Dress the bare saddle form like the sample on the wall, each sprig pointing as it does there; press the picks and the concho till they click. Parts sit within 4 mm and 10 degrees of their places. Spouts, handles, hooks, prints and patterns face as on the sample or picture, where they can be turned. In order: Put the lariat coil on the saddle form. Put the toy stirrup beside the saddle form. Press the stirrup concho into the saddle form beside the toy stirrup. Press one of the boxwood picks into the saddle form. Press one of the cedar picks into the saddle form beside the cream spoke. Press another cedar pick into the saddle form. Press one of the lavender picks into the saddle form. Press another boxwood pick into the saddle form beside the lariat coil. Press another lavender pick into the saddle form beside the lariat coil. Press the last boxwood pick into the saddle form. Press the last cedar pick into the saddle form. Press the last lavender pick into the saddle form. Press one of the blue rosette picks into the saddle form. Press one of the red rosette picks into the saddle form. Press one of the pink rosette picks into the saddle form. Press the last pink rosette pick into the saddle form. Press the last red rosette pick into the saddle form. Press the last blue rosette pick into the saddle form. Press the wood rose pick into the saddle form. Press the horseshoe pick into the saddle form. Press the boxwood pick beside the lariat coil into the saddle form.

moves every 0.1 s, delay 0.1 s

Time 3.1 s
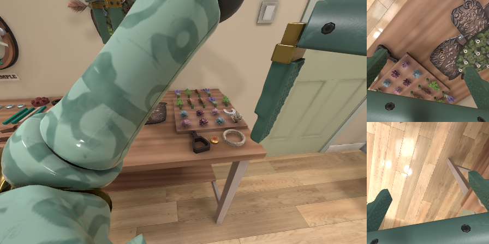C538 R523525266499600500438499578110e572489215 L453516349500600499437501578110e503491305 E551537

hold
R499498499 L499498499
R499494499e497493497 L499494499e498496500
R499489499e495487495 L498489498e497491499
R498484498e494482493 L498484498e496487498
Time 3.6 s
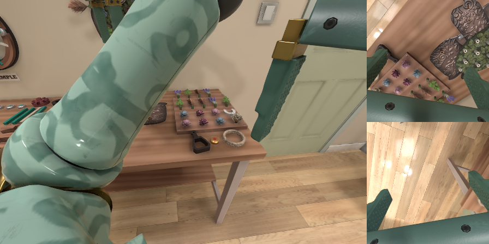C538 R524524267499600500438499578110e572489215 L454515350500600499437501578110e503492306 E551537

R498480498e493479493 L498480498501500499500e495483496
R499476499501500499500e491475492 L499476499e493479495
R499472499e489473491 L499472499e491476494
R499475499e491476492 L499475499e493479495
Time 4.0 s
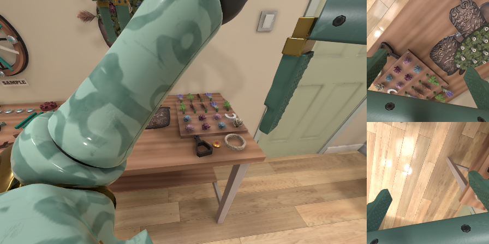C538 R528523269500600501438499578110e571487214 L457514352501600500437500578110e504491307 E551537

R500479499e493478494 L500479499e494481496
R500480500e493479494 L500480500e495481496
R500478500e493478495 L500479500e494480495
R499478499e493478495 L499478499e494480496
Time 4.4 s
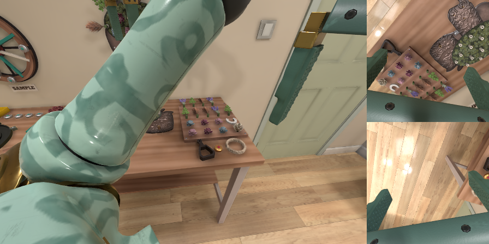C538 R532523273500600501438499578110e572488215 L462514356501600500437500578110e505493308 E551537

R499479499e493478495 L500479499e495481496
R500479500e493478495 L500479500e494480496
R500480500e493479496 L500479500e495481496
R500480499e494479496 L500480499e495482497
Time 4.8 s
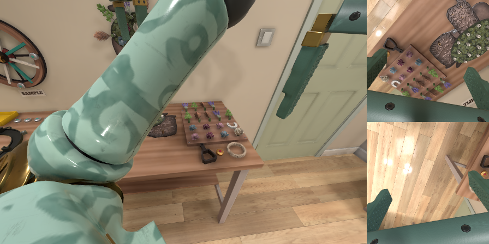C538 R535524275500600501438499578110e573488216 L465515358501600500437500578110e506494309 E551537

R500479499e494479496 L500479499e495481497
R500479500e494479496 L500479500e495480497
R500479500e494479497 L500479500e495480497
R500479500e494478496 L500479500e495480497
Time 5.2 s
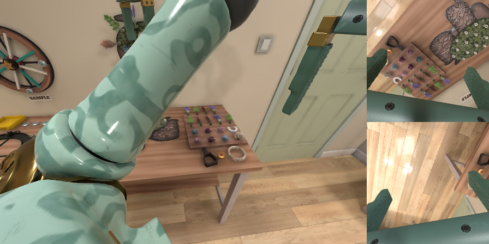C538 R538524278500600501438499578110e573487216 L468515361501600500437500578110e507494310 E551537

R500479500e494478496 L500479500e495480497
R500479499e494479497 L500479500e495480497
R500479500e494479497 L500479500e495480497
R500479500e494479497 L500479500e495480497
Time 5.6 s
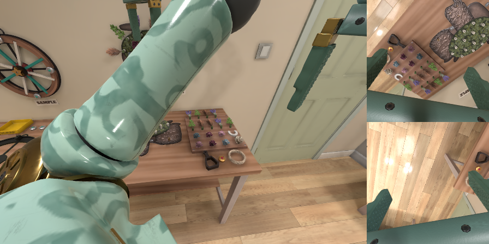C538 R541524280500600501438499578110e573487217 L471515363501600500437500578110e508494311 E551537

R500479500e495480498 L500480500500500500500e496481498
R501480500499500501500e496480498 L500480500e497482498
R501480500e496479498 L501480500e497481498
R500483500500500500500e497480498 L501482500e498482498
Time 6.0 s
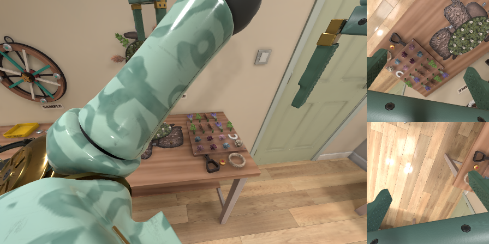C538 R544525282499600500438499578110e574487218 L474516365501600500437500578110e509496312 E551537

R500486500e498483498 L500486500e499486499
R500491500e499488499 L500491500e500491500
R501496500 L501496500499500500500
hold
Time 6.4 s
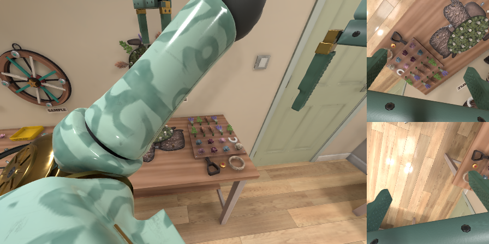C538 R546527284499600500438499578110e575488219 L476518367501600499437501578110e511497313 E551537

hold
hold
hold
hold
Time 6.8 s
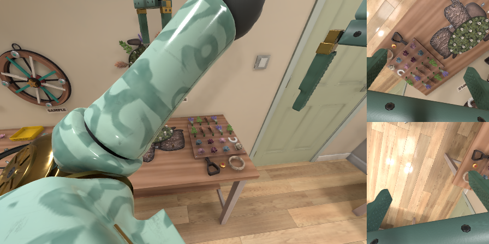C538 R546527284499600500438499578110e575488219 L476518367501600499437501578110e510497313 E551537

B500500503
B501501509
R499499500 B502502517
B503503525
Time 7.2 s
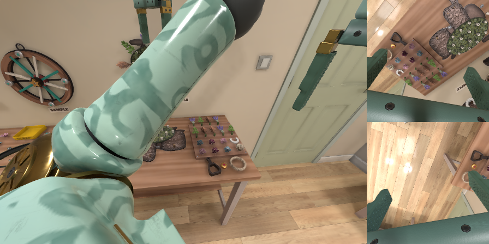C538 R546527284499600501438499578110e575488218 L476518367500600499437501578110e511497313 E551537

B504504533
B504504540
B505505547
B506506553
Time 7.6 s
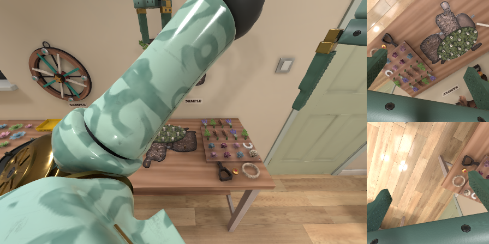C538 R546527284499600500438499578110e575488219 L476518367500600499437501578110e510497313 E551537

B507507560
B507507566
B507508570
B508509574
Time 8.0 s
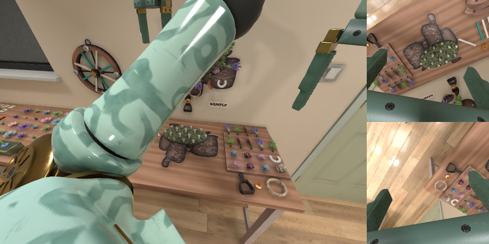C538 R546527284499600500438499578110e574488216 L476518367501600499437501578110e512497312 E551537

B508509578
B508509581
B509509583
B509509584
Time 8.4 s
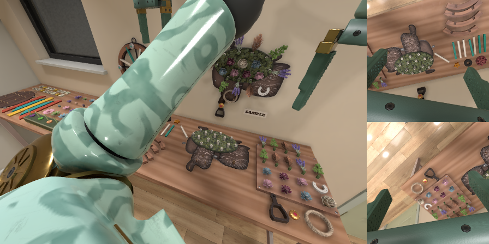C538 R546527284499600500438499578110e575488219 L476518367501600499437501578110e510497313 E551537

B509510585
B509510585
B509510584
B509509583
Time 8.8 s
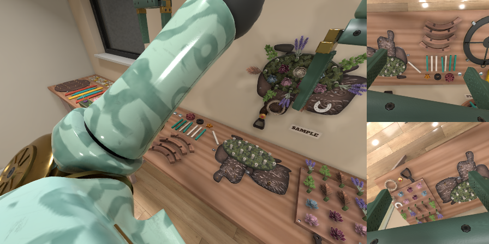C538 R546527284499600500438499578110e575488215 L476518367501600499437501578110e513497311 E551537

B508509581
B508509577
B508509573
B508508570
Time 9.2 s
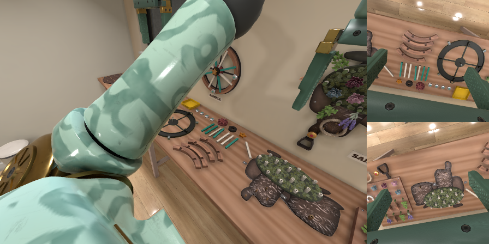C538 R546527284499600500438499578110e575488219 L476518367501600499437501578110e510497313 E551537

B507507564
B506506559
B505506552
B505505546
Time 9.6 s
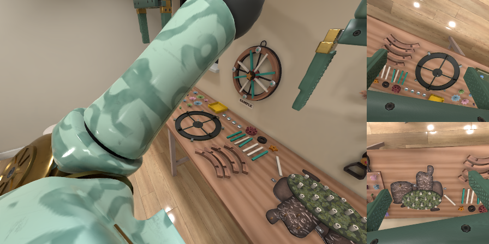C538 R546527284499600500438499578110e575488219 L476518367501600499437501578110e510497313 E551537

B504504539
B504504532
B503503524
B502502516
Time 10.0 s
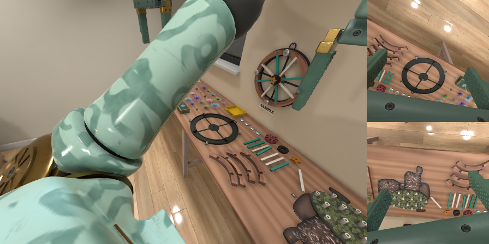C538 R546527284499600500438499578110e575488219 L476518367501600499437501578110e510497313 E551537

B501501508
hold
hold
E498500
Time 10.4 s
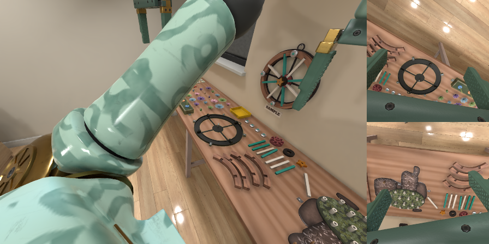C538 R546527284499600500438499578110e575488219 L476518367501600499437501578110e510497313 E551537

E484501
E458503
E425505
E394507
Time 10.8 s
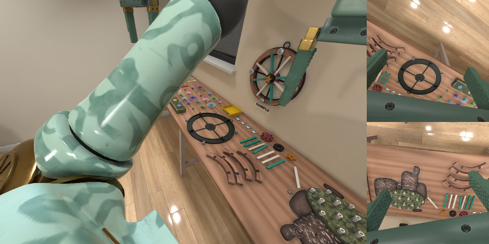C538 R538526290499600500427499569110e576488230 L457517363501600499427501568110e498497314 E543538

E368509
E350510
E341510
E343510
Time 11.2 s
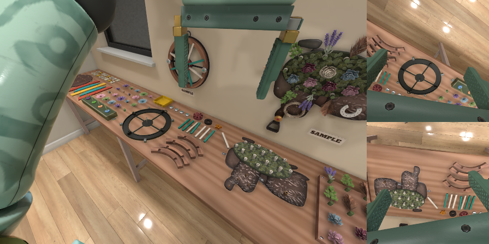C541 R490526304499600500400499507110e557487282 L382517309501600500400501507110e444496298 E504540

E355510
E375508
E404506
E438504
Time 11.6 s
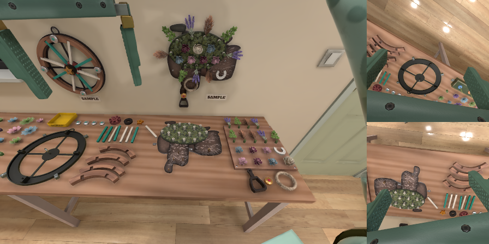C542 R456525294499600499408499460110e527486305 L358516248501600500408501460110e419495267 E476542

hold
hold
hold
hold
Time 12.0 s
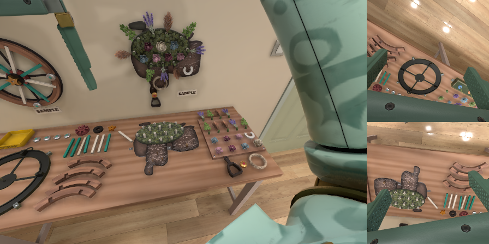C543 R450525289499600499413499450110e518486308 L357516233501600500414501450110e415495258 E470542

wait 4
R500501501498501501500
R500504502495503502500
R501506504492505503500e508506512
R501508507490507504500e512507514
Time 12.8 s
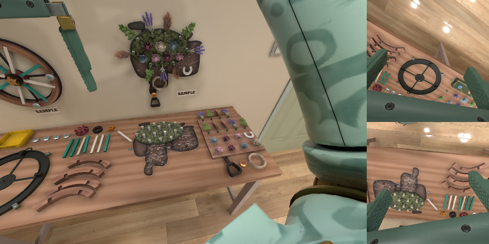C543 R449526290498600495412495453110e520488312 L357516233501600500414501450110e415495258 E470542

R501510507487510504500e514512519
R500512507482513505500e517518524
R500512507479516506500e521521526
R500513508475519506500e525526528
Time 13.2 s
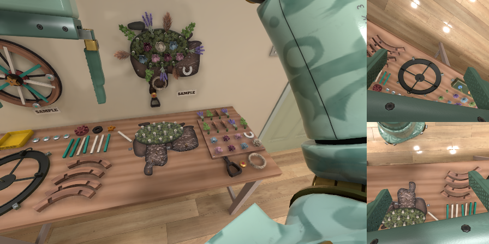C543 R449531293486595471406478475110e527495321 L357516233501600500414501450110e415495258 E470542

R500512509471523505500e529530528
R500511511467527504500e534533527
R500510514463531502500e537537525
R500508519459534499500e541542522
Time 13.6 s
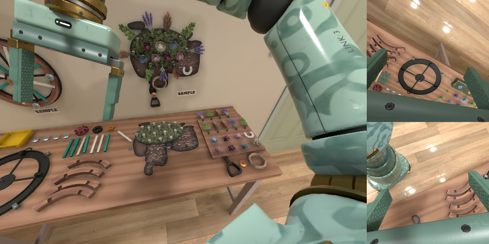C543 R449535297467576444406471517110e541508332 L357516233501600500414501450110e415495258 E470542

R501507526454538497500e544546518
R503508535450541494500e549547512
R506513545446543491500e554544504
R512521556443545488500e554543497
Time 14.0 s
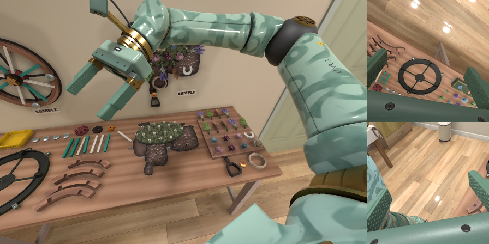C543 R450539310433533434433511574110e562528337 L357516233501600500414501450110e415495258 E470542

R520532565439547486500
R531546571436548484500
R545561571434549483500
R561577565434551483500
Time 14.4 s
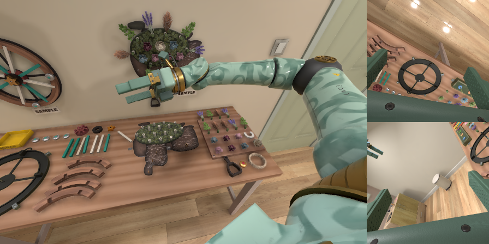C543 R461555339403508476494585553110e586543329 L357516233501600500413501450110e415495258 E470542

R578591553434552483500
R592599535436553483500
R604599517439554482500
R611588506447554482500
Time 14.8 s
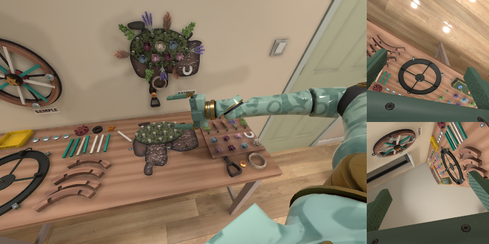C543 R496595358413538532519585451110e607547311 L357516233501600500414501450110e415495258 E470542

R609570503458550482500
R599549505468544482500
R589533505475538483500
R580521502479533485500
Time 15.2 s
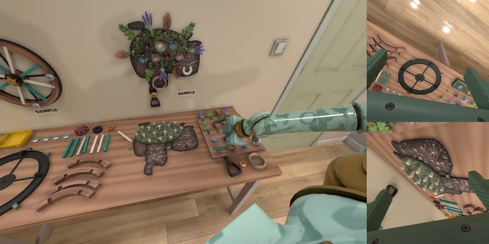C543 R545623360462582544477537410110e616542299 L357516232501600500414501450110e415495258 E470542

R570513496480529488500
R563508490481526490500
R554504486482523492500
R545501484484520493500
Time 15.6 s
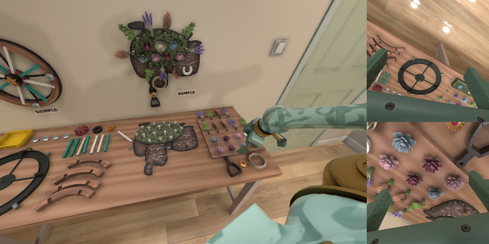C543 R570628355488595530449520416110e619538293 L357516232501600500414501450110e415495258 E470542

R536498483485517495500e504497491
R529497483487514497500e504499491
R523496485489512498500
R518495488491509498500
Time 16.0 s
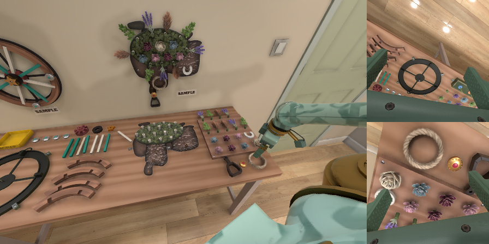C543 R585627347498599510431506428110e620536289 L357516233501600500414501450110e415495258 E470542

R513496490493507499500
R508497493495505500500
R505498495497503500500
hold
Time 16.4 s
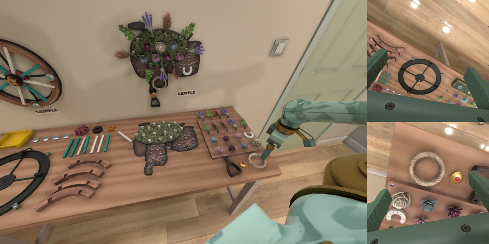C543 R590626343500600501424500435110e621535288 L357516233501600500414501450110e415495258 E470542

hold
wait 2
R500499500
R499499500
hold
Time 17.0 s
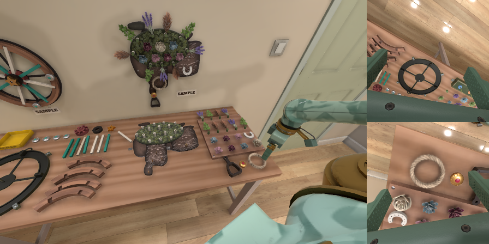C543 R590626343500600500424500435110e621535288 L357516233501600500414501450110e415495258 E470542

hold
hold
R500501501500500500490
R500504503
R500513505
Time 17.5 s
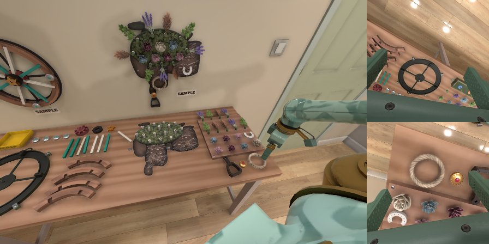C543 R590626344500600500424500435100e621536289 L357516233501600500414501450110e415495259 E470542

R499522507500500499500
R499528506
R499530504
R500526501
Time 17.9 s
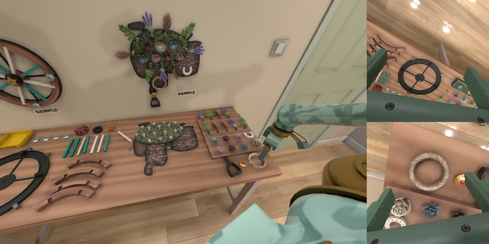C543 R589638346501600500424500435100e618540296 L357516233501600500414501450110e415495258 E470542

R500520500
R500510499
R500503500
R500500500
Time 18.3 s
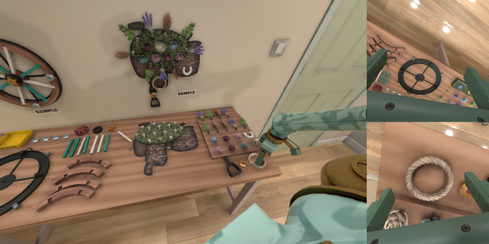C543 R589644346501600500424500435100e616542298 L357516233501600500414501450110e415495258 E470542

hold
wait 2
R499499501
R498500502
R496503504
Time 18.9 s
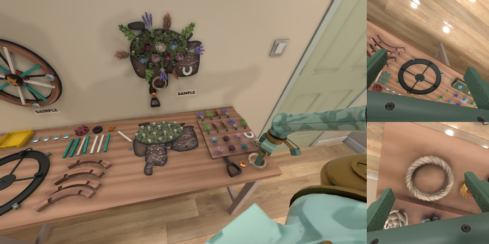C543 R589644347501600500424500435100e616542299 L357516233501600500414501450110e415495258 E470542

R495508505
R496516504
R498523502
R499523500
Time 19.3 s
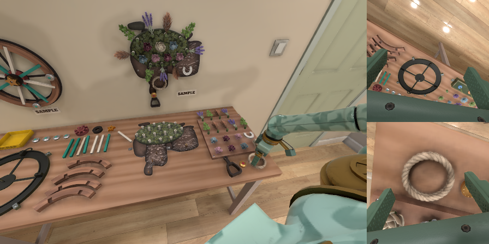C543 R587650349500600500424500435100e613545303 L357516233501600500414501450110e415495258 E470542

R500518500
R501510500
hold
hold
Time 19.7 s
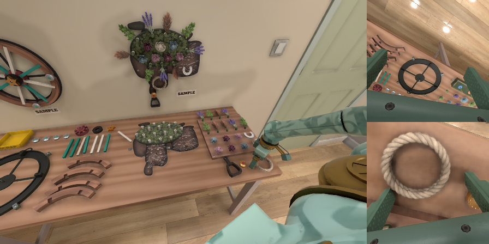C543 R588655349501600500424500435100e612548305 L357516233501600500414501450110e415495258 E470542

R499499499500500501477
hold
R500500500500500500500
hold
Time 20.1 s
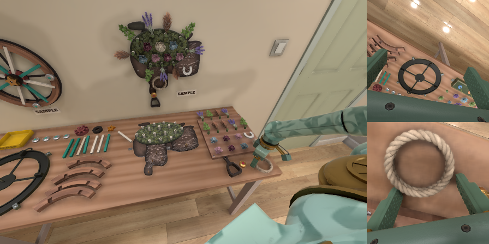C543 R587655349500600500424500435077e612548305 L357516233501600500414501450110e415495258 E470542

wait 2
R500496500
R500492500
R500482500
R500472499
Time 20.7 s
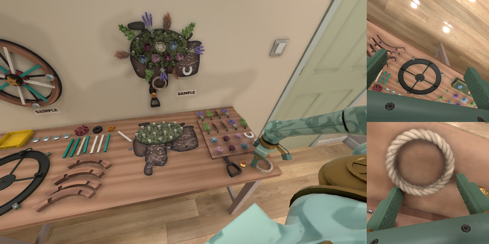C543 R587653349500600500424500435077e613546304 L357516233501600500414501450110e415495258 E470542

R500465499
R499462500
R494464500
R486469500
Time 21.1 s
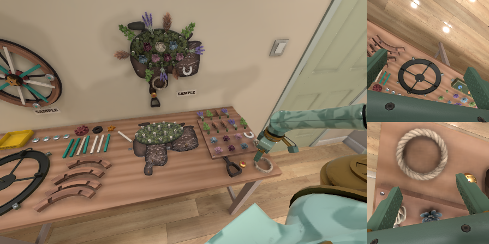C543 R587638349500600500424500435077e617540297 L357516233501600500414501450110e415495259 E470542

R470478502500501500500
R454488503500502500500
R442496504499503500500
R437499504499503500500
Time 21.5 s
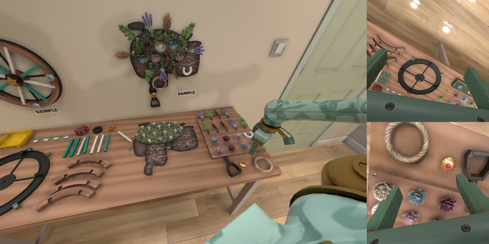C543 R572630350500600500423500437077e614543303 L357516233501600500414501450110e415495259 E470542

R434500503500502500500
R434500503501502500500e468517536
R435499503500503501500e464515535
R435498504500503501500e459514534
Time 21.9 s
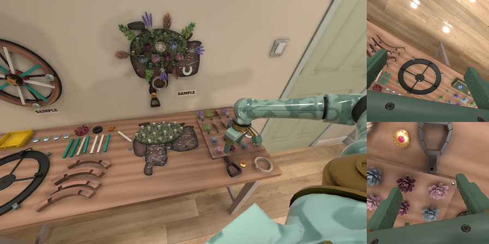C543 R544630351501600500420501439077e600550318 L357516233501600500413501450110e415495258 E470542

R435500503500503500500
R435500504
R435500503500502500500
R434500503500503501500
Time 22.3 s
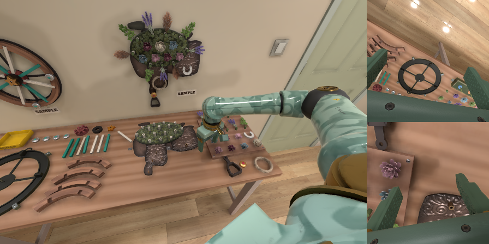C543 R517630353501600500418500442077e579556331 L357516233501600500414501450110e415495258 E470542

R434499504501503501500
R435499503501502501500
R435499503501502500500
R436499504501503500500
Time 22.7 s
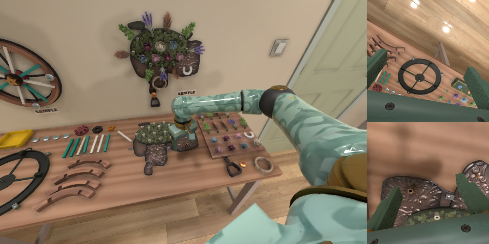C543 R489630354501600499416500446077e553559337 L357516233501600500414501450110e415495258 E470542

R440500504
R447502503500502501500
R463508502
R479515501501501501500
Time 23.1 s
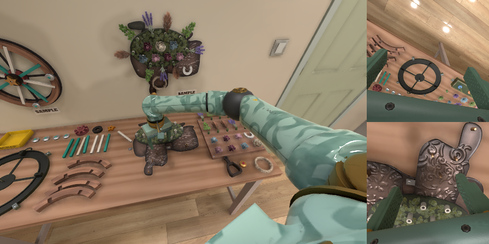C543 R464631356501600499414500449077e530561334 L357516233501600500414501450110e416495258 E470542

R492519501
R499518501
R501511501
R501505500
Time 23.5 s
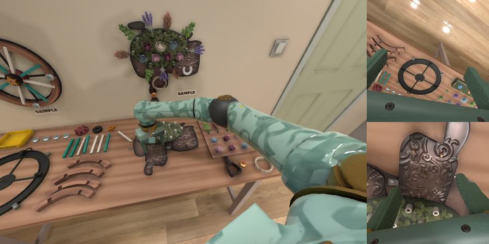C543 R461638356501600500414500449077e526565332 L357516233501600500414501450110e415495258 E470542

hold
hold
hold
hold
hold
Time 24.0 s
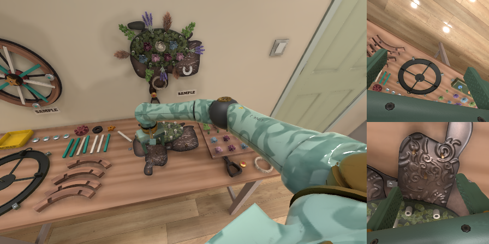C543 R461639356500600500414500449077e527565332 L357516233501600500414501450110e415495258 E470542

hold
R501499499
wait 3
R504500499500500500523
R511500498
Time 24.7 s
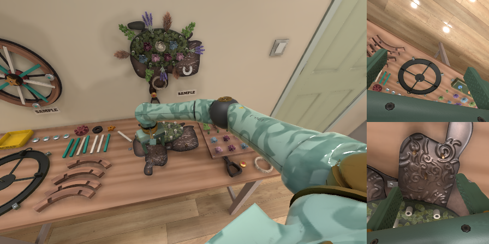C543 R461639356500600500414500449078e528565333 L357516233501600500414501450110e415495258 E470542

R526500497
R541499496
R555500494e556493508
R563500492
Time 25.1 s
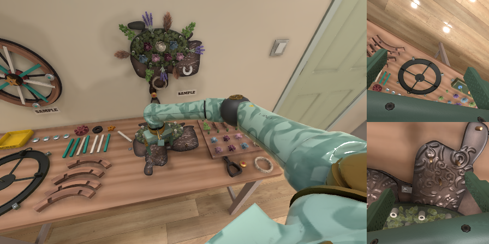C543 R477639354500600501414500449100e545564336 L357516233501600500414501450110e415495258 E470542

R566500492499500500500
R567500491
R566500492
R566499492
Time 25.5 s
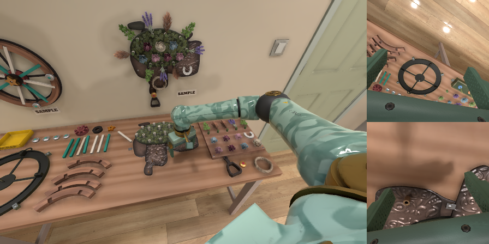C543 R501639351500600501414500449100e571561333 L357516233501600500414501450110e415495258 E470542

R566499492
R566499492
R567500492
R566500493499501500500
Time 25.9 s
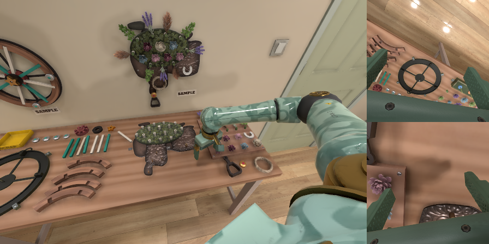C543 R529638348500600501414500449100e595555322 L357516233501600500414501450110e415495258 E470542

R565500493
R565500492
R566499492
R566499493
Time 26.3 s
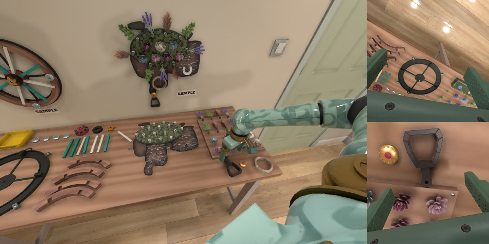C543 R557639345499600500414500450100e611547307 L357516233501600500414501450110e415495258 E470542

R566500493
R564500493
R556499493e513486475
R547500494e510491479
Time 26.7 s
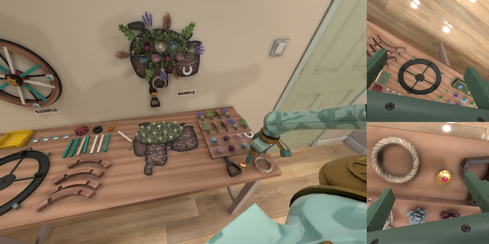C543 R584639342500600500413500450100e618538294 L357516233501600500414501450110e415495258 E470542

R530504497
R515508499
R505511499
R501510500
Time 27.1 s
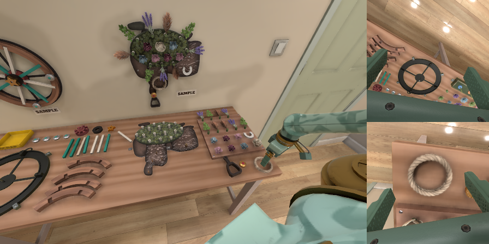C543 R595641341500600500414500450100e619538292 L357516233501600500414501450110e415495258 E470542

R500506500501500500500
hold
hold
R499500500
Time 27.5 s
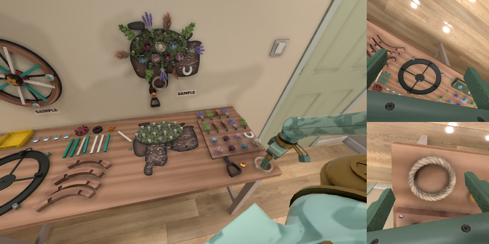C543 R596643341500600501414500450100e619538293 L357516233501600500414501450110e415495258 E470542

hold
R500500500
hold
R499500500
R498500502
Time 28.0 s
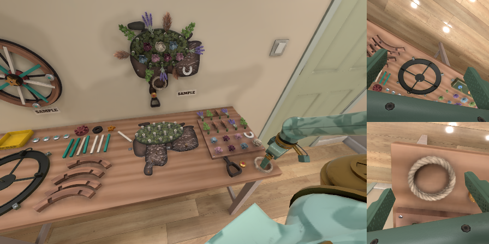C543 R595644341500600501414500450100e619539293 L357516233501600500414501450110e415495258 E470542

R496501504
R494504505
R495510504
R497515503
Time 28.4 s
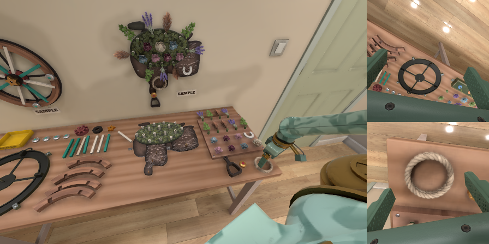C543 R593646343499600500414500450100e617540296 L357516233501600500414501450110e415495258 E470542

R499519501
R499520500
R500517500
R501512499
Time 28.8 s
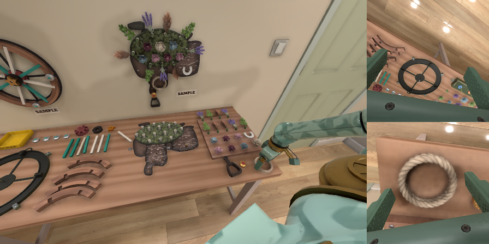C543 R593654343500600500413500450100e615544301 L357516233501600500414501450110e415495258 E470542

R500506499
hold
hold
R500499500500500500477
hold
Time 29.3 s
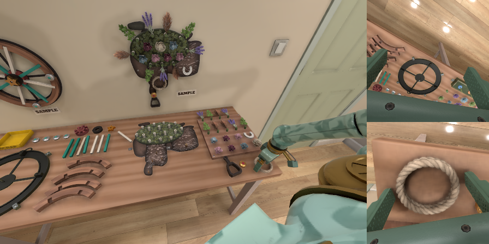C543 R593656343500600500413500450100e614545301 L357516233501600500414501450110e415495258 E470542

hold
hold
hold
R500500500
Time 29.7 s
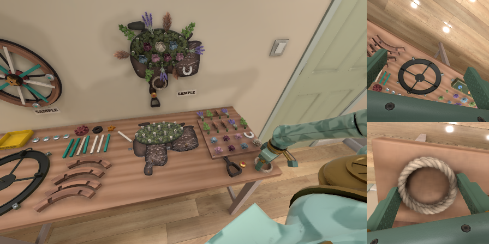C543 R593655343500600500413500450078e614545301 L357516233501600500414501450110e415495258 E470542

hold
hold
R500496500
R500491500
R500482500
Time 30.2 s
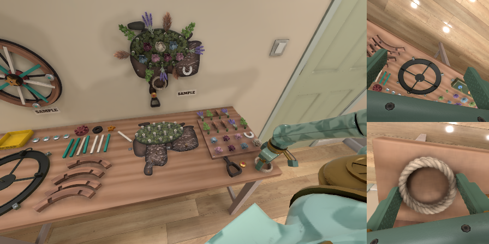C543 R593653343500600500413500450077e615544300 L357516233501600500414501450110e415495258 E470542

R499474499
R493469500
R484471501
R467479503
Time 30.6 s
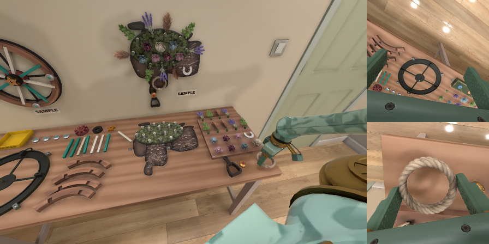C543 R590642344500600501414500450077e618540296 L357516233501600500414501450110e415495259 E470542

R451489504
R440496506
R436499506
R435500506
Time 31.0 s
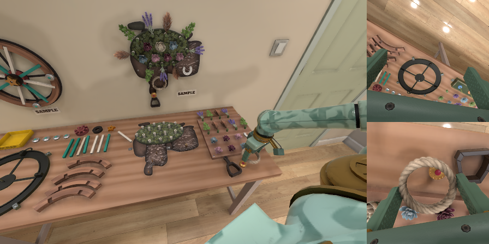C543 R567639346500600500414500450077e612545305 L357516233501600500414501450110e415495258 E470542

R434500506
R434499506e465520535
R435499506e460516535
R435499506e456516533
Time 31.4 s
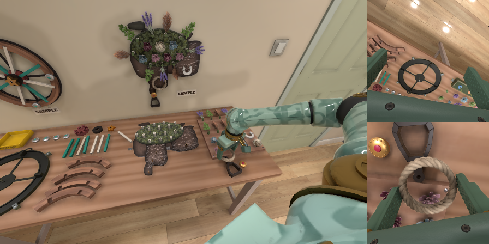C543 R535639349500600500414500450077e598553320 L357516233501600500414501450110e415495258 E470542

R435500506
R435500506
R435500506
R435499506
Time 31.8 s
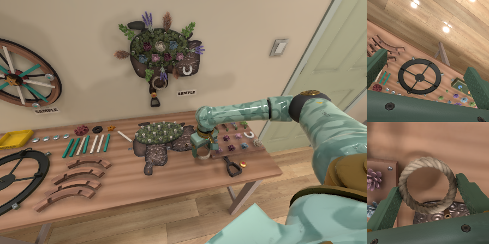C543 R511639351500600500413500450077e576560331 L357516233501600500414501450110e415495258 E470542

R435499506500500501500
R435499506
R435499506
R437499506
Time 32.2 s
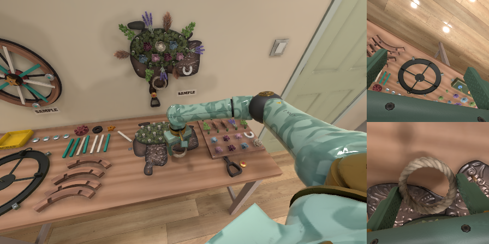C543 R479639354500600499413499450077e550564336 L357516232501600500414501450110e415495258 E470542

R442500506
R455499504
R470499503
R486499502
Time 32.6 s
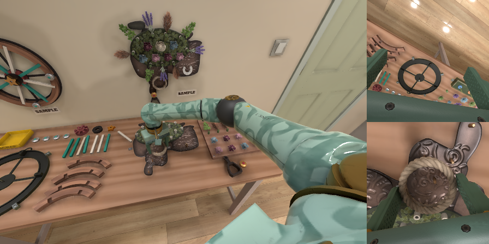C543 R463639356500600499413499450077e530565333 L357516233501600500414501450110e416495258 E470542

R496500501
R500500501
hold
hold
hold
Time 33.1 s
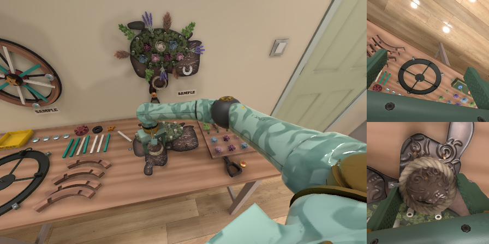C543 R462639356499600499413499450077e528565333 L357516233501600500414501450110e415495258 E470542

R501502497
R502505494
R503511490
R503516488
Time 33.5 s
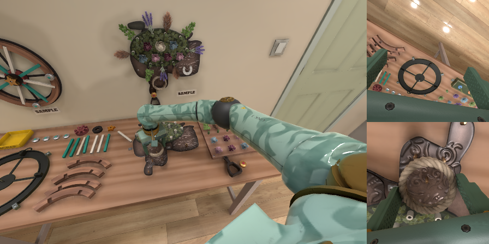C543 R462642353499600499413499450077e529567333 L357516233501600500414501450110e415495258 E470542

R502519491
R501518496
R500518498
R500515499
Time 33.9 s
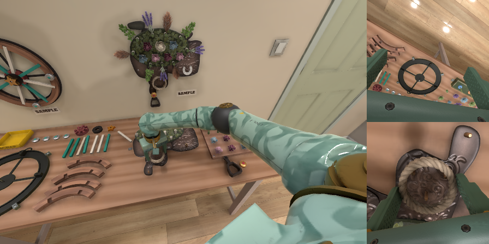C543 R462649352499600499413499450077e528571331 L357516232501600500414501450110e415495258 E470542

R501513499
R501509500
R501508500
hold
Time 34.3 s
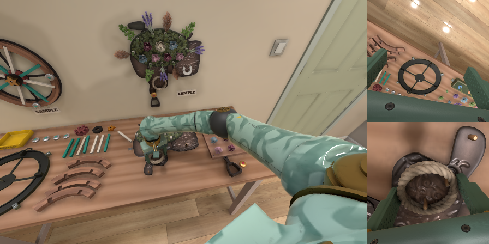C543 R463653351499600499413499450077e527573330 L357516232501600500414501450110e415495258 E470542

hold
hold
hold
hold
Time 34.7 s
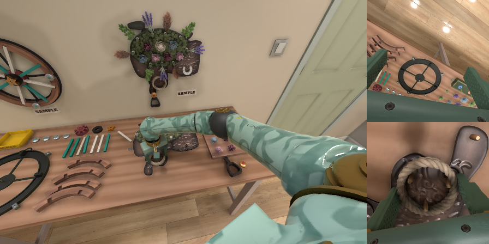C543 R463654351499600499413499450077e527573329 L357516233501600500414501450110e415495258 E470542

R500499500500500500518
hold
hold
hold
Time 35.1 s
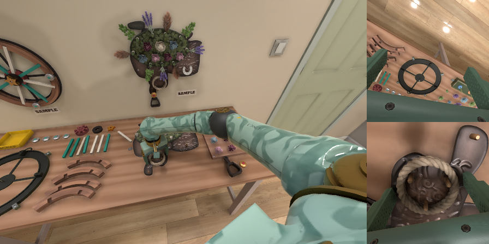C543 R463653351499600499413499450095e527573329 L357516232501600500414501450110e415495258 E470542

R500497500e499495502
R500494500
R501488500
R502482499500499500500
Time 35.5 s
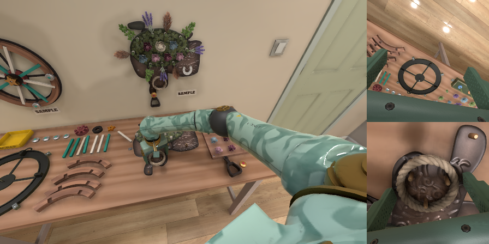C543 R463651351499600499413499450095e528571331 L357516233501600500414501450110e415495258 E470542

R508480497500497500500
R519483495500492500500
R534489492500485499500
R549496489500479499500
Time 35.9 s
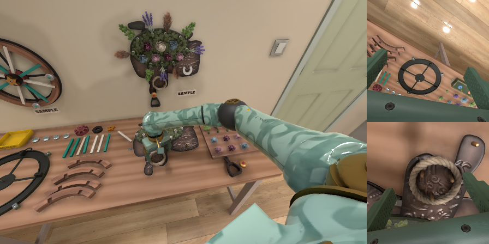C543 R473644349499600500423500437095e538567334 L357516233501600500414501450110e415495258 E470542

R560499487499475500500
R565500485499473500500
R565500485499472500460
R565501485500472499460
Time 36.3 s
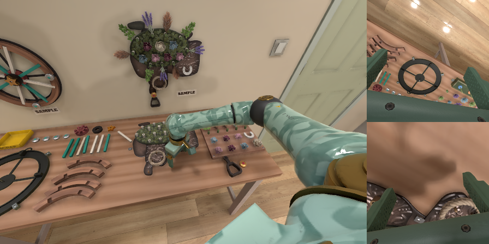C543 R496644344499600500448499414084e565565333 L357516233501600500414501450110e415495258 E470542

R566501485500472499460
R566501484499472499469
R565500485499472499500
R565500485500472500500
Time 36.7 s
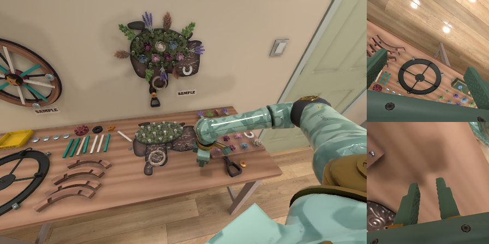C543 R524644338499600500487500401024e589560324 L357516233501600500414501450110e415495258 E470542

R564500485500472500500
R563500486500473499500
R555500488500476499500
R542500490500481500500
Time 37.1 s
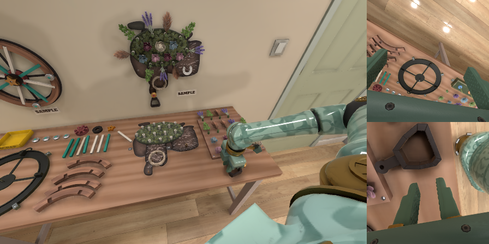C543 R549644332499600500526501403024e607551310 L357516233501600500414501450110e415495258 E470542

R527502493499488500500
R513504497499495500500
R504506499500498499500
R501505500
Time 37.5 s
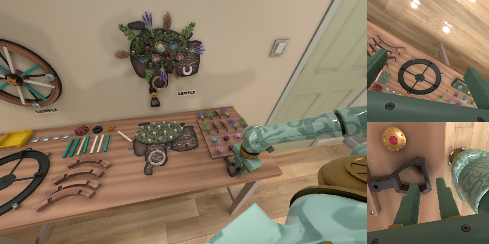C543 R557645330499600500537500407024e611548306 L357516233501600500414501450110e415495258 E470542

R500503500500500500500
hold
R500500500
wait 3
R500502500
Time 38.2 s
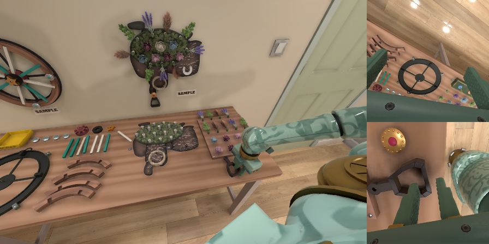C543 R557646330500600500537500407024e611548307 L357516233501600500414501450110e415495258 E470542

R500505501
R500512501
R500518501500501500500
R501519501
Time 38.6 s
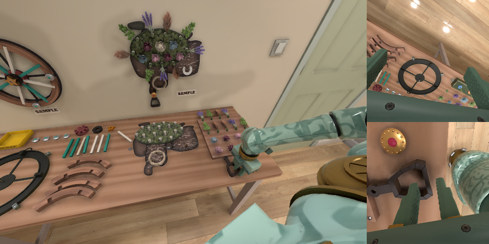C543 R557651331499600500536500407024e609551308 L357516233501600500414501450110e415495258 E470542

R500515500
R500508499
hold
R500500500
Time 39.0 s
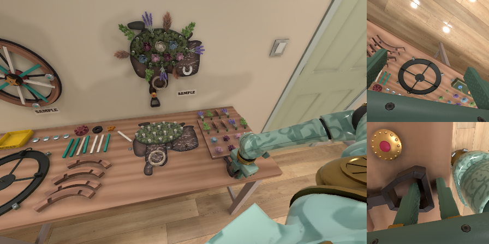C543 R557656331500600500536500407024e608553310 L357516233501600500414501450110e415495258 E470542

R500500500500500500476
hold
hold
hold
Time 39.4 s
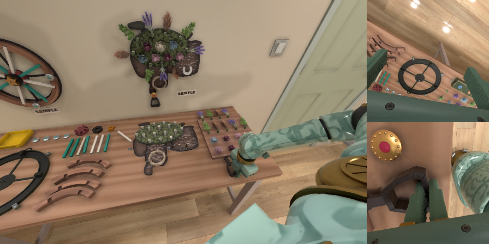C543 R557656331500600500536500407006e608553310 L357516233501600500414501450110e415495258 E470542

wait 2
R500496500
R500491500
R500483499
R498477499
R490477498
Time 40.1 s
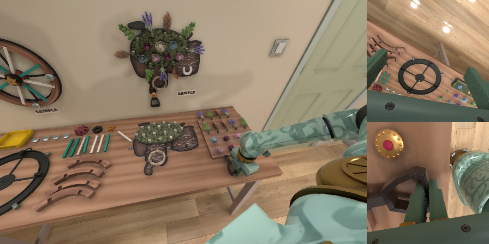C543 R557651331500600500536500407006e610550308 L357516233501600500414501450110e415495258 E470542

R479481495500501500500
R463489491500502500500
R448496489500503500500e472519527
R440500488500503500500
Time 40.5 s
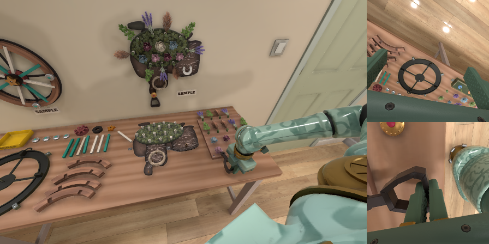C543 R542644328500600500533500406006e604554314 L357516233501600500414501450110e415495258 E470542

R437500487500503500500
R436500485500504500500
R436499486500504501500
R436499486500504501500
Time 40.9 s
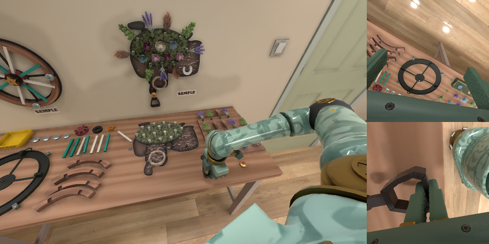C543 R518644323500600500529500404006e583564327 L357516233501600500414501450110e415495258 E470542

R436499486500504500500e437515519
R436499486500503500500
R435500486500503501500
R436500486500503501500
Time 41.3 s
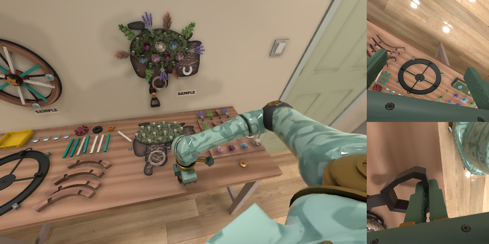C543 R491644317500600499524499403006e556571333 L357516233501600500414501450110e415495258 E470542

R438499487500504501500
R444499488500503501500
R453499490500503501500
R470500494
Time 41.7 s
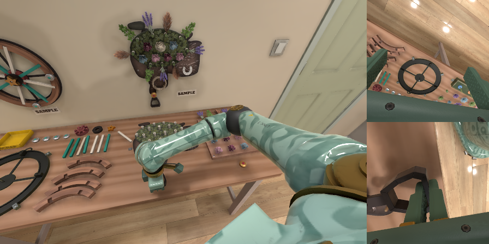C543 R466644312500600499519499402006e532573331 L357516233501600500414501450110e415495258 E470542

R486501497
R496502499
R500503499
hold
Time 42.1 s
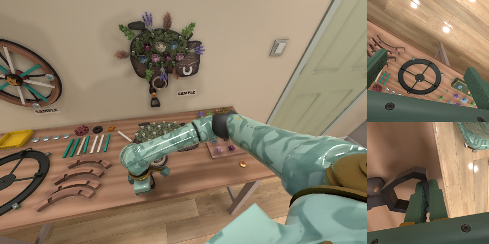C543 R460645310499600499518499402006e528574329 L357516233501600500414501450110e415495258 E470542

R500501500
hold
hold
hold
R501502500501500500500
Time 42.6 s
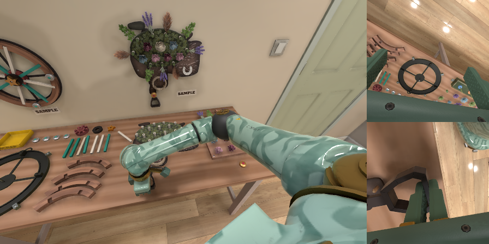C543 R460646311499600499518499402006e528574329 L357516233501600500414501450110e415495258 E470542

R501506500
R501512500
R500516500
R500516500
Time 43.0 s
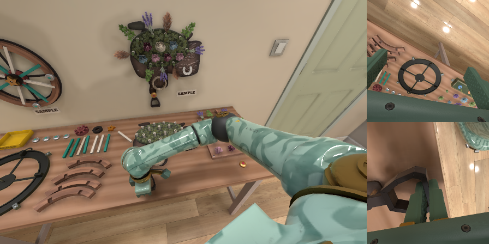C543 R460651311500600499518499402006e528577328 L357516233501600500414501450110e415495258 E470542

R501513500
R501510500
R500507500
R500504499
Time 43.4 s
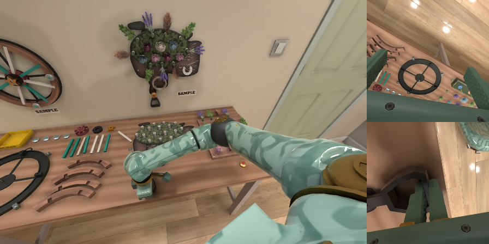C543 R460655311499600499518500402006e528579326 L357516233501600500414501450110e415495258 E470542

hold
hold
hold
R500499500500500500516
hold
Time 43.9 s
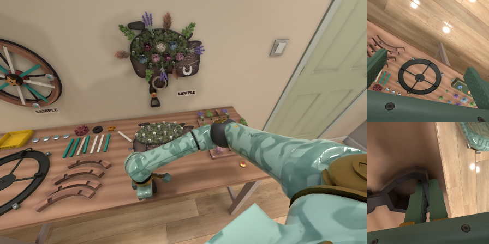C543 R460656311499600499518500402014e528580326 L357516233501600500414501450110e415495258 E470542

hold
hold
R501498500
R501494499
R500487500
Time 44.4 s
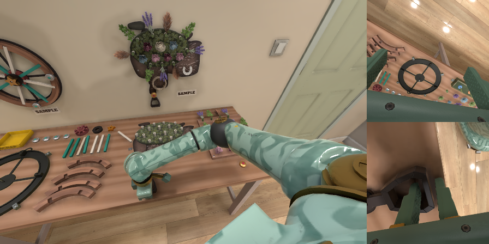C543 R460655311499600500518500402022e528579326 L357516233501600500414501450110e415495258 E470542

R500480500
R505477501500502499500
R512478503500505499500
R526484508500511500500
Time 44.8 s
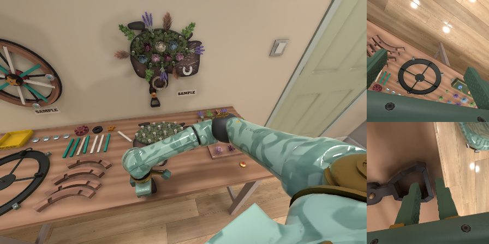C543 R461647311500600500516500401022e530574330 L357516233501600500414501450110e415495258 E470542

R542493513499517500500
R554499516499522500500
R561500518500525500500
R563500519500526499526
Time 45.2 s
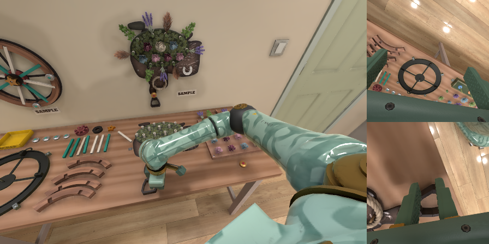C543 R480644317499600500489499401022e552570333 L357516233501600500414501450110e415495258 E470542

R563500519500526499500
R563500519500526500500
R563500519499526500500
R563500519499526499500
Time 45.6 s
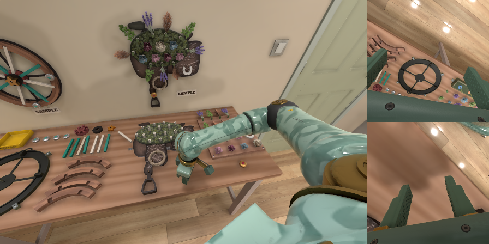C543 R506644325499600500452499412048e579565329 L357516233501600500414501450110e415495258 E470542

R563500519500526499500
R563500519500526500500
R563499520500526500500
R563499520500526499500
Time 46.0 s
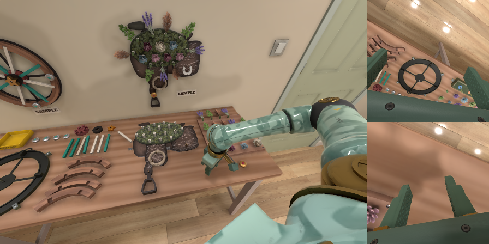C543 R533644333499600500423499437048e599556318 L357516233501600500414501450110e415495258 E470542

R563500519500526499500
R559500518500524500500
R554500516501522500500
R541500513501517500500
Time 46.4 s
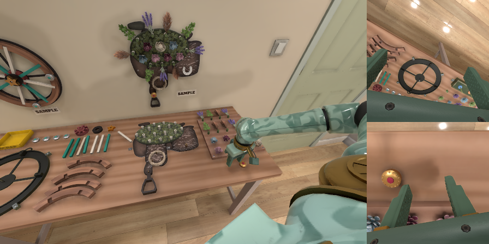C543 R559644341499600500405499469048e610548307 L357516233501600500414501450110e415495258 E470542

R525502508500510499500
R511505503500505499500
R503508501
R500507500500500500500
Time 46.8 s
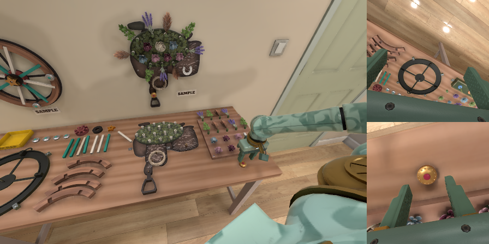C543 R569646344500600500402500483048e612547306 L357516233501600500414501450110e415495258 E470542

R500504500
hold
hold
hold
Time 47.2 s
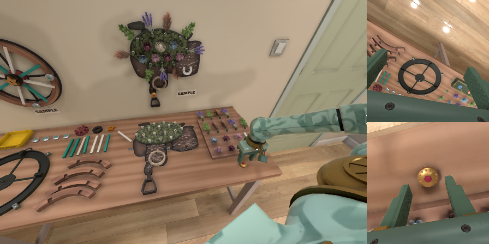C543 R569647344500600500402500482048e611547306 L357516233501600500414501450110e415495258 E470542

hold
R500502499
R500505500
R500512500
R500517500
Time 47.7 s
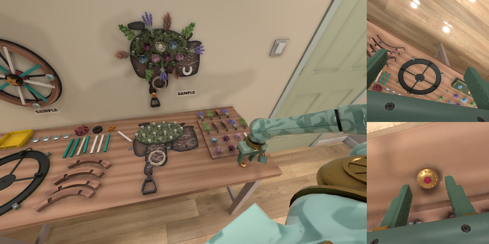C543 R569651344500600500402500482048e610549307 L357516233501600500414501450110e415495258 E470542

R501517500
R501514500
R500508499
R500503500
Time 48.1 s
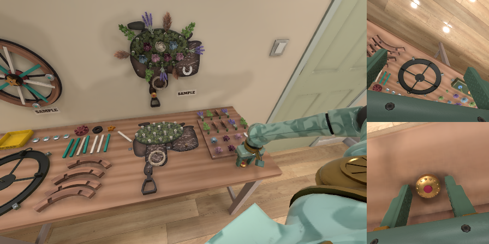C543 R569656344500600500402500482048e608552309 L357516233501600500414501450110e415495258 E470542

hold
hold
R500500500500500500472
hold
hold
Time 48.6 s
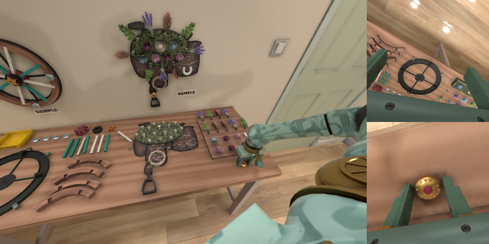C543 R569656344500600500402500482033e608552309 L357516233501600500414501450110e415495258 E470542

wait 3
R500496499
R500491499
R500482500
R498474500
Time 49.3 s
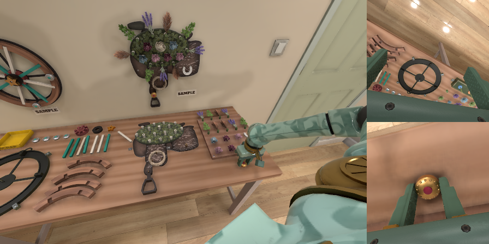C543 R569654344500600500402500482032e610550308 L357516233501600500414501450110e415495258 E470542

R492472499
R483475498500501500500
R466483497500502500500
R450492496499503500500
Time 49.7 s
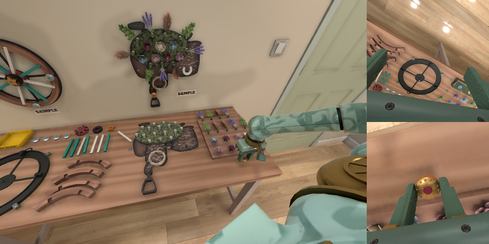C543 R564643344500600501401500483032e610548307 L357516233501600500414501450110e415495258 E470542

R440498496499503500500e474518528
R436499495500504500500
R434499495501504500500
R434500495500504501500
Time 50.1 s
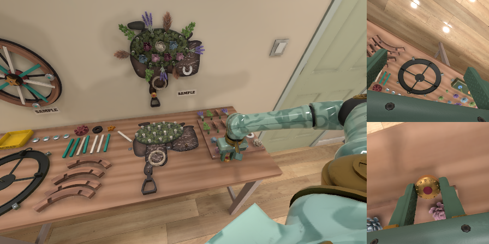C543 R538641342500600500401500489032e597556320 L357516233501600500413501450110e415495258 E470542

R435500495500503501500
R435500495500503500500
R435499495500504500500
R435499495500504501500e442510518
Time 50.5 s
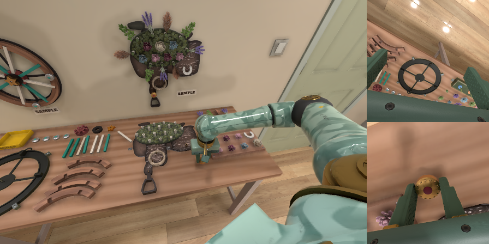C543 R510642340500600500400500494032e575564331 L357516233501600500414501450110e415495258 E470542

R434500495500504501500
R435500495501504501500
R435499494501503500500
R436499495500503500500
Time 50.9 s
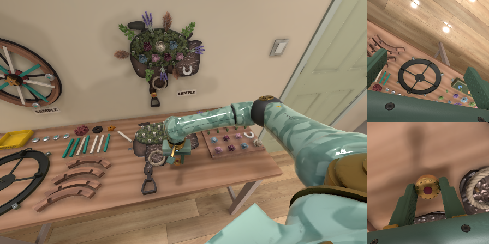C543 R479642338500600499400500500032e548567335 L357516233501600500414501450110e415495258 E470542

R441499496500503501500
R450500496501503501500
R467502497501502501500
R483505499
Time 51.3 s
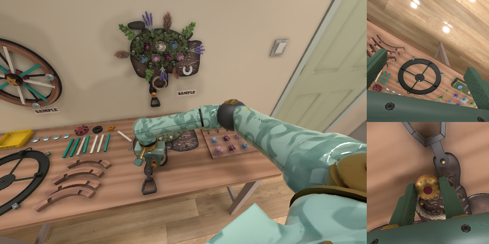C543 R459642336500600499400500504032e528568331 L357516233501600500414501450110e416495258 E470542

R494508501
R499509501
R500506500
hold
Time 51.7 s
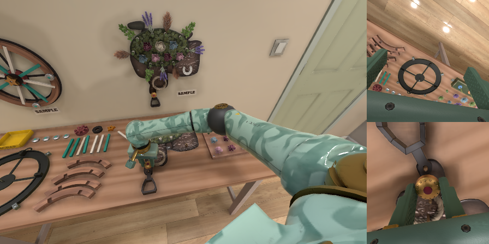C543 R456645336500600499400500504032e525570330 L357516233501600500414501450110e415495258 E470542

hold
R501500500
hold
hold
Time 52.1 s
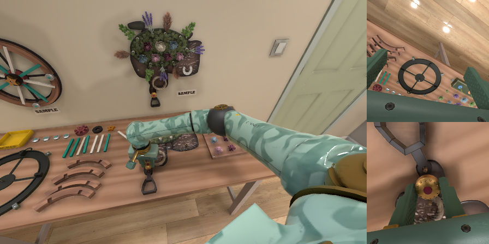C543 R456645336500600499400500504032e525571330 L357516232501600500414501450110e415495258 E470542

R500501497
R500502494500501500500
R500505491
R500508489
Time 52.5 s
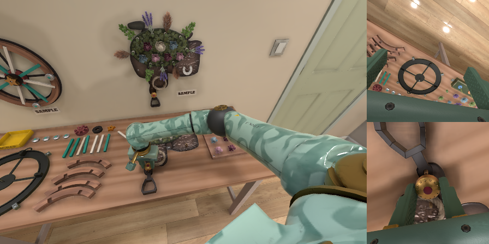C543 R456646334500600500400500505032e525571330 L357516232501600500414501450110e415495258 E470542

R500510492
R500511497
R501511500
R501510500
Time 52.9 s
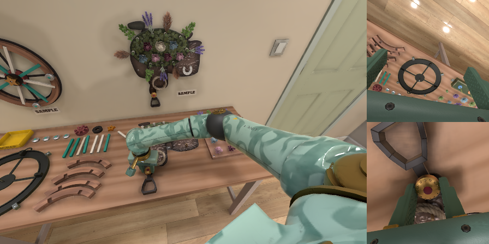C543 R456651332500600499400500505032e525574328 L357516232501600500414501450110e415495258 E470542

R501508500
R501510500
hold
hold
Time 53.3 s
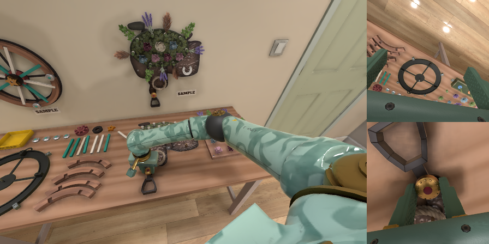C543 R455652333500600500400500505033e524575328 L357516233501600501414501450110e415495259 E470542

hold
hold
R501505500
R501503500
R501501500
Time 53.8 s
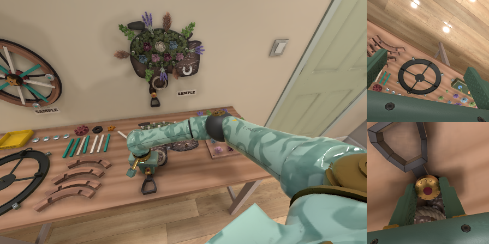C543 R455652333500600499400500505032e524574328 L357516233501600500414501450110e415495258 E470542

R501498500
hold
hold
hold
R500498500500500500512
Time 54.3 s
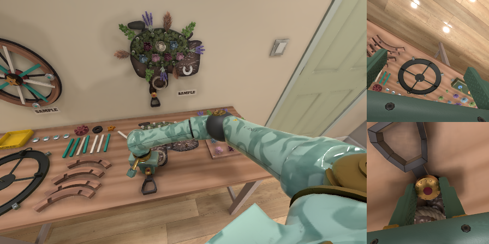C543 R456652332499600499400499505032e525574328 L357516232501600500414501450110e416495258 E470542

hold
hold
hold
R501498499
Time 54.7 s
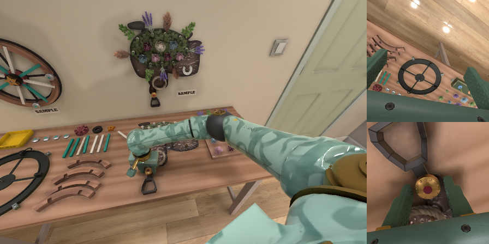C543 R456651333499600499400499505044e525574328 L357516232501600500414501450110e415495258 E470542

R501494499
R500487500
R500477500
R501471500
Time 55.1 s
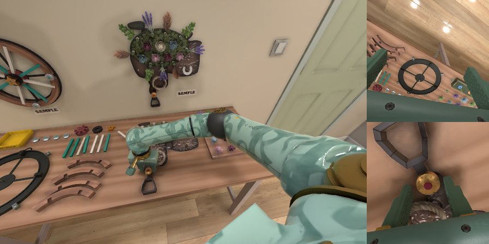C543 R456646333499600500400499505044e526571330 L357516232501600500414501450110e415495258 E470542

R503470500
R512475501
R525484503499499499500
R541492507498497499500
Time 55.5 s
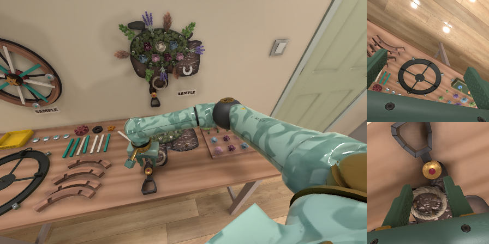C543 R461636333499600499400499505044e532565334 L357516233501600500414501450110e416495258 E470542

R554497510499496500500
R562500510499496500480
R565501510498496500500
R566500510498496499500
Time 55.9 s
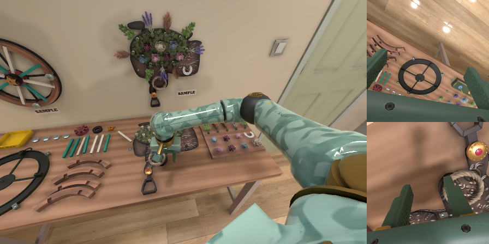C543 R485635337499600498400499499024e556563335 L357516232501600500414501450110e415495258 E470542

R566500511499496499500
R566501511499496499500
R566501510498496499500
R566500511498496499500
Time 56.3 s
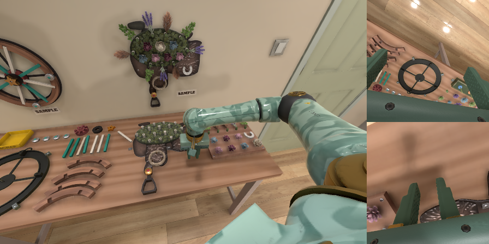C543 R513635342500600496400499493024e581559329 L357516232501600500414501450110e415495258 E470542

R565500511499496500500
R565499511499496500500
R565499510499496499500
R561500510499496499500
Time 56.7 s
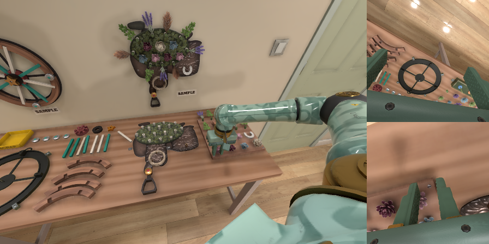C543 R541635347500600495401499487024e600553318 L357516232501600500414501450110e415495258 E470542

R554500509499496499500
R541500507
R524499504
R511500502500499500500
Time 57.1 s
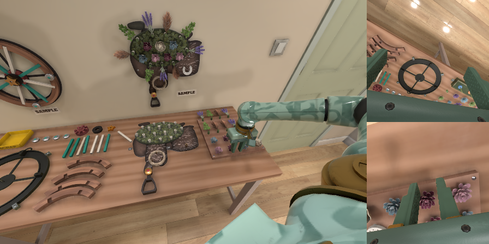C543 R559635350501600494401500483024e608548310 L357516232501600500414501450110e415495258 E470542

hold
hold
hold
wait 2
R499499500
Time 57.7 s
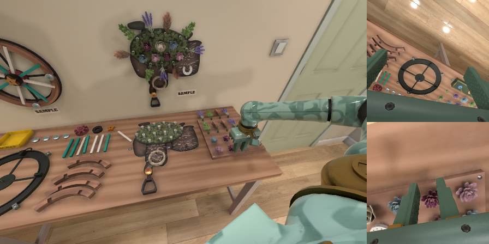C543 R560635350501600494402500482024e608548310 L357516232501600500414501450110e415495258 E470542

hold
hold
hold
B501500501
B504500501
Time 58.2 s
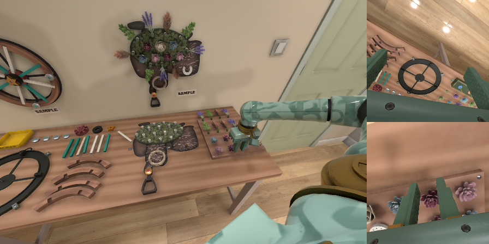C543 R559635350501600494402499482024e608548310 L357516233501600500414501450110e415495258 E470542

B507500500
B511501500
B515501500
B519501501
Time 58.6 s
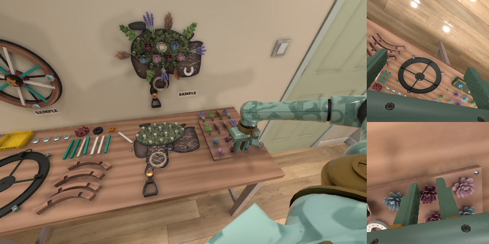C543 R559635350500600494402499482024e608548310 L357516232501600501414501450110e415495258 E470542

B522501501
B524501501
B526501500
B528502501
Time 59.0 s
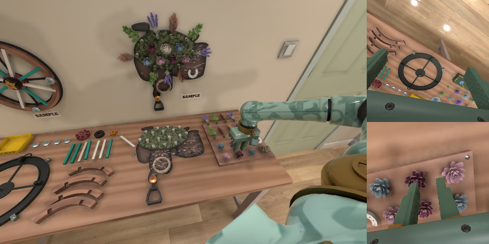C543 R559635350501600494402500482024e608548310 L357516233501600500414501450110e415495258 E470542

B529502501
B530502501
B530502501
B530501501
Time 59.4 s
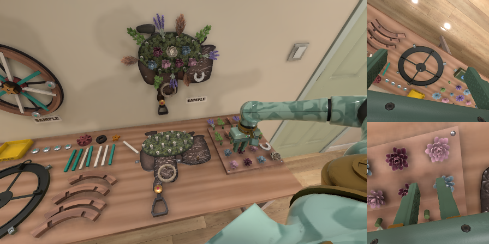C543 R559635350501600494402500482024e609548309 L357516233501600500414501450110e416495257 E470542

B529501501
B528501501
B526502501
B523501500
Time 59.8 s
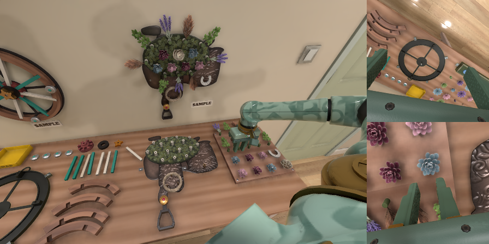C543 R559635350501600494402500482024e608548310 L357516232501600500414501450110e415495258 E470542

B520501500
B517501501
B514501501
B510501500
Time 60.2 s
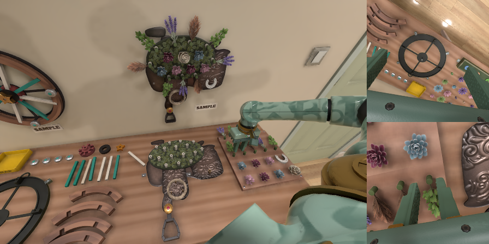C543 R559635350501600494402500482024e608548310 L357516232501600500414501450110e415495258 E470542

B507500500
hold
hold
hold
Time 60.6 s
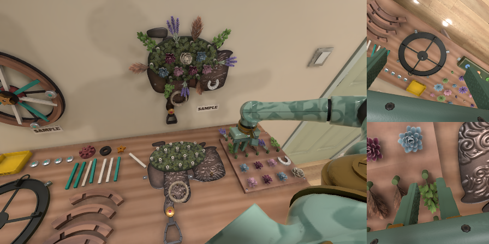C543 R559635350501600494402500482024e608548310 L357516232501600500414501450110e415495258 E470542

hold
hold
hold
hold
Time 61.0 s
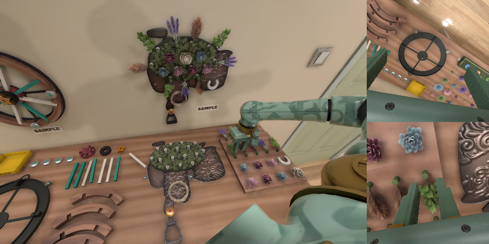C543 R559635350501600494402500482024e608548310 L357516232501600500414501450110e415495258 E470542

hold
hold
R500502499
R501506499
R503512499
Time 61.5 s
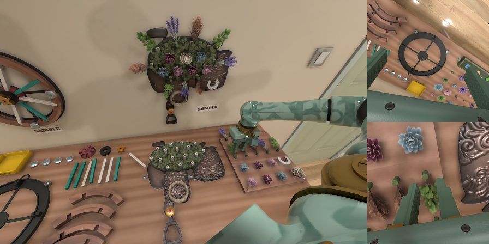C543 R559636350501600494402500482024e608548310 L357516233501600500414501450110e415495258 E470542

R504517498500501500500
R503517498
R502514499
R500507499
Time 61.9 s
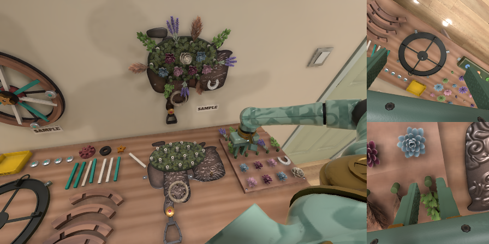C543 R561643349500600494401499483024e607551311 L357516233501600500414501450110e415495258 E470542

hold
R500500500
hold
hold
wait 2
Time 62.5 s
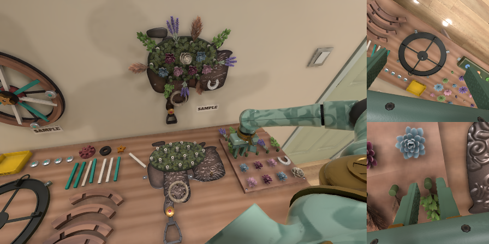C543 R561644349501600494401500483024e606551312 L357516232501600500414501450110e415495258 E470542

hold
R501499499
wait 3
R500502500
R500504501
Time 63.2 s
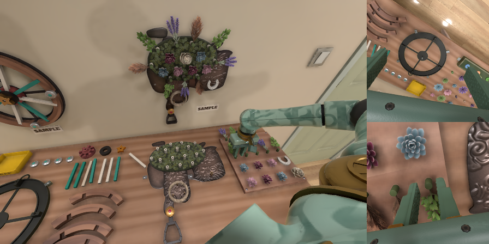C543 R561644349501600494401500483024e607551311 L357516233501600500414501450110e415495258 E470542

R501509501499500500500
R501514501
R500515500
R500512499
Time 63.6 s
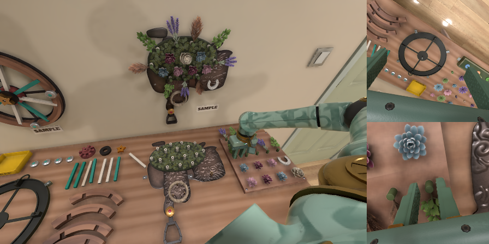C543 R561649350500600493401499483024e605553313 L357516233501600500414501450110e415495258 E470542

R500507499
hold
R500500500
R500500500500500500476
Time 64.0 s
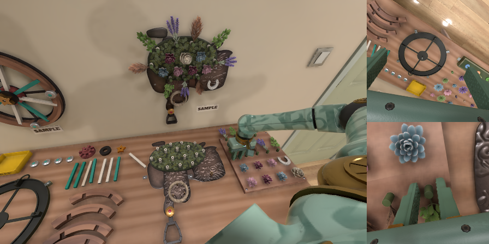C543 R561651350501600493401499483024e604554313 L357516232501600500414501450110e415495258 E470542

hold
hold
hold
hold
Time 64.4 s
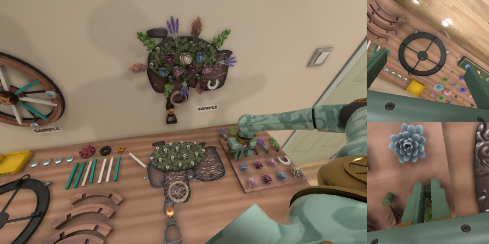C543 R561651350501600493401499483011e604554313 L357516233501600500414501450110e415495258 E470542

hold
R500495500
R500490500
R500481499
R499474500
R493470501500499500500
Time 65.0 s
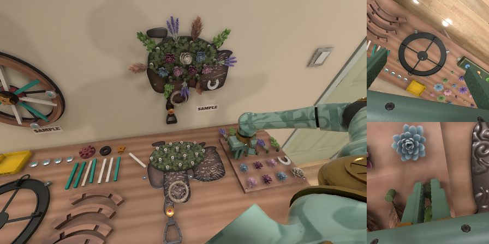C543 R561645350501600493401499483011e606551312 L357516232501600500414501450110e415495258 E470542

R484471502500496500500
R467480504500493500500
R451489506501489500500
R441495508501486500500
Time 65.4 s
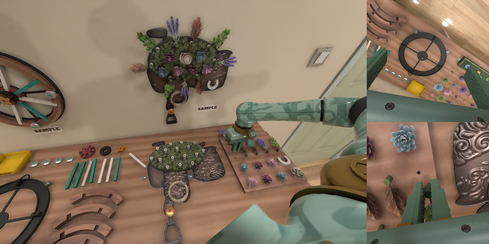C543 R551635351501600494403499476011e602553316 L357516233501600500414501450110e415495258 E470542

R437498509501485500500e458516531
R435500509502485501500
R435500509502485501500
R435500508502485501500
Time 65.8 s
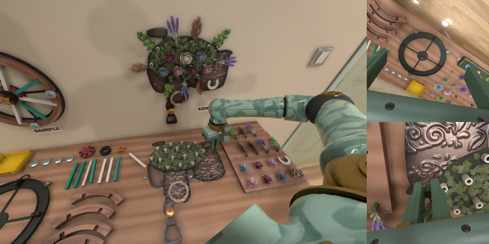C543 R524635355502600496411500455011e583559328 L357515232501600500414501450110e415495258 E470542

R435500508501486501500
R435499509501485501500
R435499509502485502500
R435500509502485502500
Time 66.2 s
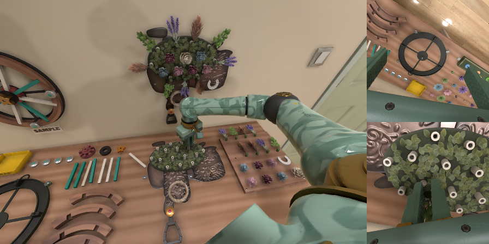C543 R496635359502600497423499437011e558564335 L357515232501600500414501450110e415495258 E470542

R436500509502485502500
R442500508502486501500
R450500506501489501500
R467503504501493501500
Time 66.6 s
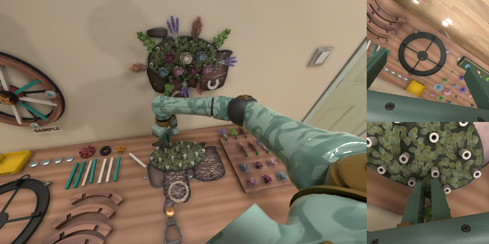C543 R470635362501600498437499422011e532566334 L357516232501600500414501450110e416495258 E470542

R482506503501496501500
R494510502
R499511501
R501508500
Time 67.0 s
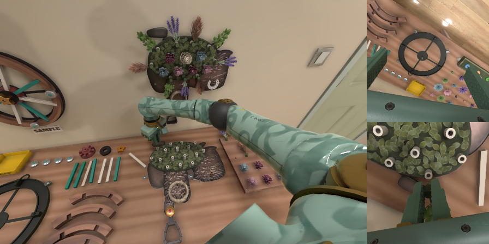C543 R463638363500600499442499419011e526568331 L357515232501600500414501450110e415495258 E470542

hold
hold
hold
hold
R500502500
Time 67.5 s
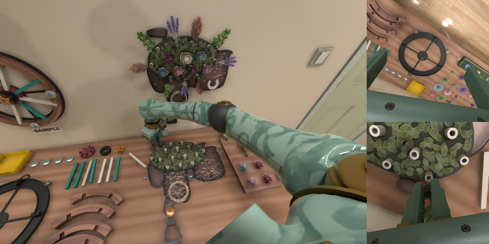C543 R463639363500600499441499419011e526568331 L357515232501600500414501450110e415495258 E470542

R500506499499500499500
R500511499
R500514499
R501514500
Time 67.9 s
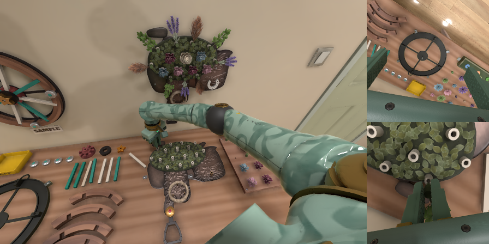C543 R463644363501600498441499419011e524570329 L357515232501600500414501450110e416495258 E470542

R501512500
R501511500
R501510499
R501507500
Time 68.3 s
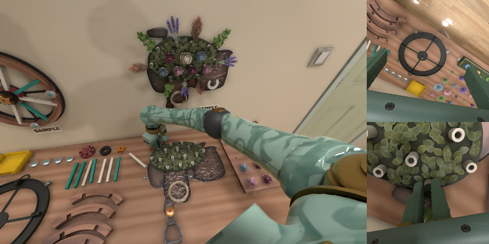C543 R463648363501600498441499419011e522572328 L357516232501600500414501450110e416495258 E470542

R501507500
hold
hold
R501505500
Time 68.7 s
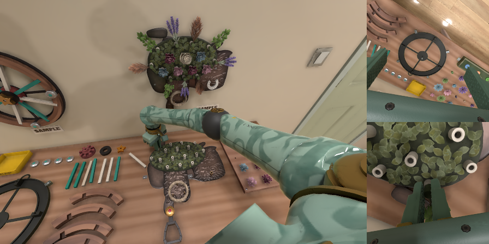C543 R463648364501600498442499419011e521572328 L357516233501600501414501450110e415495259 E470542

R501502500
R501500500
R501498500
hold
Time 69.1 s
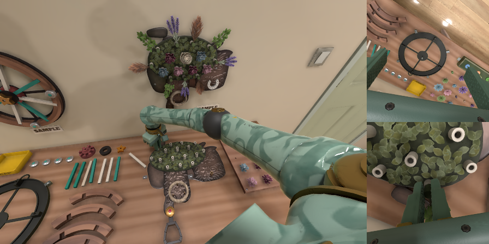C543 R463648363501600498441499419011e522572328 L357515232501600500413501450110e416495258 E470542

hold
R501497500500501500513
hold
R501498499500500500500
hold
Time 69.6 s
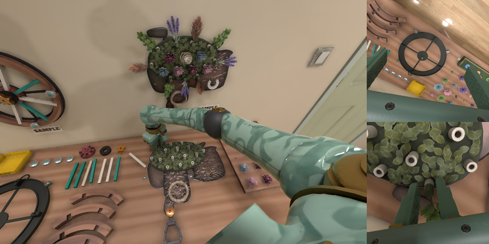C543 R463647363501600498441499419024e522572328 L357515232501600500414501450110e415495258 E470542

hold
R500496500
R501491500
R503484499500501500500
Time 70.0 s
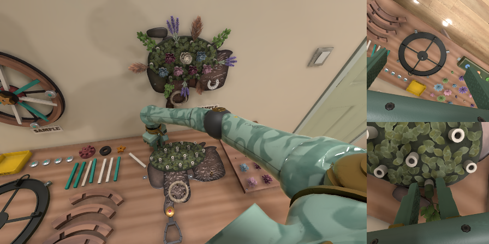C543 R463646363501600498441499419024e523571329 L357515232501600500414501450110e415495258 E470542

R508479498500502500500e517488510
R523481498500504500500e532488513
R539486496499507500500
R554492494499511500500
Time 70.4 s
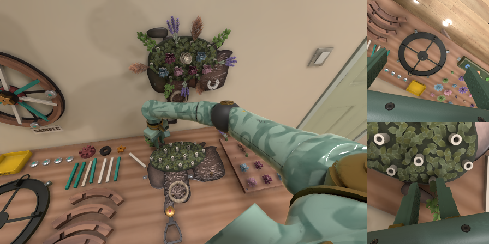C543 R470639363501600499438500422024e536567334 L357516233501600500414501450110e416495258 E470542

R563498493499513499500
R567500493498513499500
R567500493498513499500
R567500493499513499500
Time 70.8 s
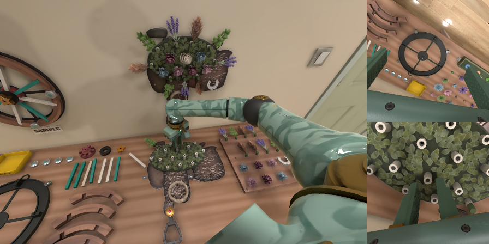C543 R499638360501600498423499436024e563565334 L357516233501600500414501450110e415495258 E470542

R567500493499513499500
R567501493498513499500
R567501493498513499500
R567500493499513499500
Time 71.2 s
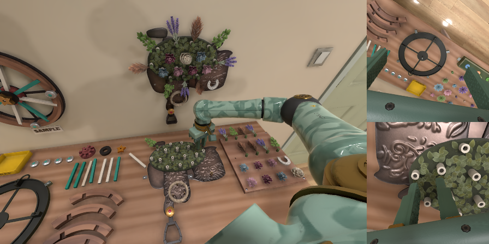C543 R524638357501600496413499450024e587560326 L357516233501600500414501450110e415495258 E470542

R566499493499513499500
R566500493499513500500
R565500493499513500500
R562499494499513499500
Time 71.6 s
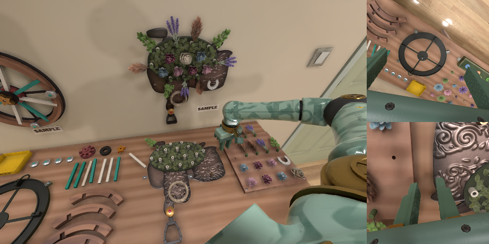C543 R552638354501600495405499467024e604552314 L357516233501600500414501450110e415495258 E470542

R558500494499512499500
R544503495499509500500
R529506497500505500500
R514510499500502499500
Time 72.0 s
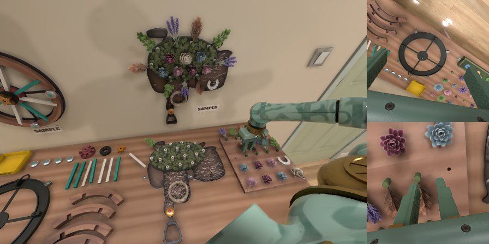C543 R573639352500600494402499482024e611546306 L357516233501600500414501450110e415495258 E470542

R505514499500501499500
R500511500
R500506500
hold
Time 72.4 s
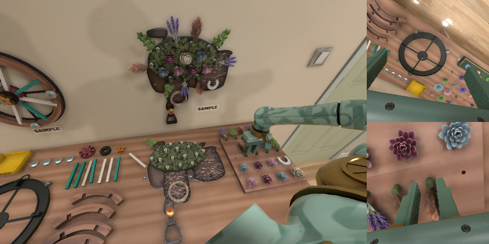C543 R575643352501600494401500484024e610548307 L357516233501600500414501450110e415495258 E470542

R500501499
hold
hold
R500501500
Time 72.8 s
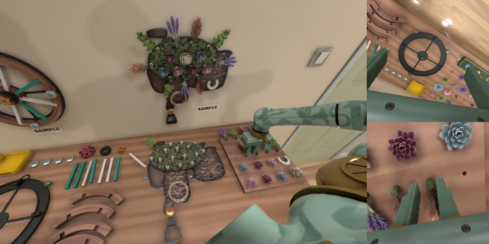C543 R575644352501600494401500484024e610548307 L357516233501600500414501450110e415495258 E470542

R499504501
R499509501
R499514500499500500500
R500514500
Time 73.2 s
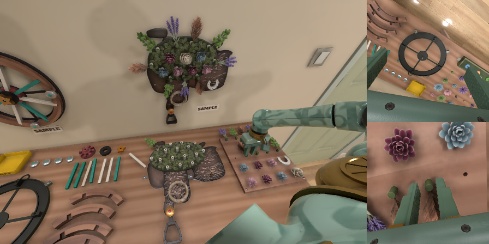C543 R575648352501600493401500484024e609550309 L357516233501600500414501450110e415495258 E470542

R500512500
R500507499
hold
hold
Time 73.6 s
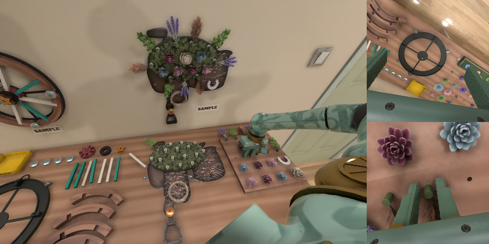C543 R575651352501600493401500484024e608552310 L357516233501600500414501450110e415495258 E470542

hold
R500500500500500500476
hold
hold
hold
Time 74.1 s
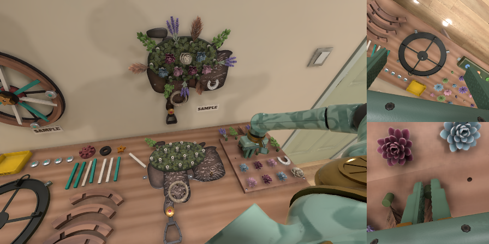C543 R575651352501600493401500484011e608552310 L357516233501600500414501450110e415495258 E470542

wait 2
R500496500
R500491500
R500481500
R499473500
R493469499500497500500
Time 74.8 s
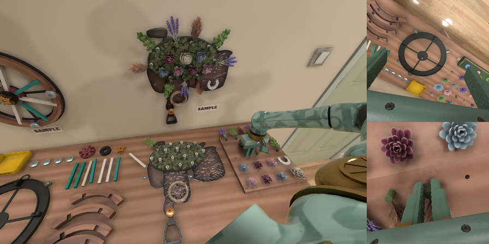C543 R575646352501600493401500484011e610548308 L357516233501600500414501450110e415495258 E470542

R484471499500493500500
R467480499500487500500
R451489498501481501500
R441495498501478501500e478516523
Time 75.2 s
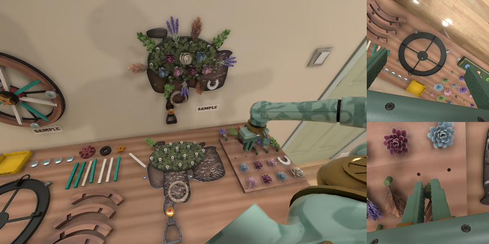C543 R562635352502600494406500466011e608549310 L357516233501600500414501450110e415495258 E470542

R436498498501476501500e471517528
R434500498501475501500
R434500498501474501500
R434500498501474501500
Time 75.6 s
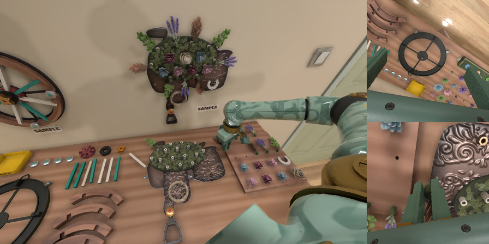C543 R534635351502600496424499434011e594556322 L357516232501600500414501450110e415495258 E470542

R434500498501475501500
R435499498501475501500
R434499498501475501500
R434500497501475502500
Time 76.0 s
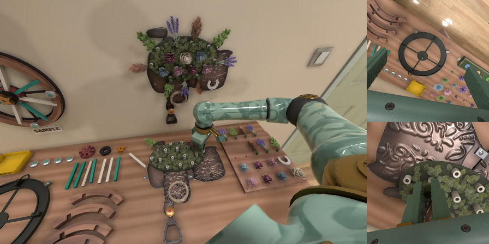C543 R510635351503600498450499414011e573563332 L357516232501600500414501450110e415495258 E470542

R434499497501475502500
R435499498501475502500
R436499498501475502500
R437499498501476502500
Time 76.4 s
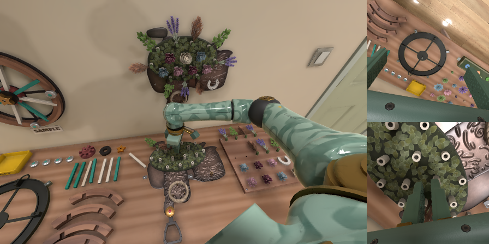C543 R478635350501600499490499401011e548568334 L357516232501600500414501450110e415495258 E470542

R442500498501478501500
R456502499500483501500
R472504499500489501500
R487508500
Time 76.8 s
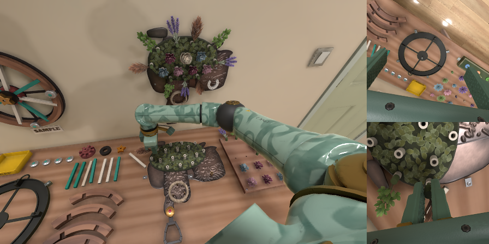C543 R460635349500600499514499401011e528569331 L357516232501600500414501450110e416495258 E470542

R497511500501499501500
R500509500
R501505501
hold
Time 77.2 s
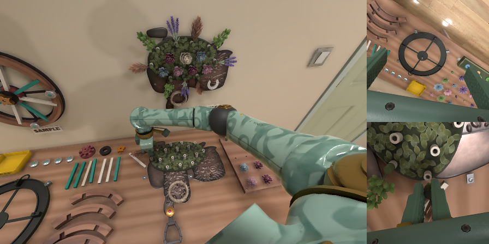C543 R458639349500600499516500401011e527571330 L357516232501600500414501450110e415495258 E470542

hold
hold
R501503499
R501506499500501499500
R500511500
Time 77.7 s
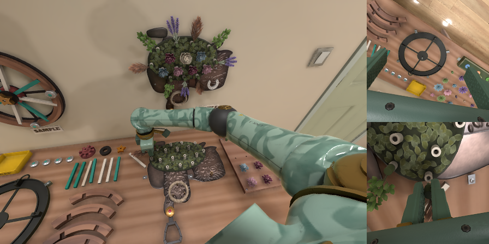C543 R458640349500600499516499401011e526572330 L357516232501600500414501450110e415495258 E470542

R500514500
R500515499
R500512499
R501510500
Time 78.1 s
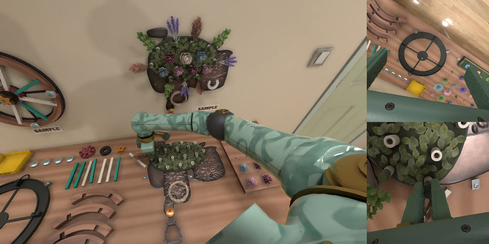C543 R458646349501600499515499401011e525575328 L357516232501600500414501450110e415495258 E470542

R501509500
R500507500
R501507499
hold
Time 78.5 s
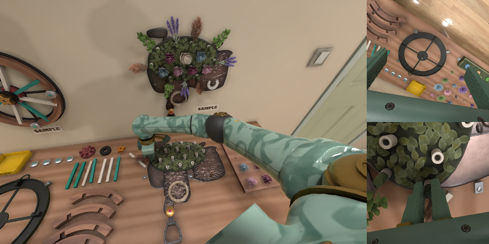C543 R457648350500600499515499401011e524576328 L357516233501600501414501450110e415495259 E470542

R501507499500500499500
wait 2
R501505500
R501502500
R501500499
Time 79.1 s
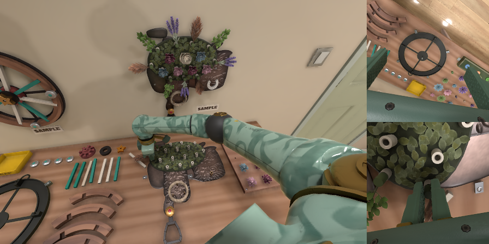C543 R458648349500600499515499401011e524575328 L357516233501600500414501450110e415495258 E470542

R501498499
hold
hold
R501498499500500499513
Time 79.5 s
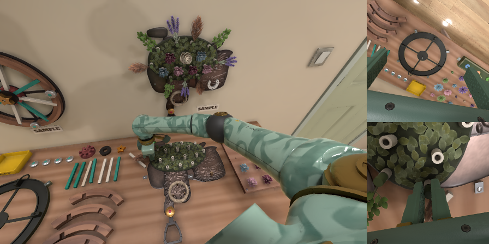C543 R458648349500600500515500401011e525575327 L357516232501600500413501450110e416495258 E470542

hold
hold
R500498500
hold
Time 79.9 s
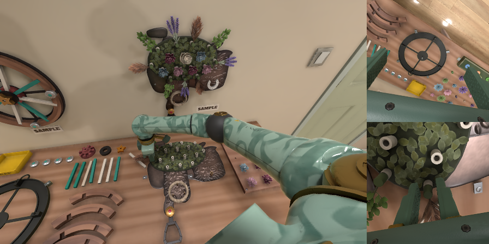C543 R458648349501600500515499401024e524575327 L357516232501600500414501450110e415495258 E470542

R500496500
R501491500
R504484500500501500500
R509480500500503500500e513488510
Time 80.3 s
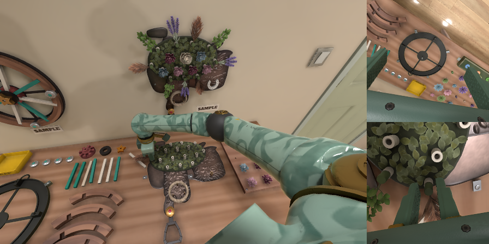C543 R458644349501600500515499401024e526574329 L357516232501600500414501450110e415495258 E470542

R523481501500508500500
R540486502500513500500
R554492502499518499500
R563497502499521499500
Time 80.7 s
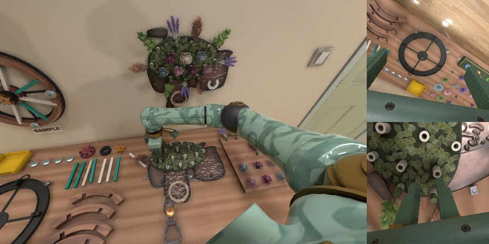C543 R473638350501600500497500400024e542569334 L357515232501600500414501450110e415495258 E470542

R566500502499522499500
R567501502499523499500
R567501503499523499500
R568500503499523499500
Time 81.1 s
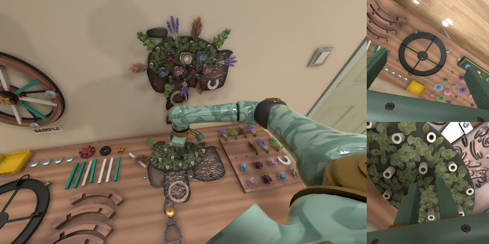C543 R504638351502600499461500408024e568566332 L357515232501600500414501450110e415495258 E470542

R568500502499523499500
R567500502499522499500
R566500503499522499500
R566500503499523499500
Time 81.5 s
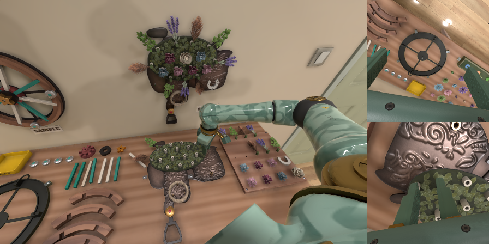C543 R529638352502600497437499423024e590560324 L357515232501600500414501450110e415495258 E470542

R566500502499523499500
R566500502499522499500
R566499503499522499500
R565499503499522499500
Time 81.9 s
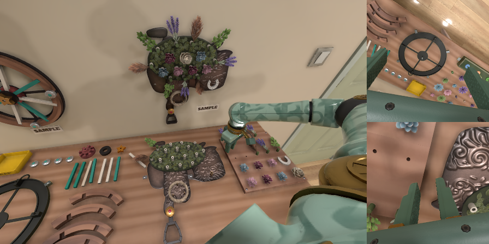C543 R557638353502600495415499448024e605551313 L357515232501600500414501450110e415495258 E470542

R565500503500522499500
R563500502500521499500
R553500502499518499500
R540502501499514500500
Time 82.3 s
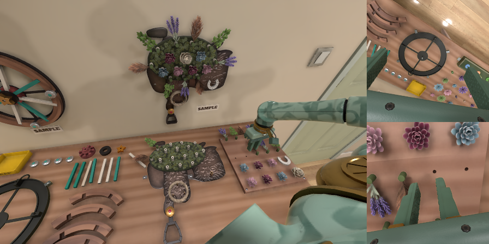C543 R585638354501600494402499478024e613544304 L357515232501600500414501450110e415495258 E470542

R524508501500508500500
R511513500
R502513500500501499500
R500509500
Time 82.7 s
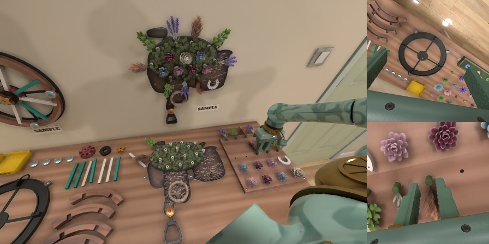C543 R589642354501600494401500483024e613545304 L357515232501600500414501450110e415495258 E470542

R500505500
hold
hold
hold
R500502500
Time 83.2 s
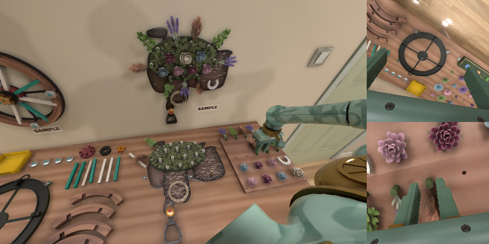C543 R589644355501600494401500484024e612545305 L357515232501600500414501450110e415495258 E470542

R500504500
R499509500
R499514500
R500515500
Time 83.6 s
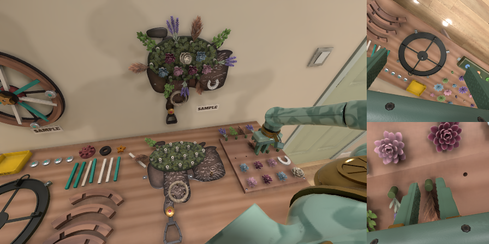C543 R589648355501600494401500484024e611548306 L357515232501600500414501450110e415495258 E470542

R500512499
R500506499500500500500
R500502500
R500500500
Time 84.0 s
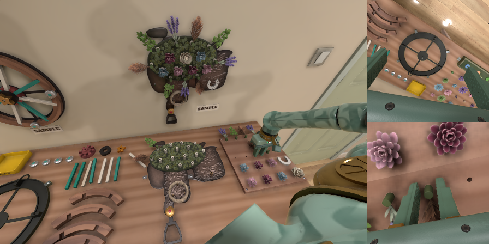C543 R589651355501600493401500484024e610549307 L357515232501600500414501450110e415495258 E470542

hold
R500499500500500500476
hold
hold
hold
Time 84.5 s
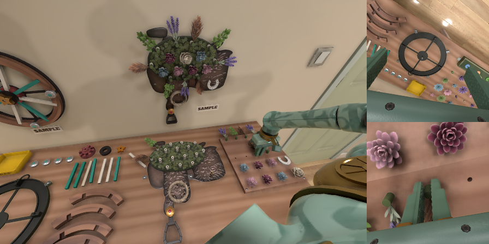C543 R589651355501600493401500484011e610549307 L357515232501600500414501450110e415495258 E470542

R500500500
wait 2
R500496500
R500491500
R500481500
R499473500
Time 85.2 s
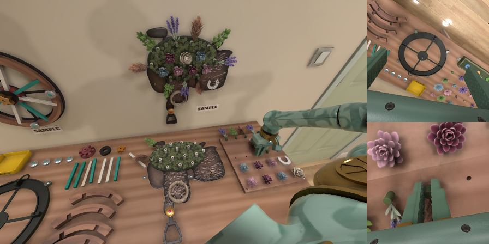C543 R589648355501600493401500483011e611547306 L357515232501600500414501450110e415495258 E470542

R493470500
R484471502500501500500
R468480505500502500500
R452489509500502501500
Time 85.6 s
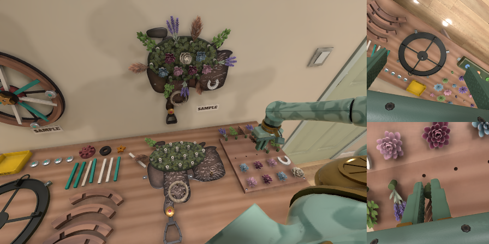C543 R584636356501600494401500485011e612544305 L357515232501600500414501450110e415495258 E470542

R441496511501503501500
R437498512502503500500e476519526
R435500511502503500500e471516529
R435500511502503501500e466517530
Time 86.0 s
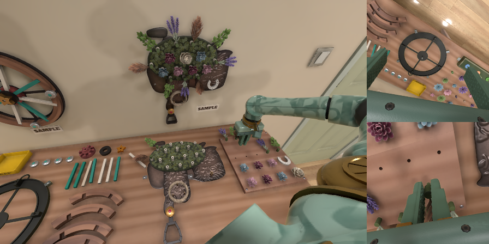C543 R560635360500600495401500489011e603552315 L357516233501600500414501450110e415495258 E470542

R435500511501504501500
R435499512501504500500
R435499512502503500500
R435499511502503500500
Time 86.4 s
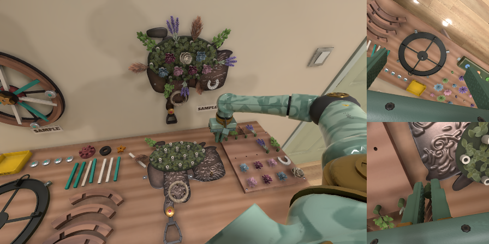C543 R528635366500600497400500495011e585559327 L357515232501600500414501450110e415495258 E470542

R436500511502503501500
R437500511502503501500
R443500510502503501500
R453500508502503500500
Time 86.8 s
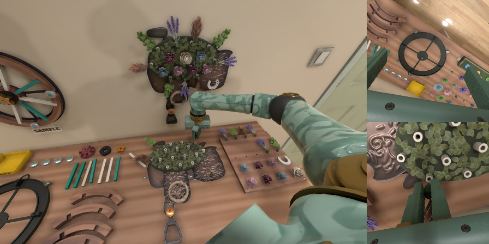C543 R502635371499600499400499499011e563563334 L357515232501600500414501450110e415495258 E470542

R471504505
R486507503
R496510501
R499510500
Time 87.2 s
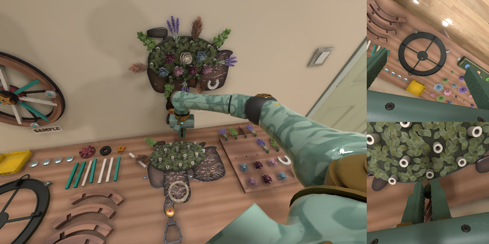C543 R494637372500600499400500501011e553565335 L357516232501600500414501450110e416495258 E470542

R500507499
hold
R501500500
hold
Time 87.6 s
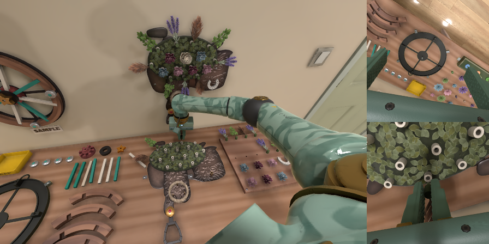C543 R493639372500600500400500501011e553566335 L357515232501600500414501450110e415495258 E470542

hold
hold
R500502499
R500506499499500500500
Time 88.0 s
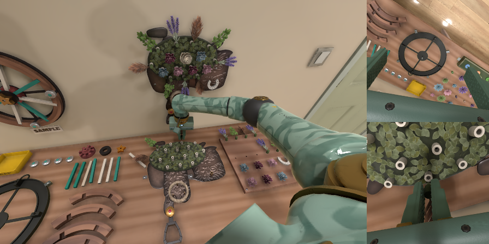C543 R494640372499600500400499501011e553567335 L357515232501600500414501450110e415495258 E470542

R501511499
R501514500
R500514500
R500512500
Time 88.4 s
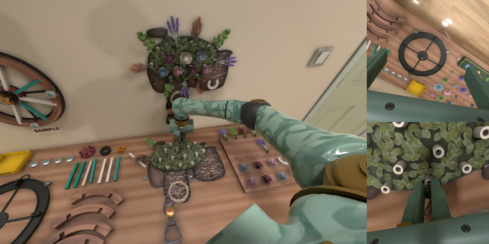C543 R493646372500600498400500501011e551569334 L357515232501600500414501450110e415495258 E470542

R500510499
R500509499
R500507500
R501507499
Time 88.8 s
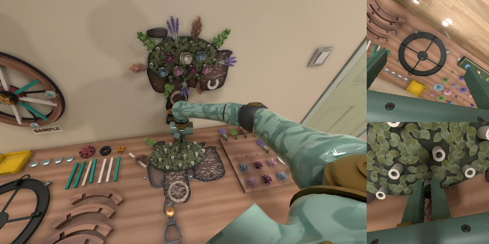C543 R493648373499600499400499501011e550571334 L357516232501600501414501450110e415495259 E470542

hold
hold
R501505499
R501503499
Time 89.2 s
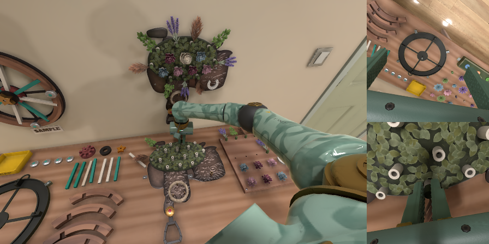C543 R493648373499600499400499501011e550571334 L357516233501600500414501450110e415495259 E470542

R501500499
R501498499
hold
hold
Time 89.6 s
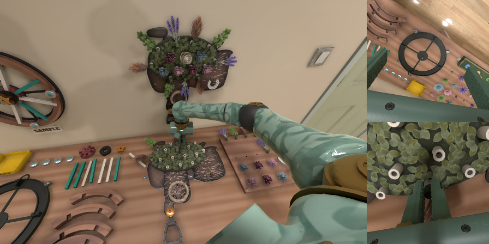C543 R494648372499600499400499501011e551571333 L357515232501600500413501450110e416495258 E470542

R500498499500500500513
hold
hold
hold
R501498500
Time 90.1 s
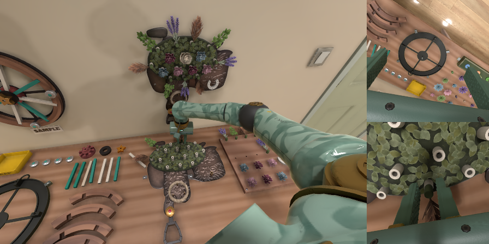C543 R493648372499600499400499501024e551571333 L357515232501600500414501450110e415495258 E470542

R500495500
R501491500
R504485499
R509480498
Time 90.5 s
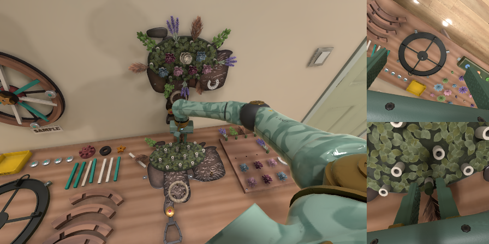C543 R494644372499600499400499501024e553569334 L357515232501600500414501450110e416495258 E470542

R522481496499499500500
R539485495499498500500
R553492493499498500500
R562498491498497500500
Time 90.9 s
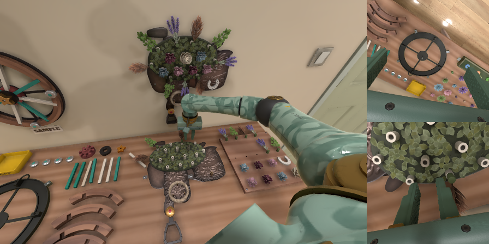C543 R512638370499600499400499498024e568565333 L357515232501600500414501450110e415495258 E470542

R565500490498497500500e552488484
R566500490499497500500e550485481
R565500491499497500500
R566500491498497499500
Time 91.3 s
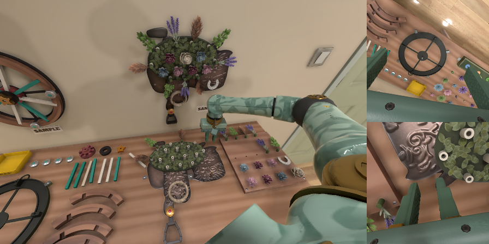C543 R537638366499600497400499494024e590559324 L357516232501600500414501450110e415495258 E470542

R566500491498497499500
R566500491499497500500
R565500491499497500500
R565499491499497500500
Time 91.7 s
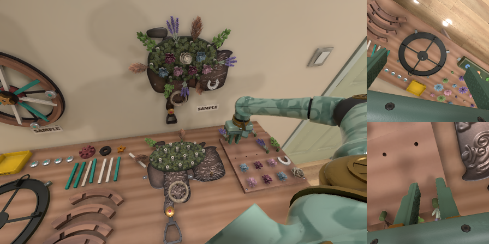C543 R564638363500600496401499489024e605552313 L357516232501600500414501450110e415495258 E470542

R565499491499497499500
R565499491499497499500
R561500491
R556501492499498500500
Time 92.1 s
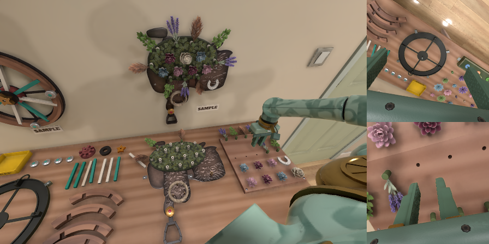C543 R591638359500600495401499486024e613544304 L357516232501600500414501450110e415495258 E470542

R541503494
R525507497500498499500
R511512498500499499500
R503513500
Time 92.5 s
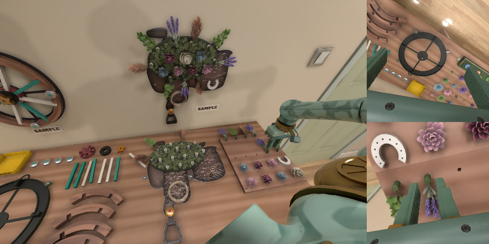C543 R604641357500600494401499483024e614543303 L357516232501600500414501450110e415495258 E470542

R500510500
hold
R500502499
hold
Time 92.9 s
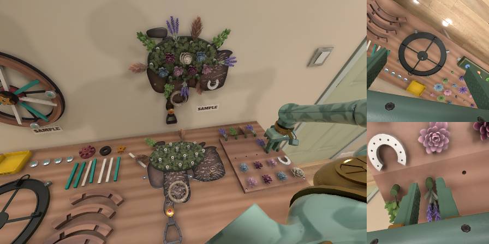C543 R604644357501600494401500484024e613545304 L357516232501600500414501450110e415495258 E470542

hold
R500499500
hold
R500501500
R499504500
R499510500
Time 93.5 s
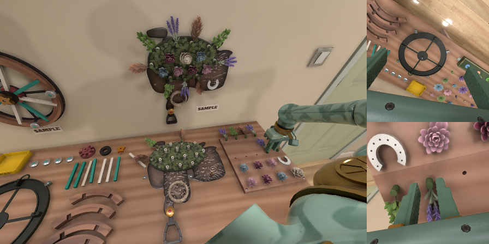C543 R604645357501600494401500484024e613545304 L357516233501600500414501450110e415495258 E470542

R500514501499500500500
R500514500
R500511500
R500507500
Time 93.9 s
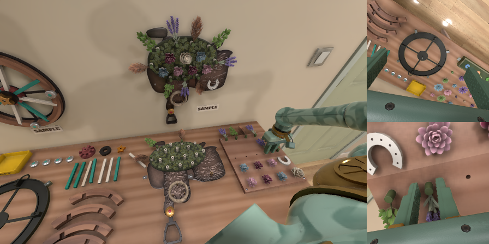C543 R603650357501600493401499484024e611549306 L357516233501600500414501450110e415495258 E470542

R500502500
hold
hold
hold
R500500500500500500476
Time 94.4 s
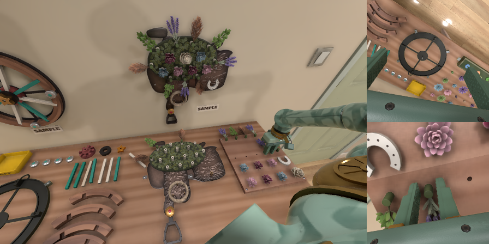C543 R603651357501600493401499484024e611549306 L357516232501600500414501450110e415495258 E470542

hold
hold
hold
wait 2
R500496499
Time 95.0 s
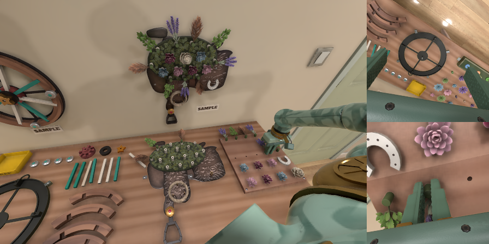C543 R603651357501600493401499484011e611549306 L357516232501600500414501450110e415495258 E470542

R500491499
R500481499
R499473500
R493469500
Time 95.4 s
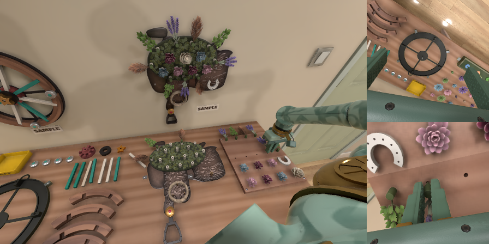C543 R603644357501600493401500484011e613545304 L357516232501600500414501450110e415495258 E470542

R483471501500499500500
R467480503501498500500
R452489505
R441495506501498501500
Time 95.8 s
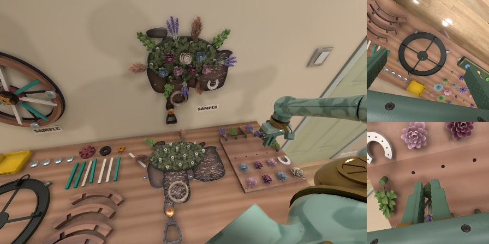C543 R590635359501600494402500482011e613543304 L357516233501600500414501450110e415495258 E470542

R436499506501497501500
R434500506501497500500
R435500506501497500500e476519525
R434500506501497501500e472517527
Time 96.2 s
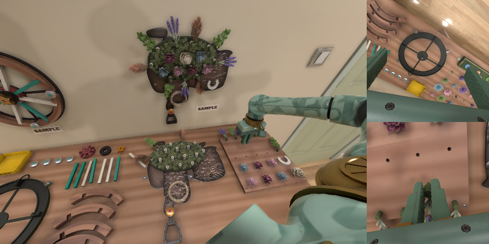C543 R563635361501600496403500478011e605551313 L357516233501600500414501450110e415495258 E470542

R434499506501498501500
R435500506501498501500
R435500506501497501500
R435500506501497501500
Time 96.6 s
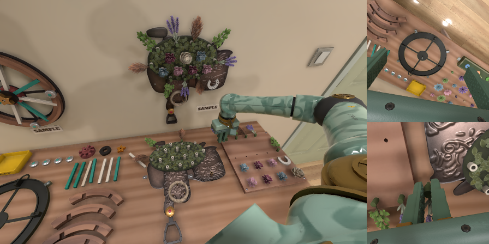C543 R535635364500600497403499474011e590558324 L357515232501600500414501450110e415495258 E470542

R434499506501497500500
R434499506502497500500
R435499506502497501500
R436500506
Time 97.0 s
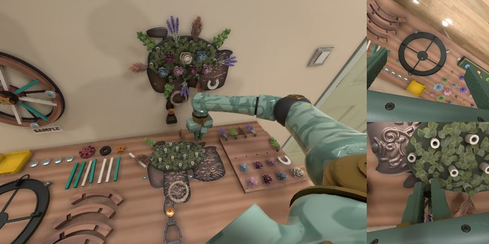C543 R507635367500600498405499470011e569564333 L357515232501600500414501450110e416495258 E470542

R437499506501498501500
R444500505502497501500
R453500504
R471504503
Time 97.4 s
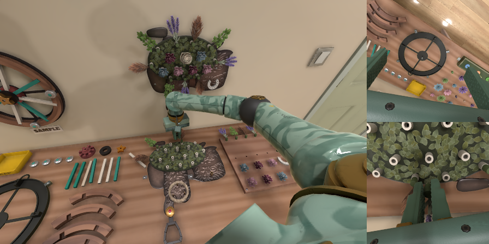C543 R481635369499600499406499467011e546566335 L357515232501600500414501450110e416495258 E470542

R486508502
R496510501
R500510500
R501506500
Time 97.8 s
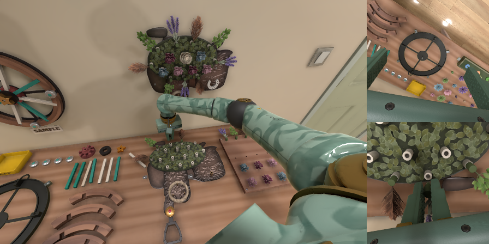C543 R479639370499600499406499467011e541568334 L357515232501600500414501450110e415495258 E470542

R501502500
R501500500
hold
hold
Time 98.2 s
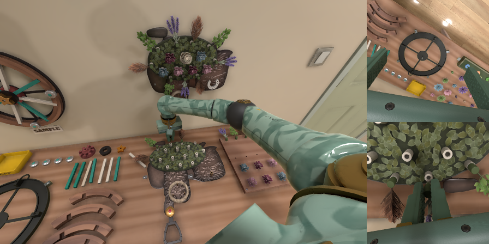C543 R479639370499600499406499467011e541569334 L357515232501600500414501450110e415495258 E470542

hold
R500502500
R499506500
R499511500
R499514500500499499500
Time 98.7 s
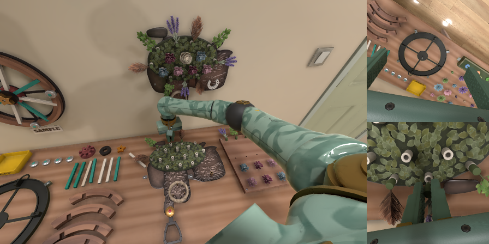C543 R479642370499600499405499467011e539570333 L357515232501600500414501450110e415495258 E470542

R500514499
R501512499500500500500
R500510500
R500509500
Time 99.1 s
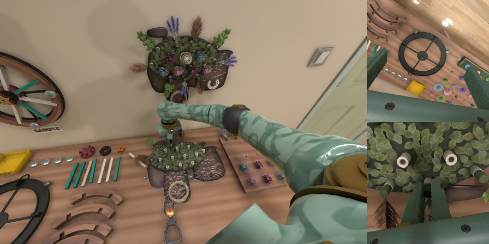C543 R479648370500600499406499467011e537572332 L357515232501600500414501450110e415495258 E470542

R500507500
R500507499
hold
hold
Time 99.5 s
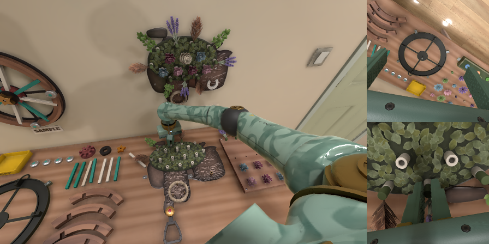C543 R479648371500600499406499467011e536573332 L357515232501600501414501450110e415495259 E470542

R500505499
R500503499
R500500499
R500498499
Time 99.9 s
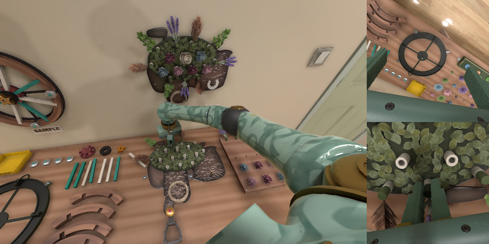C543 R479648370500600499406499467011e537573332 L357515232501600500414501450110e415495258 E470542

hold
hold
R500497499500500500513
hold
hold
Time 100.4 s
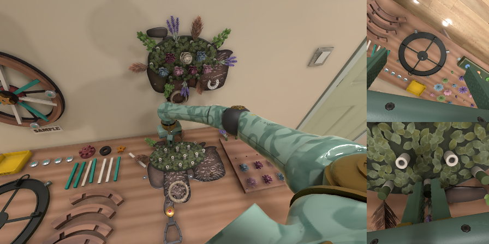C543 R479648370500600499406499467024e537572332 L357515232501600500413501450110e416494258 E470542

R501500500
R501500500
R500496500
R501491500e503492503
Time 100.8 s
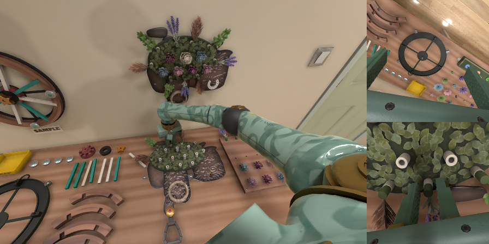C543 R479647370500600499406499467024e537572332 L357515232501600500414501450110e415495258 E470542

R504484500
R509479499
R524481498500501500500
R539486497499502500500
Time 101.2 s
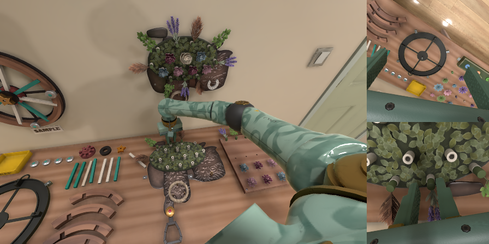C543 R482641370500600499406499467024e545568334 L357516232501600500414501450110e416495258 E470542

R553493496499502500500
R562497495499502500500
R566499494499502500500
R568500494498502499500
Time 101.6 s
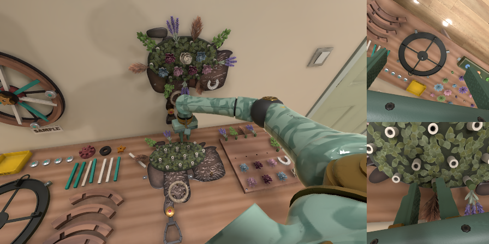C543 R504638368499600499405499470024e569565332 L357516232501600500414501450110e415495258 E470542

R567501495498503499500
R567501495
R566500495499502500500
R566499495499503499500
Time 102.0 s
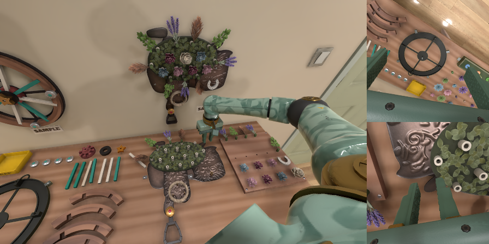C543 R536638366500600498404499473024e590560324 L357516232501600500414501450110e415495258 E470542

R566500495499503499500
R566500495499502500500
R566500495499502500500
R565499495499502499500
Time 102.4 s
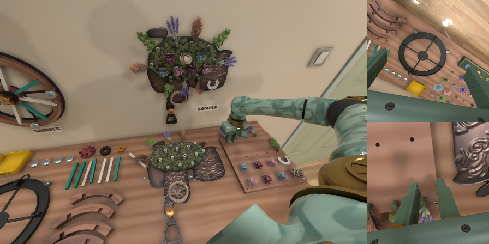C543 R561638364500600497403499476024e604553313 L357516232501600500414501450110e415495258 E470542

R566499495499503499500
R566500495
R565500495499502500500
R565499495499503499500
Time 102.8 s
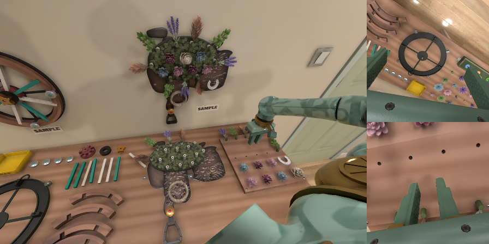C543 R589638362500600496402499479024e612545305 L357516232501600500414501450110e415495258 E470542

R562499495
R556500496499502500500
R541503497
R526507498500501499500
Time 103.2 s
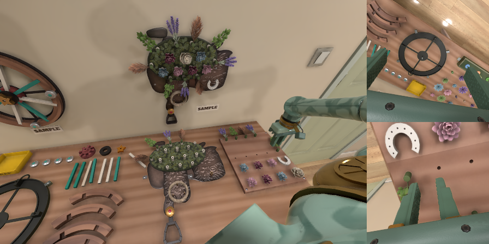C543 R613638360500600494401499483024e614543303 L357516232501600500414501450110e415495258 E470542

R511512499
R503514499
R500510500
R500505500
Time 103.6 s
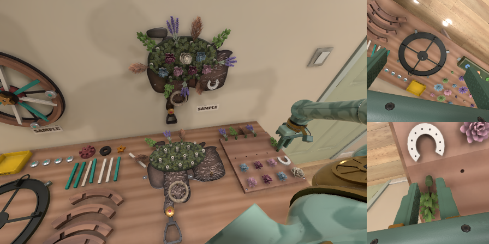C543 R618643360501600494401500484024e613546304 L357516232501600500414501450110e415495258 E470542

hold
hold
hold
R500501500
R500504500499500500500
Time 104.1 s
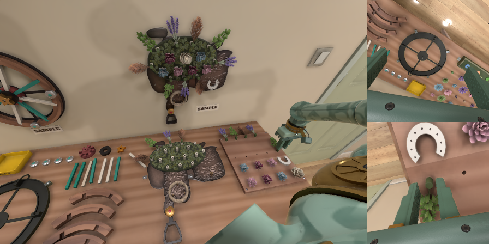C543 R618644360501600494401500484024e612546305 L357516232501600500414501450110e415495258 E470542

R500510500
R500514500
R500514500
R500511500
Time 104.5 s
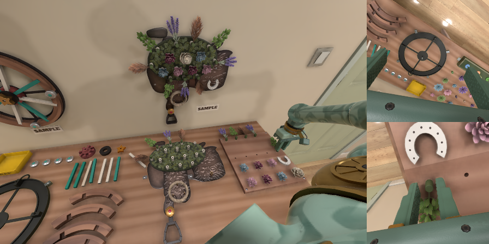C543 R618649360501600493401500483024e611550306 L357516233501600500414501450110e415495258 E470542

R500507500500500500500
hold
R500500499
R500500499500500500476
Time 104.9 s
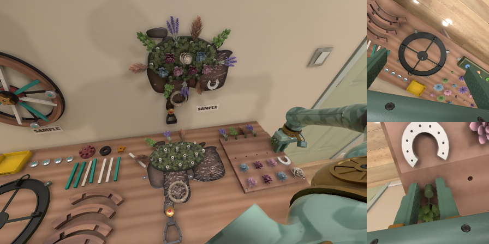C543 R618651360501600493401500484024e610551307 L357516232501600500414501450110e415495258 E470542

hold
hold
hold
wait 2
R500496500
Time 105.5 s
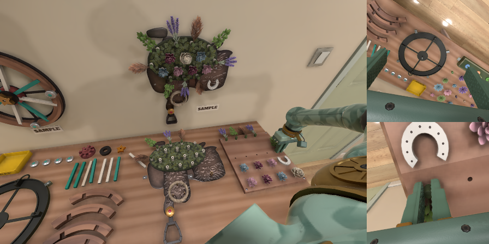C543 R618651360501600493401499484011e610551307 L357516233501600500414501450110e415495258 E470542

R500491500
R500481500
R499473500500499500500
R493469499500496500500
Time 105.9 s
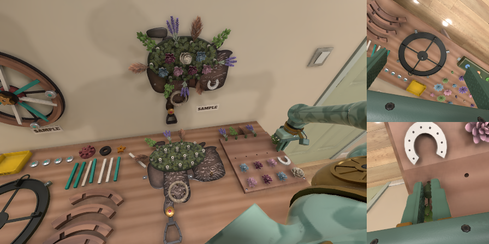C543 R618644360501600493401500483011e612547305 L357516232501600500414501450110e415495258 E470542

R484471497500491500500
R467479494500482500500
R452489492500473501500
R442496491500467501500
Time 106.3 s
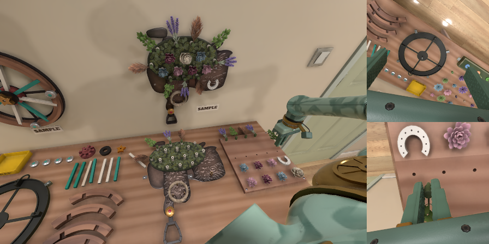C543 R602635357503600494412500453011e615541301 L357516233501600500414501450110e415495258 E470542

R437499490500464501500
R435500490501463501500
R434500490501463501500
R435499490500463501500
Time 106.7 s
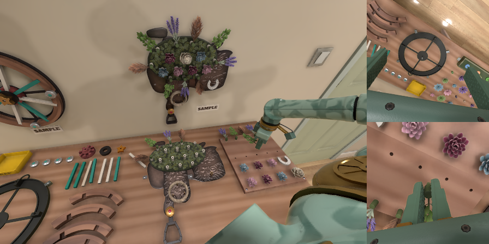C543 R574635353505600498449501414011e613544304 L357516233501600500414501450110e415495258 E470542

R435500490500463502500
R436500489500463502500e480519522
R436500489500464501500
R435499490500464501500
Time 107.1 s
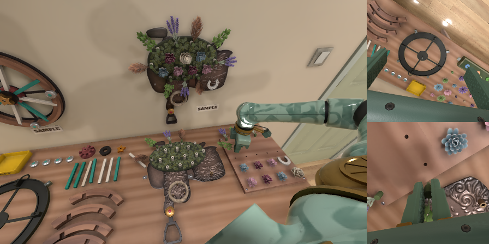C543 R547635349504600500501500400011e605552313 L357516232501600500414501450110e415495258 E470542

R435500489500463501500
R434500490500463502500
R435500490499464501500
R436500489499464501500
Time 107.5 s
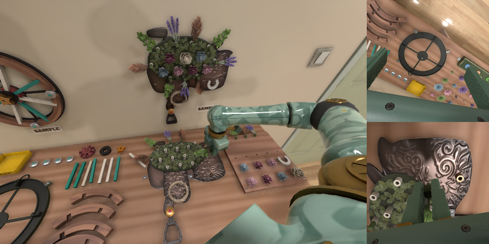C543 R522635346502600501547500412011e588563324 L357516232501600500414501450110e415495258 E470542

R435499489500463501500
R435500489500463502500
R436499489499464501500
R441499490499467501500
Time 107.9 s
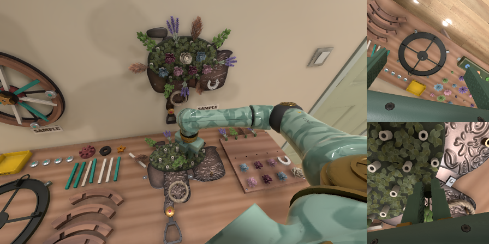C543 R495635341500600500586500450011e566570331 L357516232501600500414501450110e415495258 E470542

R448500491500470501500
R464503493500479501500
R479506496500488501500
R491509498500495501500
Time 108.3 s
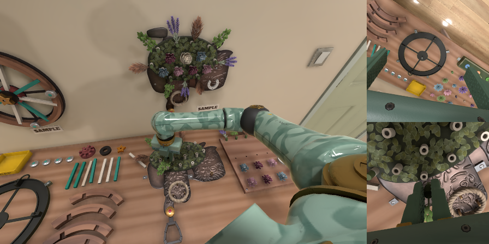C543 R478636338500600499598500480011e550573332 L357516232501600500414501450110e416495258 E470542

R498510499
R501508500
R501504500
hold
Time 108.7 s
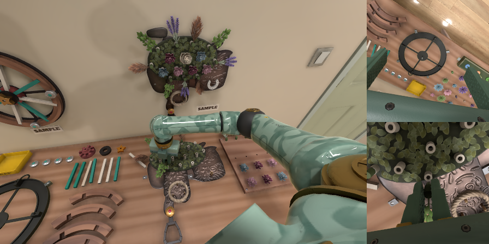C543 R477639338499600500598501482011e549575331 L357516232501600500414501450110e415495258 E470542

hold
R501503500499501500500
R501506500499503500500
R500511499
R500514499500502500500
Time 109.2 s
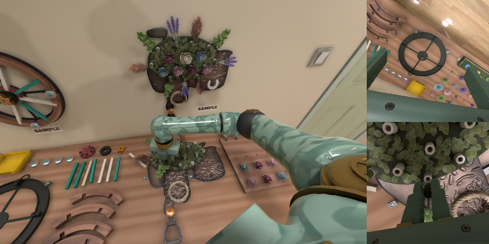C543 R477642338499600499598500479011e549576331 L357516232501600500414501450110e415495258 E470542

R500514499
R500512500
R500511500
R500509500
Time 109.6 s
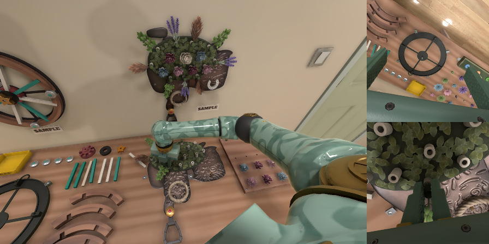C543 R477648338499600498598500478011e548579329 L357516232501600500414501450110e415495258 E470542

R501507500
R501507500
hold
hold
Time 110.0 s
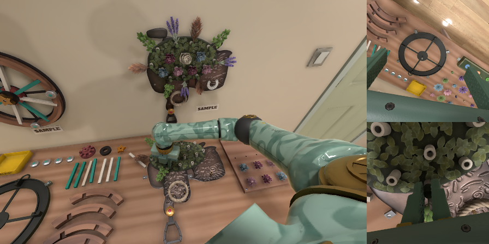C543 R477648339499600499598501478011e548580330 L357516233501600501414501450110e415495259 E470542

R501505500
R501503500
R501500500
R501498500
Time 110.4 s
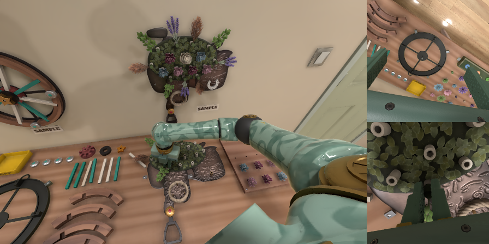C543 R477648338499600499598501478011e548579329 L357516232501600500414501450110e415495258 E470542

hold
hold
R500498500499500500513
hold
hold
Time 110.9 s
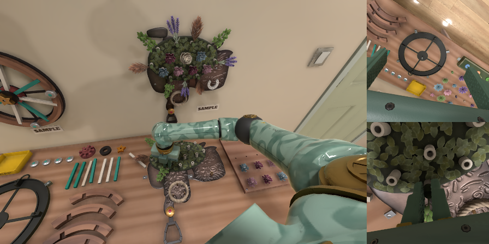C543 R477648338499600498598501478024e548579329 L357515232501600500413501450110e415495258 E470542

hold
R501499500
R501496500
R501491500
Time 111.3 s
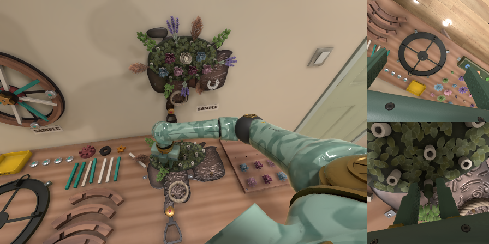C543 R477647338499600498598500478024e549579329 L357516232501600500414501450110e415495258 E470542

R502484500500502500500
R506480502500506500500
R516481508501516500500
R528486514501528499500
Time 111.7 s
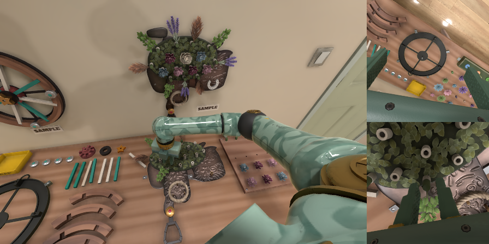C543 R481640340499600499594501467024e553575331 L357516232501600500414501450110e416495258 E470542

R538492519501538499500
R544497523501544499500
R546500524500546499500
R547500524500547499500
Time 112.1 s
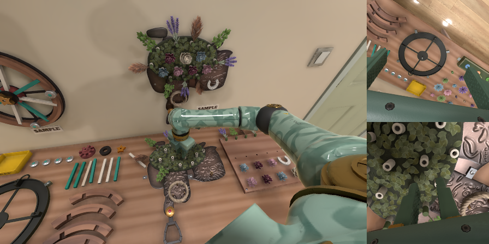C543 R498638349500600500558500419024e567570331 L357516232501600500414501450110e415495258 E470542

R547499523501547499500
R548500523501547499500
R547500523500547498500
R547500524499548498500
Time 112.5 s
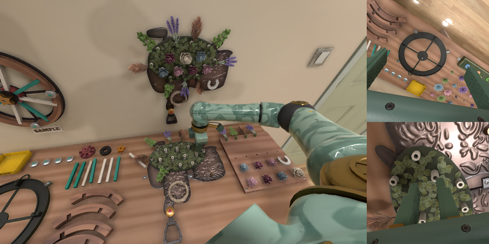C543 R521638360502600499483500401024e580565328 L357516232501600500414501450110e415495258 E470542

R547499524499547499500
R547499523500547499500
R547499523500547498500
R546500522499546499500
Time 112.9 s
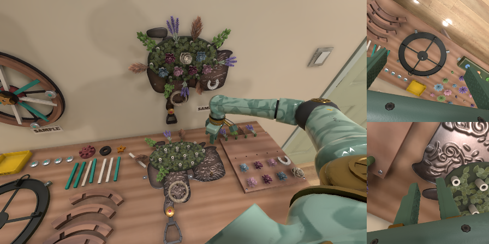C543 R538638369503600497430500429024e588561325 L357516232501600500414501450110e415495258 E470542

R543500521499543499500e510491496
R538500519499539499500
R528503514500528499500
R516508508500517500500
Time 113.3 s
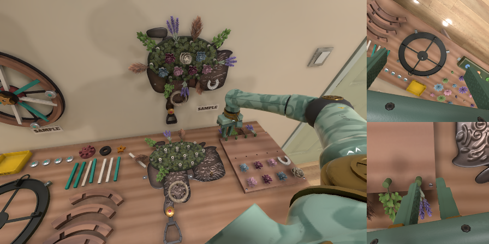C543 R555639377501600494402499480024e591559323 L357515232501600500414501450110e415495258 E470542

R507512503500508500500
R502513501
R500510500
hold
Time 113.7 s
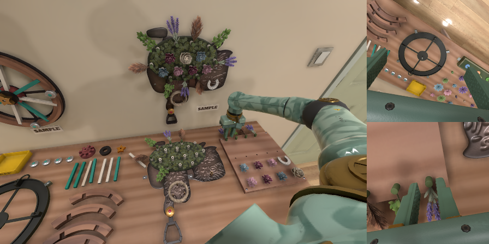C543 R556643378500600493401499484024e590561323 L357516232501600500414501450110e415495258 E470542

R500501499
hold
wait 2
R500501500
R500504500
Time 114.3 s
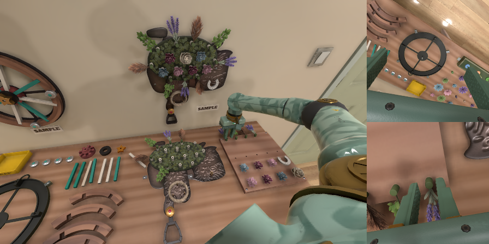C543 R556644378501600494401499484024e590562324 L357516232501600500414501450110e415495258 E470542

R499510500
R499514500499500500500
R500514500
R501511500
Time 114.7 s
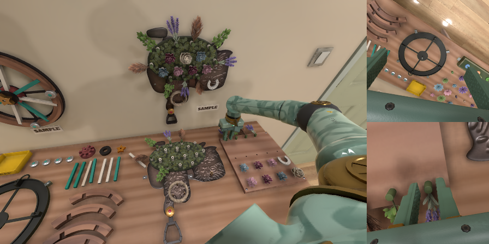C543 R556649378500600492401499484024e587564324 L357516232501600500414501450110e415495258 E470542

R500507499
hold
hold
R500499500500500500476
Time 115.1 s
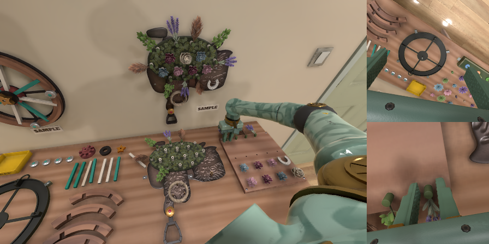C543 R556651378500600493401499484024e587565324 L357516232501600500414501450110e415495258 E470542

hold
hold
hold
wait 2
R500496500
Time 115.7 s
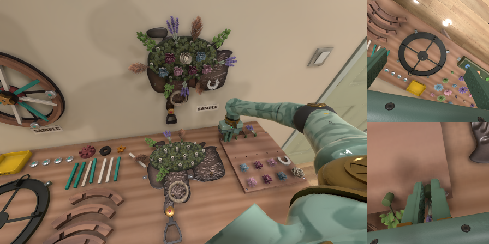C543 R556651378501600492401499484011e587565324 L357516232501600500414501450110e415495258 E470542

R500491500
R500481500
R500473499500499500500
R497470497500494500500
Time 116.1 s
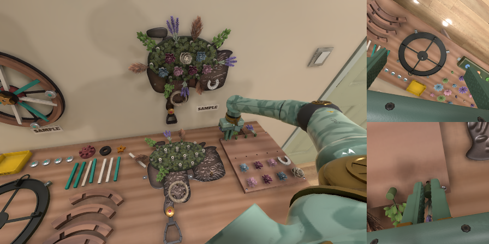C543 R556644378501600493401499483011e589562324 L357516232501600500414501450110e415495258 E470542

R492472495500488500500
R484479490500477500500
R475488485501465500500
R470495482501458500500
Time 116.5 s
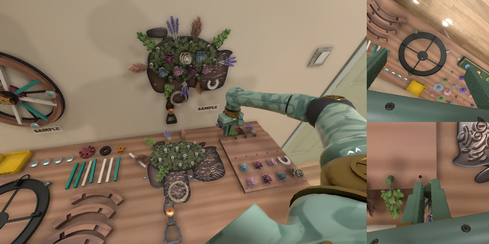C543 R548635373503600495416500445011e592559323 L357516232501600500414501450110e415495258 E470542

R468499481500455501500
R467500481500453501500e492503504
R467500481500453501500e491503505
R467500480500453501500
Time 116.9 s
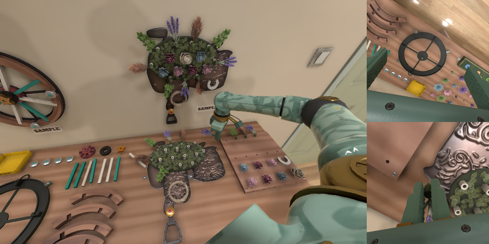C543 R534635365504600498470500404011e588560325 L357516232501600500414501450110e415495258 E470542

R466500480500453501500
R466499480500453502500
R466499480500453502500
R467500480499454501500
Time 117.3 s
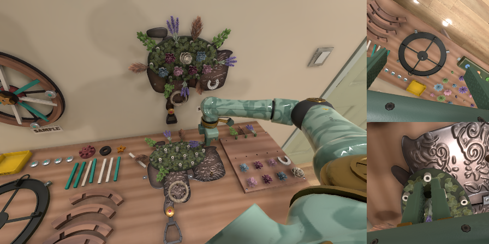C543 R521634358502600501531500405011e583563327 L357515232501600500414501450110e415495258 E470542

R467500480499453501500
R467500480499453501500
R467500480500453501500
R467500480500453501500
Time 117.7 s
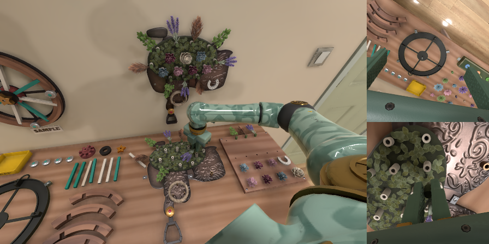C543 R507635350501600501585500447011e575568329 L357515232501600500414501450110e415495258 E470542

R467499480499454501500
R470499482499458500500
R475500485499465500500
R484504490499477500500
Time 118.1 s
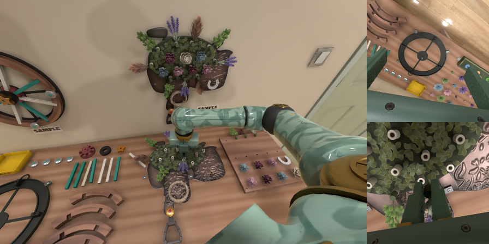C543 R494635342500600500600500505011e565571331 L357516232501600500414501450110e416495258 E470542

R492507495500488501500
R498509498
R500510499500499500500
R500507500
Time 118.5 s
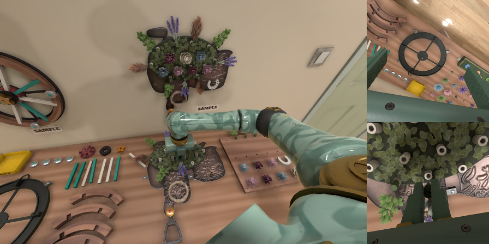C543 R492638341499600500599501516011e563574330 L357515232501600500414501450110e415495258 E470542

hold
hold
hold
R501502499
R501506499501500500500
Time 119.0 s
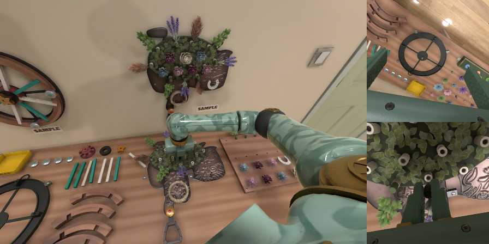C543 R492640341500600500599500516011e563574330 L357515232501600500414501450110e415495258 E470542

R500511499
R500514500
R500514500
R501512500
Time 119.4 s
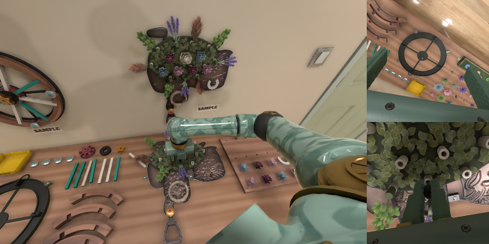C543 R492645341500600500599500516011e562577329 L357515232501600500414501450110e415495258 E470542

R500510499
R500510500
R500507499
R501507499
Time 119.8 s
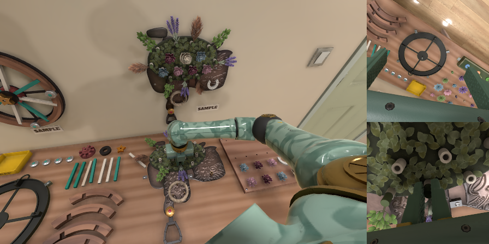C543 R492648341500600501599500516011e562578329 L357516232501600501414501450110e415495259 E470542

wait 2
R501505499
R501502499
R501500499
R501498499
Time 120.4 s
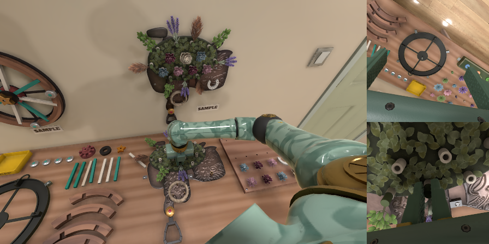C543 R492648341500600501599500516011e562578328 L357515232501600500414501450110e416495258 E470542

hold
hold
R500499499
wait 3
R501499499500500500513
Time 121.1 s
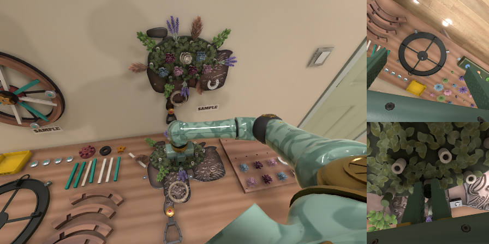C543 R492648341500600501599500516013e562578328 L357515232501600500414501450110e415495258 E470542

hold
hold
R500500500
R500498500
R500494500
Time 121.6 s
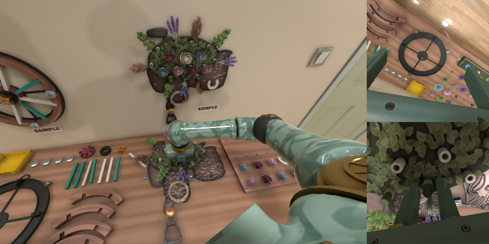C543 R492647341500600501599500516024e562578328 L357515232501600500414501450110e415495258 E470542

R501488500
R503482501501503500500
R508479504501509500500
R518482509500520500500
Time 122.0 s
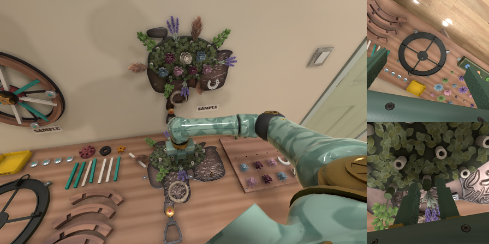C543 R494640342500600502600500507024e565575330 L357516232501600500414501450110e416495258 E470542

R527487514500531500500
R535493518500540500500
R539498520500545500500
R541501521501547499500
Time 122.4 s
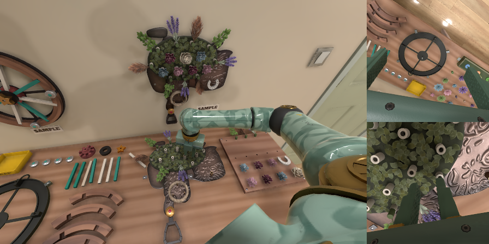C543 R507637348500600502590500457024e576569328 L357515232501600500414501450110e415495258 E470542

R541500521501547499500
R541499521501547499500
R542500520500547499500
R542500520500547499500
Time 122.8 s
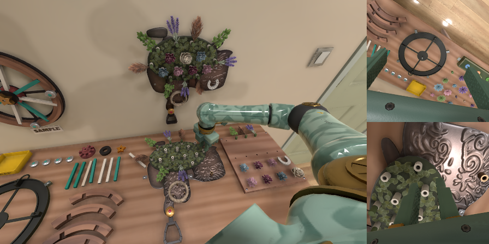C543 R525638357503600501541500409024e586565325 L357515232501600500414501450110e415495258 E470542

R541500520500547499500
R541499521500547499500
R541499520500546499500
R540499520500546499500
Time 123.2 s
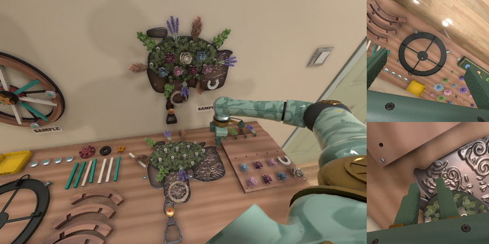C543 R542638366504600498473499404024e593561322 L357515232501600500414501450110e415495258 E470542

R540500520500547499500
R540500520500547499500
R540499520500546499500
R538499519500544499500
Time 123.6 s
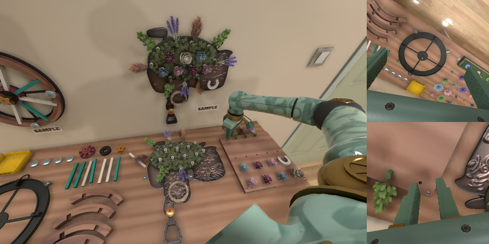C543 R559638375503600495418499443024e596559320 L357515232501600500414501450110e415495258 E470542

R532501516500537500500
R523504511500526500500
R514508507500516500500
R506512503
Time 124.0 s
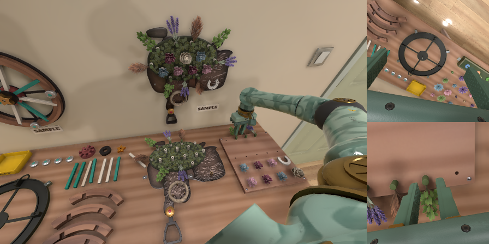C543 R570639380500600493402499482024e595559320 L357515232501600500414501450110e415495258 E470542

R501513500501502499500
R500509500
R500504500
hold
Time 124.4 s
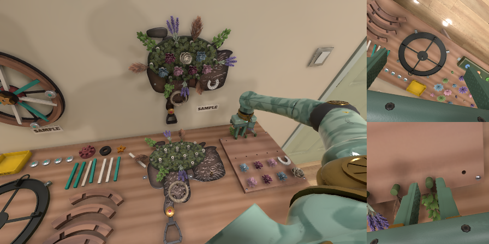C543 R570644380501600494401500484024e594561321 L357515232501600500414501450110e415495258 E470542

hold
R500501499
R500504499499500500500
R499510500
R499514500
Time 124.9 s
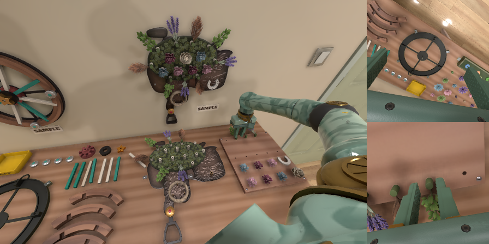C543 R570646380501600493401500484024e593563321 L357515232501600500414501450110e415495258 E470542

R500514500
R501512500
R501506500
R500502499
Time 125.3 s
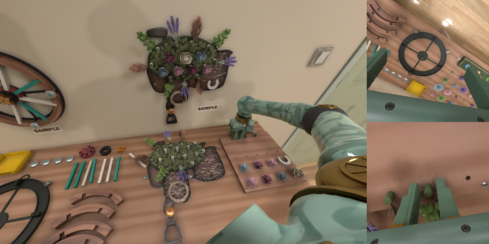C543 R570651380501600493401500484024e591565322 L357515232501600500414501450110e415495258 E470542

hold
R500500500500500500476
hold
hold
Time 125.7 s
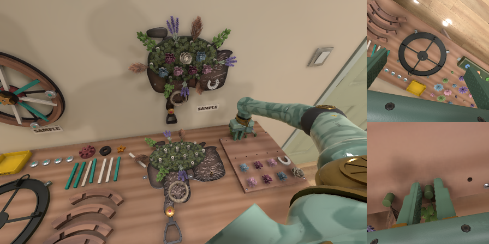C543 R570651380501600493401500484011e590565322 L357515232501600500414501450110e415495258 E470542

hold
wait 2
R500496500
R500490500
R500481500
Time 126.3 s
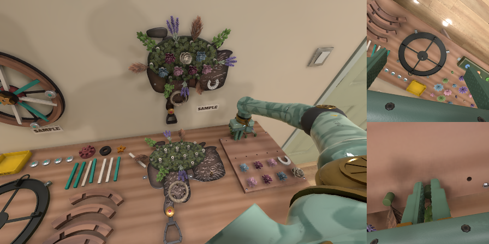C543 R570649380501600493401500484011e591564321 L357515232501600500414501450110e415495258 E470542

R499473499
R493469498500502500500
R484471497500506500500e505485501
R467480495501513501500
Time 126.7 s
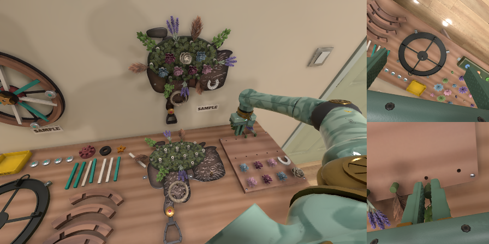C543 R565636380500600494400500490011e595559321 L357515232501600500414501450110e415495258 E470542

R452488493501519501500
R441495490501522500500
R437498490502524500500
R434500490502525500500
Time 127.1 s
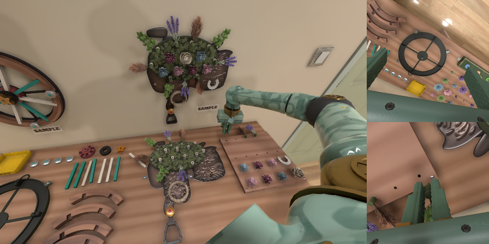C543 R544634376499600496402500519011e589559325 L357515232501600500414501450110e415495258 E470542

R436500490502524500500
R438500491502523500500
R445500491502522500500
R459501493502516499500
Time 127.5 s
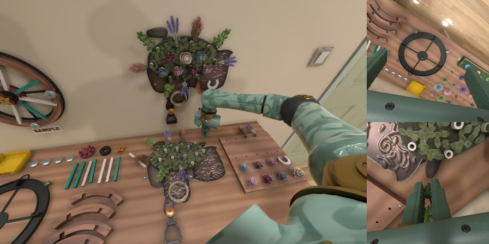C543 R518635373499600499413500550011e575563331 L357515232501600500414501450110e415495258 E470542

R475504495501510500500
R489509498501505500500
R497511499
R500508500
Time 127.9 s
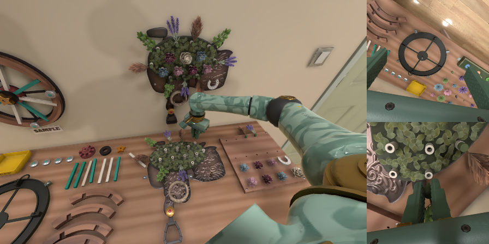C543 R511638371500600500419500558011e569565332 L357515232501600500414501450110e415495258 E470542

R500504500
hold
hold
hold
R501503500499500501500
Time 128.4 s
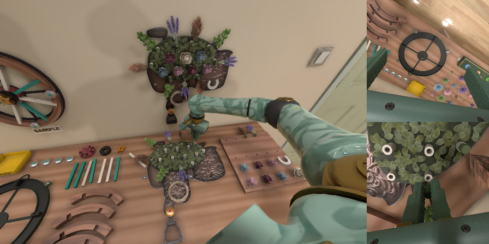C543 R511639372500600500419500558011e569566332 L357515232501600500414501450110e415495258 E470542

R500506500
R500511499
R500514499
R500514500
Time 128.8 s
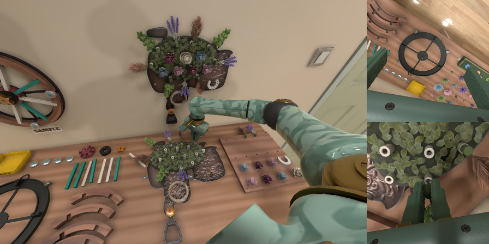C543 R511644371499600499419500558011e568568332 L357515232501600500414501450110e415495258 E470542

R500512500
R500511500
R500510499
R500507499
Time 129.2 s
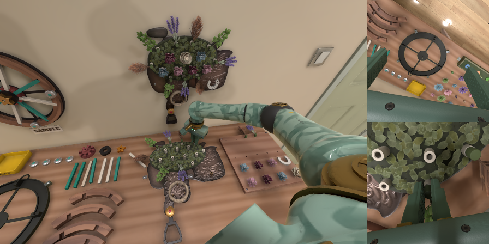C543 R511648372499600499419500558011e566570331 L357515232501600500414501450110e415495258 E470542

R500507499
hold
hold
R500505499
R500503499
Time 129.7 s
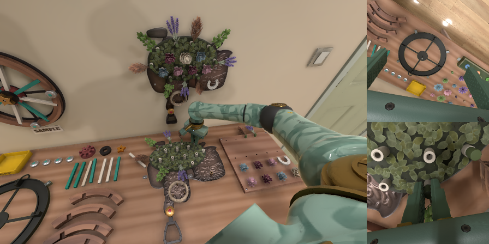C543 R511648372499600500419499558011e566570332 L357516232501600500414501450110e415495258 E470542

R500500499
R500498499
hold
hold
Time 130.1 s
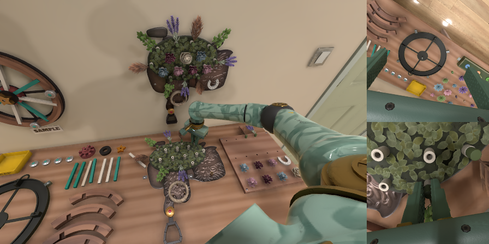C543 R511648371499600499419499558011e567570331 L357515232501600500413501450110e415494258 E470542

R500498499499500500513
hold
hold
R501499500
Re501496501
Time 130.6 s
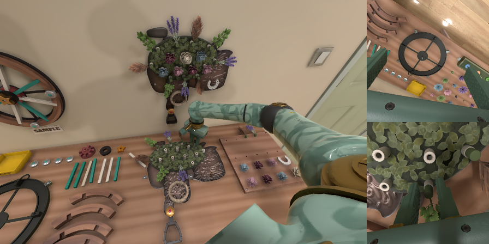C543 R511647372499600499419500558024e567570331 L357515232501600500414501450110e415495258 E470542

R500496500
R500491500
R503484500500499500500
R509479501500498500500
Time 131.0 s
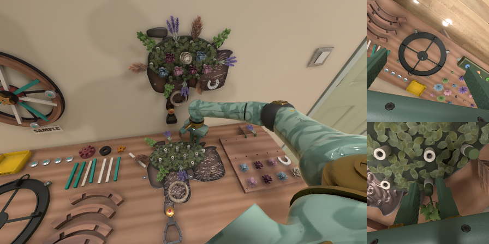C543 R511645372499600499418500558024e568567332 L357515232501600500414501450110e415495258 E470542

R524480503500493500500
R538486505499488501500
R552493507499484501500
R561497509499482501500
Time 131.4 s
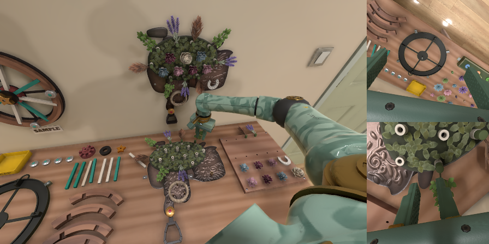C543 R526638374498600498410499544024e580563329 L357515232501600500414501450110e415494258 E470542

R565499510498480500500
R565500510498480500500
R565500509499480500500
R566500510499480500500
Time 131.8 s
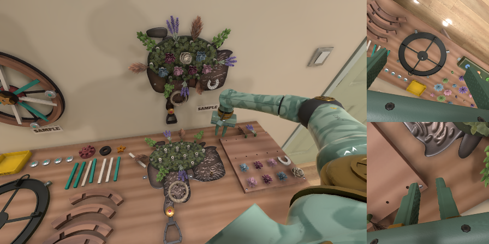C543 R550638377498600496402499520024e592559323 L357515232501600500414501450110e415494258 E470542

R565499510499480500500
R561500509499481499500
R550501507499484499500
R537503505499488499500
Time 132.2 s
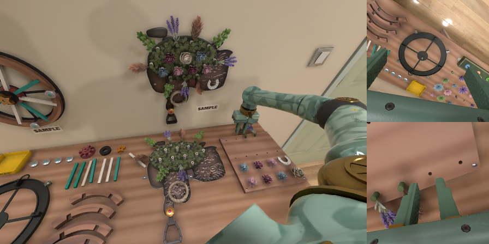C543 R579638382500600494401499490024e597558319 L357515232501600500414501450110e415494258 E470542

R520509503500493499500
R508513501
R502512500
R500509500500500500500
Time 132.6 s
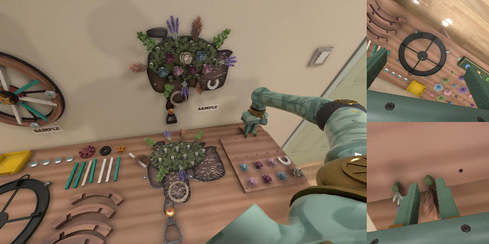C543 R585642382501600494401500484024e596560319 L357515232501600500414501450110e415495258 E470542

R499505500
hold
hold
hold
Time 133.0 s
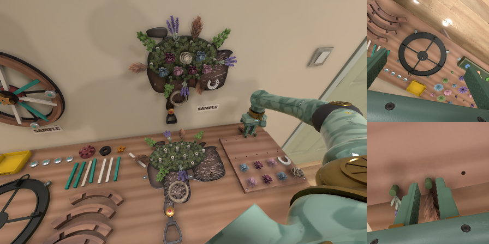C543 R584644383500600494401499484024e595561320 L357515232501600500414501450110e415495258 E470542

R501501500
R501504500
R500509500
R499514500499500500500
R500515500
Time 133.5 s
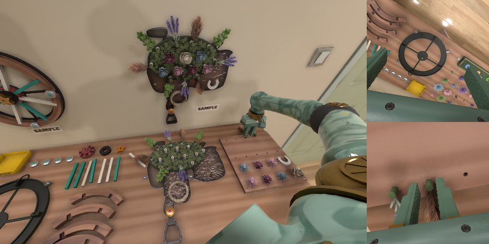C543 R584647383500600493401499484024e593563321 L357515232501600500414501450110e415495258 E470542

R500512500
R500506500
R500502499
hold
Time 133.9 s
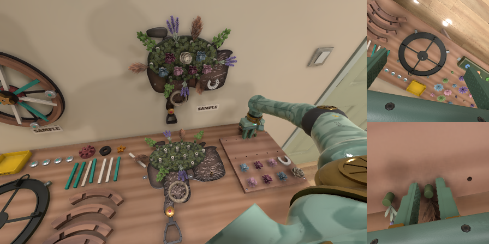C543 R584651383500600493401499484024e591565321 L357515232501600500414501450110e415494258 E470542

hold
hold
R500499500500500500476
hold
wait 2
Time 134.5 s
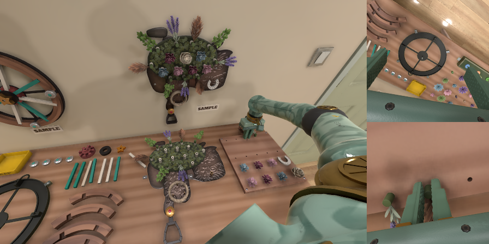C543 R584651383500600493401499484011e591565321 L357515232501600500414501450110e415495258 E470542

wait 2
R500496500
R500491500
R500481500
R500473499500499500500
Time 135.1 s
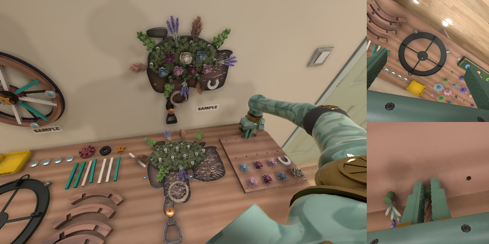C543 R584647383501600493401499484011e593563321 L357515232501600500414501450110e415495258 E470542

R496470497500495500500
R491471495500488500500
R481479490500476500500e511485494
R472489485500465501500e508490496
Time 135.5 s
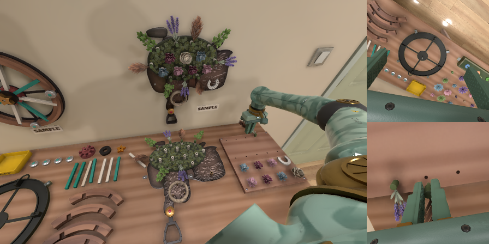C543 R580636381502600494406500465011e598557318 L357515232501600500414501450110e415495258 E470542

R466495482500458501500e506495496
R463499481500455501500e503500497
R462500480501453501500e501500499
R461500480500453501500
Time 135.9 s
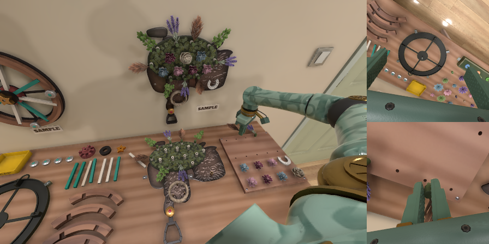C543 R567634374504600497440500420011e600556317 L357515232501600500414501450110e415495258 E470542

R461500480500453501500
R461500480500453501500
R462500481500454502500
R461499480499453501500
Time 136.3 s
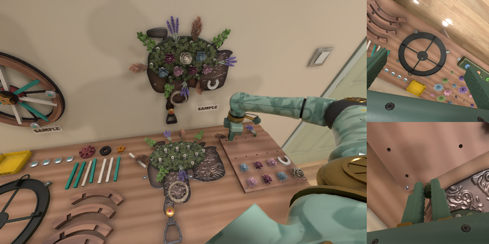C543 R550635366504600500505500400011e598558318 L357516232501600500414501450110e415495258 E470542

R462499480499453501500
R461500480499453501500
R461500480499453501500
R461500479499453501500
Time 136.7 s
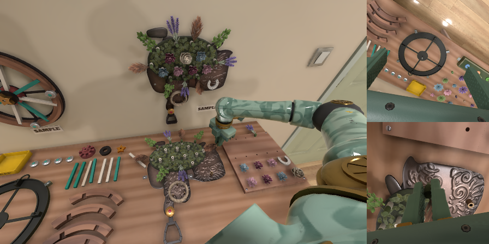C543 R534635358502600501568500427011e592562321 L357516232501600500414501450110e415495258 E470542

R461500480499453501500
R462500480499454501500
R463499480499455501500e477509510
R465499481499457501500
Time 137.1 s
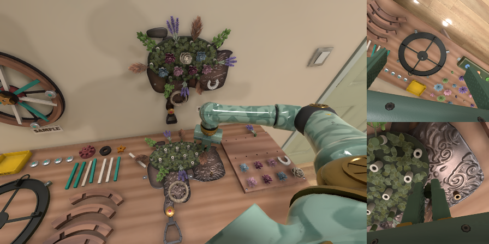C543 R517635349500600501599500487011e583567325 L357516232501600500414501450110e415495258 E470542

R472501485499466500500
R480503489500477500500
R490507494500487500500
R497510497
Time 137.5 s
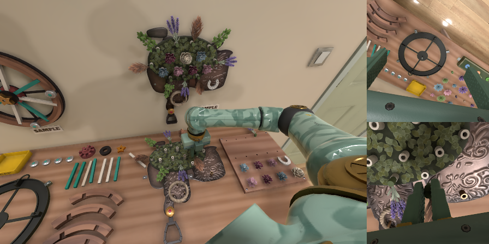C543 R507636343500600500595500531011e576570327 L357515232501600500414501450110e416495258 E470542

R500509500
R501506500
R500503499
hold
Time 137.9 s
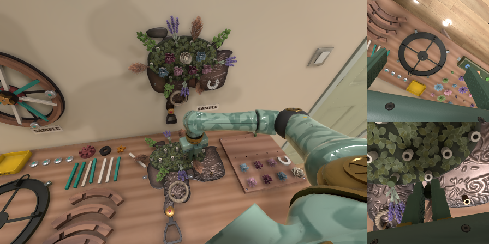C543 R506639343500600500594500533011e576572327 L357515232501600500414501450110e415495258 E470542

R500500500
hold
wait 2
R500502500501499500500
R500506500
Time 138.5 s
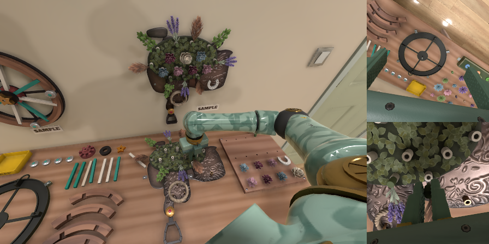C543 R506640343500600500594500533011e576572327 L357515232501600500414501450110e415495258 E470542

R501511500501500501500
R501514500
R501514500501500500500
R500512500501500500500
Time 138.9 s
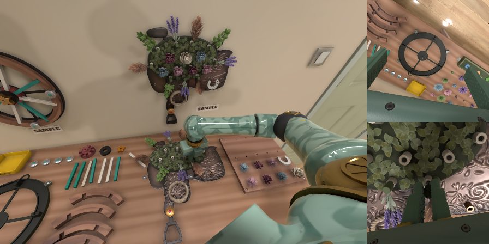C543 R506645343499600501594500533011e575575326 L357515232501600500414501450110e415495258 E470542

R500511499
R500509500
R500507500
R500507500
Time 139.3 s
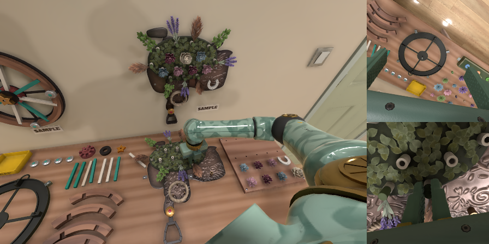C543 R506648344499600501594500533011e575576326 L357516232501600501414501450110e415495259 E470542

hold
hold
R501505500
R501503500
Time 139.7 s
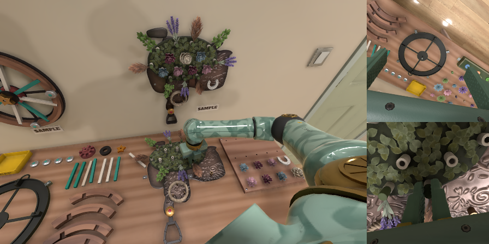C543 R506648344499600501594500533011e575576326 L357516232501600500414501450110e415495258 E470542

R500500500
R500498500
hold
hold
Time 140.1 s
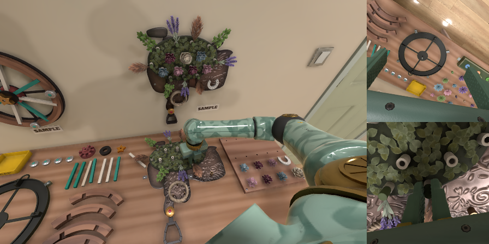C543 R506648343499600501594500533011e575576325 L357515232501600500413501450110e415495258 E470542

hold
R500498500500500500513
hold
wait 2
R501498499
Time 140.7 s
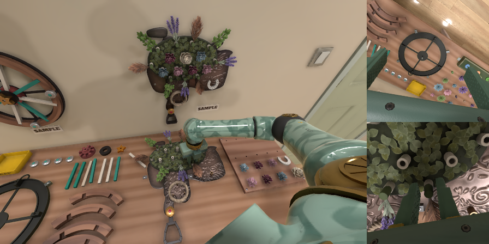C543 R506647344499600501594500533024e575576325 L357515232501600500414501450110e415495258 E470542

R501494499
R502488500500501500500
R504481502500504500500
R512480505500511500500
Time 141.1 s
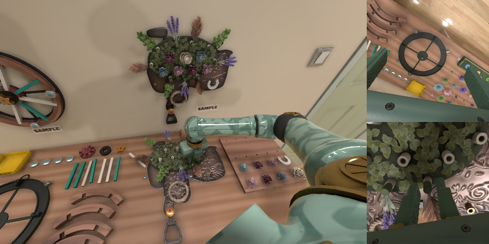C543 R508641344499600502596501529024e577573326 L357515232501600500414501450110e415495258 E470542

R524483511500522500500
R536489517500533500500
R545495521501541500500
R550499523501545499500
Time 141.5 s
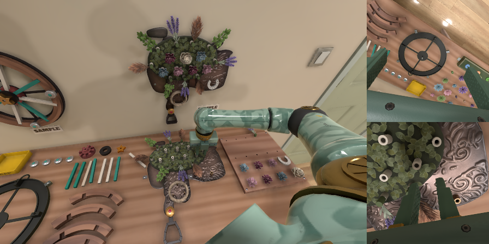C543 R521637350500600502599501487024e587567323 L357515232501600500414501450110e415495258 E470542

R552500523501547499500
R552500523501547500500
R552500523500547500500
R551499523500547499500
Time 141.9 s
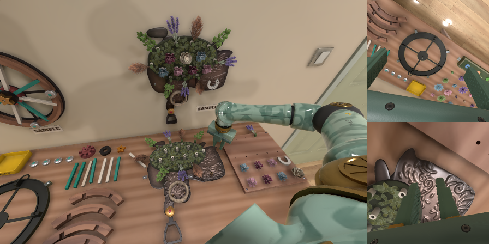C543 R546638361502600502561500421024e597560318 L357515232501600500414501450110e415495258 E470542

R551499523501547499500
R551500523501547499500
R552500523500547499500
R551499523500547499500
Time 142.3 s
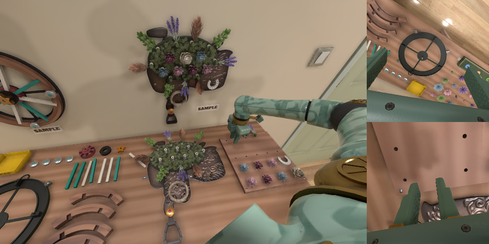C543 R565638370504600500504500400024e602556315 L357515232501600500414501450110e415495258 E470542

R551499523500546499500
R551499522500546499500
R550499522500546499500
R545500521500543499500
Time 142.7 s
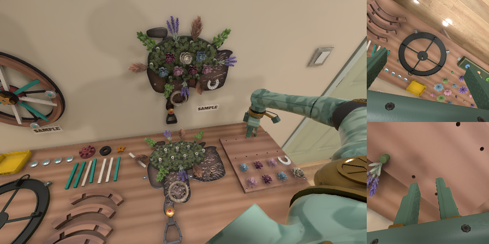C543 R589638381503600496433499426024e601557316 L357515232501600500414501450110e415495258 E470542

R537501517500535499500
R527504512500525499500
R514509507500513499500
R505513503500505499500
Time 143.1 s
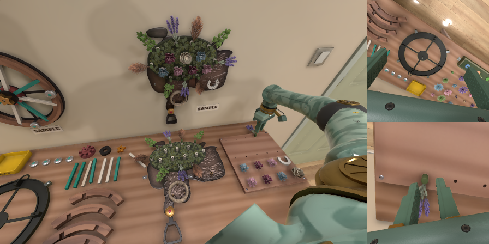C543 R599640385502600494413499450024e595561320 L357515232501600500414501450110e415495258 E470542

R501513500
R500509499
R500504500
hold
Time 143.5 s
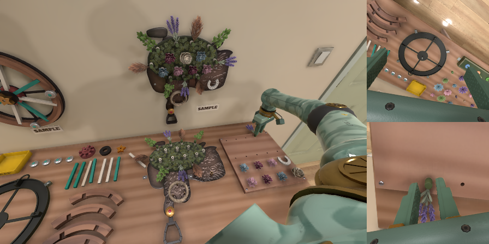C543 R599644385502600494413499451024e593563321 L357515232501600500414501450110e415495258 E470542

hold
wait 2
R500501499
R500504499500500501500
R500510499499500502500
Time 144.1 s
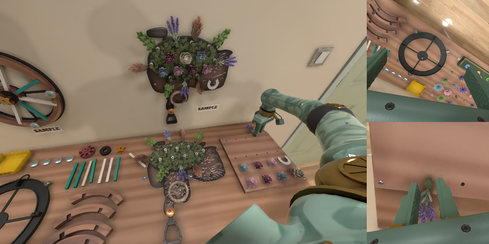C543 R599645385502600494413499451024e593564321 L357515232501600500414501450110e415495258 E470542

R500514499
R501514499
R501512499500500500500
R500507500
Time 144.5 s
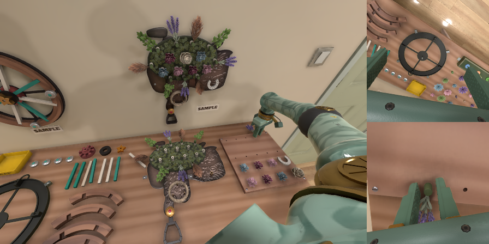C543 R599650385500600493413497451024e588568322 L357515232501600500414501450110e415495258 E470542

hold
R500500500
hold
R500500500500500500476
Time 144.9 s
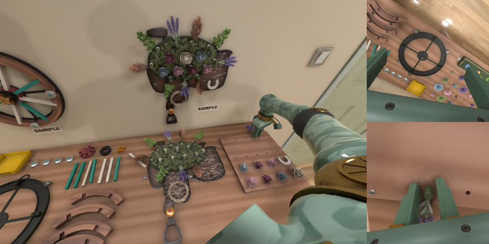C543 R599651385500600493413497451024e587568323 L357515232501600500414501450110e415495258 E470542

hold
hold
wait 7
R499496500
R499491500
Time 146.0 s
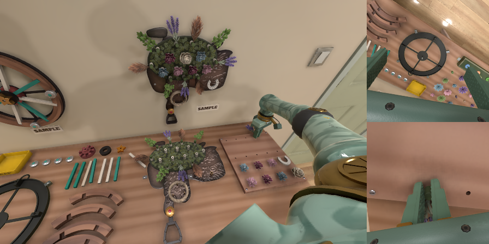C543 R599651385500600493413497451011e587568323 L357515232501600500414501450110e415495258 E470542

R500481500
R498472499500501500500e519480495
R493469497500504500500
R485471494500509501500
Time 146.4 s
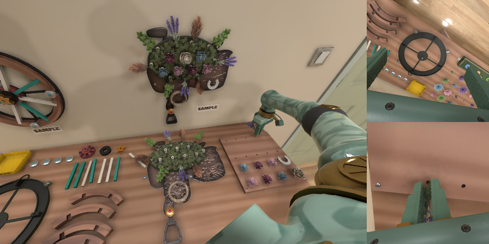C543 R598642385501600493412498452011e594561320 L357515232501600500414501450110e415495258 E470542

R469479489501518501500
R454488484501526500500
R443495481501532500500
R438498480501535501500
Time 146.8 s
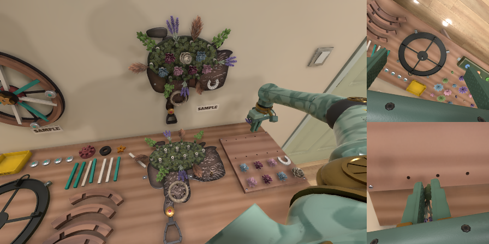C543 R583635380500600495402499480011e601555316 L357515232501600500414501450110e415495258 E470542

R437500479501536501500
R437500479501536500500
R436500480501536500500
R436500480501536499500
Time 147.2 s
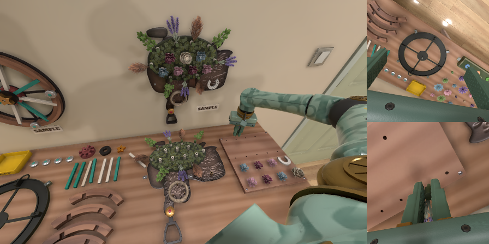C543 R554634371498600498407499538011e598557318 L357515232501600500414501450110e415495258 E470542

R438500480501536499500e478506516
R440500480501536499500e474507517
R447499482501532499500
R455500484500526500500
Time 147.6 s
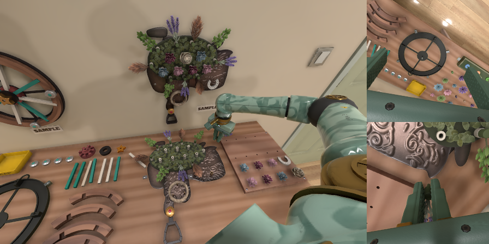C543 R529634362500600500437500578011e588560325 L357515232501600500414501450110e415495258 E470542

R471504490500517500500
R486508495500509500500
R496510498
R499510499
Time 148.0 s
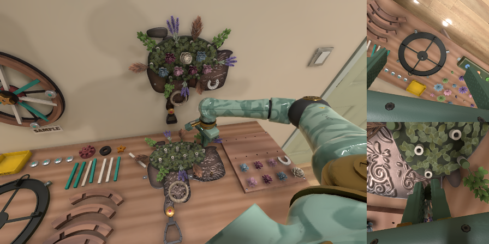C543 R520637360500600500450500587011e582563328 L357515232501600500414501450110e416495258 E470542

R500506500
hold
hold
hold
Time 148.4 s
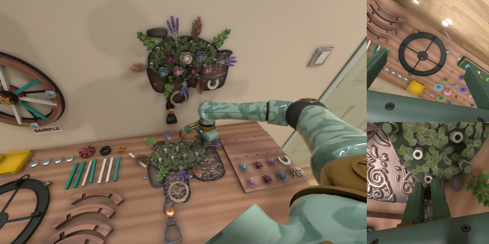C543 R520639360500600500450500587011e582564327 L357515232501600500414501450110e415495258 E470542

hold
hold
R501500499
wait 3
R500502500
R499505500
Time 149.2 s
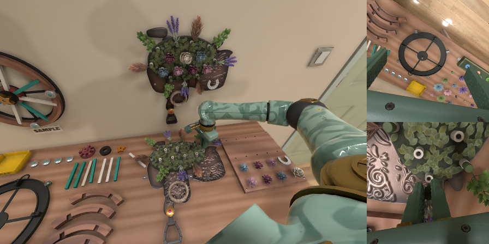C543 R520639360500600500450500587011e582564327 L357515232501600500414501450110e415495258 E470542

R499511500
R500515500
R500514499
R500512499
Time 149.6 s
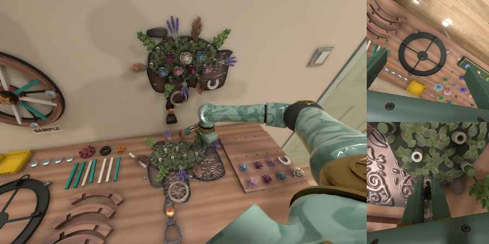C543 R520644360500600500450500587011e581566327 L357515232501600500414501450110e415495258 E470542

R500510500
R500510499
R500507499
R500506499
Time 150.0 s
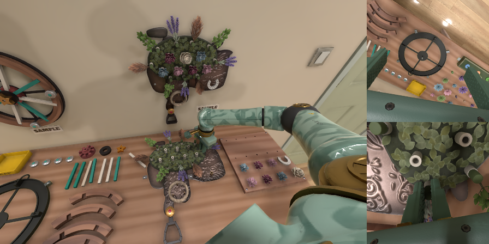C543 R520648360500600500451500587011e580568327 L357515232501600500414501450110e415495258 E470542

hold
R500507499
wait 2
R500504499
R500502499
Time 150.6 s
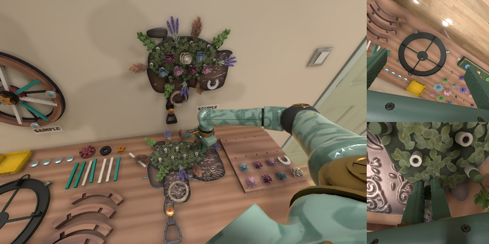C543 R520648360500600500451500587011e580568327 L357515232501600500414501450110e415495258 E470542

R500500499
R499498499
R499497499
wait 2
R500499499
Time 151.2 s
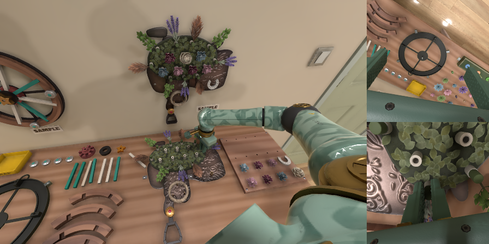C543 R520648359500600500451500587011e580568327 L357515232501600500414501450110e415494258 E470542

hold
hold
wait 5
R500499499500500500513
hold
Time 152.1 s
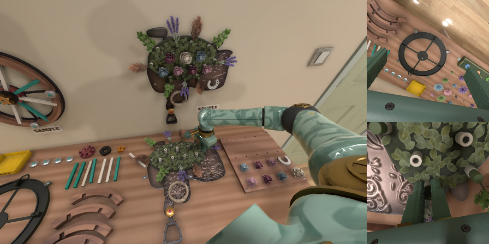C543 R520648360500600500450500587011e580568327 L357515232501600500414501450110e415495258 E470542

hold
hold
hold
R500497500
R500492500
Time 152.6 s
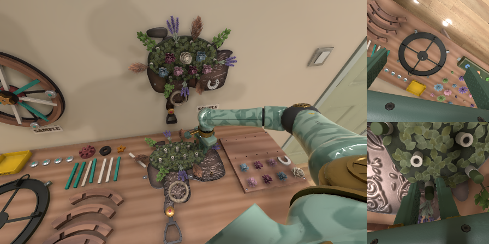C543 R520648359500600500450500587024e580567327 L357515232501600500414501450110e415495258 E470542

R502486499500499500500
R505480497500497500500
R514479492500489500500
R528483485500478500500
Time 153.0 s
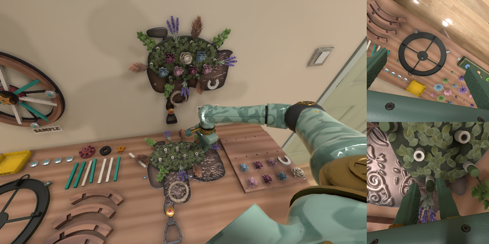C543 R523640358500600500444499583024e585564326 L357515232501600500414501450110e416495258 E470542

R543490477500468500500
R553496472500461500500
R557499469499457500500
R558500469499455499529
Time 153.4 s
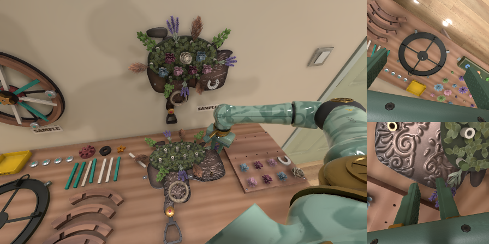C543 R540637349499600501413499550024e603555315 L357515232501600500414501450110e415495258 E470542

R555500471500458499500
R549500474499462500500
R535501481499472500500
R520504489500484500500
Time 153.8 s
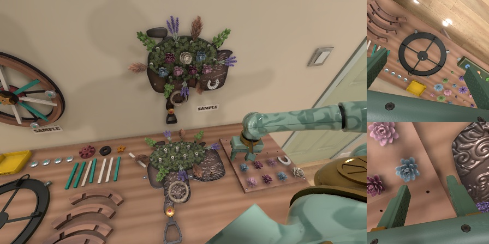C543 R562637338499600501400499493053e614543303 L357515232501600500414501450110e415495258 E470542

R509507495500493499500
R503508499
R501507500
hold
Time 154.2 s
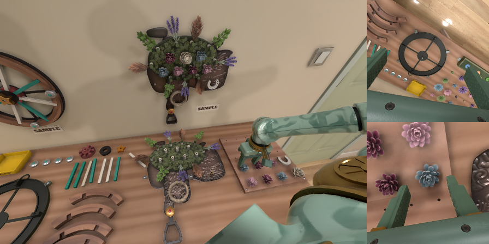C543 R566640336500600501401500483053e614543302 L357515232501600500414501450110e415495258 E470542

hold
R500500500
R500502500
R500506500
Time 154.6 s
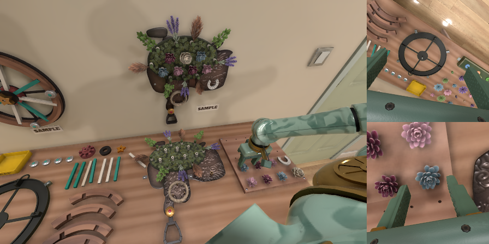C543 R566641336500600501401500484053e614543302 L357515232501600500414501450110e415495258 E470542

R500513500
R500518499
R500518499
R500515500
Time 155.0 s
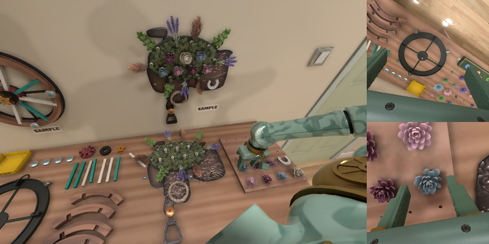C543 R566647335500600500401500484053e612547304 L357515232501600500414501450110e415495258 E470542

R500509500
R500503500
hold
R500500500500500500475
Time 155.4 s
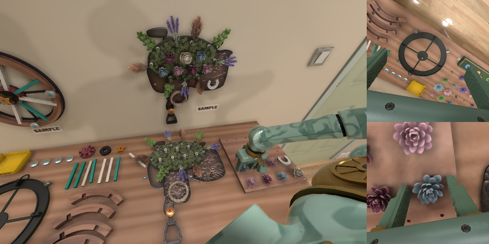C543 R566650336500600501401500484053e612548305 L357515232501600500414501450110e415495258 E470542

hold
R500500499
hold
hold
hold
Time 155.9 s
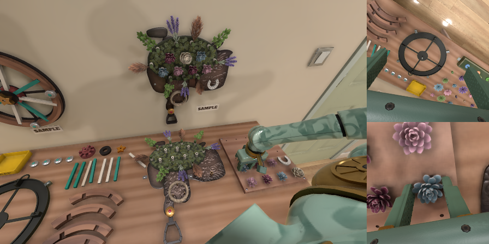C543 R566651336500600501401500484040e612548305 L357515232501600500414501450110e415495258 E470542

R500496500
R500491500
R500481500
R500472499
R497467500
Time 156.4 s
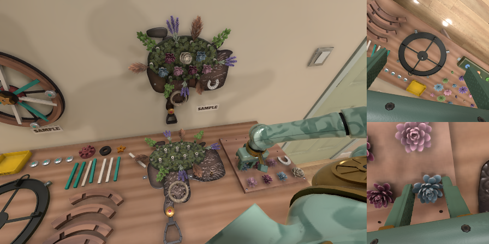C543 R566645336500600501401500484040e613544303 L357515232501600500414501450110e415495258 E470542

R491467501
R477473502
R461481504
R447490505
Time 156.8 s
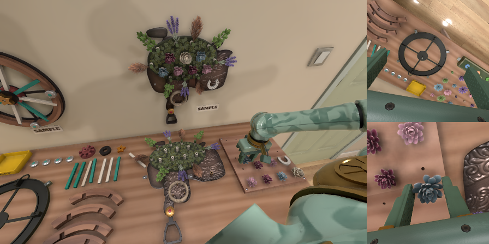C543 R556632337500600501401500484040e612544305 L357515232501600500414501450110e415495258 E470542

R439497506
R435500507e461532537
R434500506
R434499507
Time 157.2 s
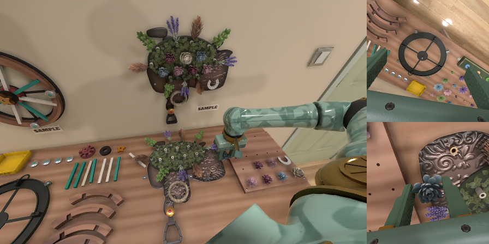C543 R533631339500600500401500484040e597558319 L357515232501600500414501450110e415495258 E470542

R435500506
R435499506
R435499505
R435500506
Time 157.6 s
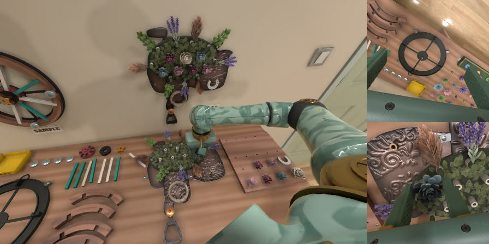C543 R505631342500600500401500484040e572566331 L357515232501600500414501450110e415495258 E470542

R435500506
R438500506
R444499505
R458499504
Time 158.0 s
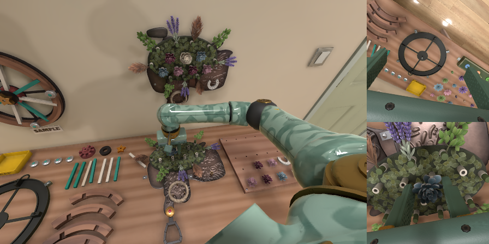C543 R478631345501600499401501484040e546569334 L357516232501600500414501450110e416495258 E470542

R474500502
R488500501
R497500501500500501500
hold
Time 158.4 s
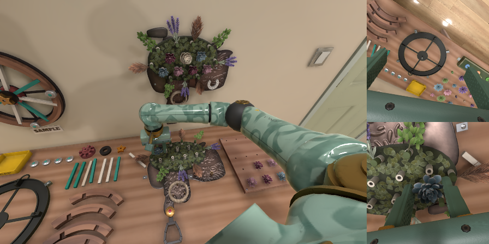C543 R468631345500600500401500484040e539569334 L357515232501600500414501450110e415495258 E470542

hold
hold
R500502500
R500507500
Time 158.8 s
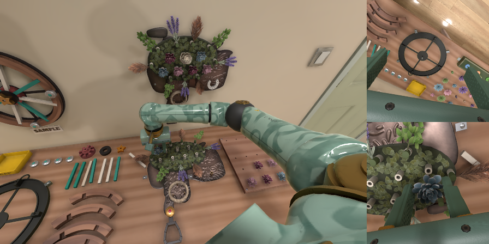C543 R468632346500600500401500484040e540569333 L357515232501600500414501450110e415495258 E470542

R501515500
R501521500
R500522500
R500519500
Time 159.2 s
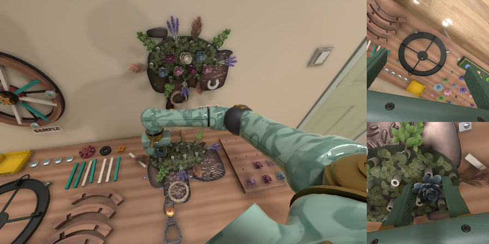C543 R468641346500600499401500484040e539573332 L357515232501600500414501450110e415495258 E470542

R501515499
R500512499
R500510499
R500509500
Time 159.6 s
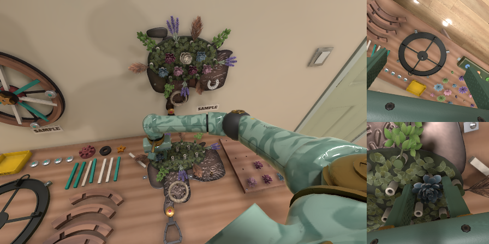C543 R468645346500600500401500484040e538576330 L357515232501600500414501450110e415495258 E470542

R500507500
R500507499
hold
hold
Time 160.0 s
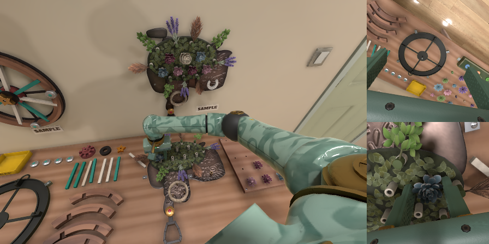C543 R468645346500600500401500484040e537576330 L357516233501600500414501450110e415495258 E470542

hold
R500505499
R500503499
R500500499
R500498499
hold
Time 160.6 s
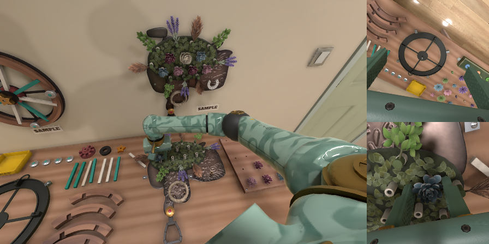C543 R468645346500600500401500484040e538576330 L357515232501600500413501450110e416495258 E470542

hold
R500498499500500500510
R500498499500500500507
hold
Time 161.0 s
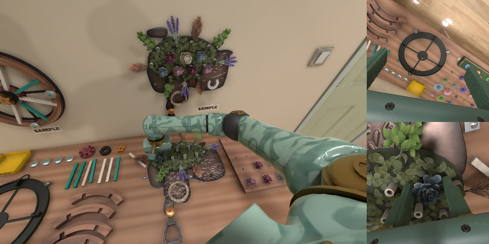C543 R468645346500600500401500484050e538576330 L357515232501600500414501450110e415495258 E470542

hold
R501499500
R501496500
R500491500
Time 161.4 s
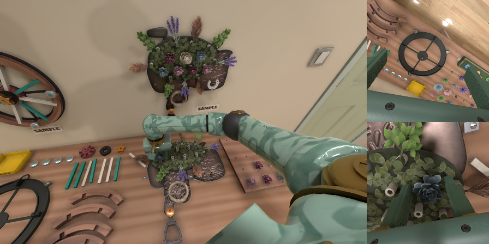C543 R468644346500600500401500484047e538576330 L357515232501600500414501450110e415495258 E470542

R501484500
R503480500
R513482499
R526486498
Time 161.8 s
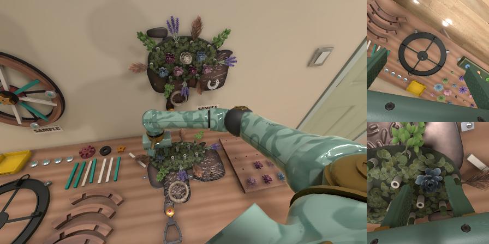C543 R471637346500600500401500484047e542572332 L357516232501600500414501450110e416495258 E470542

R543493497
R557497496
R564500496
R566500496499500500506
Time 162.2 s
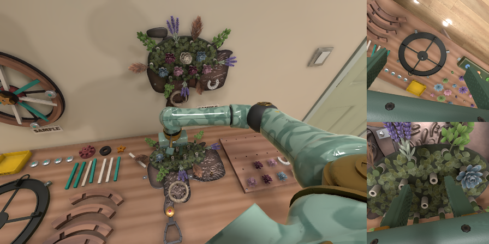C543 R492635344499600501401499484047e563569332 L357515232501600500414501450110e415495258 E470542

R567501495
R567501495
R567500496
R566500496
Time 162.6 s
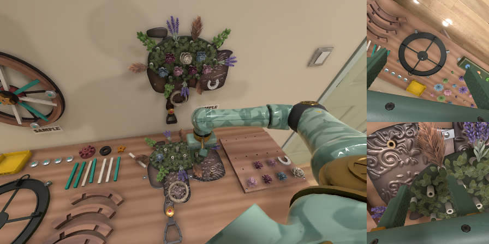C543 R520635343499600500401499484053e589563324 L357515232501600500414501450110e415495258 E470542

R566500496
R566500496
R567500496
R566500496
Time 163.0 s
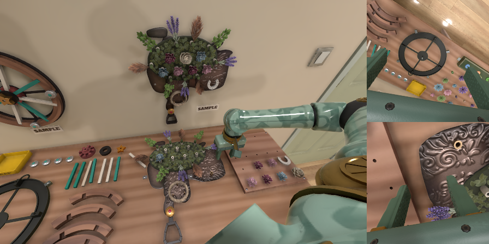C543 R548635341499600500401499484053e607551310 L357515232501600500414501450110e415495258 E470542

R566499496
R564499496
R557500496
R547502497
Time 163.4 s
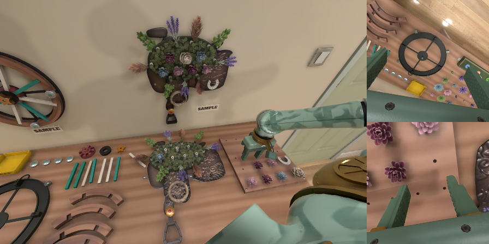C543 R575635339499600500401499484053e616537298 L357515232501600500414501450110e415495258 E470542

R531506498
R516510499
R505513499
R501512500
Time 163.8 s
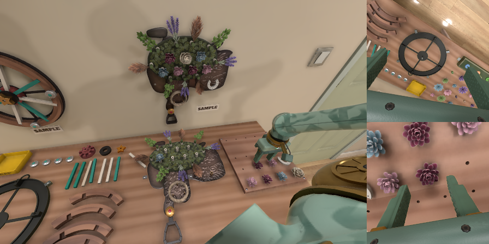C543 R583639339499600500401499484053e617535296 L357515232501600500414501450110e415495258 E470542

R500508500
hold
hold
hold
R500502500
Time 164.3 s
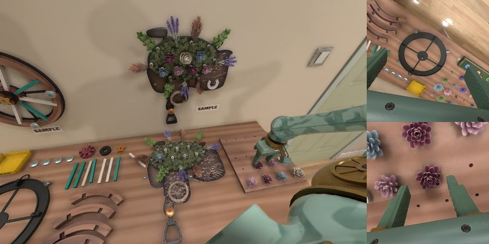C543 R583641339500600500401500484053e617537297 L357515232501600500414501450110e415495258 E470542

R500506500
R500513499
R499518499
R499518500
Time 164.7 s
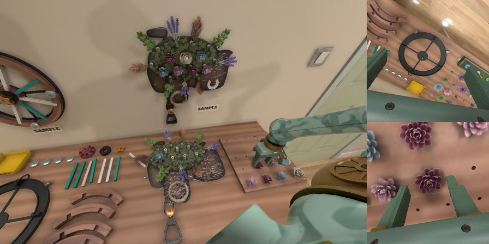C543 R583646339500600500401500484053e616540299 L357515232501600500414501450110e415495258 E470542

R500515500
R500509500
R500503500
hold
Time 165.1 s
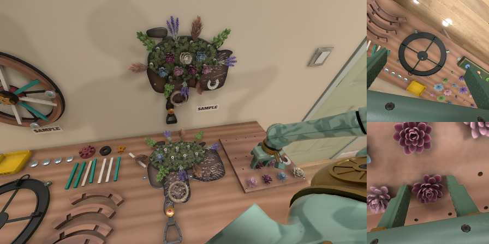C543 R583651339500600500401500484053e615542301 L357515232501600500414501450110e415495258 E470542

hold
R500500500500500500475
hold
hold
hold
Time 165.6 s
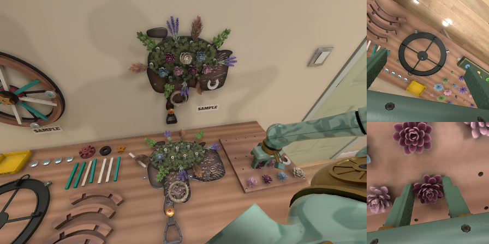C543 R583651339500600500401500484040e615542301 L357515232501600500414501450110e415495258 E470542

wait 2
R500496499
R500491499
R500481500
R500472500
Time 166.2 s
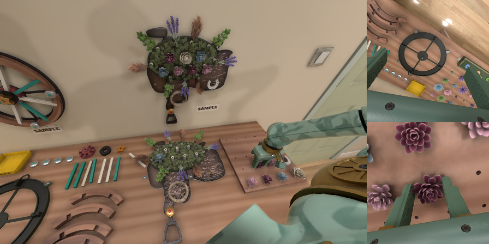C543 R583647339500600500401500484040e616540299 L357515232501600500414501450110e415495258 E470542

R497467500
R492467501e505489489
R477473504e501500498
R462481507e496511509
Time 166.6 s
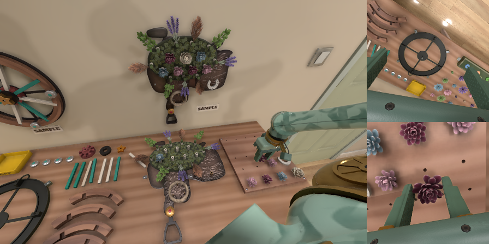C543 R576633340500600500401500484040e617535296 L357516233501600500414501450110e415495258 E470542

R448491510
R440497511
R435499512
R435500512
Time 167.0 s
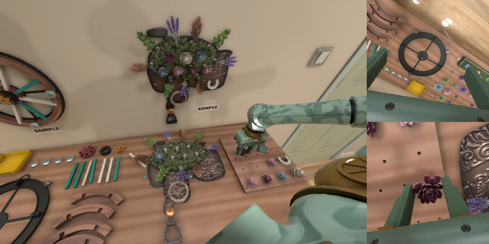C543 R551631345500600500401500484040e610547307 L357515232501600500414501450110e415495258 E470542

R435500512
R436500512
R435499512
R436499511
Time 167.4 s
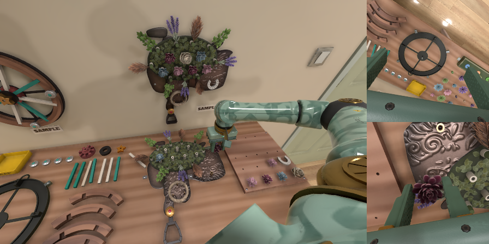C543 R527631350500600499401500484040e592561322 L357515232501600500414501450110e415495258 E470542

R436500511
R436500511e443512523
R435500512
R436499512
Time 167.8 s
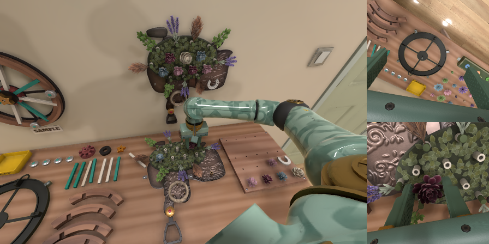C543 R500631355500600499401500484040e568567332 L357515232501600500414501450110e416494258 E470542

R439499511
R444499510
R458500508
R474500505
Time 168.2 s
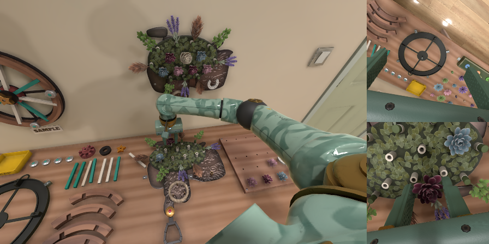C543 R477631359500600499401500484040e544568334 L357515232501600500414501450110e416494258 E470542

R489500503
R497500501
hold
hold
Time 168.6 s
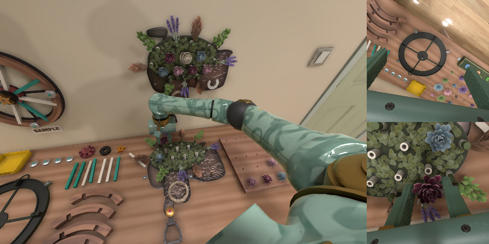C543 R473631360499600499401499484040e541569334 L357515232501600500414501450110e415494258 E470542

hold
R501502500
R501507500
R501515500
R500521500
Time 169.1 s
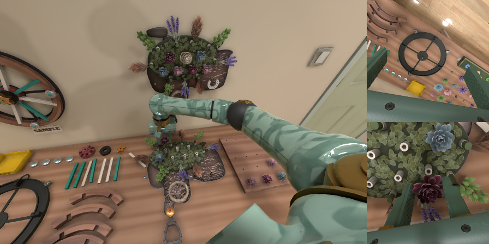C543 R474633360499600499401499484040e540570333 L357515232501600500414501450110e415494258 E470542

R500522500
R500519500
R501515499501500500500
R501511499
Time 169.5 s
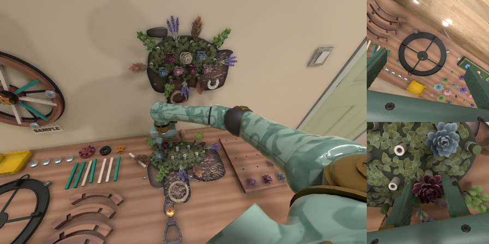C543 R474642360500600499401499484040e539574331 L357515232501600500414501450110e416494258 E470542

R500510499
R500509500
R500507500
hold
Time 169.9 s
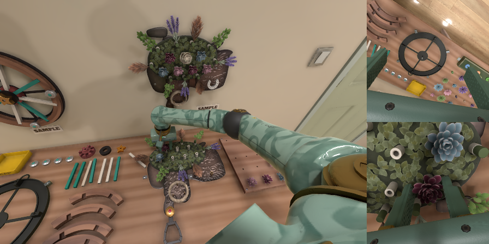C543 R473645360499600500401499484040e538575331 L357515232501600501414501450110e415494258 E470542

R501507499
hold
hold
hold
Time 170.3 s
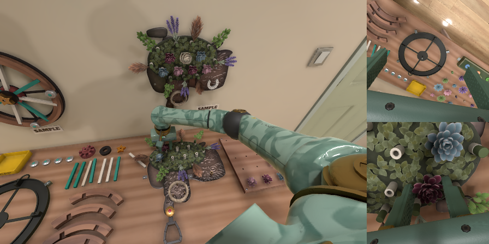C543 R473645360499600500401499484040e538575331 L357515232501600501414501450110e415495258 E470542

R501505499
R501503499
R500500499
R500498499
hold
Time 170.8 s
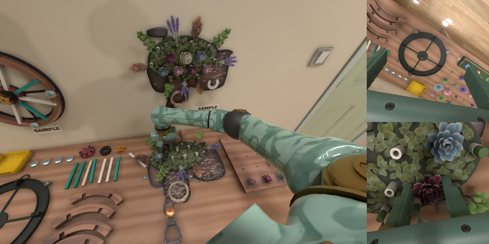C543 R474645360499600500401499484040e539575331 L357515232501600500414501450110e416494258 E470542

hold
hold
R500498499500500500510
R500498499500500500507
R501498500
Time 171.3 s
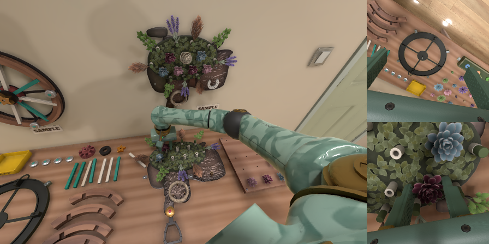C543 R473645359499600500401499484050e539575331 L357515232501600500414501450110e416494258 E470542

R501499500
R501498500
R500494500
R501488500
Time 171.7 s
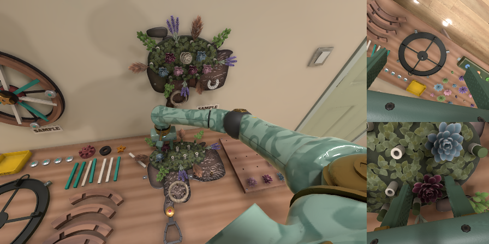C543 R474643360499600500401499484047e539575331 L357515232501600500414501450110e416494258 E470542

R501481499
R508480498
R519483497
R535490495
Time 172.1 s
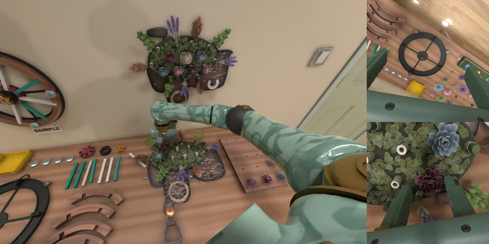C543 R477636359499600500401499484047e545571333 L357515232501600500414501450110e416494258 E470542

R550496493
R560499492
R565500491
R566501490499500499506
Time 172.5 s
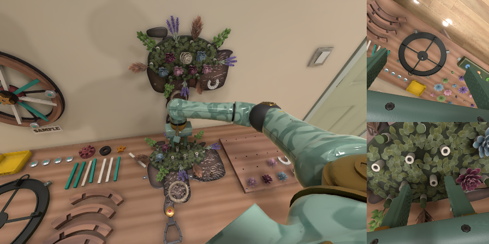C543 R497635357499600501401499484047e568569331 L357515232501600500414501450110e415494258 E470542

R566501490
R566500491
R566500491
R567500490
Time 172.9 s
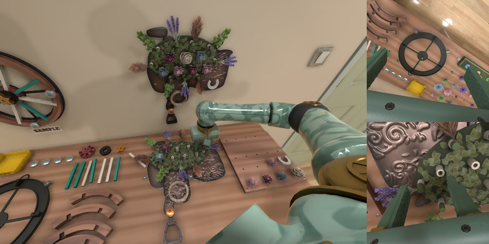C543 R528635352500600500401500484053e592562322 L357515232501600500414501450110e415494258 E470542

R566500491
R565500491
R565500491
R566499490
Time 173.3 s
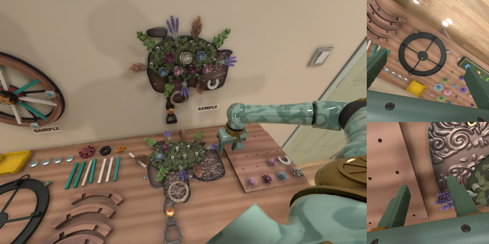C543 R553635349500600500401500484053e609549309 L357515232501600500414501450110e415494258 E470542

R566499490
R565500491500500500500
R565500491
R560499492
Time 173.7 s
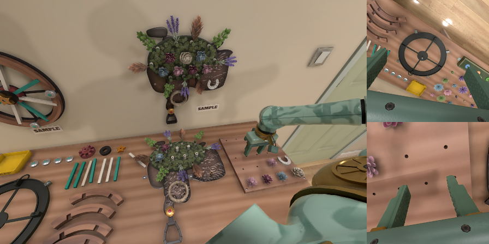C543 R580635345500600501401500484053e617535297 L357515232501600500414501450110e415494258 E470542

R552500493
R537504495
R521509497
R509512498
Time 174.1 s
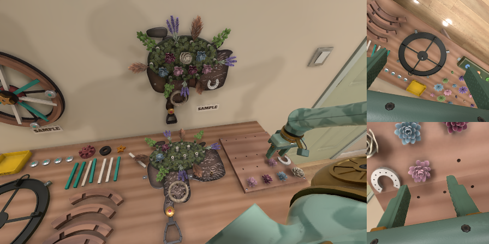C543 R600636342500600500401500484053e618531293 L357515232501600500414501450110e415494258 E470542

R503512499
R500509500
R500505500
hold
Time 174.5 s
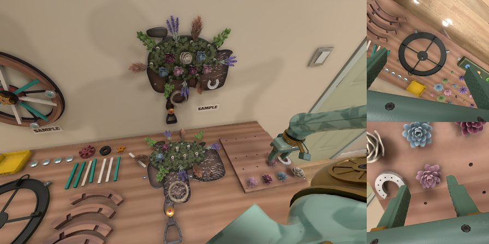C543 R601641342500600500401500484053e618533295 L357515232501600500414501450110e415494258 E470542

hold
hold
R499502500
R499505500
R499513499
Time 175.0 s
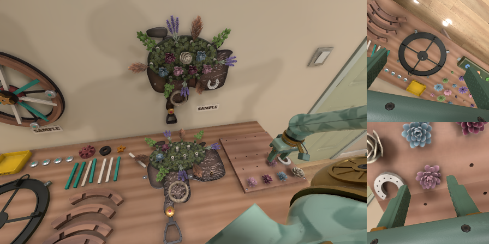C543 R601642342500600500401500484053e617534295 L357515232501600500414501450110e415494258 E470542

R500518499
R500519500
R500515500
R500509500
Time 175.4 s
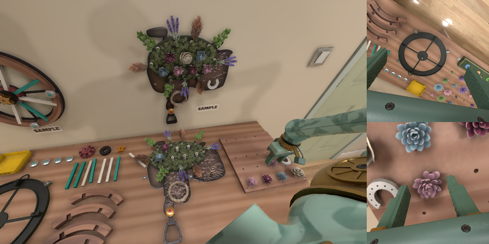C543 R601649342500600500401500484053e616538298 L357515232501600500414501450110e415494258 E470542

hold
hold
R500500499500500500475
hold
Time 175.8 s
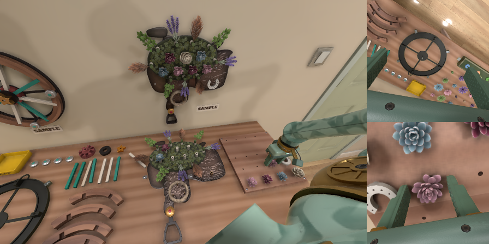C543 R601650342500600500401500484053e616539299 L357515232501600500414501450110e415494258 E470542

hold
hold
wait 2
R500496500
R500491500
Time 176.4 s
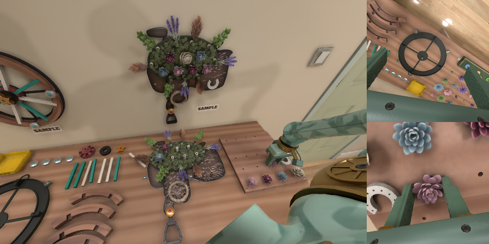C543 R601650342500600500401500484040e616538299 L357515232501600500414501450110e415494258 E470542

R500481500
R499472500e506486487
R496467500
R491467500
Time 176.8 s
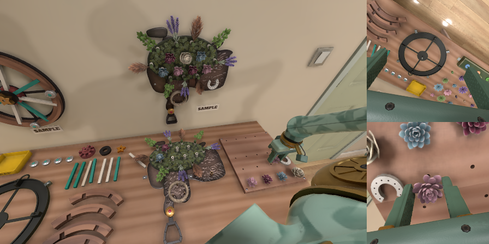C543 R600640342500600501401500484040e618533294 L357516232501600500414501450110e415495258 E470542

R477473500
R462481502
R447491503
R438497503
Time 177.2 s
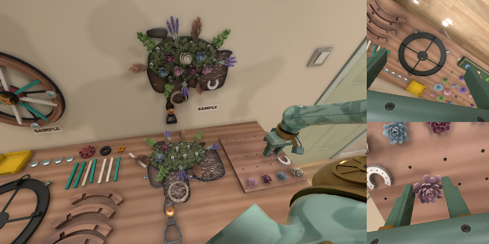C543 R585631343500600500401500484040e618532295 L357516233501600500414501450110e415495258 E470542

R435499503
R434500503
R434500503
R435500504
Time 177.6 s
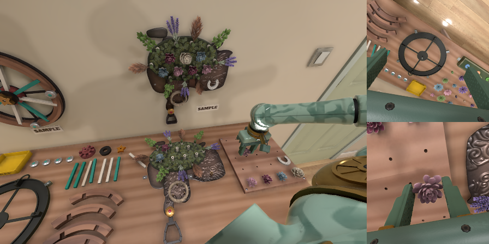C543 R558631344500600500401500483040e611546306 L357516233501600500414501450110e415495258 E470542

R435500503
R434500503
R434500503e456529532
R435500503e452525530
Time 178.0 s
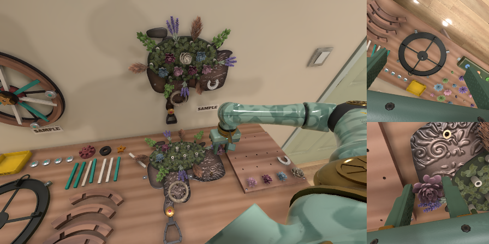C543 R530631346500600500401500484040e595561320 L357516232501600500414501450110e415495258 E470542

R435499503
R434499502
R435499503
R437500502
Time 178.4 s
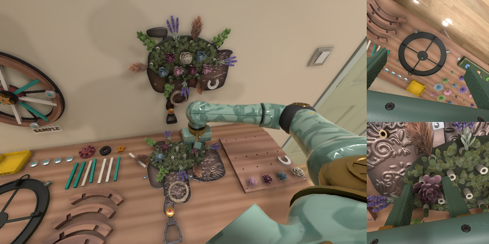C543 R502631347500600500401500484040e572569330 L357515232501600500413501450110e415494258 E470542

R447500502
R459500502
R476500501
R490499500
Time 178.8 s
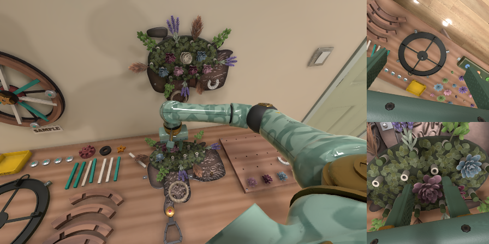C543 R484631348500600500401500484040e555571333 L357515232501600500414501450110e416494258 E470542

R498500500
R500500500
hold
hold
R501502500
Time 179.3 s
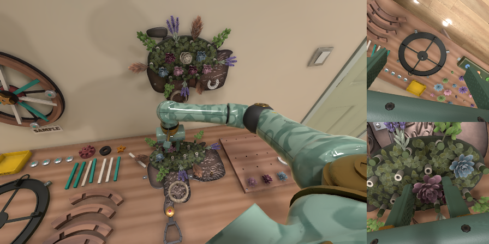C543 R483631348500600500401500484040e554571333 L357515232501600500414501450110e416494258 E470542

R501507500
R501515500
R500521500
R500522500
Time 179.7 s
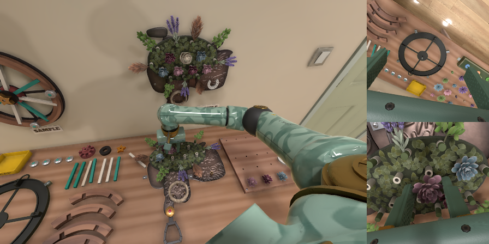C543 R483637348500600500401500484040e553574332 L357515232501600500414501450110e415494258 E470542

R500519500
R501515500
R500511499
R500510499
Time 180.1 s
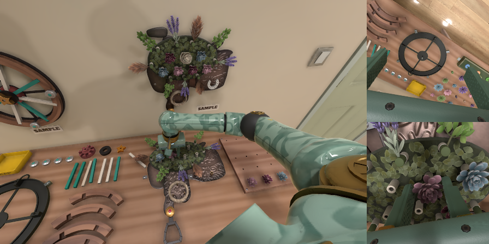C543 R483644348500600500401500484040e552578330 L357515232501600500414501450110e415494258 E470542

R500509500
R500507500
R500508500
hold
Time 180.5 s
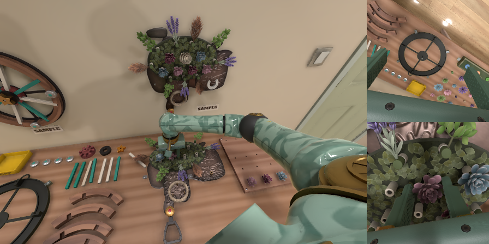C543 R483645349500600500401500484040e552578330 L357515232501600501414501450110e415495259 E470542

hold
R500506500
R500503500
R500501500
R500499500
R500498500
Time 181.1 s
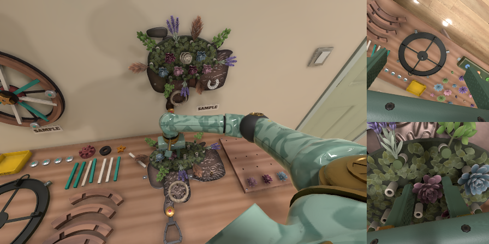C543 R483645348500600500401500484040e552578330 L357515232501600500414501450110e416494258 E470542

hold
hold
R500498500500500500510
R500498500500500500507
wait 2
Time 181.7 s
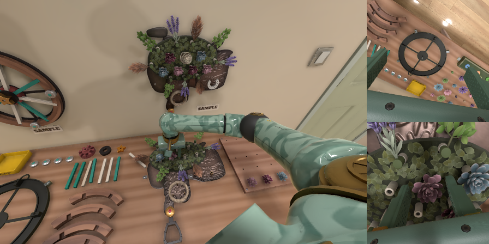C543 R483644349500600500401500484047e552578330 L357515232501600500414501450110e416494258 E470542

R501498499
R500494499
R501488499
R501482499
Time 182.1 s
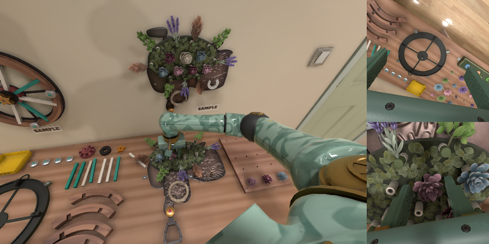C543 R483643348500600500401500484047e553577330 L357515232501600500414501450110e415494258 E470542

R508480498
R518483494
R533490488
R548496483
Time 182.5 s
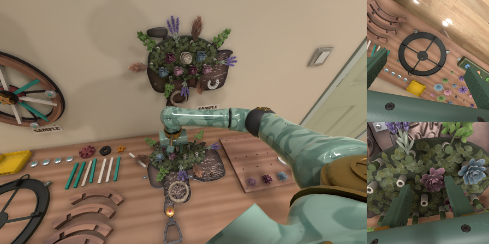C543 R488635347500600500401500484047e562573331 L357515232501600500414501450110e416494258 E470542

R558499480
R562500479
R562500478499500500506
R563500478
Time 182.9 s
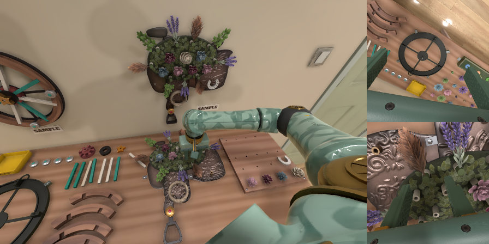C543 R512635338499600501401499484051e586567324 L357515232501600500414501450110e415494258 E470542

R563500478
R563501478
R563501478
R563500479
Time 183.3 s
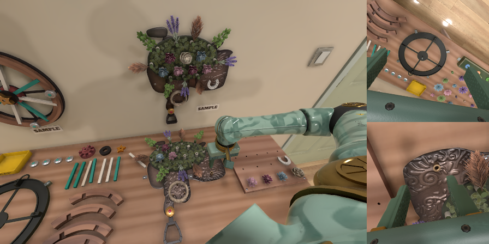C543 R542635328499600500401499484053e607553310 L357515232501600500414501450110e415494258 E470542

R560499480
R556500481
R544502485
R528506490
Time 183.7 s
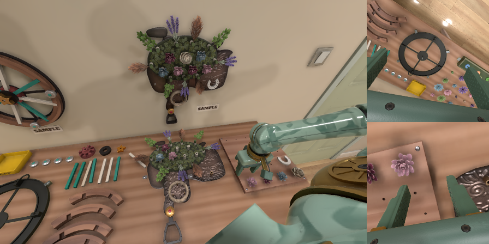C543 R563635321500600500401500484053e617535297 L357515232501600500414501450110e415494258 E470542

R515510495
R506514498
R501512499
R499507500
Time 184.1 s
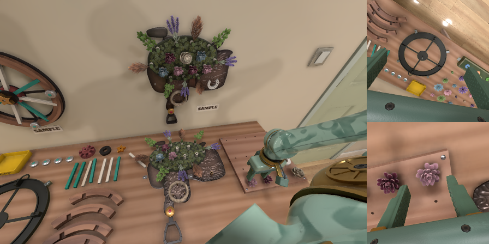C543 R569640319500600500401500484053e617535297 L357515232501600500414501450110e415494258 E470542

hold
R500500500
hold
hold
R500502500
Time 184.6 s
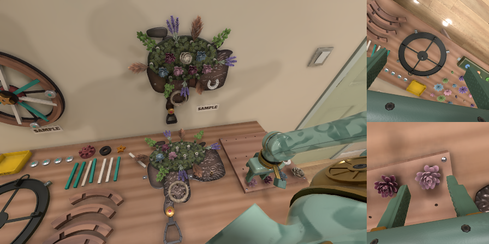C543 R569641319500600500401500484053e616536298 L357515232501600500414501450110e415494258 E470542

R500506500
R500513499
R500518499
R500519500
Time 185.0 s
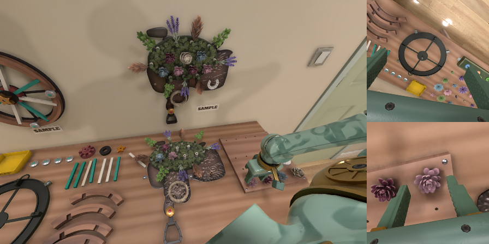C543 R569647319500600500401500484053e616539299 L357515232501600500414501450110e415494258 E470542

R500515500
R500509500
hold
hold
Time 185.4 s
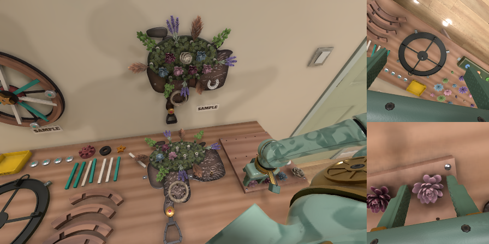C543 R569651319500600500401500484053e615542301 L357515232501600500414501450110e415494258 E470542

R500499499500500500475
hold
R500500500
hold
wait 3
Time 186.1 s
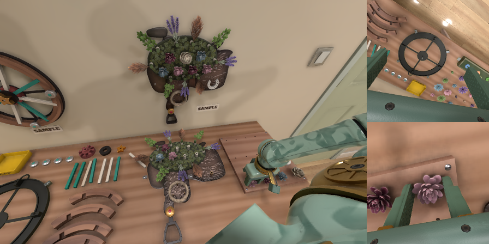C543 R569651319500600500401500484040e615542301 L357515232501600500414501450110e415494258 E470542

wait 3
R500496500
R500491500
R500481500
R500472500
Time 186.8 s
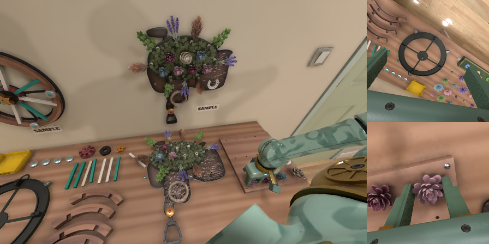C543 R569648319500600500401500484040e615540300 L357515232501600500414501450110e415494258 E470542

R498467501
R493467504
R480474511
R467482520
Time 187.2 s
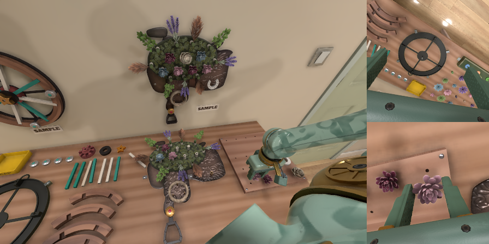C543 R567634320500600500401500484040e617534297 L357515232501600500414501450110e415494258 E470542

R455490528
R448497532
R444500534
R443500534e461544536
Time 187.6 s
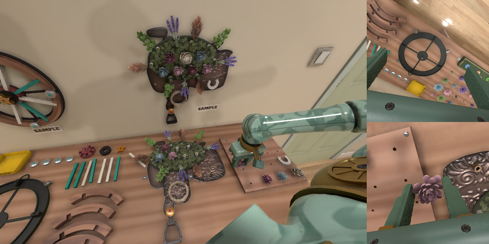C543 R547631332500600499401500484040e608552310 L357515232501600500414501450110e415494258 E470542

R444499534e455535535
R445499534
R450500531
R457500526
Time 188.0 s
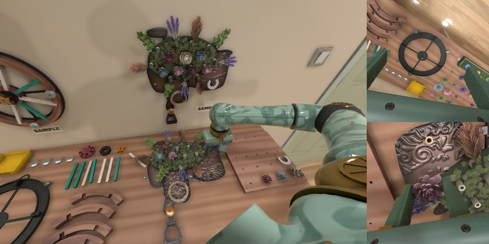C543 R523631347500600499401500484040e588565323 L357515232501600500414501450110e415495258 E470542

R471500517
R486500509
R496500503
hold
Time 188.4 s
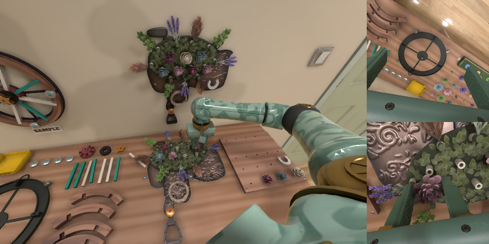C543 R513631354500600499401500484040e580568327 L357515232501600500414501450110e416495258 E470542

R500500500
hold
hold
hold
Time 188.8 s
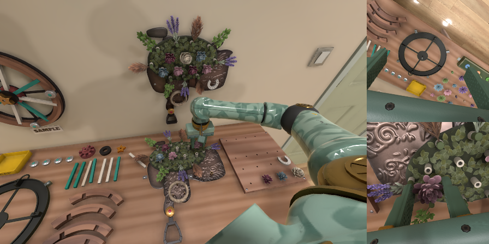C543 R513631354500600500401499484040e580568327 L357515232501600500414501450110e415495258 E470542

R501503499
R501507499
R501515499
R500521500
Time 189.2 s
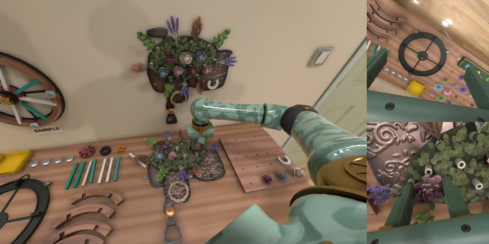C543 R513634354500600499401499484040e579569327 L357515232501600500414501450110e415495258 E470542

R500522500
R501519500
R501515499
R500512499
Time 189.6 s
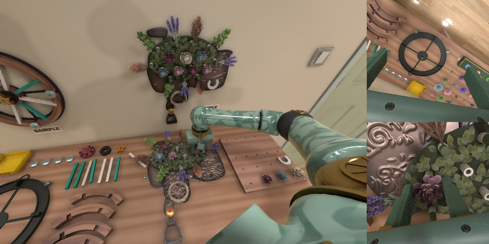C543 R513643354499600499401499484040e578573325 L357515232501600500414501450110e415495258 E470542

R500510500
R500509500
R500507500
R501507499
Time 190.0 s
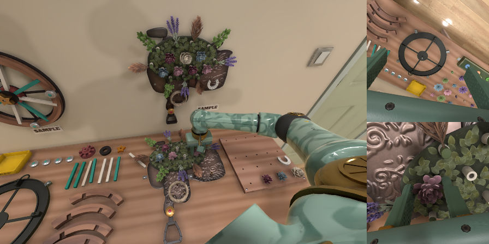C543 R513645354499600500401499484040e577574326 L357515232501600501414501450110e415495259 E470542

hold
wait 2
R500505499
R500503499
R500500499
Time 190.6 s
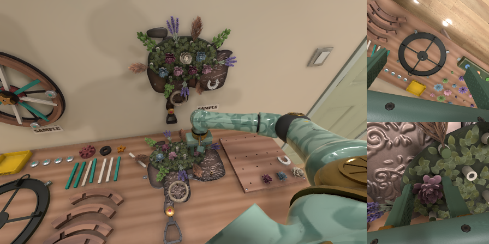C543 R513645354499600500401499484040e577574325 L357515232501600500414501450110e415495258 E470542

R500498499
hold
hold
R500498499500500500510
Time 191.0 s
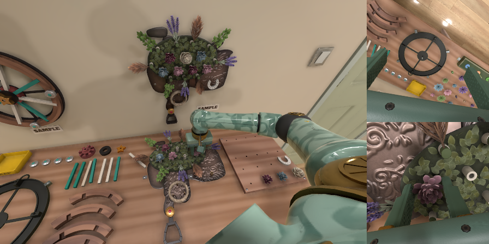C543 R513645353499600500401499484040e578574325 L357515232501600500413501450110e415494258 E470542

R500498499500500500507
hold
R501499500
R501499500
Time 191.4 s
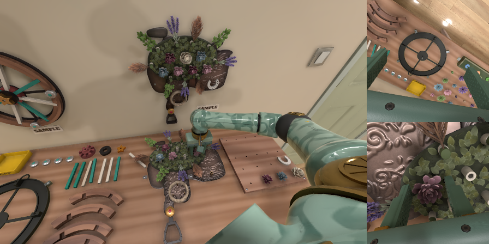C543 R513645353499600500401499484047e578574325 L357515232501600500414501450110e415494258 E470542

R500496500
R500491500
R501484499
R503480498
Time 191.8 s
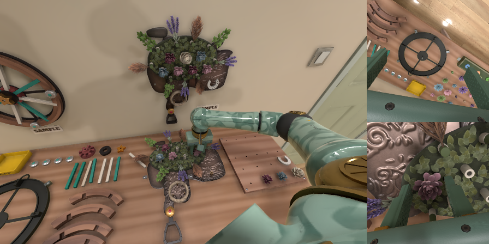C543 R513641353499600500401499484047e579572326 L357515232501600500414501450110e415495258 E470542

R512482495
R524486490
R540493483
R552497478
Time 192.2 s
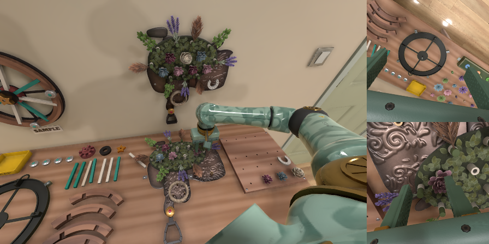C543 R523635349499600500401500484047e589566322 L357515232501600500414501450110e416494258 E470542

R558500475
R560500474500500500506
R561500474
R561500474
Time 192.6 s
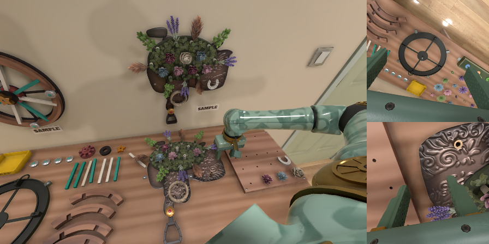C543 R551635337499600501401499484053e608552309 L357515232501600500414501450110e415494258 E470542

R561499474
R560499474
R558500475
R555500477e508463474
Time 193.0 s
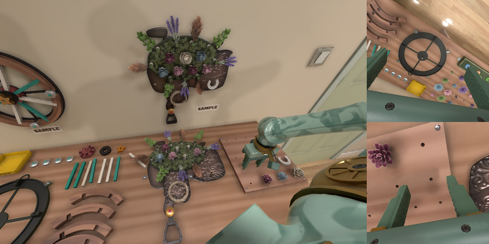C543 R576635326500600501401500484053e617531296 L357515232501600500414501450110e415495258 E470542

R543502482e505477480
R528505488
R514511494
R505514498
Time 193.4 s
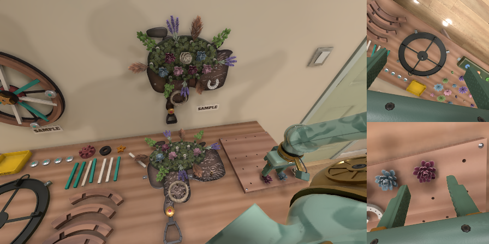C543 R586638322499600501401499484053e618525291 L357515232501600500414501450110e415494258 E470542

R501511500
R500507500
hold
hold
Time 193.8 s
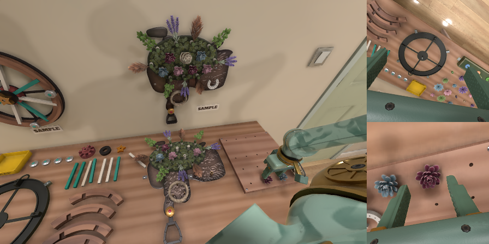C543 R586641322500600500401500484053e618528293 L357515232501600500414501450110e415494258 E470542

hold
R500502500
R500506499
R500513499
R500518500
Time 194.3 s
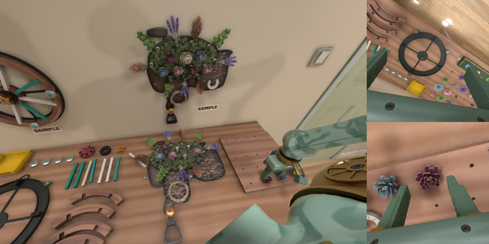C543 R586643322500600500401500484053e618530294 L357515232501600500414501450110e415494258 E470542

R500518500
R500515500
R500509499
R500503499
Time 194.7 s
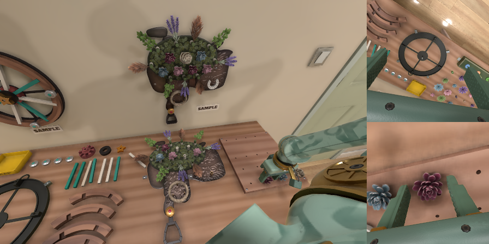C543 R586650322500600500401500484053e617534297 L357515232501600500414501450110e415494258 E470542

hold
R500500500
R500500500500499500475
hold
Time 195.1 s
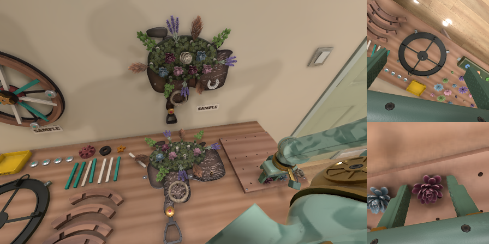C543 R586651322500600500401500484050e617535297 L357515232501600500414501450110e415494258 E470542

hold
hold
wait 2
R500496500
R500491500
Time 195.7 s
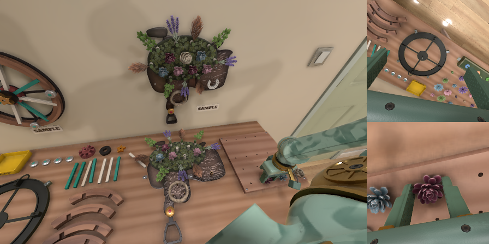C543 R586650322500600500401500483040e617534296 L357515232501600500414501450110e415494258 E470542

R500481500
R500472500
R497467500
R492467502
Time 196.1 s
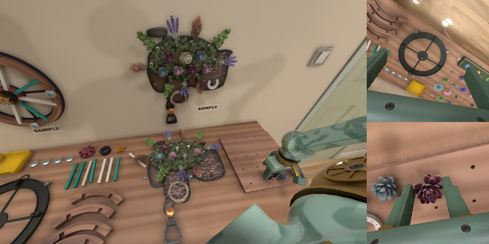C543 R585638322500600501401500483040e618526292 L357515232501600500414501450110e415494258 E470542

R478473507
R463481512
R449491516
R441497519
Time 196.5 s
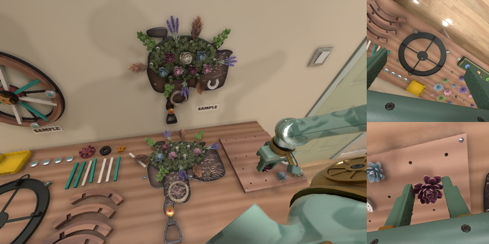C543 R572631327500600500401500483040e617529295 L357515232501600500414501450110e415494258 E470542

R438500520
R437500520
R438500520e470553534
R438500520
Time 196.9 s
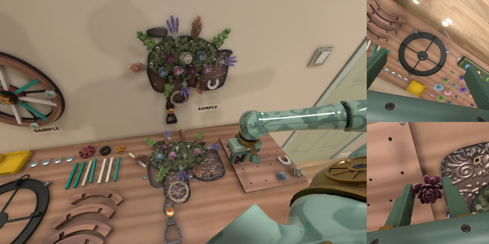C543 R545631335500600500401500483040e608551309 L357515232501600500414501450110e415494258 E470542

R437499521
R438500519
R438500519
R439500519
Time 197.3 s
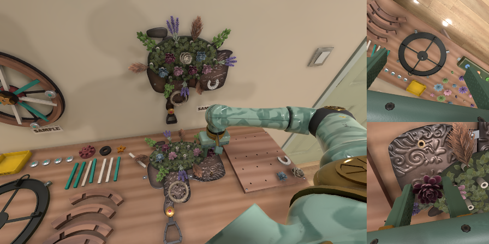C543 R519631344500600500401500483040e587568323 L357515232501600500414501450110e415495258 E470542

R445500517
R454500515
R470500509
R485500504
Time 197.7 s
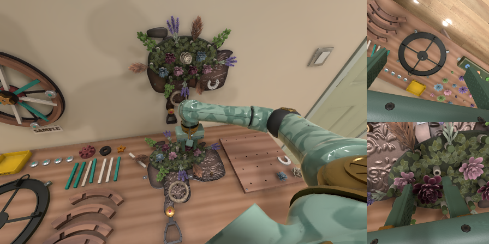C543 R499631350500600500401500483040e569573329 L357516232501600500414501450110e416495258 E470542

R496500501
hold
R501500500
hold
hold
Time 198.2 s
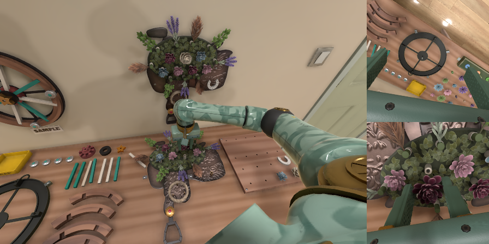C543 R498631351499600500401499483040e567573330 L357515232501600500414501450110e415495258 E470542

hold
R501503500
R500507500
R500515499
R500521500
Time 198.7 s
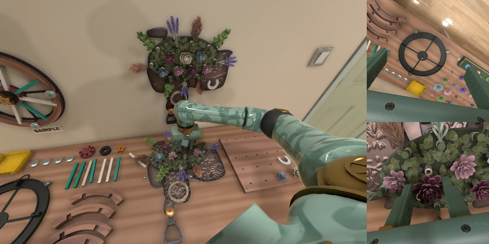C543 R498635351500600500401499483040e567575329 L357515232501600500414501450110e415495258 E470542

R500522500
R500519499
R501515499
R501512500
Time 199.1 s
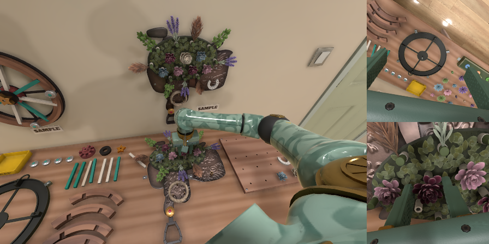C543 R498643351500600500401500483040e566578327 L357515232501600500414501450110e415495258 E470542

R500510500
R500509500
R500507499
hold
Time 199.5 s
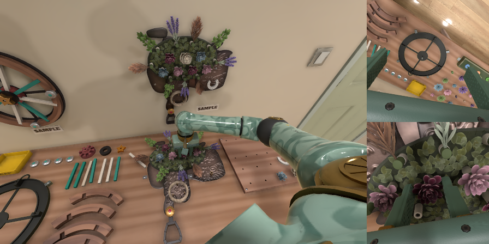C543 R498645352499600500401499483040e565580327 L357516232501600501414501450110e415495259 E470542

R500507500
hold
hold
R500505499
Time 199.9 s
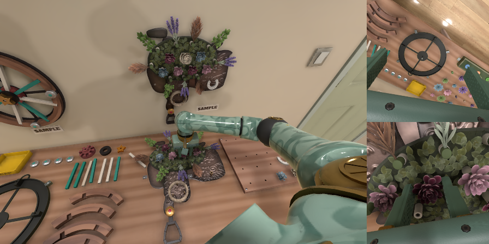C543 R498645352499600500401499483040e565580327 L357516233501600501414501450110e415495259 E470542

R500503499
R500500499
R500498500
hold
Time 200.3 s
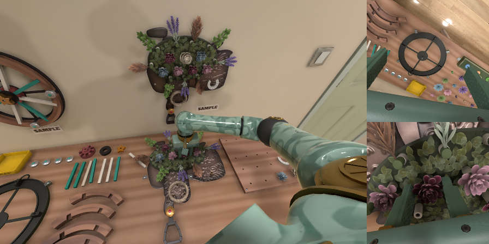C543 R498645351499600500401499483040e566579327 L357515232501600500413501450110e415495258 E470542

hold
R500498500500500500510
R500498500500500500507
hold
hold
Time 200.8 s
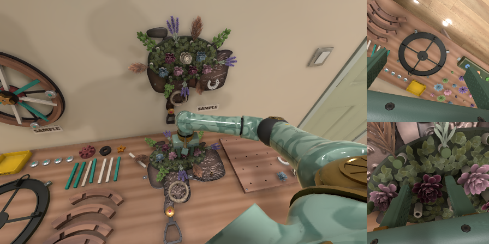C543 R498645351499600500401499483047e566579327 L357515232501600500414501450110e415495258 E470542

R500498499
R500494499
R501488499
R502481499
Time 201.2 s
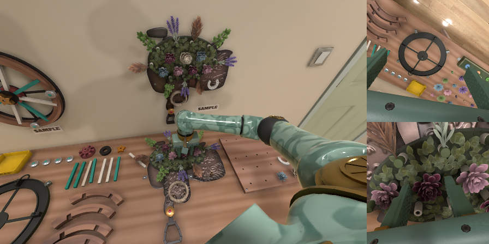C543 R498642351499600500401499483047e566578327 L357515232501600500414501450110e415495258 E470542

R508480498
R518483496
R533490492
R549495488
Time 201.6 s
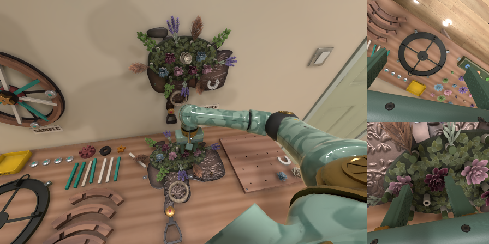C543 R506635349499600500401499483047e575573327 L357516232501600500414501450110e416495258 E470542

R560499485
R564500485
R564500485499500499506
R564500484
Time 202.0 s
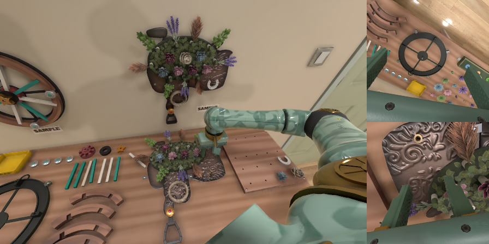C543 R531635343500600500401500483053e597563317 L357515232501600500414501450110e415495258 E470542

R564500484
R564500485
R564499485
R564499485500500500500
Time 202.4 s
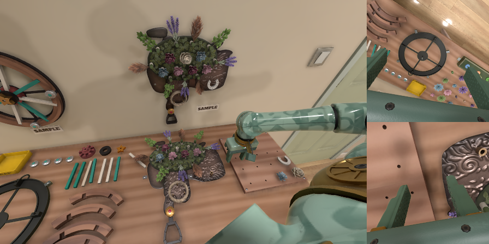C543 R558635336500600500401500483053e613544304 L357515232501600500414501450110e415495258 E470542

R564500484
R564500484
R563499485
R562499486e504472479
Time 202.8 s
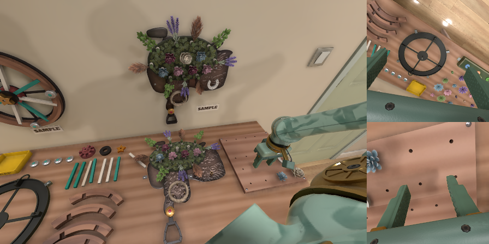C543 R585635330500600500401500483053e617525294 L357515232501600500414501450110e415495258 E470542

R554501488e503482483
R540503490
R524507494
R511512497
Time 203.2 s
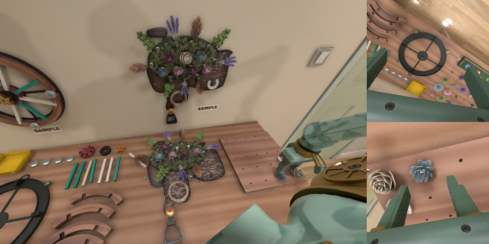C543 R603637326500600500401500483053e618520289 L357515232501600500414501450110e415494258 E470542

R503513499
R501510500
R500505500
hold
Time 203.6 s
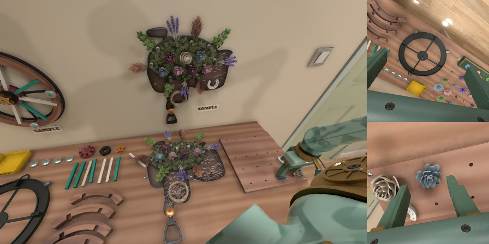C543 R604641325500600500401500483053e618523291 L357515232501600500414501450110e415494258 E470542

hold
hold
R499503500
R499506499
R500513499
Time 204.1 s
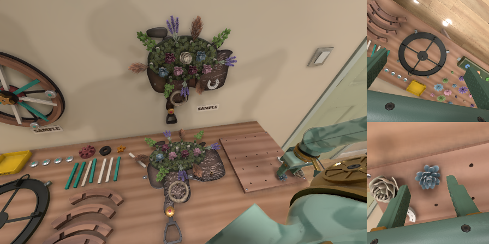C543 R604643325500600500401500483053e618524292 L357515232501600500414501450110e415494258 E470542

R500518500
R500519500
R500515500
R500509499
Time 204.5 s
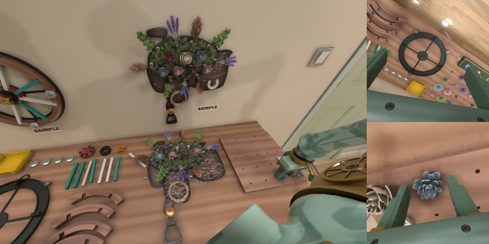C543 R604650325500600500401500483053e617530295 L357515232501600500414501450110e415494258 E470542

hold
hold
hold
R500500500500500500475
hold
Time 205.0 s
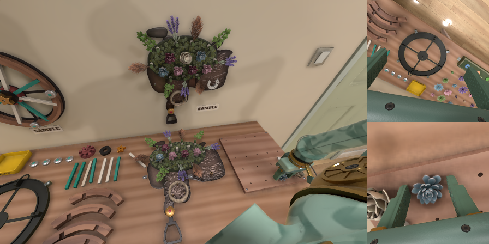C543 R604651325500600500401500483040e617531295 L357515232501600500414501450110e415494258 E470542

R500500500
hold
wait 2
R500496500
R500491500
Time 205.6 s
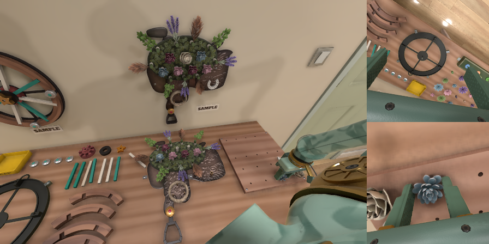C543 R604650325500600500401500483040e617531295 L357515232501600500414501450110e415494258 E470542

R500481500
R500473500
R497467500
R491467502
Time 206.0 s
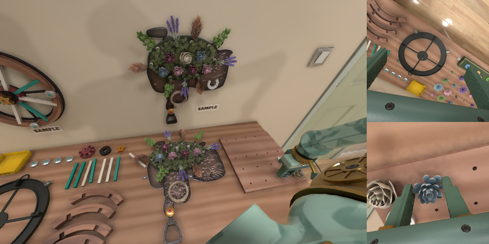C543 R604642325500600500401500483040e617522291 L357515232501600500414501450110e415494258 E470542

R478473508e500490493
R464482514
R451490519
R443497522
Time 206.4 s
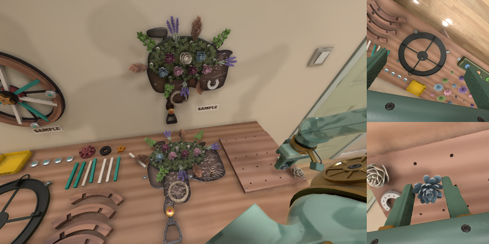C543 R593631330500600500401500483040e617522292 L357515232501600500414501450110e415495258 E470542

R439500524
R438500524
R438500524
R439500524
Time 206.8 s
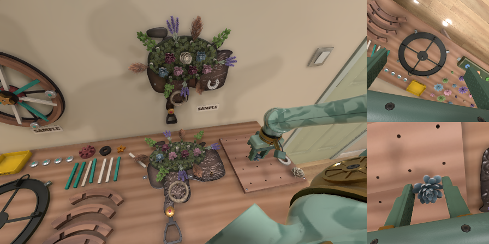C543 R564631341500600500401500483040e614540303 L357515232501600500414501450110e415495258 E470542

R439500523
R439500524e465551530
R439500524e458543531
R439499523
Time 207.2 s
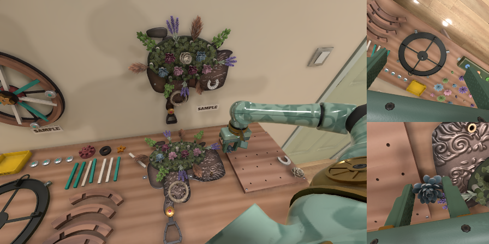C543 R541631350500600499401500483040e599562316 L357515232501600500414501450110e415495258 E470542

R439499523
R441500523
R445500521
R452500518
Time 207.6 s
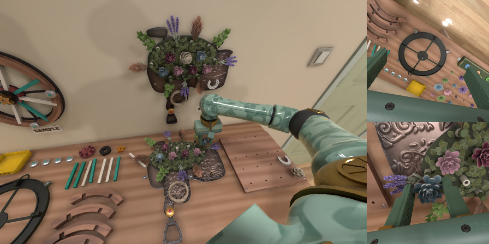C543 R516631360500600499401500483040e576572327 L357515232501600500414501450110e416494258 E470542

R467500512
R482500506
R494501502
hold
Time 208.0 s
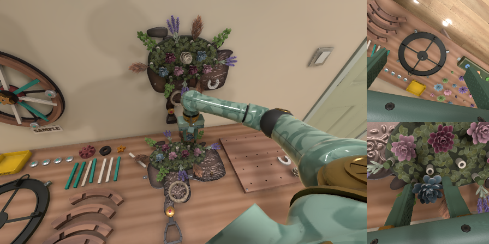C543 R503631365500600500401500483040e566574330 L357515232501600500414501450110e416494258 E470542

hold
hold
hold
R501502500
R501507500
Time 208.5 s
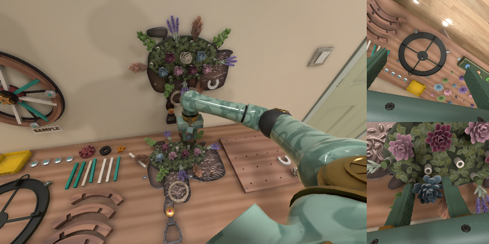C543 R503631365500600500401500483040e566574329 L357515232501600500414501450110e416494258 E470542

R501515500
R501521500
R500522500
R500519500
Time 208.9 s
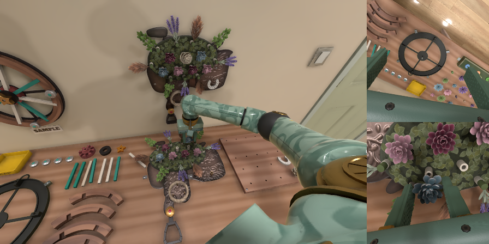C543 R503638365500600499401500483040e565577328 L357515232501600500414501450110e416494258 E470542

R500515499
R500511499
R501510500
R501509500
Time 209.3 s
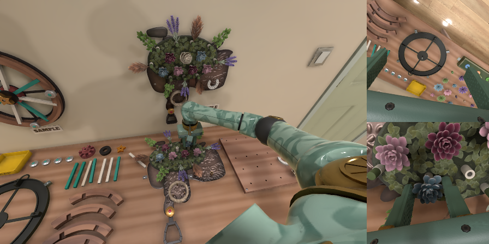C543 R503644365500600499401500483040e564580327 L357515232501600500414501450110e416494258 E470542

R500507500
R501507500
hold
R501508500
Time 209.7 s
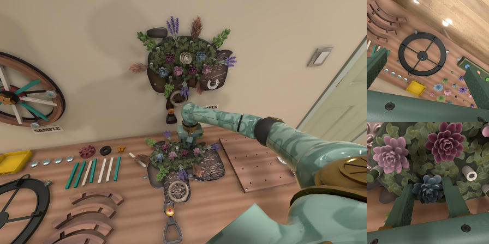C543 R503645366499600500401499483040e564580327 L357515232501600501414501450110e415495258 E470542

hold
hold
R501505500
R501503500
R501500500
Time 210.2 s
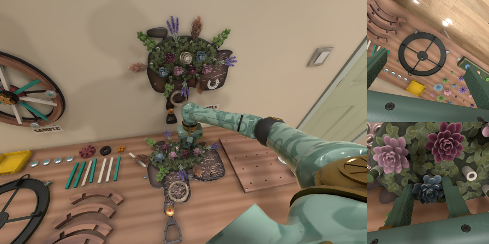C543 R503645365499600500401499483040e564580327 L357515232501600500414501450110e416494258 E470542

R501498500
hold
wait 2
R500498500500500500510
R500498500500500500507
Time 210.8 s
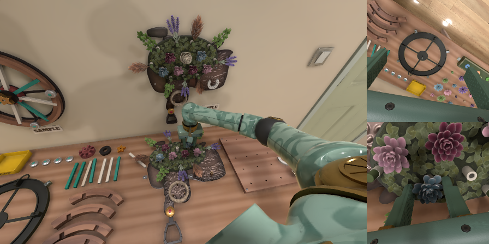C543 R503645365499600500401499483040e564580327 L357515232501600500414501450110e416494258 E470542

hold
hold
R500498499
R500494499
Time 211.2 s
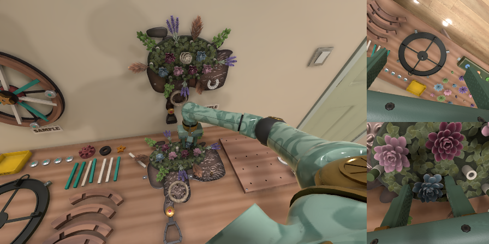C543 R503644365499600500401499483047e564579327 L357515232501600500414501450110e416494258 E470542

R501488500
R502482499
R508480497
R518483494
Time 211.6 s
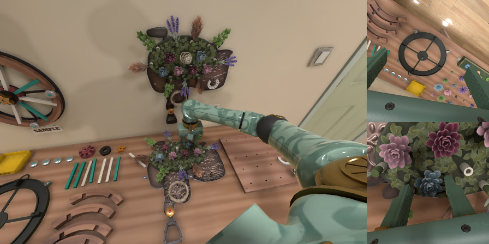C543 R504639365499600500401499483047e567576328 L357515232501600500414501450110e416494258 E470542

R533489490
R548495485
R558499482
R562501481
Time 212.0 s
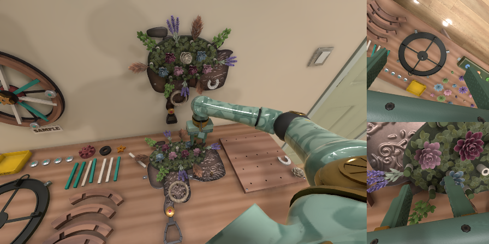C543 R520635360499600500401499483047e585571323 L357515232501600500414501450110e416494258 E470542

R563500480500500500513
R564500480
R564500480
R564500480
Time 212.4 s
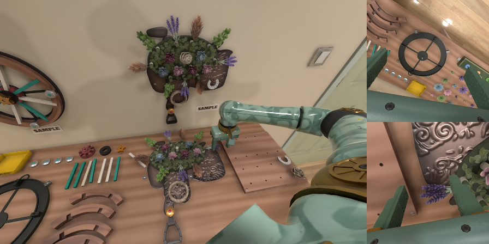C543 R546635352499600501401499483060e606556311 L357515232501600500414501450110e415494258 E470542

R563500480
R563499481
R563499481
R563499480
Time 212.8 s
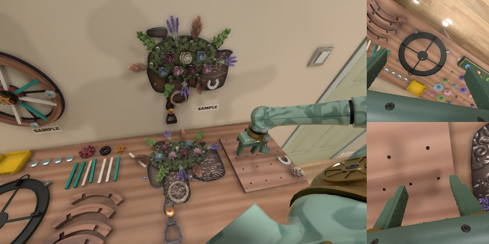C543 R573635344499600501401499483060e615535300 L357515232501600500414501450110e415494258 E470542

R563500480
R563500481
R562499482
R561499482
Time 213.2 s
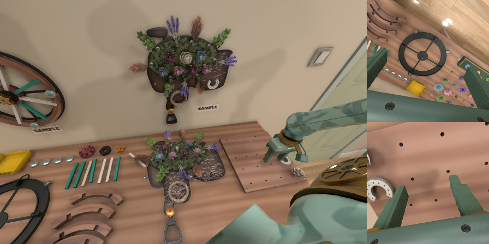C543 R599635335499600501401499483060e616521293 L357515232501600500414501450110e415494258 E470542

R553499484
R541500487
R526500491
R512501496
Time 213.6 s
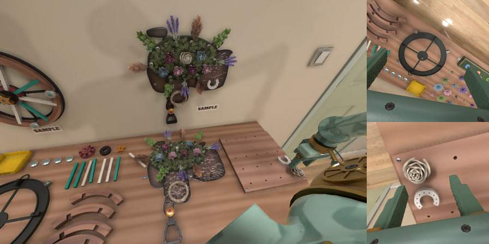C543 R620635329499600501401499484060e618519288 L357515232501600500414501450110e415494258 E470542

R503501499499500499500
R500501500
hold
hold
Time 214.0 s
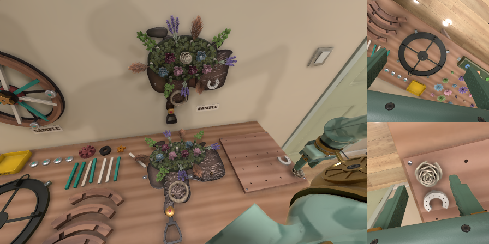C543 R621635328500600500401500483060e618520289 L357515232501600500414501450110e415494258 E470542

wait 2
R500501499
R499504499
R499510499
R500515500
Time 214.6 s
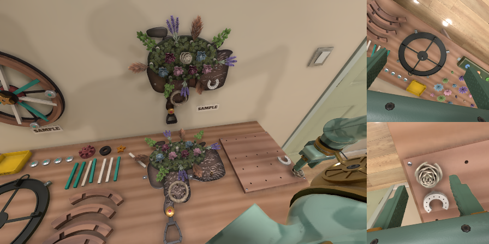C543 R621638328500600500401500483060e618521290 L357515232501600500414501450110e415494258 E470542

R500519500
R500520499
R500517499
R500512500
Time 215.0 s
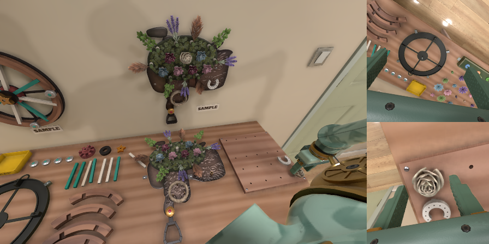C543 R621646328500600500401500483060e618527293 L357515232501600500414501450110e415494258 E470542

R500506500
hold
hold
R500499500500500500472
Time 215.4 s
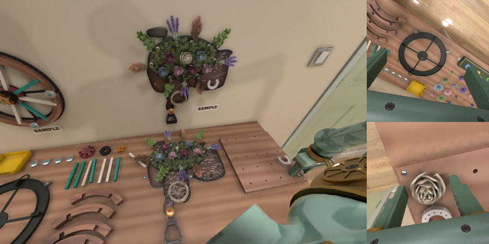C543 R621647328500600500401500483060e618529294 L357515232501600500414501450110e415494258 E470542

hold
hold
R500500499
hold
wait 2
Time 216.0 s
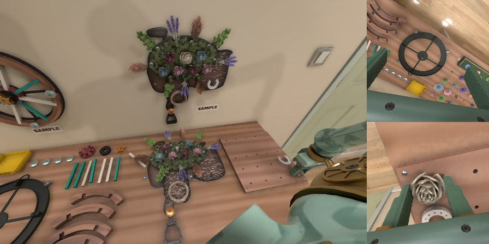C543 R621647328500600500401500483044e618529294 L357515232501600500414501450110e415494258 E470542

R500496500
R500491500
R500481500
R499472500e502481486
R497467500
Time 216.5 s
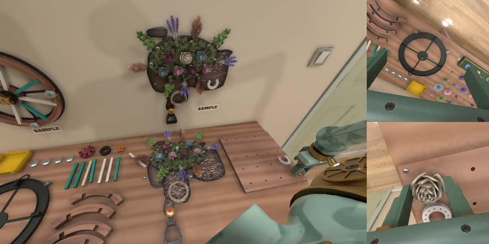C543 R621642328500600500401500483044e618523290 L357515232501600500414501450110e415494258 E470542

R492467501
R478473505
R462481510
R448491513
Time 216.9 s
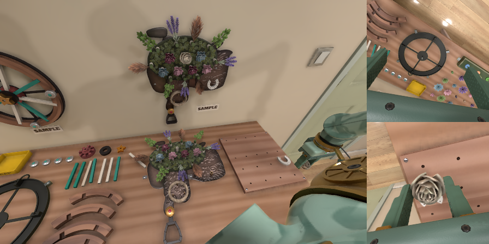C543 R614629330500600500401500483044e616515288 L357515232501600500414501450110e415495258 E470542

R440497515
R436500516
R437500516
R436500516e500534519
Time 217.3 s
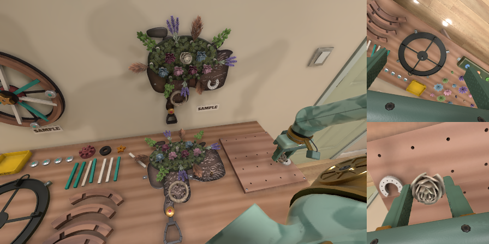C543 R589628336500600500401500483044e614520296 L357515232501600500414501450110e415495258 E470542

R437500515e500544518
R436500516
R436500516
R436500516
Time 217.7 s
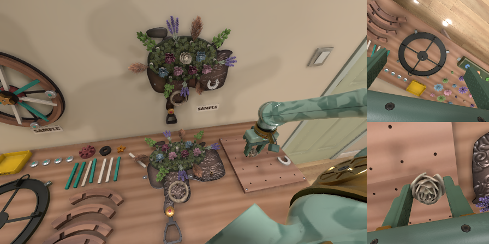C543 R562628343500600500401500483044e612543305 L357515232501600500413501450110e415494258 E470542

R437500516
R437500516
R436500516
R435500515
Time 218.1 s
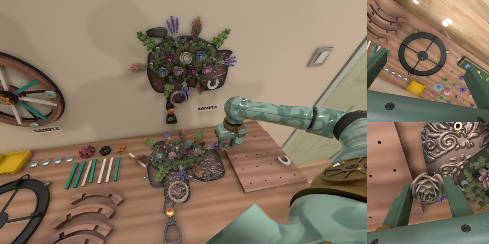C543 R536628350500600499401499484044e595570316 L357515232501600500414501450110e415495258 E470542

R436500515
R437500515
R438500515
R441500514
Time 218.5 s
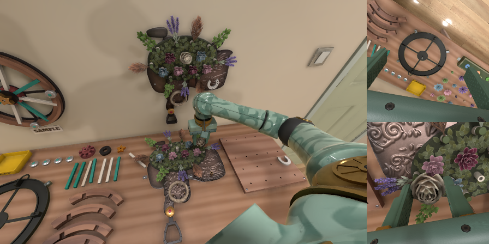C543 R505628358500600499401500484044e570578326 L357515232501600500414501450110e415495258 E470542

R448501512
R464501508
R479501505
R492500502
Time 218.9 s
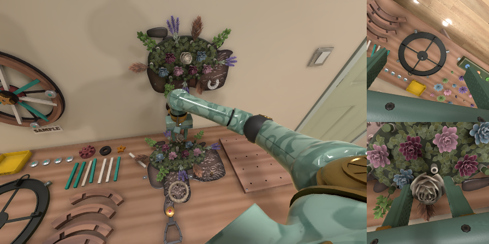C543 R489628362500600499401500484044e553579329 L357515232501600500414501450110e416495258 E470542

hold
hold
hold
hold
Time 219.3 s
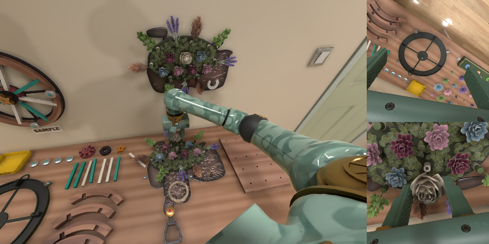C543 R488628362500600499401499484044e552579329 L357515232501600500414501450110e416495258 E470542

hold
R501503500
R501507500
R501515500
R501521500
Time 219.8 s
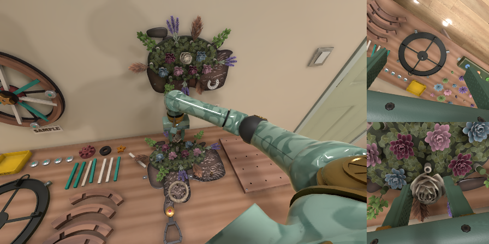C543 R488631362500600499401500484044e552581328 L357515232501600500414501450110e415494258 E470542

R500522499
R500519499
R500515500
R500512500
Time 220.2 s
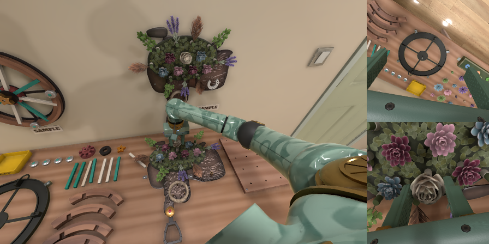C543 R488640362500600499401500484044e551584326 L357515232501600500414501450110e415495258 E470542

R500510500
R500508499
R501507499
R501508499
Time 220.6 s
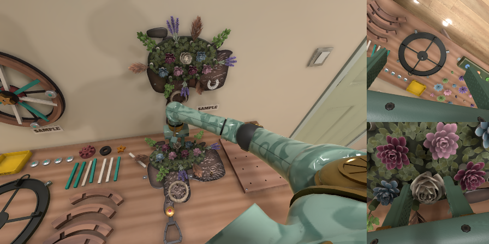C543 R488642363500600500401500484044e550585326 L357515232501600501414501450110e415495259 E470542

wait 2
R501505499
R501503499
R501501499
R501499499
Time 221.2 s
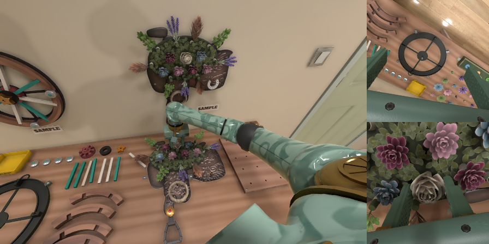C543 R488642362500600500401500484044e550585326 L357515232501600500414501450110e416495258 E470542

R501498499
hold
hold
R501499499500500500500
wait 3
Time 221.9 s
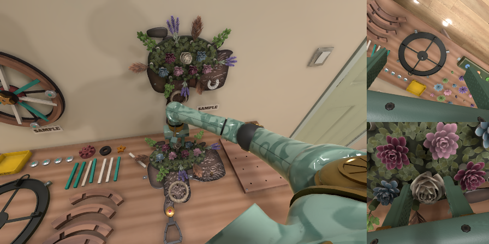C543 R488642362500600500401500484044e551585326 L357515232501600500414501450110e416494258 E470542

R501499499500500500510
R501499499500500500507
hold
hold
hold
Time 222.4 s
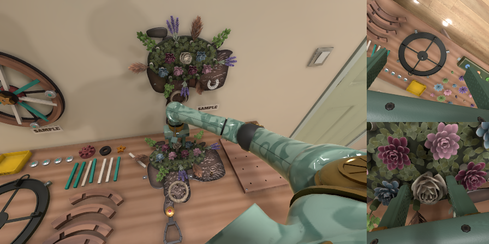C543 R488642362500600500401500484051e551585326 L357515232501600500414501450110e415494258 E470542

R500496500
R500491500
R500484500
R501477500
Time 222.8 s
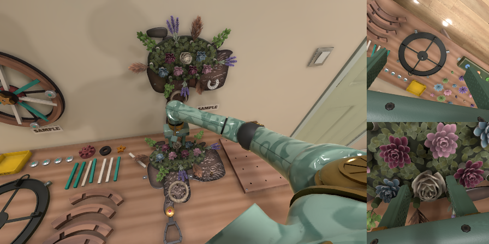C543 R488638362500600500401500484051e551583327 L357515232501600500414501450110e415495258 E470542

R507476499500498500500
R515479497500495500500
R531487495499489500500
R547495492499484500500
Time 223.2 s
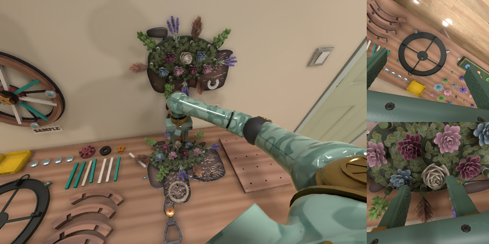C543 R495630361500600500403500475051e559580328 L357515232501600500414501450110e416494258 E470542

R559499490500480500500
R564500489500478500477
R566500489499478500500
R566500490499478500500e556482476
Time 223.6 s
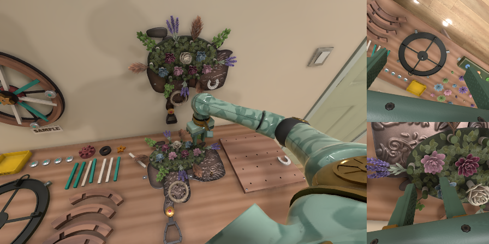C543 R521629357499600500415500448028e584575321 L357515232501600500414501450110e415494258 E470542

R566500490499477500500
R566500489500477499500
R565500489500478499500
R566500489499478500500
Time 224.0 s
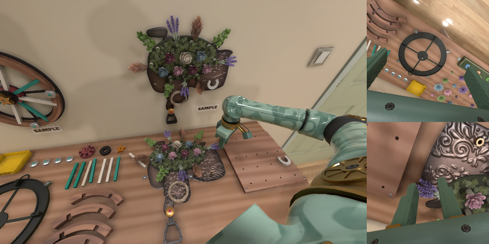C543 R552630352499600500440500420028e605561310 L357515232501600500414501450110e415494258 E470542

R565500490499477500500
R564499490500477500500
R565499490500477500500
R565498490500478500500
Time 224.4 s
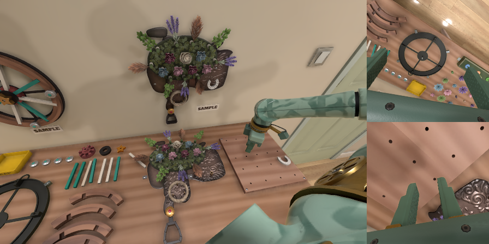C543 R576630348499600500466499406028e613531303 L357515232501600500414501450110e415494258 E470542

R565498490500478500500
R565499490500478500500
R563502490500478500500
R561505491500478500500
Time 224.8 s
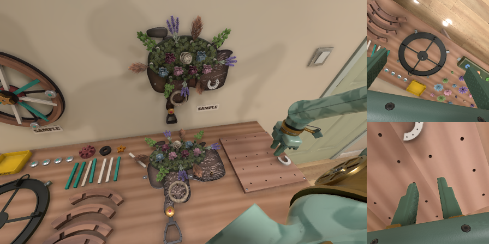C543 R603630344499600500496500400028e614520297 L357515232501600500414501450110e415494258 E470542

R549512492500482499500
R534520494500487499500
R518526497500493499500
R507526499500497500500
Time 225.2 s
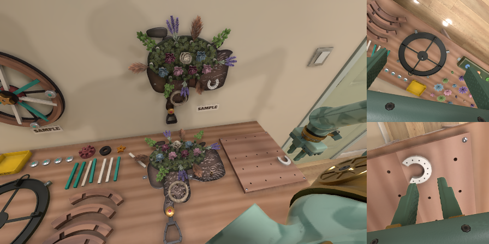C543 R619638341499600500516500401028e616526296 L357515232501600500414501450110e415494258 E470542

R501520499
R499511499
R500505499
hold
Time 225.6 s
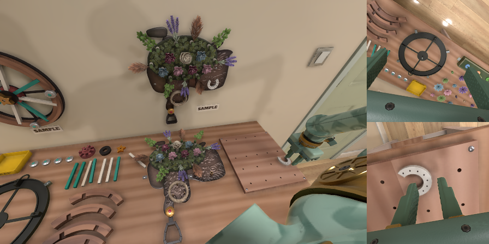C543 R619644341499600500517500401028e616531298 L357515232501600500414501450110e415494258 E470542

hold
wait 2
R499501500498500499500
R499504501496500499500
R499510502496500499500
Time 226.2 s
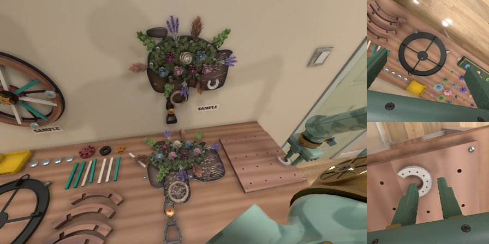C543 R619644341500600498517498401028e616532299 L357515232501600500414501450110e415494258 E470542

R499514502496500499500
R499514501
R500511500
R501507499
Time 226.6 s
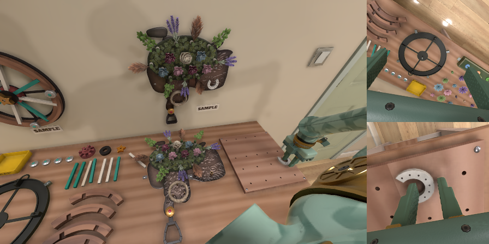C543 R619650342501600493516493402028e615538301 L357515232501600500414501450110e415494258 E470542

hold
hold
R500499500500500500472
hold
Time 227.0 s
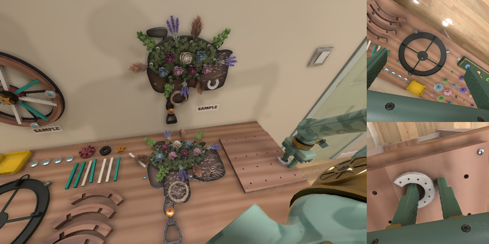C543 R619651342501600493516493402028e615539301 L357515232501600500414501450110e415494258 E470542

hold
hold
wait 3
R500496500
R500491500
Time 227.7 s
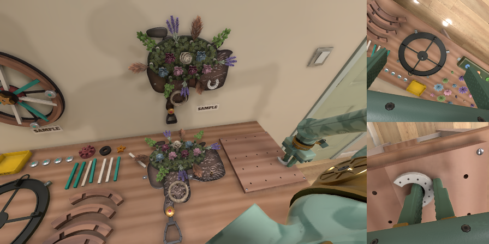C543 R619651342501600493516493402017e615539301 L357515232501600500414501450110e415494258 E470542

R499481500
R497474499
R491472498
R480475497
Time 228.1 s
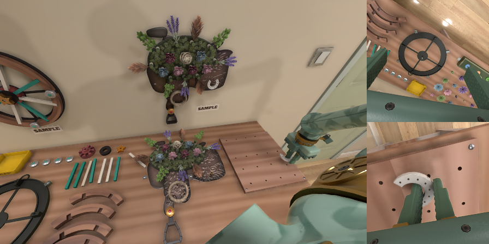C543 R617641341501600494516493402017e615530298 L357515232501600500414501450110e415494258 E470542

R463484495
R449492493501500501500
R440497493
R436499492501500501500
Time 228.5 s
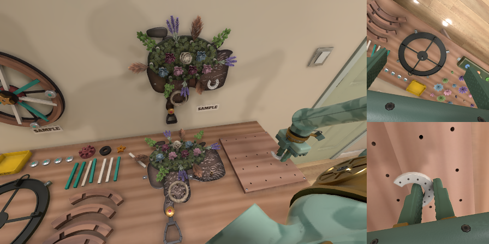C543 R594636339501600495517495402017e615526298 L357515232501600500414501450110e415494258 E470542

R434501491501500501500
R434500492502500501500
R435500492
R435500492501501500500
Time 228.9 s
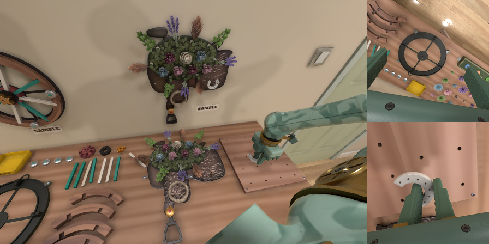C543 R570636336501600496517496402017e614536303 L357515232501600500414501450110e415494258 E470542

R435500492502501501500
R435500492e483555515
R438500492
R441499493501500500500
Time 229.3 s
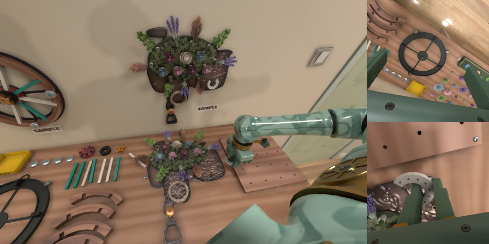C543 R542636333500600498516498401017e607559309 L357515232501600500414501450110e415494258 E470542

R454500493502500500500
R469500495
R485500497
R496500499
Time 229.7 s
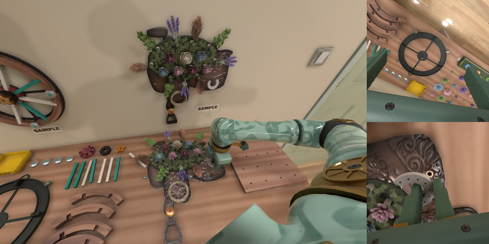C543 R528636331500600500516500401017e598571313 L357515232501600500414501450110e416494258 E470542

hold
hold
hold
R500503499
R500507499
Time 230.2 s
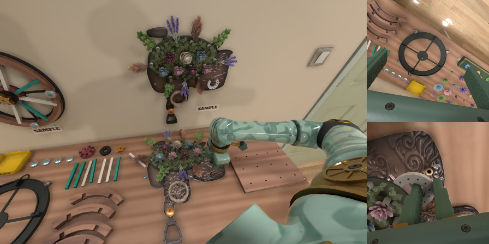C543 R528637331500600500516500401017e597571313 L357515232501600500414501450110e415494258 E470542

R500514500500501500500
R500520500
R500521500
R500518500
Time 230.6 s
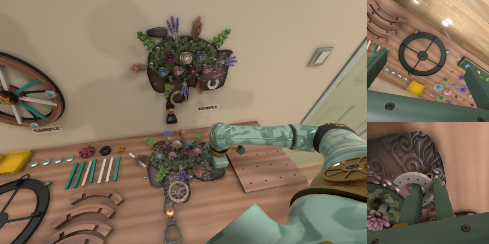C543 R528644331500600500516500401017e596575312 L357515232501600500414501450110e415494258 E470542

R500514499
R501511500
R500509499
R500508500
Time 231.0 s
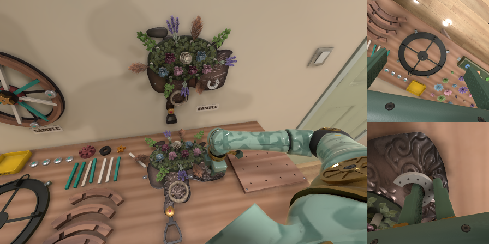C543 R528649331500600500515500401017e595577311 L357515232501600500414501450110e415494258 E470542

R500507499
hold
R500508499
hold
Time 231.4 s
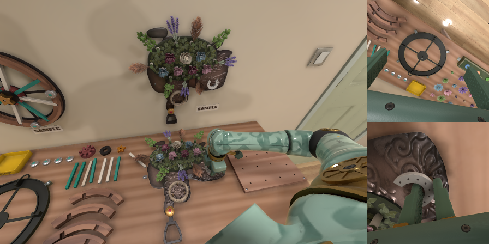C543 R528649332500600501515501401017e595577312 L357515232501600501414501450110e415495259 E470542

hold
R500505499
R500503499
R500500499
R500498499
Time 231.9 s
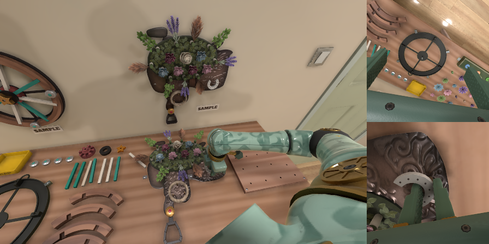C543 R528649331500600500515500401017e596577311 L357515232501600500413501450110e415494258 E470542

hold
hold
R500498499499500500510
hold
hold
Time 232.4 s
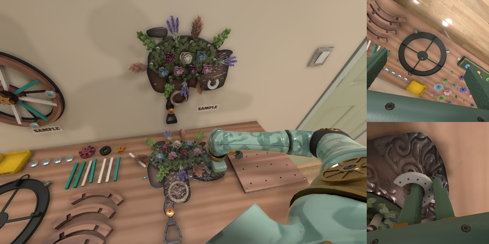C543 R528649331500600500515500401027e596577311 L357515232501600500413501450110e415494258 E470542

hold
hold
R500497500
R500492500
R501482500
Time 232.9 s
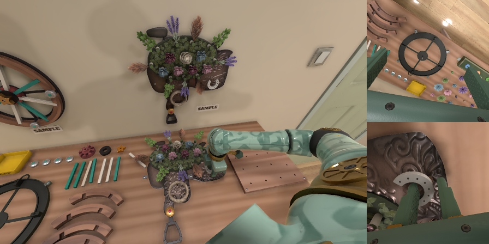C543 R528648331500600500515500401027e596576312 L357515232501600500414501450110e415494258 E470542

R505473499500501500500
R516465498500505500500
R529461497500510500500
R546460495500516500500
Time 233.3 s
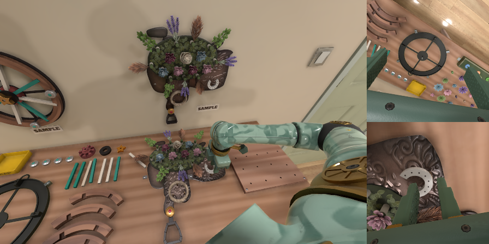C543 R532636330500600500511500401027e603564311 L357515232501600500414501450110e416494258 E470542

R558463493500520500540
R563472492499522500540
R562482493499522500540
R552491494500518500524
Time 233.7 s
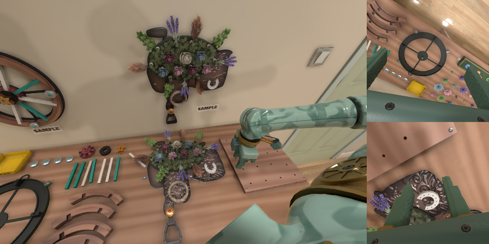C543 R556623328500600500482500402067e615529300 L357515232501600500414501450110e415494258 E470542

R540496496500514500500
R524499498500508500500
R510500499
hold
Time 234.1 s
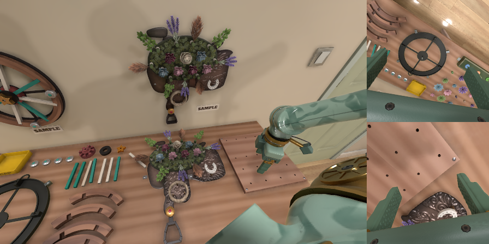C543 R570621326499600501465500406080e615518294 L357515232501600500414501450110e415494258 E470542

R501500500499500499500
hold
hold
R496499500500498500460
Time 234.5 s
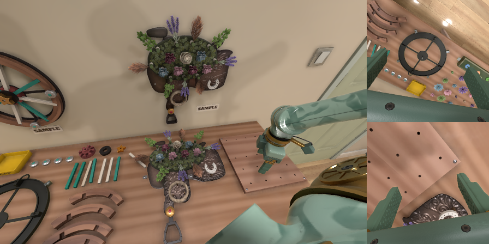C543 R570621326500600500465500406080e615519294 L357515232501600500414501450110e415494258 E470542

R489499501500495500460
R474500503500488500460
R459500504500481500479
R446500506500475500500
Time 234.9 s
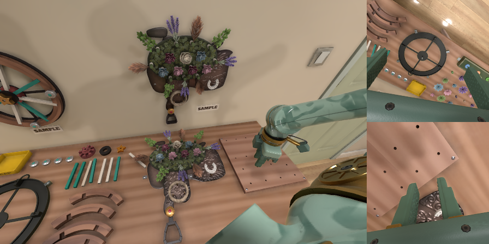C543 R563621327500600499477500403019e614527299 L357515232501600500414501450110e415494258 E470542

R439500508500471500500
R435500508500469501500e473586530
R435500508501469501500e458577531
R435500509501469500500
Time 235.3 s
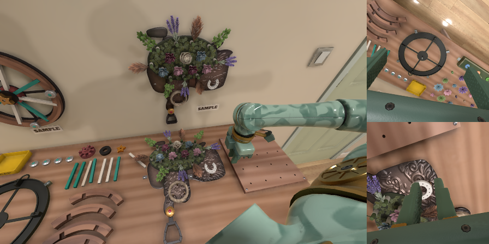C543 R537621330499600499520499402019e603561312 L357515232501600500413501450110e415494258 E470542

R435500508501469500500
R434500508501469500500
R435500507501469500500
R435500507500469500500
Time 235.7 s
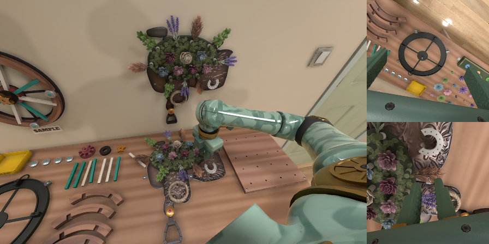C543 R506621335500600500565500424019e577577324 L357515232501600500414501450110e416494258 E470542

R436500507500470500500
R443501506501473501500e441513504
R453504505501478501500e452513497
R471513503501486501500
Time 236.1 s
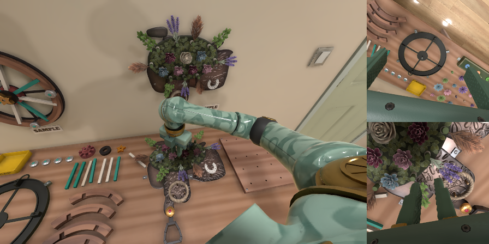C543 R484621337500600499588500453019e551582327 L357515232501600500414501450110e416494258 E470542

R486523502500493500500
R496531501500497500500
R500534500
R502531499
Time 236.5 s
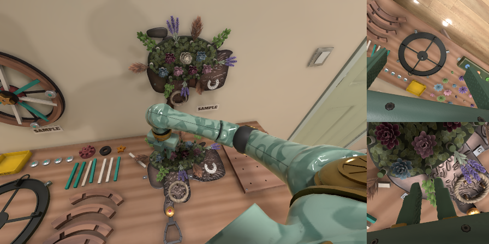C543 R477631338501600499593499462019e547590322 L357515232501600500414501450110e415495258 E470542

R502525500501501501500
R501515500
R501506500
R500501500
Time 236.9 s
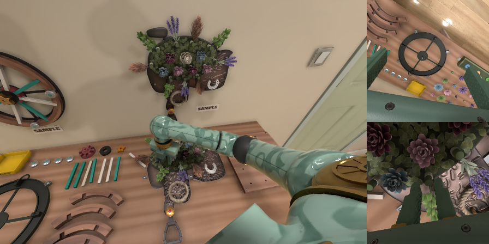C543 R478640338500600499592500462019e547593319 L357515232501600500414501450110e415495258 E470542

hold
hold
hold
R501501499e499504497
R501504499
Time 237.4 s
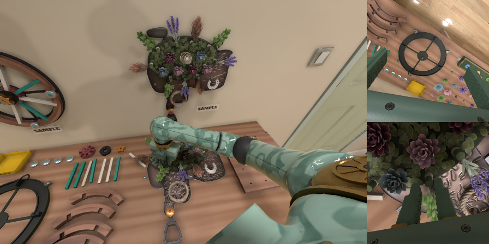C543 R478641338500600500592500461019e547594319 L357515232501600500414501450110e415495258 E470542

R501510499
R500514500
R500514500
R500512500
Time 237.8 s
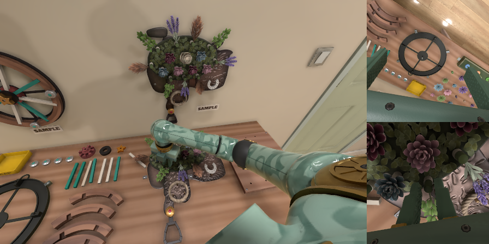C543 R478646338500600499592500461019e547596317 L357515232501600500414501450110e416494258 E470542

R501507500
hold
R500500500
R500500500500500500481
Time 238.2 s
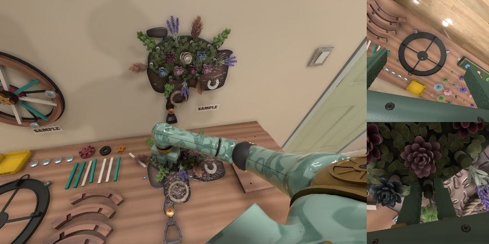C543 R478648338500600500592500461019e547597316 L357515232501600500414501450110e415494258 E470542

hold
hold
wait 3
R500499500500498500500
R500499500500496500500
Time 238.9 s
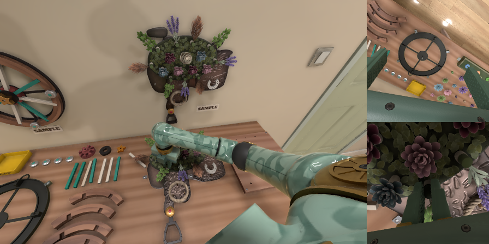C543 R478648338500600499593500462011e547597316 L357515232501600500414501450110e415494258 E470542

R500499500500493500500
R500499500500491500500
R500499499500493500500
R500499499500495500500
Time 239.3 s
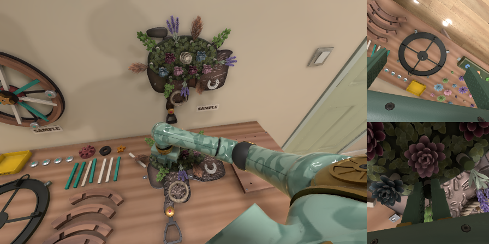C543 R478648338500600499596500471011e547596316 L357515232501600500414501450110e415494258 E470542

R500499499500496500500
R500499499500496500500
R500499499500496500500
R500499500500501500500
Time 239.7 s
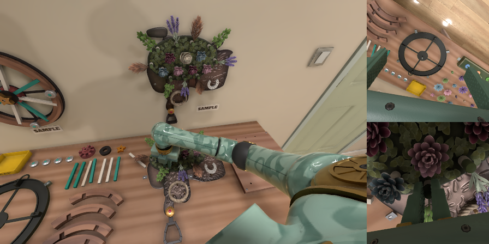C543 R478648338500600500597500476011e547596316 L357515232501600500414501450110e415494258 E470542

hold
hold
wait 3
R500497500
R500495500
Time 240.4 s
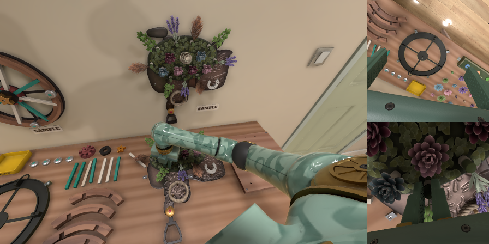C543 R478648338500600499597500475011e547596316 L357515232501600500414501450110e415494258 E470542

R500492500
R500489500
R501487499
R501493499
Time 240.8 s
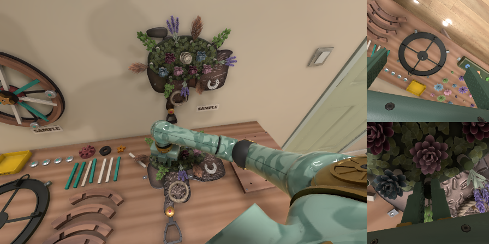C543 R477645338500600500597500474011e547595318 L357515232501600500414501450110e415494258 E470542

R500494500
R500495500
R500496499
hold
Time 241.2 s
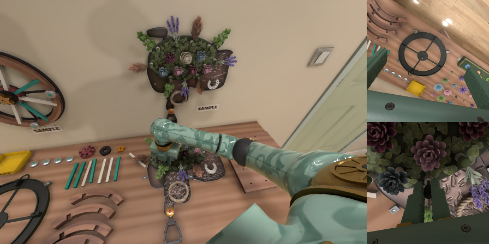C543 R478642338500600500597500474011e547594318 L357515232501600500414501450110e415494258 E470542

hold
hold
R500501500501491500500
R500503500501483500500
R500506500501484500500
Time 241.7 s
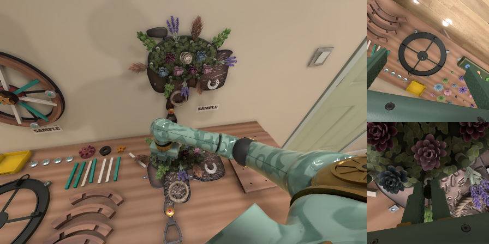C543 R478643338500600500599500483011e547594318 L357515232501600500414501450110e416494258 E470542

R500509500501490500500
R500510500
R500510500
R500509500
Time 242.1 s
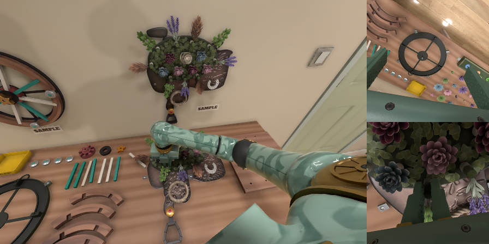C543 R477647338500600501600500495011e547596317 L357515232501600500414501450110e416494258 E470542

R500508500
R500507500
hold
hold
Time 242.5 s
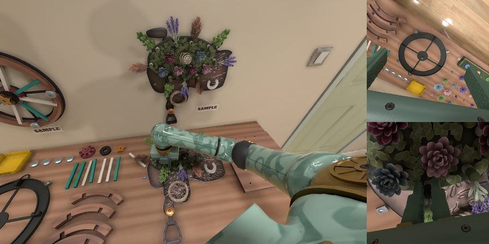C543 R477648339500600501600500495011e546596317 L357515232501600501414501450110e415495259 E470542

R501505500
R501503500
R500501500
R500499500
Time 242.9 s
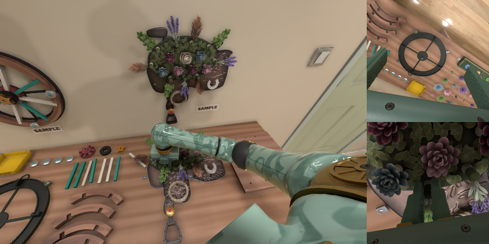C543 R477648338500600501600500495011e547596317 L357515232501600500414501450110e415495258 E470542

R500498500
hold
hold
R500498500501500500510
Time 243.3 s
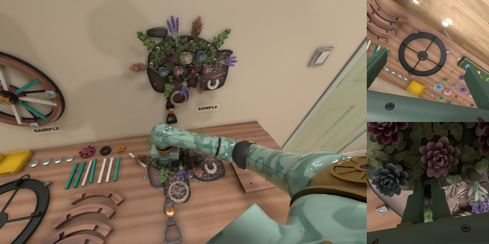C543 R477648338500600501600500495011e547596317 L357515232501600500413501450110e416494258 E470542

R500498500500500500508
hold
R501497500
R500492500
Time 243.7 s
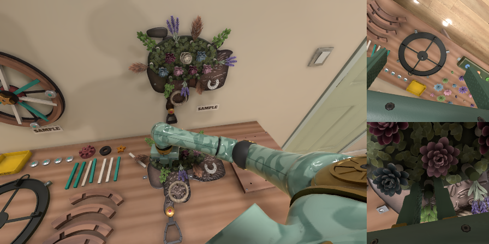C543 R477647338500600501600500495019e547596317 L357515232501600500414501450110e416494258 E470542

R500482500
R501472499
R502465499500501500500e501487511
R505462499500503500500e504484513
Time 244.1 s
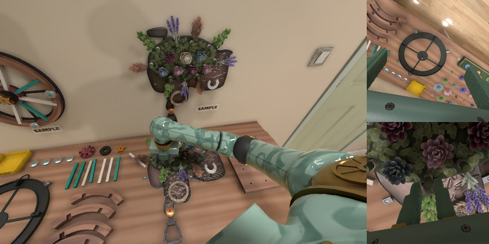C543 R478636338500600501600500495019e548592321 L357515232501600500414501450110e415494258 E470542

R516462498500509500500
R531466496500517499540
R548476494499527499540
R560486493499534500540
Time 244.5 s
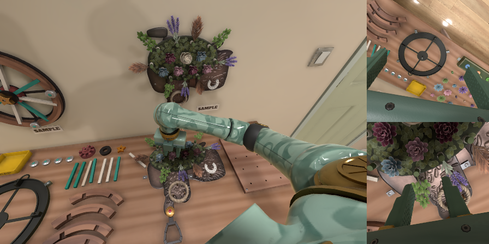C543 R490623337500600502596501471059e560582326 L357515232501600500414501450110e416494258 E470542

R565494491499537500500
R566498491499538500500e566480484
R567501491498539500500e566476477
R567501491499539500500
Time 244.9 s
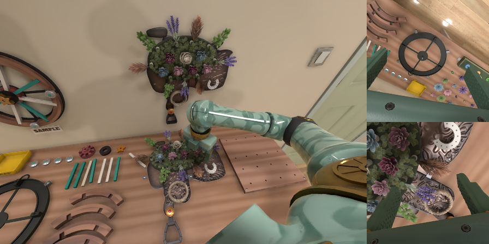C543 R520621333500600501561501421080e588573320 L357515232501600500414501450110e416494258 E470542

R567500491499539500500
R567500491499538500500
R566500491499538500500
R564499492499537500500
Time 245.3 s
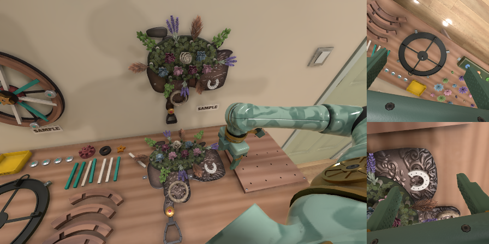C543 R545621329500600500516500401080e611547306 L357515232501600500414501450110e415494258 E470542

R562499492500535500500
R556498493500532500500
R541498495500524500500
R525499498500515500500
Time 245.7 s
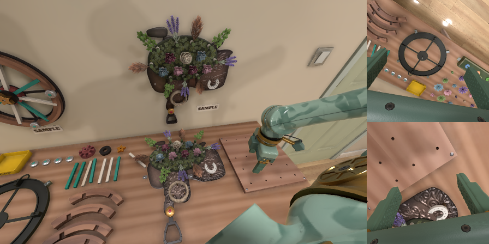C543 R568621326500600500471500404079e614519296 L357515232501600500414501450110e415494258 E470542

R511500499500507500500
hold
hold
R500500499
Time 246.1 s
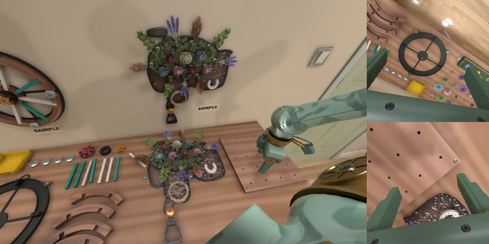C543 R570621326500600500465500406079e614517294 L357515232501600500414501450110e415494258 E470542

hold
hold
hold
hold
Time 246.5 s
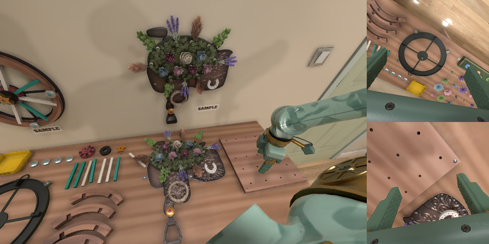C543 R570621326500600500465500406079e614517294 L357515232501600500414501450110e415494258 E470542

hold
hold
hold
hold
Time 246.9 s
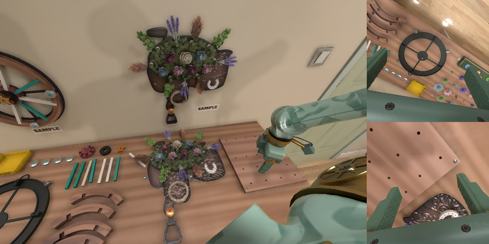C543 R570621326500600500465500406079e614517295 L357515232501600500414501450110e415494258 E470542

done
